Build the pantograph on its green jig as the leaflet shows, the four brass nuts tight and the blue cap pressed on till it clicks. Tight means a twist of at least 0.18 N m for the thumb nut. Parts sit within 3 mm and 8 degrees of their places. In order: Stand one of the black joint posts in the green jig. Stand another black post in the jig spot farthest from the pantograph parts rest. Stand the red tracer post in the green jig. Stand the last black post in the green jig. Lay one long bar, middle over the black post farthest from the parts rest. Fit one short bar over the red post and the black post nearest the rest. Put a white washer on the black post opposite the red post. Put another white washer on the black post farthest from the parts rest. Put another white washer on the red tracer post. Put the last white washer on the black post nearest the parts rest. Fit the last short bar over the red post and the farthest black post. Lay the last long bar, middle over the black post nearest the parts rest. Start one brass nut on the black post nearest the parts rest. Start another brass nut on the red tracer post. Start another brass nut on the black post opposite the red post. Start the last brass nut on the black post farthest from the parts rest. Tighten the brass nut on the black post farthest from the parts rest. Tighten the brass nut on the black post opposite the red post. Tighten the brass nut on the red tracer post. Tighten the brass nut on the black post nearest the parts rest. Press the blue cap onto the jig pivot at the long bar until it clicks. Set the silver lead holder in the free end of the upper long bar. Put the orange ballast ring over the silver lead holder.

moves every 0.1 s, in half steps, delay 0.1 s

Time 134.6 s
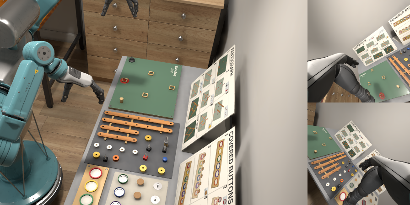C544 R456691453500600500600500510096t515488623i521606624m504606625e409687397 L480662540500600500400500490096t515512623i521394624m504394625e418658582

hold
E510502
E536506
E569511
E595515
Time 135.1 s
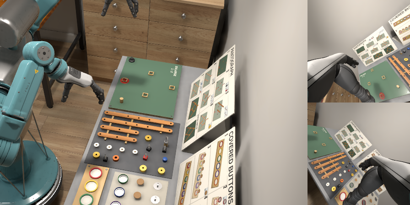C544 R456691453500600500600500510096t515488623i521606624m504606625e409687397 L480662540500600500400500490096t515512623i521394624m504394625e418658582

E603517
E591515
E561510
hold
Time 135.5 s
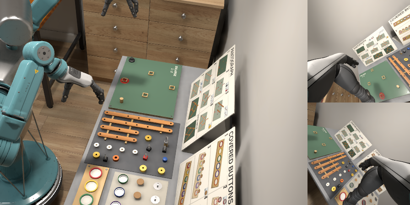C544 R456691453500600500600500510096t515488623i521606624m504606625e409687397 L480662540500600500400500490096t515512623i521394624m504394625e418658582

hold
hold
hold
hold
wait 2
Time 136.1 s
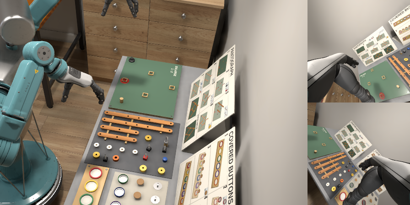C544 R456691453500600500600500510096t515488623i521606624m504606625e409687397 L480662540500600500400500490096t515512623i521394624m504394625e418658582

B504495495
B512486483
B522475470
B530465460
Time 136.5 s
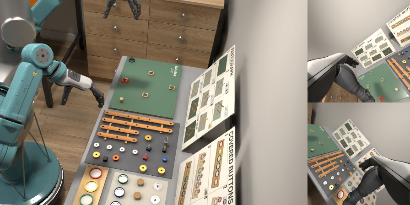C544 R457691448500600499600500507096t515488623i521606624m504606625e408687393 L482662536500600500400500493096t515512623i521394624m504394625e422658578

B534459454
B535457451
B534459453
B529464460
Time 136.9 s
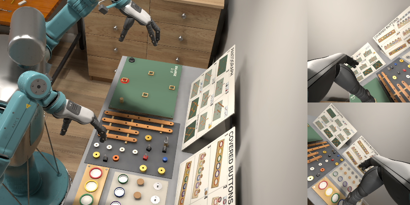C544 R463691411500600500600500492096t515488623i521606624m504606625e406687369 L501662493500600500400500508096t515512623i521394624m504394625e445658550

B522473469
B514484481
hold
hold
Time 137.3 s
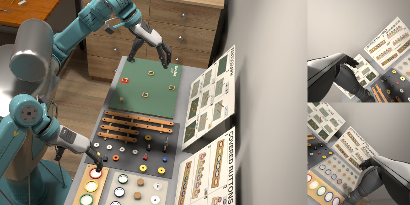C544 R463692391500600500599500484096t515488623i521606624m504606625e402687351 L508662470500600500401500517096t515512623i521394624m504394625e459658527

hold
hold
hold
hold
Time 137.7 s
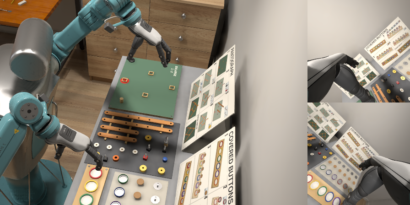C544 R463691393500600500599500484096t515488623i521606624m504606625e402687351 L508662471500600500401500516096t515512623i521394624m504394625e459658528

hold
hold
hold
Lm500503500
Li498500500m500520498
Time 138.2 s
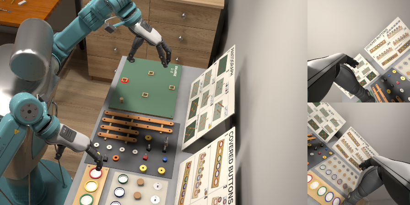C544 R463691393500600500599500484096t515488623i521606624m504606625e403687351 L508662471500600500401500516096t515512623i521394624m504394625e459658528

Li496500500m500547483
Li495500500m502556459
Lm502540454
Li498500500m502517466
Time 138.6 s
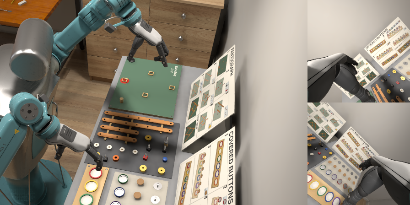C544 R463691393500600500599500484096t515488623i521606624m504606625e403687351 L508662471500600500401500516080t515512623i518394624m504440609e459658528

hold
hold
R507512495 L499516504t500499500i499501500
R514526486 L497536508500502500500t500494501i499507501
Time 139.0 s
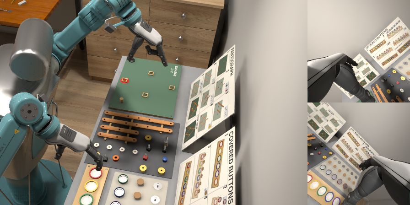C544 R463691393500600500599500484096t515488623i521606624m504606625e403687351 L508662471500600500401500516072t515512623i516395624m506457575e459658528

R523544477 L494560515500506500500t500488501i500511501
R528556473 L491580519500508500500t500485501i500514501
R523550477 L491596523500508502500t500487500i500513500e534540577
R517534482 L489604525500508502500t500488500i500513500e528542574
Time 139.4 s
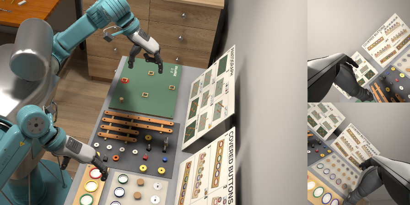C544 R467698389500600500599500484096t515488623i521606624m504606625e401692349 L507672474501600500402501519059t515504624i515404625m506457575e465663540

R509516491 L486606526500508502500t500487500i500512500e527548568
L489606525500510502500t500486500i500513500e524550560
R500500500 L489606525500510500500t500489500i500512500e517546555
L489604525500508500500t500491500i500510500
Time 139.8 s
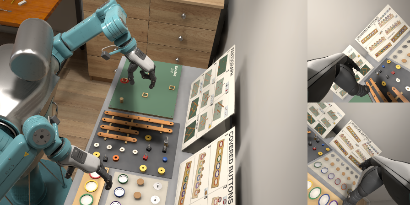C544 R470704386500600500599500484096t515488623i521606624m504606625e400695348 L504697479500600500403500526032t515486624i515422625m506457575e471673555

L489598523500508502500t500492500i500505500
L491592521500508502500t500499500i500503500
L492570517500506500500t501486497i502517496m500500498
L494544511t500498500i500501500m500499500
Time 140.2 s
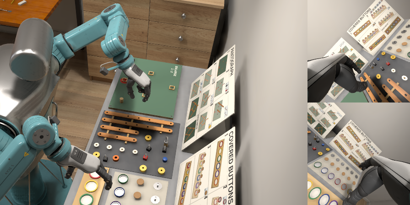C544 R470704386500600500599500484096t515488623i521606624m504606625e400695348 L502716484500600500405500531018t515477624i515431625m506457574e474683565

L497522506t501488497i501510497m500499499
Lt500504501i499492502m500500501
Lt499504501
hold
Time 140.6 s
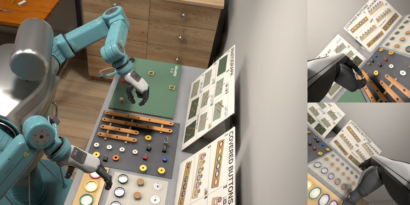C544 R470704386500600500599500484096t515488623i521606624m504606625e400695348 L501725486500600500405501533006t516468623i516439624m506456574e474687567

L503500496
L511506489t500501500
L525514481500498500500
L543526467500494500500e517506462
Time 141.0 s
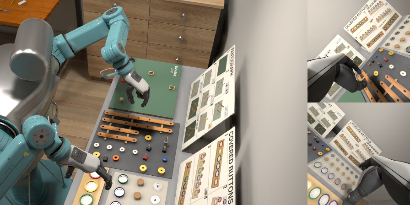C544 R470704386500600500599500484096t515488623i521606624m504606625e400695348 L502725485500600500405500533015t515474624i516432626m506457574e475687566

L557536453502492500500e522508442
L568542442500492500500e525516431
L573546439500490500500
L575550439500490500500
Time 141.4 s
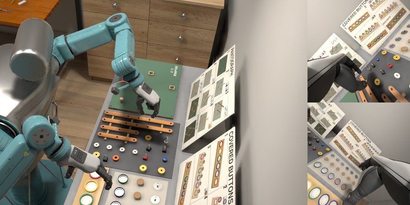C544 R470704386500600500599500484096t515488623i521606624m504606625e400695348 L512731477500600501404499528015t515474624i516432626m506457574e479689555

L572550441498490498500
L559558451498492498500
L543566465
L525558481500498498500
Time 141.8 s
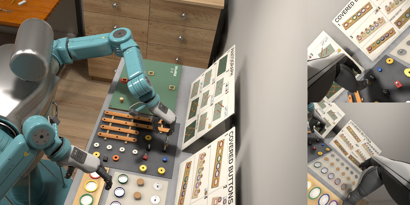C544 R470704386500600500599500484096t515488623i521606624m504606625e400695348 L528743464499600500402499521015t515474624i516432626m506457574e483696539

L509544493e503518490
L500522500e500502502
Le499500504
hold
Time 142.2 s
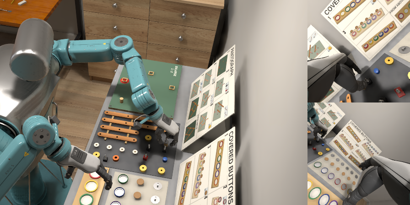C544 R470704386500600500599500484096t515488623i521606624m504606625e400695348 L531753461499600501402499520015t515474624i516432626m506457574e484701536

R500502500
hold
hold
hold
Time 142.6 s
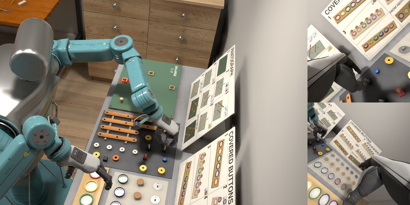C544 R470705386500600500599500484096t515488623i521606624m504606625e400695348 L531753461500600501402500520015t515474624i516432626m506457574e484701536

L500512500
L500526500
L500534500
L500534500
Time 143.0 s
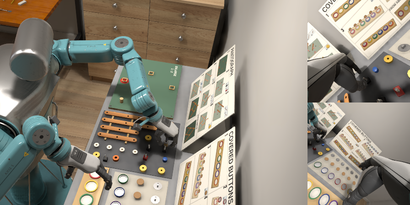C544 R470705386500600500599500484096t515488623i521606624m504606625e400695348 L531757461500600501402500520015t515474624i516432626m506457574e484702536

L500534500
L500528500
L500516500
hold
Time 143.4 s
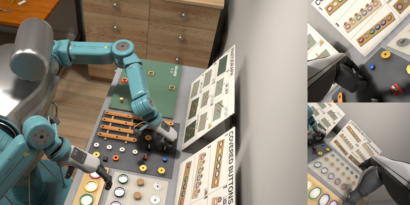C544 R470705386500600500599500484096t515488623i521606624m504606625e400695348 L531763461500600501402499520015t515474624i516432626m506457574e485706536

hold
Lt500498500i500503500
Lt500495500i500506500
hold
Lt500496500i500506500
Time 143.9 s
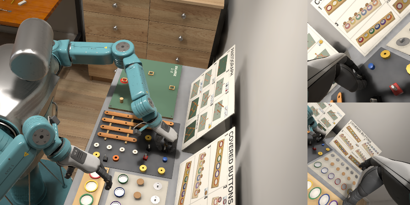C544 R470705386500600500599500484096t515488623i521606624m504606625e400695348 L531763461500600501402500520012t515472624i516435626m506457574e485707536

Lt500496500i500506500
Li501506500
Lt500501500i500502499
Lt500497499i501505498m500500498
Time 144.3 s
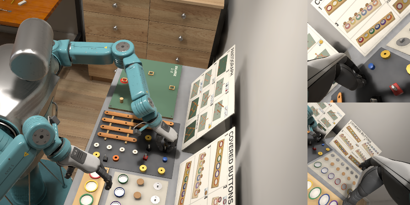C544 R470705386500600500599500484096t515488623i521606624m504606625e400695348 L531763461500600501402500520005t515469625i516441626m506457574e485707536

Lm500500497
Lt501494499
Lm500500497
Lm500500497
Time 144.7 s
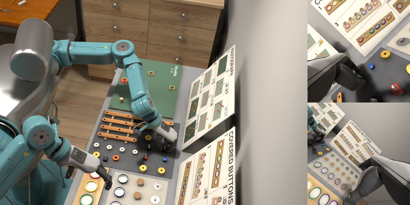C544 R470705386500600500599500484096t515488623i521606624m504606625e400695348 L531763461500600501402500520005t515469624i516442625m506457572e485707536

hold
L500498500
L500486500
L500468500
L499446504e495466505
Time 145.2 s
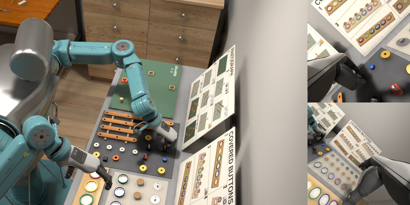C544 R470705386500600500599500484096t515488623i521606624m504606625e400695348 L531762461500600501402500520005t515469625i516441625m506457569e485706536

L500432512
L505428537500498500500
L508436564
L511460588
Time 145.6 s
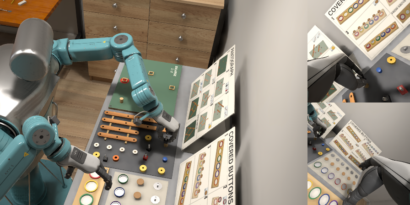C544 R470705386500600500599500484096t515488623i521606624m504606625e400695348 L532749465500600500402500520005t515469625i516441625m506457569e484699540

L511482600e486492589
L512496605e482498588
L512500605500498502500e476504590
L512500607e473508585
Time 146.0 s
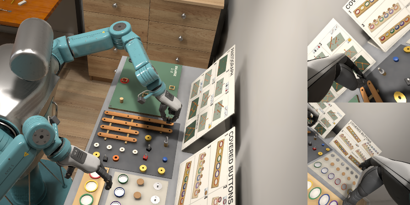C544 R470705386500600500599500484096t515488623i521606624m504606625e400695348 L534743485500600500402500519005t515469625i516441625m506457569e481697558

L512500607e469512581
L512500605e466510574
L512500605
L512500605502498500500
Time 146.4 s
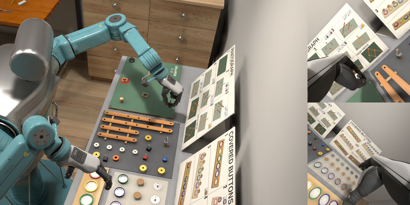C544 R470705386500600500599500484096t515488623i521606624m504606625e400695348 L537743508499600500402500518005t515469625i516441625m506457569e474699576

L510502604
L512500605
L512500607500498500500e457512551
L510508604e458510545
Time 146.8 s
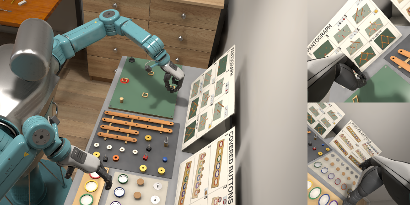C544 R470705386500600500599500484096t515488623i521606624m504606625e400695348 L539743531500600501402499518005t515469625i516441625m506457569e466703589

L511518598e463514537
L509542572e474522527
L506564543e486526516
L504560519e491516509
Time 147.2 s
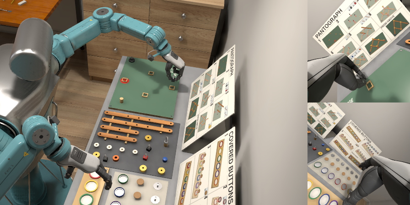C544 R470705386500600500599500484096t515488623i521606624m504606625e400695348 L541748551500600500401500517005t515469625i516441625m506457569e458706597

L499542504e496508503
L498522498e498506502
Le502508500
hold
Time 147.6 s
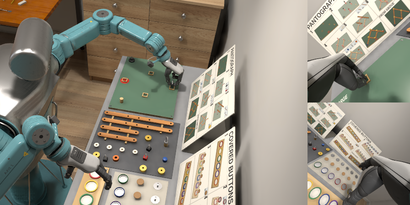C544 R470704386500600500599500484096t515488623i521606624m504606625e400695348 L541758553499600500401499517005t515469625i516441625m506457569e457709598

hold
hold
hold
hold
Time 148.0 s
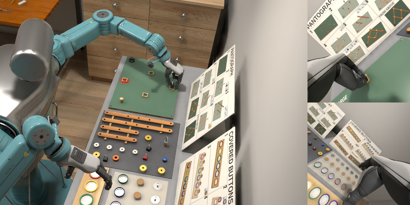C544 R470705386500600500599500484096t515488623i521606624m504606625e400695348 L542757553500600500401499517005t515469625i516441625m506457569e457709598

L502504502500496500500
L502506502500494500500
L502512502
L500516500500498500500
L500512500
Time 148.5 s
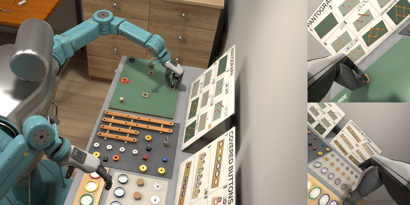C544 R470705386500600500599500484096t515488623i521606624m504606625e400695348 L542759554499600500401499514005t515469625i516441625m506457569e457710598

L500506500
hold
hold
hold
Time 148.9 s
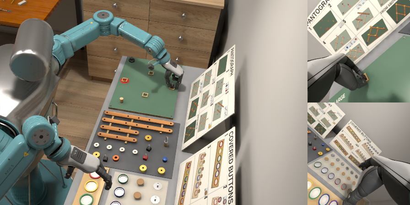C544 R470705386500600500599500484096t515488623i521606624m504606625e400695348 L542760554500600500401500514005t515469625i516442625m506457569e457710598

L500496500
L500490500
L500490500
hold
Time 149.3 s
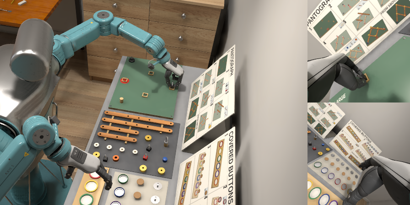C544 R470705386500600500599500484096t515488623i521606624m504606625e400695348 L542759554499600500401499514005t515469625i516442625m506457569e457710598

hold
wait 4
L502502500
L502504500
L500510500
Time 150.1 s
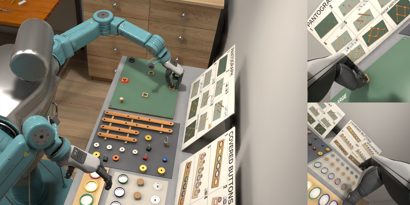C544 R470705386500600500599500484096t515488623i521606624m504606625e400695348 L542759554500600500401499514005t515469625i516442625m506457569e457710598

L500512500
L500508500
hold
L500506500
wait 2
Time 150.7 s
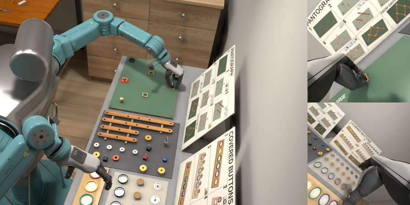C544 R470705386500600500599500484096t515488623i521606624m504606625e400695348 L542760554500600500401500514005t515469625i516442625m506457569e458710598

L500498500
L500490500
hold
hold
L500498500
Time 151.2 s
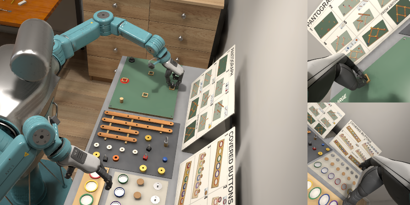C544 R470705386500600500599500484096t515488623i521606624m504606625e400695348 L542759554500600500401499514005t515469625i516442625m506457569e458710598

hold
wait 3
L500502502
L500506502500502500500
L500510502
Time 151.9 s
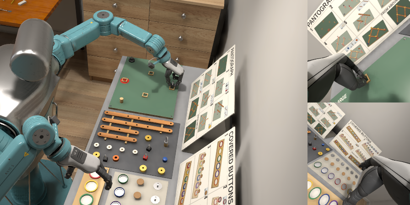C544 R470705386500600500599500484096t515488623i521606624m504606625e400695348 L542758554500600500401500514005t515469625i516442625m506457569e457710598

L500512502
L500508500
hold
hold
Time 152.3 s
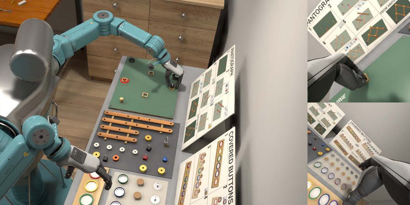C544 R470705386500600500599500484096t515488623i521606624m504606625e400695348 L542760554500600500401500514005t516469625i516442625m506457569e457710598

hold
L500496500
L500490500
L500490498
hold
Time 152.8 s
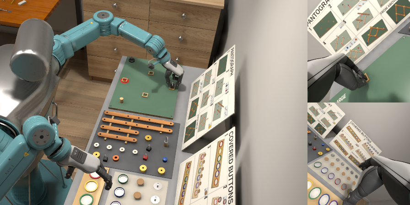C544 R470705386500600500599500484096t515488623i521606624m504606625e400695348 L542759554499600500401499514005t516469625i516442625m506457569e457710598

hold
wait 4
L500502502
L500504502500498500500
L500510502
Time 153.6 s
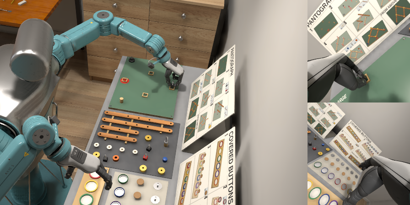C544 R470705386500600500599500484096t515488623i521606624m504606625e400695348 L542759554500600500401500514005t516469625i516442625m506457569e457710598

L500512500
L500508500
hold
hold
L500496502
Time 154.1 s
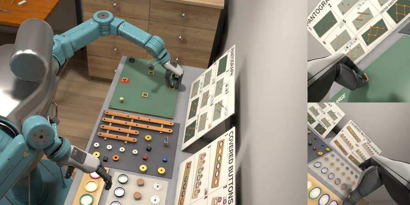C544 R470705386500600500599500484096t515488623i521606624m504606625e400695348 L542760554500600500401500514005t516469625i516442625m506457569e457710598

L501490504
L502490502
L500494500
hold
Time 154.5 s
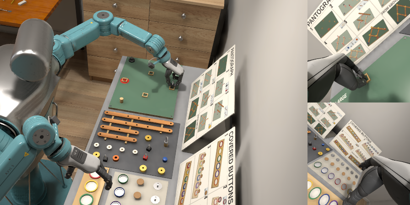C544 R470705386500600500599500484096t515488623i521606624m504606625e400695348 L542759554500600500401499514005t516469625i516442625m506457569e457710598

hold
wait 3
L502502502e498490500
L501504504e498492500
L502508502
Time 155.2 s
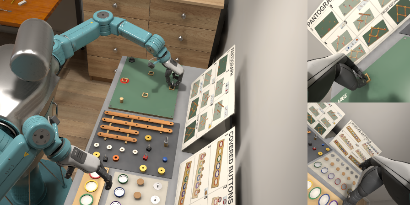C544 R470705386500600500599500484096t515488623i521606624m504606625e400695348 L542759554500600500401499514005t516469625i516442625m506457569e457709598

L502514500
hold
hold
hold
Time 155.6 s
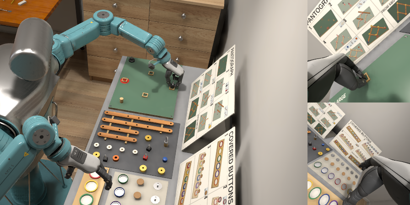C544 R470705386500600500599500484096t515488623i521606624m504606625e400695348 L542760555500600500401500514005t516469625i516442625m506457569e457709598

Lt500497499i500503500m500500499
Lt500499500i500501500
Lt500501500i500499500m500500501
L500502500t500502500i500498499m500500501
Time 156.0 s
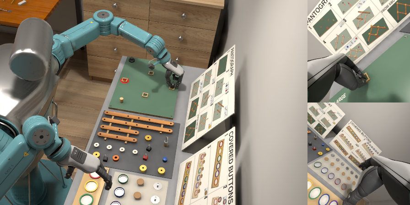C544 R470705386500600500599500484096t515488623i521606624m504606625e400695348 L542760555500600500401500514004t516468624i516442626m506457568e457709598

Lt500503500i500497500
Lt500503500i499497500
Lt500506500i499493500
Lt500507500m500500502
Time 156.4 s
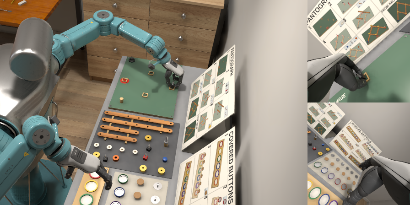C544 R470705386500600500599500484096t515488623i521606624m504606625e400695348 L542761555499600500401499514008t515471624i516439625m506456569e457710598

Lt500505500i500495500
Lt500501500i500497500m500500502
Lt500498500m500500502
Lm500500502
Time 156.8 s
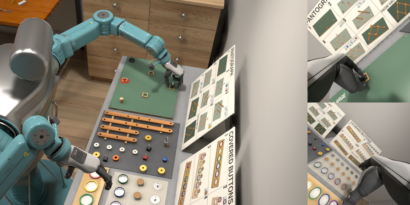C544 R470705386500600500599500484096t515488623i521606624m504606625e400695348 L542761555500600500401499514017t515476624i515432625m506457572e457710598

Lm500500502
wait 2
L500496500
L502492500t500497500i500502500
Lt500495500i500504500
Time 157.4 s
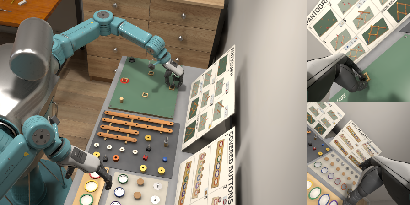C544 R470705386500600500599500484096t515488623i521606624m504606625e400695348 L542760555500600500401500514016t515474624i515432625m507457574e457709598

Lt500495500i500504500
Lt500495500i500504500
Lt500496500i500505500
Lt499496500
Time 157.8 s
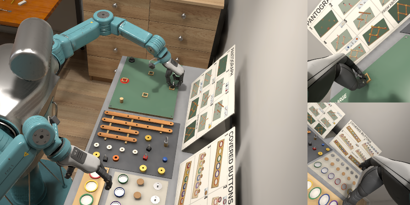C544 R470705386500600500599500484096t515488623i521606624m504606625e400695348 L543759555500600500401500514008t516469624i515436625m507457574e457709598

Lt499496500i500505500
Lt500499500i500501500
Lt501496499i501504499m500500499
Lm500500497
Lt501494499i501506499
L498496500m500500497
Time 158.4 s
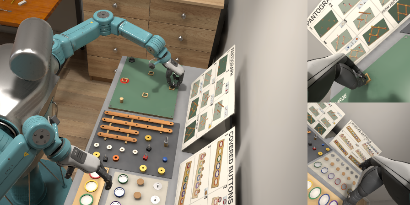C544 R470705386500600500599500484096t515488623i521606624m504606625e400695348 L543759555500600500401500514004t515467625i516439626m507456573e457709598

L498494498m500500497
L497494496
L495498493
hold
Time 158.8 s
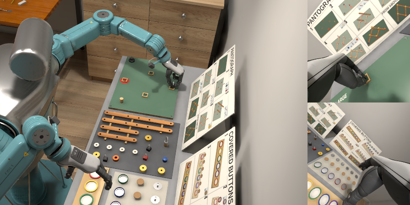C544 R470705386500600500599500484096t515488623i521606624m504606625e400695348 L542759554500600500401499514004t515466625i516439626m507456569e457709598

L498500498
hold
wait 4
L498500502
L498502502
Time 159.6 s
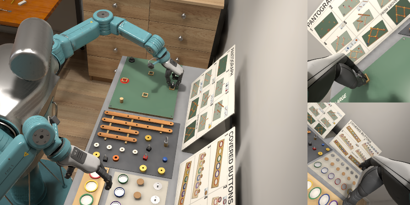C544 R470705386500600500599500484096t515488623i521606624m504606625e400695348 L542759553500600500401500514004t515466625i516439626m507456569e457709598

L498508502
L498512500
L500508500
hold
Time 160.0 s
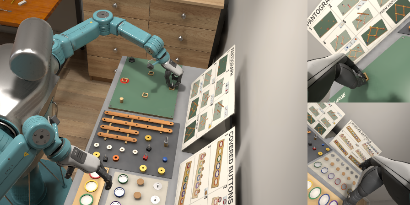C544 R470705386500600500599500484096t515488623i521606624m504606625e400695348 L541760554500600500401499514004t515466625i516439626m507456569e457710598

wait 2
Lt500497499i500503499
Lt500499500i500501500
Lt500501500i500499500
Lt500502500i500498500
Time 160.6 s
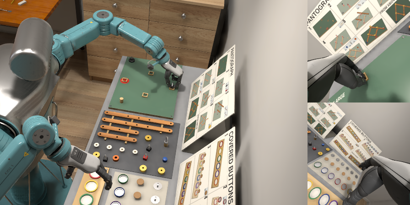C544 R470705386500600500599500484096t515488623i521606624m504606625e400695348 L541760554500600500401499514005t515467625i516439626m507456569e457710598

Lt500502500i500497500
Lt500503500
Lt500507499i499493499m500500502
Lt500506499i499495499m500501503
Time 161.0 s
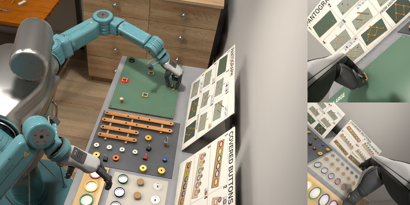C544 R470705386500600500599500484096t515488623i521606624m504606625e400695348 L541760554500600500401500514008t515469625i516436626m507456569e457710598

Lm500501503
Lt500501500i500499500m500500502
Lm500500502
hold
Li500501500m499499502
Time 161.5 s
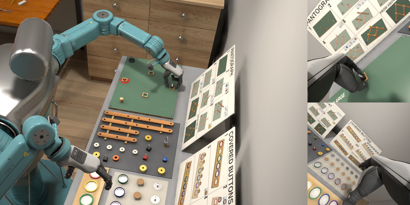C544 R470705386500600500599500484096t515488623i521606624m504606625e400695348 L541760554500600500401500514016t515475625i515431625m507457573e457710598

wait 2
L500484500
L500464498500502500500
L497440492
L495428479500502500500
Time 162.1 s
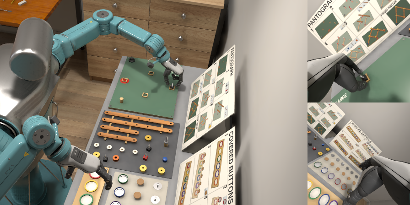C544 R470705386500600500599500484096t515488623i521606624m504606625e400695348 L541758554500600500401500514016t515474625i515432625m506456574e457709598

L485438448500508500500
L477460414500512500500e521476479
L471482397500514500500e528480471
L470494391500516500500e531484468
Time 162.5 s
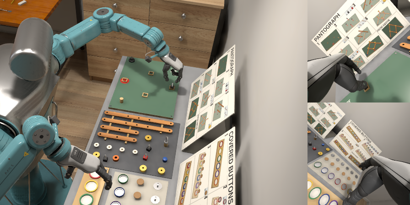C544 R470705386500600500599500484096t515488623i521606624m504606625e400695348 L538744543500600500402500519016t515474625i515432625m506456574e460704595

L470498391500516502500
L470500391500516502500
L470502391500516500500
L470502391500516500500
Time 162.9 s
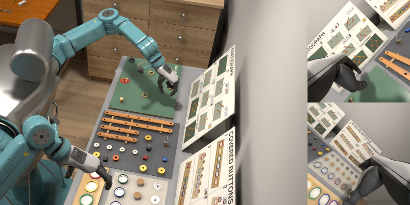C544 R470705386500600500599500484096t515488623i521606624m504606625e400695348 L532743519499600501405499530016t515474625i515432625m506456574e467701587

L470500391498514500500e536482438
L470498389498514500500
L470498391500516500500
L470502391500516500500
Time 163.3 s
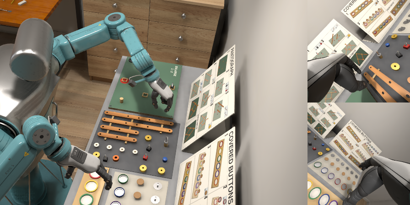C544 R470705386500600500599500484096t515488623i521606624m504606625e400695348 L525743496500600500409500541016t515474625i515432625m506456574e475698574

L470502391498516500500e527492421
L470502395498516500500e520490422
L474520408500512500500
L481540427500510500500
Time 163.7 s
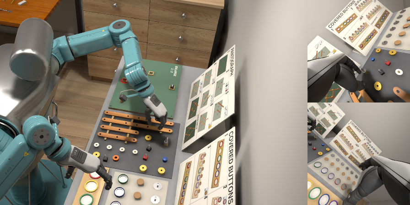C544 R470704386500600500599500484096t515488623i521606624m504606625e400695348 L519744472500600501414499551016t515474625i515432625m506456574e481696556

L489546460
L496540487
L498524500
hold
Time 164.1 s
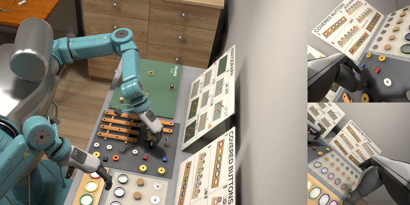C544 R470705386500600500599500484096t515488623i521606624m504606625e400695348 L516752462499600501417499555016t515474625i515432625m506456574e484701548

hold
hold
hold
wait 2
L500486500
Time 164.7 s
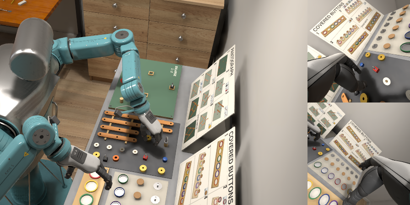C544 R470705386500600500599500484096t515488623i521606624m504606625e400695348 L516753462500600501417499555016t515474625i515432625m506456574e484701548

L502474502500496500500
L507474509500472500500
L512482516500444500500e497472477
L515490522500424500500e497470463
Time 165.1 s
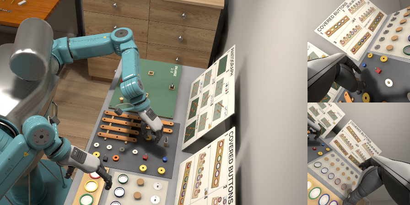C544 R470705386500600500599500484096t515488623i521606624m504606625e400695348 L516749463499600500412499548016t515474625i515432625m506456574e483699548

L517496526500416500500
L516498528500412498500
L516500528502410500500
L517500526502410500500e496498437
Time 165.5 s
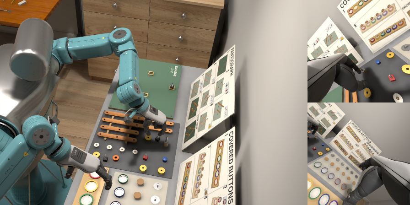C544 R470704386500600500599500484096t515488623i521606624m504606625e400695348 L520748469499600499401499490016t515474625i515432625m506456574e483695539

L517502526502412500500e494502437
L515508524502418500500e493508443
L513516522502430500500e493508449
L508524513500456498500e496508467
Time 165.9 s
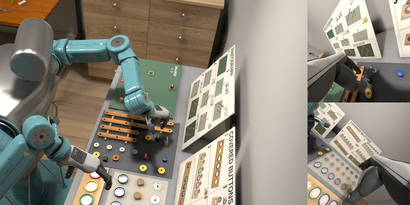C544 R470705386500600500599500484096t515488623i521606624m504606625e400695348 L523748474499600499427499432016t515474625i515432625m506456574e482696526

L503526504500482498500e498506484
L500518500e501508494
Le500502500
L500502500
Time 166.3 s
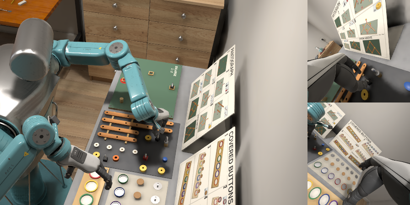C544 R470705386500600500599500484096t515488623i521606624m504606625e400695348 L525753476500600500443500418016t515474625i515432625m506456574e481697522

hold
hold
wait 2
L500512500
L498524500
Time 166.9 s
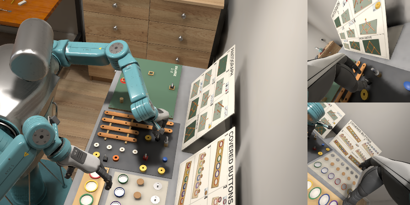C544 R470705386500600500599500484096t515488623i521606624m504606625e400695348 L525753476500600500442500418016t515474625i515432625m506456574e481697522

L498532500
L500534500500502500500
L500534500
L500526500
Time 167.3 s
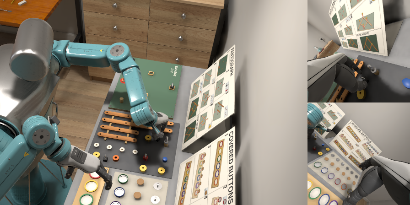C544 R470705386500600500599500484096t515488623i521606624m504606625e400695348 L524758476500600500442500418016t515474625i515432625m506456574e482701522

L500514500
hold
hold
L500500500t500497500i500503500
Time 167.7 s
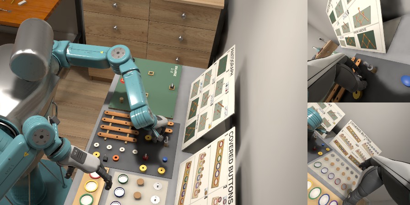C544 R470705386500600500599500484096t515488623i521606624m504606625e400695348 L524763476500600500442500419016t515474625i515432625m506456574e482703522

Lt500494500i500505500
Li500505500
Lt500495500i500506500
Lt500495500i500506500
Lt500495500i501506500
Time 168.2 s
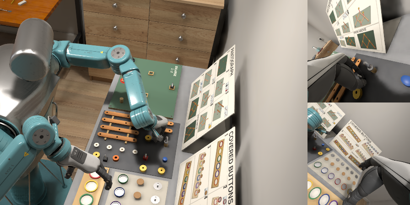C544 R470705386500600500599500484096t515488623i521606624m504606625e400695348 L524763476500600500442500419008t515469625i515437626m506456574e482703522

Lt500499499i500502499
Lt500496498i501505498m500500499
Lm500500497
Lt501494499i501505499
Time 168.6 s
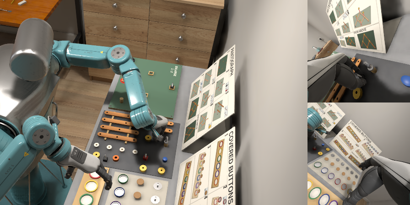C544 R470705386500600500599500484096t515488623i521606624m504606625e400695348 L524763476500600500442500419005t515468625i516440626m506456574e482703522

Lm500500497
Lm500500497
hold
L500498500
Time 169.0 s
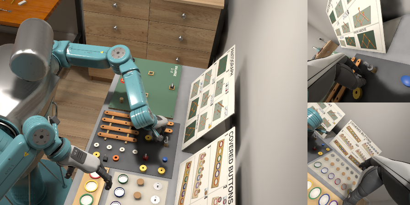C544 R470705386500600500599500484096t515488623i521606624m504606625e400695348 L524763476500600500442500419005t515467625i516440626m506456571e482703522

L500484500
L500464500
L499440506
L498424518500504500500
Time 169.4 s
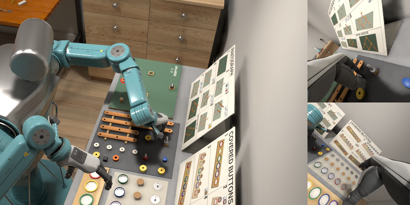C544 R470705386500600500599500484096t515488623i521606624m504606625e400695348 L524758476500600500442500419005t515467625i516440626m506456569e482701522

L496428548500516500500e498446560
L496442578500526500500e495442600
L493468602500532502500e488448621
L491488610500534502500e480468637
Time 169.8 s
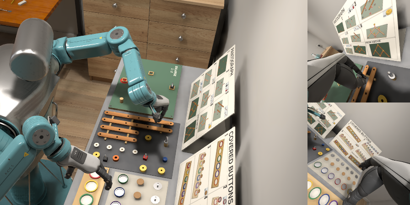C544 R470705386500600500599500484096t515488623i521606624m504606625e400695348 L524744488500600499431500428004t515467625i516440626m506456569e481691535

L491498614500534502500e476492638
L491500614500534500500e464506634
L491500612500536500500
L491500612502536502500
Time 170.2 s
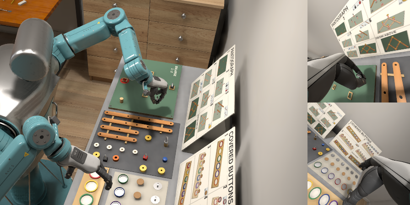C544 R470705386500600500599500484096t515488623i521606624m504606625e400695348 L522743510500600499416500445004t515467625i516440626m506456569e476687565

L491500614502534502500
L491502614500534500500
L491500614500536500500
L491500614500536500500
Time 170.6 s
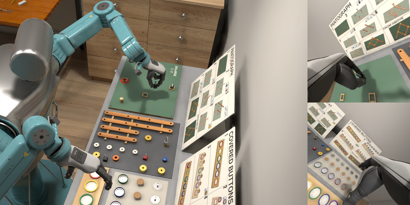C544 R470705386500600500599500484096t515488623i521606624m504606625e400695348 L520743537500600500404500473004t515467625i516440626m506456569e461694591

L491500614500534502500
L491502614502534502500
L493506614502536500500
L492514608500534500500
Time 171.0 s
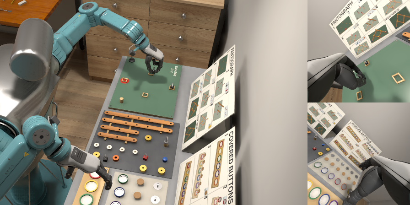C544 R470705386500600500599500484096t515488623i521606624m504606625e400695348 L518744562499600500400499498004t515467625i516440626m506456569e441706608

L493540584500526500500
L497564554502518500500
L499562526502510500500
L499546508
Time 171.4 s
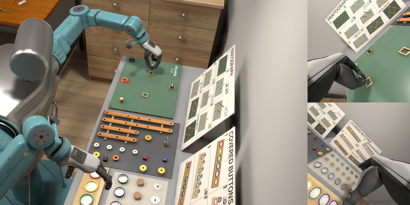C544 R470705386500600500599500484096t515488623i521606624m504606625e400695348 L517753578499600500401499516004t515467625i516440626m506456569e429713612

L500524500
L500508500
hold
hold
hold
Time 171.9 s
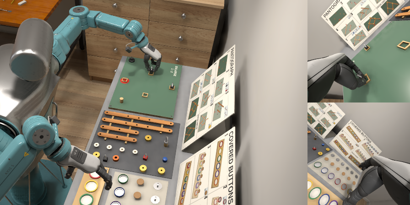C544 R470705386500600500599500484096t515488623i521606624m504606625e400695348 L517758578499600500401499516004t515467625i516440626m506456569e427714613

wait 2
L498502498500498500500
L496506497500496500500
L496512499500496500500
L500514500
L500510500
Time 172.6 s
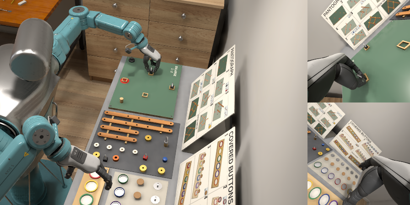C544 R470705386500600500599500484096t515488623i521606624m504606625e400695348 L516759578499600501401499514004t515467625i516440626m506456569e427715613

hold
L500500500
hold
hold
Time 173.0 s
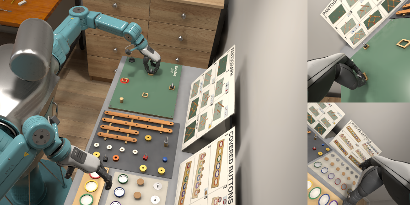C544 R470705386500600500599500484096t515488623i521606624m504606625e400695348 L516760578499600501401499514004t515467625i516440626m506456569e427715613

Lt501498499i500503499
Lt500499500i500499500
Lt500501500
Lt500502500i500498500
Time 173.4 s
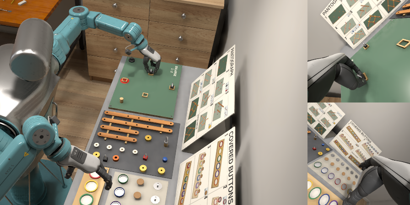C544 R470705386500600500599500484096t515488623i521606624m504606625e400695348 L516760578499600501401499514005t516468625i516440626m506456569e427715613

Lt500502500i500498500
Lt500503500i500497500
Lt500506500i499493500m500500502
Lt500505500i499495500
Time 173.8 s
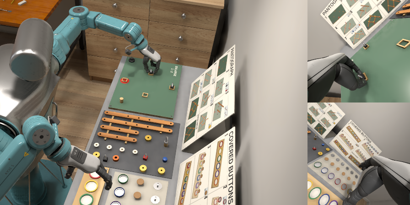C544 R470705386500600500599500484096t515488623i521606624m504606625e400695348 L516760578499600501401499514009t515470625i516437626m506456569e427715613

Lm500500502
Lm500500502
Lm500500502
Lm500500502
hold
Lm500500501
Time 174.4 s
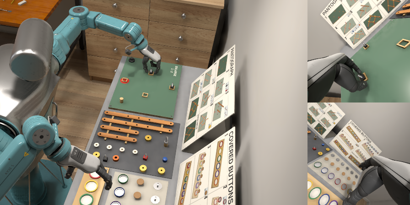C544 R470705386500600500599500484096t515488623i521606624m504606625e400695348 L516760578499600501401499514016t515475625i515432626m506456573e427715613

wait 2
L500484500m500500501
L500466498
L501442494
L500430482
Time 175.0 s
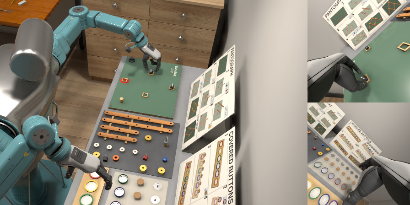C544 R470705386500600500599500484096t515488623i521606624m504606625e400695348 L516757577499600500401499514016t515475625i515432626m506456574e427714613

L499438449500502500500
L497458417500504500500
Re500500502 L497478399500506500500e547468482
L498492393500506500500e552462477
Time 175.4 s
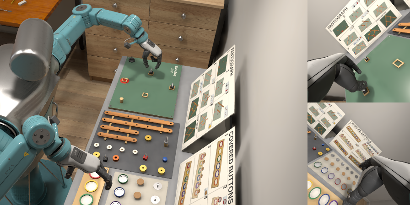C544 R470705386500600500599500484096t515488623i521606624m504606625e400695348 L516744564500600500401499516016t515475625i515432626m506456574e433711611

L498498391500504500500
L497502389498506500500
L497502389498506500500
L496500391500506500500
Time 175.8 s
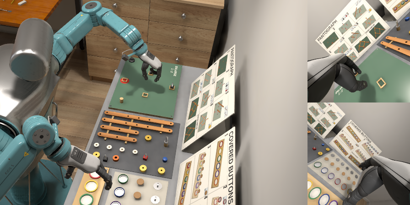C544 R470705386500600500599500484096t515488623i521606624m504606625e400695348 L515743541500600500402500520016t515475625i515432626m506456574e445703605

L496500391500506500500e564458442
L496500391498506500500
L496500391498504500500
L498502391500504500500
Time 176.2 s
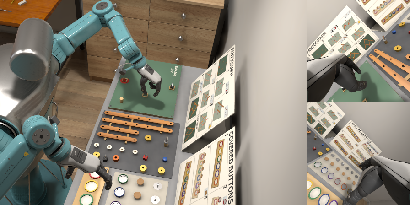C544 R470705386500600500599500484096t515488623i521606624m504606625e400695348 L514743517500600501403499524016t515475625i515432626m506456574e460695592

L498500391500506500500e556476415
L496498391498506500500e548476412
L496498391498506500500e543480407
L496500391500506500500e537484404
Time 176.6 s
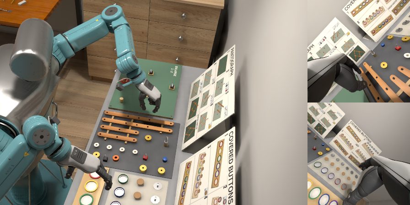C544 R470705386500600500599500484096t515488623i521606624m504606625e400695348 L514743493499600501404499528016t515475625i515432626m506456574e472689574

L496502391500506500500
L496500391498506498500
L498500391498506498500
L498504393498504500500e511504401
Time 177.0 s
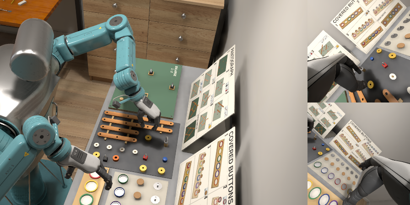C544 R470705386500600500599500484096t515488623i521606624m504606625e400695348 L513743469500600501405499532016t515475625i515432626m506456574e479687552

L498522409498504500500e505506416
L497540431e504518436
L499546464500502498500
L500538488
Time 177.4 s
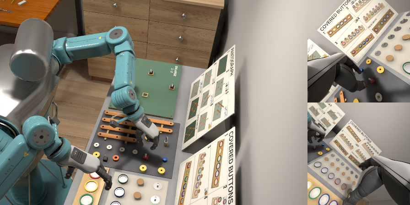C544 R470705386500600500599500484096t515488623i521606624m504606625e400695348 L512749452499600501406499534016t515475625i515432626m506456574e481690534

L500522500
hold
hold
L500500500
hold
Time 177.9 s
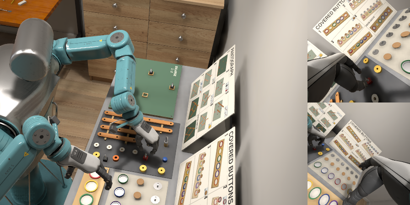C544 R470705386500600500599500484096t515488623i521606624m504606625e400695348 L513753451500600501406500534016t515475625i515432626m506456574e482692532

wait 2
L500512500500498500500
L500524500500496500500
L498534500
L500536500500498500500
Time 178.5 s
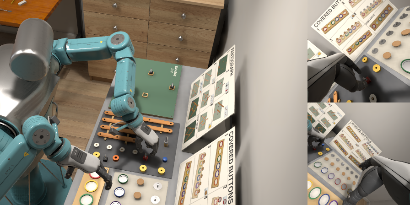C544 R470705386500600500599500484096t515488623i521606624m504606625e400695348 L513757451500600501405500533016t515475625i515432626m506456574e482694531

L500532500
L500526500
L500516500
L500506500
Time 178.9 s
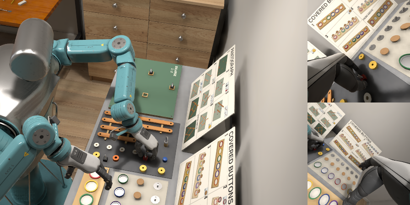C544 R470705386500600500599500484096t515488623i521606624m504606625e400695348 L512763451500600501405499532016t515475625i515432626m506456574e483698531

hold
Lt500496500i500505500
Lt500494500i500507500
Lt500494500i500507500
Lt500495500i501507500
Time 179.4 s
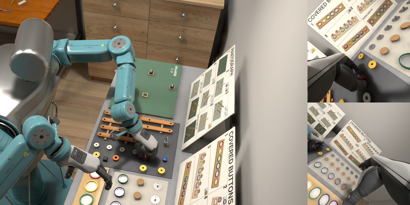C544 R470705386500600500599500484096t515488623i521606624m504606625e400695348 L512763451500600501405500532011t515472625i515436626m506456574e483698530

Lt500495500i501507500
Lt500499499i501505499
Lt500495499i501506498m500500499
Lt500495498m500500497
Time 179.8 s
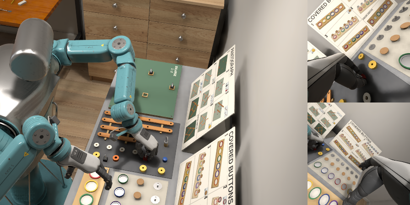C544 R470705386500600500599500484096t515488623i521606624m504606625e400695348 L512763451500600501405500532006t515469625i516441627m506456574e483698530

Li500503498
Lm500500497
Li500504499m500500497
hold
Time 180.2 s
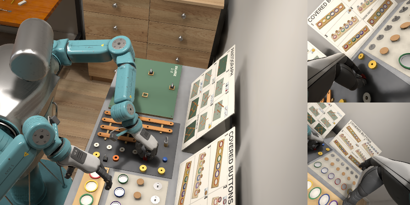C544 R470705386500600500599500484096t515488623i521606624m504606625e400695348 L512763451500600501405500532005t515468624i516441625m506456571e483698530

hold
L500482500
L500462500e494474501
L499440506e490460513
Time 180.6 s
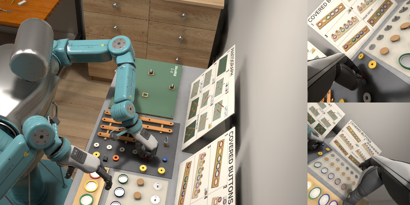C544 R470705386500600500599500484096t515488623i521606624m504606625e400695348 L512762451500600501405499532005t515468624i516441626m506456569e483698531

L496424516500506500500
L488428547500518502500
L480442578500528502500
L477468600500536500500
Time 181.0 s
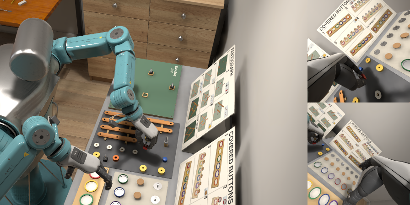C544 R470705386500600500599500484096t515488623i521606624m504606625e400695348 L511748456500600501407499538005t515468624i516441626m506456569e481690538

L474488607500540500500e476504632
L471500611500540502500e464512632
L471500611500540502500
L471500611502542502500
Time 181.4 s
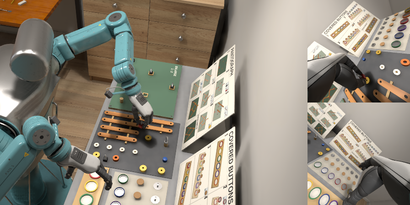C544 R470705386500600500599500484096t515488623i521606624m504606625e400695348 L506743478500600500421500562005t515468624i516441626m506456569e476690566

L473504611502542502500
L473504611502540500500
L471502611500540500500
L471502613500542502500
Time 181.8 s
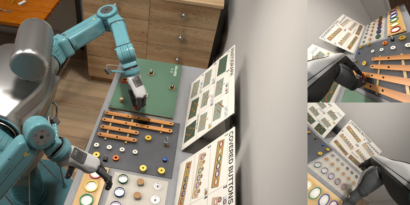C544 R470705386500600500599500484096t515488623i521606624m504606625e400695348 L501743499500600500440500580005t515468624i516441626m506456569e463698590

L473502613502542502500
L473502611502540502500
L473502611502540502500
L473502611502542502500
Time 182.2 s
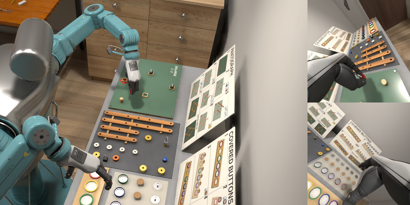C544 R470705386500600500599500484096t515488623i521606624m504606625e400695348 L494743526501600500470500595005t515468624i516441626m506456569e446707605

L473502611502542502500
L471506611502542502500
L474514607502540502500
L479542584502530502500
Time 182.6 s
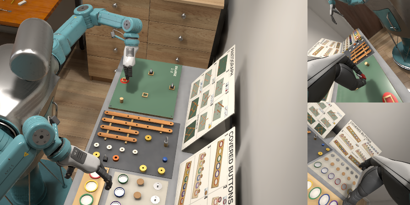C544 R470705386500600500599500484096t515488623i521606624m504606625e400695348 L488744549501600500500500600005t515468624i516441626m506456569e433711611

L486566557502520502500t501496499m500500499
L494564529
L499546510502504500500
L500526500
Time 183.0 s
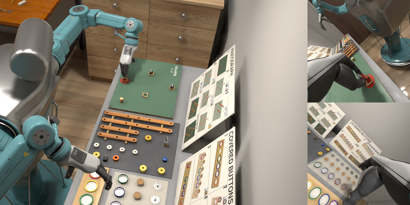C544 R470705386500600500599500484096t515488623i521606624m504606625e400695348 L485754562500600500516500599005t516468624i516441626m506456569e428713613

hold
hold
hold
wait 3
L498502500500496500500
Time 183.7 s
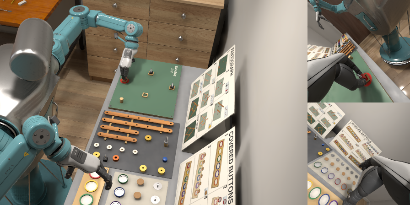C544 R470705386500600500599500484096t515488623i521606624m504606625e400695348 L485758562500600501517499599005t516468624i516441626m506456569e428714613

L498506500500494500500
L500512500500494500500
L500516500
hold
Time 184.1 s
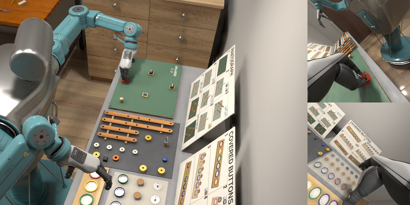C544 R470705386500600500599500484096t515488623i521606624m504606625e400695348 L485759562500600501513499599005t516468624i516441626m506456569e427714613

L500504500
hold
hold
Lt501497500i501504499
Lt500499500i500501500
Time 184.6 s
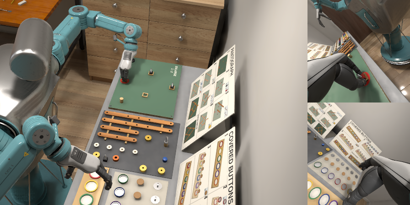C544 R470705386500600500599500484096t515488623i521606624m504606625e400695348 L485760562500600501513499599005t516468624i516441626m506456569e427714613

Lt500501500i500499500
Li500498500
Lt500502500i500498500
Lt500502500i499497500
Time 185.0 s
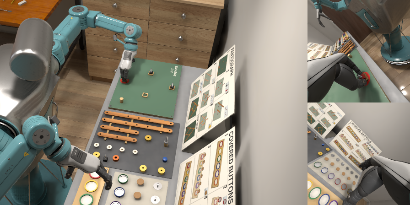C544 R470705386500600500599500484096t515488623i521606624m504606625e400695348 L485760562500600501513499599007t516470625i516440626m506456568e427714613

Lt500505500i499492500m500500501
Lt500505500i499490499m500500502
Lt500503500i500494500
Li500498500m500500502
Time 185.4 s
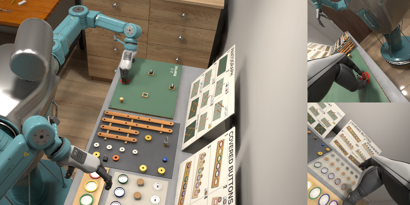C544 R470705386500600500599500484096t515488623i521606624m504606625e400695348 L485760562500600501513499599014t515474625i515434626m506456569e427714613

Li500501500m500500502
Lm500500502
Lt500499500m500500502
Lm500500502
hold
L500496500
L500484500m500500501
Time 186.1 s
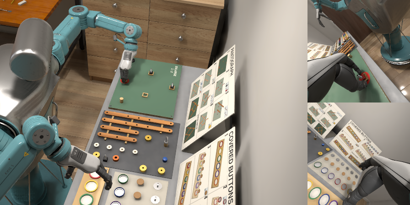C544 R470705386500600500599500484096t515488623i521606624m504606625e400695348 L485760562500600501513499599015t515474625i515432626m506456573e427714613

L500466500
L499444494
L499430480
L495438447
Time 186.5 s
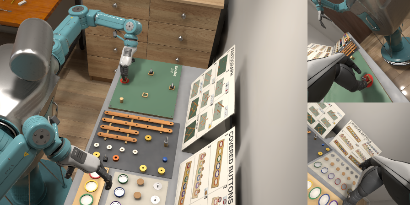C544 R470705386500600500599500484096t515488623i521606624m504606625e400695348 L484753562500600501513499599015t515474625i515432626m506456574e427713613

L493458416
L491478398
L490492392
L488500390498502500500
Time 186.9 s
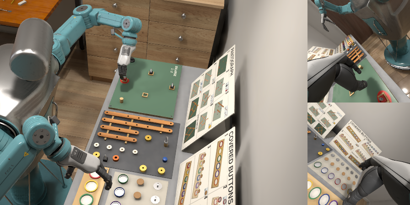C544 R470705386500600500599500484096t515488623i521606624m504606625e400695348 L483743546500600501513499599015t515474625i515432626m506456574e435711610

L490502390e562482470
L490502390e568478461
L490500390e571478453
L490500390e574482443
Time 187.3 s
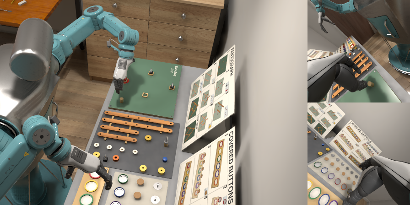C544 R470705386500600500599500484096t515488623i521606624m504606625e400695348 L481743525500600501514499599015t515474625i515432626m506456574e449708603

L490500390e573480435
L489502388e570476429
L491502388e567476418
L490500390e562480409
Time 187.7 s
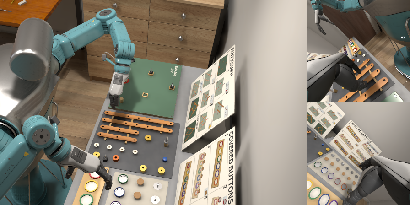C544 R470705386500600500599500484096t515488623i521606624m504606625e400695348 L478743498500600501514499599015t515474625i515432626m506456574e465703589

L490502390e555480406
L490502390e547480401
L491502388498502500500e540482396
L493500388e530480393
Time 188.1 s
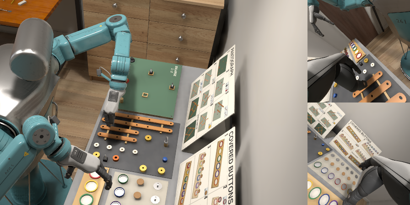C544 R470705386500600500599500484096t515488623i521606624m504606625e400695348 L476743475500600501514499599015t515474625i515432626m506456574e477698569

L492504392
L492524408
L496542427
L499546460
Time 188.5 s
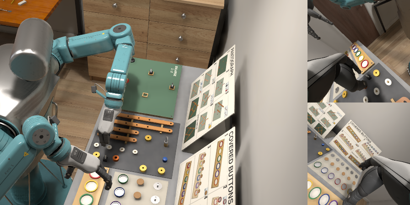C544 R470705386500600500599500484096t515488623i521606624m504606625e400695348 L474744454500600501515499599015t515474625i515432626m506456574e483696547

L502540486
L502524500
hold
hold
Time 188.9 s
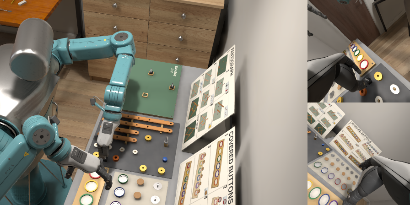C544 R470705386500600500599500484096t515488623i521606624m504606625e400695348 L474753447500600500515500599015t515474625i515432626m506456574e484700542

hold
hold
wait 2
L500512500
L500524500500502500500
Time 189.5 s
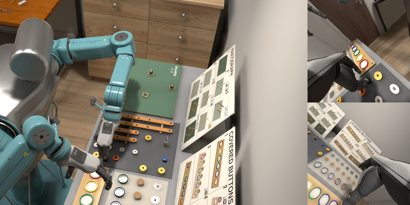C544 R470705386500600500599500484096t515488623i521606624m504606625e400695348 L474753447500600500515500599015t515474625i515432626m506456574e484700542

L500532500e502512498
L500534498e502512498
L500532498e503512496
L500528500
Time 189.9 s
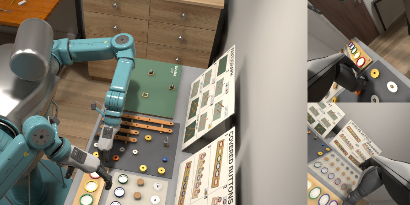C544 R470705386500600500599500484096t515488623i521606624m504606625e400695348 L474760447500600500516500599015t515474625i515432626m506456574e484702541

L500516500
hold
hold
Lt500497500i500503500
Lt500494500i500506500
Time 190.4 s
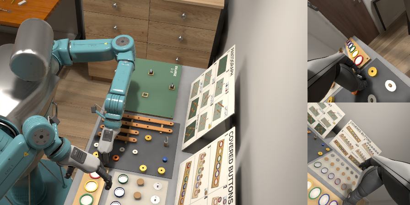C544 R470705386500600500599500484096t515488623i521606624m504606625e400695348 L474763447500600500516500599015t515474625i515432626m506456574e485704541

hold
Lt499495500i500506500
Lt500495500i501506500
Lt500495500i501506500
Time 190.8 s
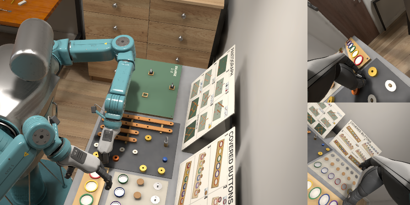C544 R470705386500600500599500484096t515488623i521606624m504606625e400695348 L474763447500600500516500599007t515468625i515438626m506456574e485704541

Lt500498499i500503499
Lt500496498i500505498m500500498
Lm500500497
Lt501493499i501506499
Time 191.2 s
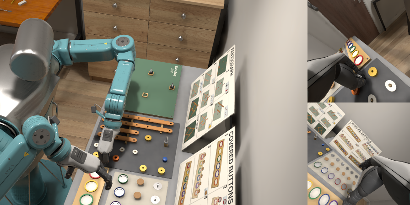C544 R470705386500600500599500484096t515488623i521606624m504606625e400695348 L474763447500600500516500599005t515468624i516440626m506456573e485704541

Lm500500497
hold
hold
L500484500t500494498i501506498m500500498
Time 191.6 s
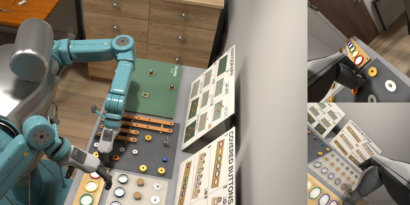C544 R470705386500600500599500484096t515488623i521606624m504606625e400695348 L474763447500600500516500599004t515467625i516440626m507456570e485704541

L500466502
L501444504
L506428513
L517428541e490470543
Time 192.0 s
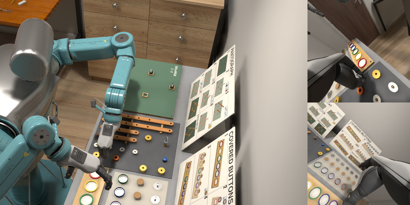C544 R470705386500600500599500484096t515488623i521606624m504606625e400695348 L474756447500600500516500599004t515467625i516440626m507456568e484701542

L527438568e487478565
L535464589e485496583
L539488598e482514588
L541498602e476518590
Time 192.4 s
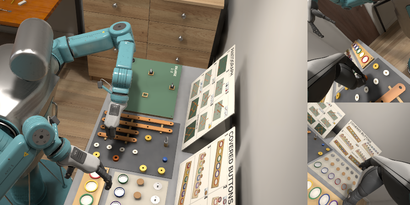C544 R470705386500600500599500484096t515488623i521606624m504606625e400695348 L479744460501600500516500599004t515467625i516440626m507456568e482697555

L539500602
L541500602
L541502602
L541502602e461516567
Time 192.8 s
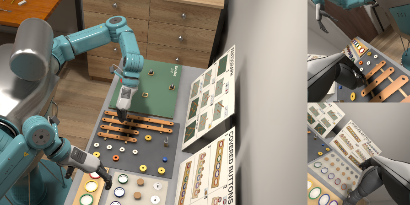C544 R470705386500600500599500484096t515488623i521606624m504606625e400695348 L489743485500600500516500599004t515467625i516440626m507456568e475702574

L541502602e460510559
L541500602
L541500602
L541500602
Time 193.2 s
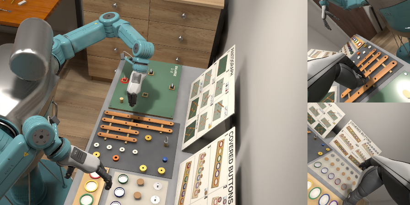C544 R470705386500600500599500484096t515488623i521606624m504606625e400695348 L497743508500600500516500599004t515467625i516440626m507456568e467705588

L541502602
L541506600e475504525
L538516596e479504519
L529540572t502494499e488514513
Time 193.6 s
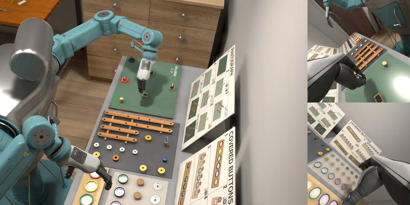C544 R470705386500600500599500484096t515488623i521606624m504606625e400695348 L506744529500600499516501599004t515467625i516440626m507456568e460708596

L518564545e489520511
L510562519
L503544506
L500524500
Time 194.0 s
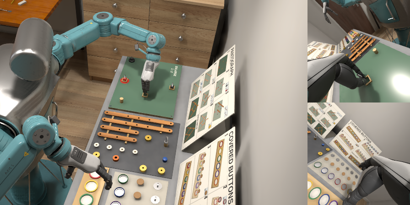C544 R470704386500600500599500484096t515488623i521606624m504606625e400695348 L510756538500600500516500599004t516467625i516440626m507456568e457712598

hold
hold
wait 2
L500500500500502500500
hold
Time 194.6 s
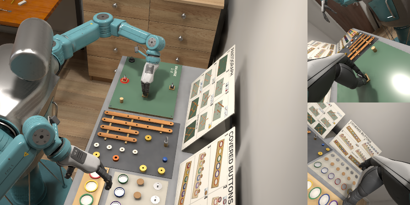C544 R470705386500600500599500484096t515488623i521606624m504606625e400695348 L510758538500600500516500599004t516467625i516440626m507456568e457713598

hold
L500502500500498500500
L502506500
L502512500500498500500
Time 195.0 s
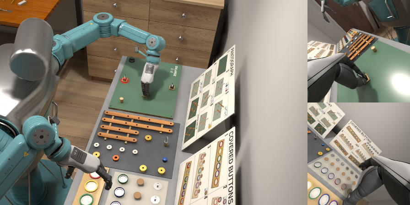C544 R470705386500600500599500484096t515488623i521606624m504606625e400695348 L510758538500600500516500599004t516467625i516440626m507456568e457713598

L500514500
L500510502t500494498
hold
L500500500
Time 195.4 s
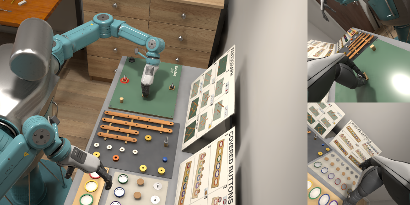C544 R470705386500600500599500484096t515488623i521606624m504606625e400695348 L510760538500600500516500599004t516467625i516440626m507456568e457714598

hold
hold
Lt500497499i500503499
Lt500500501i500501500
Lt500501500i500499500
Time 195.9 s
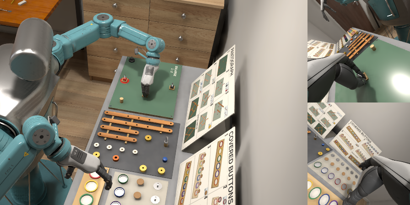C544 R470705386500600500599500484096t515488623i521606624m504606625e400695348 L510760538500600500516500599004t516467625i516440626m507456568e457714598

Lt500501500i500498500
Lt500502499i500497500
Lt500503500i499497500
Lt500506500i500493500m500500502
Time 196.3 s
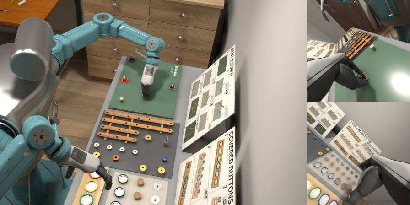C544 R470705386500600500599500484096t515488623i521606624m504606625e400695348 L510760538500600500516500599007t516469625i516438626m507456568e457714598

Lm500501503
Lt500503499m500501504
Li500499499m500501503
Lm500500502
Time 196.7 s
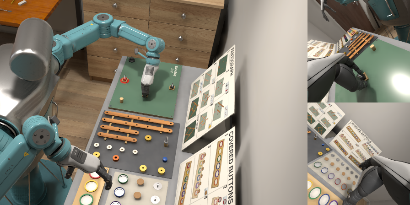C544 R470705386500600500599500484096t515488623i521606624m504606625e400695348 L510760538500600500516500599016t516474625i516432626m507457571e457714598

Lm500499502
hold
hold
L500490500
L500478500
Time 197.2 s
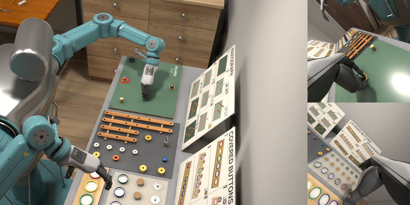C544 R470705386500600500599500484096t515488623i521606624m504606625e400695348 L510760538500600500516500599016t516474624i516432625m507456574e457714598

L500462500
L500454500
L500460500
L500472500
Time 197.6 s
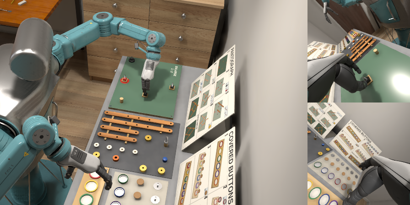C544 R470705386500600500599500484096t515488623i521606624m504606625e400695348 L510752538500600500516500599016t516474624i516432625m507456574e457712598

L500486500
L500494500
hold
hold
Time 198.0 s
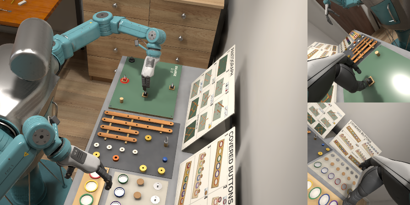C544 R470705386500600500599500484096t515488623i521606624m504606625e400695348 L510749538500600500516500599016t516474624i516432625m507456574e457711598

hold
Lt499501501i499498501m499500501
Lt499509502i500489502m499499510
Lt499522502i503478502m498487534
Lt500531499i507469499m498457547
Lt501529497i506477498m499443539
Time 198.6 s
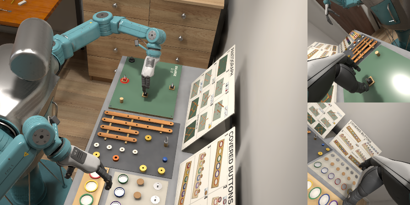C544 R470705386500600500599500484096t515488623i521606624m504606625e400695348 L510749538500600500516500599039t515488626i517416627m505452597e457711598

Li506484497m502455518
Lt500509498m502475502
Li502496499m502489499
hold
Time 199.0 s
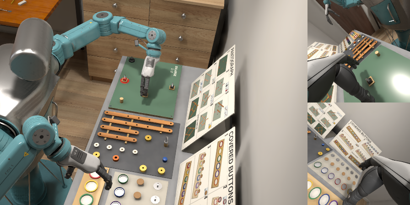C544 R470705386500600500599500484096t515488623i521606624m504606625e400695348 L510749538500600500516500599096t515511623i523396625m506400626e457711598

hold
hold
hold
L500484500t500494501i500504501m500502500
L501470496500494500500t500488501i500510501m500508500
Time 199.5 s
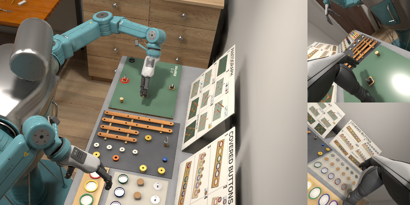C544 R470705386500600500599500484096t515488623i521606624m504606625e400695348 L510749538500600500516500599096t515512623i524394624m507394625e457711598

L498470486500466500500t500484501i500514501m500513500
L495482475502434500500t500487500i500512500m500513500e464484526
L494490467500416500500t500488500i500511500m500512500
L493496463498410500500t500487500i500511500m500512500
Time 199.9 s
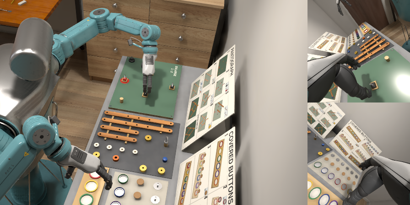C544 R470705386500600500599500484096t515488623i521606624m504606625e400695348 L510744535500600501490499600075t515497624i524408626m507406625e454708600

L493502463498408500500t500486500i500512500m500512500
L493500463498410500500t500488500i500511500m500512500
L493498463498410500500t500490500i500512500m500512500
L495500465500410500500t500492500i500511500m500512500
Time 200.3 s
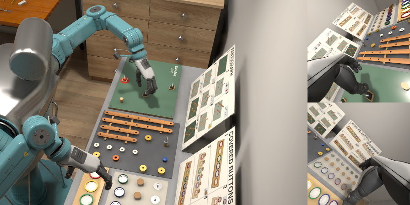C544 R470705386500600500599500484096t515488623i521606624m504606625e400695348 L508743527499600501431499572046t515482624i524422626m507420625e450707603

L495500463500408500500t500499500i500502500m500501500e555466453
L495498461498404498500t500497499i500502499m500501499e567456432
L495498461500402498500t500498500i500502500m500503500
L493500461500402500500t500498500i500503500m500503500
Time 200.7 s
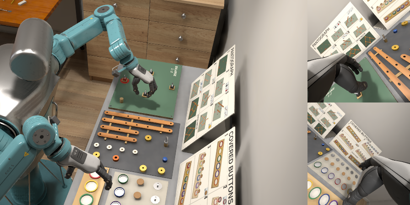C544 R470705386500600500599500484096t515488623i521606624m504606625e400695348 L507743518500600500400500503032t515476624i524430625m507428625e461700593

L493502459500400500500t500499500i500503500e568454382
Re500500500 L493502459500400500500t500499500i500501500m500502500e543424373
L493502461502402502500t500497500i500502500e520408367
L493502463502402500500t500499500i500499500e501412367
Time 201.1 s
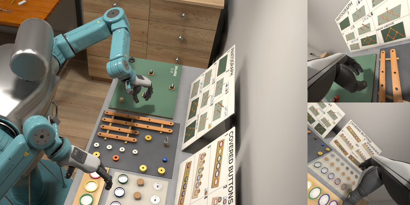C544 R470705386500600500599500484096t515488623i521606624m504606625e400695348 L505744510500600500424499435027t515474624i524433625m507432625e475689569

L495514463500406500500e494436376
L494530467500418498500t500501500i500499500e500474397
L497540477500444498500e507504434
L499542490500474500500
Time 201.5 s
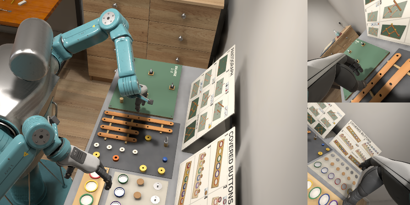C544 R469705386500600500599500484096t515488623i521606624m504606625e400695348 L504747503500600500473500404026t515473624i524432625m507433625e475676543

L498530498
L498514500
hold
hold
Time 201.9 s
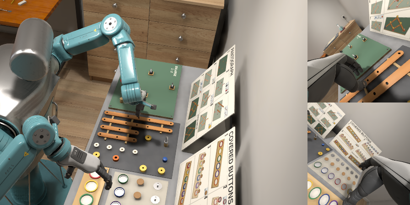C544 R470705386500600500599500484096t515488623i521606624m504606625e400695348 L504753502500600500484500401026t515473624i524432625m507433625e476679539

hold
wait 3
L500512500
L500524500
L500534500
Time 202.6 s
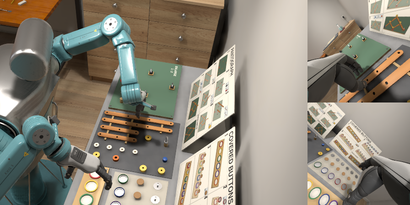C544 R470705386500600500599500484096t515488623i521606624m504606625e400695348 L504755502500600500484500401026t515473624i524432625m507433625e477679539

L500536500
L500532500
L500526502
L500516500
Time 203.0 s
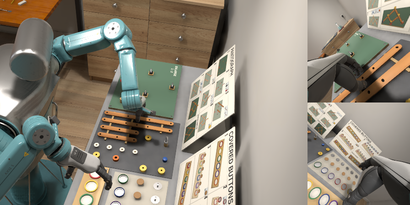C544 R470705386500600500599500484096t515488623i521606624m504606625e400695348 L504761502500600500484500401026t515473624i524432625m507433625e479683538

hold
hold
Lt500498500i500503500m500502500
Lt500496500i500505500m500504500
Li500505500m500504500
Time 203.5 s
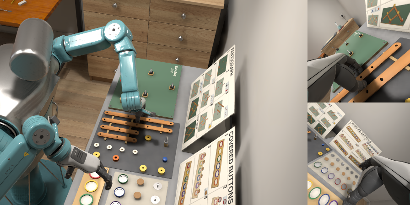C544 R470705386500600500599500484096t515488623i521606624m504606625e400695348 L504763502500600500484500401024t515473624i524434625m507434625e479684537

Lt500496500i500505500m500504500
Lt500496500i500505500m500505500
Lt500501500i500501500
Lt500499500i500501500m500500499
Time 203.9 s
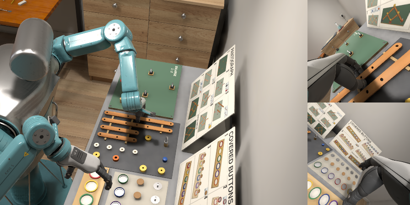C544 R470705386500600500599500484096t515488623i521606624m504606625e400695348 L504763502500600500484500401018t515470625i524438626m507438626e479684537

Li499501499m500499499
hold
hold
L500486502t500498499
L500466502i500501500
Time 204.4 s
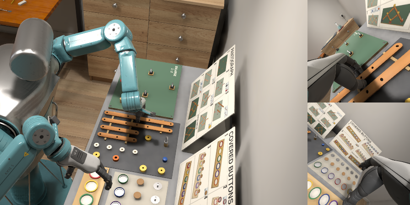C544 R470705386500600500599500484096t515488623i521606624m504606625e400695348 L504763502500600500484500401019t515471625i523438625m507437625e479684537

L499444504
L503428510500504500500
L507428539500510500500e474456547
L511438568500516500500e470460573
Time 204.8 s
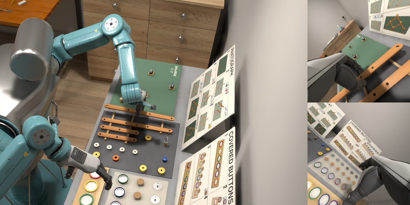C544 R470705386500600500599500484096t515488623i521606624m504606625e400695348 L504752503500600500483500401019t515471624i524438626m507437625e476679541

L514462591500520500500e472478593
L517484603500522500500e470494603
L518498607500524500500e466506606
L518500605500526500500e462516606
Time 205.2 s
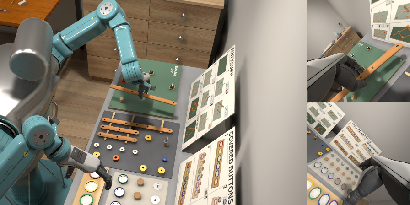C544 R470705386500600500599500484096t515488623i521606624m504606625e400695348 L506743518500600499471500404019t515471624i524438626m507437625e470673560

L516500605502524500500e461538610
L516500607502524500500e460558608
L518500607500524500500e448560604
L518500607500524500500e444564591
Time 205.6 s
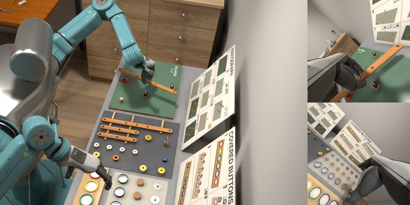C544 R470705386500600500599500484096t515488623i521606624m504606625e400695348 L510743541500600500454499411018t515471624i524438626m507437625e461681583

L516500605502524500500e441572583
L519504603502524500500e438574572
L516516595500522498500
L512528578500518498500
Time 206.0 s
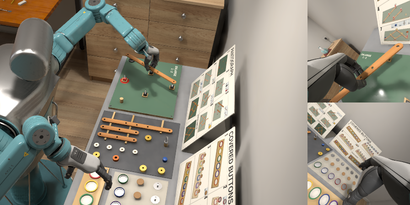C544 R470705386500600500599500484096t515488623i521606624m504606625e400695348 L514743564499600499438499421018t515471624i524438626m507437625e449696601

L506534543502510500500
L502534512
L500522500
hold
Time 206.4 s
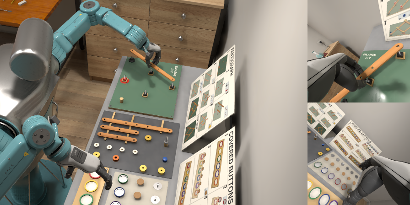C544 R470705386500600500599500484096t515488623i521606624m504606625e400695348 L516750578499600500430499428018t515471624i524438626m507437625e442703607

hold
hold
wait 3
L500504498498498498500
L500508498498496498500
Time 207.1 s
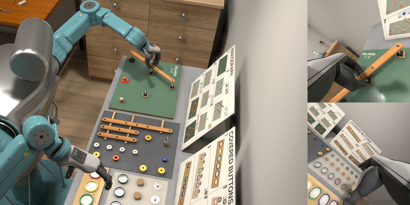C544 R470705386500600500599500484096t515488623i521606624m504606625e400695348 L516751578499600500431500428018t515471624i524438626m507437625e442703607

L500512500
L500514500
L500512500
L500510500
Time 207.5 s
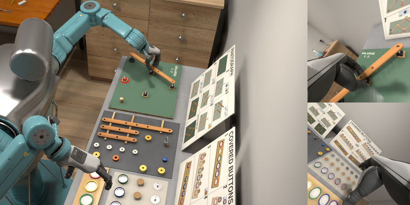C544 R470705386500600500599500484096t515488623i521606624m504606625e400695348 L516753578500600499432500427018t515471624i524438626m507437625e442704607

L500508500
L500508500
hold
hold
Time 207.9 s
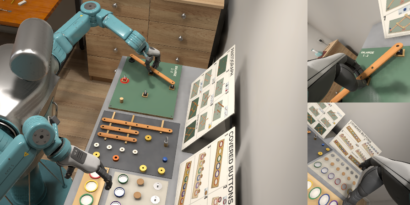C544 R470705386500600500599500484096t515488623i521606624m504606625e400695348 L516755578500600499432500427018t515471624i524438626m507437625e442705607

hold
L500506500
L500514500
L500518500
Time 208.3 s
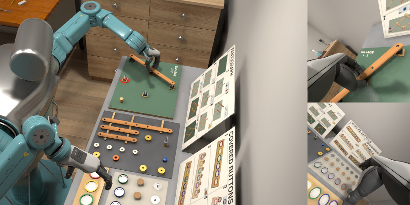C544 R470705386500600500599500484096t515488623i521606624m504606625e400695348 L516756578500600499432500427018t515471624i524438626m507437625e442705607

L500516500
L500510500
hold
hold
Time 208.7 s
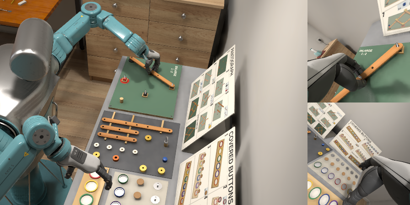C544 R470705386500600500599500484096t515488623i521606624m504606625e400695348 L516759578500600499432500427018t515471624i524438626m507437625e443705607

hold
Lt500499500i500501500
Lt499500500i500501500
Lt500501500i500499500m500499500
Lt500502500i500498500m500498500
Lt500503500i500497500m500497500
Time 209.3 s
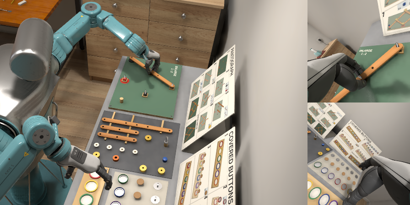C544 R470705386500600500599500484096t515488623i521606624m504606625e400695348 L516759578500600499432500427019t514471624i524438626m507437625e443705607

Li500497500m500497500
Lt500501500i500496500
Lt501500500
hold
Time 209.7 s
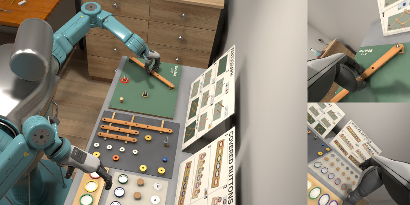C544 R470705386500600500599500484096t515488623i521606624m504606625e400695348 L516759578500600499432500427025t514474624i524434626m507434625e443705607

hold
L500484500m500499500
L500464498
L497440492500506500500
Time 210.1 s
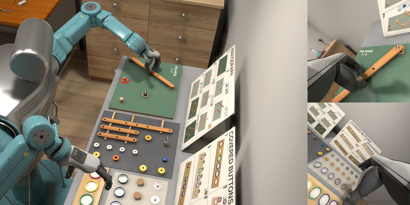C544 R470705386500600500599500484096t515488623i521606624m504606625e400695348 L516757577501600499432500427026t515474624i524432626m507433625e442705607

L493428477500516502500
L481442443500540500500
L471466411502562500500
L465486397502574500500
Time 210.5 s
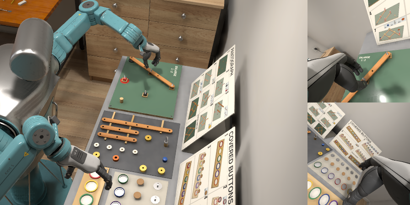C544 R470705386500600500599500484096t515488623i521606624m504606625e400695348 L513744569500600499418500443027t515474624i524432626m507432625e441703607

L466498391500578500500e498494498
L464502390498578502500e500488498
L464500390498578502500
L464500390500578500500
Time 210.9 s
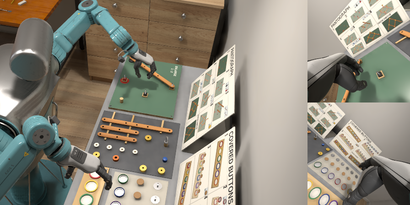C544 R470705386500600500599500484096t515488623i521606624m504606625e400695348 L506743546500600500400500496027t515474624i524432626m507432625e441702607

L464502390500578500500
L464502388498578502500
L464502388498578502500e543472465
L466502389498578502500e548468460
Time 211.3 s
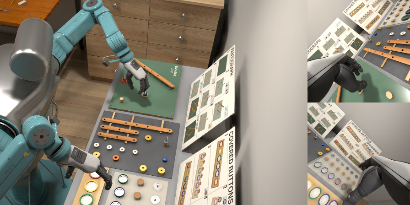C544 R470705386500600500599500484096t515488623i521606624m504606625e400695348 L498743522500600501414500551027t515474624i524432626m507432625e447698603

L466500391498578502500
L464502390498578502500
L464502390498578502500
L464502388498580502500
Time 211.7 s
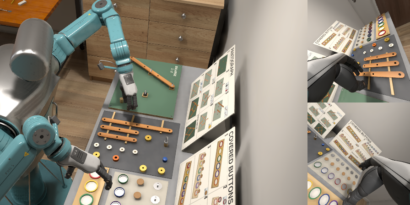C544 R470705386500600500599500484096t515488623i521606624m504606625e400695348 L491743499500600501456499590027t515474624i524432626m507432625e459692592

L466504391498578500500e569500408
L470522405498566500500
L475542426498552502500
L487548458498530502500
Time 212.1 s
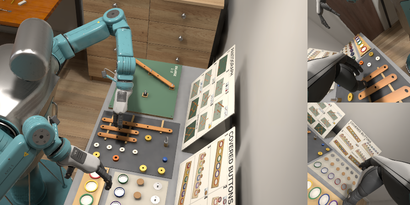C544 R470705386500600500599500484096t515488623i521606624m504606625e400695348 L484745479501600501503499600027t515474624i524432626m507432625e474692573

L496542485
L498524500
hold
hold
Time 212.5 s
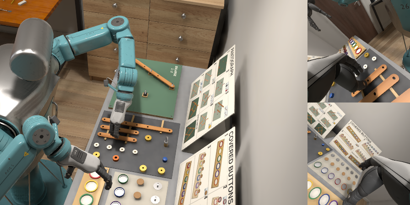C544 R470705386500600500599500484096t515488623i521606624m504606625e400695348 L483753474500600500516500599027t515474624i524432626m507432625e478698567

hold
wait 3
L502512500
L502524500
L500532500
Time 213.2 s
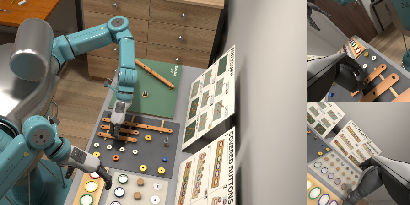C544 R470705386500600500599500484096t515488623i521606624m504606625e400695348 L483755474500600500516500599027t515474624i524432626m507432625e478699568

L498536500e502506498
L498532500e503506496
L500526500
L500516500
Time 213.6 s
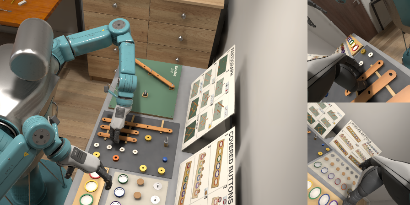C544 R470705386500600500599500484096t515488623i521606624m504606625e400695348 L483762474500600500516500599027t515474624i524432626m507432625e479701567

L500506500
hold
Lt500497500i500504499m500502500
Lt500495500i500507499m500504500
Li500506500
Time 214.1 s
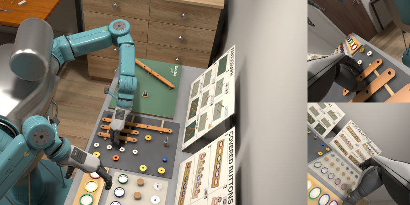C544 R470705386500600500599500484096t515488623i521606624m504606625e400695348 L483763474500600500516500599027t515474624i524432626m507432625e479702567

Lt500496500i500504500m500504500
Lt500501500i500499500m500504500
Lm500504501
Lt500498499i500502500m499500500
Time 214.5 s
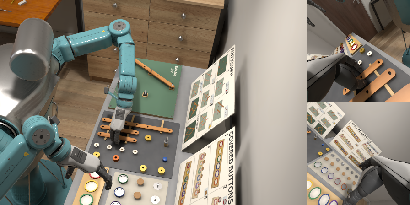C544 R470705386500600500599500484096t515488623i521606624m504606625e400695348 L483763474500600500516500599018t515470625i524438626m507437625e479702567

Lm500499500
Lt500496499
Lt500497500
hold
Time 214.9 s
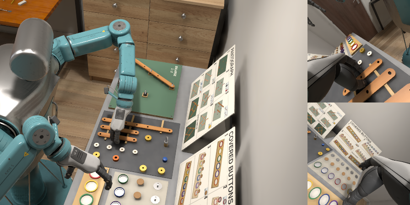C544 R470705386500600500599500484096t515488623i521606624m504606625e400695348 L483763474500600500516500599018t515470624i524438626m507437626e479702567

hold
L500484500
L500466500
L501444504
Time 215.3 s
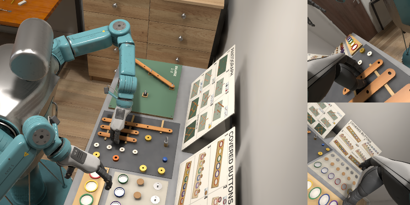C544 R470705386500600500599500484096t515488623i521606624m504606625e400695348 L483762474500600500516500599018t515470625i524438626m507437626e479702567

L504428515500504500500
L509428541500510500500e480478532
L513438568500516500500
L516462591502520500500
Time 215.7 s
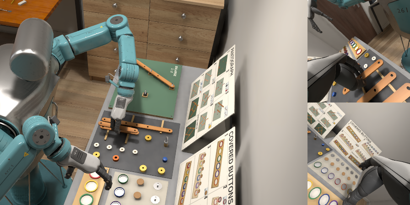C544 R470705386500600500599500484096t515488623i521606624m504606625e400695348 L483750477500600500518500598018t515470625i524438626m507437626e476697571

L519486603502524500500
L522498608502526502500e464524562
L520500608502526502500e465520552
L520502608502524500500e466520546
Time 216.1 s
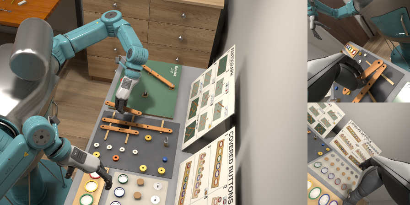C544 R470705386500600500599500484096t515488623i521606624m504606625e400695348 L487743496501600500533500594018t515470625i524438626m507437626e469701585

L520502608502524500500e466514540
L522502608502526500500e472512531
L522502608502526500500e474512527
L520502610502526500500e477510523
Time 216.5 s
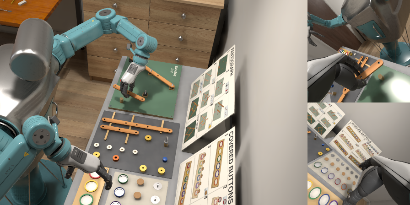C544 R470704386500600500599500484096t515488623i521606624m504606625e400695348 L492743522500600500552500585018t515470625i524438626m507437626e461704594

L520506608502524500500e482508518
L518516595502522500500e489506511
L514530578502518500500
L510538546502510500500
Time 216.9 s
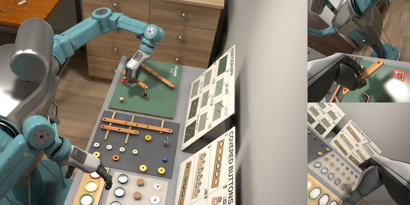C544 R470704386500600500599500484096t515488623i521606624m504606625e400695348 L496744544501600499566500575018t515470625i524438626m507437626e457706598

L506538517
L500524502
hold
L500502500502500500500
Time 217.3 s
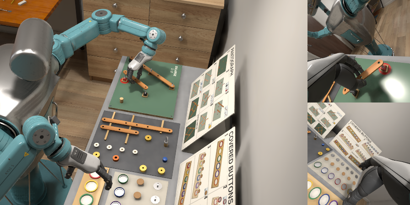C544 R470705386500600500599500484096t515488623i521606624m504606625e400695348 L497751550500600500569500572018t515470625i524438626m507437626e456709599

hold
hold
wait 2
L500502500500496500500
L500506500502494502500
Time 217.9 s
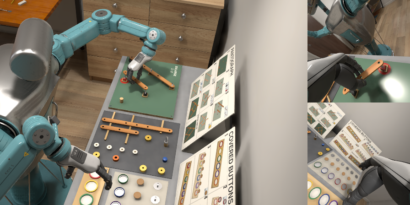C544 R470705386500600500599500484096t515488623i521606624m504606625e400695348 L497751550500600500569500572018t515470625i524438626m507437626e456709599

L500510500
L500514500500498500500
L500512500
L500510500
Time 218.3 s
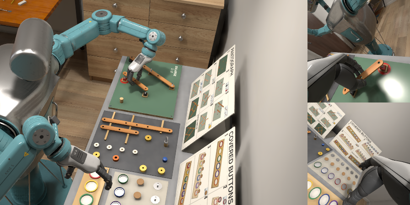C544 R470705386500600500599500484096t515488623i521606624m504606625e400695348 L497753550499600501567500574018t515470625i524438626m507437626e456710599

L500508500
L500508500
hold
hold
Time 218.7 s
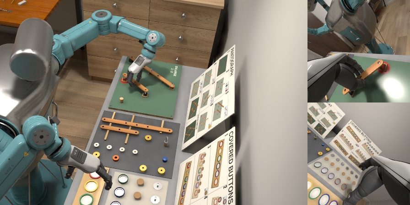C544 R470705386500600500599500484096t515488623i521606624m504606625e400695348 L497755550500600501567500574018t515470625i524438626m507437626e456710599

hold
L500506500
L500514500
L500518500
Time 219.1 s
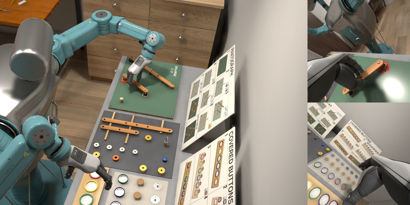C544 R470705386500600500599500484096t515488623i521606624m504606625e400695348 L497756550500600501567500574018t515470625i524438626m507437626e456710599

L500516500
hold
hold
L500500500
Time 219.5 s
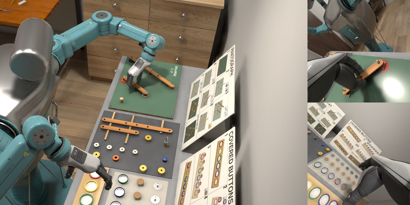C544 R470705386500600500599500484096t515488623i521606624m504606625e400695348 L497759550500600501567500574018t515470625i524438626m507437626e456711599

hold
Lt501498500
Lt500499500i500501500
Lt500501500i500499500m500499500
Lt500501500i500498500m500498500
Lt500502500i500498500m500497500
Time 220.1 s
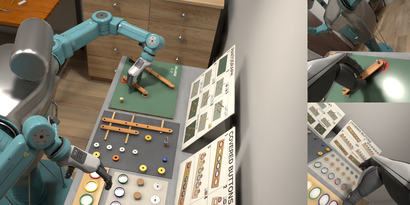C544 R470705386500600500599500484096t515488623i521606624m504606625e400695348 L497759550500600501567500574020t515471625i524437626m507436626e456711599

Lt500503500i500497500m500497500
Li500495500m500497500
Li500496500
Li500498500m500499500
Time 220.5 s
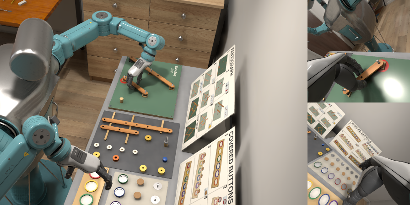C544 R470705386500600500599500484096t515488623i521606624m504606625e400695348 L497759550500600501567500574025t515473625i524434626m507433626e456711599

hold
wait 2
L500484500
L500466500t500501500
L497444494500496500500
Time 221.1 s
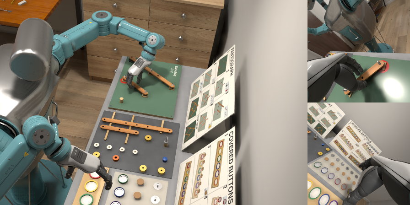C544 R470705386500600500599500484096t515488623i521606624m504606625e400695348 L497757550500600501567500574027t515474625i524432626m507432626e456711599

L495432479500490500500i499499500m500499500e500474498
L487444446500476500500e500476498
L481464415500460500500e498484500
L477484400500452500500e498490500
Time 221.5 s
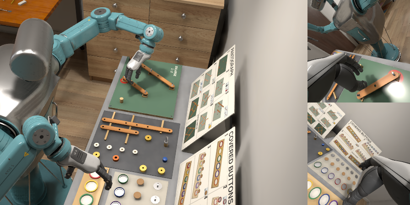C544 R470705386500600500599500484096t515488623i521606624m504606625e400695348 L495745542500600501557499582029t515475625i524431626m507431626e455707599

L476494394500450500500e503490496
L474500392498450500500
L474502392498450500500
L474500392498450500500
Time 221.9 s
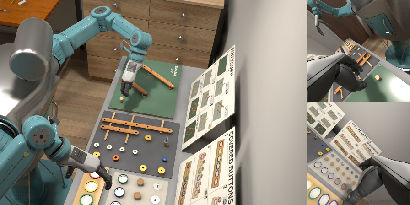C544 R470705386500600500599500484096t515488623i521606624m504606625e400695348 L491743523499600502528498596029t515475625i523431626m507431626e456704598

L474500390498448498500e531470466
L474500390496448497500e534458456
L474500392496450497500e540452441
L474500392498450500500e546446423
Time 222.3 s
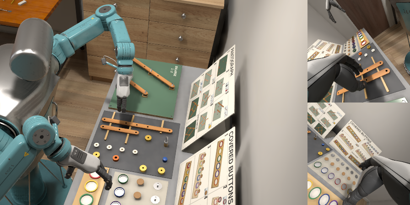C544 R470705386500600500599500484096t515488623i521606624m504606625e400695348 L484743496500600502486498599029t515475625i523431626m507431626e463698590

L474502392498450500500e547442405
L474502390496450497500e543444387
L474504394496450497500e535448372
L480524409498458500500
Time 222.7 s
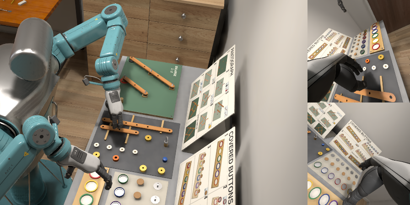C544 R470705386500600500599500484096t515488623i521606624m504606625e400695348 L480743476499600501455499589029t515475625i523431626m507431626e473686570

L485542431498468498500
L491550462498482498500
L498542488
L500524500
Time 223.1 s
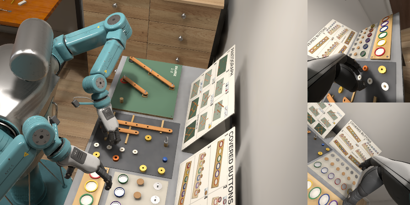C544 R470705386500600500599500484096t515488623i521606624m504606625e400695348 L476752461500600501434499576029t515475625i523431626m507431626e478684549

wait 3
L500500500
hold
hold
L500512500
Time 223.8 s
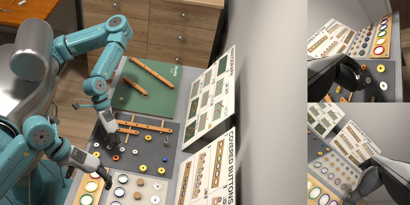C544 R470705386500600500599500484096t515488623i521606624m504606625e400695348 L476754461500600500435500576029t515475625i523431626m507431626e479686548

L500524500
L500532500
L498536500e507514493
L498534500e507516493
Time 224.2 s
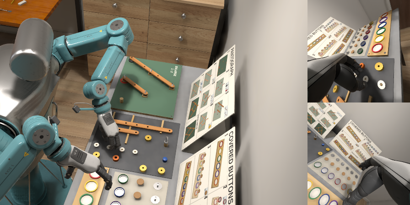C544 R470705386500600500599500484096t515488623i521606624m504606625e400695348 L476759461500600500435500576029t515475625i523431626m507431626e480688548

L500526500e506516497
L500516502
L500506500
hold
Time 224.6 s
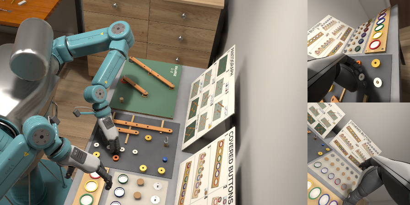C544 R470705386500600500599500484096t515488623i521606624m504606625e400695348 L476764462500600500435500576029t515475625i523431626m507431626e481691546

L500500500t500495500i500505500m500504500
Lt500493500i500507500m500506500
Li500508499
Lt500494499i500508499m500506499
Lt500494500i500507500m500506500
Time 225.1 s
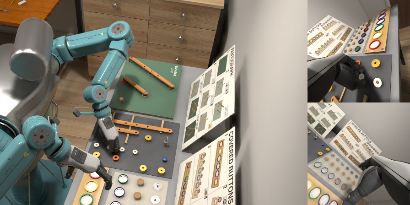C544 R470705386500600500599500484096t515488623i521606624m504606625e400695348 L476764461500600500435500576020t515470625i523436626m507435626e481691546

Lt500499500i500501500m500506500
Lt501497499i500501499m499501499
hold
Lm500499499
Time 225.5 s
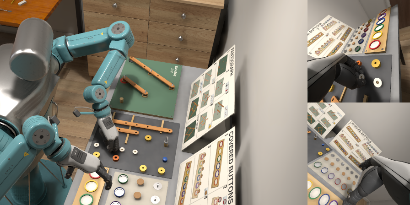C544 R470705386500600500599500484096t515488623i521606624m504606625e400695348 L476764461500600500435500576015t515469625i524440626m507440626e481691546

Lt500497499
hold
hold
L500484500
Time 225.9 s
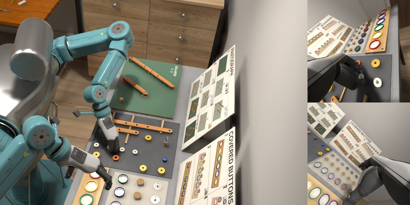C544 R470705386500600500599500484096t515488623i521606624m504606625e400695348 L476764462500600500435500576014t515468625i524440625m507438625e481691546

L500466500
L503442504
L509426511
L524426533e473460553
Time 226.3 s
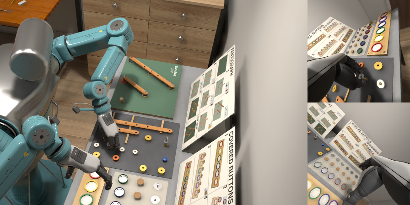C544 R470705386500600500599500484096t515488623i521606624m504606625e400695348 L476757462500600500435500576015t515468624i524440625m507438625e480687548

L541438558e469474579
L555462576e471500595
L561484585e472518593
L565496589
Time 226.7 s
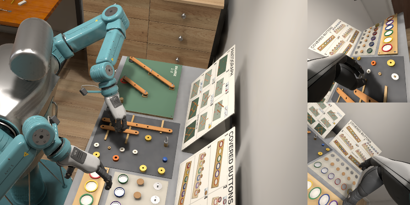C544 R470705386500600500599500484096t515488623i521606624m504606625e400695348 L484744473500600500435500576014t515468624i524440625m507438625e474682564

L565498589
L563502589
L565502589
L565500589e465526554
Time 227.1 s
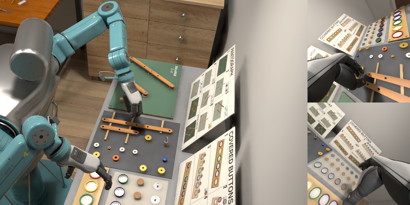C544 R470705386500600500599500484096t515488623i521606624m504606625e400695348 L498743492500600500435500576014t515468624i524440625m507438625e467690582

L563500589e465522548
L563500589e471524538
L563500591e478524529
L565500589e483520522
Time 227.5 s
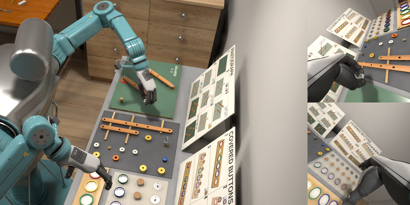C544 R470704386500600500599500484096t515488623i521606624m504606625e400695348 L512743511500600500435500576014t515468624i524440625m507438625e460696593

L565500589e488518515
L563500589e492516511
L563500589e497510504
L565500589
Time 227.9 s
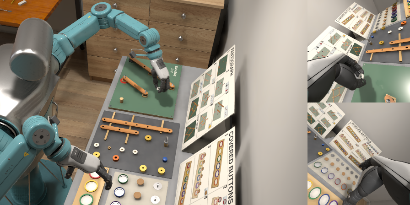C544 R470705386500600500599500484096t515488623i521606624m504606625e400695348 L524743529500600500435500576014t515468624i524440625m507438625e457700597

L561504587
L553524574
L543540556
L524544533
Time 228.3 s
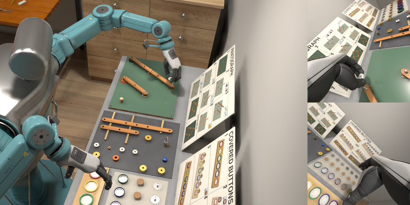C544 R470705386500600500599500484096t515488623i521606624m504606625e400695348 L537744547500600500435500576014t515468624i524440625m507438625e459703595

L507538511
L500522500
hold
hold
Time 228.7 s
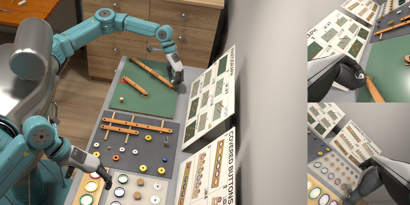C544 R470705386500600500599500484096t515488623i521606624m504606625e400695348 L541753553500600500435500576014t515468624i524440625m507438625e460706595

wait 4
L500502502
L498506502
L498512502
L500516500
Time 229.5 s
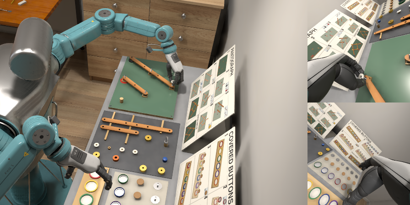C544 R470705386500600500599500484096t515488623i521606624m504606625e400695348 L541753553500600500435500576014t515468624i524440625m507438625e460706595

L500516500
L500512500
hold
hold
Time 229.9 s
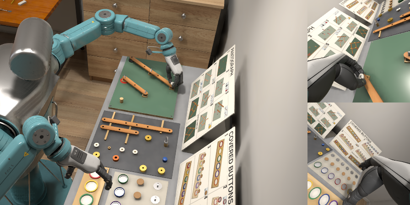C544 R470705386500600500599500484096t515488623i521606624m504606625e400695348 L541756554500600500435500576014t515468624i524440625m507438625e460707595

hold
Lt501499500i500501500
Lt500501500i500501500m500501500
Li500499500m500499500
Lt500502500i500498500m500498500
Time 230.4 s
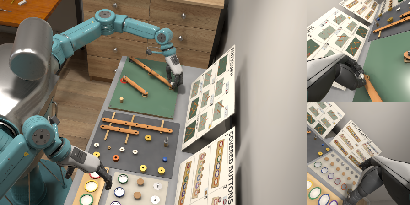C544 R470705386500600500599500484096t515488623i521606624m504606625e400695348 L541757554500600500435500576015t515468625i524440626m507438626e460707595

Lt500502500i500497500m500497500
Lt500503500i500496500m500496500
Lt500506500i500493500m500495500
Lt500505500
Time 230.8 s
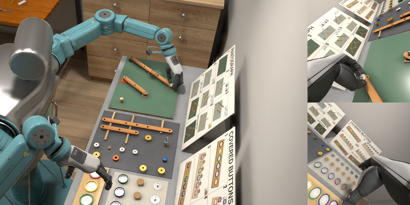C544 R470705386500600500599500484096t515488623i521606624m504606625e400695348 L541757554500600500435500576020t515471625i524437626m507435626e460707595

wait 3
Lt501500500
hold
hold
L500484500
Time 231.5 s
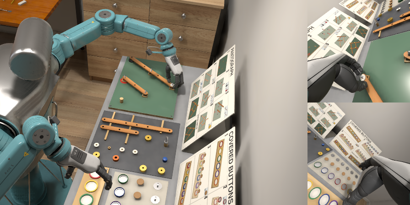C544 R470705386500600500599500484096t515488623i521606624m504606625e400695348 L541757554500600500435500576030t515476625i524431626m507431626e460707595

L498464498e502484498
L494444487e498472498
L486436472
L469452443
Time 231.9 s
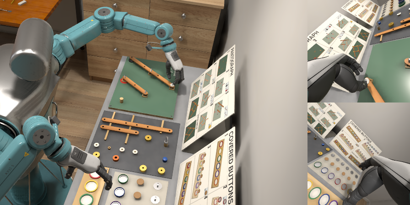C544 R470705386500600500599500484096t515488623i521606624m504606625e400695348 L540748552500600500435500576030t515476625i524431626m507431626e459704595

L454480417
L448494404
L446498402e505484493
L444500402e508480489
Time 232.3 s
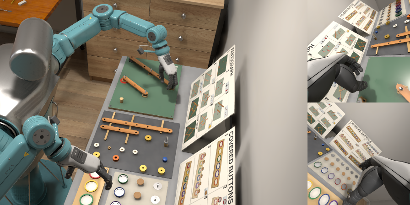C544 R470705386500600500599500484096t515488623i521606624m504606625e400695348 L530743534500600501435500576030t515476625i524431626m507431626e458701595

L444500402e515478480
L446500402e522476475
L444500402e525474465
L444500402e528472459
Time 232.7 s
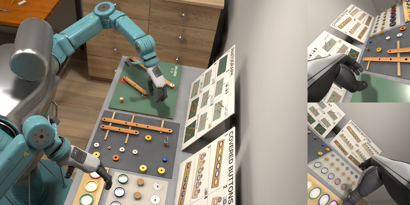C544 R470704386500600500599500484096t515488623i521606624m504606625e400695348 L519743513500600501435500576030t515476625i524431626m507431626e461696591

L446500402
L446500402
L446500402
L446500402e532470428
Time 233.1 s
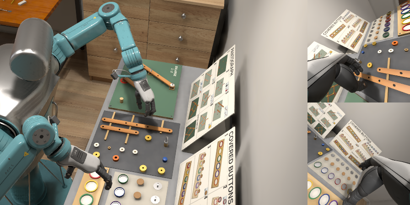C544 R470705386500600500599500484096t515488623i521606624m504606625e400695348 L507743492500600501435500576030t515476625i524431626m507431626e468690581

L444500402e527464419
L444500402
L448504404
L456522418
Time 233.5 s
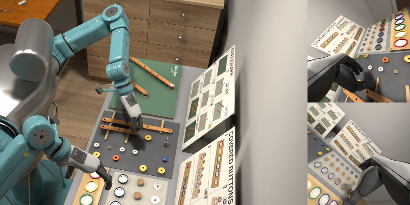C544 R470705386500600500599500484096t515488623i521606624m504606625e400695348 L496744473500600501435500576030t515476625i524431626m507431626e474683563

L464544439
L480548467e514514457
L493540489e510514483
L500522500e504510497
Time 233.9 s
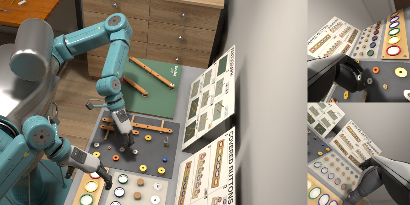C544 R470705386500600500599500484096t515488623i521606624m504606625e400695348 L489752459500600501435500576030t515476625i524431626m507431626e478684549

hold
L500502500
L500500500
hold
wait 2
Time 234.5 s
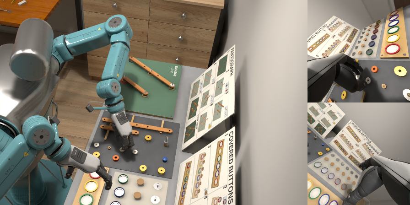C544 R470705386500600500599500484096t515488623i521606624m504606625e400695348 L489754459500600500435500576030t515476625i524431626m507431626e479685548

L500512500
L500524502
L500534502
L500534500
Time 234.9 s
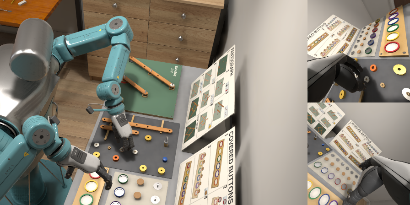C544 R470705386500600500599500484096t515488623i521606624m504606625e400695348 L489757459500600500435500576030t515476625i524431626m507431626e480687548

L498532500
L500528500
L500516500
hold
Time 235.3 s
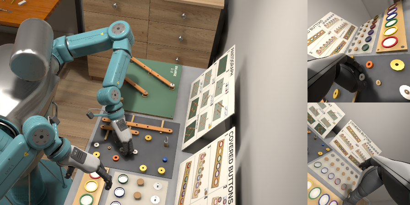C544 R470705386500600500599500484096t515488623i521606624m504606625e400695348 L489763460500600500435500576030t515476625i524431626m507431626e481692547

hold
Lt500496500i500504500m499504500
Lt500494500i500506500m499506500
Lm500506500
Lt500495500i500506500m500506500
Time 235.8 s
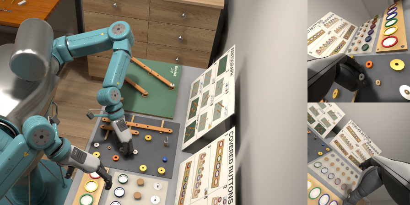C544 R470705386500600500599500484096t515488623i521606624m504606625e400695348 L489764459500600500435500576022t515472625i524435626m506435626e481692547

Lt500495500i500506500m500506500
Lt500495500i500506500m500506500
L500502500t500500499i499507499m500501499
Lt500497499i499502499m500502499
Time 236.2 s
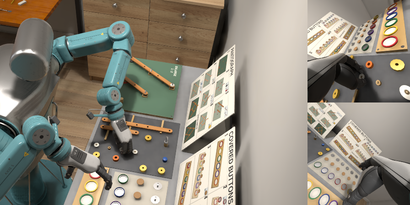C544 R470705386500600500599500484096t515488623i521606624m504606625e400695348 L489764459500600500435500576014t516469625i525440626m506440626e481692547

Li499500499
hold
L500500500
hold
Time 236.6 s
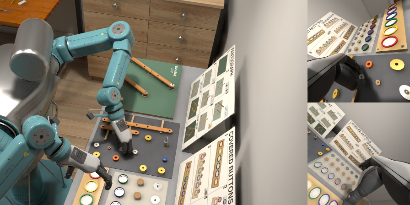C544 R470705386500600500599500484096t515488623i521606624m504606625e400695348 L489764459500600500435500576014t515469625i524440625m506440626e482692547

hold
L500484500
L500466500e491474507
L501444504e485460510
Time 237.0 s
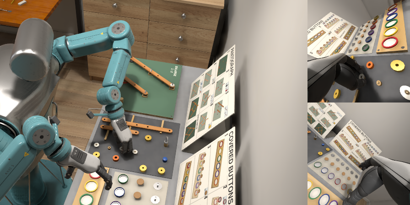C544 R470705386500600500599500484096t515488623i521606624m504606625e400695348 L489762459500600500435500576014t515469625i524440625m506440626e481691547

Re502502500 L502430512e481458522
L509428538e475462549
L516434565
L521458587
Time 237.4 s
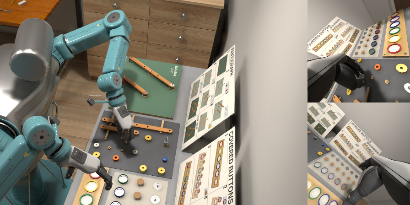C544 R470705386500600500599500484096t515488623i521606624m504606625e400695348 L490747465500600500435500576014t515469625i524440625m506440626e477683553

L523484600
L525498604
L525500604e455524593
L525500604e448524590
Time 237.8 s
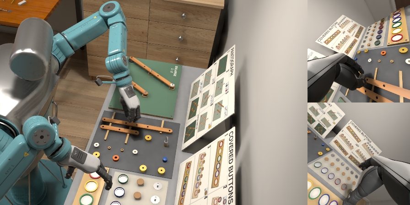C544 R470705386500600500599500484096t515488623i521606624m504606625e400695348 L495743486500600500435500576014t515469625i524440625m506440626e470685575

L525500604
L524500606
L524500606
L525500604
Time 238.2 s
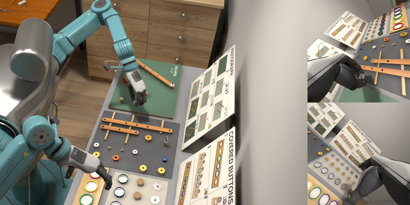C544 R470705386500600500599500484096t515488623i521606624m504606625e400695348 L500743506500600500435500576014t515469625i524440625m506440626e458693593

L525500604
L525500604
L525500604
L525500604
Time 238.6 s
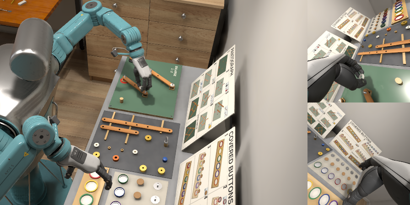C544 R470705386500600500599500484096t515488623i521606624m504606625e400695348 L506743532500600500435500576014t515469625i524440625m506440626e446702605

L525502604
L524500606
L524500606
L525502604
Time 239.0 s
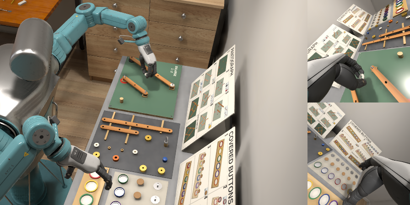C544 R470705386500600500599500484096t515488623i521606624m504606625e400695348 L510743552500600500435500576014t515469625i524440625m506440626e437708610

L525504600
L521522585
L515540567502500500500
L507544537
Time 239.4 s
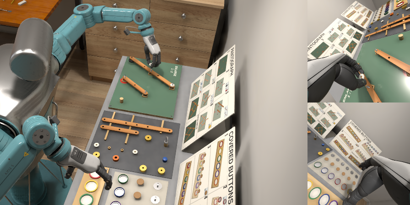C544 R470705386500600500599500484096t515488623i521606624m504606625e400695348 L515747575500600500435500576014t515469625i524440625m506440626e434710611

L502538512
L500522500
hold
hold
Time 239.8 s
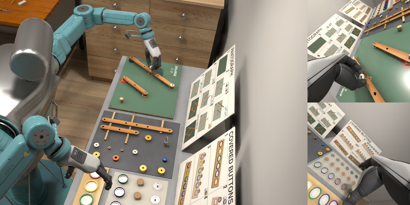C544 R470705386500600500599500484096t515488623i521606624m504606625e400695348 L516753578500600500435500576014t515469625i524440625m506440626e433712611

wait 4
L500502500
L502506500
L502512500
L500516498
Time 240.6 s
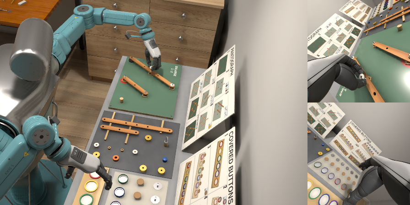C544 R470705386500600500599500484096t515488623i521606624m504606625e400695348 L516754578500600501435500576014t515469625i524440625m506440626e433712611

L500514498
L500510500
L500506500
hold
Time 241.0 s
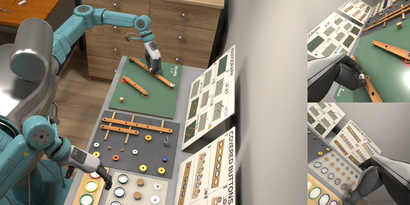C544 R470705386500600500599500484096t515488623i521606624m504606625e400695348 L516757578500600500435500576014t515469625i524440625m506440626e433712611

hold
Li500501500m500501499
Lt500499500
Lt500501500i500499500m500499500
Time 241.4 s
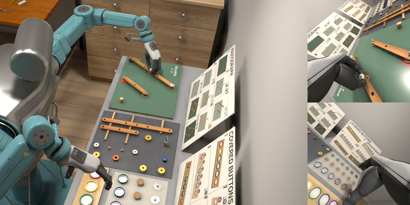C544 R470705386500600500599500484096t515488623i521606624m504606625e400695348 L516757578500600500435500576015t515469625i524440626m506440626e433712611

Lt500502500m500499500
Lt500502500i500497500m500498500
Lt500503500i500497500m500497500
Lt500505500i500494500m500493500
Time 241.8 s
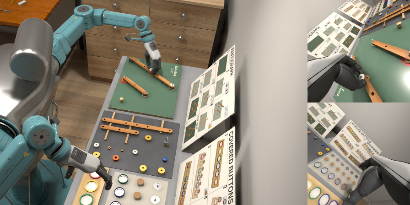C544 R470705386500600500599500484096t515488623i521606624m504606625e400695348 L516757578500600500435500576018t515471625i524438626m506438626e433712611

Lt500505500i500494500m500493500
hold
Lt500501500
hold
hold
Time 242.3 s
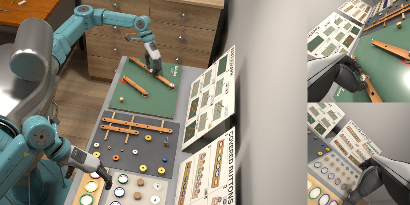C544 R470705386500600500599500484096t515488623i521606624m504606625e400695348 L516757578500600500435500576030t515476625i524432626m506431626e433712611

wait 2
L500484500
L500464498
L498444488
L496436469
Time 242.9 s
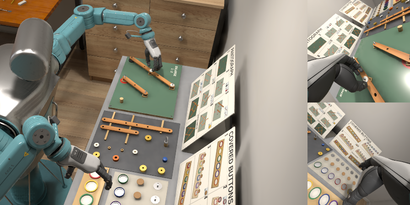C544 R470705386500600500599500484096t515488623i521606624m504606625e400695348 L516752577500600500435500576030t515476625i524432626m506431626e433712611

L493454434
L489480404
L486494389
L487498387
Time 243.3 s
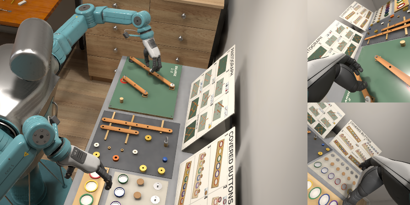C544 R470705386500600500599500484096t515488623i521606624m504606625e400695348 L515744564500600501435499576030t515476625i524432626m506431626e436709610

L487500387e537480483
L487500387e543476477
L485500387e548470472
L487502387
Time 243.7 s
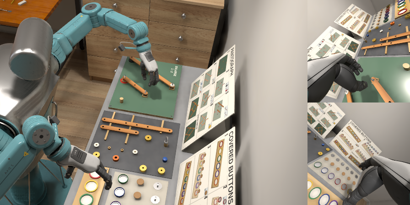C544 R470705386500600500599500484096t515488623i521606624m504606625e400695348 L511743537500600501435499576030t515476625i524432626m506431626e445705606

L486500389
L486500389
L487500387
L487500387e560464431
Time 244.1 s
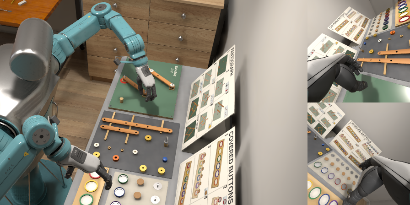C544 R470705386500600500599500484096t515488623i521606624m504606625e400695348 L509743513500600501435499576030t515476625i524432626m506431626e457699596

L487500387
L486500389
L484500389
L487500387e543476407
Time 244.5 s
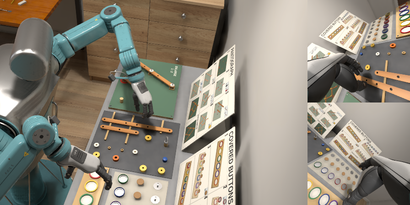C544 R470705386500600500599500484096t515488623i521606624m504606625e400695348 L505743488500600501435499576030t515476625i524432626m506431626e470693579

L487500387e535476402
L486504391e529486401
L488524408e525506415
L491542428e519514432
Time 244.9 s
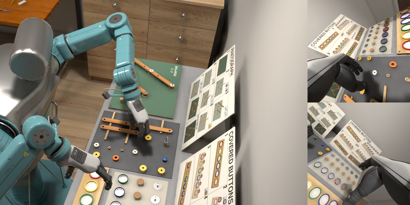C544 R470705386500600500599500484096t515488623i521606624m504606625e400695348 L502744464500600501435499576030t515476625i524432626m506431626e478688558

L497548461
L500540488
L500522500
hold
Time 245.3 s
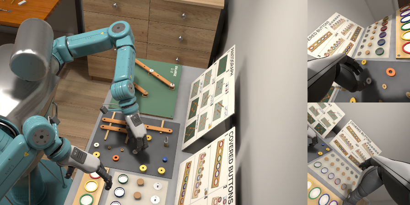C544 R470705386500600500599500484096t515488623i521606624m504606625e400695348 L502753457500600501435499576030t515476625i524432626m506431626e481692548

hold
hold
L500500500
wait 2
L500512502
L500524502
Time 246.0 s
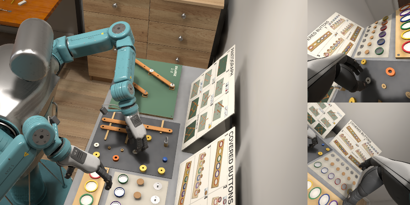C544 R470705386500600500599500484096t515488623i521606624m504606625e400695348 L502754457500600500435500576030t515476625i524432626m506431626e482693548

L500534500
L500536500
L500532500
L500526500
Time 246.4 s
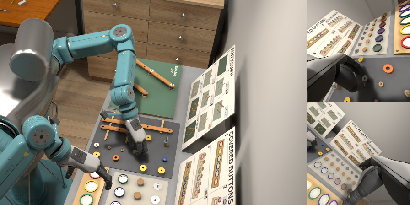C544 R470705386500600500599500484096t515488623i521606624m504606625e400695348 L502760457500600501435499576030t515476625i524432626m506431626e483696547

L500516500
hold
hold
Lt500495500i500504500m500504500
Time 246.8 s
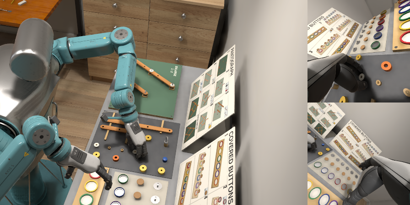C544 R470705386500600500599500484096t515488623i521606624m504606625e400695348 L502764457500600500435500576030t515476625i524432626m506431626e483699547

Lt500493500i500506500m500506500
Lt500493500i500506500
Lt500494500i500506500m500506500
Lt500494500i500506500m500506500
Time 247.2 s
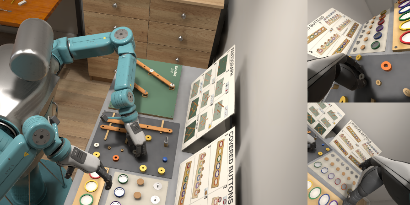C544 R470705386500600500599500484096t515488623i521606624m504606625e400695348 L502764457500600500435500576018t515470625i524437626m506436626e483699547

Lt500494500i500506500m500506500
Lt500496499i500502499m500502499
hold
Lt500496498
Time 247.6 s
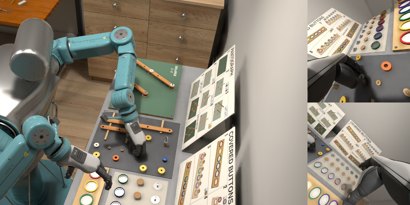C544 R470705386500600500599500484096t515488623i521606624m504606625e400695348 L502764457500600500435500576014t515468626i524440626m507440626e483698547

hold
hold
hold
L500484500
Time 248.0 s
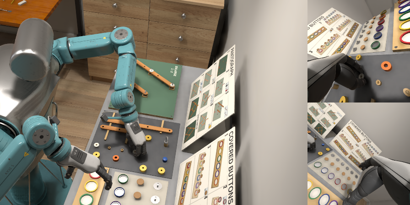C544 R470705386500600500599500484096t515488623i521606624m504606625e400695348 L502764457500600501435500576014t515468625i525440625m507439626e483699547

L500462500e494474503
L499438506e489460511
L496422516e485458522
L492426547e479462554
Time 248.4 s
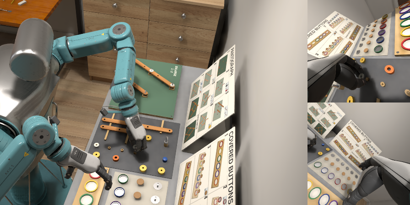C544 R470705386500600500599500484096t515488623i521606624m504606625e400695348 L502754458500600500435500576014t515468625i525440625m507439626e482694548

L488440579e473474581
L485464599e467488600
L484488609e461506608
L481498612e452514607
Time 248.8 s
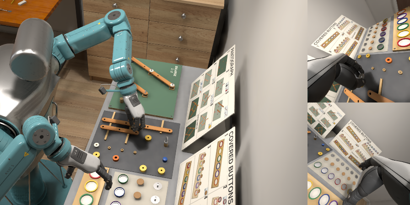C544 R470704386500600500599500484096t515488623i521606624m504606625e400695348 L499743475500600500435500576014t515468625i525440625m507439626e476688564

L481502614e443524607
L481502614e434530604
L481502614e424534599
L483502615e415538592
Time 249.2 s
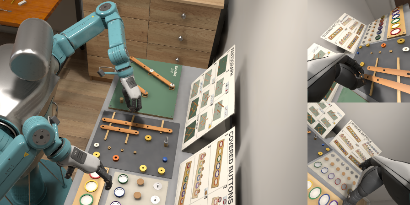C544 R470705386500600500599500484096t515488623i521606624m504606625e400695348 L495743500500600500435500576014t515468625i525440625m507439626e464693587

L483502615e408542583
L481502614
L481502614
L483502615
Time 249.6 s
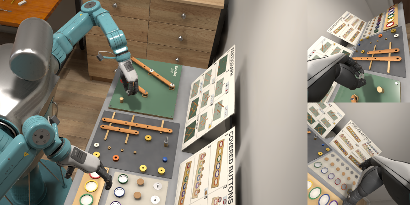C544 R470704386500600500599500484096t515488623i521606624m504606625e400695348 L491743521500600500435500576014t515468625i525440625m507439626e445702605

L483500615
L483500615
L483504613
L485522601e429548507
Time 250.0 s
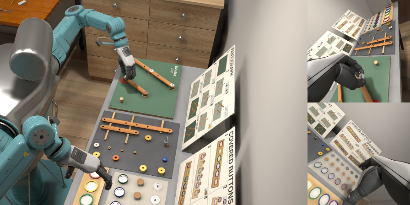C544 R470705386500600500599500484096t515488623i521606624m504606625e400695348 L487743546501600500435501576014t515468625i525440625m507439626e424714614

L487540581e443546501
L494546546e464528499
L498540516
L500526502
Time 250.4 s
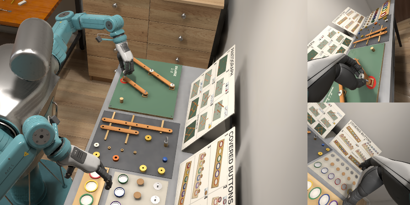C544 R470704386500600500599500484096t515488623i521606624m504606625e400695348 L485751562500600500435500576014t515468625i525440625m507439626e411723614

hold
hold
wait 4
L500502502
L498506502
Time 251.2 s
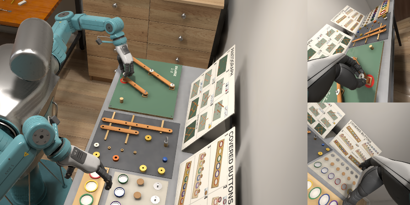C544 R470705386500600500599500484096t515488623i521606624m504606625e400695348 L485753562500600500435500576014t515468625i525440625m507439626e410723614

L498512502
L500516502
L500516500
L500510500
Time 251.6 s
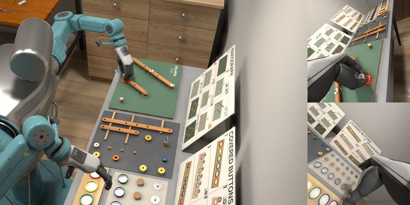C544 R470705386500600500599500484096t515488623i521606624m504606625e400695348 L484755563500600501435500576014t515468625i525440625m507439626e409724614

L500504500
hold
hold
Lt501498500
Lt499500500i500501500m500501500
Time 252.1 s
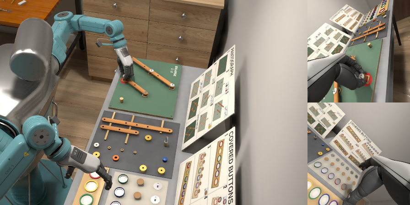C544 R470705386500600500599500484096t515488623i521606624m504606625e400695348 L484757563500600500435500576014t515468625i525440625m507439626e409724614

Lt500501500i500499500m500499500
Lt500501500i500498500m500498500
Lt500502500i500497500m500497500
Lt500503500i500496500m500496500
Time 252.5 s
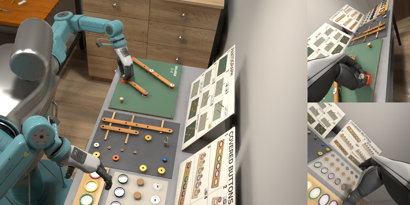C544 R470705386500600500599500484096t515488623i521606624m504606625e400695348 L484757563500600500435500576016t515469625i525439625m507438626e409724614

Lt500506500i500493500m500493500
hold
Li499496500m500497500
hold
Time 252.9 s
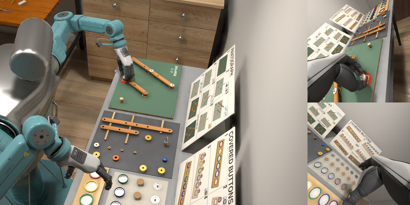C544 R470705386500600500599500484096t515488623i521606624m504606625e400695348 L484757563500600500435500576029t515475625i525432625m507431626e409724614

Lm500500499
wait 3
L500486500
L500468498
L503448490500498500500
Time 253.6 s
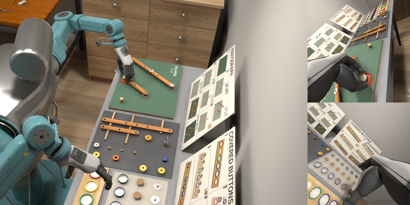C544 R470705386500600500599500484096t515488623i521606624m504606625e400695348 L484756563500600500435500576030t515476625i524431625m507431625e409724614

L507438477500496500500
L517452446500490500500
L527474417500482500500
L531492401500480500500
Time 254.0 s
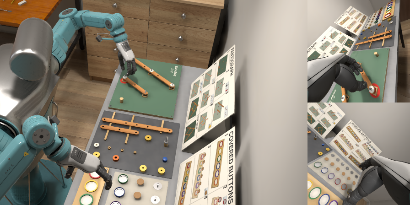C544 R470705386500600500599500484096t515488623i521606624m504606625e400695348 L487744554500600501430499572030t515476625i524431625m507431625e416719614

L530498397500480500500
L524500394498478500500
Re498500500 L522500394498476500500e596442458
L516500393498476498500e598438444
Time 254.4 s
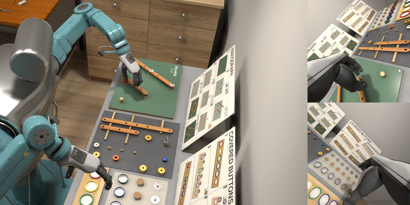C544 R470705386500600500599500484096t515488623i521606624m504606625e400695348 L493743532499600501420499560030t515476625i524431625m507431625e435708610

L512500393500476498500e600440431
L504502394498476500500e594442418
L496500393498474500500
L484498395498474500500
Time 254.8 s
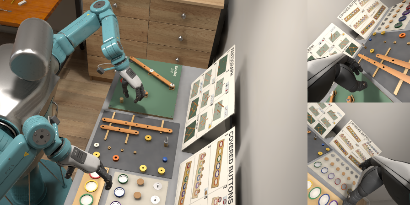C544 R470705386500600500599500484096t515488623i521606624m504606625e400695348 L495744509499600501410499544030t515476625i524431625m507431625e457695595

L471500397498474500500
L458500404500474500500
L445500410500474498500e540454368
L432500416500474498500e524452368
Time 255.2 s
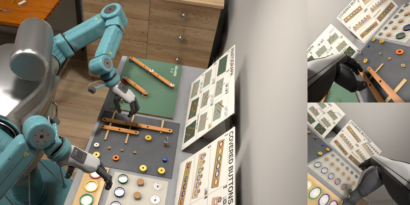C544 R470705386500600500599500484096t515488623i521606624m504606625e400695348 L488743488499600501404499526030t515476625i524431625m507431625e472685570

L423500423498474500500e509460368
L421500427498476500500e497468368
L425506429500478500500e491480372
L437524441500480502500e489496388
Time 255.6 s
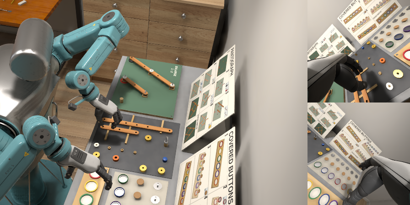C544 R470705386500600500599500484096t515488623i521606624m504606625e400695348 L472744471500600500400500508030t515476625i524431625m507431625e475676541

L453544457500484502500e491508412
L475548478e497518443
L491540493
L498522500
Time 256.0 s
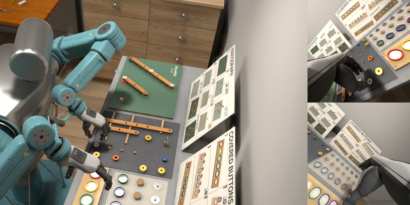C544 R470705386500600500599500484096t515488623i521606624m504606625e400695348 L463752463500600501400500498030t515476625i524431625m507431625e473677521

hold
hold
L502500500
hold
hold
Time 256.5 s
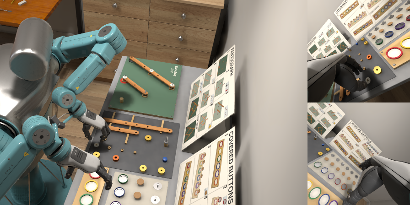C544 R470705386500600500599500484096t515488623i521606624m504606625e400695348 L463754463499600500400499499030t515476625i524431625m507431625e474679520

hold
L500512500
L500524502
L500532502e513532492
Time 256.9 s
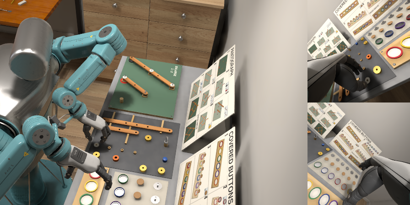C544 R470705386500600500599500484096t515488623i521606624m504606625e400695348 L463755463499600500400499499030t515476625i524431625m507431625e474679520

Re504502501 L500536500e519546490
L500534500e517546492
L498526500e511532493
L498516500e506518497
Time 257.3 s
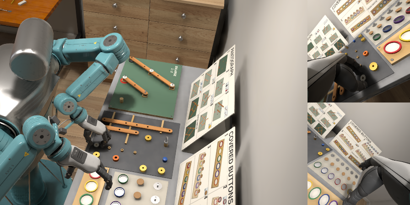C544 R470704386500600500599500484096t515488623i521606624m504606625e400695348 L463762464499600500400499499030t515476625i524431625m507431625e477687518

Le502508498
hold
Lt501495499i500503500m500502500
Lt501493499i500505500m500504500
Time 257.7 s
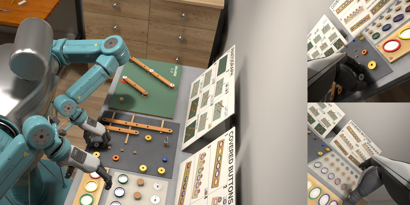C544 R470704386500600500599500484096t515488623i521606624m504606625e400695348 L463764464500600500400500499030t515476625i524431625m507431625e478690518

Lt500498499i500505500m500504500
Li500505500m500504500
Lt500502500i500505500m500504500
Li500505500m500504500
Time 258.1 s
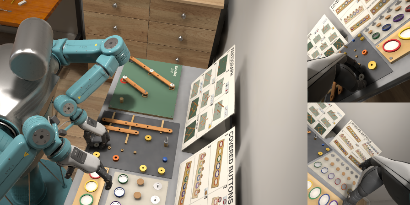C544 R470705386500600500599500484096t515488623i521606624m504606625e400695348 L463764464499600500400499499022t515472624i524436625m507435625e478690518

Lt500501500i500505500m500504500
Li500506500m500504500
Li500506500m500504500
Li500501499m500505500
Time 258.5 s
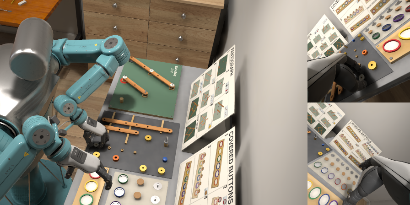C544 R470705386500600500599500484096t515488623i521606624m504606625e400695348 L463764464500600500400500499018t515474624i524442626m507440625e478690518

Lm500505500
Lt500498500i499504499m500500499
hold
hold
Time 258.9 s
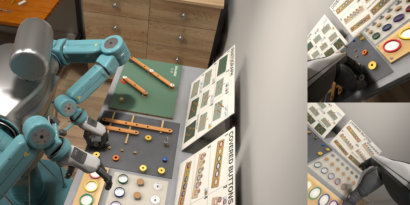C544 R470705386500600500599500484096t515488623i521606624m504606625e400695348 L463764464500600500400500499016t515474624i524443625m507442626e478690518

hold
hold
hold
hold
L498484500
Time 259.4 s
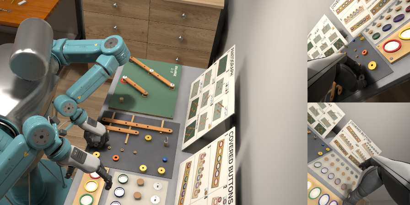C544 R470705386500600500599500484096t515488623i521606624m504606625e400695348 L463764464500600500400500499015t515472624i524444626m507441625e478690518

L500466502
L501442504
L509428509500504500500t500499500i500502500m500502501
L531426528500512500500
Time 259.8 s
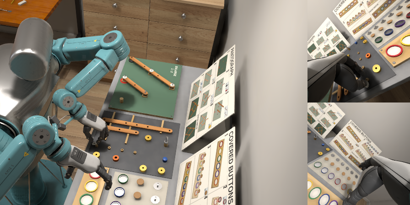C544 R470705386500600500599500484096t515488623i521606624m504606625e400695348 L464755464499600500400499499013t515472624i523447625m507441624e477686521

L552436551500520500500t500495500i501502500m500503500
L565462569500524500500t500494500m500505500
L573486576500528500500m500505500
L571496576500528500500t500495500i500501500m500505500e488528640
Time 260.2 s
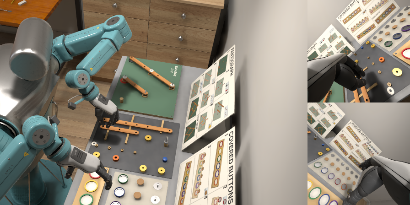C544 R470705386500600500599500484096t515488623i521606624m504606625e400695348 L473744474500600500401500512007t515468624i524449625m507445625e478682542

L542500548500518500500t500495500
L512500516
Lt500496500
Lt500496500
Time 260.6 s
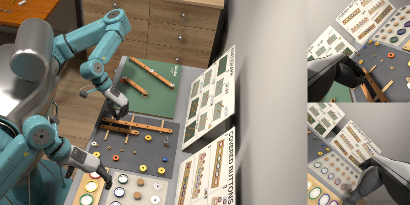C544 R470705386500600500599500484096t515488623i521606624m504606625e400695348 L482743484499600500403499525000t515463624i524450625m507449625e476686562

Lt500496500
R500500500 L500500500i500498500
Lt499507502i501488503m499505495
Lt499522503i500472504m498512480
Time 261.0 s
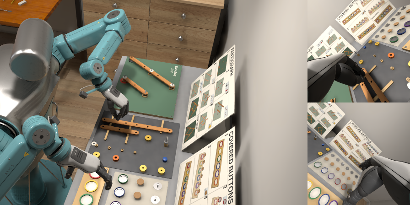C544 R470705386500600500599500484096t515488623i521606624m504606625e400695348 L482743484499600500403499525000t515460625i524449626m507449625e476686561

Lt499533502i496458501m498512463
Lt501538499i493463497m500504460
Lt501530497i492473495m501497472
Lt501523496i494484496
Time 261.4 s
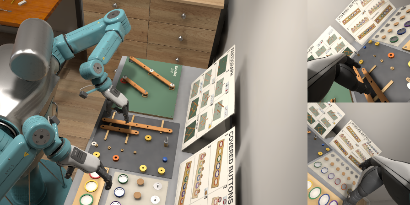C544 R470705386500600500599500484096t515488623i521606624m504606625e400695348 L482743484499600500403499525047t515496627i520407628m505461584e476686561

hold
Lm501498497
hold
hold
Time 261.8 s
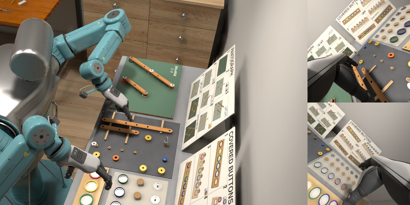C544 R470705386500600500599500484096t515488623i521606624m504606625e400695348 L482743484499600500403499525071t516512623i516396624m506457576e476686561

hold
L493500495500516500500t499492502i499503501
L485500488500534500500t499486501i499509501
L476500481500556500500t500485500i500513501
L467500471500576500500t500488495i500512498
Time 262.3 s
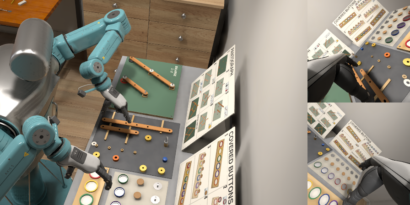C544 R470705386500600500599500484096t515488623i521606624m504606625e400695348 L481743483499600500407499537063t515506624i515399625m506457575e476687563

L460500466498592500500t500490489i500511491e496526532
L458500464498598500500t501488484i501512484
L458500464500600500500t501490487i501511485
L456500464500600502500t501488492i501509491
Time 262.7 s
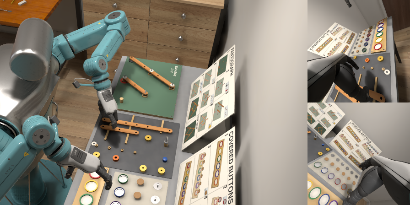C544 R470704386500600500599500484096t515488623i521606624m504606625e400695348 L473743476500600501447500585037t516489615i515418617m506457575e476693568

L456504464498600502500t500493498i499500500
L458514464498598502500t500499499i500501499m500500499
L469544472498576502500t500500499i501503499
L480570481500548500500t500498499i501505498e518552468
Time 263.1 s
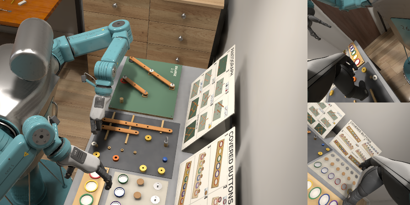C544 R470704386500600500599500484096t515488623i521606624m504606625e400695348 L464745468500600500518500598025t516479607i516423610m506457574e480701562

L489568492500524500500e508538483
L496548497t500497500i500503500m500500501
L500524500
Lt500502500
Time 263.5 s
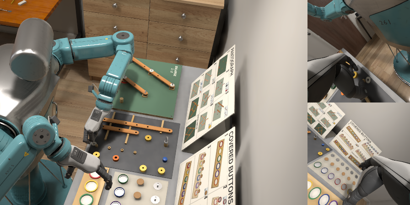C544 R470704386500600500599500484096t515488623i521606624m504606625e400695348 L461758466500600500540500592020t516478606i517428608m507457574e483710558

Lt500501500i500502500m500500499
Lt501500500i500501500m499500500
Li500501499m500500499
Lt500498500i500499500m500500501
Lt500499500
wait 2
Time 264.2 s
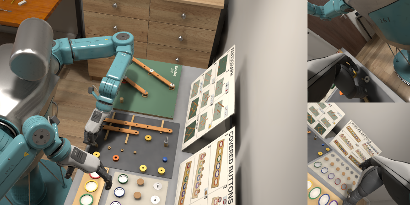C544 R470705386500600500599500484096t515488623i521606624m504606625e400695348 L461759466500600500540500592019t517477606i517430608m506457574e483711558

L500512502m500500499
L500524502
L500534500
L500538500
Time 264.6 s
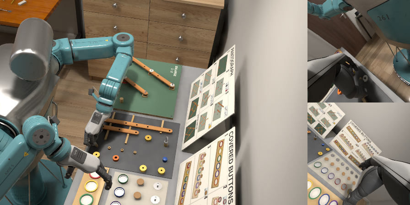C544 R470705386500600500599500484096t515488623i521606624m504606625e400695348 L461762466500600500540500592018t517476606i517430608m506457574e483712558

L498534500
L498528500
L500516500
hold
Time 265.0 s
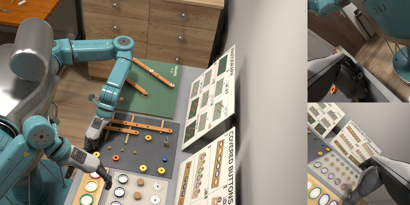C544 R470705386500600500599500484096t515488623i521606624m504606625e400695348 L461768466500600500540500592018t517476606i517430608m506457574e483716558

hold
Lt500497500i500503500
Lt500495500i500505500
hold
Li500504501
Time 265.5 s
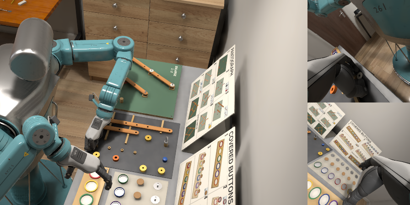C544 R470705386500600500599500484096t515488623i521606624m504606625e400695348 L461769466500600500540500592015t517474606i517432607m506457574e483717558

Li500504501
Lt501498500i501504500
Lt501498500i501505500
Lt500497500i500505500
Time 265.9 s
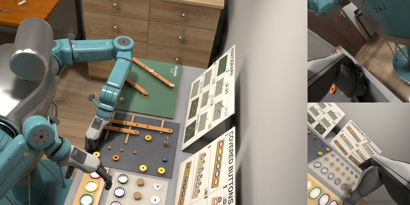C544 R470705386500600500599500484096t515488623i521606624m504606625e400695348 L461769466500600500540500592009t517470606i518438608m506457574e483717558

Lt500497500i500504500
Lt500500499i500501499
Lt500497498i500502498m500500497
hold
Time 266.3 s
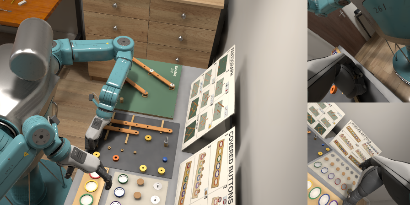C544 R470705386500600500599500484096t515488623i521606624m504606625e400695348 L461769466500600500540500592007t518470606i518439608m506457574e483717558

Lt500496499i500504499m500500497
Lt500497499i501505499m500500497
Lm500500497
Lm500500497
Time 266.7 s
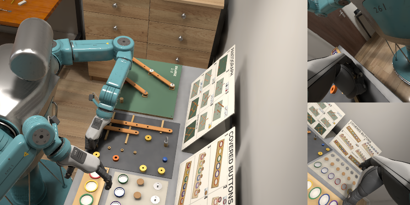C544 R470704386500600500599500484096t515488623i521606624m504606625e400695348 L461769466500600500540500592006t518469606i518439608m506457570e483717558

hold
Lm500500497
L498496502
L498488502
L500482500m500499498
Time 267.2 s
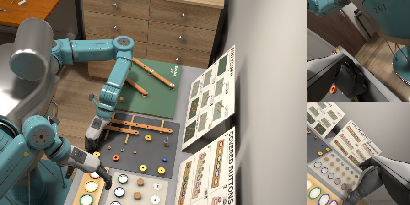C544 R470705386500600500599500484096t515488623i521606624m504606625e400695348 L461768466500600500540500592006t518469607i518439608m506457566e483716558

L500480500
L500480500
L500476500e500480500
L502456502
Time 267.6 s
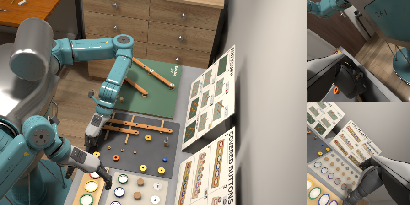C544 R470704386500600500599500484096t515488623i521606624m504606625e400695348 L461764466500600500540500592007t518469607i518439608m506456564e483714558

L507436509
L520424529t500496498i501505497
L536424551500498500500
L549444571
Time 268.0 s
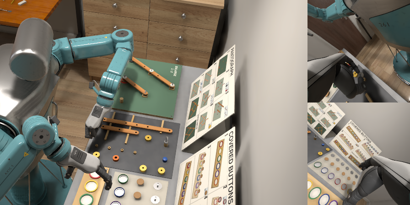C544 R470705386500600500599500484096t515488623i521606624m504606625e400695348 L462752469500600500540500592006t518469607i518440608m506456564e482708561

L558468582500498500500e468498574
L563488591502498500500e464506574
L564496593502498500500e463512568
L564500593502498500500e462514561
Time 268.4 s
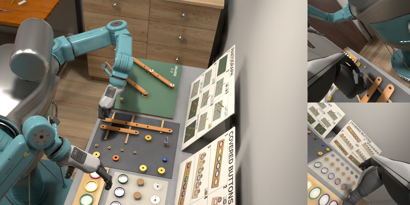C544 R470705386500600500599500484096t515488623i521606624m504606625e400695348 L474743486500600499538500592006t518469607i518440608m506456564e475707577

L564502593502496500500e463512552
L565502591e466510544
L567502592502498500500e471508535
L566502594502498500500e476506527
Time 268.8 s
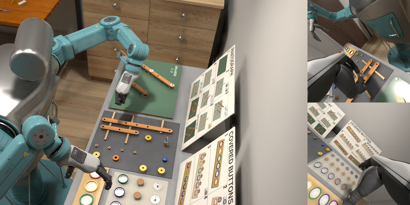C544 R470704386500600500599500484096t515488623i521606624m504606625e400695348 L488743506500600499536500593006t518469607i518440608m506456564e467710588

L564502593502496500500e481504520
L565504591e486504514
L563510589e493504507
L551534571502498500500e493510505
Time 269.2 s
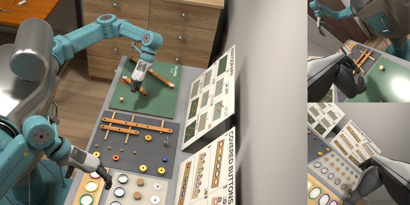C544 R470704386500600500599500484096t515488623i521606624m504606625e400695348 L502743526500600499534501594006t518469607i518440608m506456564e462711593

L536556551
L519558527
L507546509
L502524500
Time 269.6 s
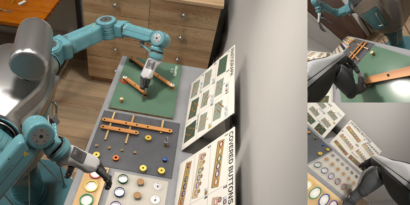C544 R470704386500600500599500484096t515488623i521606624m504606625e400695348 L510753538499600500534501594006t518469607i518440608m506456564e462714594

L500508498
hold
hold
hold
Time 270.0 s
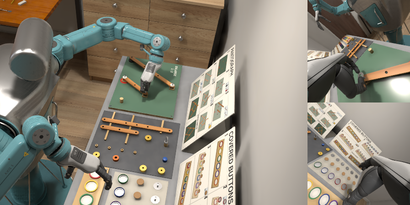C544 R470705386500600500599500484096t515488623i521606624m504606625e400695348 L510756538499600500534500594006t518469607i518440608m506456564e462715594

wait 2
L500502498
L502506498
L502512498
L500518500
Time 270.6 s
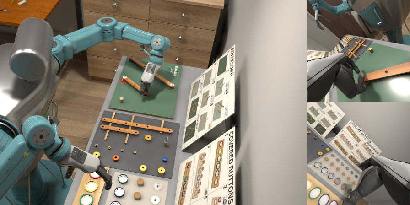C544 R470705386500600500599500484096t515488623i521606624m504606625e400695348 L510757538499600500534500594006t518469607i518440608m506456564e462716594

L500520500
L500520500
L500514500
hold
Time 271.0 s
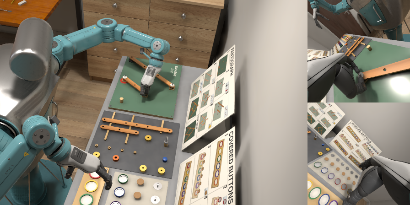C544 R470705386500600500599500484096t515488623i521606624m504606625e400695348 L510761538499600500534500594006t518469607i518440608m506456564e462717594

hold
Lt499497499i500504499
Lt500499500i500501500
Lt500501500i500499500
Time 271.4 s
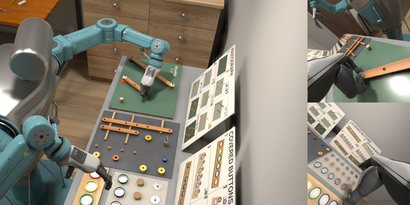C544 R470705386500600500599500484096t515488623i521606624m504606625e400695348 L510761538499600500534500594006t518469607i518440608m506456564e462717594

Lt500502500i500498500
Lt500503500i500497499
Lt499506500i499493500m500501504
Lt499506501i499492500m500500506
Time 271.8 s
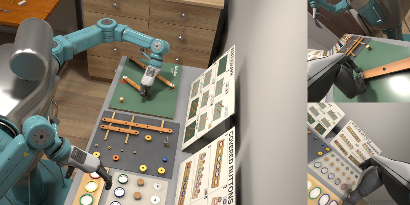C544 R470705386500600500599500484096t515488623i521606624m504606625e400695348 L510761538499600500534500594010t518471607i518438608m506456564e462717594

Lt499505500m500501507
Lt500502499m500500506
Lm500500504
Lm500500503
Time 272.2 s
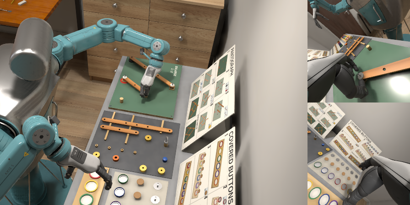C544 R470705386500600500599500484096t515488623i521606624m504606625e400695348 L510761538499600500534500594018t517476607i517430608m506457572e462717594

hold
hold
L500488500
L500474500
L500460500
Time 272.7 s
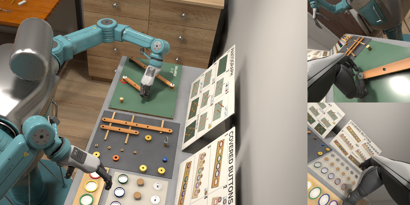C544 R470705386500600500599500484096t515488623i521606624m504606625e400695348 L510760538499600500533500594018t517476606i517430608m506457574e462717594

L500454500
L500458500
L500468500
L500484500
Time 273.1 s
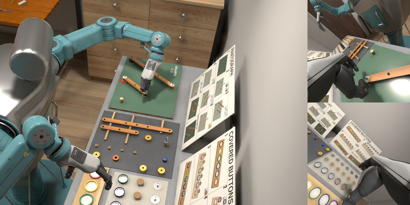C544 R470705386500600500599500484096t515488623i521606624m504606625e400695348 L510752538500600500534500594018t517476606i517430608m506457574e462714594

hold
L500500500
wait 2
Lt500500501i500499502m500500501
Lt500505509i500492511m499499512
Lt502518517i501478517m498486535
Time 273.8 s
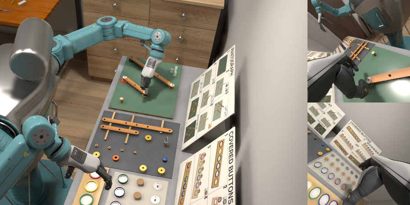C544 R470705386500600500599500484096t515488623i521606624m504606625e400695348 L510749538499600500534500594019t517477607i517429609m506457575e462714593

Lt499528516i503470513m499463546
Lt500529508i506474505m501442537
Lt498520501i506487500m502455518
Lt498509498i504495499m502473502
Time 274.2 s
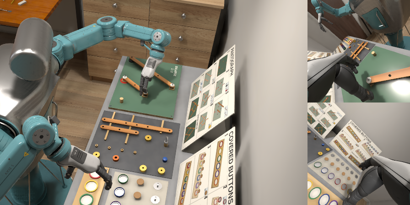C544 R470705386500600500599500484096t515488623i521606624m504606625e400695348 L510749538500600500534500594086t517506624i521396625m505413625e462714593

Lt498504499m501487499
hold
hold
L500486500t500494501i501500500m500502500
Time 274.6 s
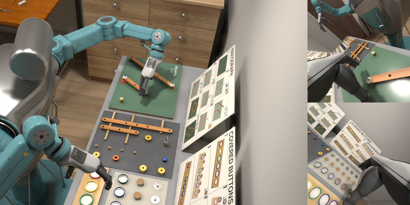C544 R470705386500600500599500484096t515488623i521606624m504606625e400695348 L510749538499600500534500594096t515513623i523397625m507395625e462714593

L499472496t500488501i500505500m500509500e500484500
L486470472500496498500t500487501i500510500m500513500
L471478444500494500500t500486500m500513500
L462488422500492500500t500487500m500513500
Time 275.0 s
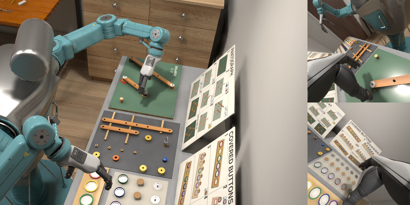C544 R470705386500600500599500484096t515488623i521606624m504606625e400695348 L509745535500600500532500595085t515502624i523403627m507402625e463712593

L458496410498492500500t500487500i500506499m500512500
L454500405498492500500t500487500i500511499m500512500e512494487
L454502405500490500500t500488500i500511500m500512500e519490478
L454500405500490500500t500490500i500512500m500512500e524488471
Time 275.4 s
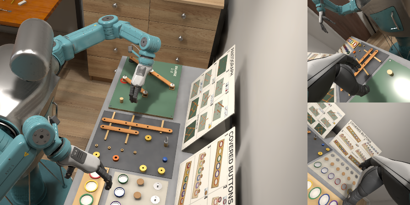C544 R470704386500600500599500484096t515488623i521606624m504606625e400695348 L499743514500600501526499597053t515485624i523416625m507419625e465711591

L454500407498490500500t500491500i500512500m500512500
L454502407498492500500i500512500m500505500
L456506409498492500500t500498500i500505500m500504500
L464524425498492500500t500498500i500505500
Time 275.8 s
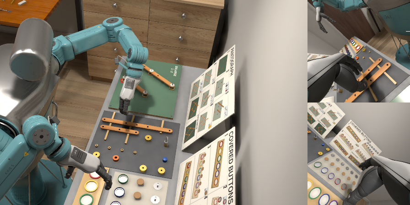C544 R470705386500600500599500484096t515488623i521606624m504606625e400695348 L490743497500600501520499598032t515476624i523428625m507431625e471708583

L473542446498494500500i500501500m500502500e518506472
L486546472t500499500i500502500e510512485
L497538492t500498500m500501500e502514498
L500522500t500494499i500503499m500503499
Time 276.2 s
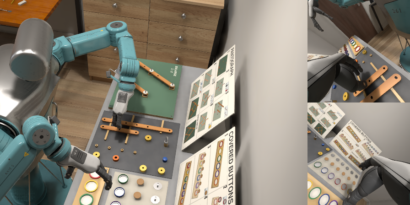C544 R470705386500600500599500484096t515488623i521606624m504606625e400695348 L484751484501600500516499599028t515474624i523432625m507432625e475709577

Lt500499500i500501500m499500500
Lt500501500m500499500
hold
hold
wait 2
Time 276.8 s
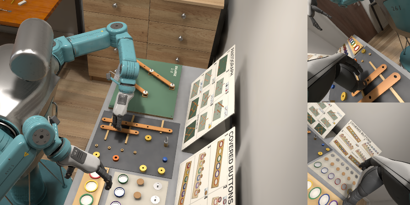C544 R470705386500600500599500484096t515488623i521606624m504606625e400695348 L484753484501600500516500599026t515473624i523433625m507432625e475711577

L502512500
L500524500
L500532502
L500536502
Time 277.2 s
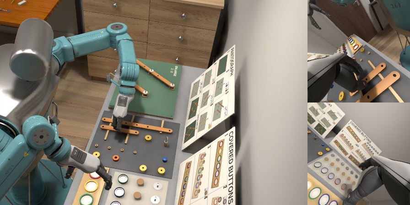C544 R470705386500600500599500484096t515488623i521606624m504606625e400695348 L484757484501600500516500599026t515473624i523433625m507432625e475712577

L500534500
L500526500
L500516500
hold
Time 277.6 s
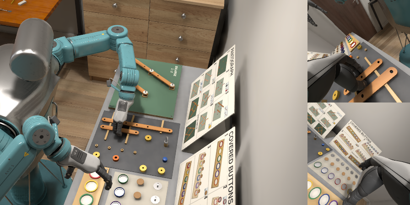C544 R470705386500600500599500484096t515488623i521606624m504606625e400695348 L484763484501600500516500599026t515473624i523433625m507432625e475715577

hold
Lt500498500i500503500m500502500
Lt500496500i500505500m500504500
Lt500496500m500504500
Lt500496500i500505500m500504500
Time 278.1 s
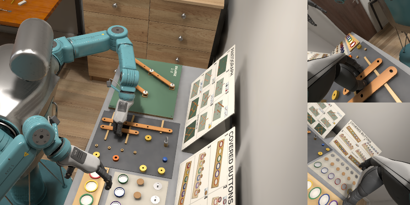C544 R470705386500600500599500484096t515488623i521606624m504606625e400695348 L484763484501600500516500599021t515471624i523436625m507435625e475716577

Lt500496500i500505500m500504500
Lt500501500i501500500m500504500
Lt500498500i500502500m499500500
Lt500498499i500501499
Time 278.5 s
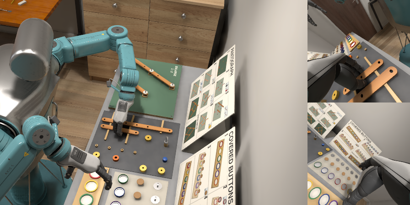C544 R470705386500600500599500484096t515488623i521606624m504606625e400695348 L484763484501600500516500599018t515471625i524438626m507438625e475716577

hold
hold
hold
hold
L500484500
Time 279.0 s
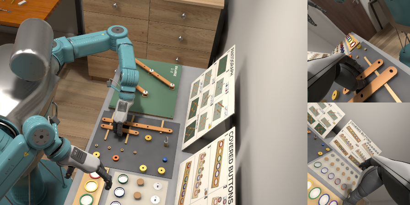C544 R470705386500600500599500484096t515488623i521606624m504606625e400695348 L484763484501600500516500599018t515471624i524438625m506437625e475716577

L500466500
L501444504
L502430512500498500500e495466505
L507428537500492500500e480464528
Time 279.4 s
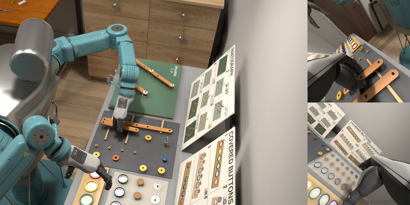C544 R470705386500600500599500484096t515488623i521606624m504606625e400695348 L484759485501600500516500599018t515471624i524438625m506437625e475713578

L511436566500486502500e463472550
L516460589500482502500e446488570
L519484599500480500500
L521498604502480500500
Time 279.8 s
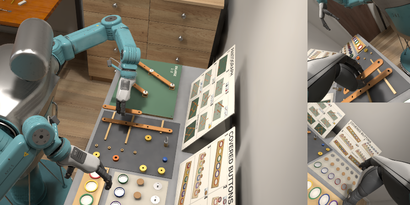C544 R470704386500600500599500484096t515488623i521606624m504606625e400695348 L487744497500600500507500600018t515470624i524438625m506437625e467707588

L520500606502478500500
L520500606500478500500
L518500605500478500500
L518500605502478500500
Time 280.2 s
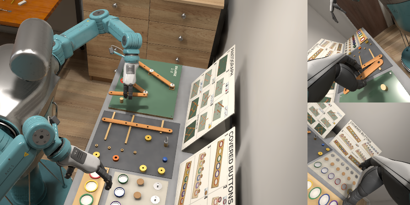C544 R470705386500600500599500484096t515488623i521606624m504606625e400695348 L491743520501600499491501600018t515470624i524438625m506437625e452710602

L520500606502478500500
L520500606502480500500
L520500606502480500500
L521500604500478500500
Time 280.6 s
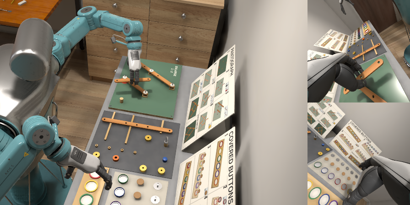C544 R470705386500600500599500484096t515488623i521606624m504606625e400695348 L495743543501600500475500597018t515470624i524438625m506437625e437712610

L519504601500478500500
L516516591502482500500
L514528575502486500500
L509536541502490500500
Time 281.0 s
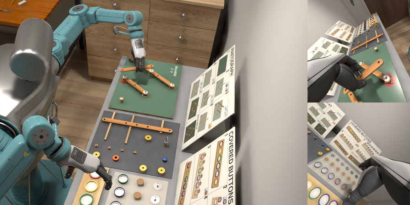C544 R470704386500600500599500484096t515488623i521606624m504606625e400695348 L499745565501600500460501592018t515470624i524438625m506437625e428712613

L502534514
L500522500
hold
hold
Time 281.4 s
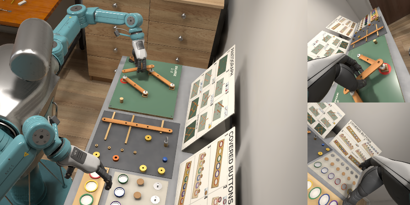C544 R470705386500600500599500484096t515488623i521606624m504606625e400695348 L500751570501600500456500590018t515470624i524438625m506437625e425713613

hold
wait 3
L500502500500496498500
L498504498501490496500
L498506500501492496500
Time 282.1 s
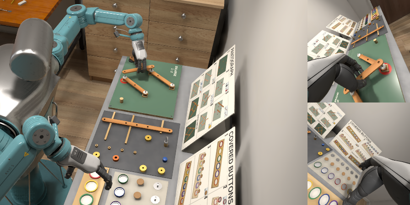C544 R470705386500600500599500484096t515488623i521606624m504606625e400695348 L500752570501600501454500589018t515470624i524438625m506437625e425713613

L500506500
L502510500
L500512500
L500510500
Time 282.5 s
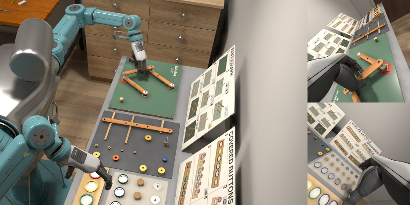C544 R470705386500600500599500484096t515488623i521606624m504606625e400695348 L501753570503600501452500588018t515470624i524438625m506437625e423713614

L500508500
L500508500
L500508500
hold
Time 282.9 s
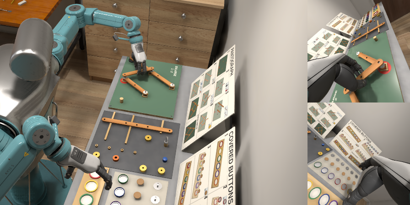C544 R470705386500600500599500484096t515488623i521606624m504606625e400695348 L501755570503600501452501588018t515470624i524438625m506437625e423713614

L500502500
hold
hold
L500506500
L500512500
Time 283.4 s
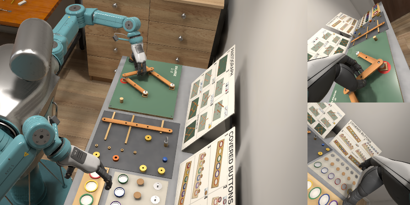C544 R470705386500600500599500484096t515488623i521606624m504606625e400695348 L501756570503600501452501588018t515470624i524438625m506437625e423713614

hold
hold
L500500500
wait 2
Lt500499500i500501500
Lt500501500i500499500m500499500
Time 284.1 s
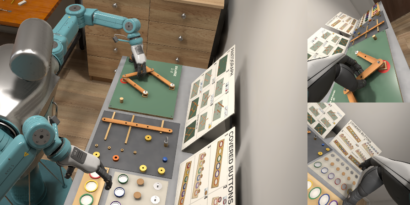C544 R470705386500600500599500484096t515488623i521606624m504606625e400695348 L500757570503600501452501588018t515470624i524438625m506437625e423713614

Lt500502500i500498500m500498500
Lt500502500i500497500m500497500
Lt500503500i500497500m500497500
Lt500501500i500496500
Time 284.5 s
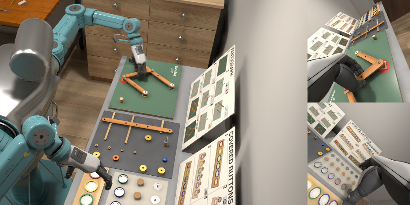C544 R470705386500600500599500484096t515488623i521606624m504606625e400695348 L500757570503600501452501588023t515472624i524436625m506434625e423713614

Lt500501500
hold
Lm501500500
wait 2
L500484500
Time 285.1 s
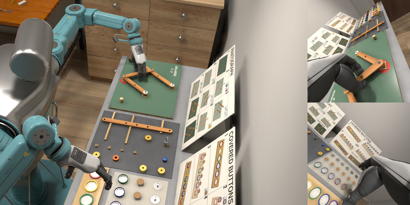C544 R470705386500600500599500484096t515488623i521606624m504606625e400695348 L501757570503600501452501588026t515474624i524433625m507433625e423713614

L500466500
L499446492502502500500
L501438476502506500500
L504450442500514500500
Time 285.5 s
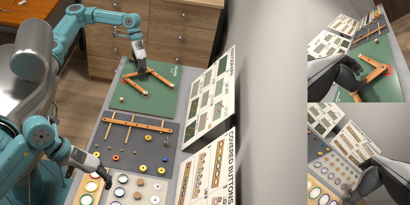C544 R470704386500600500599500484096t515488623i521606624m504606625e400695348 L500751569503600501453500588026t515474624i524433625m507433625e424713614

L506472412500520502500
L508490396500524502500
L506498392500526502500
L506500392500526502500
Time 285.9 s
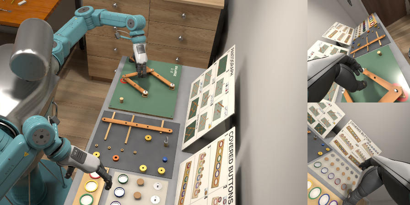C544 R470705386500600500599500484096t515488623i521606624m504606625e400695348 L502743550502600501467499595026t515474624i524433625m507433625e436713610

L506500392498526500500e576494460
L506500392498526500500
L506500394500526502500
L506502392500526502500
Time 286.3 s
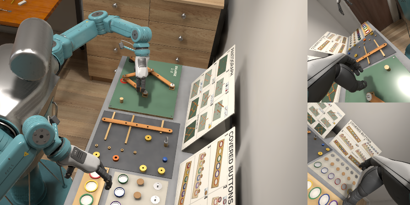C544 R470704386500600500599500484096t515488623i521606624m504606625e400695348 L503743526501600501487499599026t515474624i524433625m507433625e452712602

L506500392498526500500
L506500394498526500500e569496424
L508506396498524500500e563496420
L506524412498520500500e547506432
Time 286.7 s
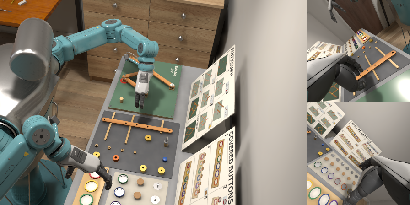C544 R470705386500600500599500484096t515488623i521606624m504606625e400695348 L504743503500600501506499600026t515474624i524433625m507433625e469712586

L502542436500516500500
L502544466
L502538488498502500500
L500522500
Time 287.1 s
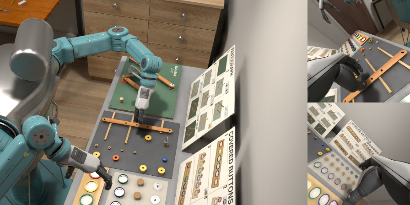C544 R470704386500600500599500484096t515488623i521606624m504606625e400695348 L505750491500600501515499599026t515474624i524433625m507433625e476715575

L500508502
hold
hold
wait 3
L500510500500502500500
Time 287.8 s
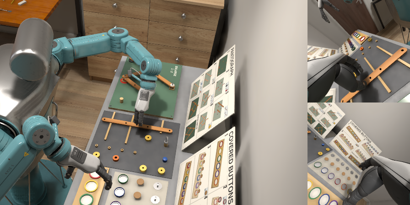C544 R470705386500600500599500484096t515488623i521606624m504606625e400695348 L505753491500600500515500599026t515474624i524433625m507433625e476717575

L500524500
L500534500
L500534500
L500532500
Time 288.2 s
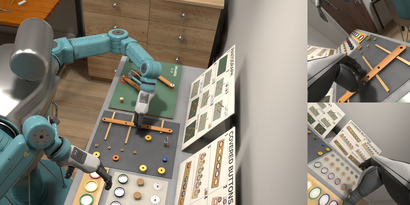C544 R470705386500600500599500484096t515488623i521606624m504606625e400695348 L505757491500600500516500599026t515474624i524433625m507433625e476719575

L500526500
L500516500
hold
hold
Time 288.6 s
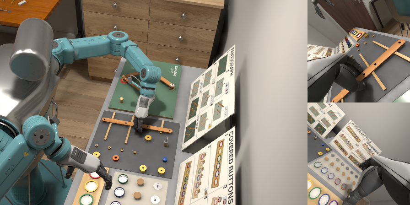C544 R470705386500600500599500484096t515488623i521606624m504606625e400695348 L505763491500600500516500599026t515474624i524433625m507433625e476721575

Lt500497500i500503500m500503500
Lt500495500i500505500m500505500
Li500505500m500505500
Lt500496500i500506500m500505500
Lt500501500i500506500m500501500
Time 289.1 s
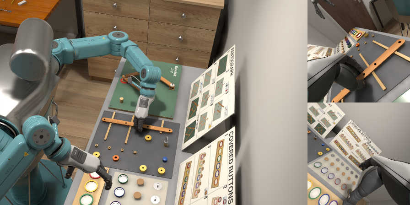C544 R470705386500600500599500484096t515488623i521606624m504606625e400695348 L505763491500600500516500599019t515470624i524436626m507437626e476721575

Lt500497499i499501499m500502499
Li499500499
Lt501496499
hold
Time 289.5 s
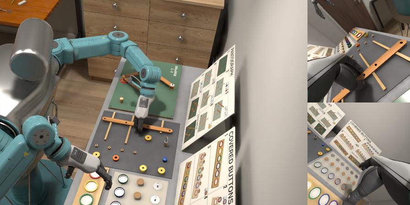C544 R470705386500600500599500484096t515488623i521606624m504606625e400695348 L505763491500600500516500599018t515471624i524438625m507438625e476721576

hold
L500486500
L500468500
L500448502e502470500
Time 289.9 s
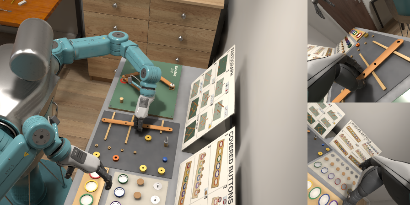C544 R470705386500600500599500484096t515488623i521606624m504606625e400695348 L505763491500600500516500599018t515470624i524437625m507438625e476721576

L501434508500498500500
L506428531500488500500
L509432558500478500500
L511456582500470500500
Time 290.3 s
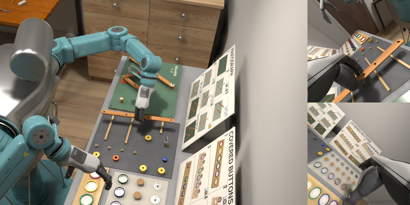C544 R470705386500600500599500484096t515488623i521606624m504606625e400695348 L506749494501600500513500599018t515470624i524437625m507438625e475715577

L514482595500466500500
L517496601500464502500
L517500603502462502500e441494561
L515500603502462500500t499497500e440492555
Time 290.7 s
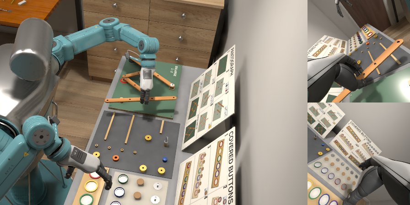C544 R470705386500600500599500484096t515488623i521606624m504606625e400695348 L509743514501600499488501599018t515470624i524437625m507438625e464713591

L515502599500464500500e439498550
L513518586500468500500
L511532568502474500500
L507536539502486500500
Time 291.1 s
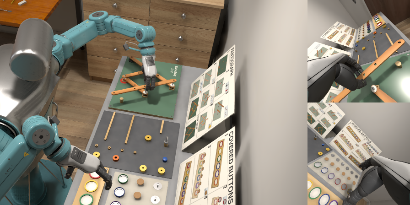C544 R470705386500600500599500484096t515488623i521606624m504606625e400695348 L512745535500600500462500593018t515470625i524437625m507438625e452713602

L502532512
L500520500
hold
L500500500
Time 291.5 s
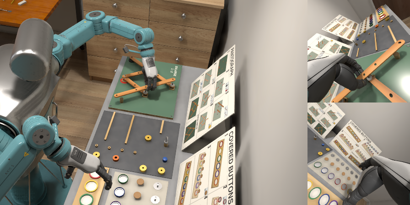C544 R470704386500600500599500484096t515488623i521606624m504606625e400695348 L512751540500600500456500590018t515470625i524437625m507438625e448714604

hold
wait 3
L500502498500502500500
L500506498498504502500
L500512500
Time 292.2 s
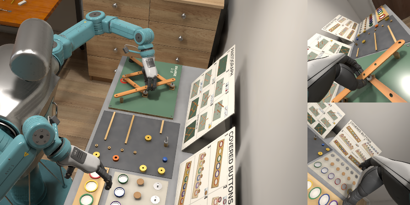C544 R470705386500600500599500484096t515488623i521606624m504606625e400695348 L512751539500600500457500590018t515470625i524437625m507438625e448714604

L500514500
L500512500
L500510500
L500508500
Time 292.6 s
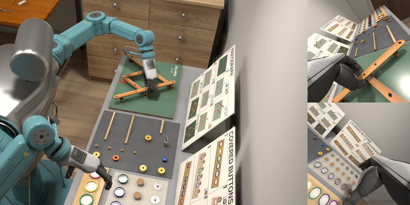C544 R470705386500600500599500484096t515488623i521606624m504606625e400695348 L512754539499600499458500591018t515470625i524437625m507438625e448715604

L500508500
hold
hold
hold
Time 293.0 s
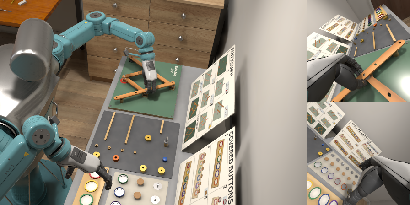C544 R470705386500600500599500484096t515488623i521606624m504606625e400695348 L513755539499600500458500591018t515470625i524437625m507438625e448716604

L500506500
L500512500
hold
L500502500
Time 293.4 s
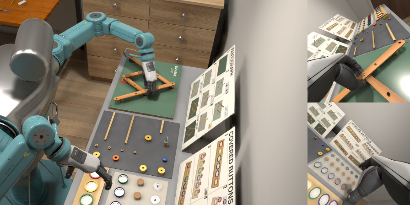C544 R470705386500600500599500484096t515488623i521606624m504606625e400695348 L512757539499600500458500591018t515470625i524437625m507438625e448716604

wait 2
Lt500499500m500501500
Lt499500500i500501500m500501500
Lt500501500i500499500m500499500
Lt500502500i500498500m500498500
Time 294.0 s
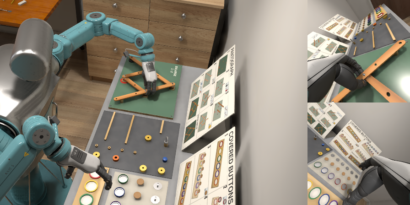C544 R470705386500600500599500484096t515488623i521606624m504606625e400695348 L512757539499600500458500591019t514471625i524438625m507438626e448716604

Lt500502500i500497500m500497500
Lt500503500i500496500m500497500
Lm500496500
hold
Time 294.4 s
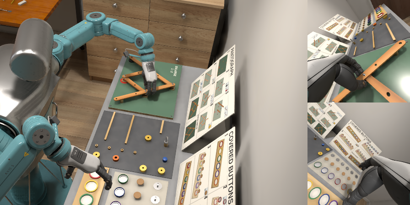C544 R470705386500600500599500484096t515488623i521606624m504606625e400695348 L512757539499600500458500591024t514473625i524435625m507435626e448716604

hold
Lt501499500
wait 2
L500486500
L498468498t500502500i500498500m499499500
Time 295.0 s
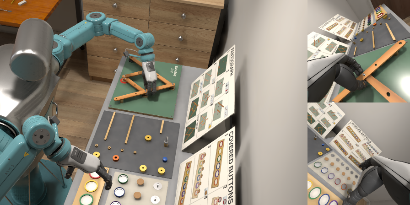C544 R470705386500600500599500484096t515488623i521606624m504606625e400695348 L512757539499600500458500591027t515474625i524433625m507432626e448716604

L495448493500498500500t500504500i500496500m499497500
L490438481t500502500i500499500m500499500
L476450452500496500500t500504499i500497500m500496499
L460472424502492500500e518484488
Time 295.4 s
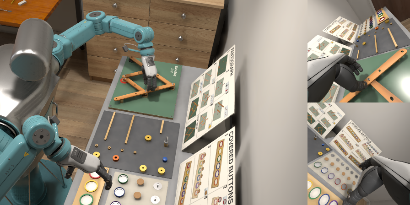C544 R470704386500600500599500484096t515488623i521606624m504606625e400695348 L511747537500600499457500590031t515476625i524430625m506430626e449714604

L450488409500492500500m500498500e522486485
L448496406500492500500e531492478
L450502407500492500500e538494473
L450500407500492500500e545486462
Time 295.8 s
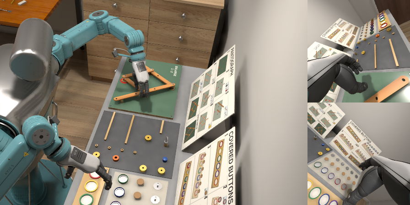C544 R470705386500600500599500484096t515488623i521606624m504606625e400695348 L502743519500600500452499588036t515479624i524428625m506428625e454711600

L448500406498492500500
L450500407498492500500
L450500407498490500500
L450500405500490500500
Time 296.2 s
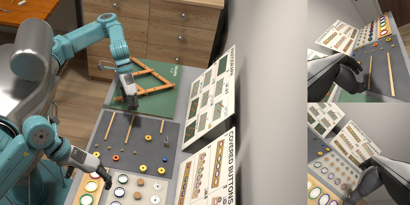C544 R470704386500600500599500484096t515488623i521606624m504606625e400695348 L491743499500600500447500585036t515479624i524428625m506428625e465708590

L448500406500492500500e557476409
L450500407500492500500e551474402
L450500407498492500500e542472393
L450500407498492502500e535478388
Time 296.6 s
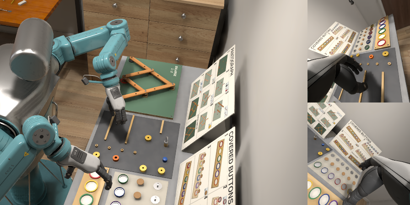C544 R470704386500600500599500484096t515488623i521606624m504606625e400695348 L481743481500600501442500582036t515479624i524428625m506428625e478704570

L448500406500492500500e526478380
L450504409500492500500e516484379
L458524424498492500500e507498400
L471542444498494500500
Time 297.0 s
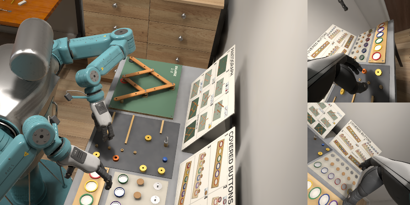C544 R470704386500600500599500484096t515488623i521606624m504606625e400695348 L469744459500600501437499577036t515479624i524428625m506428625e484699545

L486544472
L495538491
L498522500
hold
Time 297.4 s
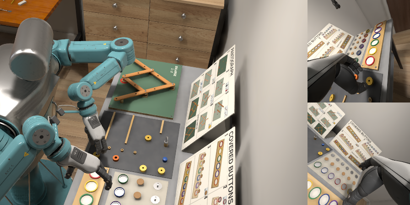C544 R470705386500600500599500484096t515488623i521606624m504606625e400695348 L465752451500600500434500575036t515479624i524428625m506428625e484703534

hold
hold
hold
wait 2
L500512500
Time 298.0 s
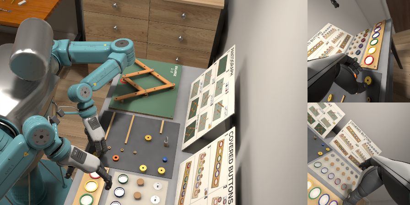C544 R470705386500600500599500484096t515488623i521606624m504606625e400695348 L465753451500600500435500576036t515479624i524428625m506428625e484703534

L500524500
L500534500
L500536500
L500532500
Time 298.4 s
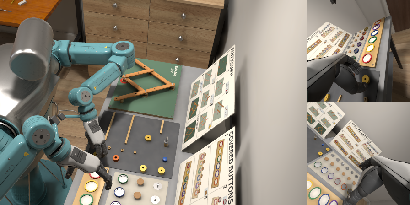C544 R470705386500600500599500484096t515488623i521606624m504606625e400695348 L465758451500600500435500576036t515479624i524428625m506428625e485706534

L500526500
L500516500
hold
hold
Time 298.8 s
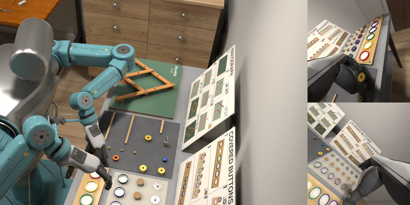C544 R470705386500600500599500484096t515488623i521606624m504606625e400695348 L465763451500600500435500576036t515479624i524428625m506428625e485710534

Lt500497500i500503500m500503500
Lt500495500i500505500m500505500
Li500505500m500505500
Lt500496500i500505500m500505500
Lt500497500i500505500m500505500
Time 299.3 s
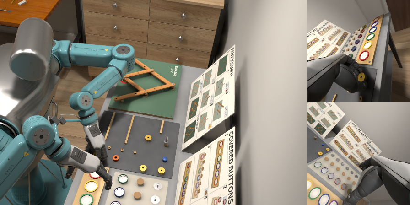C544 R470705386500600500599500484096t515488623i521606624m504606625e400695348 L465763451500600500435500576027t515475624i524433625m506433625e485710534

Lt500497500i500505500m500505500
Lt500496500i500505500m500505500
Lt501500500i500501500m500501500
Lt501495499i499502499m500502499
Lt501492498i499503499m500503498
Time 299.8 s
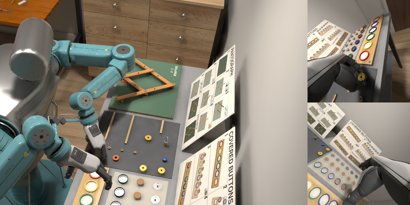C544 R470705386500600500599500484096t515488623i521606624m504606625e400695348 L465763451500600500435500576022t515474625i524437626m506437626e485710534

hold
Lt500491498i500505499m500504498
hold
hold
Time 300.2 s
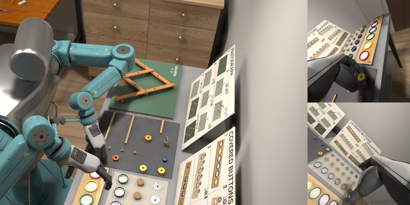C544 R470705386500600500599500484096t515488623i521606624m504606625e400695348 L465763451500600500435500576020t515472624i524437626m507437625e485710534

L500486500
L500468500e498472500
L502444502500498500500
L505430511500492500500
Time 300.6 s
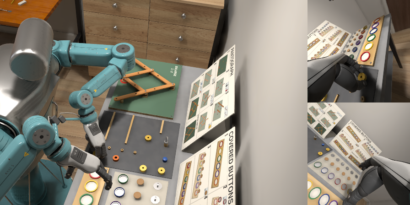C544 R470705386500600500599500484096t515488623i521606624m504606625e400695348 L465761451500600500435500576020t515472624i524438626m507438625e485707534

L518428533500474500500
L531436559500454500500
L542460578500440500500e492462545
L546484591502430500500e492472545
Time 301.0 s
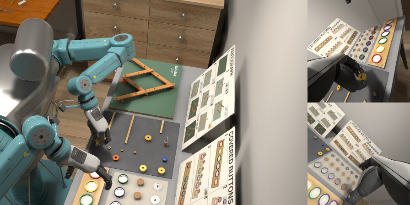C544 R470704386500600500599500484096t515488623i521606624m504606625e400695348 L468746458500600500422500562020t515472624i524438626m507438625e484698539

L548496595502426500500e492480545
L550500595502426500500e484464546
L550500595502426500500e474442547
Re500500500 L550500597502424500500e468438544
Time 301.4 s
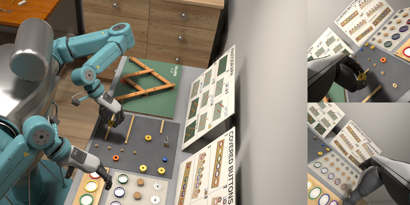C544 R470705386500600500599500484096t515488623i521606624m504606625e400695348 L477743475500600500402500521020t515472624i524438626m507438625e481692549

L550500597502424500500e468448542
L550500595502426498500e472462541
L550500595502426498500e471464535
L550502595502424500500e471466533
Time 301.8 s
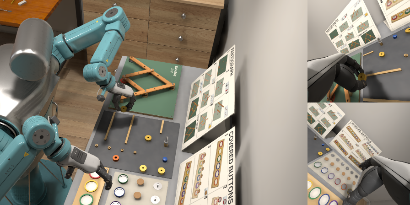C544 R470705386500600500599500484096t515488623i521606624m504606625e400695348 L489743498499600500408499460020t515472624i524438626m507438625e475681559

L550500595500424500500e476478529
L550500597502426498500e486498530
L550500597502426498500e494514533
L550504595502426500500e496516530
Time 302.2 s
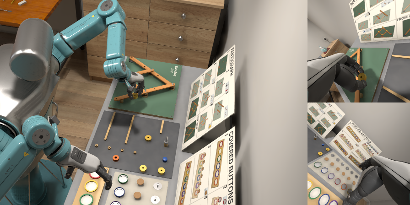C544 R470705386500600500599500484096t515488623i521606624m504606625e400695348 L499743519499600500443499418020t515472624i524438626m507438625e470677566

L545514585502434500500t502492498m500503499
L535526569502446500500
L521534541502468500500
L508532515
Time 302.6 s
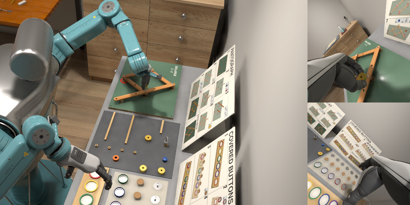C544 R470705386500600500599500484096t515488623i521606624m504606625e400695348 L509746537499600499488499401020t515472624i524438626m507437625e470682571

L500520500500500498500
hold
hold
hold
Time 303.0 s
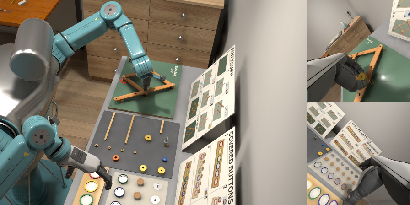C544 R470705386500600500599500484096t515488623i521606624m504606625e400695348 L510751538499600500493500400020t516472624i524438626m507437625e471684572

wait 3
L500502500
L498506500
L498512500
L500516500
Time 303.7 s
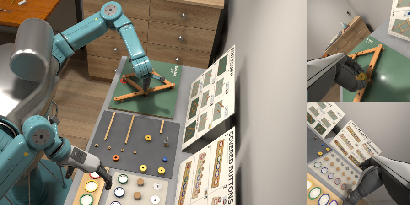C544 R470705386500600500599500484096t515488623i521606624m504606625e400695348 L509751538499600500493500400020t516472624i524438626m507437625e471684572

L500512500
hold
hold
hold
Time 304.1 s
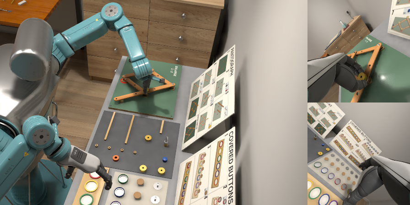C544 R470704386500600500599500484096t515488623i521606624m504606625e400695348 L509753538500600500493500400020t516472624i524438626m507437625e472686572

hold
L500502500500522500500
L500502502500548500500e482494526
L500500502500576500500
L500500502500598500500t499492498
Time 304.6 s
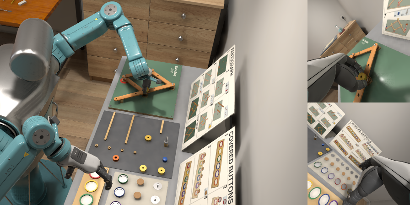C544 R470705386500600500599500484096t515488623i521606624m504606625e400695348 L509753538499600500476500403020t516472624i524438626m507438625e470685574

L500502500500608500500
L500502500500610500500
L502502500498610500500e429562593
L502502502498610500500
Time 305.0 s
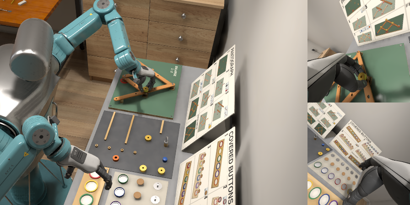C544 R470704386500600500599500484096t515488623i521606624m504606625e400695348 L509753538499600501415500447020t516472624i524438626m507438625e459689591

L500502502500606500500
L500500502500602500500
L502502502498596502500
L502502502498590502500
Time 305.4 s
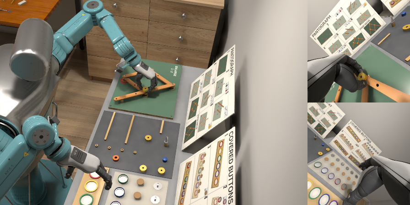C544 R470705386500600500599500484096t515488623i521606624m504606625e400695348 L510753538500600501403500523020t516472624i524438626m507438625e445702605

L502502500498588500500
L502502500498588500500
L502500500500588502500
L502502500500594502500e546508474
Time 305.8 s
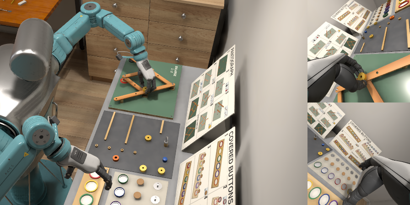C544 R470705386500600500599500484096t515488623i521606624m504606625e400695348 L510753538501600501438500579020t516472624i524437626m507438625e443705607

L502502500500604502500
L500502498500610502500
L500502498500612502500
L500502498500610502500e578490428
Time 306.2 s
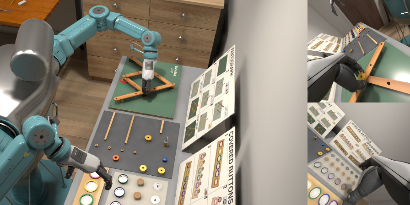C544 R470705386500600500599500484096t515488623i521606624m504606625e401696348 L510754538502600501508499600020t516472624i525437626m507438625e455706599

L500502498502608502500t500494499m500502500
L500500498502592502500t500497500i499502500m500501500
L500502498502570502500t500501500i500499500m500499500
L500502500502540502500i500499500
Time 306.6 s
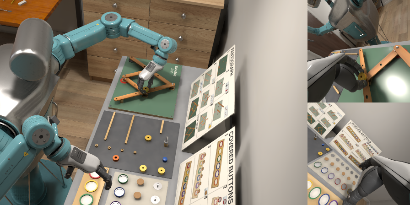C544 R470705386500600500599500484096t515488623i521606624m504606625e400695348 L510753538501600499575500566021t516472624i524437626m507437626e469705585

Lt500502500i500498500m500498500
L500500500t500502500i500498500m500497500
L500500500500500500500t500505500i500495500m500495500
Lt500505500i500492499m500492500
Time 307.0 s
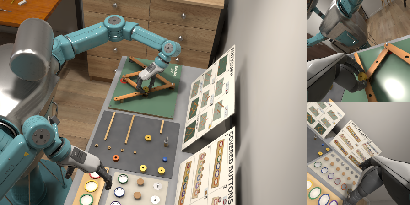C544 R470705386500600500599500484096t515488623i521606624m504606625e400695348 L510754538500600499586500552024t516474624i524435626m507436625e472705581

Lt499503500i500494499
hold
hold
Li499500500
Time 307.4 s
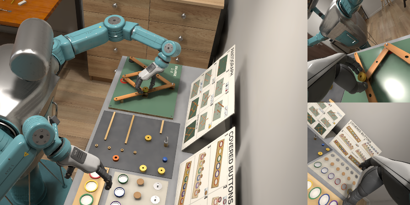C544 R470704386500600500599500484096t515488623i521606624m504606625e400695348 L510754538500600499586500552036t515478624i524428625m507427625e472705581

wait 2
L500482500
L501464496500498500500e501482496
L501452478500484500500e499474496
L502452454500464500500e498478498
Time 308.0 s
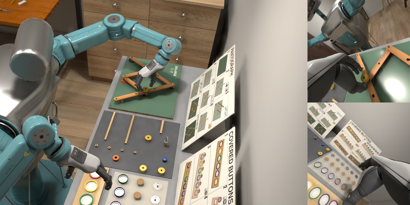C544 R470705386500600500599500484096t515488623i521606624m504606625e400695348 L510749537500600499585500553036t515478624i523428625m507427625e472704581

L506470422500440500500e496484501
L507490398500420500500e491484507
L509500388500410500500
L509500386498406500500
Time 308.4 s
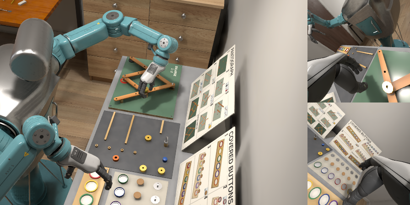C544 R470704386500600500599500484096t515488623i521606624m504606625e400695348 L511743519500600501550499587036t515478624i523428625m507427625e471699581

L509500386498406500500
L509498386498408498500e501450476
L507500390498414498500e502430456
L505500398496420497500e501414432
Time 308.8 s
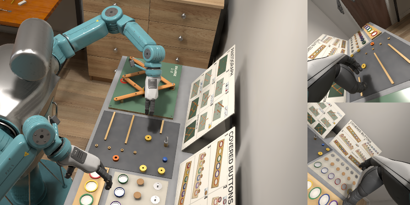C544 R470705386500600500599500484096t515488623i521606624m504606625e400695348 L513743498500600502492498600036t515478624i523428625m507427625e471693578

L506514410496428497500e503424420
L506534422498436498500e511454415
L503544444498456498500e518492440
L501544474498480498500e518514468
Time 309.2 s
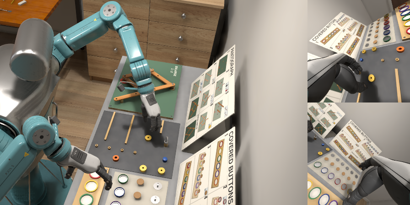C544 R470704386500600500599500484096t515488623i521606624m504606625e400695348 L514748477500600501439499579036t515478624i523428625m507427625e472678562

L501534494e511516491
hold
L500504500
hold
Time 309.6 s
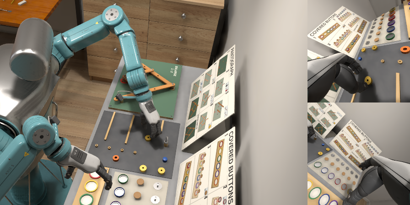C544 R470705386500600500599500484096t515488623i521606624m504606625e400695348 L514753475500600500435500576036t515478624i523428625m507427625e475681558

hold
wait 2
L500512500
L500524500
L500534500
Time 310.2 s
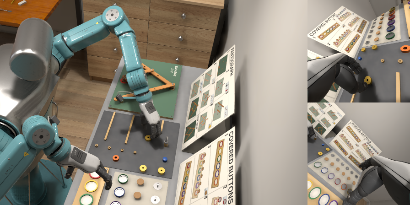C544 R470704386500600500599500484096t515488623i521606624m504606625e400695348 L515755475500600500435500576036t515478624i523428625m507427625e475681558

L500536500
L498532500e512526502
L498526500e511532506
L500516500
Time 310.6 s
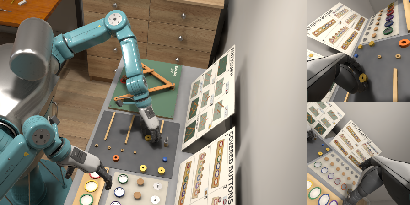C544 R470704386500600500599500484096t515488623i521606624m504606625e400695348 L514761475500600500435500576036t515478624i523428625m507427625e477685557

hold
hold
Lt500498500i500502500m500503500
Lt500495500i500504500m500505500
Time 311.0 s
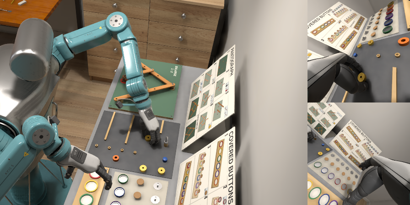C544 R470704386500600500599500484096t515488623i521606624m504606625e400695348 L514763475500600500435500576036t515478624i523428625m507427625e478688558

Lm500505500
Lt500496500i500504500m500506500
Lt500496500i500504500m500506500
Lt500496500i500504500m500506500
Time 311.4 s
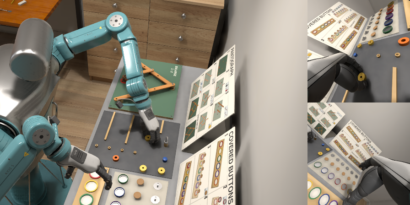C544 R470704386500600500599500484096t515488623i521606624m504606625e400695348 L514763475500600500435500576026t515473624i523432625m507434626e478688558

Lt500496500i500504500m500506500
Lt500501500i500504500m499500499
Li500502500
Lt500495499i500500499m499504499
Lt501490498i500501499m500506499
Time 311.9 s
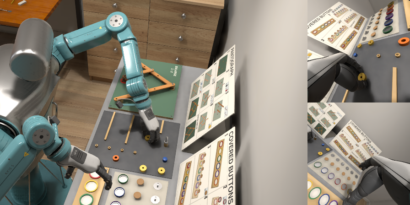C544 R470705386500600500599500484096t515488623i521606624m504606625e400695348 L514763475500600500435500576023t515474625i524436625m506436625e478688558

Lt501493499i500500499m500504500
Li500501500m500503499
Li500502500
Lm500504498
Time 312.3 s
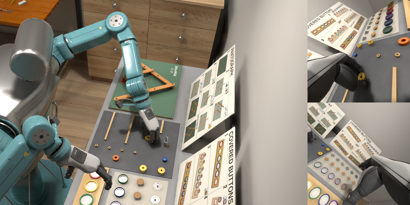C544 R470705386500600500599500484096t515488623i521606624m504606625e400695348 L514763475500600500435500576020t515472624i524435625m506438626e478688558

Lt500494498
hold
L500498500
L500484500t500494499
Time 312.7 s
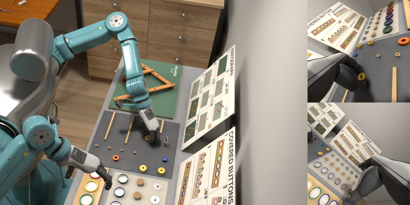C544 R470705386500600500599500484096t515488623i521606624m504606625e400695348 L514763475500600500435500576020t516472624i524436625m506438625e478688558

L500466502
L499442506
L496426514500498500500
L487426541500496500500e466462542
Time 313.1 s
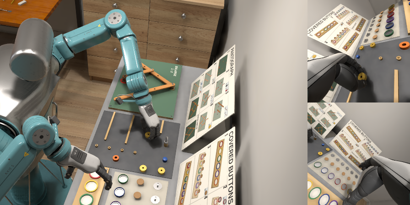C544 R470705386500600500599500484096t515488623i521606624m504606625e400695348 L514756476500600500435500576020t516472624i524436625m506438625e476685560

L476440572500494500500
L468464591500492500500
L465486600502492502500t500493498i499503499m500504498
L464498606502490502500t500492498m500505498e446538604
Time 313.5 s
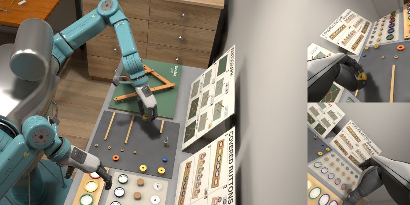C544 R470704386500600500599500484096t515488623i521606624m504606625e400695348 L510744489501600500432501573020t516472624i524436625m506438625e468680574

L464500606500490502500e442558603
L466502606500490500500e433564598
L466502606502492500500e426566585
L464502606502492502500e419572576
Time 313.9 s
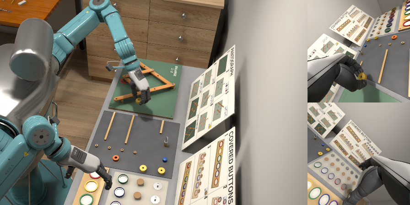C544 R470705386500600500599500484096t515488623i521606624m504606625e400695348 L502743512501600499427501568020t516471624i524436625m506438625e455690595

L464502606502490502500
L463502608502490502500
L464500606502492500500
L464502606502492500500
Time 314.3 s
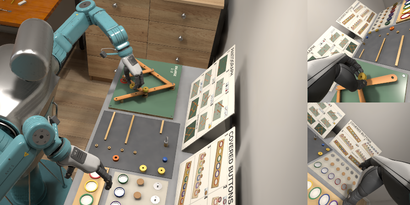C544 R470704386500600500599500484096t515488623i521606624m504606625e400695348 L494743534501600500422501563020t515471624i524436625m506438625e436706610

L466504606502490502500
L469512597502490502500
L473522583502492502500
L483532550
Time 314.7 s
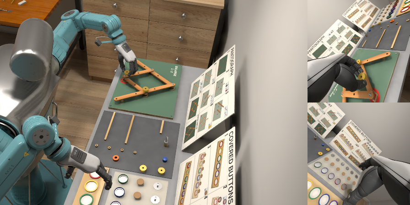C544 R470704386500600500599500484096t515488623i521606624m504606625e400695348 L488744554501600499419501558020t515471624i524436625m506438625e416722614

L494536517
L500524502502500500500t500493499i500502500
Lt500495499i500501500m500504499
hold
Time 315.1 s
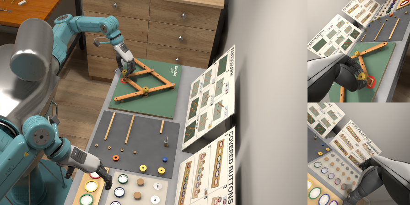C544 R470705386500600500599500484096t515488623i521606624m504606625e400695348 L485750562500600500417500556020t515472624i524436625m506438625e409727614

hold
hold
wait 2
L500502500t500494498i499502499
L502506502
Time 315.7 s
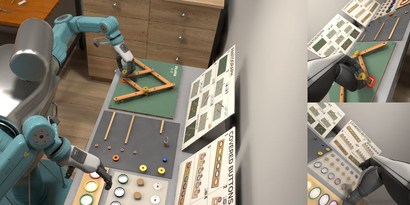C544 R470705386500600500599500484096t515488623i521606624m504606625e400695348 L485750563500600500417500556020t515472625i524436625m506438626e409727614

L500512502
L500516500
L500512500
hold
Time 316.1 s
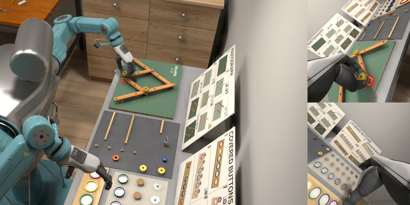C544 R470705386500600500599500484096t515488623i521606624m504606625e400695348 L485753563500600500417500556020t515472624i523436625m506438626e409728614

hold
hold
Lt500493499i500502500m500505498
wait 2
L500500500500522500500
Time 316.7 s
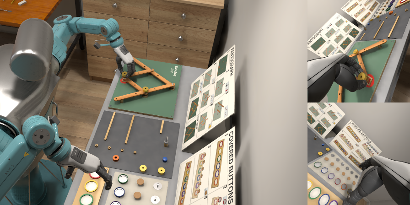C544 R470705386500600500599500484096t515488623i521606624m504606625e400695348 L485753563500600500417500556020t515472624i524436625m507438625e408728614

L500500498500546500500
L500502498500574500500t500492498i500503499
L500502500500594500500
L500502500500604500500
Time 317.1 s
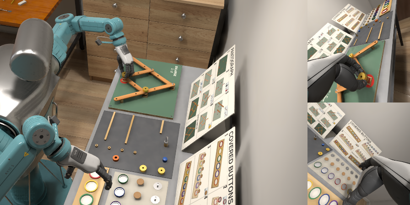C544 R470705386500600500599500484096t515488623i521606624m504606625e400695348 L485753563500600501433500574020t516472624i524436625m507438625e411725614

L500502500500606500500
L500500500500606500500
L500500500500604500500
Re500502500 L500502500500604500500e585442471
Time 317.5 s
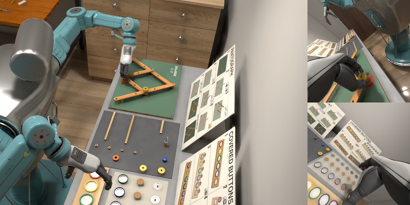C544 R470705386500600500599500484096t515488623i521606624m504606625e400695348 L485753563500600500513500599020t516471624i524436625m507438625e427715613

L500502500502606500500
L500500500502606498500
L500502500500602500500t499494499i499502500
L500502500500582500500t500498500i500501500m500501500e546476470
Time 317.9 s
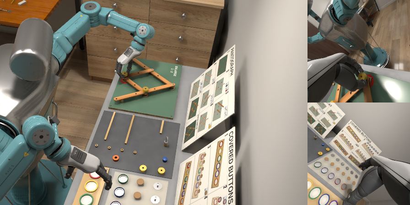C544 R470705386500600500599500484096t515488623i521606624m504606625e400695348 L484753562500600500579500561020t516471624i524436625m507438625e444704606

L500500500500560500500t500501500i500499500m500499500
L500500500500532500500t500501500m500498500
L500502500500510500500t500502500i500498500m500498500
Lt500502500i500497500m500497500
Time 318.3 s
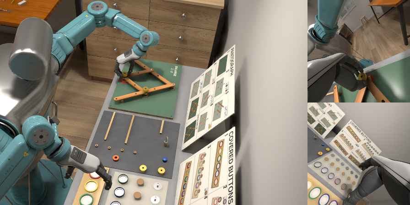C544 R470705386500600500599500484096t515488623i521606624m504606625e400695348 L484753562500600499598501520022t516473625i524435625m507437625e452701601

Lt500505500i500494500m500492500
Lt499505500m500491500
hold
Li500498500m500497500
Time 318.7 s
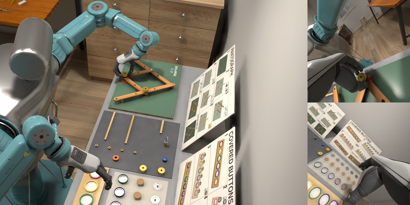C544 R470705386500600500599500484096t515488623i521606624m504606625e400695348 L484754562500600499598500519033t516477625i524430625m507430625e451701601

hold
hold
hold
L500484500
L503466496
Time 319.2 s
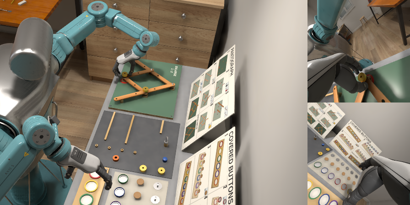C544 R470705386500600500599500484096t515488623i521606624m504606625e400695348 L484753562500600499598500519037t515479625i524428625m507427625e451701601

L507454481500490500500
L513452461500476500500
L523468432500458500500e522470475
L532488407500444500500
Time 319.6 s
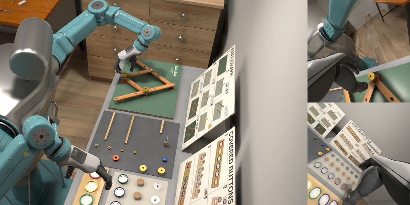C544 R470705386500600500599500484096t515488623i521606624m504606625e400695348 L486744556500600499595500531037t515479625i524428625m507427625e453698599

L538498396500438500500
L536500394500436500500
L534502394500436500500
L537502392498436498500
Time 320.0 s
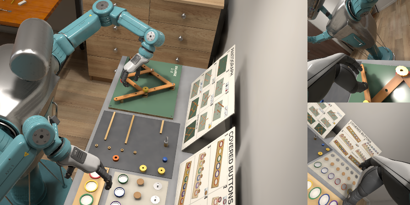C544 R470704386500600500599500484096t515488623i521606624m504606625e401695348 L493743537500600501576500565037t515479625i524428625m507427625e459694593

L537500392498436498500
L536500394498436500500
L536502394496436499500
L536502394498436498500
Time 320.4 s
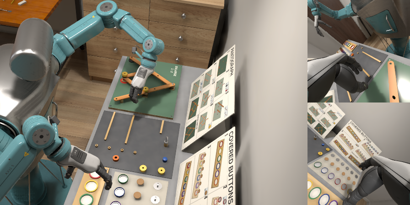C544 R470704386500600500599500484096t515488623i521606624m504606625e401695348 L502743511499600501532499595037t515479625i524428625m507427625e465691586

L536502394498436498500
L536500394498436498500
L536500394498436498500
L536500394498436498500e516450407
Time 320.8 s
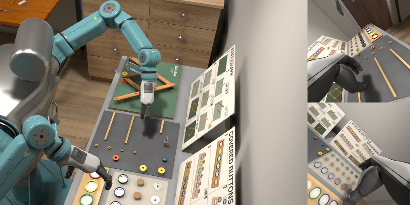C544 R470705386500600500599500484096t515488623i521606624m504606625e401695348 L510743489499600501485499599037t515479625i524428625m507427625e470684573

L538500394499436496500e516460395
L539500392499436496500e513470385
L537500392498436498500e510482376
L537500392498436498500e506498376
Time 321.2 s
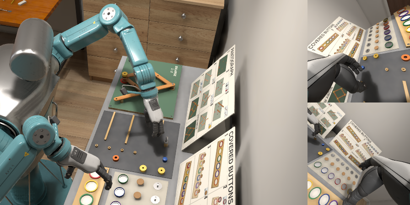C544 R470705386500600500599500484096t515488623i521606624m504606625e401695348 L518743466499600501441499581037t515479625i524428625m507427625e474675551

L537502392500436498500e503516369
L538506396500438498500e505542370
L532522409499446496500e505560384
L523542430499458496500e504572406
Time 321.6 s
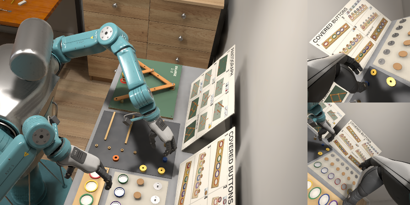C544 R470704386500600500599500484096t515488623i521606624m504606625e401695348 L524743446499600501414498551037t515479625i524428625m507427625e475679524

L513548461500476498500e503556446
L506540489500490498500e508540483
L502526500
hold
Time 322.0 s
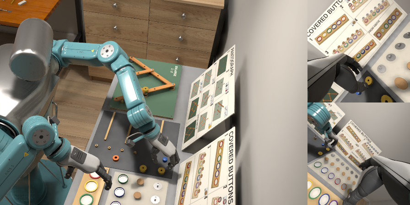C544 R469705386500600500599500484096t515488623i521606624m504606625e400696348 L527752436499600501405499533037t515479625i524428625m507427625e476691511

hold
hold
hold
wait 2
L500512500
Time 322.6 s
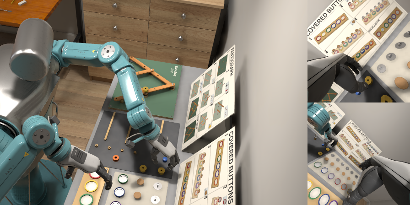C544 R470705386500600500599500484096t515488623i521606624m504606625e401695348 L528753437500600500405500533037t515479625i524428625m507427625e477692511

L500524500e508522503
L500534500e512532504
L502536500e510532503
L500534500e508530503
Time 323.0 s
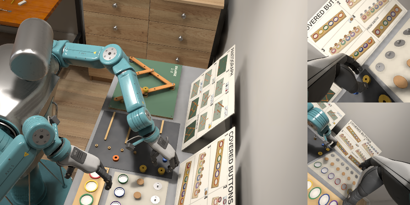C544 R470705386500600500599500484096t515488623i521606624m504606625e401696348 L528758437500600500405500533037t515479625i524428625m507427625e478696512

L500526500e506524503
L500516500e504516501
hold
hold
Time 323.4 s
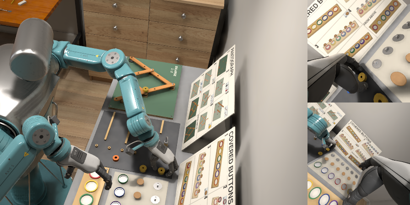C544 R470705386500600500599500484096t515488623i521606624m504606625e401696348 L528763436500600500405500533037t515479625i524428625m507427625e479701512

Lt500496500i500503500m500503500
Lt500493500i500505500m500505500
Lm500505500
Lt500494500i500505500m500505500
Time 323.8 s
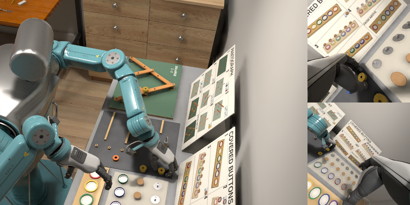C544 R470704386500600500599500484096t515488623i521606624m504606625e401696348 L528763436500600500405500533034t515477625i524429625m507429625e479701512

Lt500495500i500505500m500505500
Lt500495500i500505500m500505500
Lt500500499i499500500m500503500
Lt500495498i499501499m500502499
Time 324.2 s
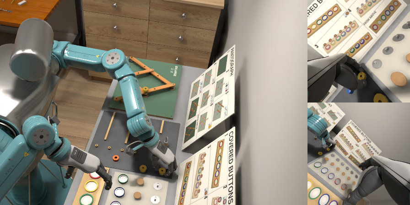C544 R470705386500600500599500484096t515488623i521606624m504606625e401696348 L528763436500600500405500533022t515471625i524434626m507434626e479701512

Lt500490497i499503499m500503498
hold
Lt500493498
hold
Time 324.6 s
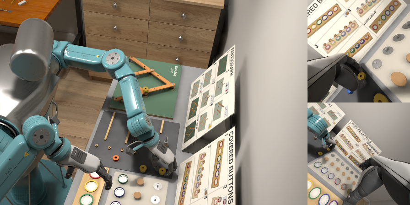C544 R470705386500600500599500484096t515488623i521606624m504606625e401696348 L528763436500600500405500533021t515470624i524434625m507435625e479701512

hold
L500484500
L500464500e501496508
L499440506500498500500e504496513
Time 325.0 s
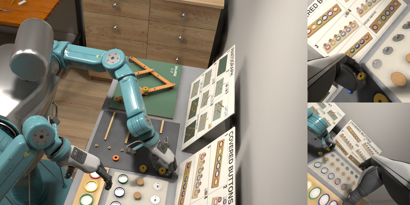C544 R470705386500600500599500484096t515488623i521606624m504606625e401696348 L528762436500600500405500533021t515470624i524435625m507435625e479701512

L502426516500492500500e506494519
L506426545500476500500t501493499e508486531
L510440576500462500500t501492499i500504499m499504499e508472545
L511464598500450500500e507468557
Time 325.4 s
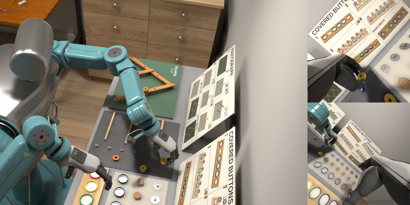C544 R470705386500600500599500484096t515488623i521606624m504606625e401696348 L528750439500600500404500528021t515470624i524435625m507435625e480699517

L512486608500444500500
L514500611502442502500
L513502613502442502500
L513502613502442500500e501490551
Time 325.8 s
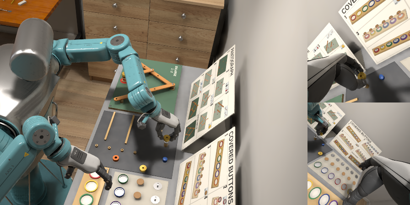C544 R470705386500600500599500484096t515488623i521606624m504606625e401696348 L531743463500600500401500486020t515470625i524435625m506435625e482694530

L513500613502442500500e498484546
L513500613502442500500e496486546
L513502613502442500500e496492544
L513502613500442502500
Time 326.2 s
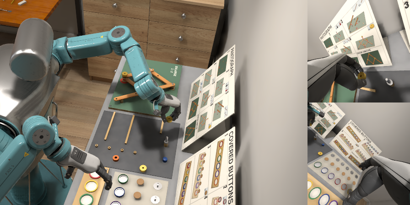C544 R470704386500600500599500484096t515488623i521606624m504606625e400695348 L534743487500600500416500446020t515470625i524435625m506435625e482692541

L513500613500442502500
L513502613502442500500e495498538
L512502610502442500500e490484531
L512498610502442500500e489478525
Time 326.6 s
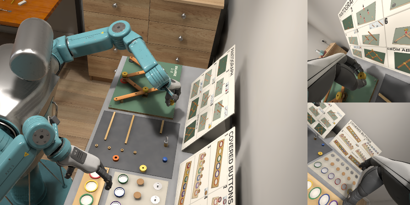C544 R470705386500600500599500484096t515488623i521606624m504606625e400695348 L537744512500600500447499415020t515470625i524435625m506435625e481692550

L514498611502442500500e491490523
L514500611500442500500e499506522
L514502611500444500500e499512522
L511512602502448500500
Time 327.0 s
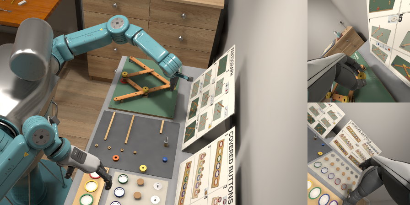C544 R470705386500600500599500484096t515488623i521606624m504606625e400696348 L539743536500600499488499401020t515470625i524435625m506435625e479690556

L509522586502456500500
L505532551502474500500
L504534517
L502522500
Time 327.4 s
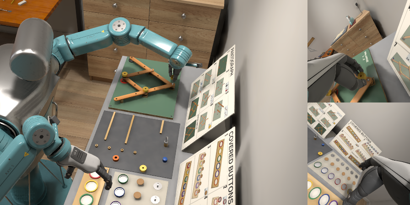C544 R470705386500600500599500484096t515488623i521606624m504606625e400695348 L541748554499600500519500402020t515470625i524435625m506435625e480695559

hold
hold
hold
hold
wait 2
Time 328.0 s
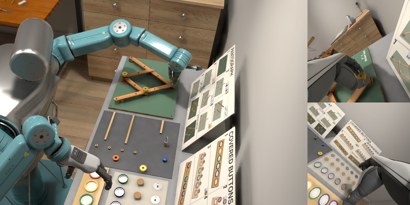C544 R470705386500600500599500484096t515488623i521606624m504606625e400695348 L541751554499600500519500402020t515470625i524435625m506435625e481697559

L499502496
L499506494
L499512496
L500516498
L500512500
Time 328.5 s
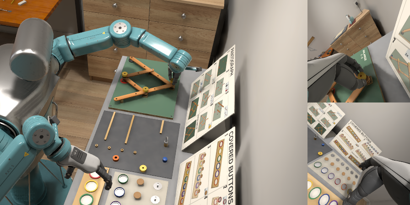C544 R470705386500600500599500484096t515488623i521606624m504606625e400695348 L541752553499600500519500402020t515470625i524435625m506435625e481697559

hold
hold
hold
hold
L500500500500520500500
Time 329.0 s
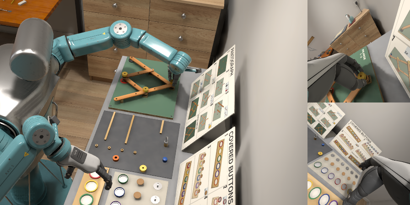C544 R470705386500600500599500484096t515488623i521606624m504606625e400695348 L541753553500600500519500402020t515470625i524435625m506435625e481698559

L500500500500546500500
L498500502498572500500e469474567
L498500502498590500500
L498500502500598500500t499493498i499505499m501503499
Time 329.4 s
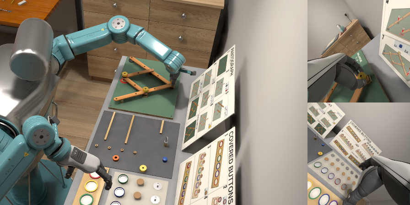C544 R470705386500600500599500484096t515488623i521606624m504606625e400695348 L541753553500600500488500401020t516470625i524435625m506435625e477695567

L498500502500600500500
L498500502500600500500e445504581
L499500504498600500500
L499500504498602502500
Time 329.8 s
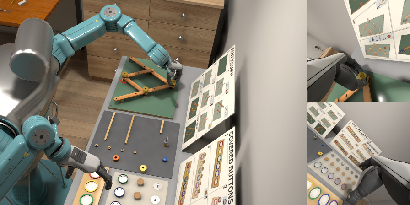C544 R470705386500600500599500484096t515488623i521606624m504606625e400695348 L541753553500600501430500429020t516470625i524435625m507435625e467694585

L499502504498600502500
L500502502498596500500e464524540
L502500502498590500500
L501500504500586500500
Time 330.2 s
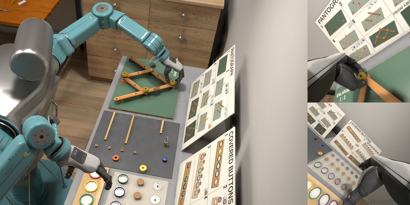C544 R470705386500600500599500484096t515488623i521606624m504606625e401696348 L540754553499600501400499495020t516470625i524435625m507435625e457700597

L501502504500584500500
L504500503500586500500
L504500503500592500500e536534474
L504502503500596500500
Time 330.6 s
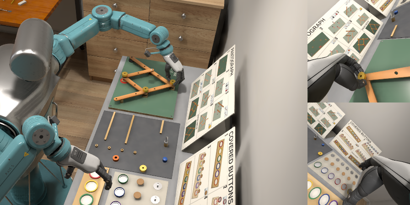C544 R470704386500600500599500484096t515488623i521606624m504606625e401696348 L541753554500600501422500563020t515470625i524435625m507435625e457704597

L502502502500594500500
L502502500500588500500t499494498i499503499
L502502500502574500500t500498500i500501500m500501500
L502500500502558500500t500501500i500499500m500499500
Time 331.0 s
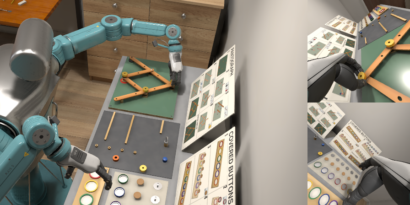C544 R470705386500600500599500484096t515488623i521606624m504606625e401696348 L541753554501600500472500596020t515470625i524435625m507435625e470709585

L500500500502534500500t500501500i500499500
Lt500502500i500498500m500498500
L500500502502502500500t500503500i500498500m500497500
Lt500506500i500495500m500494500
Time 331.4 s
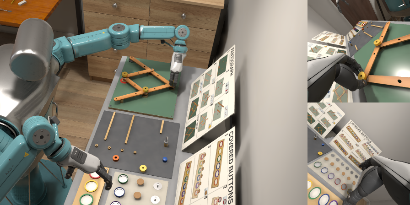C544 R470705386500600500599500484096t515488623i521606624m504606625e401696348 L542754554501600499507501600023t516471625i524433626m507435625e477710573

Lt500507500i500494500m500494500
Li500496500
Li500499500
Lt500501500
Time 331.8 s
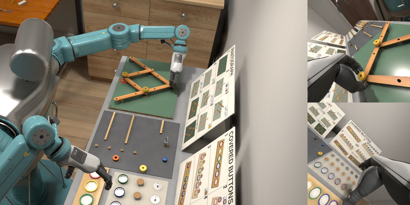C544 R470705386500600500599500484096t515488623i521606624m504606625e401696348 L542754554501600500507500600036t515478625i524427626m507428626e478710572

hold
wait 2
L500484500
L501468496
L496454481500494500500
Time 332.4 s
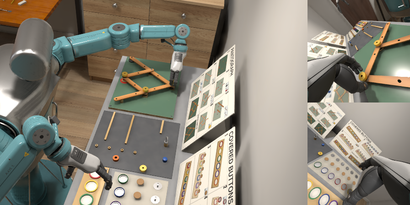C544 R470705386500600500599500484096t515488623i521606624m504606625e401696348 L542752554501600500507500600037t515479625i524428626m507427626e478709572

L489452462500486500500
L482466439500476500500e466482556
L477488418500470500500e467488552
L472500404500464502500e470490540
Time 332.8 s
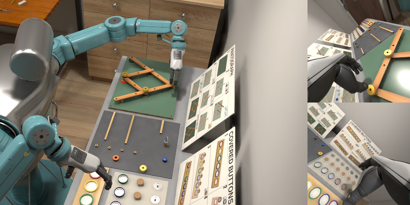C544 R470704386500600500599500484096t515488623i521606624m504606625e401696348 L539743544501600501494499600037t515479625i524428626m507427626e473705579

L472502395498462500500e478490527
L470500391498460500500e488486513
L470500391498460500500e496480499
L472500391498460500500e504474486
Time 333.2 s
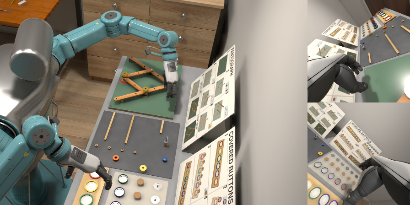C544 R470705386500600500599500484096t515488623i521606624m504606625e401695348 L533743522500600501466499594037t515479625i524428626m507427626e469702585

L470500391498460500500e509468475
L470500391498460500500e518462458
L472500391498460500500e522458444
L472500393498460500500e523454430
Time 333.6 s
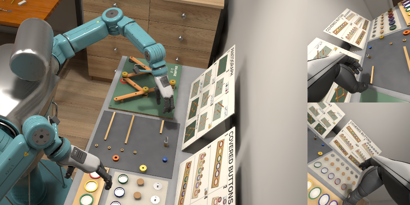C544 R470704386500600500599500484096t515488623i521606624m504606625e401695348 L527743501500600501443499582037t515479625i524428626m507427626e471695579

L470500393498460500500
L470500393498460500500
L470500393500460500500
L472500393500460500500e512468381
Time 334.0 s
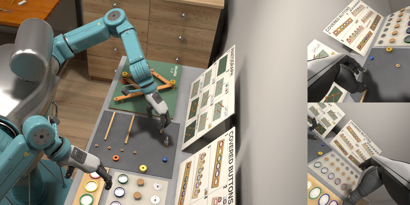C544 R470705386500600500599500484096t515488623i521606624m504606625e401696348 L520743475500600501420500559037t515479625i524428626m507427626e476686561

L472500391498460500500e504476377
L472500393498460498500e495484370
L472502393498460500500e485492369
L474516406500466500500e484510379
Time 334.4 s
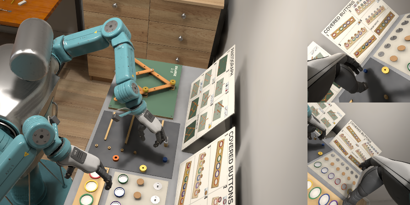C544 R470705386500600500599500484096t515488623i521606624m504606625e401695348 L514744452500600501406500533037t515479625i524428626m507427626e477681535

L478536424500472498500e495536404
Re496498499 L486546454498482498500e505552444
L496544481e513548480
L500526498e512532500
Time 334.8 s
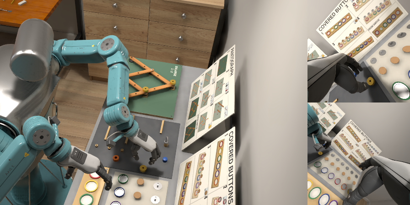C544 R470705386500600500599500484096t515488623i521606624m504606625e401696348 L510751438500600501401500516037t515479625i524428626m507427626e476687514

Le506512503
hold
L500500500
hold
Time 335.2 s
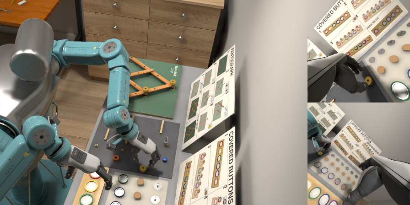C544 R470705386500600500599500484096t515488623i521606624m504606625e400695348 L510753438500600500401500516037t515479625i524428626m507427626e477691514

hold
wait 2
L500512500
L500524500e508524501
L500532500e512538502
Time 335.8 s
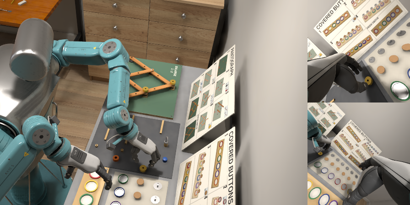C544 R470704386500600500599500484096t515488623i521606624m504606625e400695348 L510754438501600500401501516037t515479625i524428626m507427626e477691514

L500534500e512542502
L500532500e510538501
L500528500e508534501
L500516500e504518501
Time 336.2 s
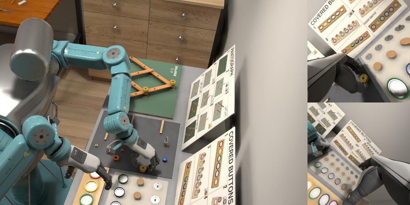C544 R470705386500600500599500484096t515488623i521606624m504606625e400695348 L510761438500600500401500516037t515479625i524428626m507427626e480700515

hold
hold
Lt500496500i500504500m500503500
Lt500494500i500506500m500506500
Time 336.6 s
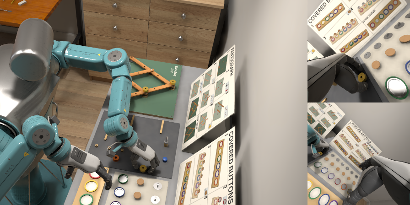C544 R470704386500600500599500484096t515488623i521606624m504606625e400695348 L510763438501600500401500516037t515479625i524428626m507427626e480702515

Lt500494500i500506500
Lt500494500i500506500m500506500
Lt500495500i500506500m500506500
Lt500495500i500506500m500506500
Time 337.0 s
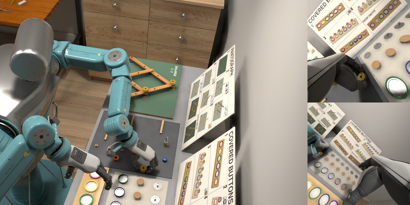C544 R470705386500600500599500484096t515488623i521606624m504606625e400695348 L510763438500600500401500516023t515472625i524435626m507434626e480702515

Lt500500499i499502499m500503499
Lt500495499i499503499
Lt501490497i499504498m499503498
Lt501489497
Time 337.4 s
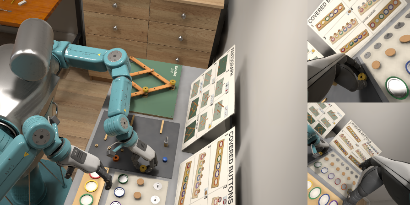C544 R470705386500600500599500484096t515488623i521606624m504606625e400695348 L510763438500600500401500516021t515473625i524437626m507437625e480702515

Li499505499
Li499506499
Lm500504499
Lt500492498
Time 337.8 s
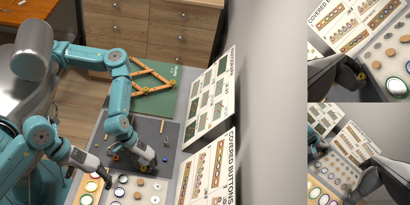C544 R470705386500600500599500484096t515488623i521606624m504606625e400695348 L510763438500600500401500516020t515471624i524436626m506437625e480702515

hold
L500498500
L500484500e502502502
L500466500e503506506
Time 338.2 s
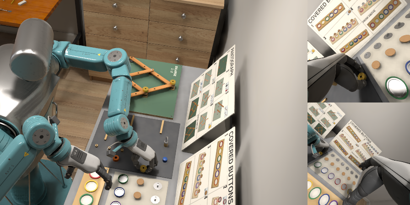C544 R470705386500600500599500484096t515488623i521606624m504606625e400695348 L510763438500600500401500516020t515471624i524437626m506437626e480702515

L501444506500498500500e503502508
L502426514500494500500e502490514
L502426543500484500500e504474529
L502440573502472500500e504460545
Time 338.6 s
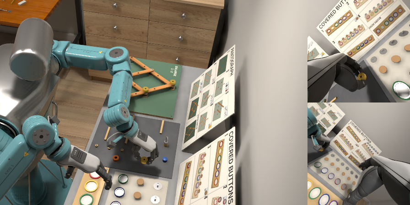C544 R470704386500600500599500484096t515488623i521606624m504606625e400695348 L510752440500600500401500514020t515471624i524437626m506437626e481702517

L504464595500464500500e504458561
L504486607500460502500
L505498612502458502500
L505500612502458500500
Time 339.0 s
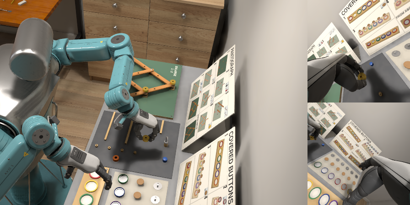C544 R470704386500600500599500484096t515488623i521606624m504606625e400695348 L511743462500600500401500486020t515471624i524437626m506437626e482695530

L503500611502458500500e495478570
L505500612502458502500e487464569
L505502612502456502500e481460564
L505502612500456500500e479466566
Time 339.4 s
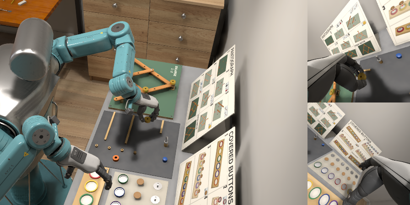C544 R470705386500600500599500484096t515488623i521606624m504606625e400695348 L512743485500600500410500456020t515471624i524437626m506437626e481691545

L503500611500458500500e473468567
L503500611502458502500e474474561
L505500612502458500500e474484561
L503500611502458500500e470482557
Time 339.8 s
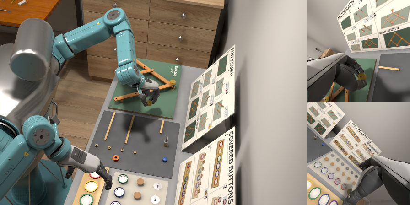C544 R470704386500600500599500484096t515488623i521606624m504606625e400695348 L513743509500600500428500430020t515471624i524437626m506437626e476684560

L505500612502458500500e470492561
L506498610500458500500e472504559
L503500611500458500500e472510557
L506500610502458500500
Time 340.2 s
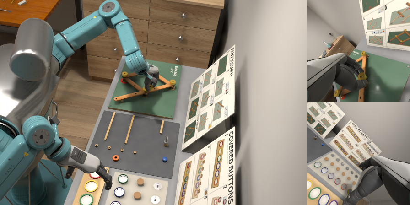C544 R470705386500600500599500484096t515488623i521606624m504606625e400695348 L514743531500600500450500413020t515471624i524437626m506437626e470683573

L506500610502458500500
L504500609502458500500
L504500609500458500500e472516543
L506502610500460500500e473516539
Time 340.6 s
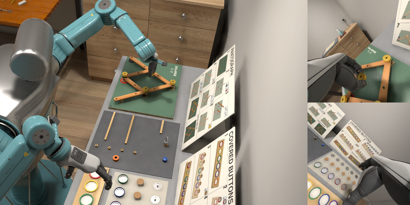C544 R470704386500600500599500484096t515488623i521606624m504606625e400695348 L515743557500600500484500401020t515471624i524437626m506437626e464687585

L505510600502462500500e480518530
L503522583502468500500e487520522
L502532549502482500500
L500534518
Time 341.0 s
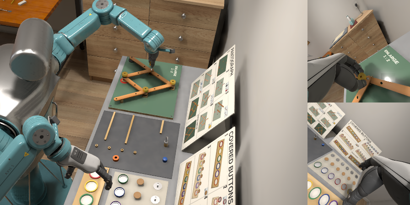C544 R470704386500600500599500484096t515488623i521606624m504606625e400695348 L516747577499600499509499400020t515471624i524437626m506437626e459691592

L500522502
L500508498
L500500498
hold
hold
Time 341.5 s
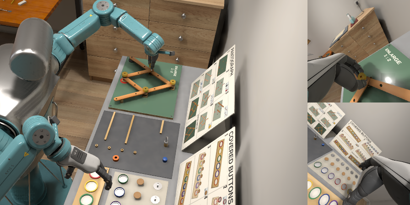C544 R470705386500600500599500484096t515488623i521606624m504606625e400695348 L516751578500600500510500401020t515471624i524437626m506437626e459693593

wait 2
L500502498
L500506498
L500512498
L500516498
L500512500
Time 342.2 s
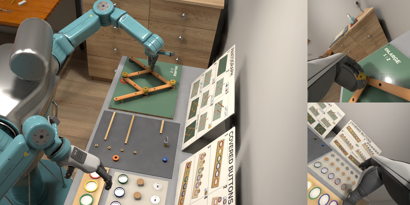C544 R470705386500600500599500484096t515488623i521606624m504606625e400695348 L516752578500600500510500400020t515471624i524437626m506437626e459694592

hold
hold
hold
hold
L500500500500520500500
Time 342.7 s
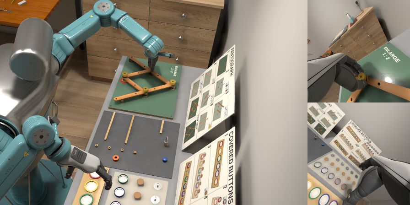C544 R470705386500600500599500484096t515488623i521606624m504606625e400695348 L516753578500600500510500400020t515471624i524437626m506437626e460694592

L500500500500544500500
L498500500498570500500t501492499i499507498
L498502500498590500500
L498502500500598500500
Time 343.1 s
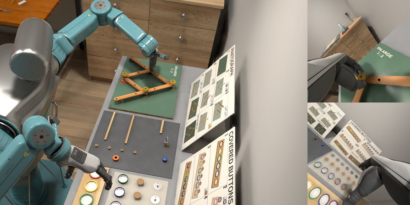C544 R470705386500600500599500484096t515488623i521606624m504606625e400695348 L516753578499600500480500402020t515471624i524437626m506437625e454696598

L500500500500600500500e422558556
L500500500500600500500
L500502502500600500500
L500502502500602500500
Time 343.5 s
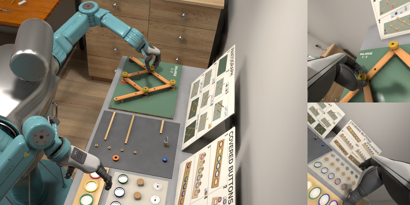C544 R470705386500600500599500484096t515488623i521606624m504606625e400696348 L516753578500600500419500441020t515472625i524437626m506438625e438707609

L500502502498602500500
L500502502498598502500
L500502502500596502500
L500502502500596500500
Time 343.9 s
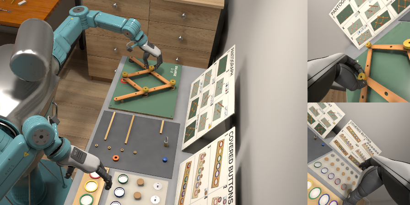C544 R470704386500600500599500484096t515488623i521606624m504606625e400696348 L516753578500600501400500503020t515472625i524437626m506438625e428715613

L500502502498596500500
L500502502498598502500
L502502500500600502500e565460478
L502502500500602500500
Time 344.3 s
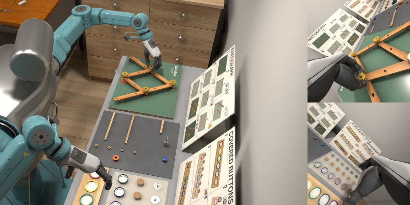C544 R470705386500600500599500484096t515488623i521606624m504606625e400696348 L516753578500600500433500574020t516472625i524437626m506438625e432712611

L502500500500602500500
L500502500502602502500e592472444
L502502498502600500500t500492498i499505498m500502499
L502500500500584500500t500497499i500502499m500501499
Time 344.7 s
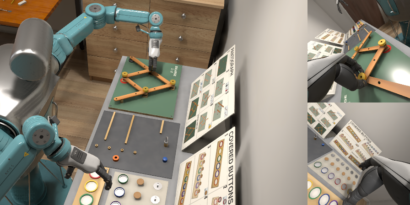C544 R470705386500600500599500484096t515488623i521606624m504606625e400695348 L516753578501600500502500600020t516472625i524437626m506438625e450705602

L500502500500562502500t500501500i500499500m500499500e553492451
L500500500502536500500m500499500
L500500498502514500500t500502500i500498500m500498500
Lt500502500i500498500m500497500
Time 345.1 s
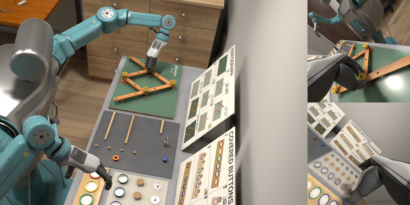C544 R470705386500600500599500484096t515488623i521606624m504606625e400695348 L516753578500600499546501589022t516473625i524436626m506437625e462703592

Lt500504500i500495500m500495500
L500500500502500500500t500506500i500492500m500492500
Li499494499
Lt500502499
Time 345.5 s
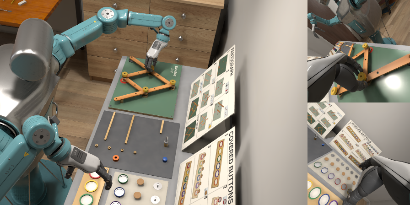C544 R470704386500600500599500484096t515488623i521606624m504606625e400695348 L516754578500600499548500587028t516476625i524432626m506433625e463703592

Li500499500
hold
hold
L500498500500480500500t499499500i500501500m500501500
L498498500500456500500t500498500
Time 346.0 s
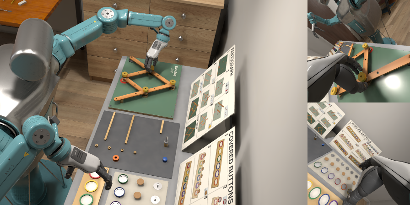C544 R470705386500600500599500484096t515488623i521606624m504606625e400695348 L516754578500600500549500587037t516479624i524427626m506428625e463703592

L498498502500430500500t500496500i499502500m500502500
L500500502500410500500t500499500i500501500m500501500
Re498500500 L500500500500400498500t500497500i500503500m500502500e409516561
L500500500498400498500t500501500i500501500m500501500
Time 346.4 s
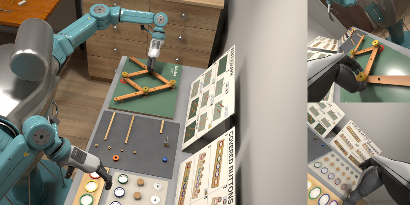C544 R470705386500600500599500484096t515488623i521606624m504606625e400695348 L516753578500600501503499600032t516476624i524429625m506429625e451704602

L498498500498400498500
L500500500498400500500
L500498498498402498500
L500500498500404498500
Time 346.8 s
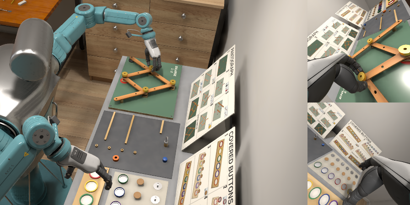C544 R470704386500600500599500484096t515488623i521606624m504606625e400695348 L516753578500600501434499575032t515476624i524430625m506430625e433711611

L500500500500404500500
L500500500498404500500
L502500500498402498500
L502498500500400498500
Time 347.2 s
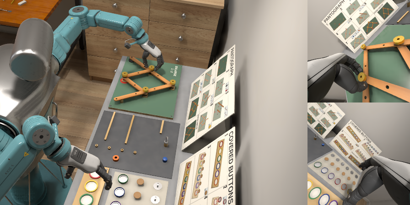C544 R470704386500600500599500484096t515488623i521606624m504606625e400695348 L516753578499600501403499523032t515477624i524430625m506430625e428714613

L502498500500398500500e557462481
Re498496502 L502500500500398500500e568448473
L500500500502400500500
L500500502502398500500t500499500i500502500m500501500
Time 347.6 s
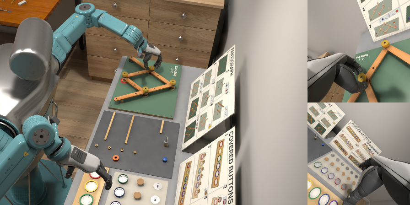C544 R470704386500600500599500484096t515488623i521606624m504606625e400695348 L516753578500600499413499451032t515477624i524430625m506430625e438707609

L500502500500398502500t500496500i500505500m500505500e580460446
L500500500500400502500i500505500
L500498500502416502500t500496500i500505500m500505500
L500500500502438502500t500496500i500505500m500505500e543486463
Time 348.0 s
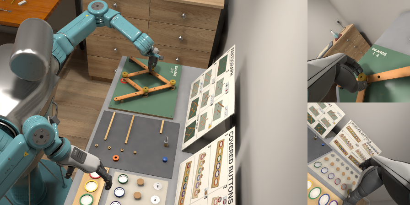C544 R470705386500600500599500484096t515488623i521606624m504606625e400695348 L516753578500600499478499402026t516474624i524434626m506434625e454699599

L500500500500482500500i500505500m500505500
L500500500500528500500t500501500i500506500m500499500
L500502502500570500500t500498499i500501499m500501499
L500502500500596500500t500495499i500501499m500501499e432524554
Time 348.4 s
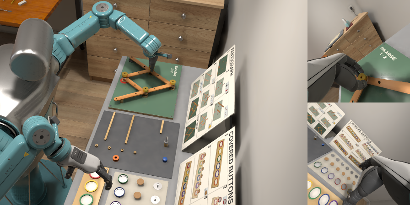C544 R470705386500600500599500484096t515488623i521606624m504606625e400695348 L516753578500600500494500400021t516473625i524438626m506437626e457698596

L498500500500608500500t500494499m500503499
L498500500500612500500
L500502500500612500500t499496499
L500500500500612500500
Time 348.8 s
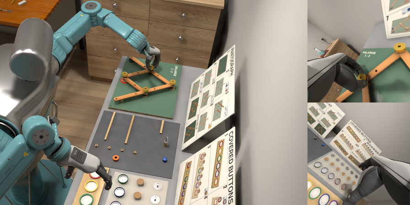C544 R470704386500600500599500484096t515488623i521606624m504606625e400695348 L516753578499600500427500431020t516472624i524438625m506437625e441705607

L500500502498610500500
L500502502498606500500
L500500502498600498500
L500500502498598498500
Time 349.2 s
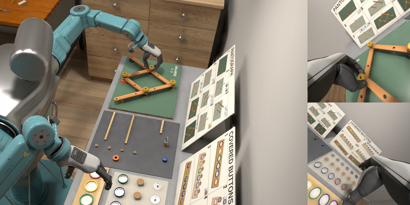C544 R470705386500600500599500484096t515488623i521606624m504606625e400695348 L516753578499600501400499505020t516472624i524438625m506437625e428713613

L502502502498598500500
L502502502500600500500
L502500502500602500500
L502500500498606500500e577464470
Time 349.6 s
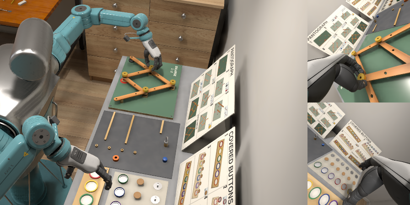C544 R470705386500600500599500484096t515488623i521606624m504606625e400695348 L516753578500600501429499570020t516472624i524438625m506437625e432712612

L502502500498610502500
L502500500500612500500e601466441
L500500498500608500500t498497500m500502500
L502500498500586500500t500499500i500501500m500501500
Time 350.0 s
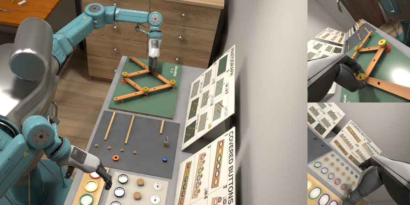C544 R470705386500600500599500484096t515488623i521606624m504606625e400695348 L516753578501600500501500600020t516472624i524438625m506437625e450705603

L500500498500562502500t500501500i500499500m500499500
L500500500502532502500t500501500i500498500m500498500
Lt500502500i500497500m500497500
L500500500500502500500t500503500i500497500m500497500
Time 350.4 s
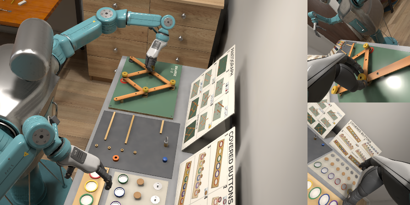C544 R470705386500600500599500484096t515488623i521606624m504606625e400695348 L516753578500600500547500588023t517474624i524437625m506436625e462704593

Lt500504500i500496500m500496500
Lt500502500
Lt499500500i500496500m500497500
L500500500500494500500t499500500
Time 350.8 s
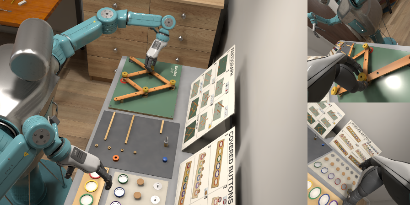C544 R470705386500600500599500484096t515488623i521606624m504606625e400695348 L516753578500600499547500588030t517477624i524433625m506431625e462704593

L500500500500474500500
L500500500500450500500t499500500e461496535
L500500502500422500500
L500500502500400500500
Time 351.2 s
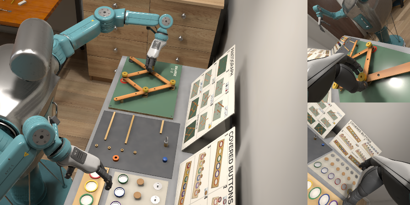C544 R470705386500600500599500484096t515488623i521606624m504606625e400695348 L516753578500600500530500595032t516477624i524430625m506430625e458704597

L498500502500390500500
L498500500500390498500
L500498498498392498500
L500498498498396498500
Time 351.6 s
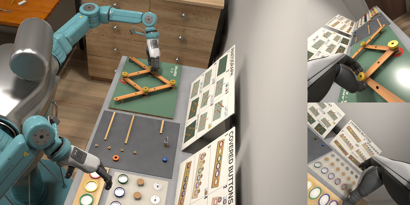C544 R470705386500600500599500484096t515488623i521606624m504606625e400695348 L516754578500600502455498589032t515477625i524430625m506430625e438708609

L500500500498400498500
L500498500498404498500
L500498500498402500500
L500500500500400500500
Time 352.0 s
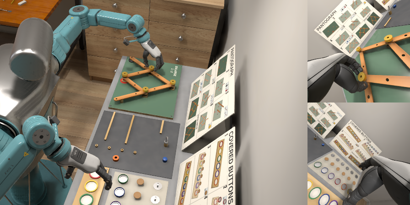C544 R470705386500600500599500484096t515488623i521606624m504606625e400695348 L516753578500600501406500535032t515477625i524430625m506430625e427714613

L502500500500396500500
Re500500502 L502500500500392500500e557466481
L502500500500390500500
L502498500502388500500e586448459
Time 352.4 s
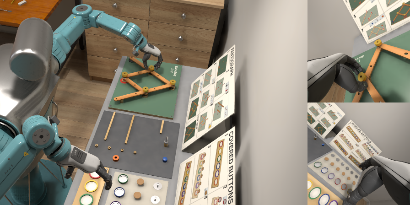C544 R470704386500600500599500484096t515488623i521606624m504606625e400695348 L516754578499600500405499469032t515477625i524430625m506430625e434710611

L500500500502388500500t500494500i500505500m500505500
L500500502502388500500e589456441
L500502500502398502500i500505500m500505500
L500500500502420502500t500495500i500506500m500505500
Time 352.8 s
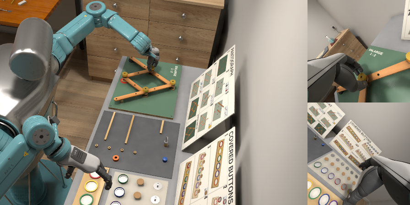C544 R470705386500600500599500484096t515488623i521606624m504606625e400695348 L516753578500600499467499406025t515473625i524433626m506433625e451701601

L500500500500458502500t500500499i500505500m500505500
L500500500500508502500i500506500m500500499
L500500500500552500500t501495499i499501499m500502499
Re500502500 L500500500500586500500t501492499i499501499m500502499e441512547
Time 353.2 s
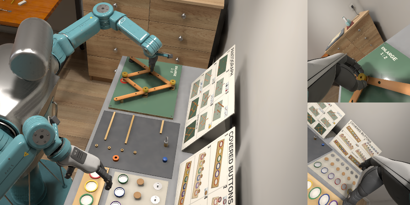C544 R470705386500600500599500484096t515488623i521606624m504606625e400695348 L516753578499600500498500400021t515473624i524438626m507436626e458699596

L498500500500604500500i499500499
L498500500500610500500t499494499
L500500500500612500500i500503499
L500500502500612500500
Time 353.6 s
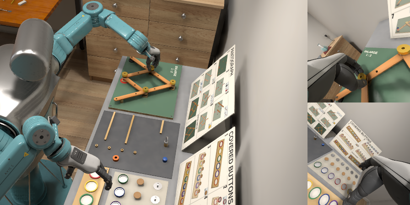C544 R470705386500600500599500484096t515488623i521606624m504606625e400695348 L516753578499600500433500426020t516471625i524437625m507436625e443705606

L500500502498610500500
L500500502498606500500
L500500502498602500500
L500500502498598500500
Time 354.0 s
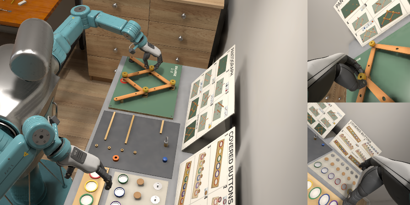C544 R470704386500600500599500484096t515488623i521606624m504606625e400695348 L516753578499600501400499498020t516471625i524437625m507436625e429714612

L500502502498598500500
L502502500498598500500
L502500500498600500500e550470484
Re506506499 L502500502500604500500
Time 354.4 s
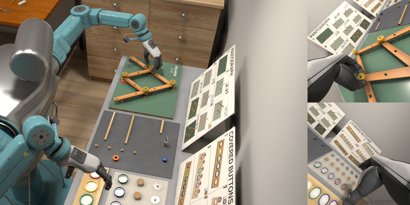C544 R470704386500600500599500484096t515488623i521606624m504606625e400695348 L516754578500600501424499565020t516471625i524437625m507436625e431713612

L500502502500608500500e588460461
L502502500500610500500
L502500500500610500500t498496499i499502500e604470433
L500500498500596500500t499498500i500501500m500501500
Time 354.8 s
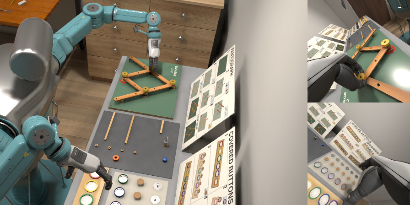C544 R470704386500600500599500484096t515488623i521606624m504606625e400695348 L516754578501600500493500600020t516471625i524437625m507436625e448705604

L502500498502574500500t500501500i500500499m500499500
L500500500502544502500i500499500
Lt500502500i500498500m500498500
Lt500502500i500497500m500497500
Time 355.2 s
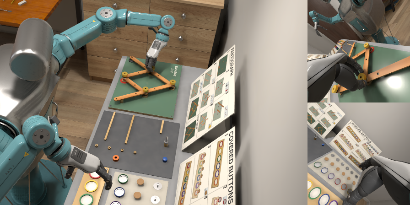C544 R470704386500600500599500484096t515488623i521606624m504606625e401695348 L516753578501600499546501589022t516473625i524437625m507435626e462703593

Lt500504500i500496500m500496500
Lt499504500i500495500m500496500
hold
Li500497500
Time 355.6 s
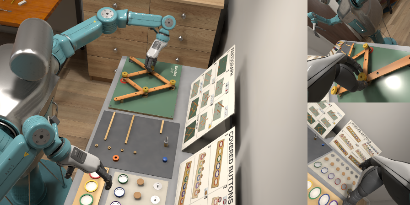C544 R470704386500600500599500484096t515488623i521606624m504606625e401695348 L516753578500600500547500588028t516475625i524433625m507432626e462703593

L500500500500484500500t500500499
L500500500500462500500
L500500502500432498500
L500500502500406498500e415506565
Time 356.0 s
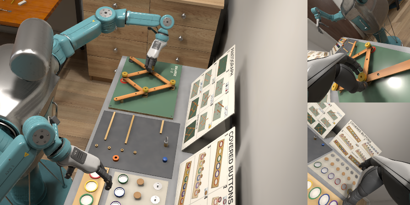C544 R470705386500600500599500484096t515488623i521606624m504606625e401695348 L516754578500600500539500592033t515477624i524430625m507430626e459704595

L498500500500392500500
L498500500498390500500
L500500500498392498500
L500498500498396498500
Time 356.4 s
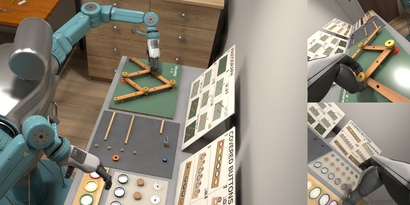C544 R469704386500600500599500484096t515488623i521606624m504606625e400695348 L516754578500600501471499596032t515477624i524430625m507430626e440707608

L500498498500398498500
L500500498500402500500
L500500498498402500500
L500500500498400498500
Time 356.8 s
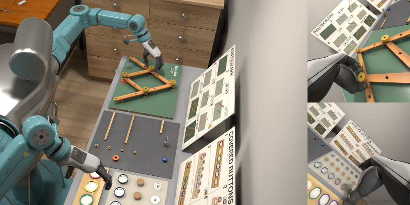C544 R470705386500600500599500484096t515488623i521606624m504606625e400695348 L516754578500600501413499549032t515477624i524430625m507430626e428713613

L502498502500398498500
L502500500500394500500
Re500500502 L502500500500390500500e568456475
L502500500500388500500
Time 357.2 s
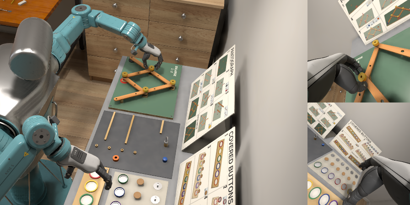C544 R470704386500600500599500484096t515488623i521606624m504606625e400695348 L516754578499600500405499467032t515477624i524430625m507430626e432711611

L502496502502388500500t500498500i500502500m500504499
L500500500502388502500t500496500i500505500m500506499e589454441
L500500500502392502500
L500500500502412502500t500497500i500505500m500505500e563476448
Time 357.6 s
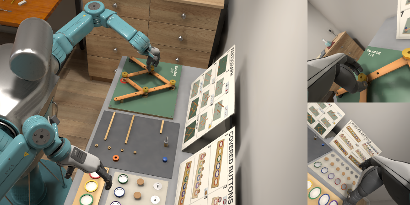C544 R470704386500600500599500484096t515488623i521606624m504606625e400695348 L516753578500600499460499408028t516475624i524431625m507433625e450701602

L498502500502440502500t500497500i500505500m500504500
L500500500502488500500t500502500i500505500m500499500
L500500500500534500500i500505500
L500500500500574500500t500498500i499500500m500502500
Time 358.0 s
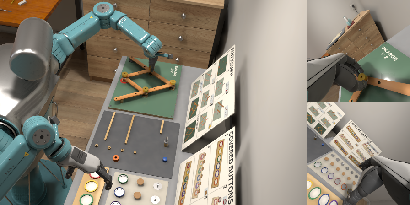C544 R470705386500600500599500484096t515488623i521606624m504606625e400695348 L516754578500600500501500400022t515473624i524437625m507436625e458698595

L500500500500600500500t500495500i499500500m500503500
L498500500500610500500
L498500500500612500500i500502499m500503499
L500500500500612500500t499496499i500503499
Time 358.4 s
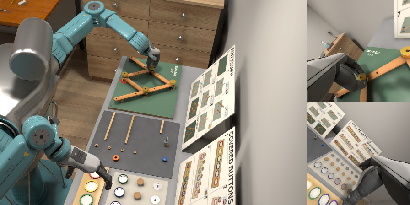C544 R470705386500600500599500484096t515488623i521606624m504606625e400695348 L516754578499600500439500421021t516473624i524438626m507437625e445704605

L500500502498610500500
L500500502498606500500
L500500502498604500500
L500500502498600500500
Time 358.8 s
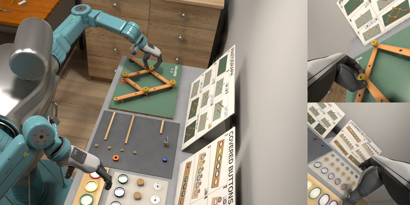C544 R470705386500600500599500484096t515488623i521606624m504606625e400695348 L516754578499600501401499490020t516473624i524438625m507437625e429712612

L500502502498598500500
L502502502498598500500
L502500502498600500500
L500500500498602502500
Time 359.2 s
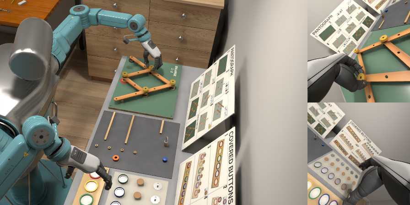C544 R470704386500600500599500484096t515488623i521606624m504606625e400695348 L516754578500600501420499559020t516473624i524438625m507437625e430712612

L500502500500606502500e581464466
L502502500500610500500
L502500500500612500500
L502500498500602500500t499498500i500501500m500502500e596480434
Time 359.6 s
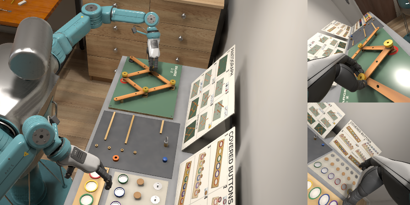C544 R470704386500600500599500484096t515488623i521606624m504606625e400695348 L516754578500600501475499597020t516473624i524438625m507437625e446706605

L502500498500582500500t500499500i500501500m500501500
L500500500502556500500t500501500i500499500m500499500
L500500500502526502500t500501500i500498500m500498500
Lt499502500i500497500m500497500
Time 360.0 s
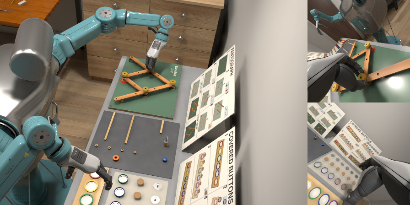C544 R470705386500600500599500484096t515488623i521606624m504606625e400695348 L516754578501600499544500590021t517474625i524438625m507437625e461704594

L500500500t499503500i500497500m500497500
Lt499504500i500494500m500495500
Lt499502500
hold
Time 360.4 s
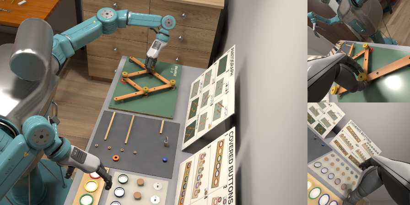C544 R470705386500600500599500484096t515488623i521606624m504606625e400695348 L516754578500600500547500588028t516476625i524434625m507433625e462704593

L500500500500482500500
L500500500500458498500m500499500
L500500502500430498500
L500500502500404500500e417508564
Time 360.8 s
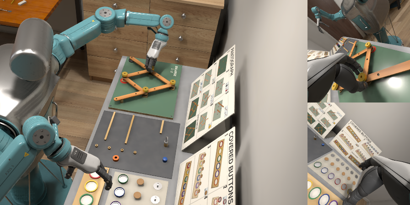C544 R470705386500600500599500484096t515488623i521606624m504606625e400695348 L516754578500600500533500594032t515477625i524430625m507430626e458704596

L500500500500392500500
L498500500498390500500
L498500500498392498500
L500500500498396498500
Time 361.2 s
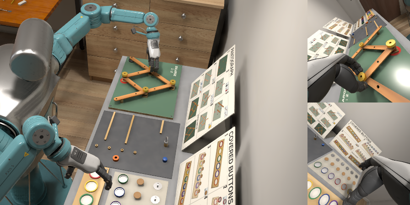C544 R470705386500600500599500484096t515488623i521606624m504606625e400695348 L516754578500600501460499592033t515477625i524430625m507430626e440708608

L500498498498400498500
L500498498498402500500
L500500500500402500500
L500500500500400500500
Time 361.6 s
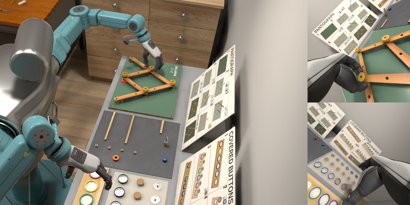C544 R470704386500600500599500484096t515488623i521606624m504606625e400695348 L516754578500600501408499540033t515477625i524430625m507430626e428714613

L502500500500398498500
L502500500500394498500
Re500502500 L502500500500390500500e568456475
L502500500500388500500
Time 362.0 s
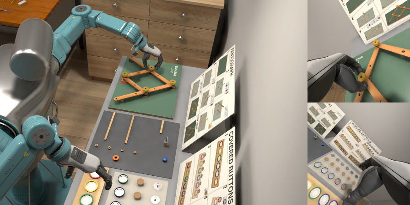C544 R470704386500600500599500484096t515488623i521606624m504606625e400695348 L516754578499600500403500476033t515477625i524430625m507430626e433712611

L502496502502388500500t500495500i500504500m500504500e591448452
L500502500502388502500t500494500i500505500m500506500
L500500500502392502500t500494500i500505500e581466440
L498500500502412502500t500494500i500506500m500506500
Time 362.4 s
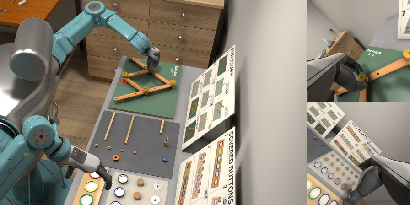C544 R470705386500600500599500484096t515488623i521606624m504606625e401696348 L516754578500600499452499412029t515475625i524432626m507431626e450702602

L498500500502444500500t500498500i500506500m500506500
L500500500500494500500t500500499i500506500m500501500
L500500500500540502500t500495498i499501499m499503498
L500500500500578502500t501492498
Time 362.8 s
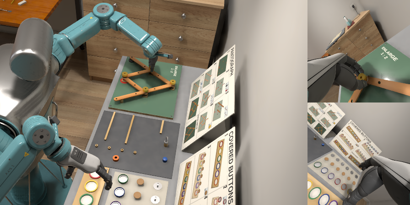C544 R470705386500600500599500484096t515488623i521606624m504606625e401696348 L516754578500600500500500400021t515473625i525439626m507436626e458699595

L500500500500600500500i499500499e428522555
L500500500498610500500t500494499
L498500500498612500500i500503499
L500500500500612500500
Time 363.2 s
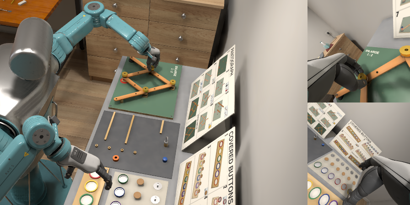C544 R470704386500600500599500484096t515488623i521606624m504606625e400695348 L516754578499600500438499422020t517471624i524437625m506436625e445704606

L500500500500610498500
L500500502498606498500
L500500502498604500500t498495499e460526511
L500500502498600500500
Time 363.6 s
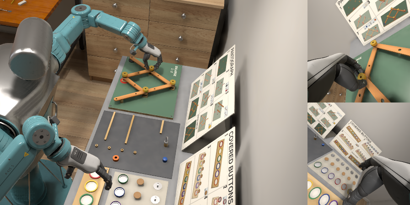C544 R470705386500600500599500484096t515488623i521606624m504606625e400695348 L516754578499600501402499482020t516471624i524438625m506436625e429712612

L502500502498598500500
L500500502498598500500
L500500502498600500500
Re500500502 L502500500498602500500e566464476
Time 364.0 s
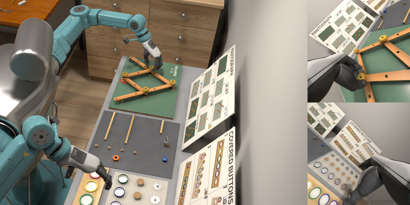C544 R470704386500600500599500484096t515488623i521606624m504606625e401696348 L516754578500600501421499561020t516471624i524438625m506436625e430713612

L502500500500606500500
L502500502500610500500
L502502500500612500500
L502500498500602500500t499497499i500501500m500501500e592482433
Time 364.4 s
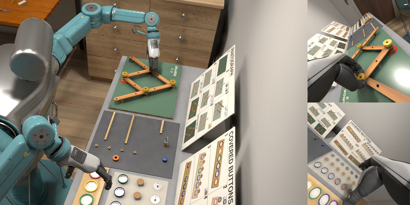C544 R470704386500600500599500484096t515488623i521606624m504606625e401696348 L516754578501600500487500599020t516471625i524438625m506436625e446706605

L500500498500580502500t500499500i500501500m500501500
L500500500502552502500t500501500i500499500m500499500
L500500500502524500500t500502500i500498500m500498500
Lt499502500i500497500m500497500
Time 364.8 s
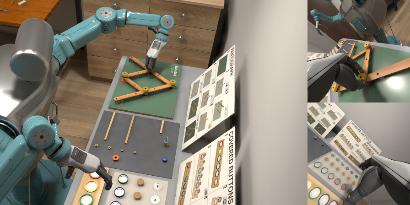C544 R470705386500600500599500484096t515488623i521606624m504606625e401696348 L516754578500600499545501589021t516472625i524437625m506436626e461704594

Lt500503500i500497500m500497500
Lt500504500i500495500m500496500
Lt500503500
Lt499502500
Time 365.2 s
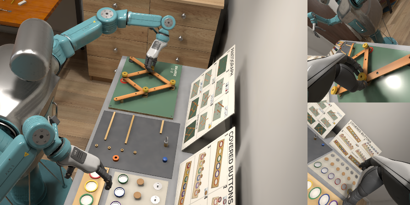C544 R470705386500600500599500484096t515488623i521606624m504606625e401696348 L516754578501600499547500588028t516475625i524433625m506432626e462704593

L500500500500486500500i499498500
L500500500500464500500
L500500502500436500500e446500545
L500500502500408500500
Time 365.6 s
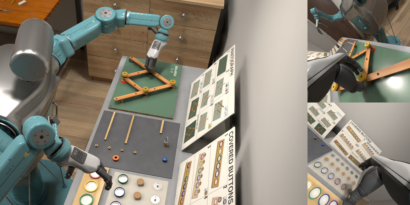C544 R470705386500600500599500484096t515488623i521606624m504606625e401696348 L516754578501600500536500593032t515477625i524430625m506430626e459704596

L498500500500392500500
L498500500500388500500
L500498500498392498500
L500498500498396498500
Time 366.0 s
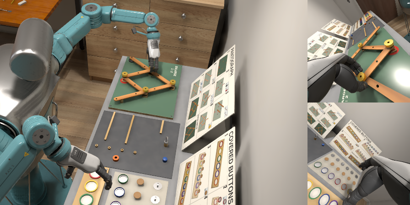C544 R470705386500600500599500484096t515488623i521606624m504606625e401696348 L516754578499600501463498593032t515477625i523430625m506430626e441708608

L500500500498400498500
L502498498500402498500
L500498498500402500500
L500498500498400500500
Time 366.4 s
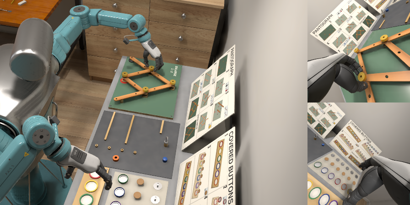C544 R470705386500600500599500484096t515488623i521606624m504606625e401696348 L516754578500600501410499543032t515477625i523430625m506430626e428714613

L500500502498398498500
L502500500500394498500
Re500500502 L502500498500390500500e568456475
L502500500500388500500
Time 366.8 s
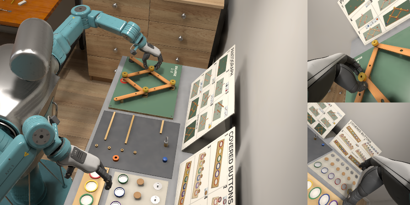C544 R470704386500600500599500484096t515488623i521606624m504606625e401696348 L516754578500600500402500479033t515477625i523430625m506430626e432712612

L501498504502388500500t500496500i500502500m500503500e587446453
L500502502502388502500t500494500i500504500m500506500
L500500500502390502500t500494500i500504500e585462441
L500500498502410502500t500494500i500505500m500506500
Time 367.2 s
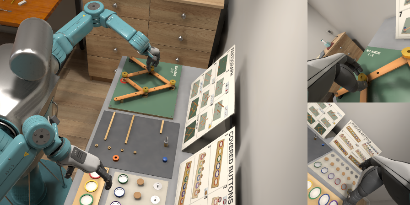C544 R470704386500600500599500484096t515488623i521606624m504606625e401695348 L516754578500600499458499409028t515474625i523431625m506433626e449702602

L500498498502436502500t500499499i500505500m500506499
L500500500500482502500i500505500m500501499
L500500500500530500500t501495499i500501500m500502499
L500500500500572500500t501493499e454506540
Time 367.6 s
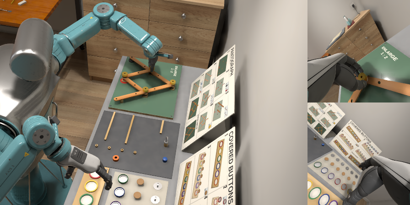C544 R470705386500600500599500484096t515488623i521606624m504606625e401696348 L516754578500600500502500400021t515473625i524436626m506438626e458699595

L498500500500598500500
L498500500500608500500i500501499
L500502500500610500500t499495499
L500500500500612500500
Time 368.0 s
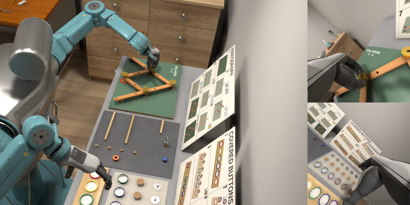C544 R470704386500600500599500484096t515488623i521606624m504606625e400695348 L516754578499600500441500419020t516471625i524434626m506437626e445703605

L500500502498612500500
L500500502498608500500
L500500500498602500500
L500500500498600500500
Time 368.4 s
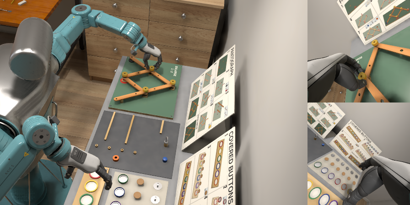C544 R470704386500600500599500484096t515488623i521606624m504606625e400695348 L516754578499600501401499488020t516470625i524434625m506437626e429712612

L500500502498598500500
L500502502500598500500
L500502500500600500500
Re500500502 L500500500500602500500e561468478
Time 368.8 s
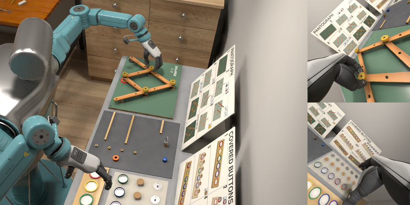C544 R470704386500600500599500484096t515488623i521606624m504606625e400695348 L516754578500600501418499558020t516470625i524434625m506437626e429713612

L500500500500606500500
L500500500500610500500
L500502498500612500500e599470440
L500500498500606500500t499498499m500502499
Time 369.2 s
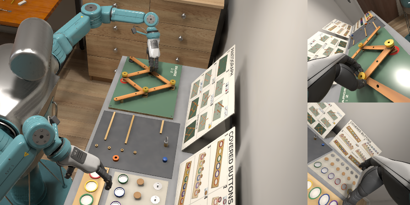C544 R470705386500600500599500484096t515488623i521606624m504606625e400695348 L516754578500600500483500598020t516470625i524434625m506437626e445706605

L500500500500584500500t500499500i500501500m500501500
L500500500500558500500t500501500i500499500m500499500
L500500500502530500500t500501500i500498500m500498500
Lt500502500i500497500m500497500
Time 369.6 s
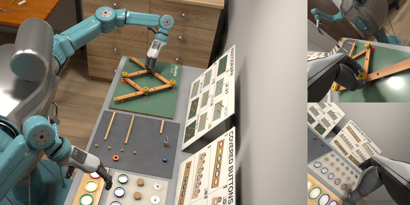C544 R470705386500600500599500484096t515488623i521606624m504606625e401696348 L516754578501600499540501592021t516471625i524434625m506437626e461704594

Lt500502500i500497500m500497500
Lt500505500i500496500m500494500
Li500498500
hold
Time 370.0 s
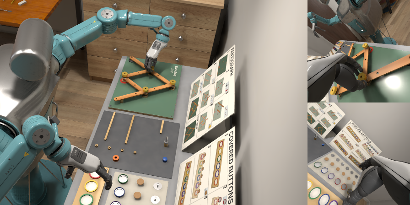C544 R470704386500600500599500484096t515488623i521606624m504606625e401696348 L516754578500600500547500588028t516474625i524430625m506433626e462704593

L500500500500488500500t500501500m500499500
L500500500500466500500
L500498502500438500500e444500545
L500498502500410500500
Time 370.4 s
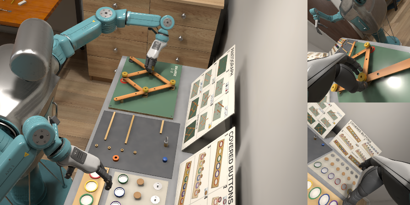C544 R470705386500600500599500484096t515488623i521606624m504606625e401696348 L516754578500600500537500593033t516477625i524429625m506429626e460704595

L500500502500394500500
L500500500500388498500
L500500500498390498500
L500498500498396498500
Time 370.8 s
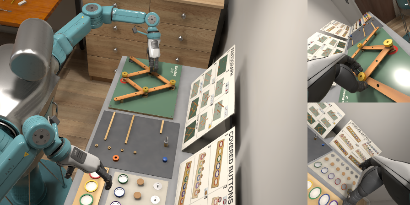C544 R470705386500600500599500484096t515488623i521606624m504606625e401696348 L516754578499600502465498594033t516477625i524429625m506429626e441707608

L500498500498400498500
L500500498498402498500
L500500498500402500500
L500500500500400500500
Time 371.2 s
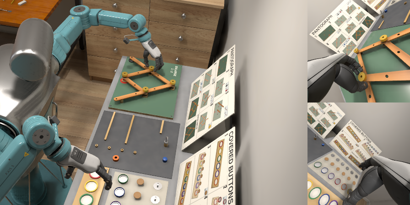C544 R470705386500600500599500484096t515488623i521606624m504606625e401696348 L516754578500600501411500545033t516477625i524429625m506429626e428714613

L500498500500398498500
L500500500500394498500e544474488
Re498498502 L502500500500392500500e564454476
L502500500500390500500
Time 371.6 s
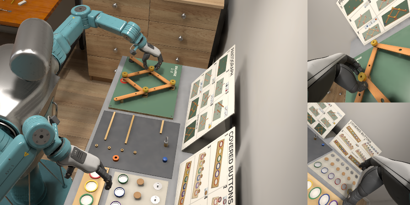C544 R470704386500600500599500484096t515488623i521606624m504606625e400695348 L516754578499600500404499471033t516477625i524429625m506429626e432712612

L502498502502388500500t500497500i500502500m500502500
L502500500502388500500t500494500i500505500m500506500e588452443
L500500500502388500500
L498500500502406502500t499494500i500505500m500506500e568472446
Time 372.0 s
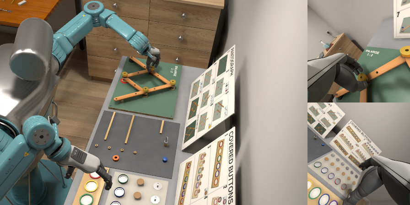C544 R470704386500600500599500484096t515488623i521606624m504606625e400695348 L516754578500600499456500410029t516475625i524431625m506431626e449701603

L500502500500432502500t500495500i500505500m500506500
L500500500500478500500t500500499i500505500m500506500
L500500500500526500500t501497499i499501500m500502499
L500500502500568502500t501493498i499501499
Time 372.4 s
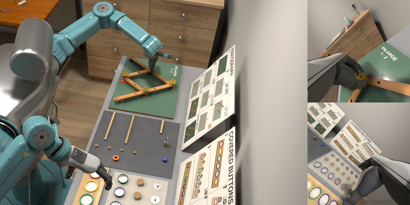C544 R470705386500600500599500484096t515488623i521606624m504606625e400695348 L516754578500600500502500400021t515472625i524436626m506437626e458698595

Re498500500 L500500500500596502500e435518552
L500500500500608500500
L500500500500610500500t499495499
L500500500500610500500
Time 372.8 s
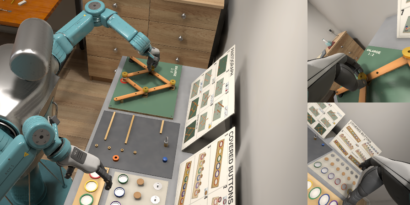C544 R470704386500600500599500484096t515488623i521606624m504606625e400695348 L516754578499600500442500418020t516471624i524435625m506437626e446702605

L500500500498612500500
L500500500498608500500
L500500502498604498500
L500500502498600500500
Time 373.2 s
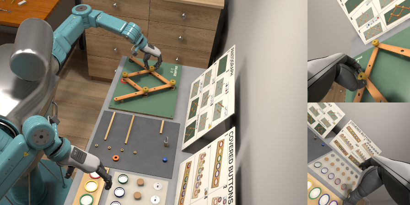C544 R470704386500600500599500484096t515488623i521606624m504606625e400695348 L516754578499600501403499477020t515471624i524435625m506437626e430712612

L500500500498598500500
L500500500498598500500
L502500502500600500500
L502500500500602500500
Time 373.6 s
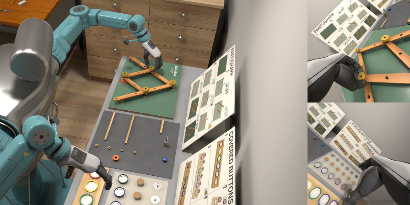C544 R470705386500600500599500484096t515488623i521606624m504606625e400695348 L516754578500600500417499556020t515471624i524435625m506437626e429713612

L500500500500606500500e577464470
L500500500500610500500
L500500500500612500500
L500502498500606500500t499497499e597480434
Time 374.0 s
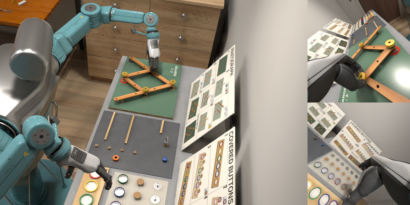C544 R470704386500600500599500484096t515488623i521606624m504606625e400695348 L516754578500600501481499598020t515470624i524434625m506437626e445706606

L500500498500586500500t500499500i500501500m500501500
L500498500500560500500t500501500i500499500m500499500
L500500500500532500500t500501500i500498500m500498500
Lt500502500i500497500m500497500
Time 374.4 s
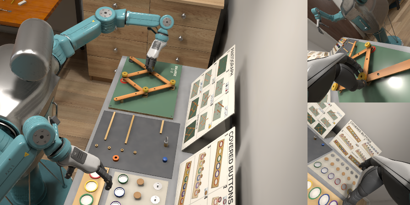C544 R470705386500600500599500484096t515488623i521606624m504606625e400695348 L516754578500600499543501590021t515471625i524434625m506437626e461704594

Lt500502500i500497500m500497500
L500500500502500500500t500505500i500496500m500494500
Lt500504500i500498500
Lm500497500
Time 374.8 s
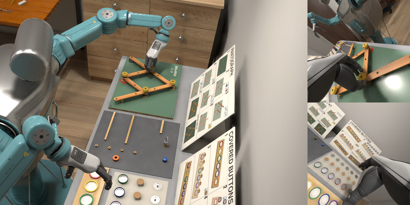C544 R470704386500600500599500484096t515488623i521606624m504606625e400695348 L516754578500600499547501588026t515473625i524431625m506433626e462704593

L500500502500486500500
L500500502500462500500
L500500502500434500500
L500500500500408500500e419504562
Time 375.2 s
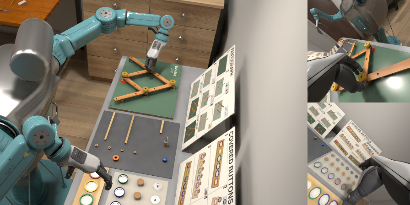C544 R470705386500600500599500484096t515488623i521606624m504606625e400695348 L516754578500600500541500591033t515477625i524430625m506429626e459704595

L500500500500394498500
L498500500500390498500
L500500500498390498500
L500498500498394498500
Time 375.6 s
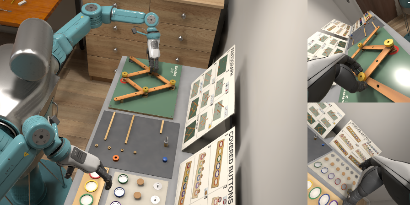C544 R470704386500600500599500484096t515488623i521606624m504606625e400695348 L516754578500600502464498593033t515477625i524430625m506429626e441707608

L500498500498400498500
L500498500498402498500
L500500498498402500500
L500500498500400500500
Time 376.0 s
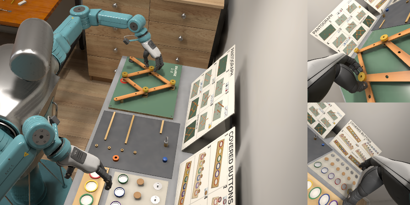C544 R470705386500600500599500484096t515488623i521606624m504606625e400695348 L516754578500600501410499543033t515477625i524430625m506429626e428714613

L502500500500398500500
L502498500500394498500
L502498500500392498500e565460478
L502500500500390500500
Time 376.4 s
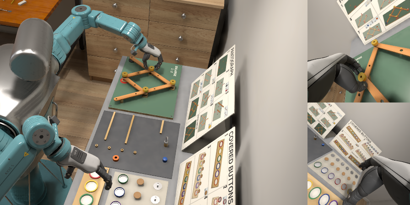C544 R470704386500600500599500484096t515488623i521606624m504606625e400695348 L516754578499600500402499479033t515477625i524430625m506429626e432712611

Re498498502 L500500502500388500500t500497500i500502500m500503500e589446453
L500502500502388502500t500494500i500505500m500506500
L502498502502390502500t500494500i500505500
L498498500502408502500t500495500i500505500m500506500
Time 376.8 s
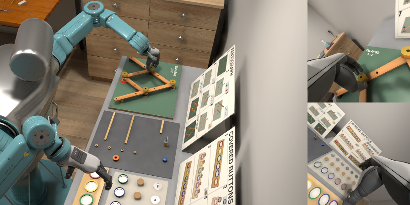C544 R470705386500600500599500484096t515488623i521606624m504606625e400695348 L516754578500600499458499409028t515474625i524431625m506432626e449702602

L498500500502434500500t500500499i500505500m500506500e543486461
Re506506499 L500502500502484500500t500501500i500505500m500506500
L500500500500532502500t501496499i500501500m500501499
L500500500500572502500t501493499m500500498
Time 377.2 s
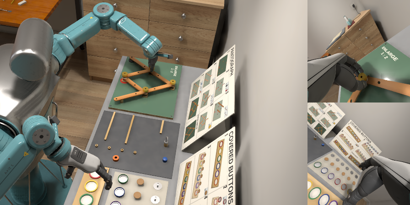C544 R470704386500600500599500484096t515488623i521606624m504606625e400695348 L516754578500600500502500400022t514474624i524437626m506438626e458699595

L502500500500598500500
L500500500498608500500t500493499i499502499m500502500
L500500500498610500500i499504499
L500500500500610500500t500495499
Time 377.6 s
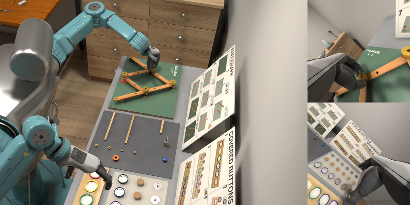C544 R470704386500600500599500484096t515488623i521606624m504606625e401696348 L516754578499600500441499420020t515471624i524435626m506437625e445704605

L500502500500610500500
L500502500498608500500
L500500500498604500500
L500502500500600498500
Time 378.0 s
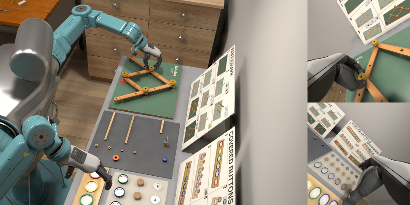C544 R470704386500600500599500484096t515488623i521606624m504606625e400696348 L516754578499600501401499488020t515471625i524436626m506438626e430713612

L500502500500598498500
L500502500500598500500
L500502500500600502500
Re500500502 L500502500500604500500e561464478
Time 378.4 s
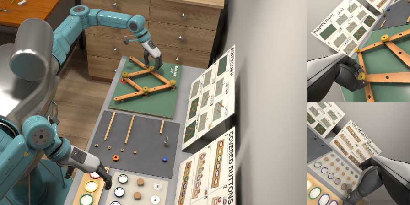C544 R470704386500600500599500484096t515488623i521606624m504606625e400696348 L516754578500600501418500557020t516471625i524436626m506438626e429713612

L500500500500608500500
L500500502500610500500t498495499i500503499
L498502500500612500500
L498500500500606500500t498497499i500503499m500501499e594478434
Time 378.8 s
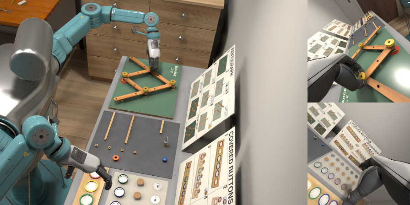C544 R470704386500600500599500484096t515488623i521606624m504606625e400695348 L516754578500600500473500596020t516471624i524435626m506438626e445706605

L498500500500584500500t500499500i500501500m500501500
L500500500502558500500t500501500i500499500m500499500
L498500500502530500500t500501500i499498500m500498500
Lt499502500i499497500m500497500
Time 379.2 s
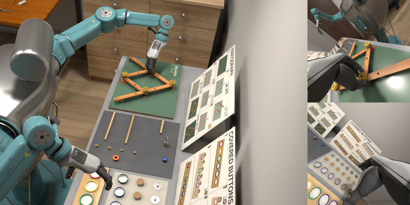C544 R470705386500600500599500484096t515488623i521606624m504606625e401696348 L516754578501600499544500590021t517472625i524435626m505438626e461703594

Lt499502500i500496500m500497500
Lt499506500i500495500m500492500
Lt499504500i500497500m501494500
Lt499502500
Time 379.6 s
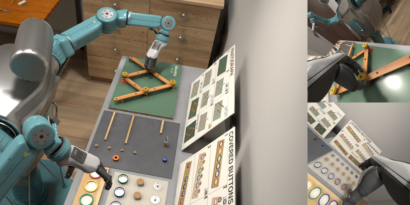C544 R470704386500600500599500484096t515488623i521606624m504606625e401696348 L516754578501600500547500588026t516474625i524431626m505434626e462703593

L500500500500492500500
L500500500500472500500m500500499
L500500502500448500500
L500500502500418500500
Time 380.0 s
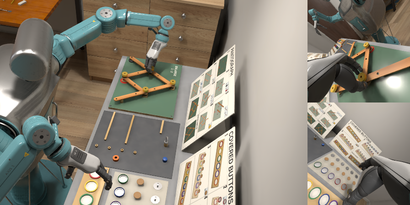C544 R470705386500600500599500484096t515488623i521606624m504606625e401696348 L516754578500600500539500592033t515477625i524429626m506429626e460704595

L500500502500398500500i500501500e409512565
L500498500500390498500
L500498500498390498500
L500500500498394498500
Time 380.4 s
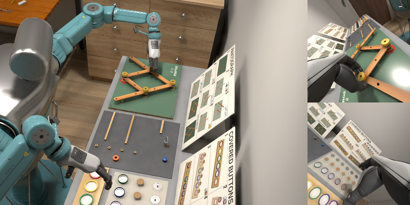C544 R470704386500600500599500484096t515488623i521606624m504606625e400695348 L516754578500600502471498596033t515477625i523430626m506429625e443706607

L500500498498398498500
L500498498498400498500
L500498500498402500500
L500500500500402500500
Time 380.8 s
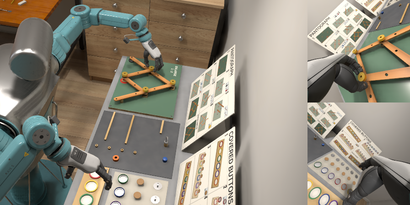C544 R470705386500600500599500484096t515488623i521606624m504606625e400695348 L516754578500600501413499549033t515477625i523430626m506429625e428713613

L500500500500400500500
L502500500500396498500
Re500500502 L502500500500392498500e557464481
L502500500500390500500
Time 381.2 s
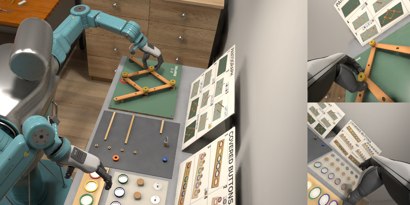C544 R470704386500600500599500484096t515488623i521606624m504606625e400695348 L516754578499600500403499477033t515477625i524430626m506429625e431712612

L502496502500388500500
Re500502500 L500500500502388500500t500493499i500506499m500504500e590450445
L500502500502388502500
L500498500502400502500t500494500i500506500m500504501
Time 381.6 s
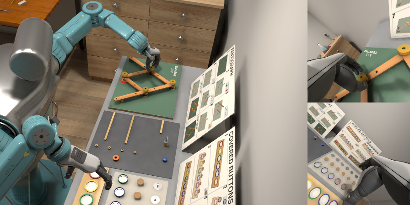C544 R470705386500600500599500484096t515488623i521606624m504606625e400695348 L516754578500600499442499419032t515477625i524430626m506429625e447702604

L498500500502422502500t500501500i500504500m500505500e555480453
L498500500i500499500m500505500
L500500500500512500500m500506500
L500502500500556500500m500505500
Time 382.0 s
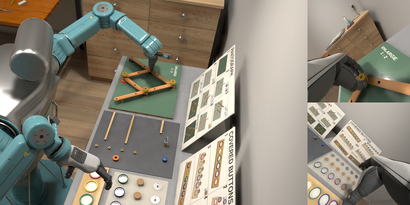C544 R470704386500600500599500484096t515488623i521606624m504606625e400695348 L516754578500600500503500400023t514474625i524436625m506436625e459698595

L500500500500590500500t501496500i500502500m500501500
L500500498500606500500t501495499i500503500m500500499
L502500498498610500500
L502500500500610502500t499496499m500502498
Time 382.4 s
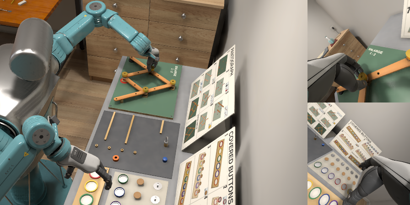C544 R470704386500600500599500484096t515488623i521606624m504606625e400695348 L516754578500600500448500415022t516473625i524436625m506437626e447703604

L500500500500612500500
L498500500498610500500
L500500500498606500500m501500500
L500500502500600500500
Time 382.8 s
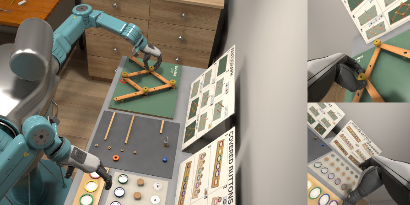C544 R470704386500600500599500484096t515488623i521606624m504606625e400695348 L516754578499600500402499481021t516472624i524436625m506437625e431712612

L500500500500598500500t498497499m500502499
L500502500498598500500
L500502500498600500500m500501500
L500500502500602500500
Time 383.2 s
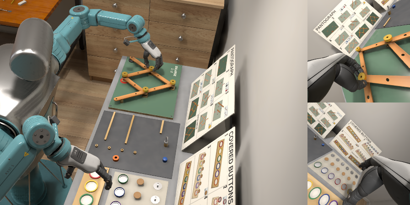C544 R470705386500600500599500484096t515488623i521606624m504606625e400695348 L516754578499600500414499551021t516472624i524436626m506437625e429713612

L500500500500606500500m500502500e572466473
L498500498500610500500i500504499m500501500
L498500498500610500500
L496502497500610500500t500499500i499504499m501500500e599478436
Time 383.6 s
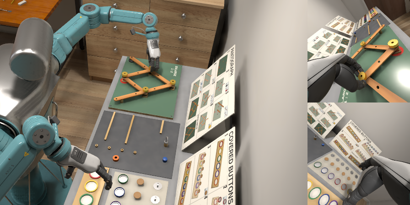C544 R470704386500600500599500484096t515488623i521606624m504606625e400695348 L517754578501600500475500597021t515471624i524434626m506438625e443707607

L500500500500594500500i499500500m500501500
L500498500500570500500t500500499i500498500
L498500500502540500500t500501500i500498500m500499500
Lt499502500i500497500m500498499
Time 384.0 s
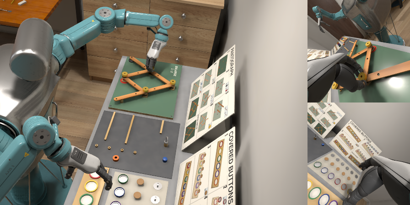C544 R470705386500600500599500484096t515488623i521606624m504606625e400695348 L516754578501600499537501593022t515472624i524435626m506437625e460704594

Lt499502500i500497500m500498499
L500500500500500500500t499503500i500496500m500496500
Lt500502500m500497500
Li500497500m500496500
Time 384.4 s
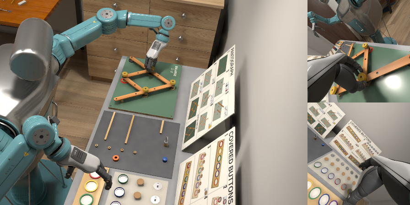C544 R470704386500600500599500484096t515488623i521606624m504606625e400695348 L516754578501600500547500588028t515475624i524431626m506434625e462704593

L500500500500484500500i500499500m500497500
L500500500500462500500
L500500502500438500500t500501500e448498544
L500500502500418500500
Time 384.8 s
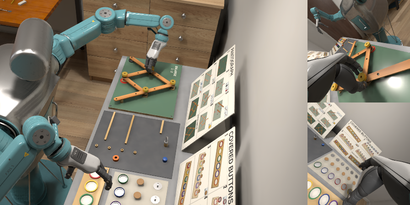C544 R470705386500600500599500484096t515488623i521606624m504606625e400695348 L516754578500600500540500592032t515476624i524429626m506430625e459705596

L500500500500406500500i500501499
L500498500500404500500
L498498500498404498500i500501500
L498500500498402498500
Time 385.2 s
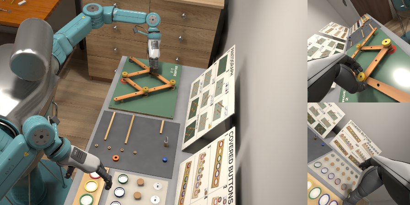C544 R470704386500600500599500484096t515488623i521606624m504606625e400695348 L516754578499600501471499596032t515477624i524430625m506430625e443707607

L500500500498402498500
L502498500500404500500
L500498498500404500500
L500500498500404498500
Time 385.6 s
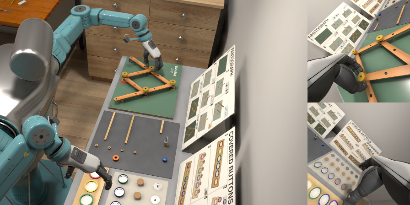C544 R470704386500600500599500484096t515488623i521606624m504606625e400695348 L516754578499600501415499553032t515477624i524430626m506430625e429713612

L500500500498404498500
L500500502498404500500
L502500500500418498500
L502498500500438498500
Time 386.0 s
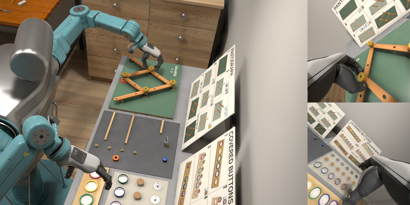C544 R470704386500600500599500484096t515488623i521606624m504606625e400695348 L516754578499600500401499485032t515477624i524430626m506430625e430713612

L502500500500464500500
Le511488495
hold
L498500500i500502500m500501500
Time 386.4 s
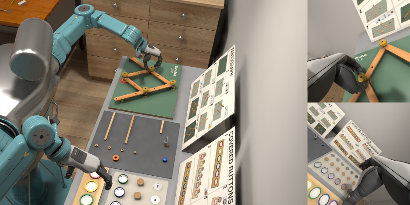C544 R470705386500600500599500484096t515488623i521606624m504606625e400695348 L516754578500600500410500456032t515477624i524430626m506430625e435710611

Lt501496500i500505500m500504500
Li500505500
Li500506500m500505500
Lt500497501i500506500m500505500
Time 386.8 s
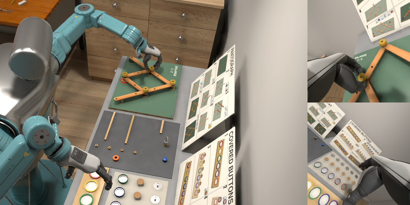C544 R470705386500600500599500484096t515488623i521606624m504606625e400695348 L516754578500600500410500456026t515474624i524434626m506433625e434710611

Li500506500
Lt500499500i500500499m500502500
Lt501491497i499505498m500504498
Lt502479493i498511496m500509496
Lt503469487i497517494m500514493
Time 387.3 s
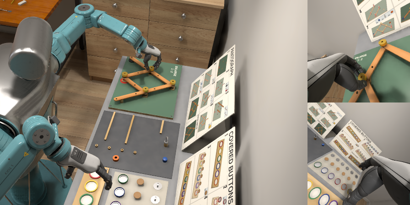C544 R470705386500600500599500484096t515488623i521606624m504606625e400695348 L516754578500600500410500456020t515471624i524437625m506437625e434710611

Lt502475491i497514495m500512495
L500500500500514500500t502475491i497515495m499513495
L500500500500534500500
L500500500500558500500m499512495
L500500500500578500500t501473490m500512495e466524510
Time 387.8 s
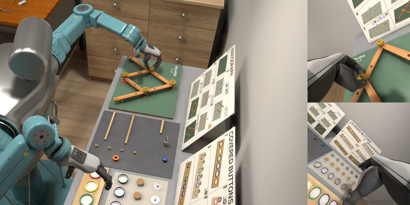C544 R470705386500600500599500484096t515488623i521606624m504606625e400695348 L516754578500600501406500467018t517470624i524439625m506438625e432711611

L500500500500588500500t500470488i498517494m500513494
L500500500500590500500t499471488
L498500500500590500500t498471488
L498500500500592500500t497471488
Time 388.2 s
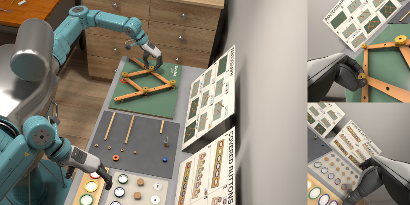C544 R470705386500600500599500484096t515488623i521606624m504606625e401696348 L516754578500600501404500527016t520470624i525439626m506439624e427714613

L500500500500592500500e540480491
Re496496501 L498500500500592500500e551468483
L498500498500578500500t494471488
L498500498500558500500
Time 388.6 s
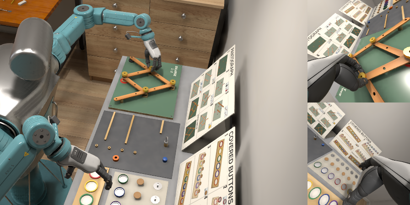C544 R470704386500600500599500484096t515488623i521606624m504606625e400695348 L516754578500600500441500581016t521469624i525438626m506439624e435710611

L498500500500534500500
L498500500t492472488m500511495
hold
Lt490472488i496518493
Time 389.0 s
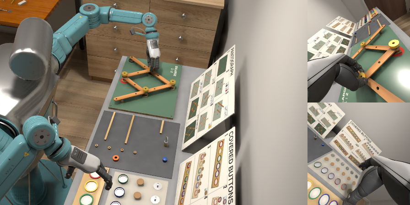C544 R470705386500600500599500484096t515488623i521606624m504606625e400695348 L516754578501600499465501594016t522469624i525438626m505440624e440708608

Lt492475490i496515494m500509495
Lt496490497i499506498m500504498
Lt500501500i501500500m500499500
Li501499500
Lt500502500i500499500m500498500
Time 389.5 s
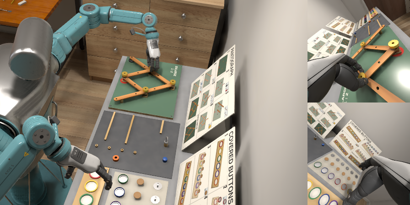C544 R470705386500600500599500484096t515488623i521606624m504606625e400695348 L516754578501600500465500594019t523471624i525437626m505439625e441708608

L500500500500502500500t499502500i500498500m500498500
L500500500t499504500i500495500m500495500
Lt496509500i499491499m501490500
Lt495507500i499493499
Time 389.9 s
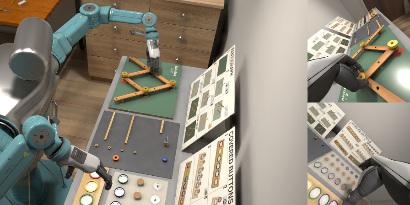C544 R470705386500600500599500484096t515488623i521606624m504606625e400695348 L516754578500600500466500594025t522474624i525433626m505435625e441708608

Lt495503501m501495501
Lt496500500
hold
hold
L500486500t499500500
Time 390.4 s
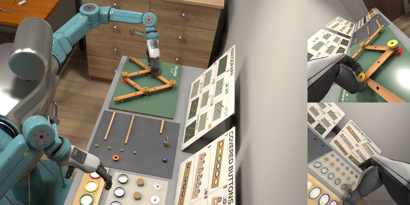C544 R470705386500600500599500484096t515488623i521606624m504606625e400695348 L516754578501600500466500594036t516479624i524427625m506428626e441708608

L500472498500496500500
L509468491502472500500i499501500
L516474484502442500500
L523484479500422500500
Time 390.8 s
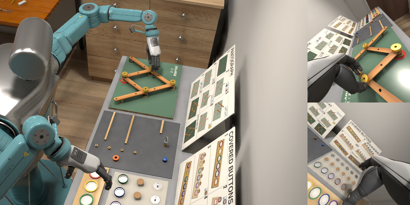C544 R470705386500600500599500484096t515488623i521606624m504606625e400695348 L517750577500600501458500591036t515479624i524427625m506428626e440707608

L525494475498412500500
L526500473498408500500
Re500500502 L526500473500410498500e506488497
L528498473500408498500e524476485
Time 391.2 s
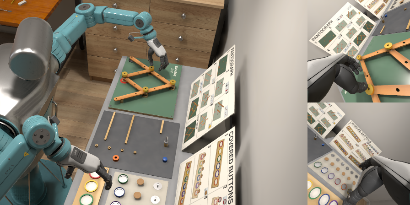C544 R470705386500600500599500484096t515488623i521606624m504606625e400695348 L521748573499600501417499556036t515479624i523428625m506428626e436709610

L528498473500406498500e543468477
L528500473500406500500e561458464
L528500473498406500500e573450449
L528500473500404498500e581448434
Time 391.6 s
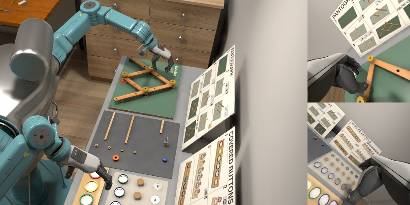C544 R470705386500600500599500484096t515488623i521606624m504606625e400695348 L527748567499600501400499492036t515479624i523428625m506428626e445702605

L528502473500404498500e585454421
L530500474500406500500e585466410
L528500473500406500500e582478402
L526500473502406500500e576488395
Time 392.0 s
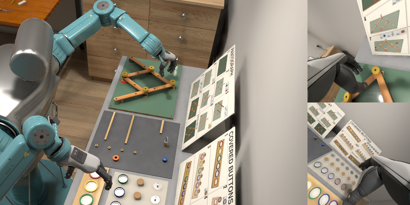C544 R470705386500600500599500484096t515488623i521606624m504606625e400695348 L533748561500600500430500429036t515479624i523428625m506428626e462692589

L526502473502408500500
L525508475500416500500
L521514479500430498500
L512524487502456498500
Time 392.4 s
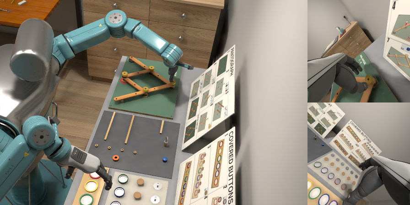C544 R470705386500600500599500484096t515488623i521606624m504606625e400695348 L540748555499600499498499400036t515479624i523428625m506428626e477693567

L507530495500482500500
L502520500500496500500
hold
hold
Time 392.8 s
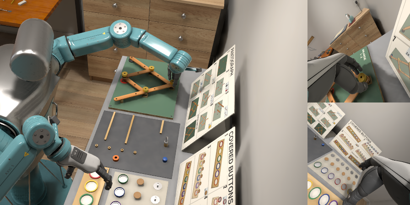C544 R470705386500600500599500484096t515488623i521606624m504606625e400695348 L541753553499600500519500402036t515479624i523428625m506428626e481698559

hold
Lt500499500i500501500m500503499
Lt500496500i500504500m500506499
Lm500505500
Lt500496500i500504500m500504500
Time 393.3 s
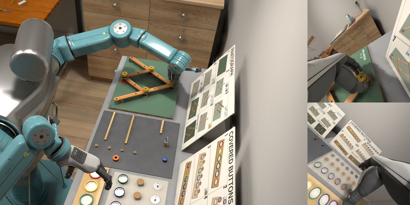C544 R470705386500600500599500484096t515488623i521606624m504606625e400695348 L541753553499600500519500402034t515478624i523429625m506429625e481698559

Lt500497500i500504500m500504500
Lt500497500i500504500m500505500
Lt500497500i500504500
Lt500499500i500504500m500502500
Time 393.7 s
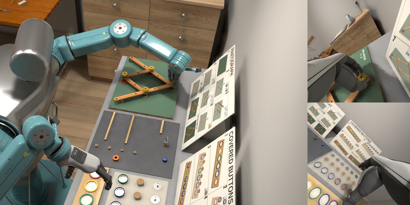C544 R470705386500600500599500484096t515488623i521606624m504606625e400695348 L541753553500600500519500402024t515474624i523435625m506436625e481698559

Lt500501500i500504500m500499500
Li500502500
Lt500495499i500500499m500502499
Lt500494499
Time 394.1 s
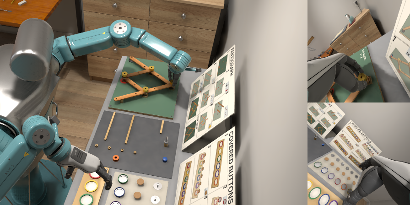C544 R470705386500600500599500484096t515488623i521606624m504606625e400695348 L541753554500600500519500402023t515474624i524438625m506436625e481698559

L500502500500502500500t500495499
L500500500500518500500i500502500
L502500500500540500500m500503499e484480532
L500500502500568500500t500497500
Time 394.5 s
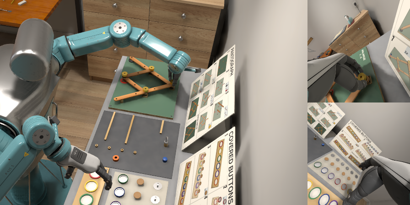C544 R470705386500600500599500484096t515488623i521606624m504606625e400695348 L541753553500600500513500401021t516472624i524436625m506437625e480697561

L500500502500590500500
L500502500498598500500
L500502500498600500500e451496584
L500500500500602500500
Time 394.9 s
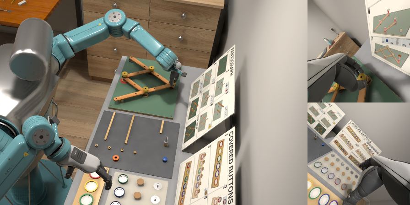C544 R470705386500600500599500484096t515488623i521606624m504606625e400695348 L541753553500600500455500411021t516473625i524437625m506438625e473694575

L500502500500602500500
L500502500498602500500e449522568
L500502502498600500500
L500502502500596500500
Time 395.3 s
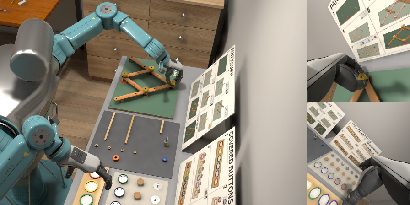C544 R470704386500600500599500484096t515488623i521606624m504606625e400695348 L541753553500600501409500458021t516473625i524437625m506438625e461696591

L500502502500592500500
L502502502498588502500
L502502502498584500500t498497499m500501500
L502500502500586500500
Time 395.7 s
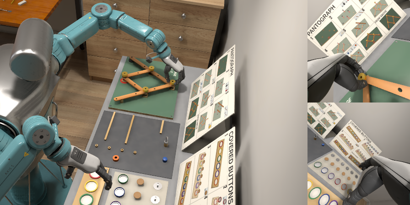C544 R470705386500600500599500484096t515488623i521606624m504606625e400695348 L541753553500600501406499534021t516473625i524437625m506437625e456702598

L502502502500592500500e533534476
L500502500500596500500
L500502500500596500500
L500502500500594500500i500501500
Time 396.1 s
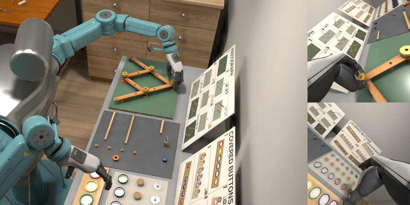C544 R470705386500600500599500484096t515488623i521606624m504606625e400695348 L541753554500600500447500585021t516473624i524437625m506437625e463708593

L500502500500580500500t500499500m500501500
L500502500502558500500t500501500i500499500m500499500
L498502500502532500500t500502500i500499500m500498500
Lt500502500i500498500m500497500
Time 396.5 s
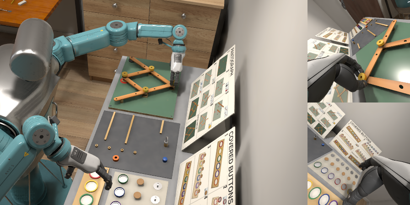C544 R470705386500600500599500484096t515488623i521606624m504606625e400695348 L541753554501600499502501600022t516473625i524437625m506437626e476710576

L500500500t500503500i500497500m500497500
Lt500504500i500496500m500496500
Lt500502500i500496500m500496500
Li500497500m500496500
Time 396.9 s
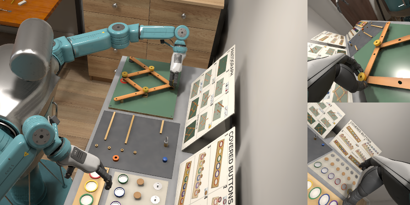C544 R470704386500600500599500484096t515488623i521606624m504606625e400695348 L541754553501600499507501600028t516476624i524433625m506433625e477710574

L500500500502492500500t499500500
L500500500502474500500
L500500502500450500500i500499500e454494573
L500498502498428500500
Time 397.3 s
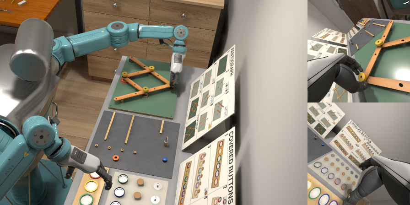C544 R470705386500600500599500484096t515488623i521606624m504606625e400695348 L541754553500600501498499600033t515477624i524430625m506429625e475710578

L500500502498414500500
L500500500498408500500
L498500498500408498500t500499500e447484549
L498498498500410498500
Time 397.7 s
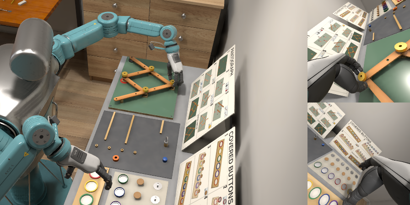C544 R470705386500600500599500484096t515488623i521606624m504606625e400695348 L541754554499600501442499582033t515477624i524430625m506429626e462708594

L500498500498410498500
L500500500498410500500e489478505
L500500498498408500500
L502498498498406500500
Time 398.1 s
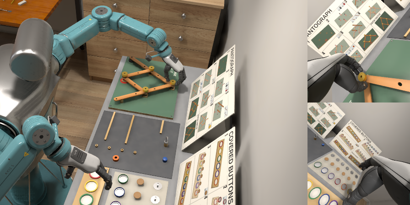C544 R470704386500600500599500484096t515488623i521606624m504606625e400695348 L541754554499600501404499529033t515477624i524430625m506429626e456704598

L502500500500402500500
L502500500500398500500e547478450
L500500500502398498500
L500500500502398500500e554480428
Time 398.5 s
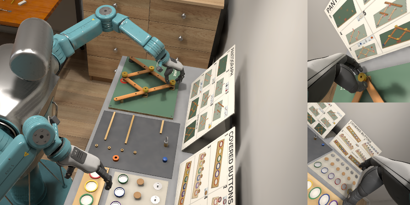C544 R470705386500600500599500484096t515488623i521606624m504606625e400695348 L541753553499600499409499458032t515477624i524430625m506429626e463700591

L500500500500396502500
L500500500502396502500t500495500i500506500m500505500
L500502498502398502500
L498502498500408500500t500495500i500506500m500505500e541508417
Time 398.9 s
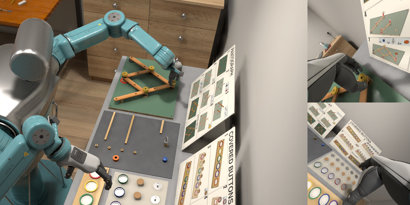C544 R470704386500600500599500484096t515488623i521606624m504606625e400695348 L541753554500600500463500407031t515476624i524431626m506430626e474698575

L498502498500428500500t500501500i500506500m500505500
L498500500502462500500i500506500m500505500e513498459
L498502500500508502500t500501500i499501500m500506500
L500500500500548500500m500506500
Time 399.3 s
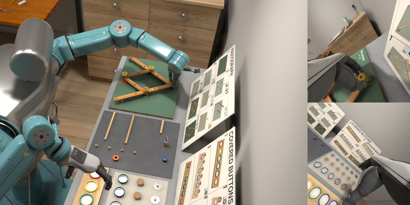C544 R470705386500600500599500484096t515488623i521606624m504606625e400695348 L541753553500600500513500401023t515474625i524437626m506436626e480699561

L500500500500578500500t501496499i499503499m500501499e469480566
L500500500500596500500t500493499i500505499
L500502500500602502500
L500500500498602502500t500495499
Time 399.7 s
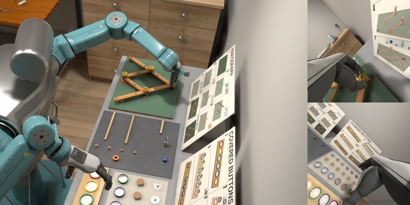C544 R470705386500600500599500484096t515488623i521606624m504606625e400695348 L541753554500600501463500407021t515474624i524438626m506439625e474695574

L500500500498600500500m500501500
L500500500498600500500
L498502500500600500500e448518560
L498502500500598500500
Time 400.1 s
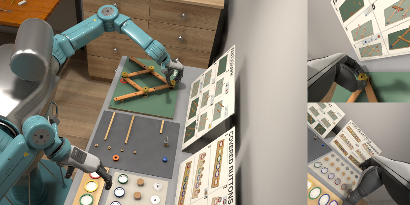C544 R470705386500600500599500484096t515488623i521606624m504606625e400695348 L541753553499600501409500458020t515473624i524438626m506439625e463699591

L500500500498594500500
L500502502498590502500
L500502502498586502500
L500502502500584502500
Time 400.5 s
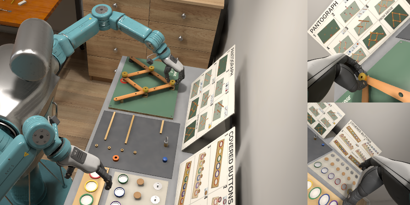C544 R470705386500600500599500484096t515488623i521606624m504606625e400695348 L541753553500600501404500527020t515473624i525438626m506439625e456703598

L502500502500588500500
L500502500500594500500
L500502500500596502500
L500502500500598502500
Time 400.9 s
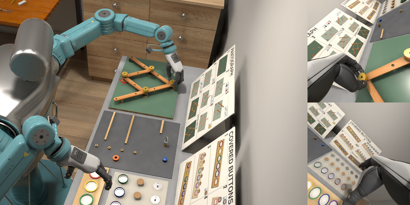C544 R470705386500600500599500484096t515488623i521606624m504606625e400695348 L541753553501600501440500580020t515473624i525438626m506439625e461707594

L500502500500588500500t500498500i499503500
L500502502500568498500t499500500i500501500m500499500
L500500502502544500500t500501500i500499500
L500502502502520500500t500502500i500498500m500498500
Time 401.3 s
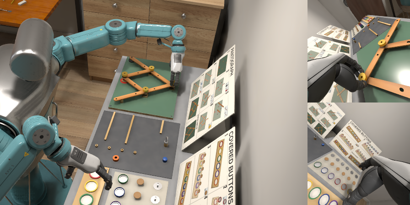C544 R470705386500600500599500484096t515488623i521606624m504606625e400695348 L541753553500600499493501600021t515473625i524437626m506439625e474710578

Lt500503500i500498500m500497500
Lt500503500i500497500m500497500
Lt500504500i500492499m500492500
Lt500501500i499494499
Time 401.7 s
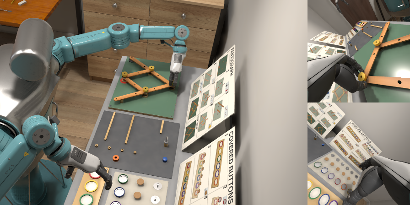C544 R470704386500600500599500484096t515488623i521606624m504606625e400695348 L541754554501600500507500600026t515476625i525434627m506436625e477710573

L500498500500498500500i499496499m500495500
L500498500500480500500i499500500
L500500500500460500500i500501500
L500500502500436500500
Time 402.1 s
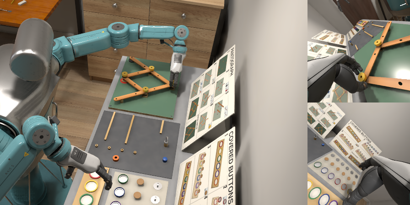C544 R470705386500600500599500484096t515488623i521606624m504606625e400695348 L541753553500600500505500600034t515477625i524429625m506429625e475710576

L500500500500418500500e434492584
L500498500500408500500
L500500500498406498500
L500500500498408498500
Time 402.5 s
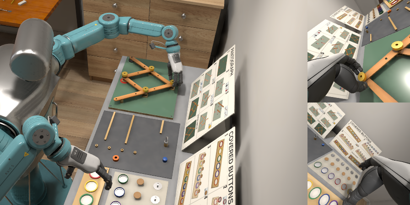C544 R470705386500600500599500484096t515488623i521606624m504606625e400695348 L541754554499600502448498585033t515477625i524429626m506429625e463708592

L498500498498412498500
L498498498498412500500e487480508
L500498498498410500500
L502500500500406498500
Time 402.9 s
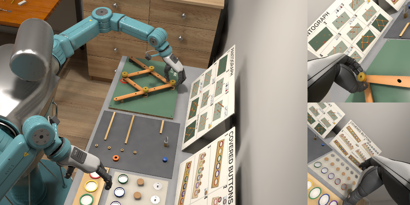C544 R470704386500600500599500484096t515488623i521606624m504606625e400695348 L541754553499600501406499535033t515477625i524430626m506429625e456705598

L502502500500402500500
L502498500500400500500e542480457
L500498500500398500500
L500500500502396500500e556480431
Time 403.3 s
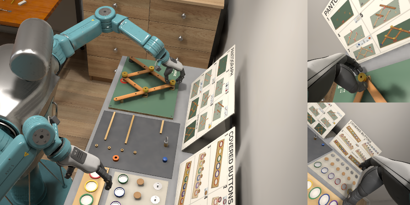C544 R470705386500600500599500484096t515488623i521606624m504606625e400695348 L541754553499600500403499474033t515477625i524430626m506429625e462702593

L500502500502396500500
L500500500502398500500t500496500i500504500m500503500
L500502500500398502500t500494500i500506500m500505500e550502414
L500502498500402502500i500506500
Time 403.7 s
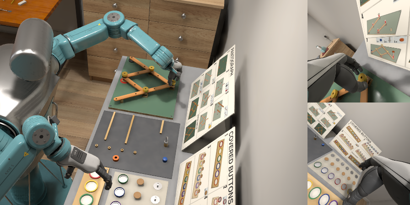C544 R470704386500600500599500484096t515488623i521606624m504606625e400695348 L541753554500600500456500410032t515477625i524430626m506430625e473700577

L498500498502420502500t500498500i500506500m500505500e533502422
L498500498502446500500t500501500i500506500m500505500
L500500500500490500500i500501500m500505500
L500502500500532500500m500505500e488486527
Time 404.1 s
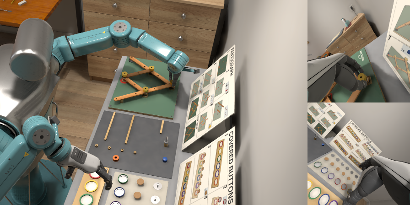C544 R470705386500600500599500484096t515488623i521606624m504606625e400695348 L541753554500600500513500401022t515473625i524437626m506436626e480700562

L500500500500568500500t501496499i499503499m500501499
L500500500500590500500t501493499i499505499
L500500500498600500500
L498500500500602500500t500494499
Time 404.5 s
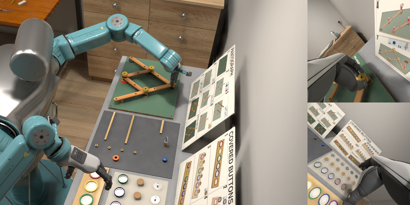C544 R470705386500600500599500484096t515488623i521606624m504606625e400695348 L541754554500600500471500404021t515473625i524438626m506438625e476697572

L500500500500602500500t499495499m500501500
L500500500498600502500
L500500500498600502500e443516565
L500500500498600500500
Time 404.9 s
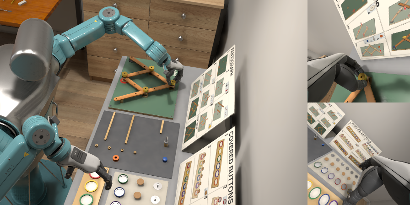C544 R470705386500600500599500484096t515488623i521606624m504606625e400695348 L541754553499600501413500451020t515473625i524438626m506437625e464700589

L500500500498598500500
L500502502498594500500
L500502502498590500500
L500500502500588500500e506510497
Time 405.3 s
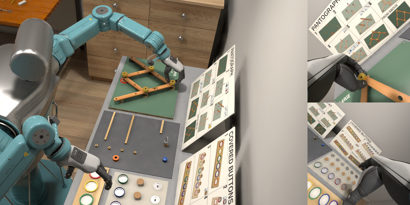C544 R470705386500600500599500484096t515488623i521606624m504606625e400695348 L541754553500600501402500522020t515473625i524438626m506437625e456704598

L502500502500590502500
L502500502500594502500e538530469
L500502502498596500500
L500502500498598500500
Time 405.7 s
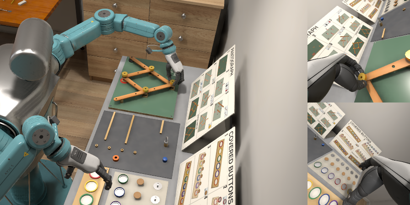C544 R470705386500600500599500484096t515488623i521606624m504606625e400695348 L541753554500600501437499578020t515473625i524438626m506437625e461708595

L500500500500590500500t499497499i500503499
L500502500502572500500t500499500i500501500m500501500
L500502500502550500500t500501500i500499500m500499500
L500500500502526500500t500502500i500498500m500498500
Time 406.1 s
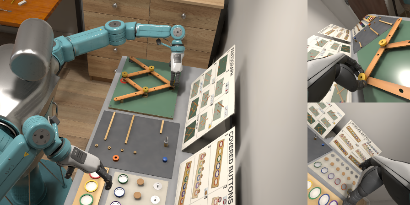C544 R470705386500600500599500484096t515488623i521606624m504606625e400695348 L541754553501600499496501600021t515473625i524437626m506438625e474711579

Lt500502500i500498500m500497500
Lt500503500i500497500m500497500
Lt500505500i499493500m500494500
Lt500502500
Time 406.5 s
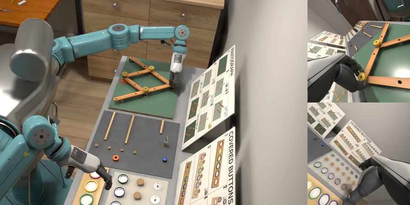C544 R470704386500600500599500484096t515488623i521606624m504606625e400695348 L541754554500600500508500600026t515475625i524435626m506435625e477711573

Li500496499
L500500500500488500500
L500500500500468500500
L500500502500444500500e449496580
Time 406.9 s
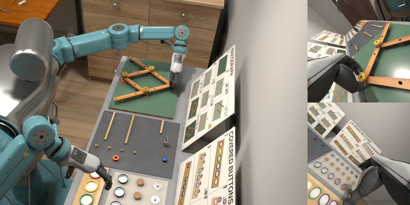C544 R470705386500600500599500484096t515488623i521606624m504606625e400695348 L541754553500600500504500600033t515477625i524429625m506430625e476711575

L500500502500424500500i500501500m501500500
L498500500500412500500
L500498500498408498500
L500498500498408498500
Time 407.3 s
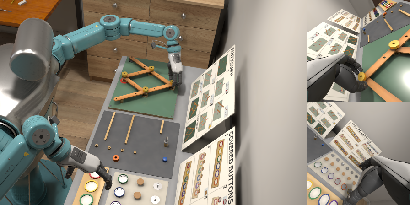C544 R470704386500600500599500484096t515488623i521606624m504606625e400695348 L541754554499600502454498589033t515477625i524430625m507430625e464710591

L500498498498410498500e464480530
L500500498498410498500
L500500498498410500500
L500500500498408500500
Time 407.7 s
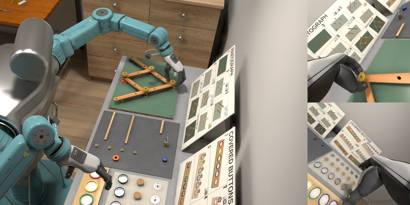C544 R470704386500600500599500484096t515488623i521606624m504606625e400695348 L541754554500600501412499548033t515477625i524430625m507430625e456706598

L500498500500404500500
L502498500500400498500e539478461
L502500500500398500500
L502500500500398500500
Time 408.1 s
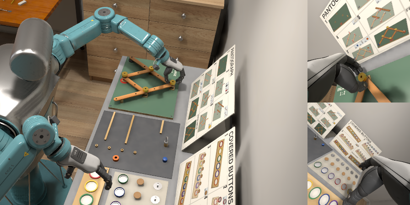C544 R470705386500600500599500484096t515488623i521606624m504606625e400695348 L541754554500600500404500472033t515477625i524430625m507430625e461703594

L500500500502398500500
L500500500502398500500t500498500m500501500e557492419
L500502498500398502500t500494500i500504500m500505500
L498500498500398502500e548502410
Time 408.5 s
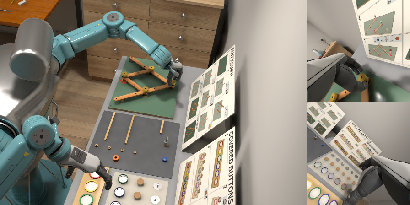C544 R470705386500600500599500484096t515488623i521606624m504606625e400695348 L541754554500600500449500414032t515477625i524430625m507430625e472701579

L496502497502410502500t500494500i500504500m500505500e538496414
L498500498502432502500t500500499i500505500m500506500e524488428
L500498500500472500500
L500498500500516500500i500505500m500500499
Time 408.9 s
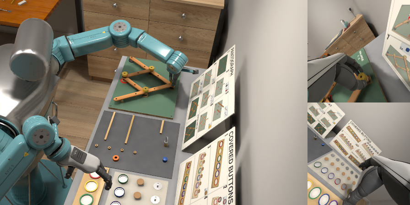C544 R470705386500600500599500484096t515488623i521606624m504606625e400695348 L541754553499600500511500401023t515472625i524435625m507435626e480700562

L500500502500556500500t501495500i499500500m499501499e480484548
L502500500500584500500t500493499m499502499
L500500500500598500500
L500502500500602500500i500501499
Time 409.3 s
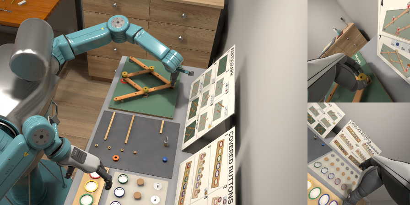C544 R470704386500600500599500484096t515488623i521606624m504606625e400695348 L541753553500600500478500402021t516472624i523437626m506436625e476697570

L500502500498602500500
L498502500498602500500
L500500502500602500500e442512569
L500500502500602500500
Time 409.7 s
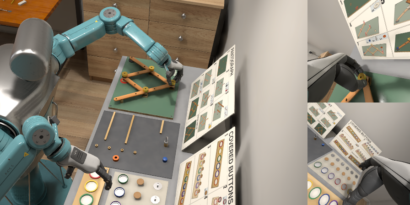C544 R470705386500600500599500484096t515488623i521606624m504606625e400695348 L541754553500600500417500444020t516471624i524437625m506436626e466699588

L500502500498600502500
L500502502498596500500t498497499
L502502502498592500500
L502500502498588500500
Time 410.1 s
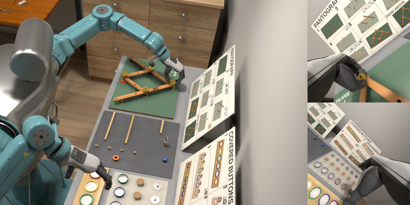C544 R470704386500600500599500484096t515488623i521606624m504606625e400695348 L541754553499600501400499506020t516471624i524437625m506436626e457703597

L502500502498586500500
L502500502500590500500
L502502500500594500500
L500502500498596502500
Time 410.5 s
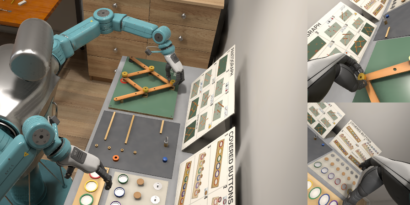C544 R470704386500600500599500484096t515488623i521606624m504606625e400695348 L541754554500600501425500566020t516472624i524437625m506437625e459707596

L500502500500596502500
L500502500500582500500t499499500m500501500
L500500500500562500500t500501500i500499500m500499500
L500500500500536502500
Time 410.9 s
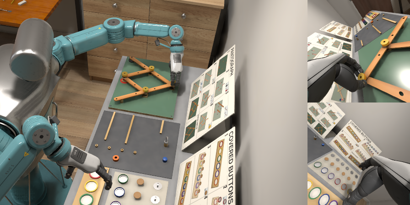C544 R470705386500600500599500484096t515488623i521606624m504606625e400695348 L541754554501600500485500599020t516472624i524437625m506437625e472710581

L500502498502514502500t500502500i500498500m500498500
Lt500502500i500497500m500497500
L498500500t500504500i500496500m500496500
Lt500502500
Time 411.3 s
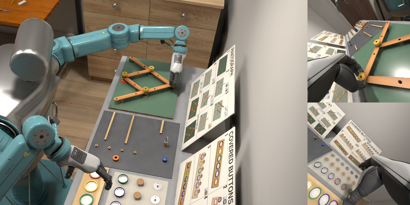C544 R470704386500600500599500484096t515488623i521606624m504606625e400695348 L541754553501600500507500600025t516474624i524434625m506434626e477710573

Lt499502500m500496500
Li500498500m500498500
L502500500500484500500
L502500500500462500500
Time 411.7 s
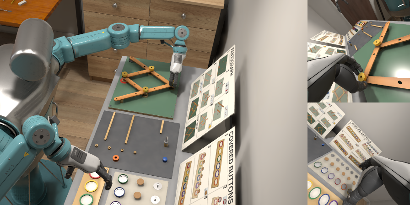C544 R470705386500600500599500484096t515488623i521606624m504606625e400695348 L541754553501600500507500600031t516476624i524431625m506430626e477710574

L500500502500438500500e443494583
L498500502500418500500
L498500500498408500500
L500498500498408498500
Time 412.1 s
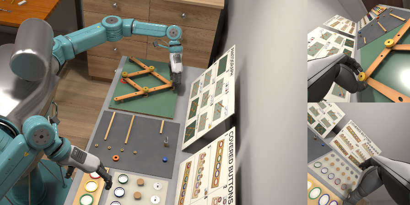C544 R470704386500600500599500484096t515488623i521606624m504606625e400695348 L541754554500600502473498596032t515477624i524430625m506430626e467709589

L500498500498408498500
L498500498498410498500e464480528
L498500498498412500500
L500500498498410500500
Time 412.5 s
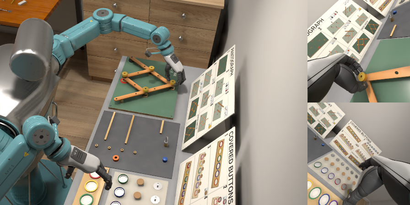C544 R470705386500600500599500484096t515488623i521606624m504606625e400695348 L541754554500600501414499551032t515477624i524430625m506430626e457706598

L502500500500408500500
L502498500500404498500
L502498500500400498500e542480457
L502500500500396500500
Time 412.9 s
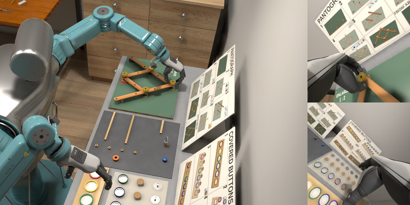C544 R470704386500600500599500484096t515488623i521606624m504606625e400695348 L541754553499600500401500486032t515477624i524430625m506430626e459703595

L500500500500396500500e555480433
L500502500502398500500
L500500500502398500500t500498500m501503499
L500500498500398502500t500495500i500503500m501506499e552502412
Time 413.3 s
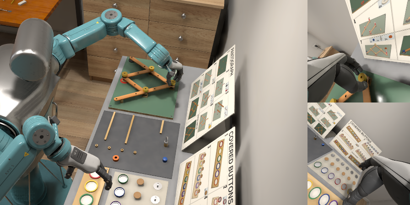C544 R470705386500600500599500484096t515488623i521606624m504606625e400695348 L541754554500600500438500422032t515477624i524430625m506430626e470700582

L498500498500400502500m500505500
L498502498500416502500t500496500m500504500e535502420
L498502500502442502500t500502500i500503500m500504500
L500498500502486500500i500503501m500505500
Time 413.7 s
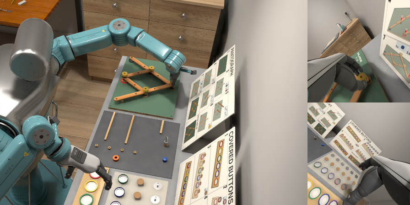C544 R470704386500600500599500484096t515488623i521606624m504606625e400695348 L541754553500600499497499400025t515473624i524432625m506435625e480700565

L500500500500528500500i500503501m499500500e491486521
L500500500498566500500i500504500m500498500
L500500500500590500500i500506500m500498500
L500500500500600500500i500506500
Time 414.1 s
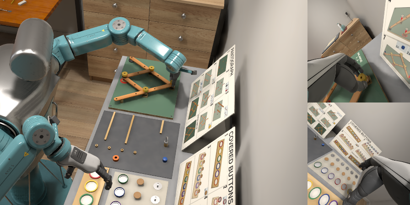C544 R470704386500600500599500484096t515488623i521606624m504606625e400695348 L541754554500600500490500401025t515475624i524436626m506436625e478698568

L498500500500600500500t500498500i500501500m500501500
L498500500498600500500t500495499i500501499m500502499
L500500500498602500500
L500500500498602500500t500495499i499503499m500503499e445518565
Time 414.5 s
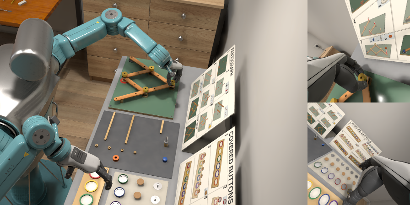C544 R470705386500600500599500484096t515488623i521606624m504606625e400695348 L541754553500600501425500434022t516474624i524438626m506436625e468699585

L500500502500600500500
L500500502500596500500
L500500502498594502500
L502500502498590502500t499496500i500503499e489510511
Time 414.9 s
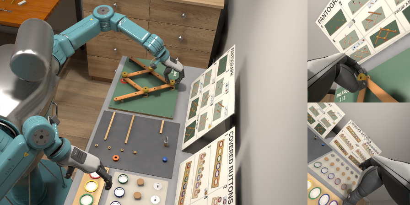C544 R470705386500600500599500484096t515488623i521606624m504606625e400695348 L541754553500600501400500503021t516473624i524438626m506437625e458703597

L502500502498586500500
L502500502498586500500
L502502502498590502500e534532474
L502502500500596502500
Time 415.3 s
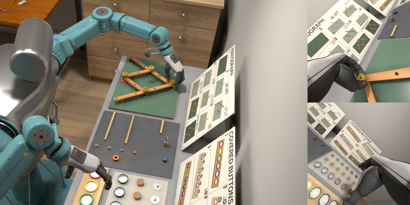C544 R470704386500600500599500484096t515488623i521606624m504606625e400695348 L541754553500600501418500557021t516474625i524439625m506437625e458706597

L500502500500598502500
L500500500498592502500t499497499i500502500m500501500
L500502500498576502500t500499500i500501500
L500502498500556500500t500501500i500499500m500499500
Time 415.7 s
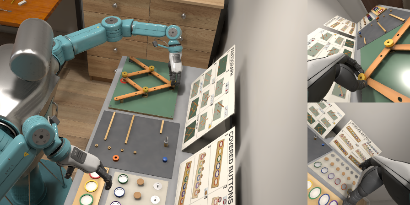C544 R470705386500600500599500484096t515488623i521606624m504606625e400695348 L541754554501600500481500598021t516474625i524438626m506437625e470711584

L500502498502530502500t500502500m500498500
Lt499502500i500498500m500497500
Lt500503500i500498500m500497500
Lt499504500i500493500m500495500
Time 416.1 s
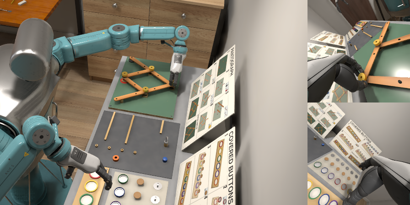C544 R470705386500600500599500484096t515488623i521606624m504606625e400695348 L541754553501600500508500600025t516475625i524436626m506435625e477710573

Lt499502500i499493499m500495500
Lt499500499i499495499
L500500500500488500500
L500498500500468500500
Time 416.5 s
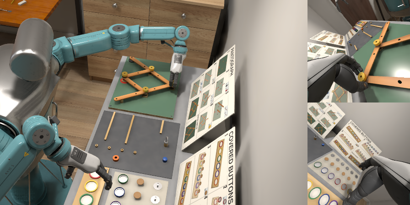C544 R470705386500600500599500484096t515488623i521606624m504606625e400695348 L541754554500600500507500600033t516478625i524430625m506430625e477710572

L498498502500446500500e447498582
L500500500500424498500i500501500
L498500500498412500500
L498498500498408500500
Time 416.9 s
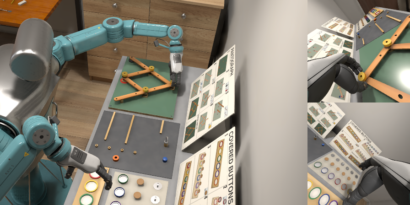C544 R470705386500600500599500484096t515488623i521606624m504606625e400695348 L541754554500600502470498595033t515477624i523429625m506430625e468710587

L500500500498408498500e450482546
L500500498498410498500
L498498498498410498500
L500500498498410500500
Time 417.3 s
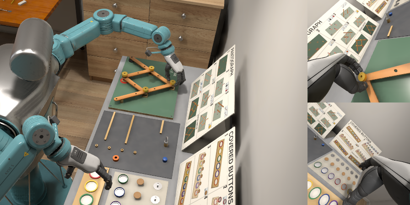C544 R470704386500600500599500484096t515488623i521606624m504606625e400695348 L541754554500600501422499562033t515477624i523430625m506430625e457707598

L502500500498408500500
L502500500500404500500
L502498500500400498500e537476463
L502498500500398498500
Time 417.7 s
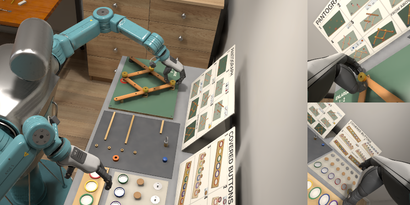C544 R470705386500600500599500484096t515488623i521606624m504606625e400695348 L541754553499600500400499491033t515477624i523430625m506430625e459705596

L500498500500398500500
L500500500502398502500
L500500500502398502500t500501500i500499500e557492419
L500502498500398502500t500496500i500503500m500505500
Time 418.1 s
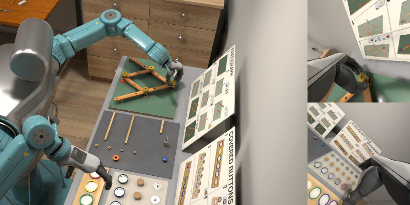C544 R470704386500600500599500484096t515488623i521606624m504606625e400695348 L541754554500600500434500425033t515477624i523430625m506430625e469702584

L500502498500398502500e548502410
L498502498502410502500m500505500e538496412
L496500497502432500500t500497500i500503500m500505500e525490431
L498498500502472500500t500497500i500503500m500505500
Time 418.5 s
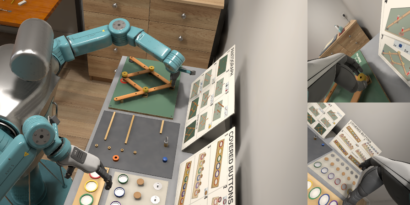C544 R470704386500600500599500484096t515488623i521606624m504606625e400695348 L541754553499600499500499400026t515474624i523433625m506434625e479701566

L500500500500516500500i500503501m500505500
L502500502500556500500t500502500i500503500m500500499e478478547
L500500502500584500500i500504500
L500502500500598500500i500506500m500498500
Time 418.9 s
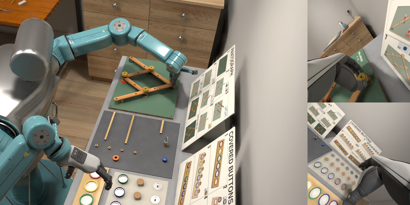C544 R470705386500600500599500484096t515488623i521606624m504606625e400695348 L541754554500600500495500400022t516473624i523436626m506438626e478698566

L500502498498602500500t500498500i500501500m500501500
L500500500498600502500t500495500m500502500
L498498500500600500500
L500498500500602500500i500503499m500503499
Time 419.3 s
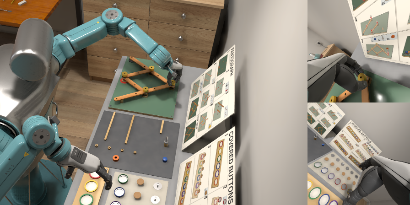C544 R470705386500600500599500484096t515488623i521606624m504606625e400695348 L541754554499600500429500430022t516474624i524437626m506437625e468698584

L500500500498602500500t499496499i500505499
L500500500498598500500m500502500e458516543
L500500500498592500500i499504499
L500500502498588500500i499503499
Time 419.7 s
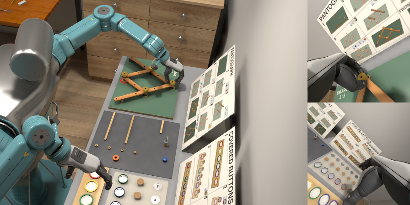C544 R470705386500600500599500484096t515488623i521606624m504606625e400695348 L541754553500600501401500488020t516473624i524437626m506438625e458702596

L500500502498586502500
L502500502498584502500
L502500500500588500500
L500500500500594500500
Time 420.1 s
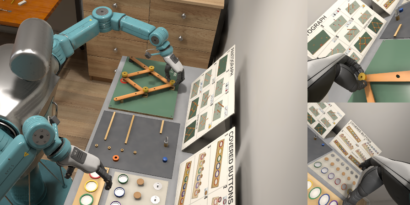C544 R470705386500600500599500484096t515488623i521606624m504606625e400695348 L541754554500600500418499558021t515473624i524437626m506438625e457706597

L500500500500598500500
L500500500500598500500t500497499
L500500500500584500500t500499500i500502500m500501500
L500502500500564500500t500501500i500499500m500499500
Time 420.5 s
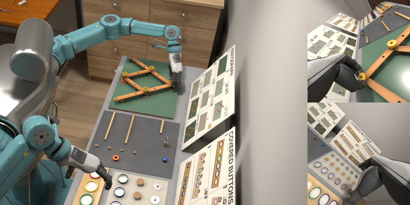C544 R470705386500600500599500484096t515488623i521606624m504606625e400695348 L541754554500600500467500594021t515473624i524437626m506438625e469709586

L500500500502540500500
Lt500502500i500498500m500497500
L500500502t500502500i500498500m500497500
Lt500504500i500496500m500496500
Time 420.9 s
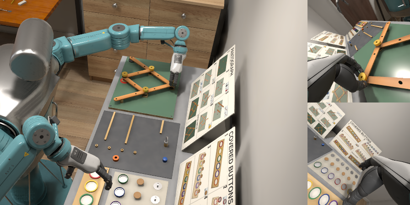C544 R470705386500600500599500484096t515488623i521606624m504606625e400695348 L541754553500600500508500600024t516474624i524435626m506437625e477710573

Lt500503500i500495500m500493500
Lt500501500
L500500500500498500500
L500500500500482500500m500499500
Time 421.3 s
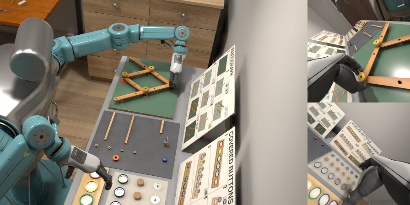C544 R470705386500600500599500484096t515488623i521606624m504606625e400695348 L541754553500600500507500600032t515477624i524430626m506430625e477710573

L500500500500460500500
L500500502500436500500e442496585
L500498500500416498500
L500498500498408498500
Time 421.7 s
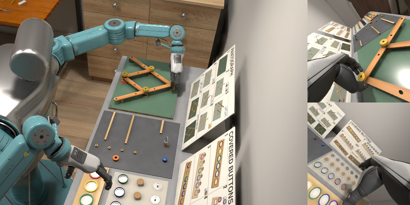C544 R470705386500600500599500484096t515488623i521606624m504606625e400695348 L541754554500600501487499599033t515477624i524429626m506429626e470710584

L500498500498408498500
L500500500498408498500e457484539
L498500498498410498500
L498498498498412500500
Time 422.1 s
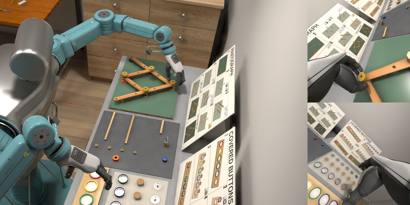C544 R470704386500600500599500484096t515488623i521606624m504606625e400695348 L541754554500600502428499569033t515477624i524429626m506429626e458707597

L500500498498410500500
L502500500498406500500e516482484
L502498500500402498500
L502498500500400498500e542474455
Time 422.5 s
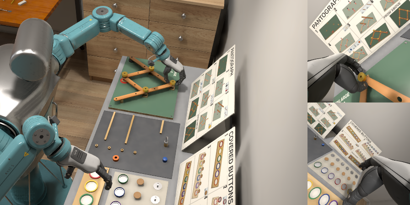C544 R470705386500600500599500484096t515488623i521606624m504606625e400695348 L541754553499600500400499501033t515477624i524429626m506429626e458704597

L502500500500398500500
L500500500500398500500
L500502500502398502500
L500500500502398502500t500497500i500505500m500503500e555496417
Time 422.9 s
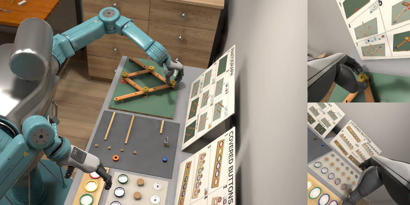C544 R470704386500600500599500484096t515488623i521606624m504606625e400695348 L541754553500600499426500433033t515477624i524429626m506429626e467700586

L498500498500396502500t500495500i500507500m500506500
L498500498500400502500t500495500i500507500e544504411
L498504498502420502500t500495500i500507499m500506500e533502422
L498500500502446500500t500498500i500507499m500506500
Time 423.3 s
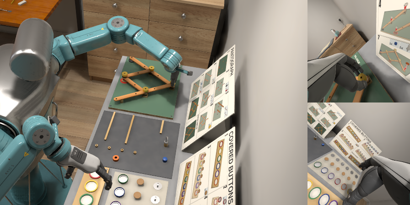C544 R470705386500600500599500484096t515488623i521606624m504606625e400695348 L541754554500600499492499400024t515473624i524435626m506434626e478700568

L498500500500490500500i500502499m500501499e506494487
L500502500500532500500t500495499i499502500m500501499
L500500500500568500500
L500500500500590500500t500494498i499503499m500502499
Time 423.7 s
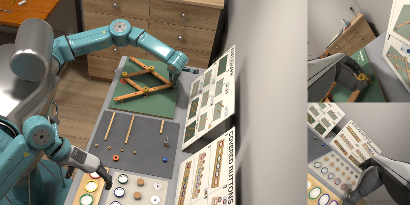C544 R470705386500600500599500484096t515488623i521606624m504606625e400695348 L541754554500600500503500400021t515473625i524438626m507436625e479699564

L500502500500600500500t500495499m500503499
L500500500500602500500
L500500500500602502500
L500500500500602502500e444510571
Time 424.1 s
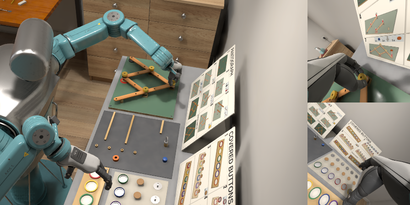C544 R470705386500600500599500484096t515488623i521606624m504606625e400695348 L541754553500600501437500422020t516472624i524438625m507436625e470698582

L500500502498602500500
L500500502498602500500
L500502502498598500500
L500502502498594500500
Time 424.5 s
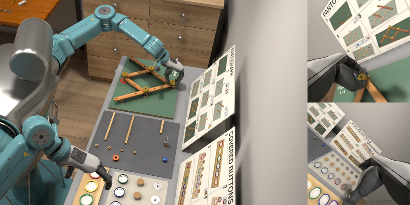C544 R470704386500600500599500484096t515488623i521606624m504606625e400695348 L541754553499600501401499487020t516472625i524438625m507436625e459702595

L500500502498590500500
L502500502498586500500t498495499
L502500502500586500500
L502500502500592500500
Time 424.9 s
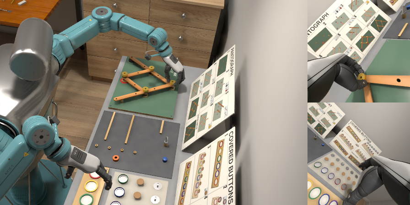C544 R470705386500600500599500484096t515488623i521606624m504606625e400695348 L541754553500600501410500544020t516472625i524438625m507436625e457706598

L502502502498596502500
L502502502498596502500
L500502500500592500500t498497500i500502500m500501500
L500502500500576500500t500499500i500501500
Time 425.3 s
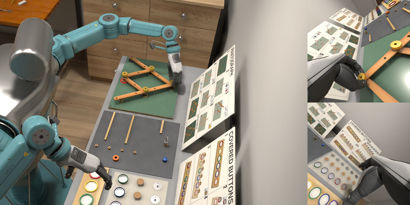C544 R470704386500600500599500484096t515488623i521606624m504606625e400695348 L541754554500600500467500594020t516472625i524438626m507436625e467710589

L500502500500552502500t500501500i500499500m500499500
L500502500500526502500t500502500i500499500m500498500
Lt500502500i500498500m500497500
Lt500503500i500498500m500497500
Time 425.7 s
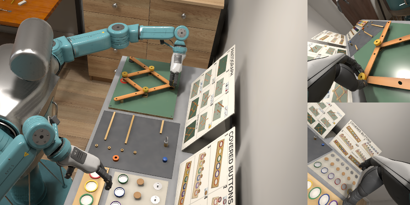C544 R470705386500600500599500484096t515488623i521606624m504606625e400695348 L541754553501600499507501600023t517473625i524436626m507435626e477710574

Lt499504500i499493500m500495500
Li499494499
Lt499501500
L500500500502486500500i500499500
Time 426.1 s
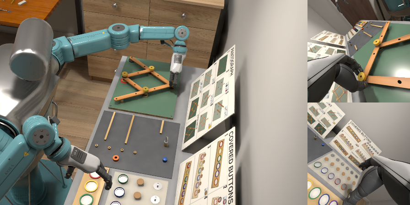C544 R470705386500600500599500484096t515488623i521606624m504606625e400695348 L541754554501600500507500600030t516476625i524432626m507431626e477710573

L500500500502464500500
L500498502500440500500
L500498500498420500500
L500498500498410498500e431490580
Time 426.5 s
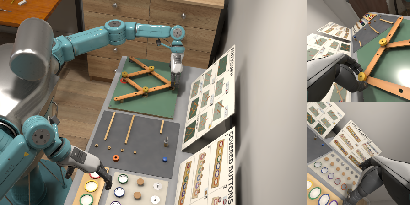C544 R470705386500600500599500484096t515488623i521606624m504606625e400695348 L541754554500600501489499599033t516477625i524429626m507429626e471711583

L498500500498408498500
L498500500498408500500
L500498498498410500500
L500498498498412498500
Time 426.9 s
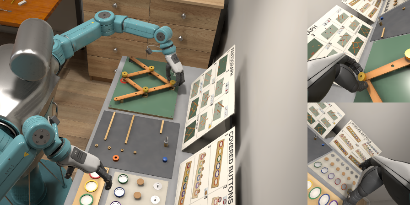C544 R470705386500600500599500484096t515488623i521606624m504606625e400695348 L541754554500600502431499572033t516477625i524429626m507429626e458708597

L500500498498410498500e496484501
L500500500500408500500
L502498500500404500500
L502500500500400500500e542482459
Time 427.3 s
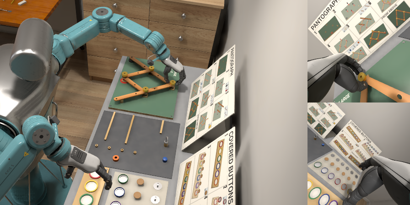C544 R470704386500600500599500484096t515488623i521606624m504606625e400695348 L541754553499600501400499505033t516477625i524429626m507429626e457705597

L502500500500398500500
L502500500500396498500e555480435
L500500500502396500500
L500500500502398502500t500496500i500503500m500502500
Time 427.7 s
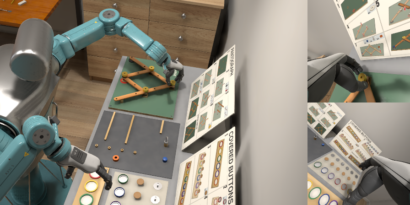C544 R470704386500600500599500484096t515488623i521606624m504606625e400695348 L541754553500600499423500436033t516477625i524429626m507429626e467702587

L498502498500398502500t500493500i500506500m500506500
L498502498500398502500i500506500e546502409
L498502498502414502500t500499500i500507500m500506500e533490416
L498500500502438500500t500500499i500507499m500506499e523486434
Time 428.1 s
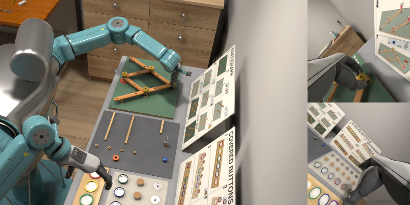C544 R470705386500600500599500484096t515488623i521606624m504606625e400695348 L541754554500600499479499402026t515473625i524433626m507433626e478702569

L500498500500482500500t500501499i500507499m500501499
L500498500500526500500t500493498i500501499m500501499
L500500500500562500500t501491498i500500499m500501499
L500500500500588500500e464480574
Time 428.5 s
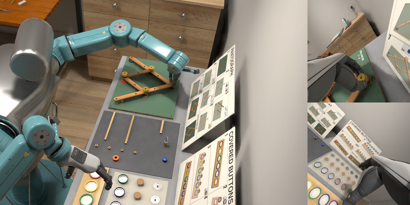C544 R470705386500600500599500484096t515488623i521606624m504606625e400695348 L541754554500600500505500400021t515474624i524439626m507436625e480699564

L500500500500600500500t500494499
L500500500500602500500i499503499m500503499
L500500500498600500500
L500500502498600500500
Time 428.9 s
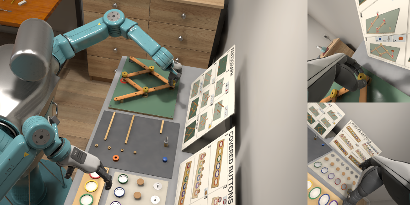C544 R470705386500600500599500484096t515488623i521606624m504606625e400695348 L541754553500600501440500420020t516471624i524437625m507436625e471697580

L500500502500602500500
L500500502500602500500
L500500502498598500500e458514541
L500500502498592500500
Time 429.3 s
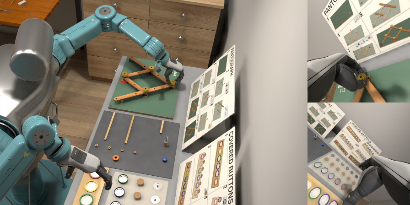C544 R470705386500600500599500484096t515488623i521606624m504606625e400695348 L541754553500600501402500483020t516471624i524437625m507436625e460702595

L502500502498588500500
L502500502498586500500
L502500502500586500500
L502500502500590500500
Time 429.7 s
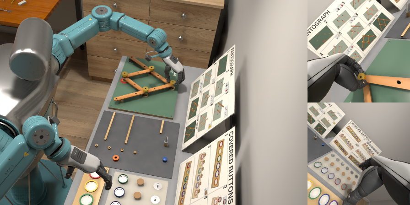C544 R470705386500600500599500484096t515488623i521606624m504606625e400695348 L541754553500600501408499540020t516471624i524437625m507436625e456705598

L502500502498594502500t497495499i500502500
L502500502498598502500
L502500500500596500500t498496499m500502499
L500500500500580500500t499499500i500501500m500501500
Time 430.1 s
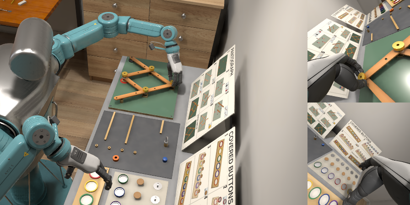C544 R470705386500600500599500484096t515488623i521606624m504606625e400695348 L541754554500600501453499588020t516471624i524437625m507436625e466709590

L500500500500560502500t500501500i500500499m500500499
L500500498500534502500t500502500i500499500m500499500
Lt500502500i499499500m500498500
L498500500500502500500t500502500i499498500m500497501
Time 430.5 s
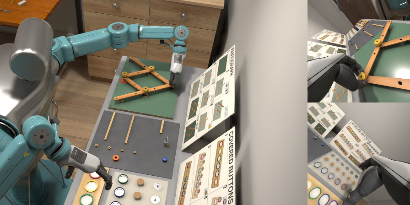C544 R470705386500600500599500484096t515488623i521606624m504606625e400695348 L541754553501600500506500600023t517473625i524435625m507435625e477710574

Lt500504500i500496500m500495500
L500502500t499503500i500496500
hold
L500500500500498500500i500498500
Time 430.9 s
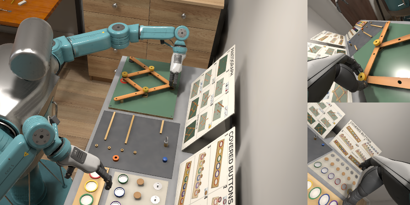C544 R470705386500600500599500484096t515488623i521606624m504606625e400695348 L541754553501600500507500600030t517476625i524432626m507431625e477710573

L500500500500482500500
L502500500500460500500
L500500502500436500500t499500500
L500498500500418500500e430494588
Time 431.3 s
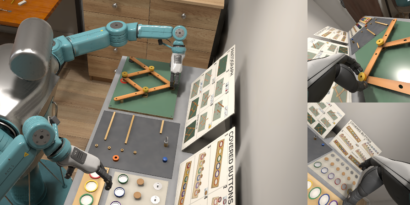C544 R470705386500600500599500484096t515488623i521606624m504606625e400695348 L541754553501600501493499600032t516476625i524430626m507430625e473710580

L498498500498408500500
L498500500498406500500
L500498500498408498500e452480540
L500498498498410498500
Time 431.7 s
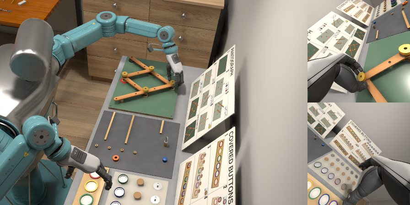C544 R470705386500600500599500484096t515488623i521606624m504606625e400695348 L541754554499600501434498575032t515477625i524430626m507430625e460709595

L500498498498412500500
L500500500498410500500
L500500500500408498500
L502500498500402498500e530478470
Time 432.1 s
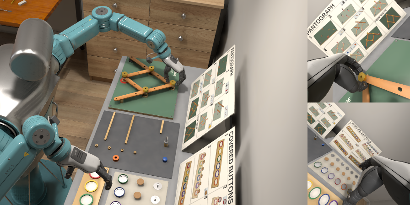C544 R470705386500600500599500484096t515488623i521606624m504606625e400695348 L541754554499600501402499519032t515477625i524430626m507430625e456705598

L502498500500398500500
L502498500500398500500
L500502500500398500500e558486431
L500500500502398500500
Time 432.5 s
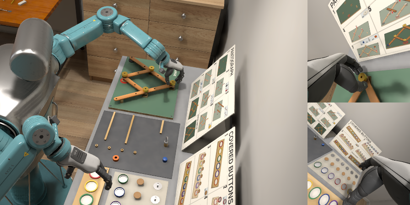C544 R470705386500600500599500484096t515488623i521606624m504606625e400695348 L541754553500600500414500448032t515477625i524430626m507430625e465701589

L500500500502398502500t500496500i500504500m500502500
L500502500500398502500t500494500i500506500m500505500e552502412
L498502498500400502500t500494500i500506500
L498500498502418502500t500499499i500506499m500505500e533500420
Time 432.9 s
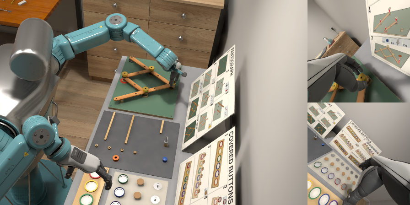C544 R470705386500600500599500484096t515488623i521606624m504606625e400695348 L542754554500600500464500407029t515475625i524431626m507431625e476700573

L498500498502444502500i500506499m500505500
L500500500500490500500i500506500m500505500
L500502500500534500500t501498500i500499500m499500500
L500500500500568500500t501495499i499500499m499500499e474480557
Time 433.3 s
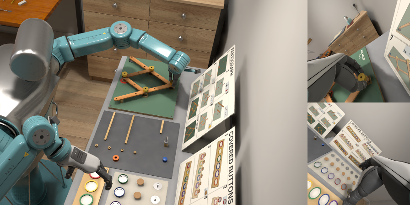C544 R470705386500600500599500484096t515488623i521606624m504606625e400695348 L541754554500600500512500401022t515474624i524438625m507437626e480700562

L500500500500590500500i499500499
L498500500498600500500t499495499i499502499m500501499
L498500500498602500500i500503500
L500500500500602500500t498496500
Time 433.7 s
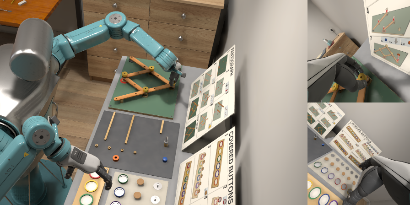C544 R470705386500600500599500484096t515488623i521606624m504606625e400695348 L541754553500600500462500408021t516472624i524437625m506436625e473697577

L500500502500602500500m500502500
L500500502500602502500t497497499
L500502502500602500500e451516552
L500502502498598500500
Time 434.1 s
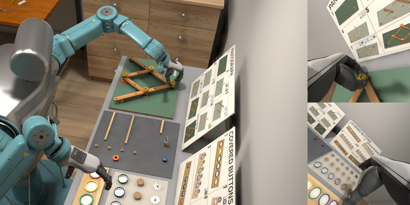C544 R470705386500600500599500484096t515488623i521606624m504606625e400695348 L541754553500600501409500459020t517472625i524437626m506436625e462701592

L499500504498594500500
L502500502498590500500
L500500502498588500500
L500500500500588500500
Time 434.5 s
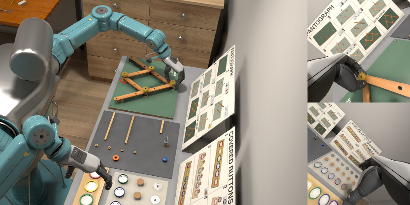C544 R470705386500600500599500484096t515488623i521606624m504606625e400695348 L541754553500600501407499537020t515472624i524436626m506437625e456705598

L502500502500592500500e538528471
L500500500500596500500
L498502500500598500500
L500500500500592500500t499498500i499503499m501500500
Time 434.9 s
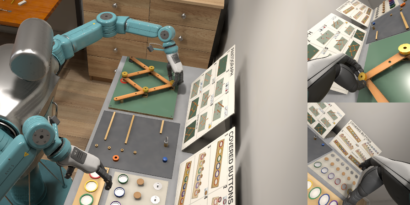C544 R470705386500600500599500484096t515488623i521606624m504606625e400695348 L541754553500600501450500587020t514472624i524436626m506438625e463710592

L500500500500574500500t500499500i500501500m501500500
L500500500500552500500t500501500i500499500m500500499
L498500502502528500500i500498500m499499500
Lt500502500i500497500m499498500
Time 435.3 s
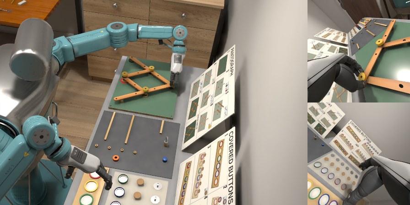C544 R470705386500600500599500484096t515488623i521606624m504606625e400695348 L541754553501600499503501600022t514473624i524436626m507437625e476711575

L500500502t500503500i500496500m500497500
Li500496500m500495500
Lt500501500i500497500
Lt500501500i500496500m500496500
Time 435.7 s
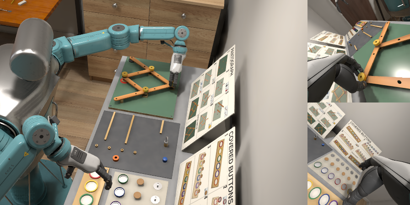C544 R470704386500600500599500484096t515488623i521606624m504606625e400695348 L541754554500600500507500600028t514475624i524432626m506434625e477711573

L500500500500494500500i500498499
L500500500500476500500t501501500
L500500502500454500500e461498569
L500500502500430500500i500501500
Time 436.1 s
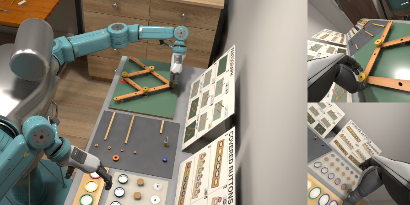C544 R470705386500600500599500484096t515488623i521606624m504606625e400695348 L541754553500600500500500600032t514476624i524429625m506430625e475711577

L498500500500414500500
L498498500498408498500
L500498500498406498500e445486553
L500500500498408498500
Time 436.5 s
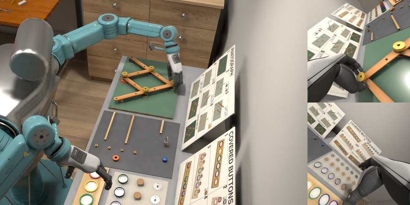C544 R470705386500600500599500484096t515488623i521606624m504606625e400695348 L541754554500600501445499583032t515476624i524430625m506430625e462710593

L500500500498410498500
L500500500498410500500
L500498500498410500500e503478494
L500498498500408500500
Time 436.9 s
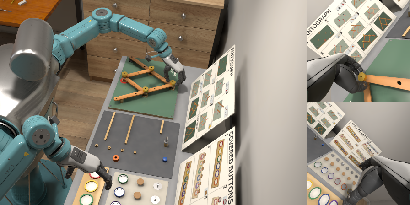C544 R470704386500600500599500484096t515488623i521606624m504606625e400695348 L541754554499600501405499530032t515476624i524430625m506430625e456707598

L500498498500410498500
L502502500500426498500
L502500500500446500500
L500500500500470500500
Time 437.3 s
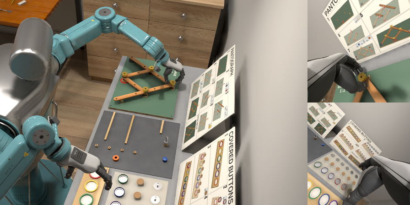C544 R470705386500600500599500484096t515488623i521606624m504606625e400695348 L541754553500600500403500474032t515476624i524430625m506430625e461703593

hold
hold
Lt500498500i500502500m501502500
Lt500496500i500505500m501504500
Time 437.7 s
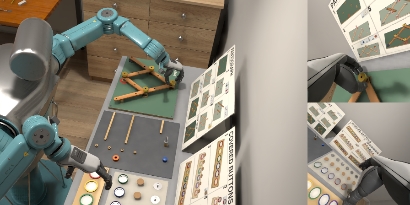C544 R470705386500600500599500484096t515488623i521606624m504606625e400695348 L541754554500600500410500456032t515476624i524430625m506430625e463703591

hold
Lt500497500i500505500m500504500
Lt500497500i500505500m500504500
Lt500497500i500505500m500504500
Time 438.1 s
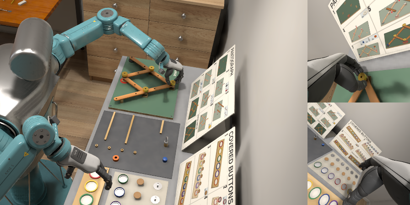C544 R470705386500600500599500484096t515488623i521606624m504606625e400695348 L541754553500600500410500457023t515473624i524435625m507434625e463703591

Lt500502500i499500500m500505500
Lt500494499i499503499m499502499
Lt502482495i498509497m499507497
Lt502477492i498511496m499509495
L500500500500502500500t502479493
L500500500500518500500t502479493i498512496m500510496
L500498500500538500500
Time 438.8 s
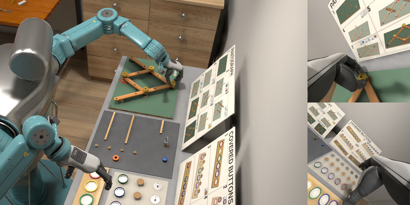C544 R470705386500600500599500484096t515488623i521606624m504606625e400695348 L541754553500600500410500457018t515470624i524438625m506437624e463703591

L500500500500562502500t501479493
L500500500500580502500t500477492i498513496e468506530
L500500500500588500500t499474490i498514495m500511495
L500500500500590500500t499472489i498516495m499513495
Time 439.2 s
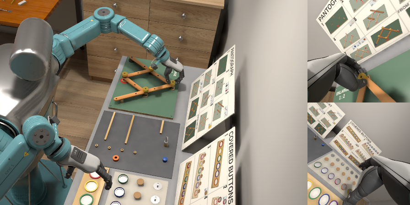C544 R470705386500600500599500484096t515488623i521606624m504606625e400695348 L541754553499600501400499498018t518470624i524437625m506438624e458705597

L500500500498590500500t498470488i498517494m499513494
L500500500498588500500
L500500500500588498500t496471488
L498500500500588498500
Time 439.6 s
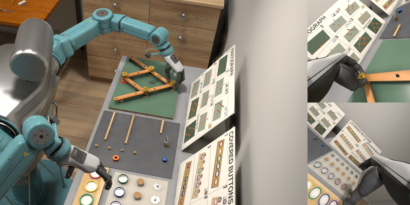C544 R470704386500600500599500484096t515488623i521606624m504606625e400695348 L541754554500600500419500559016t520469624i524438625m505439624e458708597

L498500500500576500500e539504461
L498500498500558500500t493471488m501511495
L498500498500534500500
hold
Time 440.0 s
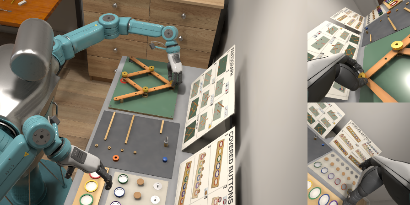C544 R470704386500600500599500484096t515488623i521606624m504606625e400695348 L541754554500600500457500590016t521469624i525437626m505439624e465710590

L498500500t492471488
hold
Lt496477491i497513495m500509496
Lt496491498i499505499m500504499
Lt500501500i500499500m500499500
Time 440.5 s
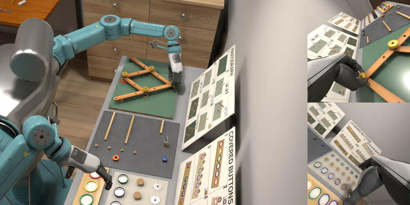C544 R470705386500600500599500484096t515488623i521606624m504606625e400695348 L541754553500600499465501594016t521469624i524437626m506439624e466710589

Lt500501500
Lt500502500i500498500m500498500
Lt499502500i500498500m500498500
Lt499505500i500494500m500495500
Lt496508500i500492500m500490500
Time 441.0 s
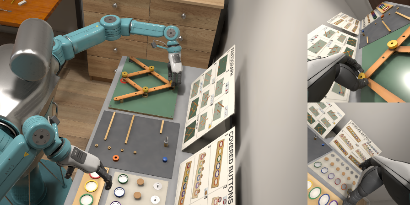C544 R470705386500600500599500484096t515488623i521606624m504606625e400695348 L541754553500600499466500594022t522472624i524435626m506436625e467710589

Lt495506500i500494500m501492500
hold
Lt497501500m500499500
hold
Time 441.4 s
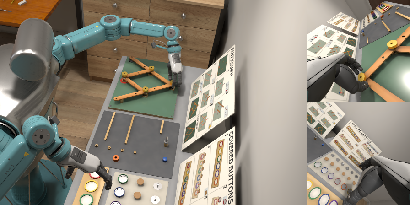C544 R470705386500600500599500484096t515488623i521606624m504606625e400695348 L541754553500600500466500594037t517479624i525428626m507427625e467710589

Lt499500500
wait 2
L500486500
L496472501502498500500i499501499m500499500
L473466505502490500500m500501500
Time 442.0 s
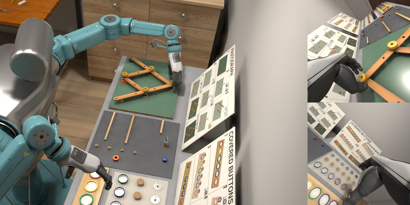C544 R470705386500600500599500484096t515488623i521606624m504606625e400695348 L541752554500600500466500594037t516479624i524428626m506427625e467709589

L444472509500482500500
L419484516500476500500t500499500
L405496516500470500500
L399500515498468500500
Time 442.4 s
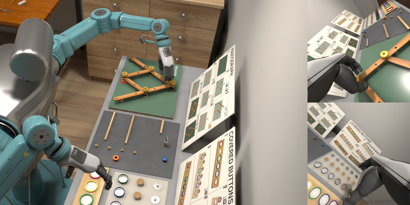C544 R470704386500600500599500484096t515488623i521606624m504606625e400695348 L530747555500600501455499589036t516479624i524429625m506428625e455708599

L397500515498468500500
L397500517498468502500
L397500515500468502500
L401500515500470502500
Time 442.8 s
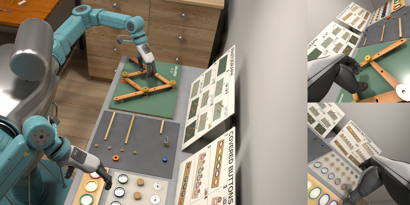C544 R470705386500600500599500484096t515488623i521606624m504606625e400695348 L506748559501600500432500574035t516478624i524429625m506428625e432712611

L405502516500470502500e405528516
L422508512500476502500e420530508
L442516509500482502500
L467526506500490502500
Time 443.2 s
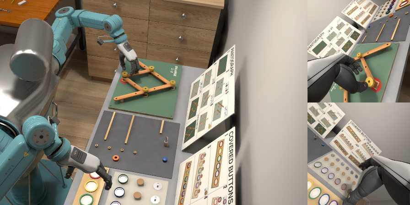C544 R470705386500600500599500484096t515488623i521606624m504606625e400695348 L489748562501600501420500560035t516478624i524429625m506428625e412718615

L488530502
L500520500
hold
hold
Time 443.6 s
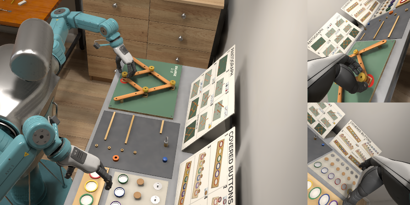C544 R470705386500600500599500484096t515488623i521606624m504606625e400695348 L485753563500600501417500556035t516478624i524429625m506428625e406719615

hold
Lt499496500i500503500m501504500
hold
Lt500496500i500503500m500504500
Lt500496500i500503500m500504500
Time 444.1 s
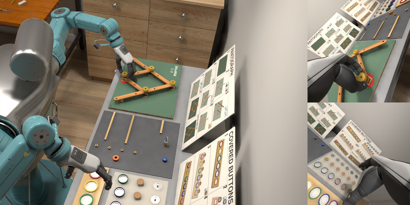C544 R470705386500600500599500484096t515488623i521606624m504606625e400695348 L485753563500600501417500556029t515475624i524431625m507431625e406719615

Lt500496500i500503500m500504500
Lt500496500i500503500m500504500
Lt500499500i500503500m500504500
Lt500501500i500503500m500499500
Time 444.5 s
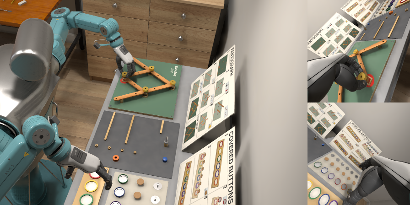C544 R470705386500600500599500484096t515488623i521606624m504606625e400695348 L485753563500600501417500556023t515472624i524434625m507435625e406719615

Li500503501m500499500
Li500504501
Lt500495499i500499500m500502500
Lt500494499i500499499m500503499
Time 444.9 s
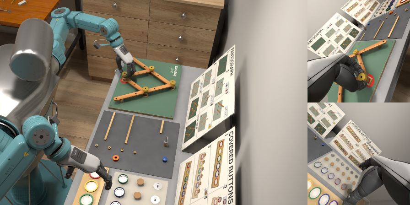C544 R470705386500600500599500484096t515488623i521606624m504606625e400695348 L485753563500600501417500556023t515474625i524437626m507435625e406719615

L500500500500512500500t501493499i500500499m500504499
L500500500500534500500t501495499i500502499
L500500500500562500500t500496499
L500500500500588500500
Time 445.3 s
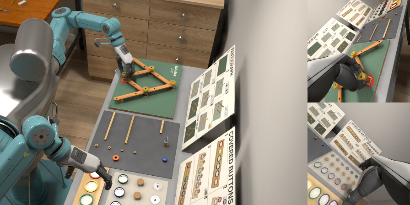C544 R470705386500600500599500484096t515488623i521606624m504606625e400695348 L485753563500600501428500570021t516471624i524436625m507436625e407719615

L500500500500604500500
L500500500500608500500
L500500500500610500500
L500500500500610500500
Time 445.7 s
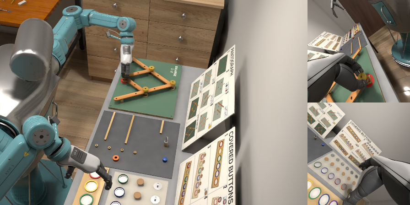C544 R470705386500600500599500484096t515488623i521606624m504606625e400695348 L484753563501600500496500600021t516471624i524436625m507436625e420716614

L500500500500610500500e594476474
L500500500502608500500
L502500500502608500500e584474463
L502502500502610500500
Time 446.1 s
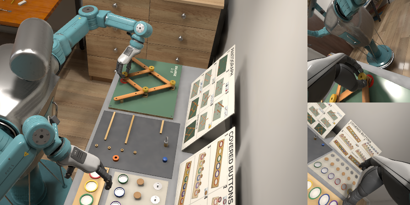C544 R470704386500600500599500484096t515488623i521606624m504606625e400695348 L484753563500600499570500572021t516471624i524436625m507436625e439711609

L500500500502598500500t499498500i500501500m500501500
L500500500500574500500t499500500i500499500m500500501e538486475
L500500500500546500500t500501500m500499500
L500500500500520498500t500502500i500498500m500498500
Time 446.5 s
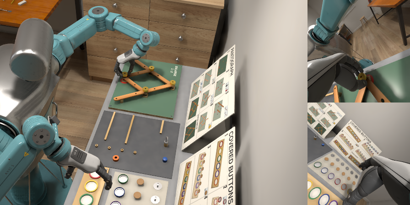C544 R470704386500600500599500484096t515488623i521606624m504606625e400695348 L485753563500600499599500515022t516472625i524435625m507435626e452707602

Lt500502500i500497500m500498499
L500500500500500500500t500503500i500497500m500497500
Lt500503500i500497500m500496500
Li500497500
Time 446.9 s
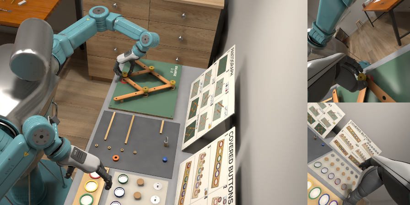C544 R470705386500600500599500484096t515488623i521606624m504606625e400695348 L485753563500600499599500510027t516474625i524433625m507433625e453707601

Lt499501500
L500500500500484500500m500499500
L500500500500462500500
L500500500500432500500
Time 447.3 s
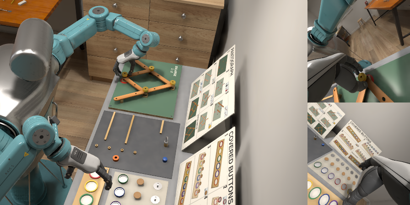C544 R470705386500600500599500484096t515488623i521606624m504606625e400695348 L485753563500600499598500519032t515476625i524430625m507430625e452707601

L500500500500408500500e449508532
L500500500500394500500
L500500500500392500500
L500500500500392500500
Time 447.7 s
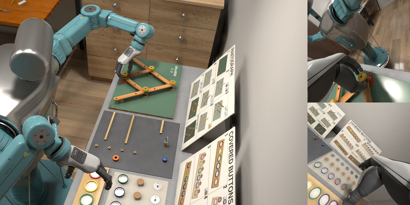C544 R470704386500600500599500484096t515488623i521606624m504606625e400695348 L485753563500600500571500570032t515476625i524430625m507430625e442709607

L500500502500390500500
L498500502498390498500
L498500500498392498500t500498500m500502500e405534516
L500500500500392500500t500494500i500504500m500506500
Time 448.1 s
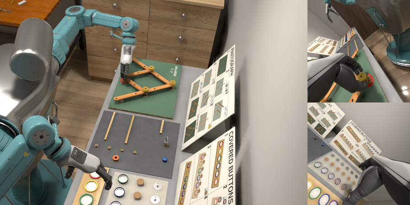C544 R470705386500600500599500484096t515488623i521606624m504606625e400695348 L484753563500600501488499599032t515476625i524430625m507430625e423715614

Re502500500 L500500500500392500500e427530502
L498498500498408498500t500495500m500506500
L500498498498430498500t500495500i500504501m500506500
L500500498500474500500t500500499m500506500
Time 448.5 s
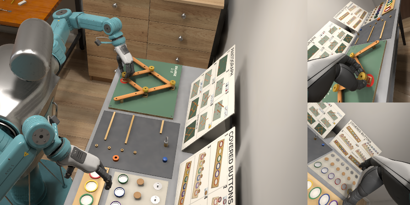C544 R469704386500600500599500484096t515488623i521606624m504606625e401695348 L484753563500600501425500566022t515471625i524434625m507436626e408721615

L500500498500522500500i500505500m500500499
L500502500500564502500t501500499i500507499
L500502500500592502500t500496499i499503499m500503499
L500500500500606500500t500493499i499503499m500505499
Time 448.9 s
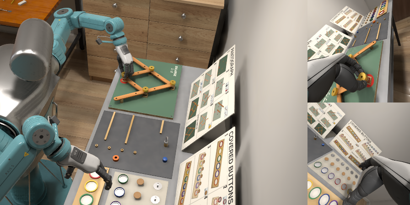C544 R470705386500600500599500484096t515488623i521606624m504606625e401696348 L485753563500600501443499582021t515473624i525437626m507437625e409719615

L500500500500610500500i499502499
L500500500500610500500t500494499
L500500500500610500500
L500500500500610500500e592468474
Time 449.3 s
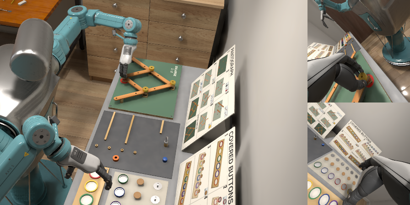C544 R470705386500600500599500484096t515488623i521606624m504606625e401696348 L484753563500600500520500598019t516472624i524436626m507439625e426714613

L502502500500608500500
L502500500500608500500
L500502500502608500500t499495499m499502499e572480461
L500500500502594500500t500498500i500501500m500501500
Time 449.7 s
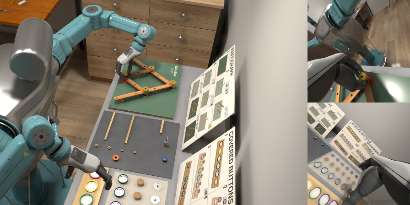C544 R470705386500600500599500484096t515488623i521606624m504606625e400695348 L484753563500600499579501561020t516472624i524437626m507439625e444709606

L500500500500570500500t500501500i500499500m500499500
L500500500500542500500i500499500
Lt500502500i500498500m500498500
Lt500502500i500498500m500497500
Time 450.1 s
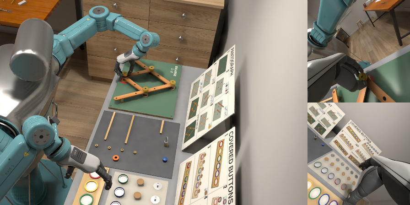C544 R470704386500600500599500484096t515488623i521606624m504606625e401696348 L484753563500600499599501510022t516473625i524435626m507438625e453707601

Lt500504500i500496500m500495500
Li500495500m500491500
Lt500502500m500493500
L500500500500494500500m500496500
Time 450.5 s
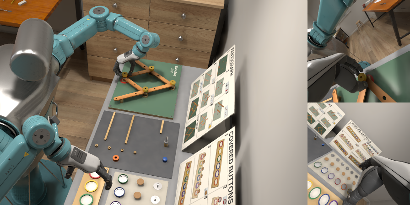C544 R470705386500600500599500484096t515488623i521606624m504606625e401696348 L484753563500600500599500510031t516477625i524430626m507431625e453706601

L500500500500476500500i500500499
L500500500500452498500
L500500502500422498500e456506528
L500500500500400500500
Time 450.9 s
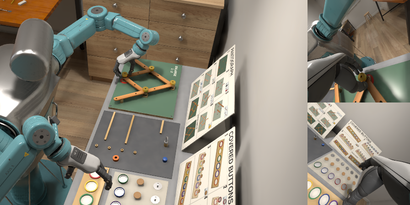C544 R470705386500600500599500484096t515488623i521606624m504606625e401696348 L485753563500600500596500528033t515477625i524430625m507429625e451707602

L500500500498392500500
L500500500498392500500
L500500500500392500500
L498500500500392500500
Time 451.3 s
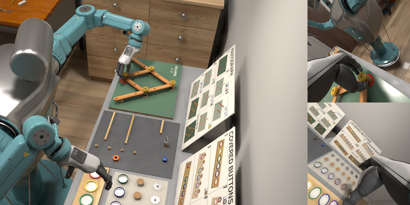C544 R470705386500600500599500484096t515488623i521606624m504606625e400695348 L485753563500600500540499592033t515477625i524430625m507429625e436711610

L498500500498390500500
Re500498500 L500500502498390498500t500496500i500502500m500504500e410536512
L500500502500392498500t500494500i500504500m500505500
L500500498500398500500m500505500
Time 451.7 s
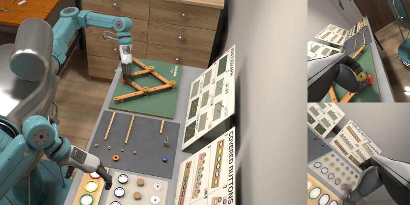C544 R470704386500600500599500484096t515488623i521606624m504606625e400695348 L485753563500600501460499592030t516475625i524431625m507431625e417718615

L498500498498416500500t499495500i500504501m500506500
L500498498498444498500t500495500i500504500m500505500
L500500500498494500500t500500499i500505500m500506500
L500500500500540500500i500506499m500500499e516502502
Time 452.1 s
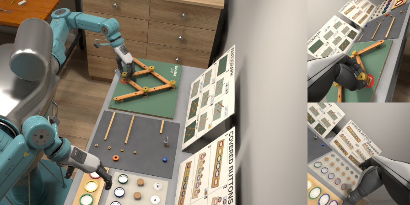C544 R470705386500600500599500484096t515488623i521606624m504606625e400695348 L485753563500600501420500560022t515472625i524435626m507436626e406720615

L500502500500576500500t500494498i499502499m499503498
L500500500500600500500t500492499
L500500500500608502500i499500500
L500500500500610500500t499494499m500502500
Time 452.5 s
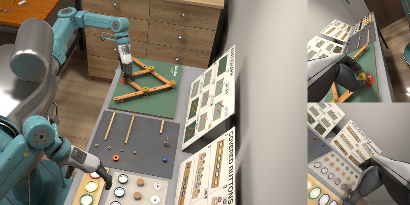C544 R470704386500600500599500484096t515488623i521606624m504606625e401696348 L484753563500600500468500595021t516472624i524436625m506437625e414718615

L500500500500610500500i500502500
L500500500502610500500
L500500500502610500500e593466470
L500502500500610500500
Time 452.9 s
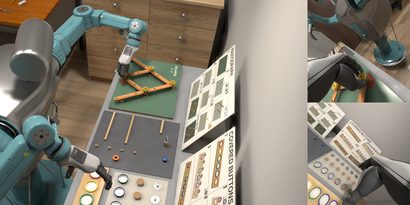C544 R470705386500600500599500484096t515488623i521606624m504606625e401696348 L484753563501600500547500588021t516471625i524435626m506436626e433713611

L500500500500608500500
L502502500502604500500t499497499
L502502500502584500500t500499500i500501500m500501500e544484472
L500500500500560500500t500501500i500499500m500499500
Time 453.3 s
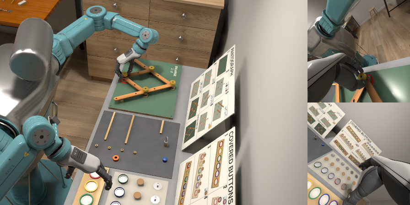C544 R470705386500600500599500484096t515488623i521606624m504606625e400695348 L485753563500600499596500530021t516471624i524436626m506436626e449708603

L500500500500530500500t500501500i500498500m500498500
L500502500502510500500t500502500i500497500m500497500
Lt500503500i500497500m500497500
Lt500505500i500495500m500494500
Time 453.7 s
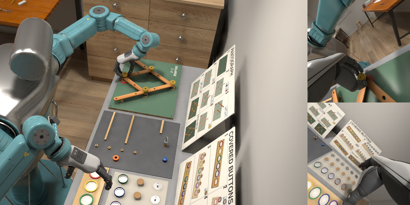C544 R470705386500600500599500484096t515488623i521606624m504606625e400695348 L485754563500600500600500510025t516473625i524433626m506433626e453706601

Lt500503500m500496500
Lm500498499
L500498500500490500500t499500500
L500498500500470500500
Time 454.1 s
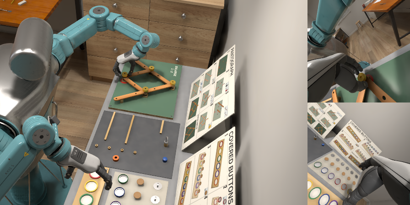C544 R470705386500600500599500484096t515488623i521606624m504606625e400695348 L485754563500600500599500511033t516476625i524429626m506429626e453706601

L500500500498444498500i500501500
L500502500500418498500
L500500500500400500500
L500498500498392500500
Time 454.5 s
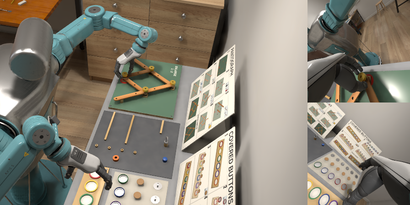C544 R470705386500600500599500484096t515488623i521606624m504606625e400695348 L485754563501600500588499547032t515477625i524430626m506430625e447708604

L500500502498390500500
L500500502500390500500
L498500500500392500500e406530526
Re504504499 L498500500498392500500e407538518
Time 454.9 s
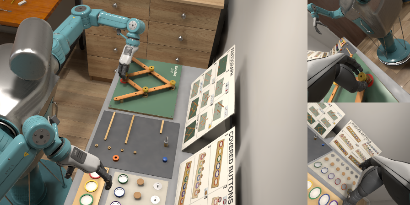C544 R470705386500600500599500484096t515488623i521606624m504606625e400695348 L485753563500600501516499599032t515477625i524430626m506430625e430712612

L500500500498392500500t500494500i500506500m500504500
L500498498498392498500m500505500
L498500500500400498500t500494500i500507500
L500500500500420500500t500495500i500507500m500505500e460512501
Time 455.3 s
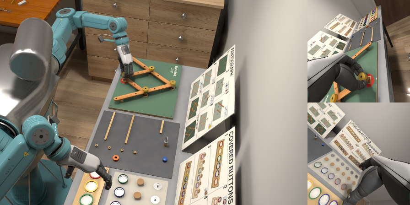C544 R470704386500600500599500484096t515488623i521606624m504606625e401696348 L485753563500600501448499586025t515473625i524434626m506433625e412719615

L500500500498454500500t500500499i500502499m500505500
L500500500498502500500m500505500
L500500500500548500500i499500499m500505500
L500502500502582500500t501493499i499505499m500500499
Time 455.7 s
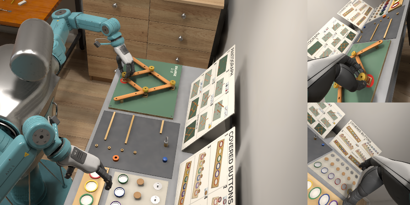C544 R470704386500600500599500484096t515488623i521606624m504606625e401696348 L484753563500600500426500568021t514473624i524436625m506438626e407721615

L500502500500602500500i499506499
L500500500500608502500
L500500500500610500500
L502502500500610500500m500501500
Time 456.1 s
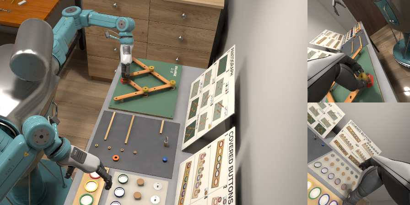C544 R470704386500600500599500484096t515488623i521606624m504606625e401696348 L484753563500600500492500600020t514471624i524436626m506437625e419716614

L502502500500610500500e594470476
L500502500500610500500
L500500500502608500500e581472464
L500502500502608500500
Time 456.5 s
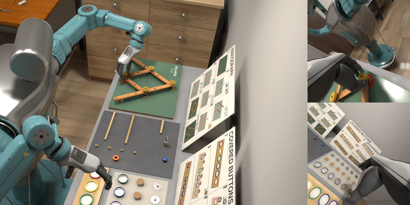C544 R470704386500600500599500484096t515488623i521606624m504606625e401696348 L484753563500600499559500580020t514471625i524436626m506438625e439710609

L502500500500600500500t500497500i500503500
L500500500500580500500t500499500i500501500e542488473
Re496494501 L500502500500554500500t500501500i500499500m500499500
L500502500500526500500t500501500i500498500m500498500
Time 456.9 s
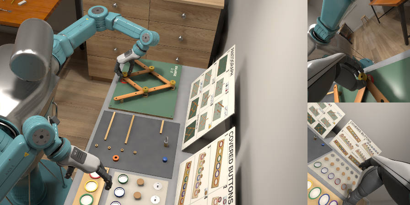C544 R470705386500600500599500484096t515488623i521606624m504606625e401696348 L484753563500600499599500517020t514472625i525436626m506438625e451707602

Lt500502500i500498500m500497500
Lt500503500i500497500m500497500
Lt500505499i500494499m500494500
Lt501503499i499496499
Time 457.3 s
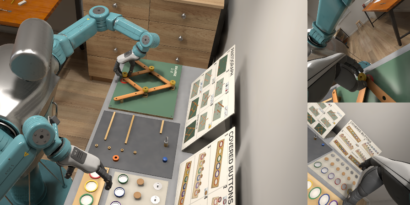C544 R470705386500600500599500484096t515488623i521606624m504606625e400695348 L484754563500600499599501510026t514474625i525433626m506435625e453706601

hold
L500500500500484498500t501500500
L500498500500462498500
L500498500500432500500
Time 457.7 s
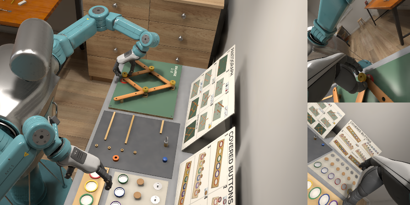C544 R470705386500600500599500484096t515488623i521606624m504606625e400695348 L485754563500600499598500519032t515477624i524430625m506430625e452706601

L500500500500408500500
L500500502500394500500
L500500500500392500500
L500500500498392500500
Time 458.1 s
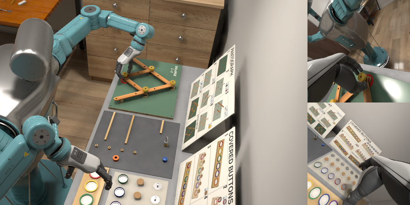C544 R470705386500600500599500484096t515488623i521606624m504606625e400695348 L485753563501600500564499577032t515477624i524430625m506430625e442710607

L500500500498392500500
L500500500500390500500
Re500498500 L498500500500390500500t500499500i500501500m500501500e407536516
L498500500498392498500t500495500i500505500m500504500
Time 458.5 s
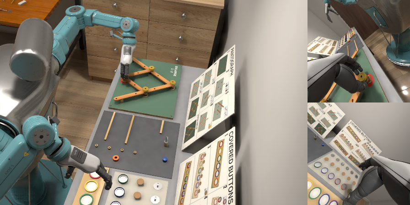C544 R470704386500600500599500484096t515488623i521606624m504606625e400695348 L485753563500600501498499600032t515477624i524430625m506430625e424715614

L500500500498392498500
L500500500498408500500t500496500i500505500m500504500
L500498498498430500500t500496500i500505500m500504500e468508500
L500500500500474500500t500496500i500505500m500504500
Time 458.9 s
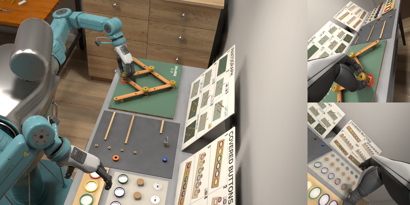C544 R470705386500600500599500484096t515488623i521606624m504606625e400695348 L485753563500600500425500566023t515472624i524435625m506434625e408720615

L500500500500522500500t500501500i500501500m500505500
L500500500500564500500t501498499i500502499m500500499
L500502500500592500500t501495499m500500499
L500502500500606502500t500494499i500503500
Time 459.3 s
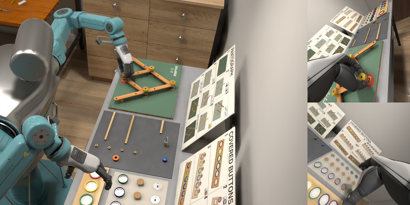C544 R470704386500600500599500484096t515488623i521606624m504606625e400695348 L484753563501600501443500582022t516473624i524436625m506437625e409720615

L500500500500610500500t499495499i499503500m500501500
L500500500500610500500m500502500
L500502500500610500500
L502502500502610500500e596466472
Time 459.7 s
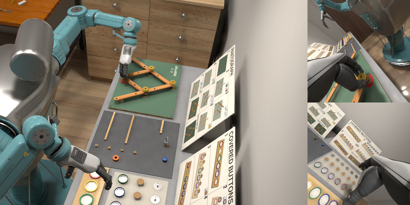C544 R470704386500600500599500484096t515488623i521606624m504606625e400695348 L484753563501600500520500598021t516471624i524436626m506436625e426715613

L502500500502610500500
L500500500502610500500
L500502500502608500500t498497499e572478461
L500502500502594500500t499498500i500501500m500501500
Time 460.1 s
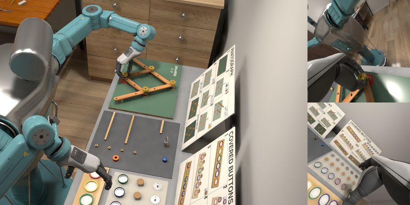C544 R470705386500600500599500484096t515488623i521606624m504606625e400695348 L484754563500600499585500553021t516471624i524437626m506436625e444709606

L500500500502572500500t500501500i500499500m500499500
L500500500502542500500
L500500500502516500500t500502500i500498500m500498500
Lt500502500i500497500m500497500
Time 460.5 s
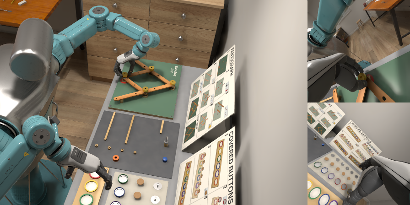C544 R470705386500600500599500484096t515488623i521606624m504606625e400695348 L484753563500600499599500511023t516473624i524435626m506435625e453706601

Lt500504500i500496500m500495500
Lt500504500i500494500
Lt499502500
Li500498499
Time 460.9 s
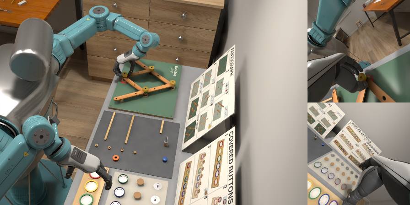C544 R470705386500600500599500484096t515488623i521606624m504606625e400695348 L484753563500600500599500510032t516477624i524430626m506430625e453706601

L500500500500484500500
L500500500500462500500
L500500500500432498500
L500500500500408498500
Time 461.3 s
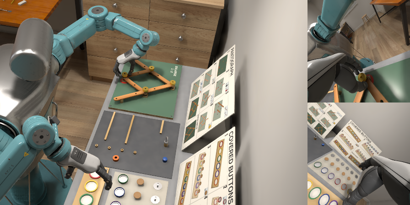C544 R470705386500600500599500484096t515488623i521606624m504606625e400695348 L485754563500600500596500530032t515477624i524429625m506430625e451707602

L500500502500396500500
L500500502498392500500
L500500500498390500500
L500500500500390500500
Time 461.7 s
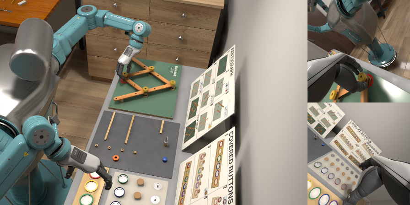C544 R470705386500600500599500484096t515488623i521606624m504606625e400695348 L485754563501600500547499588032t515477624i524429625m506430625e438711609

L500500500500392500500e406530522
L500500500498392500500t500498500m500501500
Re502502498 L500500500498392498500t500494500i500504500m500505500e414534509
L498498500500392498500
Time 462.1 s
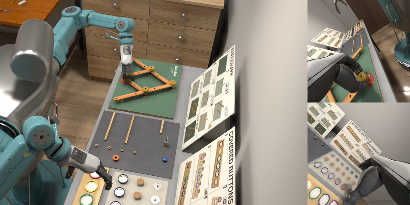C544 R470705386500600500599500484096t515488623i521606624m504606625e400695348 L485754563500600501478499598032t515476624i524429625m506430625e419717614

L498498498498408498500t500495500i500504500m500505500
L500502498498430500500t500495500i500504500m500505500
L502500498498474500500t500501500i500504500m500505500
L500500500500522500500i500504501m500505500e508504501
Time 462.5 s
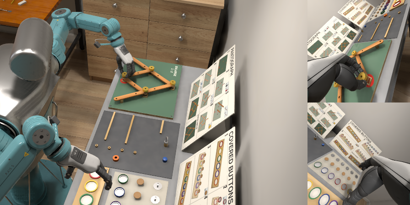C544 R470705386500600500599500484096t515488623i521606624m504606625e400695348 L485754563500600500420500560021t515472625i524435625m506437626e407720615

L500502500500564500500t501497499i500499500m500501499
L500502500500592500500t500492498i500500499m500501499
L500500500500606502500i500501499
L500500500500610500500i500503499
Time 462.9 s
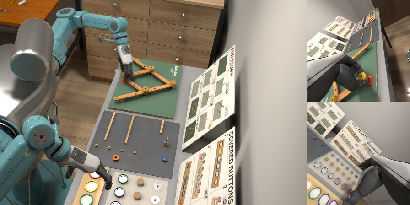C544 R470705386500600500599500484096t515488623i521606624m504606625e401696348 L485754563501600500451500587020t515471624i524434626m506439625e412719615

L500500500500610500500t500496499
L500500500500610500500
L500500500500610500500e594468472
L500500500502608500500
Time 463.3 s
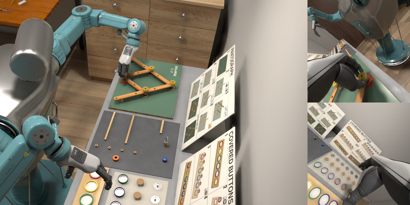C544 R470704386500600500599500484096t515488623i521606624m504606625e401696348 L485754563500600499540501592019t515470624i524434625m506438625e431713612

L500500500502608498500
L500502500500608500500e572480461
L500500500500592500500t500498500i500501500m500501500
L502500500502570500500t500501500i500499500m500499500
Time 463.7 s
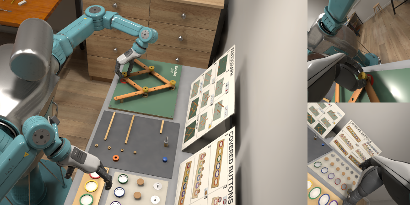C544 R470705386500600500599500484096t515488623i521606624m504606625e401696348 L485754563500600499593500535019t515470624i524434625m506438625e448708604

L500500500502542500500t500501500i500499500
L500500500500516500500t500502500i500498500m500498500
Lt500502500i500498500m500497500
Lt500504500i500496500m500495500
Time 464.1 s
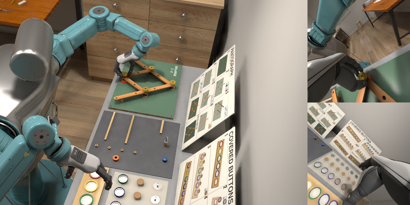C544 R470704386500600500599500484096t515488623i521606624m504606625e401696348 L485754563500600499599500510023t515472624i524432626m506437625e453707601

Lt500504500i500497500m500493500
Li500499500m500495500
hold
L500500500500484500500
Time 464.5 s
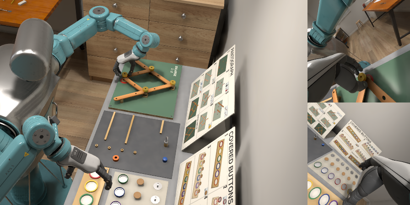C544 R470705386500600500599500484096t515488623i521606624m504606625e401696348 L485754563500600499599500510032t515476624i524429626m506430625e453707601

L500500500500462500500
L500500500500434500500e467504522
L500500500500408500500
L500500500500394500500
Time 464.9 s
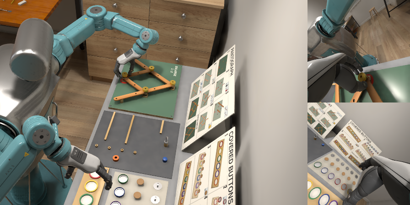C544 R470704386500600500599500484096t515488623i521606624m504606625e401696348 L485754563500600500589500545032t515476624i524430626m506430625e449707603

L498500500500392500500
L498500500500392500500
L500500502500390498500
L500500502500390498500
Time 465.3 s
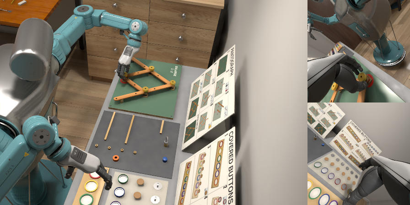C544 R470705386500600500599500484096t515488623i521606624m504606625e401696348 L485754563500600501528499596032t515476624i524430626m506430625e433712611

Re500498500 L500500500498392500500t500498500i500502500m500501500e409536516
L500500500498392500500t500495500i500506500m500505500
L500500498500392498500t500495500
L498498500500408498500t500495500i500506500m500505500
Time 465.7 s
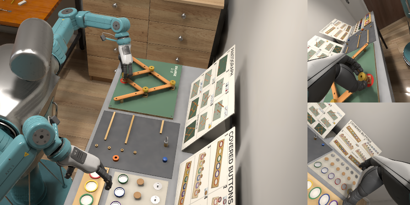C544 R470705386500600500599500484096t515488623i521606624m504606625e400695348 L485754563500600501450499586026t515473624i524433626m506432625e414719615

L498498498498430498500t500501500i499506500m500505500e466510501
L500500498498474500500t500501500i499501500m500505500
L500500500498522500500t500498499i499502499m500501499
L500502502500564502500t501493499i500502499
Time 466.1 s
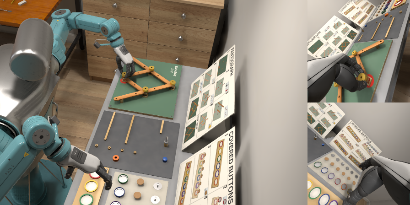C544 R470705386500600500599500484096t515488623i521606624m504606625e400695348 L485754563501600501421500561022t515474625i524437626m506437626e406721615

L500502500500592502500
L502500500500606500500t500495499
L500500500500610500500m500502500
L500500500500610500500
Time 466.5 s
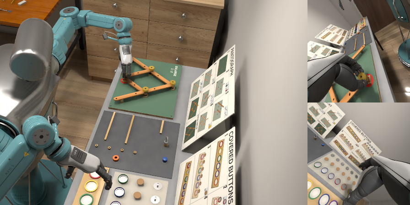C544 R470705386500600500599500484096t515488623i521606624m504606625e400695348 L485754563500600500480500598021t516471624i524437626m506435625e416717615

L500500500500610500500
L500500500500610500500e594470472
L500500498502610500500
L502500500502610498500
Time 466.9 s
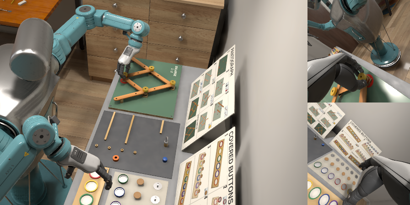C544 R470704386500600500599500484096t515488623i521606624m504606625e400695348 L484754563500600499558501582020t516471624i524437626m506436625e436711610

L502500500502608500500t499497499e572478461
L500500500502592500500t499499500i500501500m500501500
L500500500502570500500t500501500i500499500m500499500
L500500500500542500500
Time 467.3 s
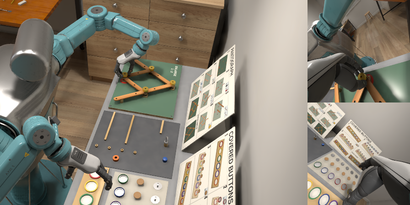C544 R470705386500600500599500484096t515488623i521606624m504606625e401696348 L485754563500600499596500529021t516472624i524437626m506436626e450707603

L500500500500518500500t500502500i500498500m500498500
Lt500502500i500497500m500497500
Lt500504500i500496500m500495500
Li500494500
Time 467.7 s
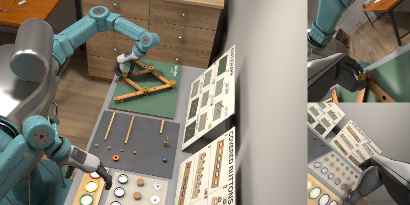C544 R470704386500600500599500484096t515488623i521606624m504606625e401696348 L484754563500600499600500510026t516474624i524434626m506433626e453707601

Lt499502500i500496500
L500500500500494500500
L500500500500474500500i499500500
L500500500500450498500
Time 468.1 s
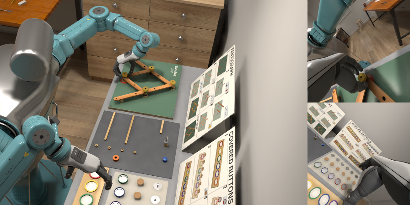C544 R470705386500600500599500484096t515488623i521606624m504606625e401696348 L484754563500600499599500514033t515477624i524429626m506430626e453707601

L500500500500422500500e458504527
L500500500500402500500
L500500502500394500500
L500500500500392500500
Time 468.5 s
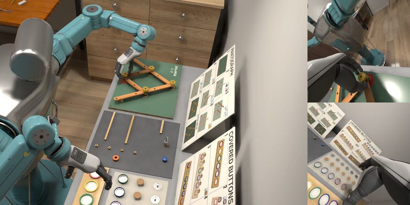C544 R470704386500600500599500484096t515488623i521606624m504606625e400695348 L485754563501600500573499568032t515477624i523430626m506430626e445708606

L500500500500390500500
L500500500498390500500
L500500502498392500500
L498500500500392500500t500496500i500505500m501504500e408534512
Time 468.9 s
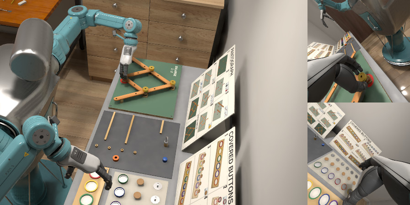C544 R470705386500600500599500484096t515488623i521606624m504606625e400695348 L485754563500600500500500600032t515477624i523430626m506430626e426714613

L498500500500392498500t500495500i500506500m501505500
L500498500500396498500t500495500i500506500m500506500e433524503
L500498500498416500500t500495500i500507500m500506500
L500500500498446500500t500496500i500502500m500506500
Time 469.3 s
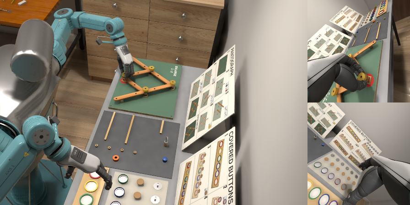C544 R470704386500600500599500484096t515488623i521606624m504606625e401696348 L485754563500600501430499572023t515473624i524435626m507435626e409720615

L500500500498494500500t500501500m500506500
L500500500500538500500t501496499i500504499m500502499
L500502500500576500500t501494498i500505498
L500502500500600500500i500505499
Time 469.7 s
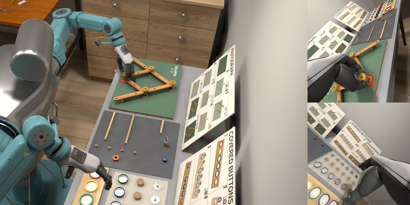C544 R470705386500600500599500484096t515488623i521606624m504606625e401696348 L485754563500600500429500570021t515473625i524437626m507439626e408720615

L500502500500608500500t500495499i499504499
L500500500500610500500
L500500500502610500500
L502502500502610500500e594468476
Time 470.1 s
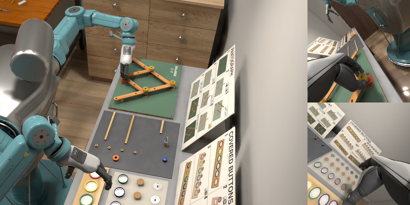C544 R470705386500600500599500484096t515488623i521606624m504606625e401696348 L484754563500600500508500600020t516472624i524437626m507438625e423715614

L502502500500610500500
L500500500500608500500e583470465
L500502500502608500500
L502500500502604498500t500497499i500503499e563478464
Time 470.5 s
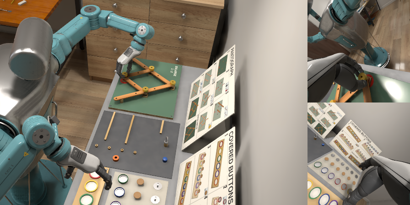C544 R469705386500600500599500484096t515488623i521606624m504606625e400695348 L484754563500600499572501570020t516472624i524437626m507438625e442709607

L500500500500584500500t500499500i500501500m500501500
L500500500500558500500t500501500i500499500m500499500
L500500500500530500500t500502500i500499500m500498500
Lt500502500i500498500m500497500
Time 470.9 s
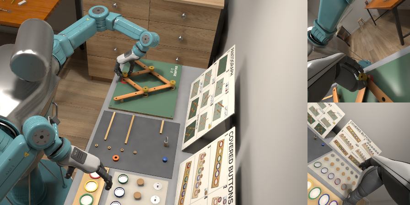C544 R470704386500600500599500484096t515488623i521606624m504606625e401696348 L484754563500600499599500512022t516473625i524436626m507438625e452706601

Lt500503500i500497500m500497500
L502502500500500500500t500505500i499493500m500493500
Lt500503500i500495499
L500500500t500501500i500497499
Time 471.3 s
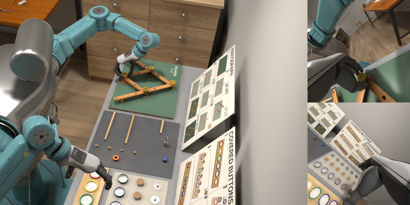C544 R470705386500600500599500484096t515488623i521606624m504606625e401696348 L485754563500600499599500510031t515477625i524431626m507432625e453706601

L500500500500494500500
L500500500500476500500
L500500500500450500500
L498500502500422500500
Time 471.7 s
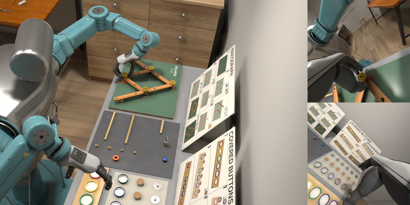C544 R470705386500600500599500484096t515488623i521606624m504606625e401696348 L485754563500600499597500523033t515477625i524429625m507429625e452707601

L498500502500402500500
L500498500500392500500
L500500500500392500500
L500500500500392500500
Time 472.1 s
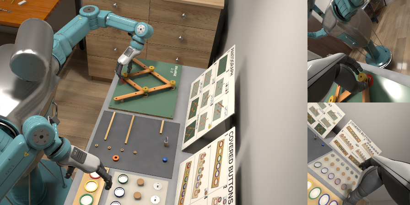C544 R470705386500600500599500484096t515488623i521606624m504606625e401696348 L485754563500600500557500582033t515477625i524429625m507429625e441710608

L500500500500390500500
L500500500500390498500e405532520
Re498494502 L498500500500392498500t500495500i500503500m500504500
Re494490501 L500500500498392500500t500494500i500505500m500505500e419532505
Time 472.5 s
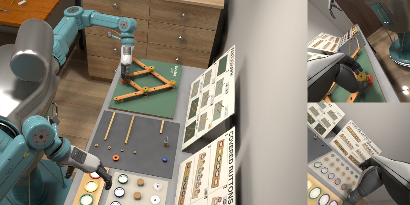C544 R470705386500600500599500484096t515488623i521606624m504606625e401696348 L485754563500600501480499598033t515477625i524429625m507429625e421716614

L498498500498396498500t500494500m500505500
L500500498498416498500t500495500i500505500m500506500
L500500498498446500500t500495500i500505500m500506500
L500500500498494500500t500500499i500505500m500506500
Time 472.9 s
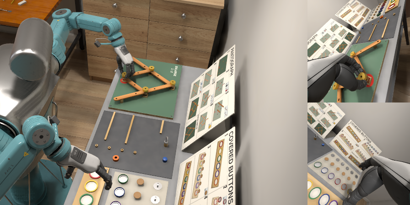C544 R470705386500600500599500484096t515488623i521606624m504606625e400695348 L484754563500600501426500567023t515472625i524434625m507435626e407720615

L500500500500540500500t500497499i500501500m500502499
L500502500502576500500t500494498i499501499m500502498e540492499
L500502500500598502500
L500500500500608502500
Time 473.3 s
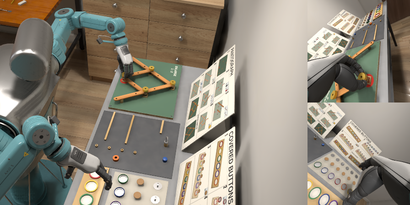C544 R470705386500600500599500484096t515488623i521606624m504606625e400695348 L485754563501600501441500581021t516472625i524436626m507437626e410720615

L500500500500610500500
L500500500500610498500
L502500500500610500500
L502500500500610500500e593468470
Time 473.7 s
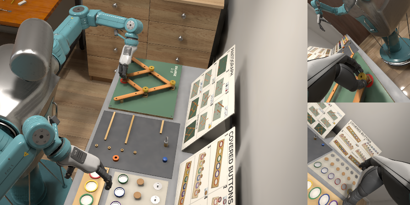C544 R470704386500600500599500484096t515488623i521606624m504606625e400695348 L484754563501600500518500598021t516471624i524435625m507436625e428714613

L500500500500610500500
L500500500502608498500
L500500500502604500500t499497500
L500500500500584500500t500499500i500501500m500501500e544484472
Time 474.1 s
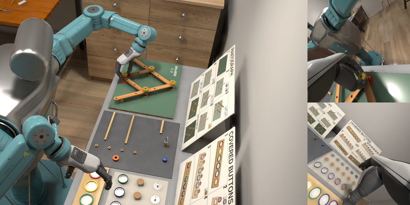C544 R470704386500600500599500484096t515488623i521606624m504606625e400695348 L484754563500600499584500554021t516471624i524435625m507436625e446708605

L500500500500558500500t500501500i500499500m500499500
L500500500502530500500t500501500i500498500m500498500
L500502500502510500500t500502500i500497500m500498500
L500500500t500503500i500497500m500497500
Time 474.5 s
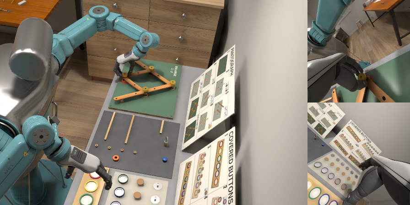C544 R470705386500600500599500484096t515488623i521606624m504606625e400695348 L484754563500600500599500510024t516473625i524434625m507435625e453706601

Lt500504500i500497500m500496500
Li500497500m500496500
Lt499502500
L500500500500492500500
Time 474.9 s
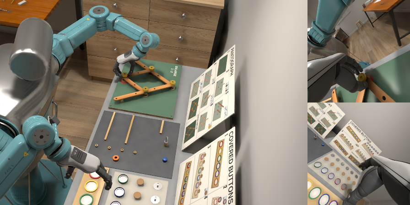C544 R470705386500600500599500484096t515488623i521606624m504606625e400695348 L484754563500600500599500510031t516476625i524431625m507430625e453706601

L500500500500470500500
L500500500500444500500
L500500500500418498500
L500500500500400498500
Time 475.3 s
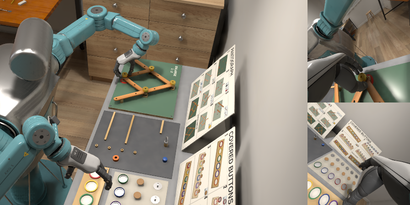C544 R470705386500600500599500484096t515488623i521606624m504606625e400695348 L485754563500600500592500539032t515477625i524430625m507430626e450707603

L500500502498392500500
L500500500498390500500
L500500500498390500500
L500500500500392500500e404530526
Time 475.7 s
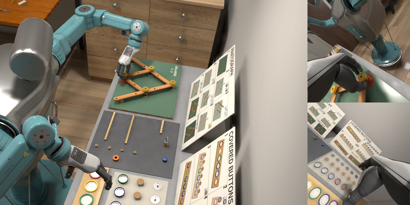C544 R470705386500600500599500484096t515488623i521606624m504606625e400695348 L485754563500600500545499589033t515477625i524430625m507430626e435711610

Re504504499 L500500500500392500500e407538518
L500500500500392498500t500494500i500504500m500505500
L498498500498392498500t500493500m500506500
L498500500498400500500i500505500
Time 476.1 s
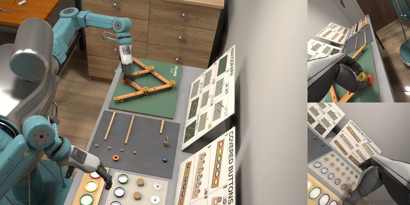C544 R470704386500600500599500484096t515488623i521606624m504606625e400695348 L485754563500600501457499590028t515475625i524432625m507432626e416718615

L500500498498420500500t500495500i500505500m500506500
L500500498498454500500t500500499i500505500m500506500
L500500500500502500500i500505500m500506500
L500500500500548500500t502494499i500501500m499502499e518500500
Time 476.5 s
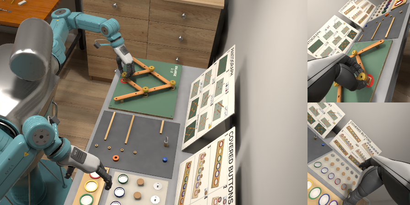C544 R470705386500600500599500484096t515488623i521606624m504606625e400695348 L484754563500600500421500561021t514473625i524437626m507438626e406720615

L500502500500582500500t501492499
L500502502500602500500
L500500500500610500500i499502499
L500500500500610500500t499495499
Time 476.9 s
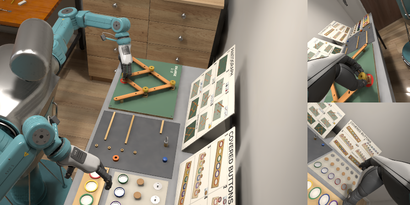C544 R470704386500600500599500484096t515488623i521606624m504606625e400695348 L484754563501600500472500596020t516470625i524435626m506437626e414718615

L500502500500610500500
L500502500502610500500
L500500500502608500500e591468470
L500500500500608500500
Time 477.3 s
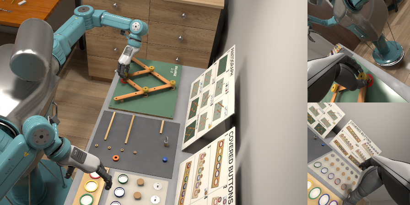C544 R470704386500600500599500484096t515488623i521606624m504606625e400695348 L484754563501600500542500591020t515470625i523435626m506437626e434712611

L500500500500610500500
L500502500502600500500t500497499i500502499m500501499
L500500500502580500500t500499500i500501500m500501500e544486472
L500500500500554500500t500501500i500499500m500499500
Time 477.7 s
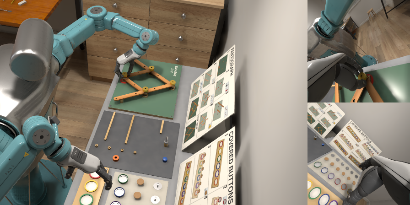C544 R470705386500600500599500484096t515488623i521606624m504606625e400695348 L485754563500600499596500527020t515471625i523435625m506437626e450708603

L500500500500526500500t500502500i500498500m500498500
Lt500502500i500497500m500497500
Lt500503500i500497500m500497500
Lt500505500i500495500m500494500
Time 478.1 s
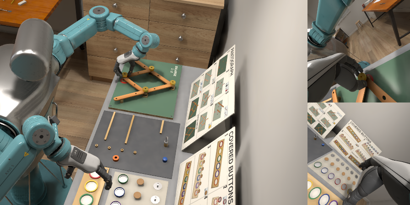C544 R470704386500600500599500484096t515488623i521606624m504606625e400695348 L484754563500600499600500510025t515473625i524432626m506435626e453706601

Lt500504500i500497500
Li500499500
L500500500500490500500
L500500500500468500500
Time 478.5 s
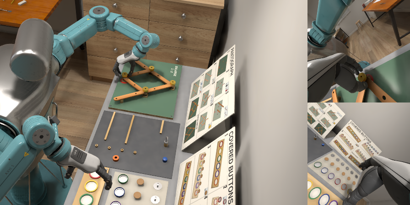C544 R470705386500600500599500484096t515488623i521606624m504606625e400695348 L485754563500600500599500511033t515477625i524429626m506429626e453706601

L500500502500442500500
L500500502500414500500
L500500500500398500500e439510536
L500500500500392498500
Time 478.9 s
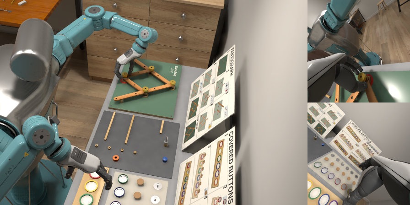C544 R470705386500600500599500484096t515488623i521606624m504606625e400695348 L485754563500600500582500558033t515477625i524430626m506429626e447708605

L500500500500390498500
L500500500498390500500
L500498500498392500500
L498500500500392500500
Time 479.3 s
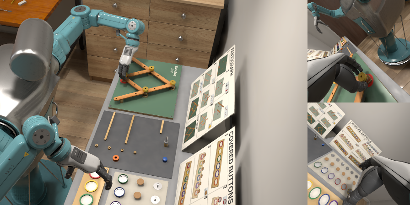C544 R470705386500600500599500484096t515488623i521606624m504606625e400695348 L485754563500600500514500599033t515477625i524430626m506429626e430713612

L498500500500392500500t500493500i500506500m501506500e412532509
L500500500500392498500
L500498500498402498500t500493500i500506500m500506500e437520502
L498498500498422498500t500499500i500506500m500506500
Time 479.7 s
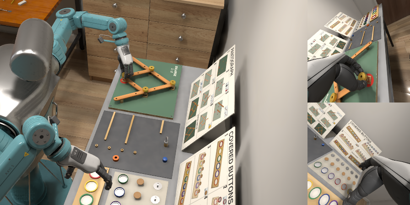C544 R470705386500600500599500484096t515488623i521606624m504606625e400695348 L485754563500600501439499579023t515472625i524434626m507434626e412719615

L500500500498458500500i500501499m500506499
L500500500498508500500t501495499i500502499m500502499
L500502500500552500500t501492498i500502499
L500502500502584502500
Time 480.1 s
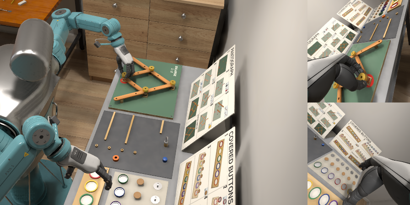C544 R470705386500600500599500484096t515488623i521606624m504606625e400695348 L485754563501600500424500565022t514473625i524436625m507437626e407720615

L500500500500602502500t501494499m500502499
L500500500500610500500t500495499
L500500500500610500500m500503499
L500500500500610500500
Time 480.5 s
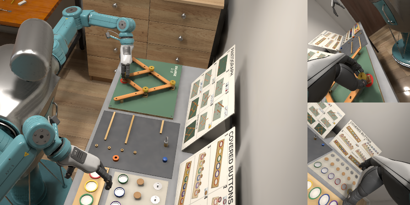C544 R470705386500600500599500484096t515488623i521606624m504606625e401696348 L484754563500600500484500599020t516471625i524436626m507435626e419716614

L500500500500610500500e592470474
L500500500500610500500
L500500500500610500500e581470464
L502502500502608500500
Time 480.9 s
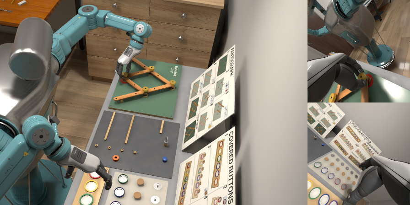C544 R470704386500600500599500484096t515488623i521606624m504606625e400695348 L484754563500600499561500579020t516471625i524436626m506435626e439710609

L502500500502598498500t499497500i500501500m500501500
L500500500500578500500t500499500i500499500m500500501
L500500500500550500500t500501500m500499500
L500502498500522500500t500501500i500498500m500498500
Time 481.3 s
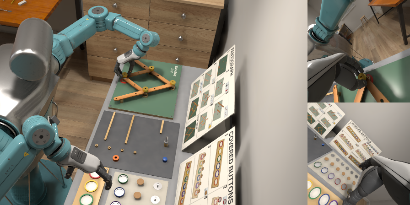C544 R470704386500600500599500484096t515488623i521606624m504606625e400695348 L485754563500600499599500516021t516472625i524436626m506435626e452707602

Lt499502499i500497500m500497499
L500500500t499503500i500497500m500497500
Lt499505500i500495500m500495500e500494500
Lm500497500
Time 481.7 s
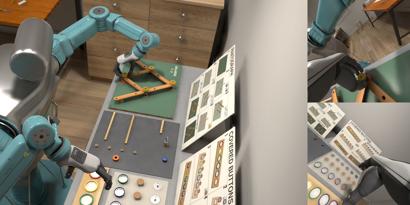C544 R470705386500600500599500484096t515488623i521606624m504606625e400695348 L485754563500600499599500510027t516474625i524433626m506432626e453707601

Lt500502500
hold
L500500500502490500500
L500500500502470500500
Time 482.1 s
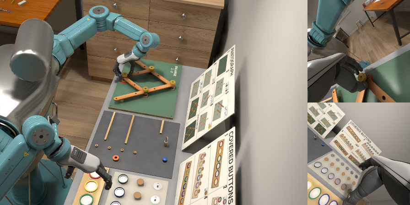C544 R470704386500600500599500484096t515488623i521606624m504606625e401696348 L485754563500600499599500511033t515477625i524429626m506430626e453706601

L500500500500442500500
L500500500498414498500
L500500502500398498500
L498500502500392500500
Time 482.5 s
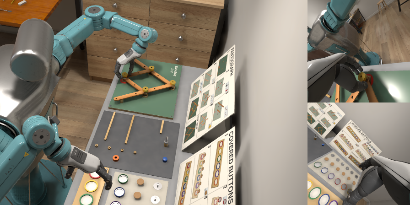C544 R470705386500600500599500484096t515488623i521606624m504606625e401696348 L485754563500600500587500549033t515477625i524429626m506430626e447708605

L498500500498392500500
L500500500498392500500
L500500500500390500500
L500500500500390500500
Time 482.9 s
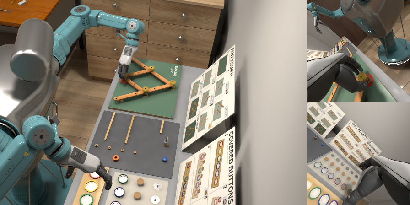C544 R470705386500600500599500484096t515488623i521606624m504606625e401696348 L485754563500600501514499599033t515477625i524429626m506430626e430714612

Re500498500 L500500500498392498500t500493500i499506500m500506500e412534511
L500500500498392498500
L500498498498402498500t500493500i500506500m500506500
L498500500500422500500t500494500i500506500m500506500
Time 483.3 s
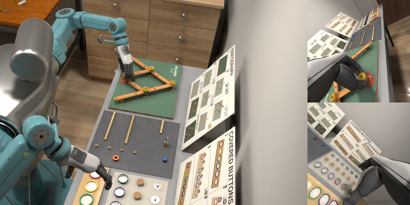C544 R470704386500600500599500484096t515488623i521606624m504606625e400695348 L485754563500600501439500579023t515472625i524434626m506435626e411720615

L500500500498460500500t500499499i500501499m500506499
L500500500498508500500t501500499m500504499e504504503
L500500500500552500500t502493498i499504499m500502498e522500501
L500500500502584500500m500501499
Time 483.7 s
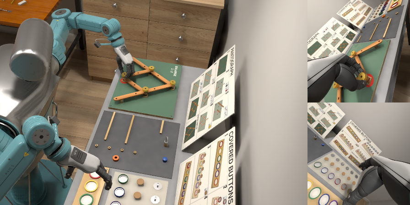C544 R470705386500600500599500484096t515488623i521606624m504606625e400695348 L485754563500600500424500565021t514472625i524435625m507438626e407720615

L500500500500602500500
L500500498500610502500t500494499m500502499
L498500500500610500500t499494499
L498500500500610500500
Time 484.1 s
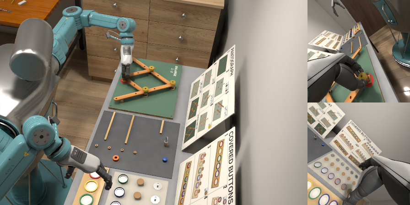C544 R470705386500600500599500484096t515488623i521606624m504606625e400695348 L485754563500600500484500599019t515470625i524435626m507437626e420716614

L500500500500610500500
L500500500502610500500e591472468
L500500502502610500500
L500500502502608500500e569474463
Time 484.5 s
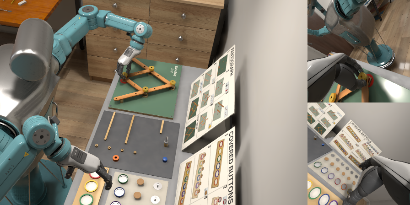C544 R470705386500600500599500484096t515488623i521606624m504606625e400695348 L485754563500600500569500573019t514470625i524435626m507437625e439710609

L500500502500598500500t500497499i500502499m500501499
L500500502500578500500t500499500i500501500m500501500
L500502502500550500500t500501500i500499500m500499500
L500500502500524500500t499502500i500499500m500498500
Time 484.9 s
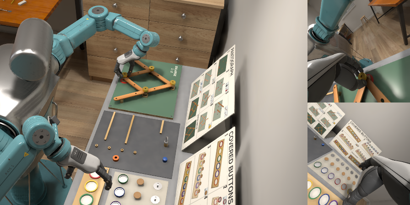C544 R470705386500600500599500484096t515488623i521606624m504606625e400695348 L485754563500600499598500520020t515471625i524435626m506437625e452707602

L500500502t499502500i500498500m500497500
Lt499503500i500497500m500497500
Lt500505500i500495500m500494500
hold
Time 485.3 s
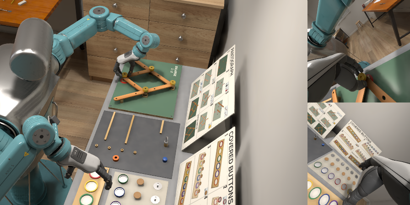C544 R470705386500600500599500484096t515488623i521606624m504606625e400695348 L485754563500600499600501510027t514474625i524432626m506433626e453707601

Lt501503499i500498499m500497499
L500500500500494498500t501501499i500500499
L500500500500474498500
L500500500500450500500
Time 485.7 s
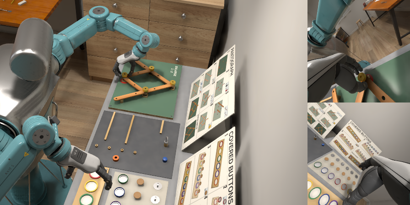C544 R470705386500600500599500484096t515488623i521606624m504606625e400695348 L485754563500600499599500514033t515477624i524429625m506429625e453707601

L500500500500422500500e462504525
L500500500500402500500t500499500
L498500500500394500500
L498500502498392500500
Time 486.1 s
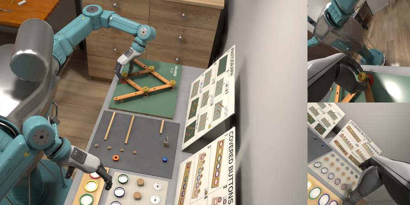C544 R470705386500600500599500484096t515488623i521606624m504606625e400696348 L485754563501600500573499568033t515477624i524429625m506429625e445708606

L500500502498390500500
L500500500500390500500
L500500500500392500500
L500500500498392500500t500498500i500503500m500502500
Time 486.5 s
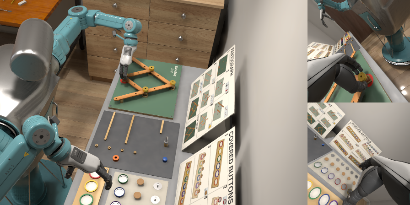C544 R470704386500600500599500484096t515488623i521606624m504606625e400695348 L485754563500600501500499600032t515476624i524429625m506429625e426714613

Re502500500 L500500500500390498500t500496500i500504500m500504500e417532505
L498500500500396498500i500504500
L500498498498416498500t500496500i500504500m500504500
L500500500498446500500t500497500i500504500m500504500
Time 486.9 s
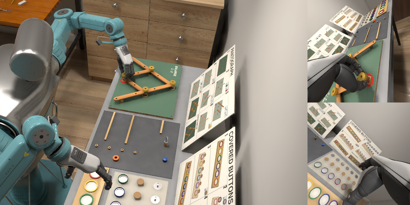C544 R470704386500600500599500484096t515488623i521606624m504606625e401696348 L484754563500600501430499572025t515473624i524433625m506433625e409720615

L500500500498494500500t500501500i500504500
L500500500500540500500i500499500m500504500
L500500500500576502500t500499500i500501500m500499500e538494501
L500500500500598502500t500495499m500499500
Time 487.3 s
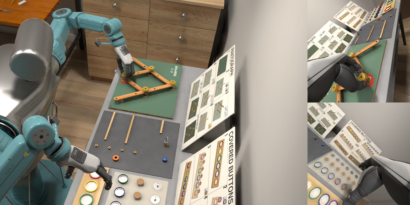C544 R470705386500600500599500484096t515488623i521606624m504606625e401696348 L485754563500600501434500576023t515474624i524435625m506437625e408720615

L500500500500608500500i499502500m500500499
L500500500500610500500
L500500500500610500500i499504499m500501500
L502502500500610500500i500503499e594468476
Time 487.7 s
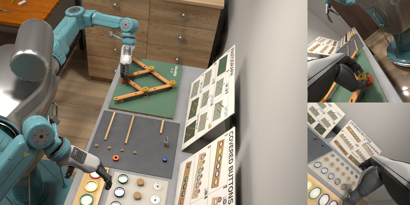C544 R470704386500600500599500484096t515488623i521606624m504606625e401696348 L484754563500600500498500600021t516471624i524435626m506435625e423716614

L502502500500610500500
L500500500502610500500e588470463
L500502500502610498500
L502500500500604498500t499498500i500501500e566478462
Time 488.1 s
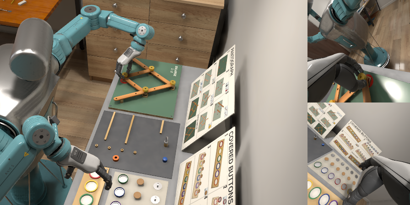C544 R470705386500600500599500484096t515488623i521606624m504606625e400695348 L484754563500600499578500562021t516471624i524436625m506435625e442710607

L502500500500584500500t499499500i500499500
L502500500502560500500t499500500m500499500
L500500500502530500500t500502500i500499500m500498500
Lt500503500i500498500m500497500
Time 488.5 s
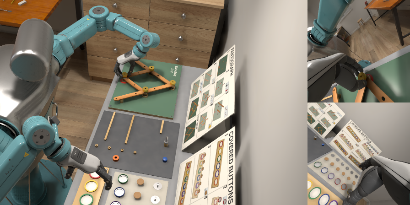C544 R470705386500600500599500484096t515488623i521606624m504606625e401696348 L485754563500600499599501511022t516472624i524434625m506435625e452706601

Lt500503500i500497500m500497500
L500500500500500498500i500496500m500497500
Lt500502500
Lm500498500
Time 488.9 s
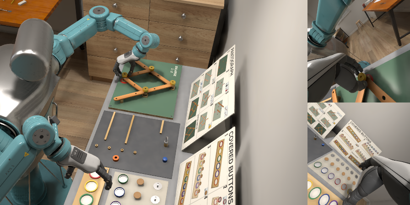C544 R470705386500600500599500484096t515488623i521606624m504606625e401696348 L485754563500600500599500510029t516475624i524431626m506431625e453706601

L500500500500494500500t500502500
L500500500500476500500
L500500500500450500500
L500500500500422500500
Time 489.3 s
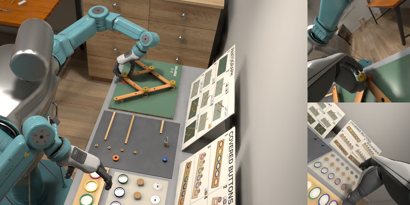C544 R470705386500600500599500484096t515488623i521606624m504606625e401696348 L485754563500600500597500523032t516476624i524430626m506430625e452707602

L500500500500402500500e439512536
L500500502500394500500
L500500500498392500500
L500500500498390500500
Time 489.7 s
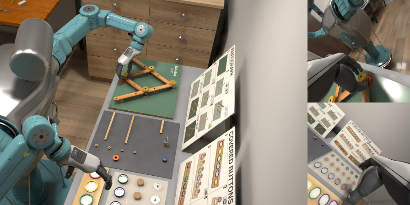C544 R470704386500600500599500484096t515488623i521606624m504606625e401696348 L485754563500600501558499582032t516477624i524430626m506430625e441709608

L500500500500390500500
L498500500500392500500
L498500500498392498500t500497500i500504500m500503500e408534510
L500500500500390498500t500496500i500506500m500505500
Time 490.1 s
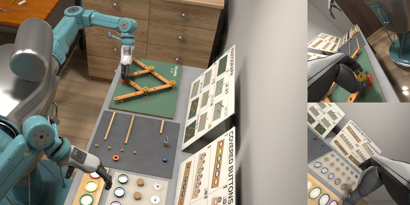C544 R470705386500600500599500484096t515488623i521606624m504606625e401696348 L485754563500600501480499598032t516477624i524430626m506430625e422716614

Re504500501 L500500500500396498500t500496500e433526501
Re494496499 L500498500498416498500t499496500i500506500m500505500
L500498500496446499500i500506500m500505500
L500500500498494500500t500501500i500501500m500505500
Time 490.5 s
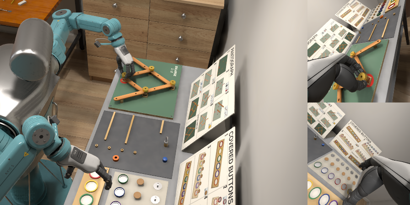C544 R470704386500600500599500484096t515488623i521606624m504606625e401695348 L485754563501600501426500567023t515473624i524436626m506435625e407721615

L500500500500540500500t501499500i499503499m500501500
L500502500502576502500t501495499i499503499
L500502500502598502500m500500499
L500500500500608500500
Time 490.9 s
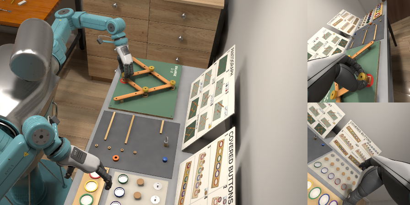C544 R470704386500600500599500484096t515488623i521606624m504606625e400695348 L485754563500600501441499581022t516473624i524437626m506437626e410720615

L500500500498610500500t499497499i499504499
L500500500500610500500
L500502500500610500500m500502500
L502500500500610500500e593468470
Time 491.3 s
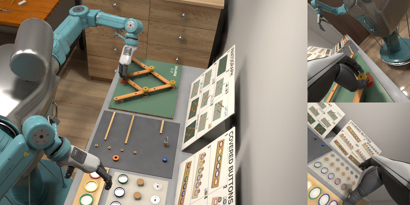C544 R470704386500600500599500484096t515488623i521606624m504606625e400695348 L484754563500600500528500596021t517472624i524437626m506436625e428714613

L502500500502610500500
L502500502502610498500
L500502502500604500500t499498499i500503499m500500499e566480462
L502500500500584500500t499499500i500501500m500501500
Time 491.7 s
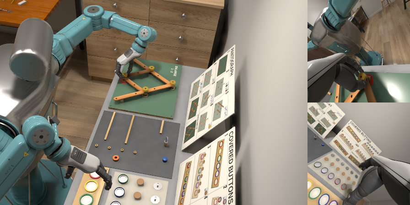C544 R470705386500600500599500484096t515488623i521606624m504606625e400695348 L484754563500600499589500545021t516472624i524436626m506437626e446708605

L502500500502560500500t500501500i500499500m500499500
L500500502500530498500t500502500i500499500m500499500
Lt500503500i500499500m500498500
L500500502500500500500t500503500i500498500m500497500
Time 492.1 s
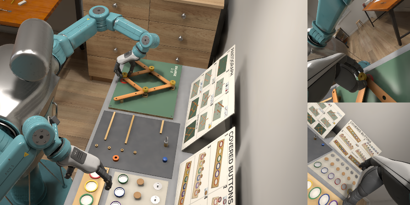C544 R470705386500600500599500484096t515488623i521606624m504606625e400695348 L484754563500600499599500510023t515473624i524434626m506436625e453706601

Lt500504501i500494500m500494500
Lt500502500i500495499m501494499
Lt500501500m501496500
L500500498500490500500
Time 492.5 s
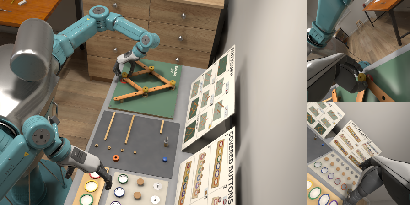C544 R470705386500600500599500484096t515488623i521606624m504606625e400695348 L485754563500600499599500510032t515476624i524430626m506430625e453706601

L502500498500470500500i499500500
L502500500500444500500i500501500m500501500
L500500502500418500500
L500500502500402500500
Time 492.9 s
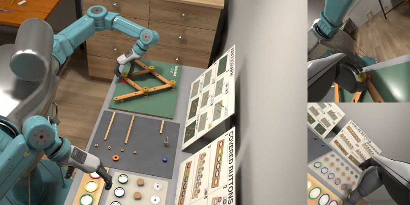C544 R470705386500600500599500484096t515488623i521606624m504606625e400695348 L485754563500600500592500540032t515476624i524429625m507429625e450707603

L500500500500396500500
L498500500500394500500
L498500500500394500500
L500500500500396498500
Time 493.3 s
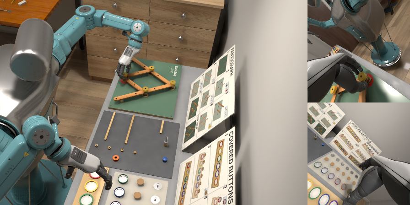C544 R470705386500600500599500484096t515488623i521606624m504606625e400695348 L485754563500600500537500593032t515476624i524430625m507430625e436712610

L500500500500396498500
Re500498500 L500500500498396500500e414534513
L500500500498396500500
L500500498498406498500
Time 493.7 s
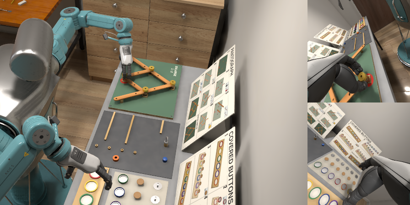C544 R470705386500600500599500484096t515488623i521606624m504606625e400695348 L485754563500600501470499596032t515476624i524430625m507430625e417717614

L498500500500424500500
L498498500500450500500e476508501
L500500500498478500500
hold
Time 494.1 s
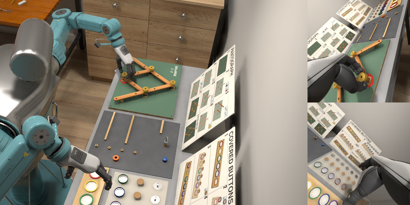C544 R470705386500600500599500484096t515488623i521606624m504606625e400695348 L485754563500600501424500565032t515476624i524430625m507430625e407720615

L500500500500500500500
Lt500496500i500505500m500505500
hold
Li500505500m500505500
Lt500497500i500506500m500505500
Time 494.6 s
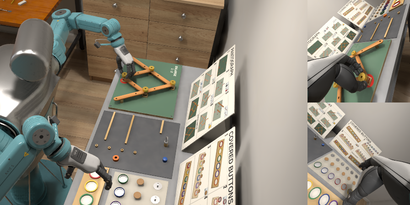C544 R470704386500600500599500484096t515488623i521606624m504606625e400695348 L485754563500600500422500563026t515474624i524433626m507433625e407721615

Lt500502500i500506500m500505500
Li499501500m500505500
Lt500495499i499503499m500502499
Lt501482496i498509497m499507496
Lt502476493i498512496m499510495
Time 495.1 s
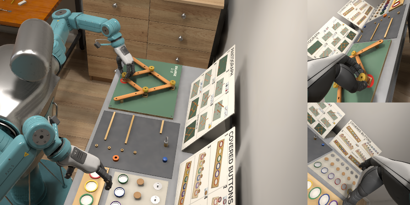C544 R470705386500600500599500484096t515488623i521606624m504606625e400695348 L485754563500600500422500563023t515475624i524437626m507438626e407721615

hold
L500500500500508500500i498513496m500511496
L500500500500526500500
L500500500500548500500
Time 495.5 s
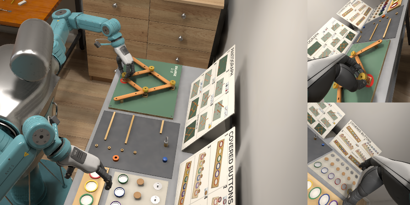C544 R470705386500600500599500484096t515488623i521606624m504606625e400695348 L485754563500600500426500567018t516471624i524438626m506439625e407721615

L500502500500570500500t500477492i498514495m499511495
L500502500500584500500t499479493i498513495m499510495
L500500500500590500500
L500500500502592500500t499476492i497514495m500511495
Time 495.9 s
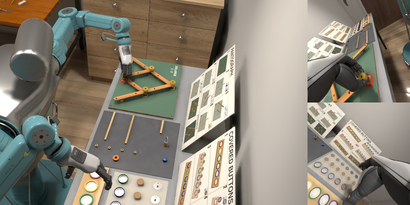C544 R470705386500600500599500484096t515488623i521606624m504606625e400695348 L485754563500600500470500595017t517471624i525438625m505440625e415718615

L500500500502590500500t499473490i496516494m500512494
L500500502500590500500t499470488i496517494m500514494
L500500502500590500500i497518493e575474480
L500500502500582500500t497471488
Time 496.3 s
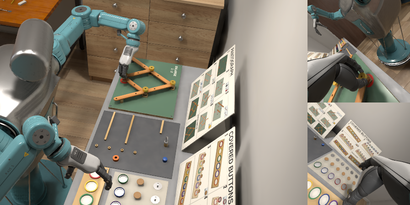C544 R470705386500600500599500484096t515488623i521606624m504606625e400695348 L485754563500600500528500596017t519470624i523438626m505440625e431713612

L500500500500566498500t495472488
L500500502502544500500
L500500502502520500500t493472488
hold
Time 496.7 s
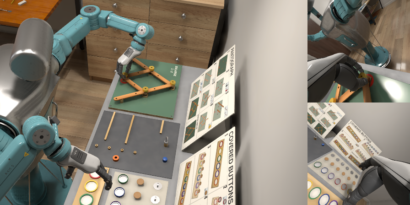C544 R470705386500600500599500484096t515488623i521606624m504606625e400695348 L485754562500600499570501571016t521469624i525438626m505440625e442710608

hold
Lt495484495i498510497m501507497
Lt500498500i500501500m500501500
Lt500501500i500499500m500499500
Lt500501500i500499500m500498500
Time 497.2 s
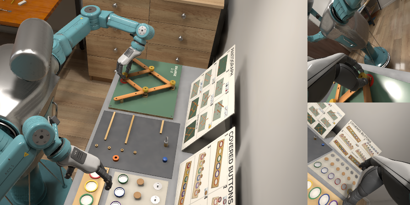C544 R470705386500600500599500484096t515488623i521606624m504606625e400695348 L485754562500600499571500571017t522470624i525437626m505440625e442710607

Lt499502499i500498499m500498499
Lt499502500i500498500m500498500
Lt497508500i500492499m500491499
Lt496507501i499492500m501489500
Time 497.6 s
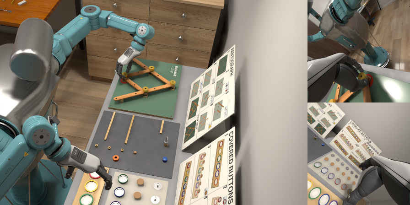C544 R470705386500600500599500484096t515488623i521606624m504606625e400695348 L485754563500600500571500571023t521473624i525434626m504436625e442710607

Lt495505501i499495500m502491500
Lm502497500
hold
Lt499500500m500501500
hold
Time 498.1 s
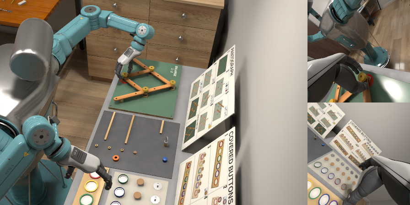C544 R470705386500600500599500484096t515488623i521606624m504606625e400695348 L485754563500600500571500571037t516479625i524428626m506427625e442710607

hold
L500486500
L501472496500496500500
L505468474500474500500e496488503
L511474449500446500500e489490505
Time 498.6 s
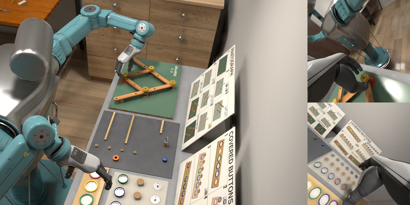C544 R470705386500600500599500484096t515488623i521606624m504606625e400695348 L485750562500600500568500573037t516479625i524428626m506428625e442709607

L515486429500424500500
L517496420500412500500
L517500416498408500500
L517500416498408498500
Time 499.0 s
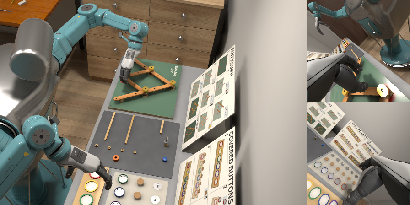C544 R470704386500600500599500484096t515488623i521606624m504606625e400695348 L488748547500600501518499598037t516479625i524428626m506428625e439709609

L516506425498418498500
L512512437496432497500
L508526457496454499500
L505538476498476500500
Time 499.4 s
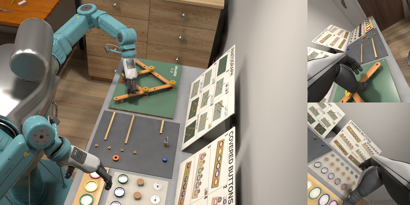C544 R470705386500600500599500484096t515488623i521606624m504606625e400695348 L491750532500600501463500593037t516479625i524428626m506428625e438709609

L504540488500490500500
L503534494
L503520492e506496499
L504508488e508490497
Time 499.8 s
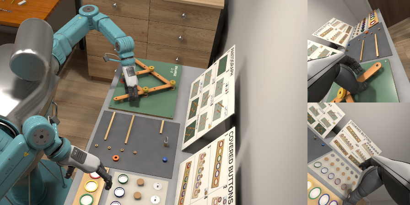C544 R470705386500600500599500484096t515488623i521606624m504606625e400695348 L492757529500600500456499590037t516479625i524428626m506428625e440710608

L506500487
L506500489
L505500493t499499499
Lt499498499
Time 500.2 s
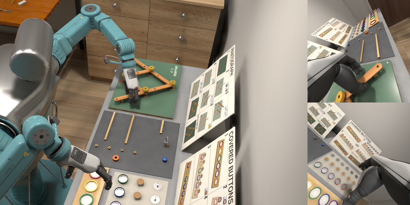C544 R470704386500600500599500484096t515488623i521606624m504606625e400695348 L493758527500600501457499590039t516481625i524428626m506428625e442708607

L499500504t499497499
L497500508t499496499
L495500509t499496500
L495500509
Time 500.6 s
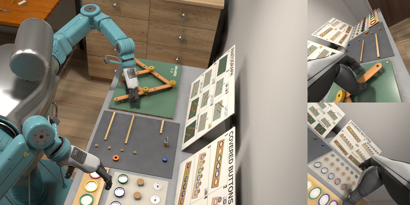C544 R470704386500600500599500484096t515488623i521606624m504606625e400695348 L493758528500600500457500590037t515479624i524428626m506428625e442708607

Lt500499500
L497500504t500501500
L500500502
hold
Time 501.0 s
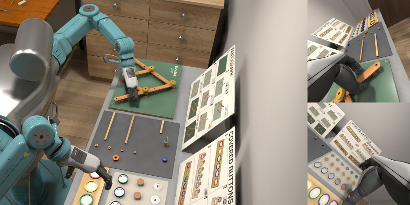C544 R470705386500600500599500484096t515488623i521606624m504606625e400695348 L492758529500600500457500590035t515478624i524428626m506428625e440709608

hold
Lt501501500
L500500498
L503500494
L503500490
L506500489
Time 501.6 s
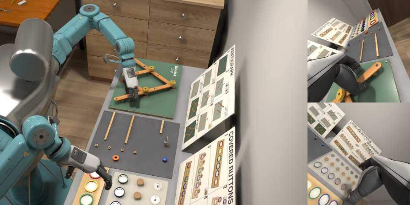C544 R470705386500600500599500484096t515488623i521606624m504606625e400695348 L492758528500600500457500590037t515479624i524428626m506428625e441709608

L506500489
hold
Lt500498500
L497500504t500496500
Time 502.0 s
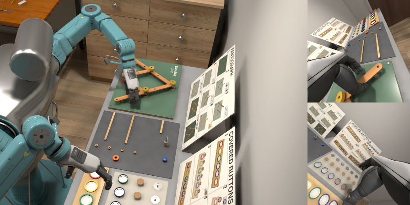C544 R470704386500600500599500484096t515488623i521606624m504606625e400695348 L493758526500600501457499590039t515481624i524428626m506428625e443708607

L497500508
L494500511t500496500
L494500511
Lt500499500
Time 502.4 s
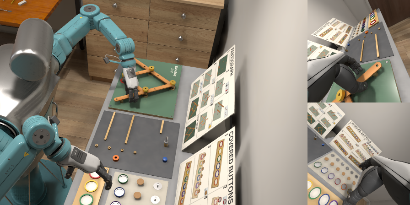C544 R470705386500600500599500484096t515488623i521606624m504606625e400695348 L492758528500600500457500590035t515478624i524428626m506428625e441709608

Lt500501500
hold
L500500502
hold
L500500500
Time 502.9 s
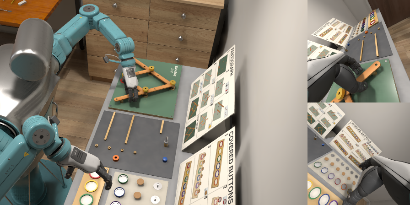C544 R470705386500600500599500484096t515488623i521606624m504606625e400695348 L492758529500600500457500590036t515478624i524428626m506428625e440709608

L500498500
L500486500
L502470500500496498500i500501500
L512458502500474500500
L526454505500450500500
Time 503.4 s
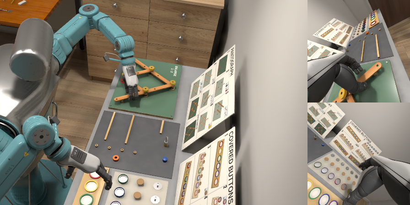C544 R470705386500600500599500484096t515488623i521606624m504606625e400695348 L492754529500600500456500590036t515478624i524428626m506428625e440709608

L537468509500428500500
L543486510500412500500
L543496508500406500500e537474479
L543500510500406498500e549466468
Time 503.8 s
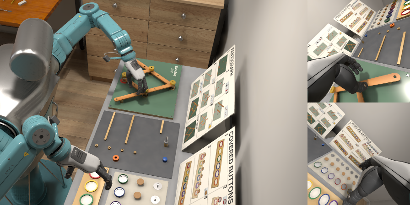C544 R470704386500600500599500484096t515488623i521606624m504606625e400695348 L499748531499600501418499558036t515478624i524429626m506428625e443706607

L537500511500406498500e554464459
L531500510500404500500e563464448
L525500511502404500500e566466440
L519500513502406498500e561466435
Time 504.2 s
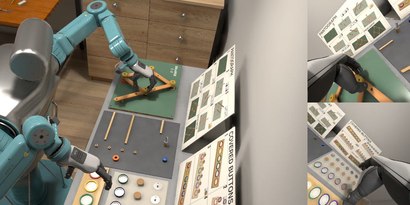C544 R470705386500600500599500484096t515488623i521606624m504606625e400695348 L507748533499600499400499491036t515478624i524429626m506428625e454699599

L510502513502406498500e557474435
L506502513502406500500e549474434
L501504510502406502500e540458429
L496504512502406502500e527448433
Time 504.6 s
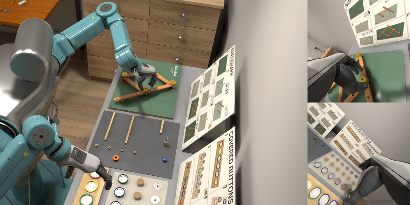C544 R470705386500600500599500484096t515488623i521606624m504606625e400695348 L510748536500600499430500429036t515478624i524429626m506428625e466693585

L496508512502414500500e520460444
L498514512502430500500e518484458
L499522508500458500500
L500528502500482500500
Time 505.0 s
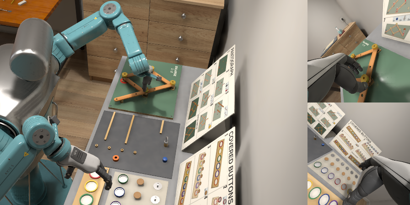C544 R470705386500600500599500484096t515488623i521606624m504606625e400695348 L510749538499600500485500401036t515478624i524429626m506428625e471685573

L500520500
hold
hold
hold
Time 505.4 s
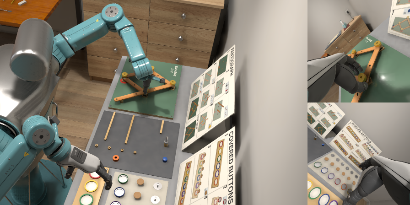C544 R470704386500600500599500484096t515488623i521606624m504606625e400695348 L510753538499600500493500400036t515478624i524429626m506428625e472687572

Lt500495500i500506500m500505500
hold
Li500506500
Lt500496500i500507500m500505500
Lt500496500i500506500m500505500
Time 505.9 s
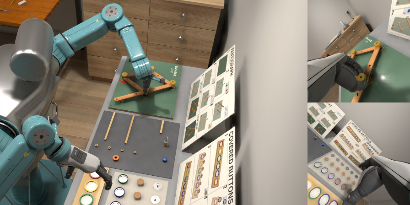C544 R470705386500600500599500484096t515488623i521606624m504606625e400695348 L510753538499600500493500400026t515474624i524435626m506432625e472687572

Lt500499500i500507499
Lt500501500i500501499m500505500
Lm500505500
Lm500502500
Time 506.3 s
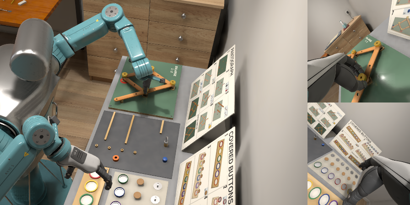C544 R470705386500600500599500484096t515488623i521606624m504606625e400695348 L510753538499600500493500400022t515475625i524439626m506438625e472687572

Lt500493498i499504499m500500499
L500500500500512500500
L500500500500534500500t500494499m500501499
L500500500500562500500
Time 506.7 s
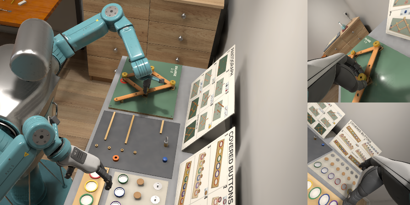C544 R470705386500600500599500484096t515488623i521606624m504606625e400695348 L510753538499600500489500401021t515473624i524439625m506437625e472687573

L500500500500588500500e464500556
L498500500500604500500
L498500500500608500500
L500500500498610500500
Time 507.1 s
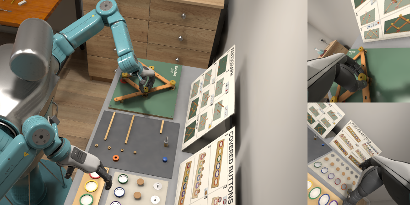C544 R470704386500600500599500484096t515488623i521606624m504606625e400695348 L510753538499600501428500431021t515473624i524439625m506437625e465688584

L500502500498610500500
L498500502500608500500
L500500502500604500500
L500502502498600500500
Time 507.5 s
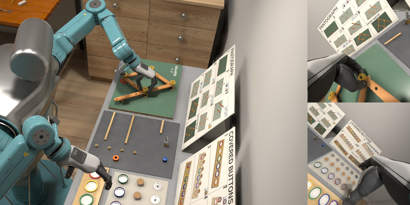C544 R470705386500600500599500484096t515488623i521606624m504606625e400695348 L510753538500600501400500495021t515473624i524439625m506437625e450698601

L500502502498594500500
L502500502498588502500
L502500502500586502500
L502502502500588502500
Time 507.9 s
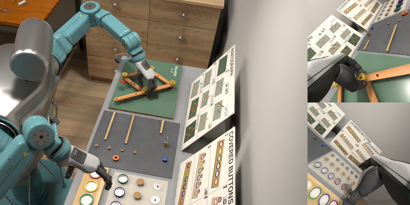C544 R470705386500600500599500484096t515488623i521606624m504606625e400695348 L510753538500600501426500567021t516473624i524438625m506437625e442705607

L502502502498592502500
L500502502498600502500e550506470
L500500500500606502500
L500502500500610502500
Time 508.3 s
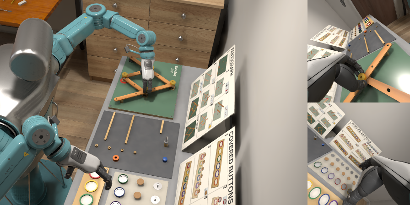C544 R470705386500600500599500484096t515488623i521606624m504606625e400695348 L510753538501600501478500598021t516473624i524438626m506437625e449705603

L502502500500610502500
L502500500500610502500e579492424
L500500498502602502500t499498500i500503500
L500500498502582502500t500499500i500501500m500501500
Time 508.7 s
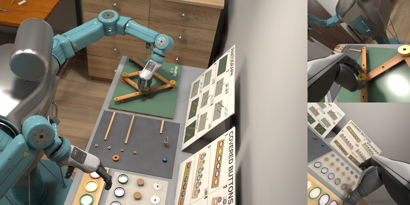C544 R470705386500600500599500484096t515488623i521606624m504606625e400695348 L510753539501600499564500577021t516473624i524438626m506437625e465705590

L500502500502556502500t500501500i500499500m500499500
L500502500502526502500t500501500i500498500m500498500
Lt500502500i500498500m500497500
Lt500503500i500497500m500497500
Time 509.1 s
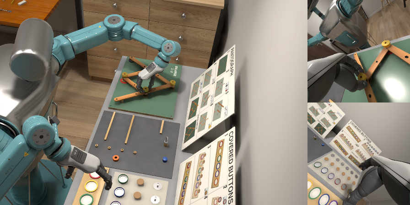C544 R470705386500600500599500484096t515488623i521606624m504606625e400695348 L510753538500600499586500551024t516474625i525436626m506436625e472705581

L500500500500500500500t500504500i499493500m500495500
Lt500502500
Lt499500500i500496500m500497500
hold
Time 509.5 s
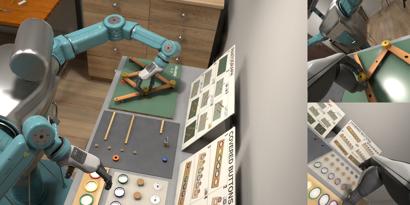C544 R470705386500600500599500484096t515488623i521606624m504606625e400695348 L510754538500600500586500551032t516477625i524430626m506431625e472705581

L500500500500492500500m500499500
L500500500500470500500e487496519
L500500500500444500500
L500498500500416500500
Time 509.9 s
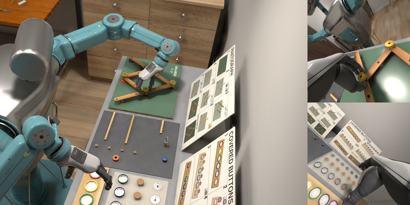C544 R470705386500600500599500484096t515488623i521606624m504606625e400695348 L510754538500600500577500564033t515477625i524429626m506430625e471705583

L500500502500398500500e436500570
L500500502500392500500
L498498500498390500500
L500500500498392498500
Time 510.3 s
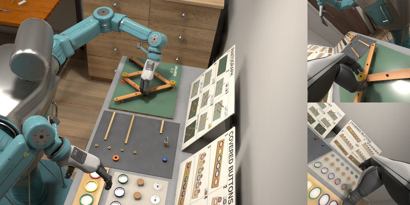C544 R470705386500600500599500484096t515488623i521606624m504606625e400695348 L510754539500600501513499599033t515477625i524429626m506430625e458705596

L500500500498396498500
L500498498498402500500e449500532
L498498498498406500500
L498498500498408500500
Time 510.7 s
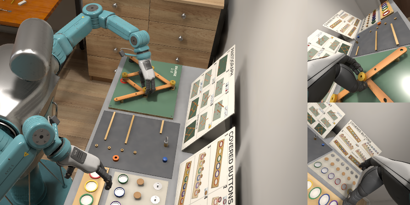C544 R470704386500600500599500484096t515488623i521606624m504606625e400695348 L510753538500600501442499581033t515477625i524429626m506430625e445706606

L500500500498408500500
L502500500500406500500
L502500498500400498500e541472477
L500500498500394498500
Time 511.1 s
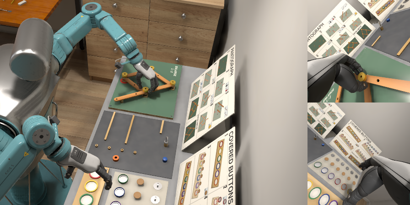C544 R470704386500600500599500484096t515488623i521606624m504606625e400695348 L510754538499600500403499525033t515477625i524429626m506430625e444705606

L502498500500392500500
L502500500500390500500e582460428
L500500500502388500500
L500500500502388502500t500494500i499507500m500505500e572468415
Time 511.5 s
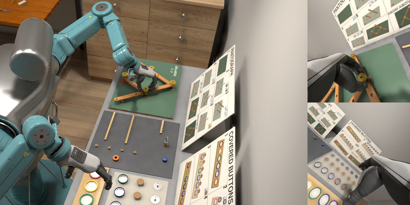C544 R470704386500600500599500484096t515488623i521606624m504606625e400695348 L510753538500600499415500448033t515477625i524429626m506430625e458698595

L500502498502390502500e560460413
Re496498499 L500500500502398502500t500494500i500508500m500505500e541454417
L498498500502418500500t500494499i500508499m500505500
L498500500502454500500t500500499i500502499m500505500e511474461
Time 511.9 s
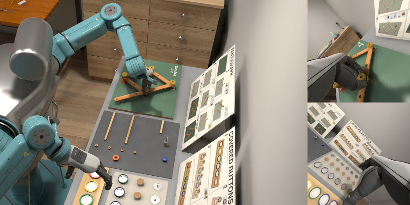C544 R470705386500600500599500484096t515488623i521606624m504606625e400695348 L510754538500600499468499405023t515472625i524435626m506434625e470690577

L500500500500504500500m500505500
L500498500500548500500t502494499i499504499m500501499e481486522
L500500500500582500500t502492499i499505499
L500500500500602500500m500499499
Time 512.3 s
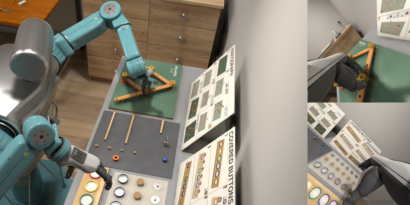C544 R470704386500600500599500484096t515488623i521606624m504606625e400695348 L510753538500600500464500407021t514473625i524437626m506437625e470686575

L500500500500610500500t500494499
L500500500500610500500m500501500
L500500500500610500500e428560589
L500500500498608500500
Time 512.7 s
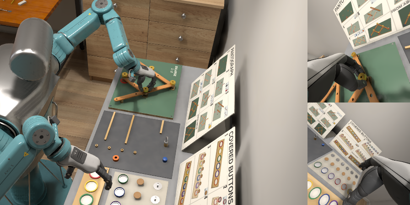C544 R470705386500600500599500484096t515488623i521606624m504606625e400695348 L510753538500600501412500453021t515472625i524437626m506436625e459691592

L500502502498604500500
L500500502500600500500
L500500502500594502500
L500502502498590502500
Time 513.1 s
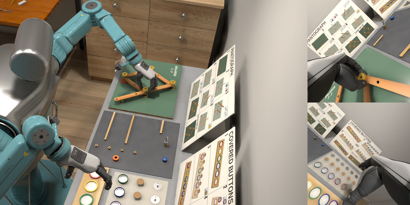C544 R470704386500600500599500484096t515488623i521606624m504606625e400695348 L510753538500600502407500537020t515472625i524437626m506437625e445703605

L500502502498588502500
L502500502498588500500
L502502500498590502500
L500502500500596502500t498494499i500505499
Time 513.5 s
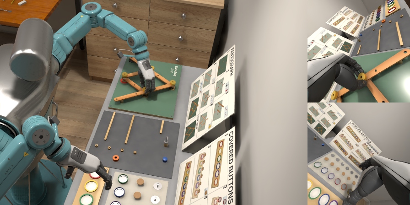C544 R470705386500600500599500484096t515488623i521606624m504606625e400695348 L510753538501600501449500586020t515472625i524437626m506437625e444705606

L500500500500602502500
L500500500500606502500
L502502500500610502500
L500502500500610502500e580494426
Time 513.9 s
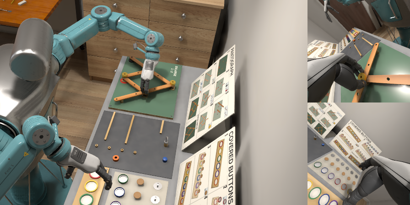C544 R470705386500600500599500484096t515488623i521606624m504606625e400695348 L510753539501600500522499597020t514471625i525437626m506436625e455705599

L500502498500606502500t500496499i499504499
L500500498502588502500t500499500i500501500m500501500
L500500500502564502500t500501500i500499500m500499500
L500500500502534500500t500501500i500498500m500498500
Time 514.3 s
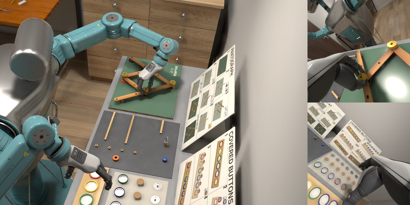C544 R470705386500600500599500484096t515488623i521606624m504606625e400695348 L510753538501600499580500560021t514472625i525436626m506436626e469704584

L500500500502512500500t500502500i500498500m500497500
L500500500t500503500i500498500m500497500
Lt500505500i500494500m500495500
Lt501504499i499494499m500495499
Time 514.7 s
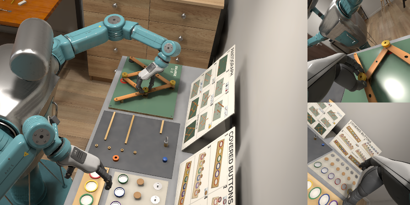C544 R470705386500600500599500484096t515488623i521606624m504606625e400695348 L510754538500600500586500551026t514474625i525434626m506433626e472704581

Li499496499m500497499
L500500500500494500500i499499499m500499500
L500500500500474500500t501500500e488494517
L500500500500450500500
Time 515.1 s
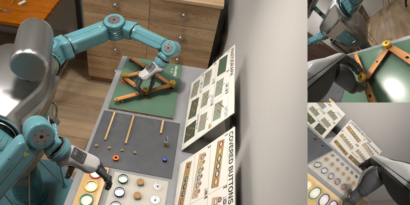C544 R470705386500600500599500484096t515488623i521606624m504606625e400695348 L510754538500600500584500555034t515477624i524429625m506429625e472704581

L500500500500422500500
L500500500500402500500e436500570
L500498502498392500500
L500498500498390500500
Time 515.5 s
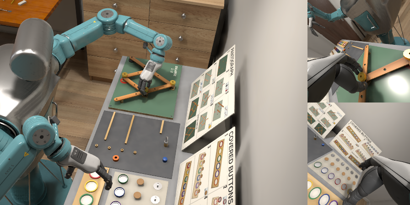C544 R470705386500600500599500484096t515488623i521606624m504606625e400695348 L510754538500600501537499593033t515477624i524429625m506429625e463704592

L500500500498392498500
L498500500498396498500
L498498500498402500500e445502535
L500498498498408500500
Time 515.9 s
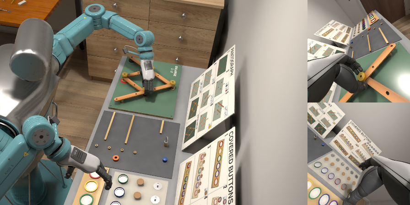C544 R470704386500600500599500484096t515488623i521606624m504606625e400695348 L510754539500600501460499592033t515477624i524429625m506429625e448706604

L500498498498412500500
L500500500500412500500
L500500500500410500500
L500500498500404498500e531478482
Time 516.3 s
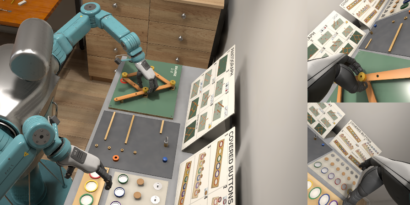C544 R470705386500600500599500484096t515488623i521606624m504606625e400695348 L509754539499600501412499548033t515477624i524429625m506429625e443706607

L502500500500398498500
L502498500500392498500e565456448
L502500500500390500500
L502500500500390500500
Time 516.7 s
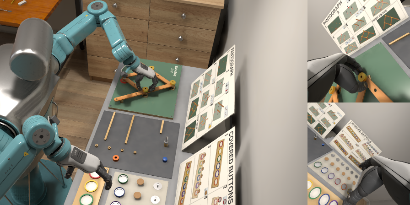C544 R470705386500600500599500484096t515488623i521606624m504606625e400695348 L510754538500600500401500484033t515477624i524429625m506429625e452700600

L500500500502388500500t500498500i500501500m500502500e576468415
L500500498502388502500t500495500i500504500m500505500e568470412
L498500498502392502500m500505500e553470418
L500502500502410502500t500496500i500504500m500505500
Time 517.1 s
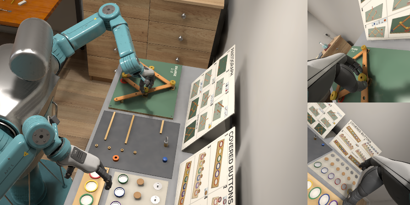C544 R470705386500600500599500484096t515488623i521606624m504606625e400695348 L510754538500600499453499412028t515474624i524431625m506432625e467693583

L500498500502436500500t500496500i500504500m500505500
L498500500500484500500t500501500i500504500m500505500
L500502500500532500500t500501500i500504500m500506500
L500500500500570500500t500499500i500499500m500501500
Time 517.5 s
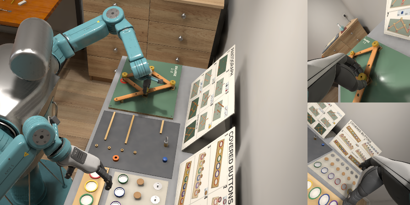C544 R470705386500600500599500484096t515488623i521606624m504606625e400695348 L510753538500600500482500402022t515473625i524436625m506437626e472691575

L500500500500596500500t500493499i500501500m500501499
L500502498500608500500e446512575
L500502500500610500500
L500500500500610502500t500496499
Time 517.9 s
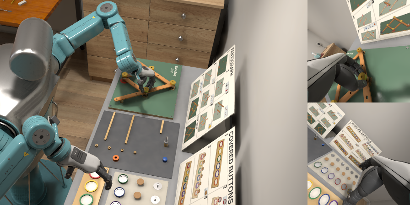C544 R470705386500600500599500484096t515488623i521606624m504606625e400695348 L510754538500600500429500429021t515472625i524435626m506438625e464693587

L500500500500610502500i499502499e422540574
L500502500498606500500
L500502500498602500500
L500500500498598500500
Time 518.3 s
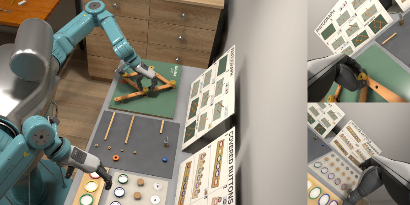C544 R470705386500600500599500484096t515488623i521606624m504606625e400695348 L510754538499600501401499512021t515472624i524435625m506437625e449701603

L500500500500592500500
L500502500500590500500e493504507
L500500500500588500500
L500500500500588498500
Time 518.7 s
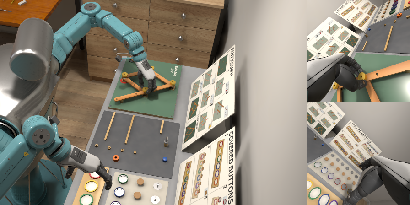C544 R470704386500600500599500484096t515488623i521606624m504606625e400695348 L510754538500600501431499572021t516471624i524435625m506437625e443705607

L500502502500596500500e541506477
L500502500500604500500
L500502500500610500500
L498500500500612500500t498497499
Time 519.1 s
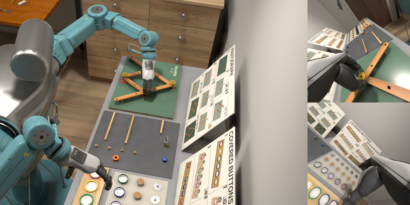C544 R470705386500600500599500484096t515488623i521606624m504606625e400695348 L510754538501600500495500600021t516471624i524435625m506437625e451706602

L498500500500612500500
L500502500500610500500e575492423
L500502500502594500500t500499500i500501500m500501500
L500500500502572500500t501500500i500499500m500499500
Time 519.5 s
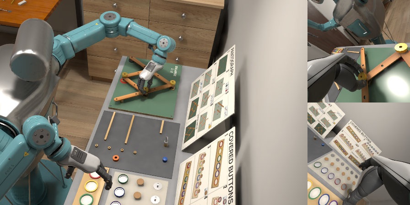C544 R470704386500600500599500484096t515488623i521606624m504606625e400695348 L510754538500600499570501572021t515471624i524435625m506437625e466705589

L500500500502542500500t501501500
L500500500502516500500t501502500i500498500m500498500
Lt500503500i500497500m500497500
Lt500504500i500496500m500496500
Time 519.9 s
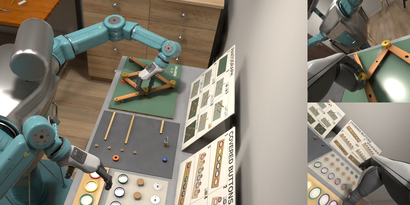C544 R470705386500600500599500484096t515488623i521606624m504606625e400695348 L510754538500600499586500551024t516473624i524434625m506436625e472705581

Lm500496500
Lt500502500m500496500
L500500500500484500500
L500500500500460500500
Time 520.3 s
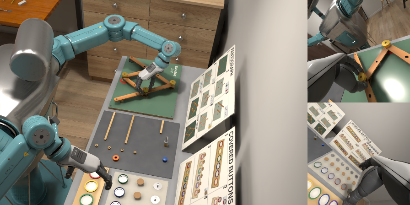C544 R470705386500600500599500484096t515488623i521606624m504606625e400695348 L510754538500600500585500552032t516476624i524430625m506430625e472705581

L500500502500432498500e461496549
L500500502500408498500
L500498500498394500500
L500500500498390500500t499500500e422502570
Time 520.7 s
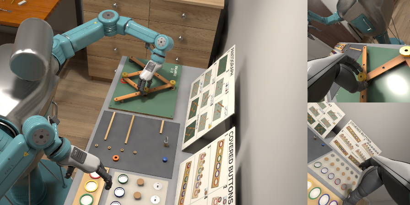C544 R470704386500600500599500484096t515488623i521606624m504606625e400695348 L510754539501600501545499589032t516477624i524430625m506430625e464705590

L500500500498390500500
L498498500498392500500
L500500500498398500500
L500500500498404498500
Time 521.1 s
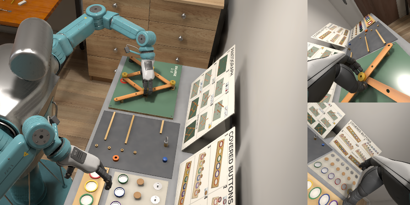C544 R470705386500600500599500484096t515488623i521606624m504606625e400695348 L510754539500600501466499594032t515477624i524430625m506430625e449706603

L498498498498408498500
L498498498498408500500
L500500500500408500500e508486497
L502500500500404500500
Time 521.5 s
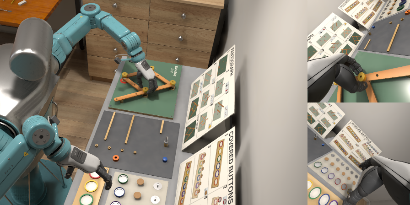C544 R470705386500600500599500484096t515488623i521606624m504606625e400695348 L509754538500600501414499551032t515477624i524430625m506430625e442707607

L502498498500398500500
L502498498500394498500
L502500500500390498500e579458434
L500502500500388500500
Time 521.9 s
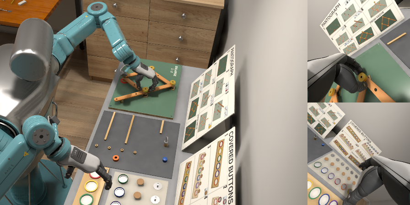C544 R470704386500600500599500484096t515488623i521606624m504606625e400695348 L510754538500600500402500478032t515477624i524430625m506430625e451702601

L500500500502388500500t500499500i500501500m500501500
L500500500502390502500t500495500i500505500m500505500e568464412
L500502500502390502500e552452412
Re502502500 L500500498502406500500t500495500i500505500m500505500e538456426
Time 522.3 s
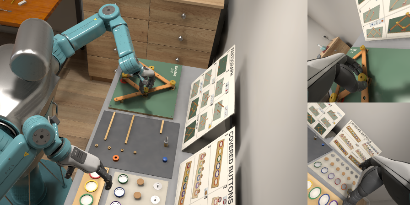C544 R470705386500600500599500484096t515488623i521606624m504606625e400695348 L510754539500600500449500414028t515475624i524432625m506432626e467694584

L498498498502428500500t501500500i500505500m500505500e522468442
L500500500500472502500i500505500m500505500
L500500500500522500500i500505500m500501500e491490509
L500500500500566500500t500498499i500501499m500502499
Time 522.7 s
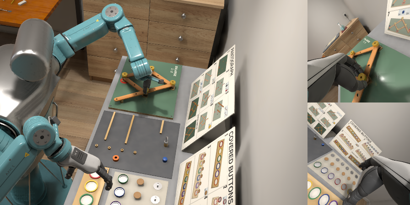C544 R470705386500600500599500484096t515488623i521606624m504606625e400695348 L510754538500600500487500401022t515474625i524437626m506436626e472687573

L500500500500594500500t500494499i500501499m500502499
L500502500500606502500
L498500500500610500500
L498500500498610500500t499496499
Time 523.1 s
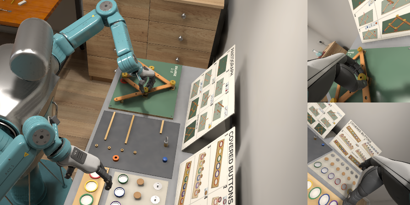C544 R470705386500600500599500484096t515488623i521606624m504606625e400695348 L510754538499600501425500434020t516473624i524438625m506437625e464689585

L500500500498610500500
L500500502500608500500
L500500502500604500500
L500502502498598500500
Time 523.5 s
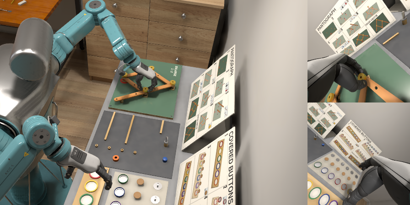C544 R470705386500600500599500484096t515488623i521606624m504606625e400695348 L510754538500600501400499508020t516472624i524438625m506437626e449699602

L500500502498592500500
L502500502498590500500
L502502502498588502500
L502500502498588502500t497497500m500503499
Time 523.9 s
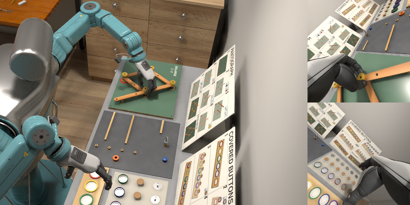C544 R470705386500600500599500484096t515488623i521606624m504606625e400695348 L509754538500600501423499564020t516472624i524438625m506437626e442705607

L502500502500592500500
L502502502500598500500
L502502500500604502500
L502502500500608502500
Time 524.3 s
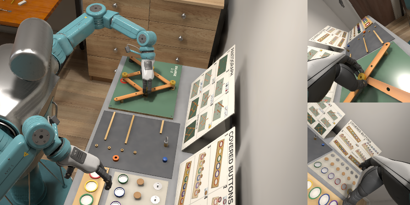C544 R469704386500600500599500484096t515488623i521606624m504606625e400695348 L510754539501600501490499600020t516472625i524437625m506437626e449705603

L502502500500612502500
L500502500500612502500
L500500498500600502500t499498499i500501500m500502499e562496430
L502500498500578502500t500499500i500501500m500501500
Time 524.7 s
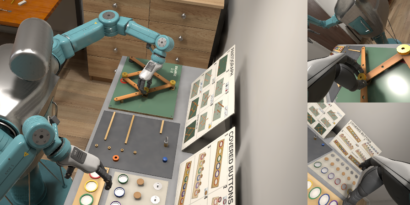C544 R470705386500600500599500484096t515488623i521606624m504606625e400695348 L510754539501600499565500576020t515472625i524438625m506437626e465705590

L502500498502552502500t500501500i500499500m500499500
L500500500502526500500t500502500i500498500m500498500
Lt500502500i500497500m500497500
Lt500503500i500497500m500497500
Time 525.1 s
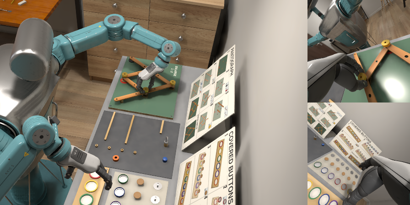C544 R470705386500600500599500484096t515488623i521606624m504606625e400695348 L510754538501600499586500551023t516474625i524436625m506436626e472704581

L500500500t500504500i500495500m500494500
Lt499503500m500496500
L500500500500498502500t499501500
L500500500500480502500
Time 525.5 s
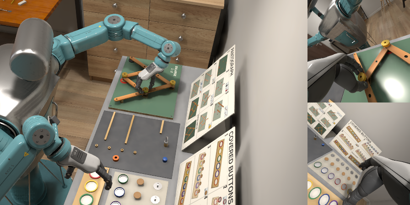C544 R470705386500600500599500484096t515488623i521606624m504606625e400695348 L510754538501600500586500551032t516477625i524431625m506430626e472704581

L500500500500458500500
L500500500500430498500e459494551
L500500500500406500500
L500500500500394500500
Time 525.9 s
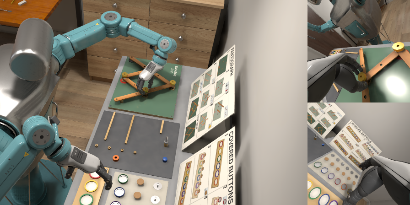C544 R470705386500600500599500484096t515488623i521606624m504606625e400695348 L510754538501600501560499580032t515477625i524430625m506430626e467704587

L500500500498390500500
L500498500498390498500e419504564
L498498500498394498500
L498498500498400500500
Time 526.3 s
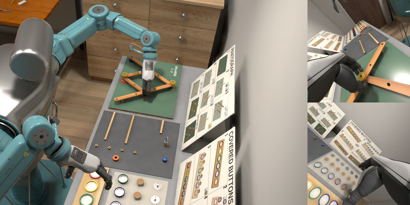C544 R470704386500600500599500484096t515488623i521606624m504606625e400695348 L510754539500600501483499599032t515477625i524430625m506430626e452705601

L500500500498406500500
L500500498498410500500
L500498498498412500500
L500500500500412498500e506488497
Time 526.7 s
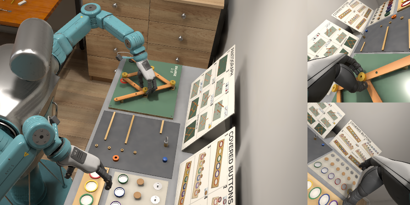C544 R470705386500600500599500484096t515488623i521606624m504606625e400695348 L510754538500600501424499565032t515477625i524430625m506430626e443707607

L500500500500406498500
L502498498500400500500
L502500498500394500500e567462454
L502500500500390500500
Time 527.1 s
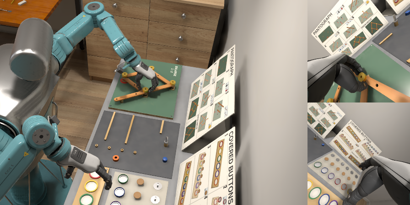C544 R470704386500600500599500484096t515488623i521606624m504606625e400695348 L510754538499600500400499500032t515477625i524430625m506430626e447703604

L500500500500390500500e581458424
L500502500502390500500t500497500i499501500m500501500
L500500500502388500500t500492500i499505500m500506500e570472412
L500500500502388502500e556464415
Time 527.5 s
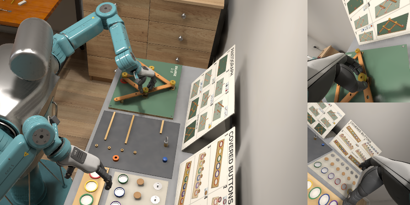C544 R470705386500600500599500484096t515488623i521606624m504606625e400695348 L510754538500600499431500427031t515476625i524431625m506430626e463695589

Re496498499 L500500500502404502500t500493500i500505500m500506500e537458422
L498498500502426500500t500499499i500505500m500506499
L500500500502468500500i500501500m500506499
L502500500500516502500t501494498i500501499m500501499e496496503
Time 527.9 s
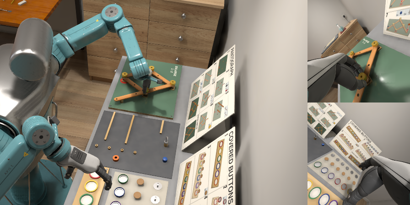C544 R469705386500600500599500484096t515488623i521606624m504606625e400695348 L510754538500600500484500401021t514472625i524435626m506437626e472689574

L500500500500560500500t502491498i500501499m500500499
L500500500500592500500
L500500500498606500500t501493499
L500500500498610500500m500502500
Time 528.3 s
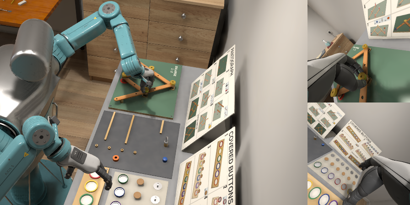C544 R470704386500600500599500484096t515488623i521606624m504606625e400695348 L510754538499600500441500419020t515471624i524435625m506437625e468689581

L500500500500610500500e428534587
L500500500500610500500
L500500500500606500500
L500500500500604500500
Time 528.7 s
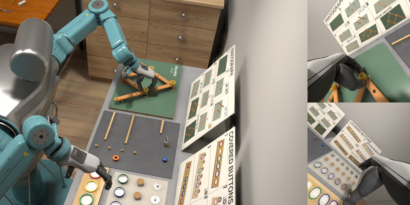C544 R470704386500600500599500484096t515488623i521606624m504606625e400695348 L510754538500600501401500487020t515470625i524435625m506437626e453696598

L500500500500600500500
L500500500498594500500e467522520
L500500500498590500500
L500500500500588500500
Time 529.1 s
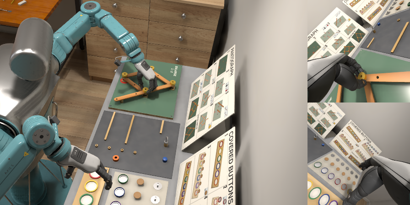C544 R470704386500600500599500484096t515488623i521606624m504606625e400695348 L510754538500600500417500556020t515470625i524435625m506437626e443704607

L502502500500588500500
L500500500500592500500e537512481
L498500500500602500500t499495499i499504499
L500502500500610500500
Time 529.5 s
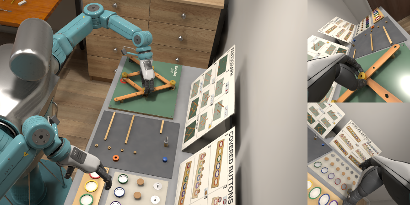C544 R470705386500600500599500484096t515488623i521606624m504606625e400695348 L510754539500600500470500595020t516470625i524435625m506437626e446706605

L498500500500612500500
L498500500500610500500
L500502498502610500500e574494425
L500500500502600500500t499497499i500502499m500501499
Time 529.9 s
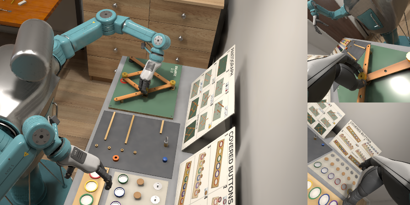C544 R470705386500600500599500484096t515488623i521606624m504606625e400695348 L510754538500600499549500587020t515470625i524435625m506437626e462706594

L500500500500580500500t500499500i501500500m500501500
L500500500500552500500t500501500i500499500m500499500
L500500502502524500500t500502500i500498500m500498500
L500500502t500502500i499497500m500497500
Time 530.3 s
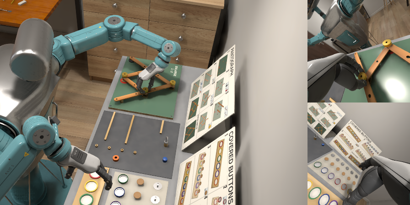C544 R470705386500600500599500484096t515488623i521606624m504606625e400695348 L510754538500600499585501552022t515472625i524434625m506436626e472706582

Lt500503500i500497500m500497500
Lt500505500i500495500m500493500
Li500498500m500495500
hold
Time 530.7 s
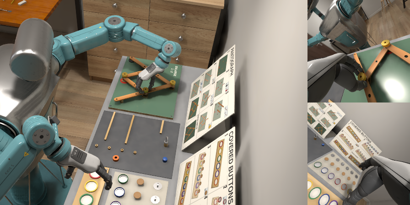C544 R470705386500600500599500484096t515488623i521606624m504606625e400695348 L510754538500600500586500551031t515475625i524429625m506431626e472706581

L500500500500486498500e490492511
L500500500500464498500
L498500500500434500500t500500499
L500500500500408500500
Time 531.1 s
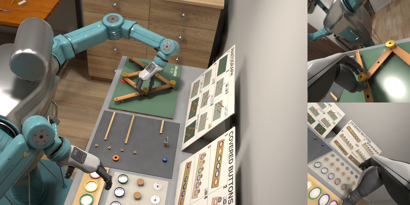C544 R470704386500600500599500484096t515488623i521606624m504606625e400695348 L510754538501600500575499566033t515477625i524430625m506429626e470705584

L500500502500394500500e430500573
L500498502498390500500
L500498500498392500500
L500500500498394500500
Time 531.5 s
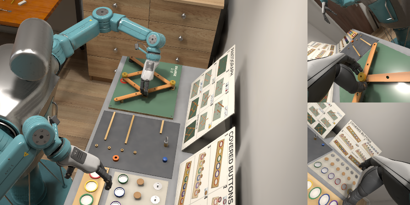C544 R470705386500600500599500484096t515488623i521606624m504606625e400695348 L510754539500600501507499600033t515477624i524430625m506429626e457706598

L500500500498396498500
L500498500498402498500
L500498498498408500500e472496516
L498500498498408500500
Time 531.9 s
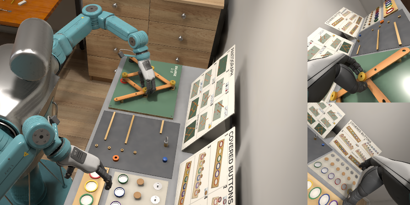C544 R470704386500600500599500484096t515488623i521606624m504606625e400695348 L510754539500600501437499578033t515477624i524430625m506429626e444708606

L500500498500408500500
L500500500500404500500
L502498500500398498500
L502498500500394498500e565462454
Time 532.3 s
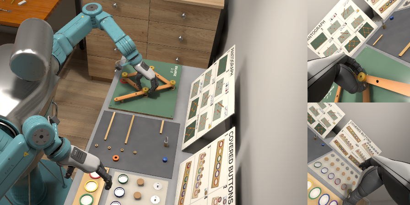C544 R470704386500600500599500484096t515488623i521606624m504606625e400695348 L509754538499600501404499529033t515477624i524430625m506429626e445706606

L502500500500392500500
L500500500500390500500
L500502500502388500500m500501499e580466414
L500502498502388502500t500496500i500504500m500506499e570464410
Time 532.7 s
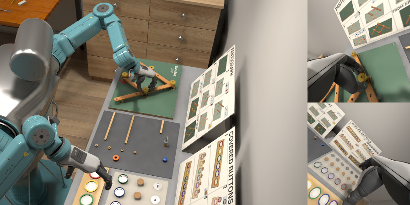C544 R470705386500600500599500484096t515488623i521606624m504606625e400695348 L510754538500600499412500452033t515477624i524430625m506429626e459699594

L500500498502390502500e554452410
Re504502501 L498498500502404502500i500505500
L498498500502426500500t500497500i500505500m500504500
L500504500502468500500t500497500i500505500m500504500
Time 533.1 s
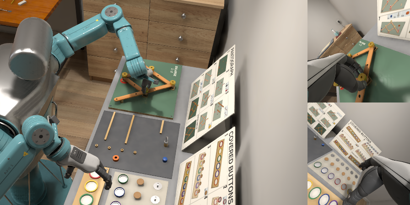C544 R469705386500600500599500484096t515488623i521606624m504606625e400695348 L509754538500600500479500402024t515473624i524434625m506435625e471691577

L502500500500516500500t500497500i500505500
L500498500500560500500t501500500i500501500m500499500
L500500500500590500500t501497499i500501499m500500499e463498554
L500500500500606500500
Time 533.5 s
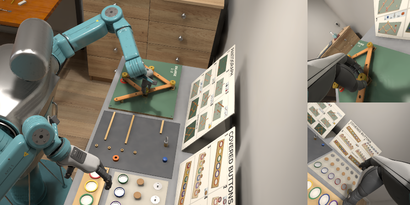C544 R470704386500600500599500484096t515488623i521606624m504606625e400695348 L510754538500600500459500409022t515473624i524437626m506437625e471692578

L498500500500610500500t499495499i500502499m500503499e434514584
L498500502500610500500i500502500m500503500
L500500502500610502500t498497500
L500500502498608502500
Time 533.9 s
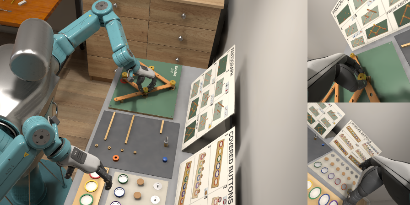C544 R470705386500600500599500484096t515488623i521606624m504606625e400695348 L510754538500600501409500458020t517472624i524437625m506437625e458695594

L500500502498604500500t497497499
L500502502498598500500e449532538
L500502502498592500500
L499500504498590500500
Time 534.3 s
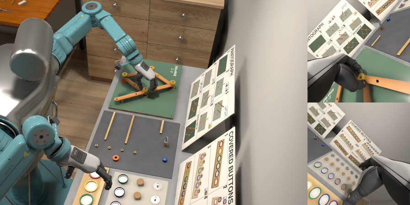C544 R470704386500600500599500484096t515488623i521606624m504606625e400695348 L510754538500600501409499541020t516472624i524438625m506437625e444704606

L502502502498588502500
L502502502500588502500
L502500502500590502500
L502502502500598502500
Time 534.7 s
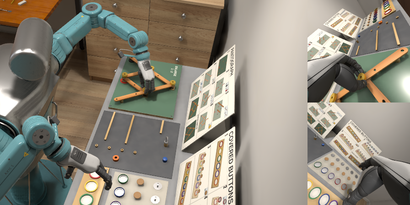C544 R470705386500600500599500484096t515488623i521606624m504606625e400695348 L509754538501600501454499589021t516472624i524437626m506437625e444706606

L502502502498604502500
L500502500500608502500
L500502500500610502500e577492434
L500502500500610502500t500498500i499504499
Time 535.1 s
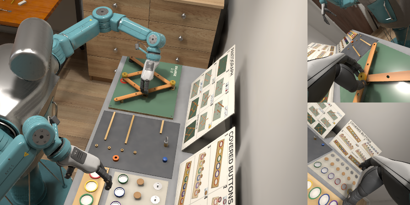C544 R470705386500600500599500484096t515488623i521606624m504606625e400695348 L510754538501600500529500596020t514471624i524436626m506437625e457705598

L500500500500602500500t500499500i499503499m500501500
L498500502502580500500t500499500i500501500m501500500e546492442
L500500502502554500500t500501500i500499500m500499500
L500500502502526500500t500501500i500498500m500498500
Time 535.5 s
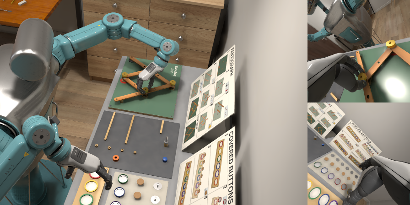C544 R470704386500600500599500484096t515488623i521606624m504606625e400695348 L510754538500600499582500557021t514472624i524435626m506437625e470704584

L500502502t500502500i500498500m500497500
L500502502500500500500t500503500i500497500m500497500
L500500500t500503500i500496500m500496500
Lt500501500
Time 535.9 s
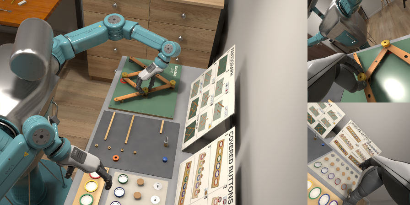C544 R470705386500600500599500484096t515488623i521606624m504606625e400695348 L510754539500600500586500551027t514474624i524432626m506434625e472704581

Lt500501500i500497500m500497500
L500500500500486500500
L500500500500464500500
L500500500500436500500i500500499
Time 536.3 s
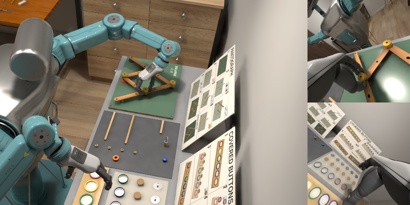C544 R470705386500600500599500484096t515488623i521606624m504606625e400695348 L510754538500600500582500558031t514475624i524429626m506430625e471704582

L500500500500410500500t501501501e447500564
L500500500500394500500i500501500
L500498500500390500500t501501500
L500498502498390498500
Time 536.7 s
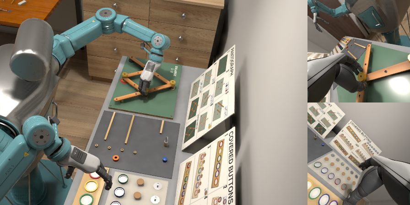C544 R470705386500600500599500484096t515488623i521606624m504606625e400695348 L510754538500600501527499596032t515477625i524429625m506430625e461704594

L500500500498392498500e426504553
L498500500498398500500
L498498498498406500500
L500500498498410498500
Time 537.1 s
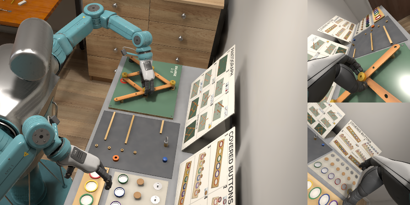C544 R470704386500600500599500484096t515488623i521606624m504606625e400695348 L510754539500600501452499588032t515477624i524430626m506430625e446706605

L500500498500412498500
L500498500500412500500
L502498500498408500500
L502500500498402500500
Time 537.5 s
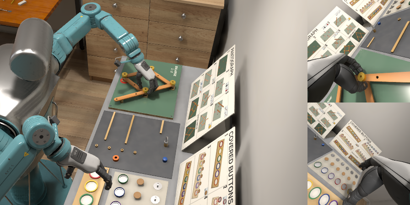C544 R470705386500600500599500484096t515488623i521606624m504606625e400695348 L509754538500600501412499548032t515477624i524430626m506430625e443706607

L500500500500396500500
L500498498502390500500e579460440
L502500498502388500500e582452426
L502500500502390498500
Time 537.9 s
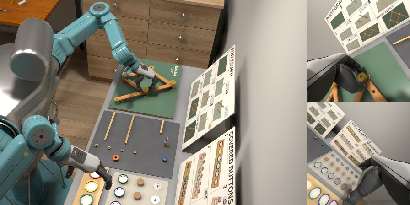C544 R470705386500600500599500484096t515488623i521606624m504606625e400695348 L509754538499600500403499474032t515477624i524430626m506430625e454701599

L500500500502390500500t500495500i500506500m500505500e570470414
L498502500502388502500e558458413
Re500500500 L500500500502398502500i500506500m500505500e539452418
L500498500502420500500t500501500i500507500m500505500
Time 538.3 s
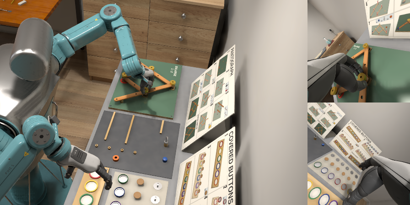C544 R470704386500600500599500484096t515488623i521606624m504606625e400695348 L510754538500600500462499408024t515474624i524435626m506434625e469693581

L500498500500458500500i500506500m500505500e509474465
L500500500500508500500t501500500i500502500m500501500
L498500498500554500500t501495500i499502499m500501499
L498502498500586502500t500495499
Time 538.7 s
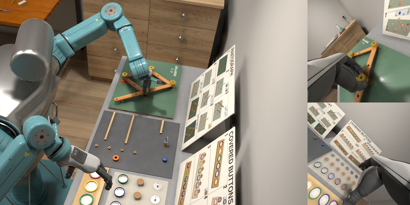C544 R470705386500600500599500484096t515488623i521606624m504606625e401696348 L510754539500600500483500402022t515475624i524439626m506437626e471687574

L500500500500604500500
L500500500500610500500
L498500500500610500500
L498500500498610500500
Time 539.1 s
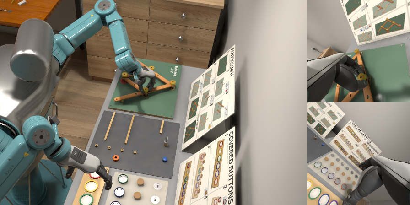C544 R470705386500600500599500484096t515488623i521606624m504606625e401696348 L510754538499600500422500437021t517473624i524437626m506437625e462690588

L500500500498610500500
L500500502500606500500
L499500504500600500500
L500500502498594500500
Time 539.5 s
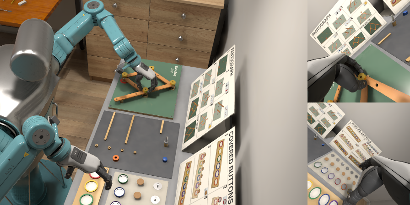C544 R470705386500600500599500484096t515488623i521606624m504606625e401696348 L510754538500600501402499522021t516472624i524436626m506437625e447701604

L500500500498590500500t498498500
L500500500498588500500i499505499
L502500502498588502500
L500502502500590502500i500503499
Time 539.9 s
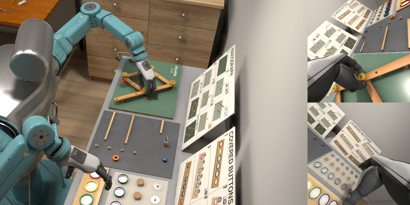C544 R470705386500600500599500484096t515488623i521606624m504606625e401696348 L510754538501600501437500577021t515473624i524437626m506437625e443706607

L498502502500596500500
L500500502500604500500t500498499i500505498
L500500500500608500500
L500500500500610500500i499504499m500502499
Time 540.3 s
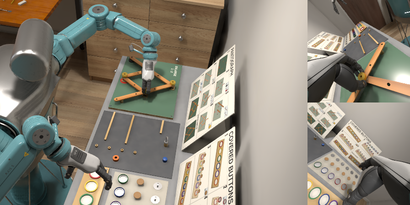C544 R470705386500600500599500484096t515488623i521606624m504606625e401696348 L510754538500600500504500600021t515472624i525436626m506436625e452705601

L500502500500610500500e576496427
L500502500500606500500t500499500i499503499
L498500502502586500500t499499500i500501500m500501500
L500500502502560500500t499500500i501499500m500499500e532492456
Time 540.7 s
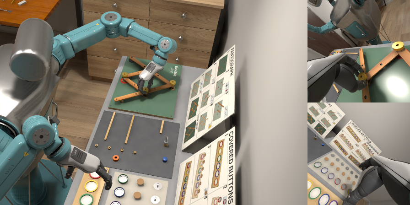C544 R470705386500600500599500484096t515488623i521606624m504606625e400695348 L510754538500600499574501568021t515473624i524436626m506437625e468705587

L500500502502532500500t500501500i501498500m500498500
Lt500502500i500498500m500497500
Lt500503500i500497500m500497500
Lt500503500i500496500m500496500
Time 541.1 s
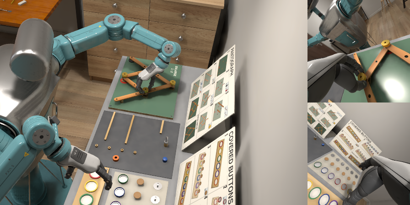C544 R470705386500600500599500484096t515488623i521606624m504606625e400695348 L510754538500600500586500551025t515474624i525434626m506435625e472704581

Lt500501500
Lt500501500i499496499m500497500
L500500500500490500500
L500500500500472500500i499499499
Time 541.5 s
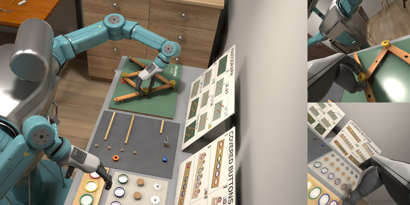C544 R470705386500600500599500484096t515488623i521606624m504606625e400695348 L510754538500600500585500552031t515476624i524430625m506431625e472704581

L500500500500448498500m501499500
L500500500500424498500i500501500
L500500502498408500500e441498565
L500500502498404500500
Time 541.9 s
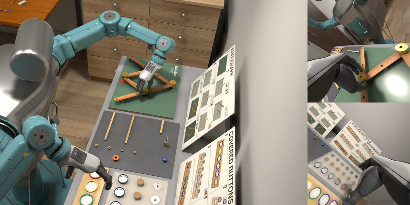C544 R470705386500600500599500484096t515488623i521606624m504606625e400695348 L510754538501600501562499579032t515476624i524429625m506430625e466705588

L500500500500402500500
L500500500500402500500
L500498500498404500500
L498498500498406498500
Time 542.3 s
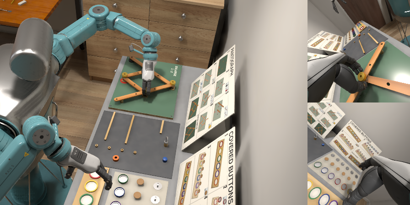C544 R470705386500600500599500484096t515488623i521606624m504606625e400695348 L510754539500600501485499599032t515476624i524430625m507430625e452705601

L498500500498408498500
L500500498498410500500e469500518
L500500498498414500500
L500498498498428500500
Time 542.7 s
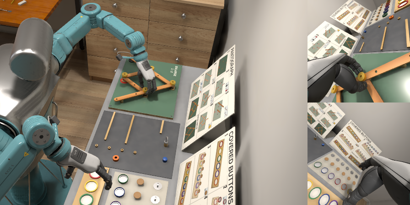C544 R470704386500600500599500484096t515488623i521606624m504606625e400695348 L510754539500600501432499573032t515476624i524430625m507430625e443707607

L502500500498446500500
L502500500500472500500
hold
hold
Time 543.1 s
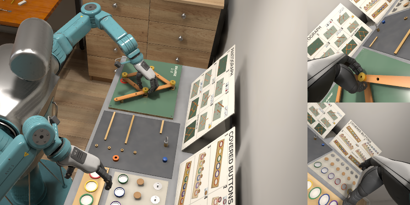C544 R470705386500600500599500484096t515488623i521606624m504606625e400695348 L510754538500600500409500541032t515476624i524430625m507430625e443706607

L500500500500500500500t501498500i500502500m500503500
Lt501496500i500504500m500505500
hold
Li500504500m500505500
Lt500497500i500504500m500505500
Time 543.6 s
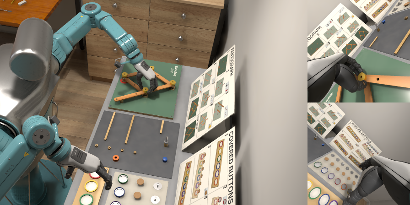C544 R470705386500600500599500484096t515488623i521606624m504606625e400695348 L510754538500600500409500541025t515473624i524433625m507434625e443706607

Lt500502500m500505500
Li500504500m500499500
Lt500494499i499502500m499503499
Lt501481495i498507498m499509496
Lt503472491i498512496m499514494
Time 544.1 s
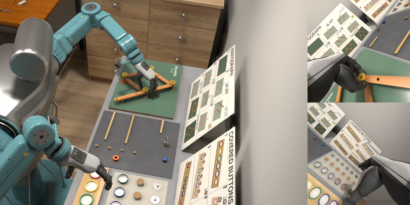C544 R470705386500600500599500484096t515488623i521606624m504606625e400695348 L510754538500600500409500541023t515474624i524437625m507436625e443706607

L500500502500504500500t502479493i499510496m500511495
L500500500500520500500t502479493i499511496m500511495
L500500500500540500500
L500500500500564500500t500480493m499511496
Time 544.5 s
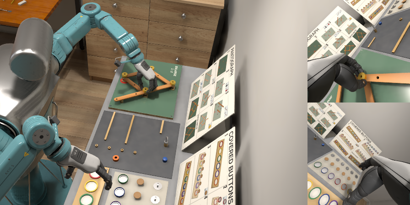C544 R470705386500600500599500484096t515488623i521606624m504606625e400695348 L510754539500600500412500547018t516470624i524437625m507438625e443706607

L498500500500582500500e508496497
L498500500500590500500
L500500500500590500500t499478492m500512495
L500500500500592500500t498479493
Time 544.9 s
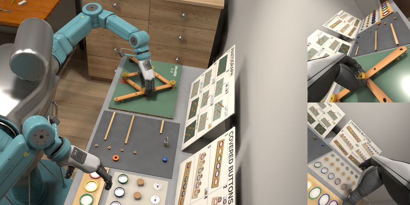C544 R470705386500600500599500484096t515488623i521606624m504606625e400695348 L510754539500600501449500586018t518470624i524437625m506438625e445706606

L498500500500592500500t496480494m500511496e555490463
L498500500500592500500t496479492i498512496m500511495
L498500500500586500500t496476491i497513496m500512495
L498500500500570500500t496473489i497515495m500514494
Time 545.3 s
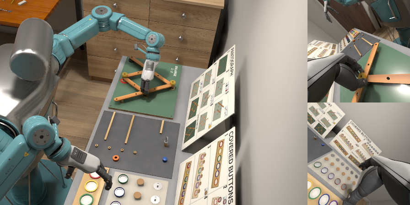C544 R470705386500600500599500484096t515488623i521606624m504606625e400695348 L510754538500600500521500598017t520470624i524437625m506439625e456705598

L498500502500552500500t495471488m500514493e535494466
L498500502500528500500i498516494
Lt493472488
hold
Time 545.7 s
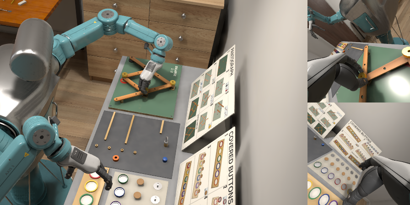C544 R470705386500600500599500484096t515488623i521606624m504606625e400695348 L510754538500600499550501587017t521469624i523437625m506439625e464704591

hold
Lt496480493i499511497m499510496
Lt498494498i500503499m500503499
Lt500501500i500499500m500499500
Lt500501500i500499500m501498500
Lt500501500i500498500m500498500
Lt500502500i500497500m500498500
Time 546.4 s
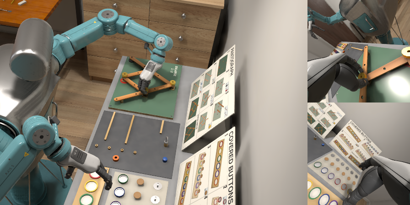C544 R470705386500600500599500484096t515488623i521606624m504606625e400695348 L510754538500600499550501587020t521471624i524436625m506438625e464704591

Lt498506500i500494500m500492500
Lt496507500i500494500m500490499
Lt495505500
Lm500497500
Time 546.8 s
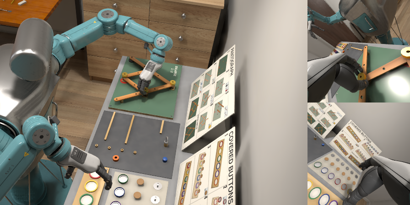C544 R470705386500600500599500484096t515488623i521606624m504606625e400695348 L509754539500600499550501587031t520476624i524430625m506430625e463704591

Lt497501500i500499500
hold
Lm500501500
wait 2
L500484500
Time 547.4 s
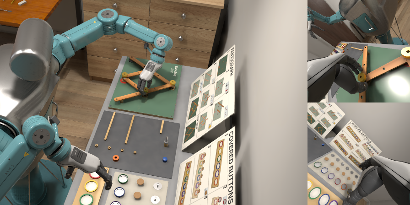C544 R470705386500600500599500484096t515488623i521606624m504606625e400695348 L510754538500600499550500587036t515479624i524428625m506427625e464704591

L500468498t500498500i500502500m500503500
L504452486502496500500t500496500i500505500m500505500
L508448469502488500500
L516464438500474500500t500498500i500501500m500501500e513476480
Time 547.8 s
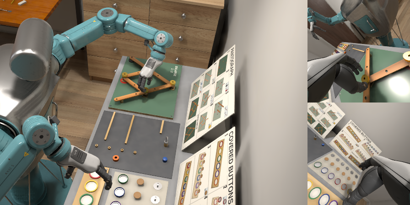C544 R470704386500600500599500484096t515488623i521606624m504606625e400695348 L510750538500600500550500587034t515478624i524429625m506429625e464702591

L522488410500464500500t501488498i499505499m500505498e518478472
L524498398500460500500t500499500i500501500m500501500
L524500394498458500500t500490498i499506499m500506499
L526500396498456498500t499505501i500498500m500498501
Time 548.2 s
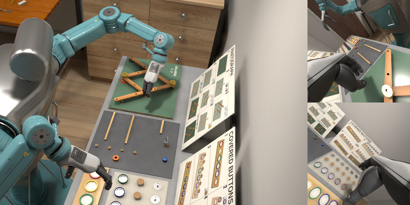C544 R470705386500600500599500484096t515488623i521606624m504606625e400695348 L514743520500600501527499596020t516469623i524435625m506434624e468697585

L526500396498458498500e524476453
L526500395498458500500e523470445
L526502395500458500500i500499501e523468436
L526500395500456498500e520464428
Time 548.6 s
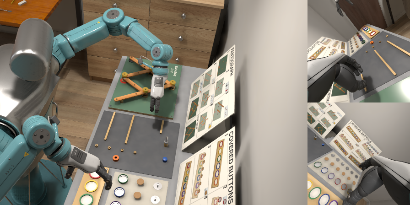C544 R470705386500600500599500484096t515488623i521606624m504606625e400695348 L520743498500600500496500600026t515473624i524433625m506433625e473693574

L526500395498456498500e517464419
L524500396498458498500e514466413
L526502396498458498500e509466400
L528502395498458498500e503468389
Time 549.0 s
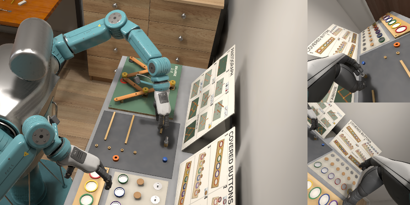C544 R470704386500600500599500484096t515488623i521606624m504606625e400695348 L524743478500600501469499595027t515474624i523433626m506433625e478686556

L526504398500458498500e500486391
L521522414500464498500e504510408
Re500500500 L517542436498474498500e509528433
L509544465498486498500e511532463
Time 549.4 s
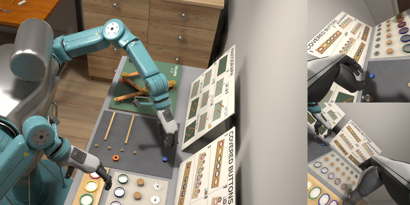C544 R470705386500600500599500484096t515488623i521606624m504606625e400695348 L530745455499600501440499580027t515474624i523433626m506433625e478683534

L502540488e511530491
L502524498e508520503
hold
hold
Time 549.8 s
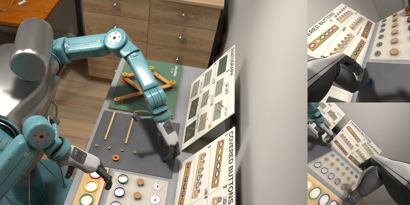C544 R470705386500600500599500484096t515488623i521606624m504606625e400695348 L531753450500600500435500576027t515474624i523433626m506433625e480689530

hold
hold
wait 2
L500512500
L500524500
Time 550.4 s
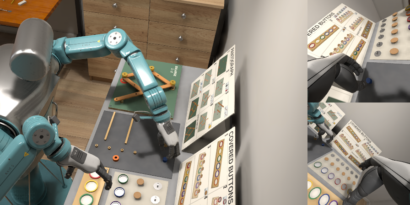C544 R470705386500600500599500484096t515488623i521606624m504606625e400695348 L531753450500600500435500576027t515474624i523433626m506433625e480689530

L500534500e510528503
L500536500
L500532502
L498526500
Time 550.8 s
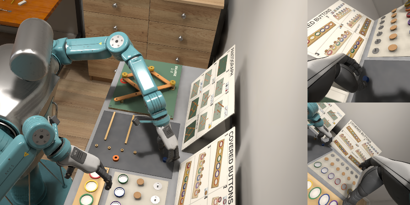C544 R470705386500600500599500484096t515488623i521606624m504606625e400695348 L531760450500600500435500576027t515474624i523433626m506433625e482694530

L498516500
L500506500
hold
Lt500497500i500504500m500502500
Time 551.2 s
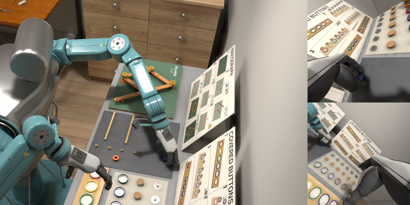C544 R470705386500600500599500484096t515488623i521606624m504606625e400695348 L531763450500600500435500576027t515474624i523433626m506433625e482695530

Lt500495500i500506500m500505500
Li500506500
Lt500496500i500506499m500505500
Lt500496500i500506499m500505500
Li500506500m500505500
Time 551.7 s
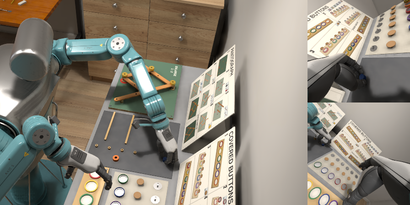C544 R470705386500600500599500484096t515488623i521606624m504606625e400695348 L531763450500600500435500576016t515469624i524439626m506438625e482695530

Lt500501500i500499500m500505500
Li500499500m500505500
Lt501497499i500503499m500500499
Lt501491498i499506499m500501499
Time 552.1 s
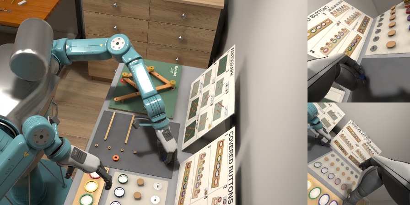C544 R470705386500600500599500484096t515488623i521606624m504606625e400695348 L531763450500600500435500576014t515470625i524441626m506442626e482695530

Lt500492498m500500499
Lt500494499i499504499
hold
Lt501494499m500502499
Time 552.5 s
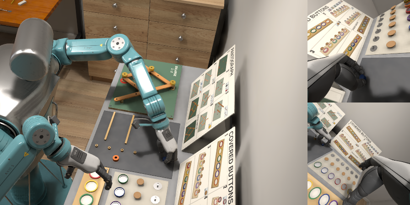C544 R470705386500600500599500484096t515488623i521606624m504606625e400695348 L531763450500600500435500576012t514468624i524442626m506442625e482695530

hold
L500498500t501493498i499505498
L500484500
L500464500
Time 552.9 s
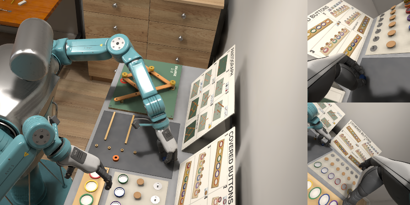C544 R470705386500600500599500484096t515488623i521606624m504606625e400695348 L531763450500600500435500576011t514468624i524442626m506442625e482695530

L499440506
L496424518t502493498
L488426547e487452551
Re504502501 L480442578m500503499e481450580
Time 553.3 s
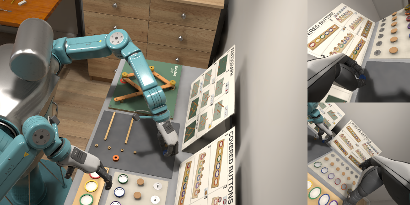C544 R470705386500600500599500484096t515488623i521606624m504606625e400695348 L531751452501600500435500576011t514468624i524443626m506442625e481690533

L475468600e479462598
L471490609t501492498
L469502611
L469502611i499506499
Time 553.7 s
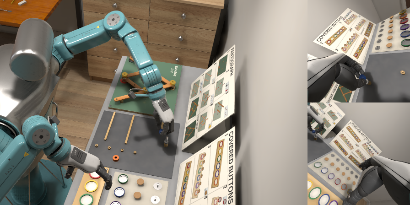C544 R470704386500600500599500484096t515488623i521606624m504606625e401696348 L526743468501600500435501576011t515468624i524442626m506442625e477682553

L471502611e461504600
L471502613e452510601
L471500611e447518598
L471502611
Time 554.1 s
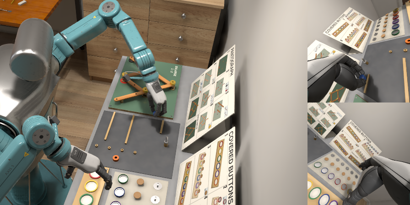C544 R470704386500600500599500484096t515488623i521606624m504606625e401696348 L519743495501600500435501576011t515468624i524443626m506442625e468683576

L471502611e439548593
L471502613e434554586
L471502613
L469502611
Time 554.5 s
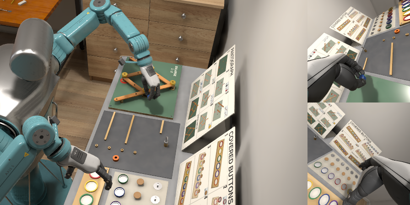C544 R470705386500600500599500484096t515488623i521606624m504606625e401696348 L513743519501600500435501576011t515468624i524443626m506442625e455692596

L471502611
L471502613
L471502613
L471502613
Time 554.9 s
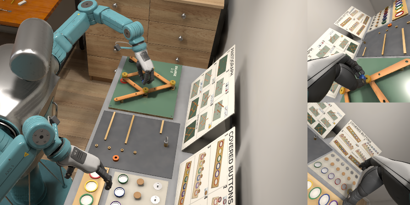C544 R470705386500600500599500484096t515488623i521606624m504606625e401696348 L507743543501600500435501576011t515468624i524443626m506442625e438705609

L471500613
L471500613
L471502613
L471502613
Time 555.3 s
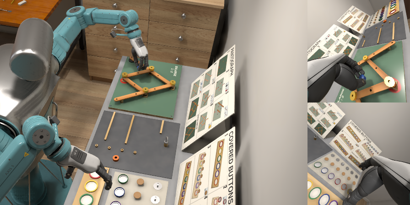C544 R470705386500600500599500484096t515488623i521606624m504606625e401696348 L500743567501600500435501576011t515468624i524443626m506442625e424716614

L471502613
L471504611
L474514602
L479528586
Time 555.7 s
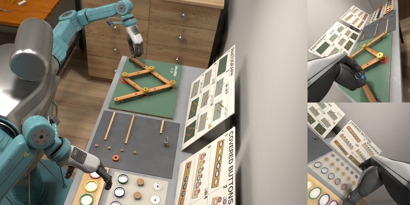C544 R470705386500600500599500484096t515488623i521606624m504606625e401696348 L495743588501600499435501576011t515468624i524443626m506442625e415722614

L487538551
L496538518
L500524502
hold
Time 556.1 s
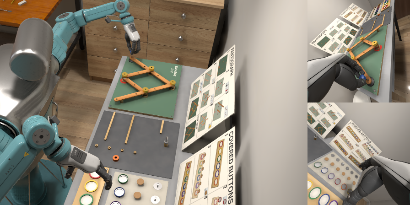C544 R470705386500600500599500484096t515488623i521606624m504606625e401696348 L491750602501600500435501576011t515468624i524443626m506442625e411725614

Lt502492498i498506497
hold
hold
hold
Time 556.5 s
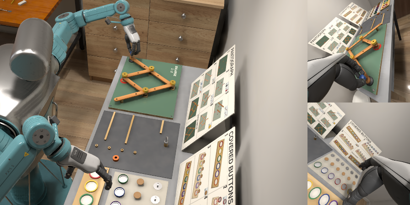C544 R470705386500600500599500484096t515488623i521606624m504606625e401696348 L491751602500600500435500576011t515468624i524443626m506442625e411725614

hold
L502502500496500501500
L502502502492500503500
L502502502489500505500
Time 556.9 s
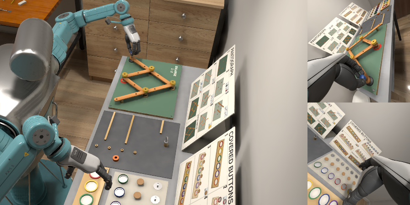C544 R470705386500600500599500484096t515488623i521606624m504606625e401696348 L491751602500600500435500576011t515468624i524443626m506442625e411725614

L502502502489500505500
L500502500490500503500
L500504500
hold
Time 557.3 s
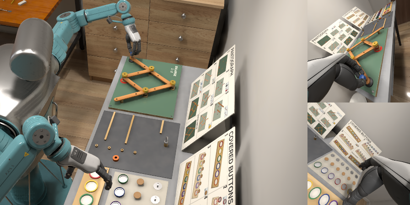C544 R470705386500600500599500484096t515488623i521606624m504606625e401696348 L491752602497600491435505576011t515468624i524443626m506442625e412724614

L500504500498500502500
L500506500
L500508500500500500500
L500508500
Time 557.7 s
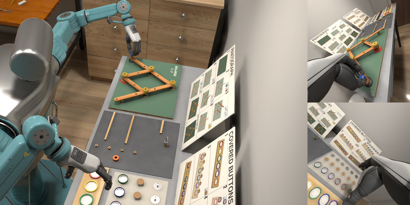C544 R470705386500600500599500484096t515488623i521606624m504606625e401696348 L491753602497599490435506576011t515468624i524443626m506442625e413724614

L500510500
L500508500
L500506500
L500504500
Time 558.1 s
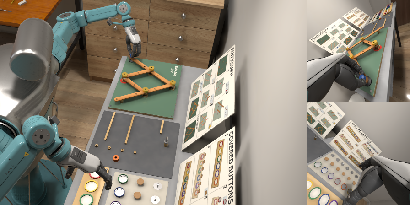C544 R470705386500600500599500484096t515488623i521606624m504606625e401696348 L491755602497599490435506576011t515468624i524443626m506442625e412724614

hold
hold
L500506500t501490498i499507498
L500512500t501485496i498510497m500506498
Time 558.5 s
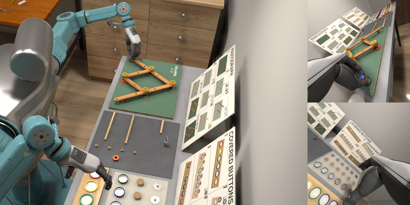C544 R470705386500600500599500484096t515488623i521606624m504606625e401696348 L491755602497599490435506576011t515468624i524443626m506442625e412724614

L500514500t502482495i498511496m499507497e498512498
L500516500t502482494i498512496m499507497e498512498
L500516500e498504500
hold
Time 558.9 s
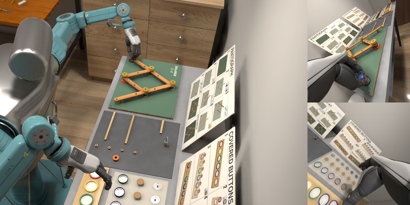C544 R469704386500600500599500484096t515488623i521606624m504606625e400695348 L491757602497599490435506576009t515467624i524444625m506444624e412725614

hold
hold
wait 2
L502506502
L502500502
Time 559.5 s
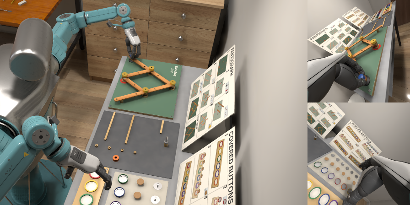C544 R469705386500600500599500484096t515488623i521606624m504606625e401696348 L491757602497599490435506576008t514467624i525445625m505444624e412725614

L502496500
L502492500
L502492500
hold
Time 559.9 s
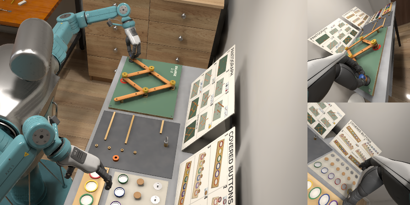C544 R470705386500600500599500484096t515488623i521606624m504606625e401696348 L491756602496599490435505576009t515467624i525444626m505444625e412725614

hold
Lt501491498i498506498m500503499
Lt500501500i500501500m500501500
Li500499500m500499500
L500496500t500501500i500499500m500498500
Lt500501499i500498499m500497499
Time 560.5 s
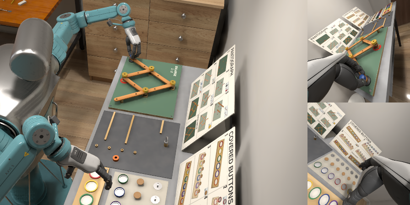C544 R470704386500600500599500484096t515488623i521606624m504606625e401696348 L491756602497599490435506576012t515470625i525443626m505443625e412725614

Lt500502500i500498500m500497500
Lt500507499i501488499m500492500
Lt500506500i499491499
Lt500502500m501494500
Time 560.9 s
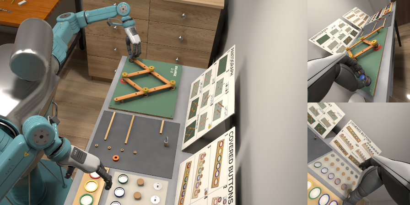C544 R470704386500600500599500484096t515488623i521606624m504606625e401696348 L491755602497599490435506576019t515472624i526439626m505439625e412725614

Li498499500
L500500500
hold
hold
L500484500
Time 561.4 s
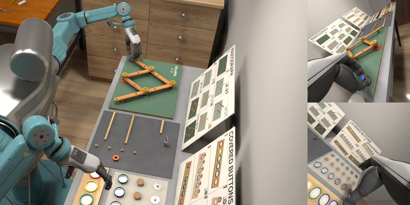C544 R470705386500600500599500484096t515488623i521606624m504606625e401696348 L491755602497599490435506576027t515474624i524433625m506433625e412725614

L500464498t500497500i500503500m500502500
L504446484i500501500m500501500
L511442465t501491498i500504499m500504499
L521460432502500500500t500499500i500501500m500501500
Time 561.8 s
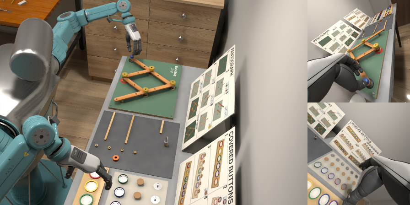C544 R470704386500600500599500484096t515488623i521606624m504606625e401696348 L491749601497599490435506576023t515472624i524434625m506434625e414723614

L529484405t501493498i500504499m500503499
L534496394502500498500t500503501i500500501m500500501
L535500392t500497500i500502500m500502500
L533502391502500498500t499504502i500498501m500499501
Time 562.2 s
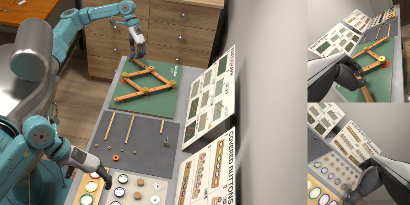C544 R470705386500600500599500484096t515488623i521606624m504606625e401696348 L497743583497600492435504576016t516467623i524437625m506436625e419719614

L533502391t500502501i500499500
L535500390500500498500
L535500390500500498500t500501500
Re500500502 L533502391502500498500e568456475
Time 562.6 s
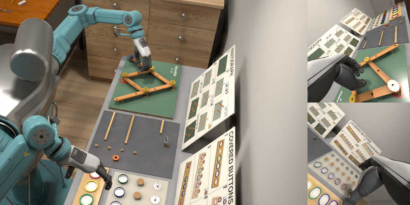C544 R470704386500600500599500484096t515488623i521606624m504606625e401696348 L504743559497600494435503576020t515470625i524436625m506436625e429712612

L533502391e571450467
L535498392
L535500392500498498500
L535500392503498496500
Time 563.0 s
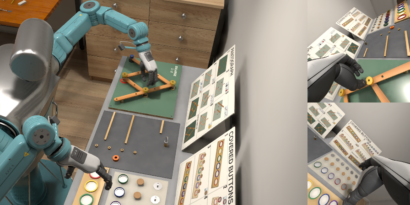C544 R470704386500600500599500484096t515488623i521606624m504606625e401695348 L511743536498600495435502576020t515471625i524436625m506435625e445702605

L535502392e573458433
L535500390502500498500e573458421
L537500392e570468414
L537500392502500498500e562476413
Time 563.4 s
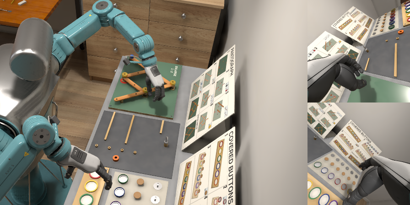C544 R470704386500600500599500484096t515488623i521606624m504606625e400695348 L519743513498600497434501576020t515471625i524436625m506435625e461693590

L537500392e557478405
L533498391501500496500e552482398
L535500392503500496500e544488397
L534502396e536498398
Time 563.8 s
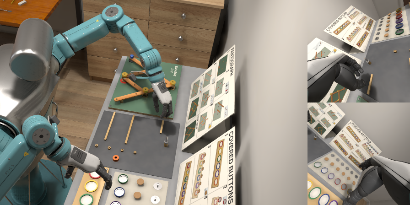C544 R469704386500600500599500484096t515488623i521606624m504606625e401695348 L526743489499600499435500576020t515471625i524436625m506435625e474688570

L530502407e529504405
L520510438
L512520467500500498500
L508516489
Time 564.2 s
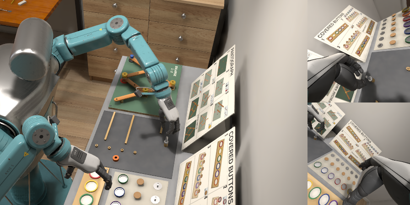C544 R469704386500600500599500484096t515488623i521606624m504606625e400695348 L531744470499600500435499576020t515471625i524436625m506435625e480689551

hold
hold
hold
hold
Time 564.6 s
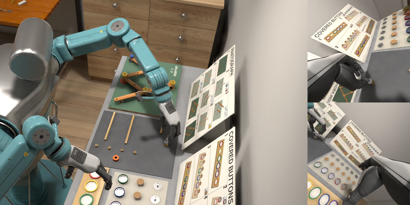C544 R470705386500600500599500484096t515488623i521606624m504606625e400695348 L532746469500600500435500576020t515471625i524436625m506435625e481690549

hold
L500500500
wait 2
L500512500
L500524500
L500534500
L500536500
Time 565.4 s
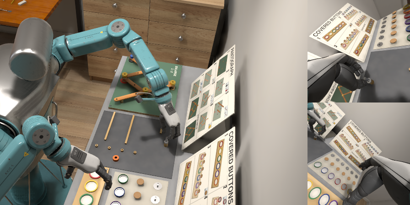C544 R470705386500600500599500484096t515488623i521606624m504606625e400695348 L532749469500600500435500576020t515471625i524436625m506435625e481691549

L500534500
L500526500
L500514500
L500506500
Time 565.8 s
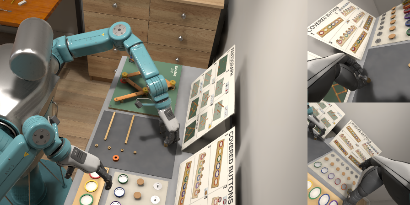C544 R470705386500600500599500484096t515488623i521606624m504606625e400695348 L532756469500600500435500576020t515471625i524436625m506435625e482694549

hold
Lt500496500i500503500m500503500
Lt500494500i500505500m500505500
Li500505500m500505500
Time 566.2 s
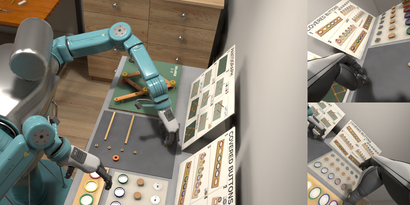C544 R470705386500600500599500484096t515488623i521606624m504606625e400695348 L532757469500600500435500576017t515469625i524437625m506437626e482694549

Lt500494500i500505500m500506500
Lt500495500i500505500m500506500
Lt500495500i500505500m500506500
Lt500494500i500506500m500506500
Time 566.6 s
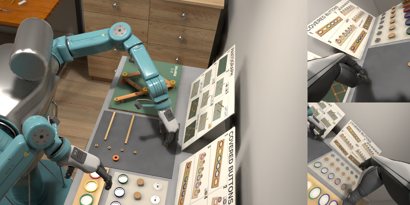C544 R470705386500600500599500484096t515488623i521606624m504606625e400695348 L532757469500600500435500576004t515462625i524443626m506444626e482694549

Lt500498500i500503500m500503500
Lt500494498i499503499m500502499
Lt501493497m500502498
Lt501491497i499505498m500504498
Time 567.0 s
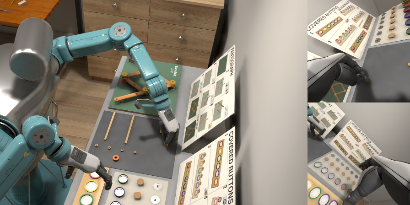C544 R470705386500600500599500484096t515488623i521606624m504606625e400695348 L532756469500600500435500576000t515461625i524445626m507446626e482694549

hold
hold
L500484500
L500464500e494478499
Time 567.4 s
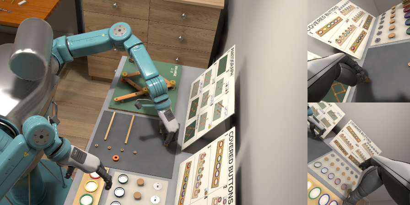C544 R470705386500600500599500484096t515488623i521606624m504606625e400695348 L532756469500600500435500576000t515460625i525446626m507447626e482694549

L500444500
L495432505500502498500
L476426525500510500500
L456432545500520500500
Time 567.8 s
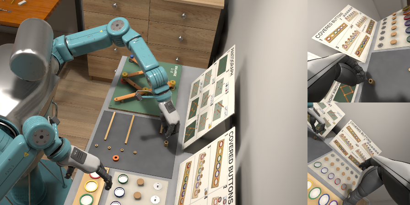C544 R470705386500600500599500484096t515488623i521606624m504606625e400695348 L532746469501600500435500576000t516460625i525446626m507447626e480689550

L437456564500530500500
Re500500500 L426482575500536502500e467504595
L421496580500536502500e463512596
L421500580502536502500e460522591
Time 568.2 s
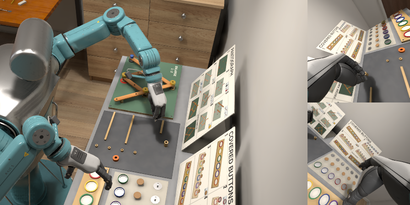C544 R470705386500600500599500484096t515488623i521606624m504606625e400695348 L518736484501600500454501589000t516460625i525446626m507447626e475687567

L419502580502538502500e459528583
L421502580500538502500e453530579
L421500580500538502500
L419502582502538502500
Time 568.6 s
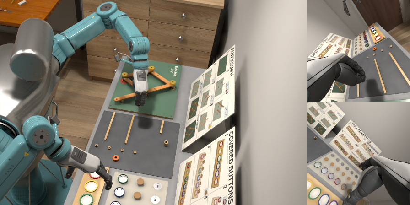C544 R470704386500600500599500484096t515488623i521606624m504606625e400695348 L501736501501600500480501598000t516460625i525446626m507447626e465692586

L419504580502538502500
L423506579502536502500
L432522570502532502500
L447540553502526502500
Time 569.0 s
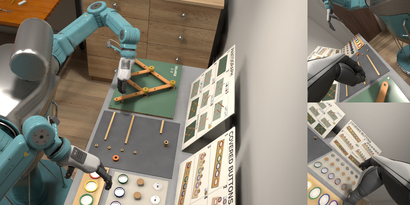C544 R470704386500600500599500484096t515488623i521606624m504606625e400695348 L484737518501600500507500600000t516460625i525446626m507447626e453700600

L470546530500516502500
L489540511
L498524502
hold
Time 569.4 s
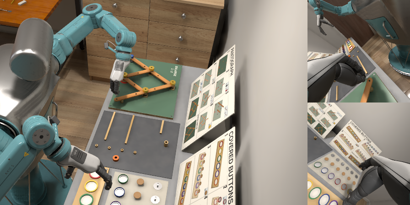C544 R470705386500600500599500484096t515488623i521606624m504606625e400695348 L478745523501600499516500599000t516460625i525446626m507447626e446706605

L500502500
hold
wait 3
L500504500
L500506500
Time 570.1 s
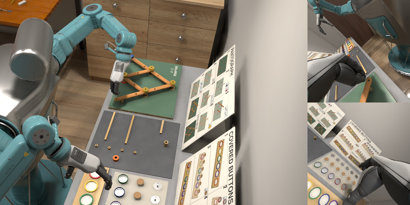C544 R470705386500600500599500484096t515488623i521606624m504606625e400695348 L478746523500600500516500599000t516460625i525446626m507447626e446706605

L500512500
L500516500
L500518500e498496502
L500516500
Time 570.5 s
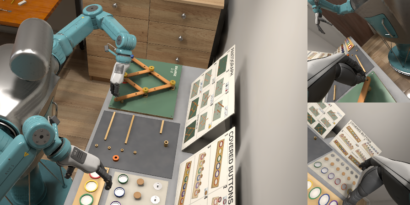C544 R470705386500600500599500484096t515488623i521606624m504606625e400695348 L478749523500600500516500599000t516460625i525446626m507447626e446707605

L500510500
hold
hold
hold
L500504500
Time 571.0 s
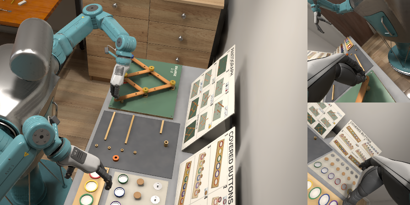C544 R470705386500600500599500484096t515488623i521606624m504606625e400695348 L478750523500600500516500599000t516460625i525446626m507447626e445707605

L500510502
L500514502
L500512502
hold
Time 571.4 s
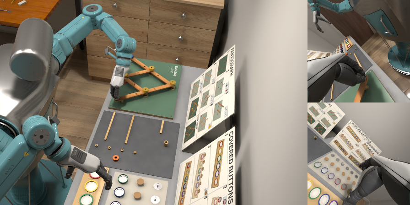C544 R470705386500600500599500484096t515488623i521606624m504606625e400695348 L478752524500600500516500599000t516460625i525446626m507447626e445707606

L500502500
hold
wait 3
Lt500494498i499504499
Lt499499499i499500499m499499499
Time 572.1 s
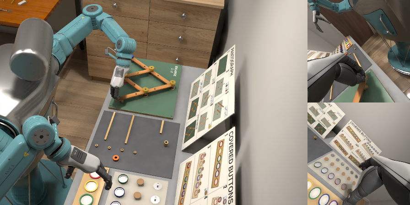C544 R470705386500600500599500484096t515488623i521606624m504606625e400695348 L478753524500600500516500599000t516460625i525446626m507447626e445707606

Lt499507500i501492500m500491500
Lt499512500i500489500m500487500
Lt500512500i500489500m500487500
Lt500508500i499493500
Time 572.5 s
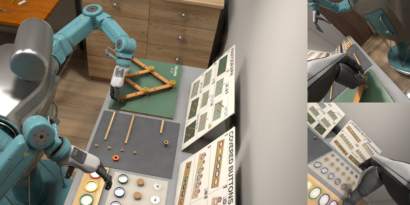C544 R470705386500600500599500484096t515488623i521606624m504606625e400695348 L478753524500600500516500599010t515465624i525440626m507440625e445707606

Li499497500m500497500
Li499500500m500501500
Lm500501500
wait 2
L500484500
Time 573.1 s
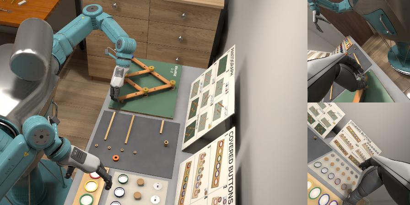C544 R470705386500600500599500484096t515488623i521606624m504606625e400695348 L478753524500600500516500599024t515473624i524434626m506434625e445707606

L499466496t500502500i500497500m500497500
L501456478t500504500i500495500m500495500
L504456454t500504500m500496500
L506472422
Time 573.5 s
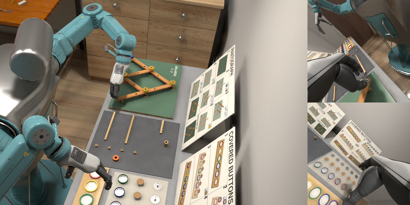C544 R470704386500600500599500484096t515488623i521606624m504606625e400695348 L478747522501600500516500599028t515474624i523432626m506431625e447705605

L507490398e575462435
L509500388e577458421
L509500386
L507500386
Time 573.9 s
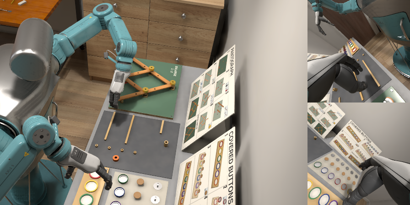C544 R470705386500600500599500484096t515488623i521606624m504606625e400695348 L480743505500600500516500599033t515477624i524429626m506429625e462698592

L507502386
L509500386e550474400
L509500386
L509500386
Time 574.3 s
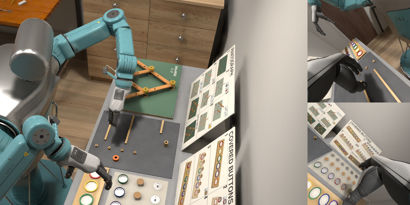C544 R470705386500600500599500484096t515488623i521606624m504606625e400695348 L481743480500600500516500599033t515477624i524429626m506429625e475692571

L509506390
L508526406e520506410
L507544428e514512427
L503548460
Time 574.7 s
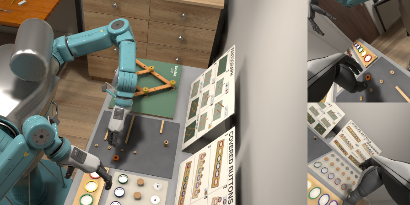C544 R470704386500600500599500484096t515488623i521606624m504606625e400695348 L483745455500600500516500599033t515477624i524429626m506429625e481691549

L502542486
L502524500
L502510502
hold
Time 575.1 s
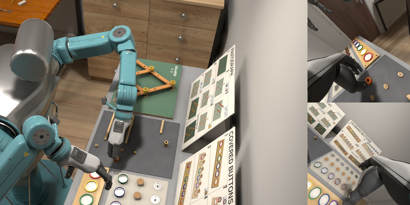C544 R470704386500600500599500484096t515488623i521606624m504606625e401695348 L483754449500600500516500599033t515477624i524429626m506429625e483694543

L500500500
hold
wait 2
L500512500
L500524500
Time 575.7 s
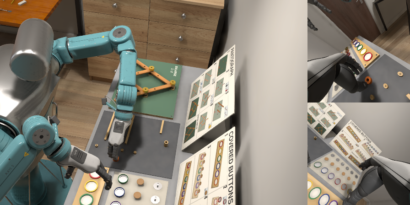C544 R470705386500600500599500484096t515488623i521606624m504606625e400695348 L484754449500600500516500599033t515477624i524429626m506429625e483695543

L500532500
L500536500
L500534500
L500528500
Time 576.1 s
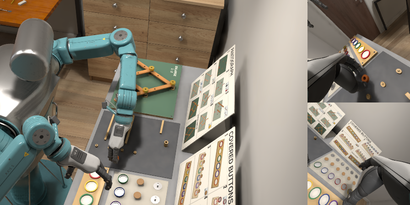C544 R470705386500600500599500484096t515488623i521606624m504606625e400695348 L484760449500600500516500599033t515477624i524429626m506429625e483698543

hold
L500504500
hold
Lt500494500i500506500m500505500
hold
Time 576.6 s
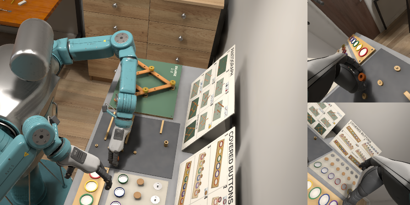C544 R470704386500600500599500484096t515488623i521606624m504606625e400695348 L484764449500600500516500599033t515477624i524429626m506429625e484700542

Lt500494500i500506500m500505500
Lt500495500i500506500m500505500
Lt500495500i500506500m500505500
Lt500495500i500506500m500505500
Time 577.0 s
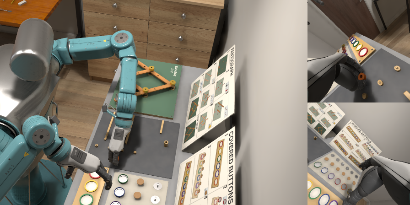C544 R470705386500600500599500484096t515488623i521606624m504606625e400695348 L484764449500600500516500599021t515471625i524436626m506435625e484700543

Lt500500499i500500499m500505500
Lt500495498i500503498m500501499
Lt501491497i499505498m500502498
Lt501491498i499504499m500500499
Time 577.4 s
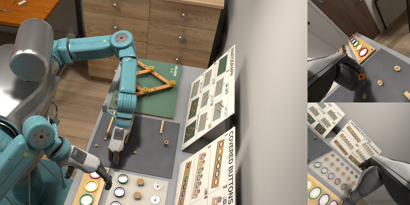C544 R470705386500600500599500484096t515488623i521606624m504606625e400695348 L484764449500600500516500599019t515471625i524438626m506439626e484700542

Lt501494499
hold
Lm500502499
hold
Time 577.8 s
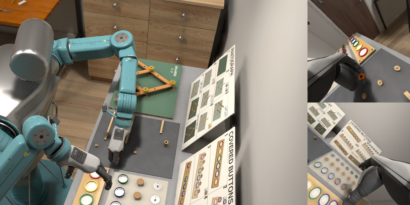C544 R470705386500600500599500484096t515488623i521606624m504606625e400695348 L484764449500600500516500599018t515470624i524438625m507438625e484700543

hold
L500486500e496484497
L500468500t501493498
L500446502
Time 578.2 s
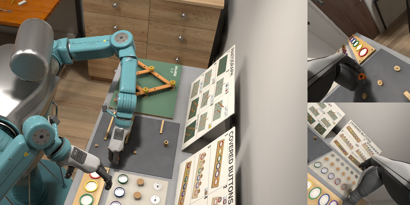C544 R470705386500600500599500484096t515488623i521606624m504606625e400695348 L484763449500600500516500599018t515470624i524438625m507438625e484699542

L499432508
L498420528
L495422552e483464552
L494444576e480476574
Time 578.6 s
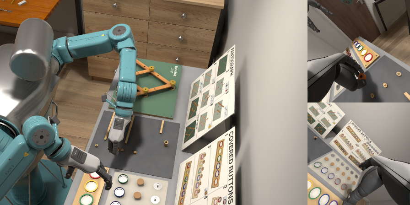C544 R470705386500600500599500484096t515488623i521606624m504606625e400695348 L483749452501600500516500599017t515470624i524438625m507438625e482693546

L494468594i500505499m500503499e476492590
L495486602t500493499e471504599
L492494604e465510598
L492502606
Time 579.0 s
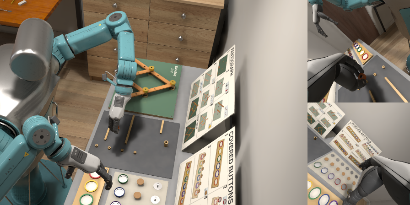C544 R470704386500600500599500484096t515488623i521606624m504606625e400695348 L482740471501600499516501599017t515470624i524438626m507438625e476690565

L494504606
L492502606
L490500606e438524585
L492500606t502492498
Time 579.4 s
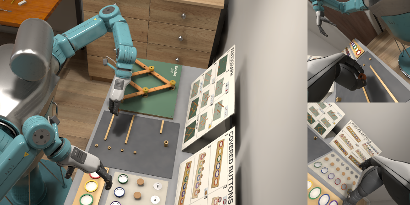C544 R470704386500600500599500484096t515488623i521606624m504606625e400695348 L480740494501600499516501599017t515470625i524438626m507438625e466695586

L492502604
L493504598
L495506586
L497516556
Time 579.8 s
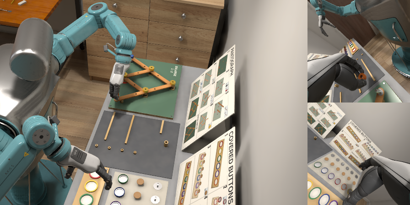C544 R470705386500600500599500484096t515488623i521606624m504606625e400695348 L479740516501600499516501599017t515470625i525438626m507438625e451702601

L499524526
L501520508
hold
L500500500502500500500
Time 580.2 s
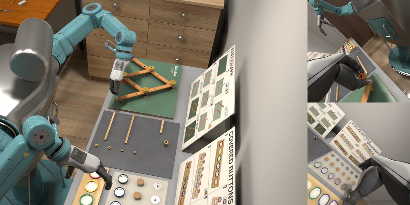C544 R470705386500600500599500484096t515488623i521606624m504606625e400695348 L478744523500600499516501599017t515470625i525438626m507438625e446706605

hold
hold
hold
hold
L502504500
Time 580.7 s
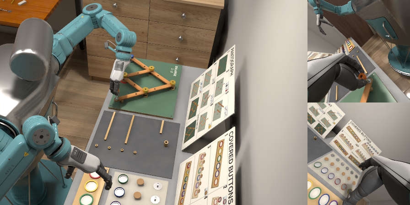C544 R470705386500600500599500484096t515488623i521606624m504606625e400695348 L478744523500600500516500599017t515470625i525438626m507438625e446706605

L502508498
L500512498
L500516500
L500516500
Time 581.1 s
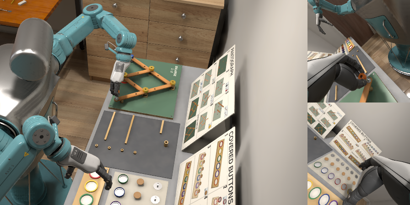C544 R470705386500600500599500484096t515488623i521606624m504606625e400695348 L478746523500600500516500599017t515470625i525438626m507438625e446706605

L500514500
hold
hold
hold
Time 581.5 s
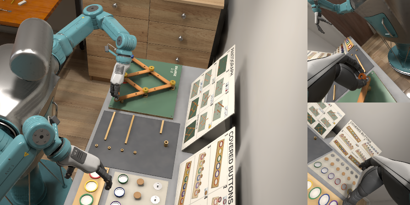C544 R470705386500600500599500484096t515488623i521606624m504606625e400695348 L478748523500600500516500599017t515470625i525438626m507438625e446707605

L500508500
L500516500
L498518500
L498516500
L500514500
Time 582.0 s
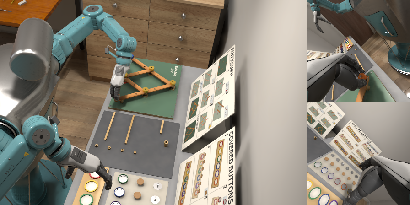C544 R470705386500600500599500484096t515488623i521606624m504606625e400695348 L478751523500600500516500599017t515470625i525438626m507438625e446708605

L500512500
hold
hold
hold
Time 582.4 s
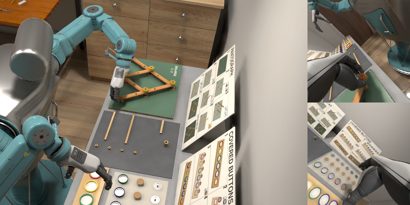C544 R470705386500600500599500484096t515488623i521606624m504606625e400695348 L478754523500600500516500599017t515470625i525438626m507438625e446708605

Lt501496499i499503499m500501500
Lt500501500i500501500m500501500
Li500499500m500499500
Lt500501500i500498500m500498500
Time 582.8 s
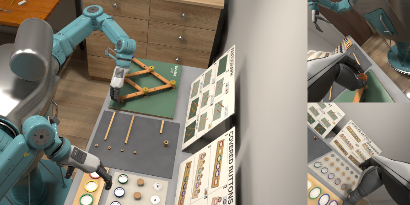C544 R470705386500600500599500484096t515488623i521606624m504606625e400695348 L478753523500600500516500599018t515471625i524438626m507438625e446708605

Lt500502500i500497500m500497500
Lt500503500i500497500m500497500
Lt500506500i500492500m500493500
Li500494500
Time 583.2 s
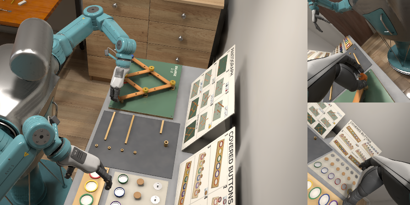C544 R470705386500600500599500484096t515488623i521606624m504606625e400695348 L478753523500600500516500599025t515474625i525434626m507434625e446708605

Li499496500
Lt500501500
hold
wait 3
L500484500e500490500
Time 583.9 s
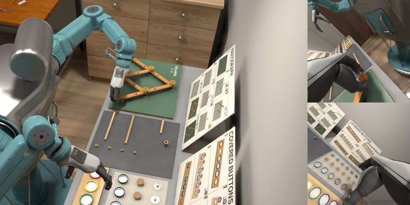C544 R470705386500600500599500484096t515488623i521606624m504606625e400695348 L478753523500600500516500599034t515478625i524429626m507429625e446708605

L500462500e500484498
L503434496500496500500e505478495
L508418487500488500500e511470491
L524426457500468500500e527464477
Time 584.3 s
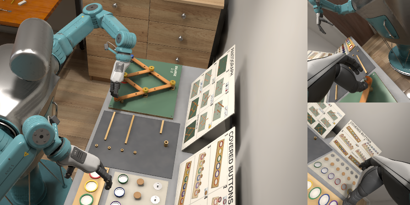C544 R470704386500600500599500484096t515488623i521606624m504606625e400695348 L479743523500600500514500599034t515478625i524429626m507429625e446705605

L540442427500446500500e543456463
L548456412500434500500e549446452
L551462408498430500500e548434440
L550466410498432498500e546430429
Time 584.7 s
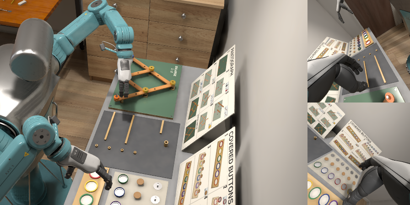C544 R470705386500600500599500484096t515488623i521606624m504606625e400695348 L487731507500600501474499597034t515478625i524429626m507429625e454696597

L545468417498438498500e540434425
L535478436498452498500e527446435
L524484457498468498500
L513492480498484498500
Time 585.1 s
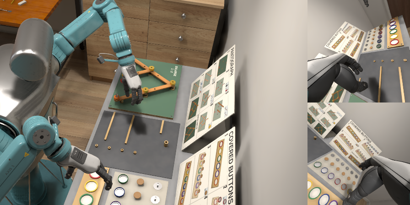C544 R470705386500600500599500484096t515488623i521606624m504606625e400695348 L495726492500600501440499580034t515478625i524429626m507429625e463682582

L505500495500494500500
hold
L500500500
hold
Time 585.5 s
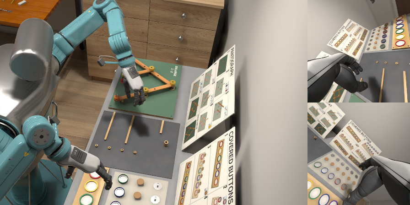C544 R470704386500600500599500484096t515488623i521606624m504606625e400695348 L497725490500600501434499575034t515478625i524429626m507429625e464679579

hold
hold
hold
hold
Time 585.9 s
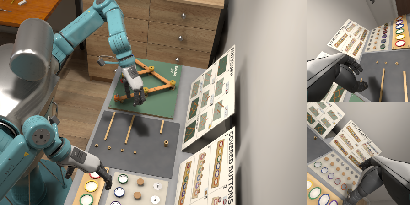C544 R470705386500600500599500484096t515488623i521606624m504606625e400695348 L497725490500600500434500576034t515478625i524429626m507429625e464679579

hold
hold
hold
hold
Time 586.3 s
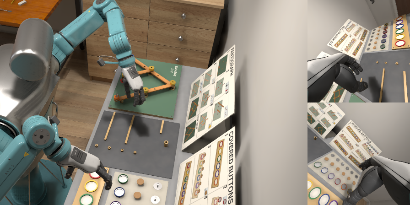C544 R470705386500600500599500484096t515488623i521606624m504606625e400695348 L497725490500600500434500576034t515478625i524429626m507429625e464679579

done
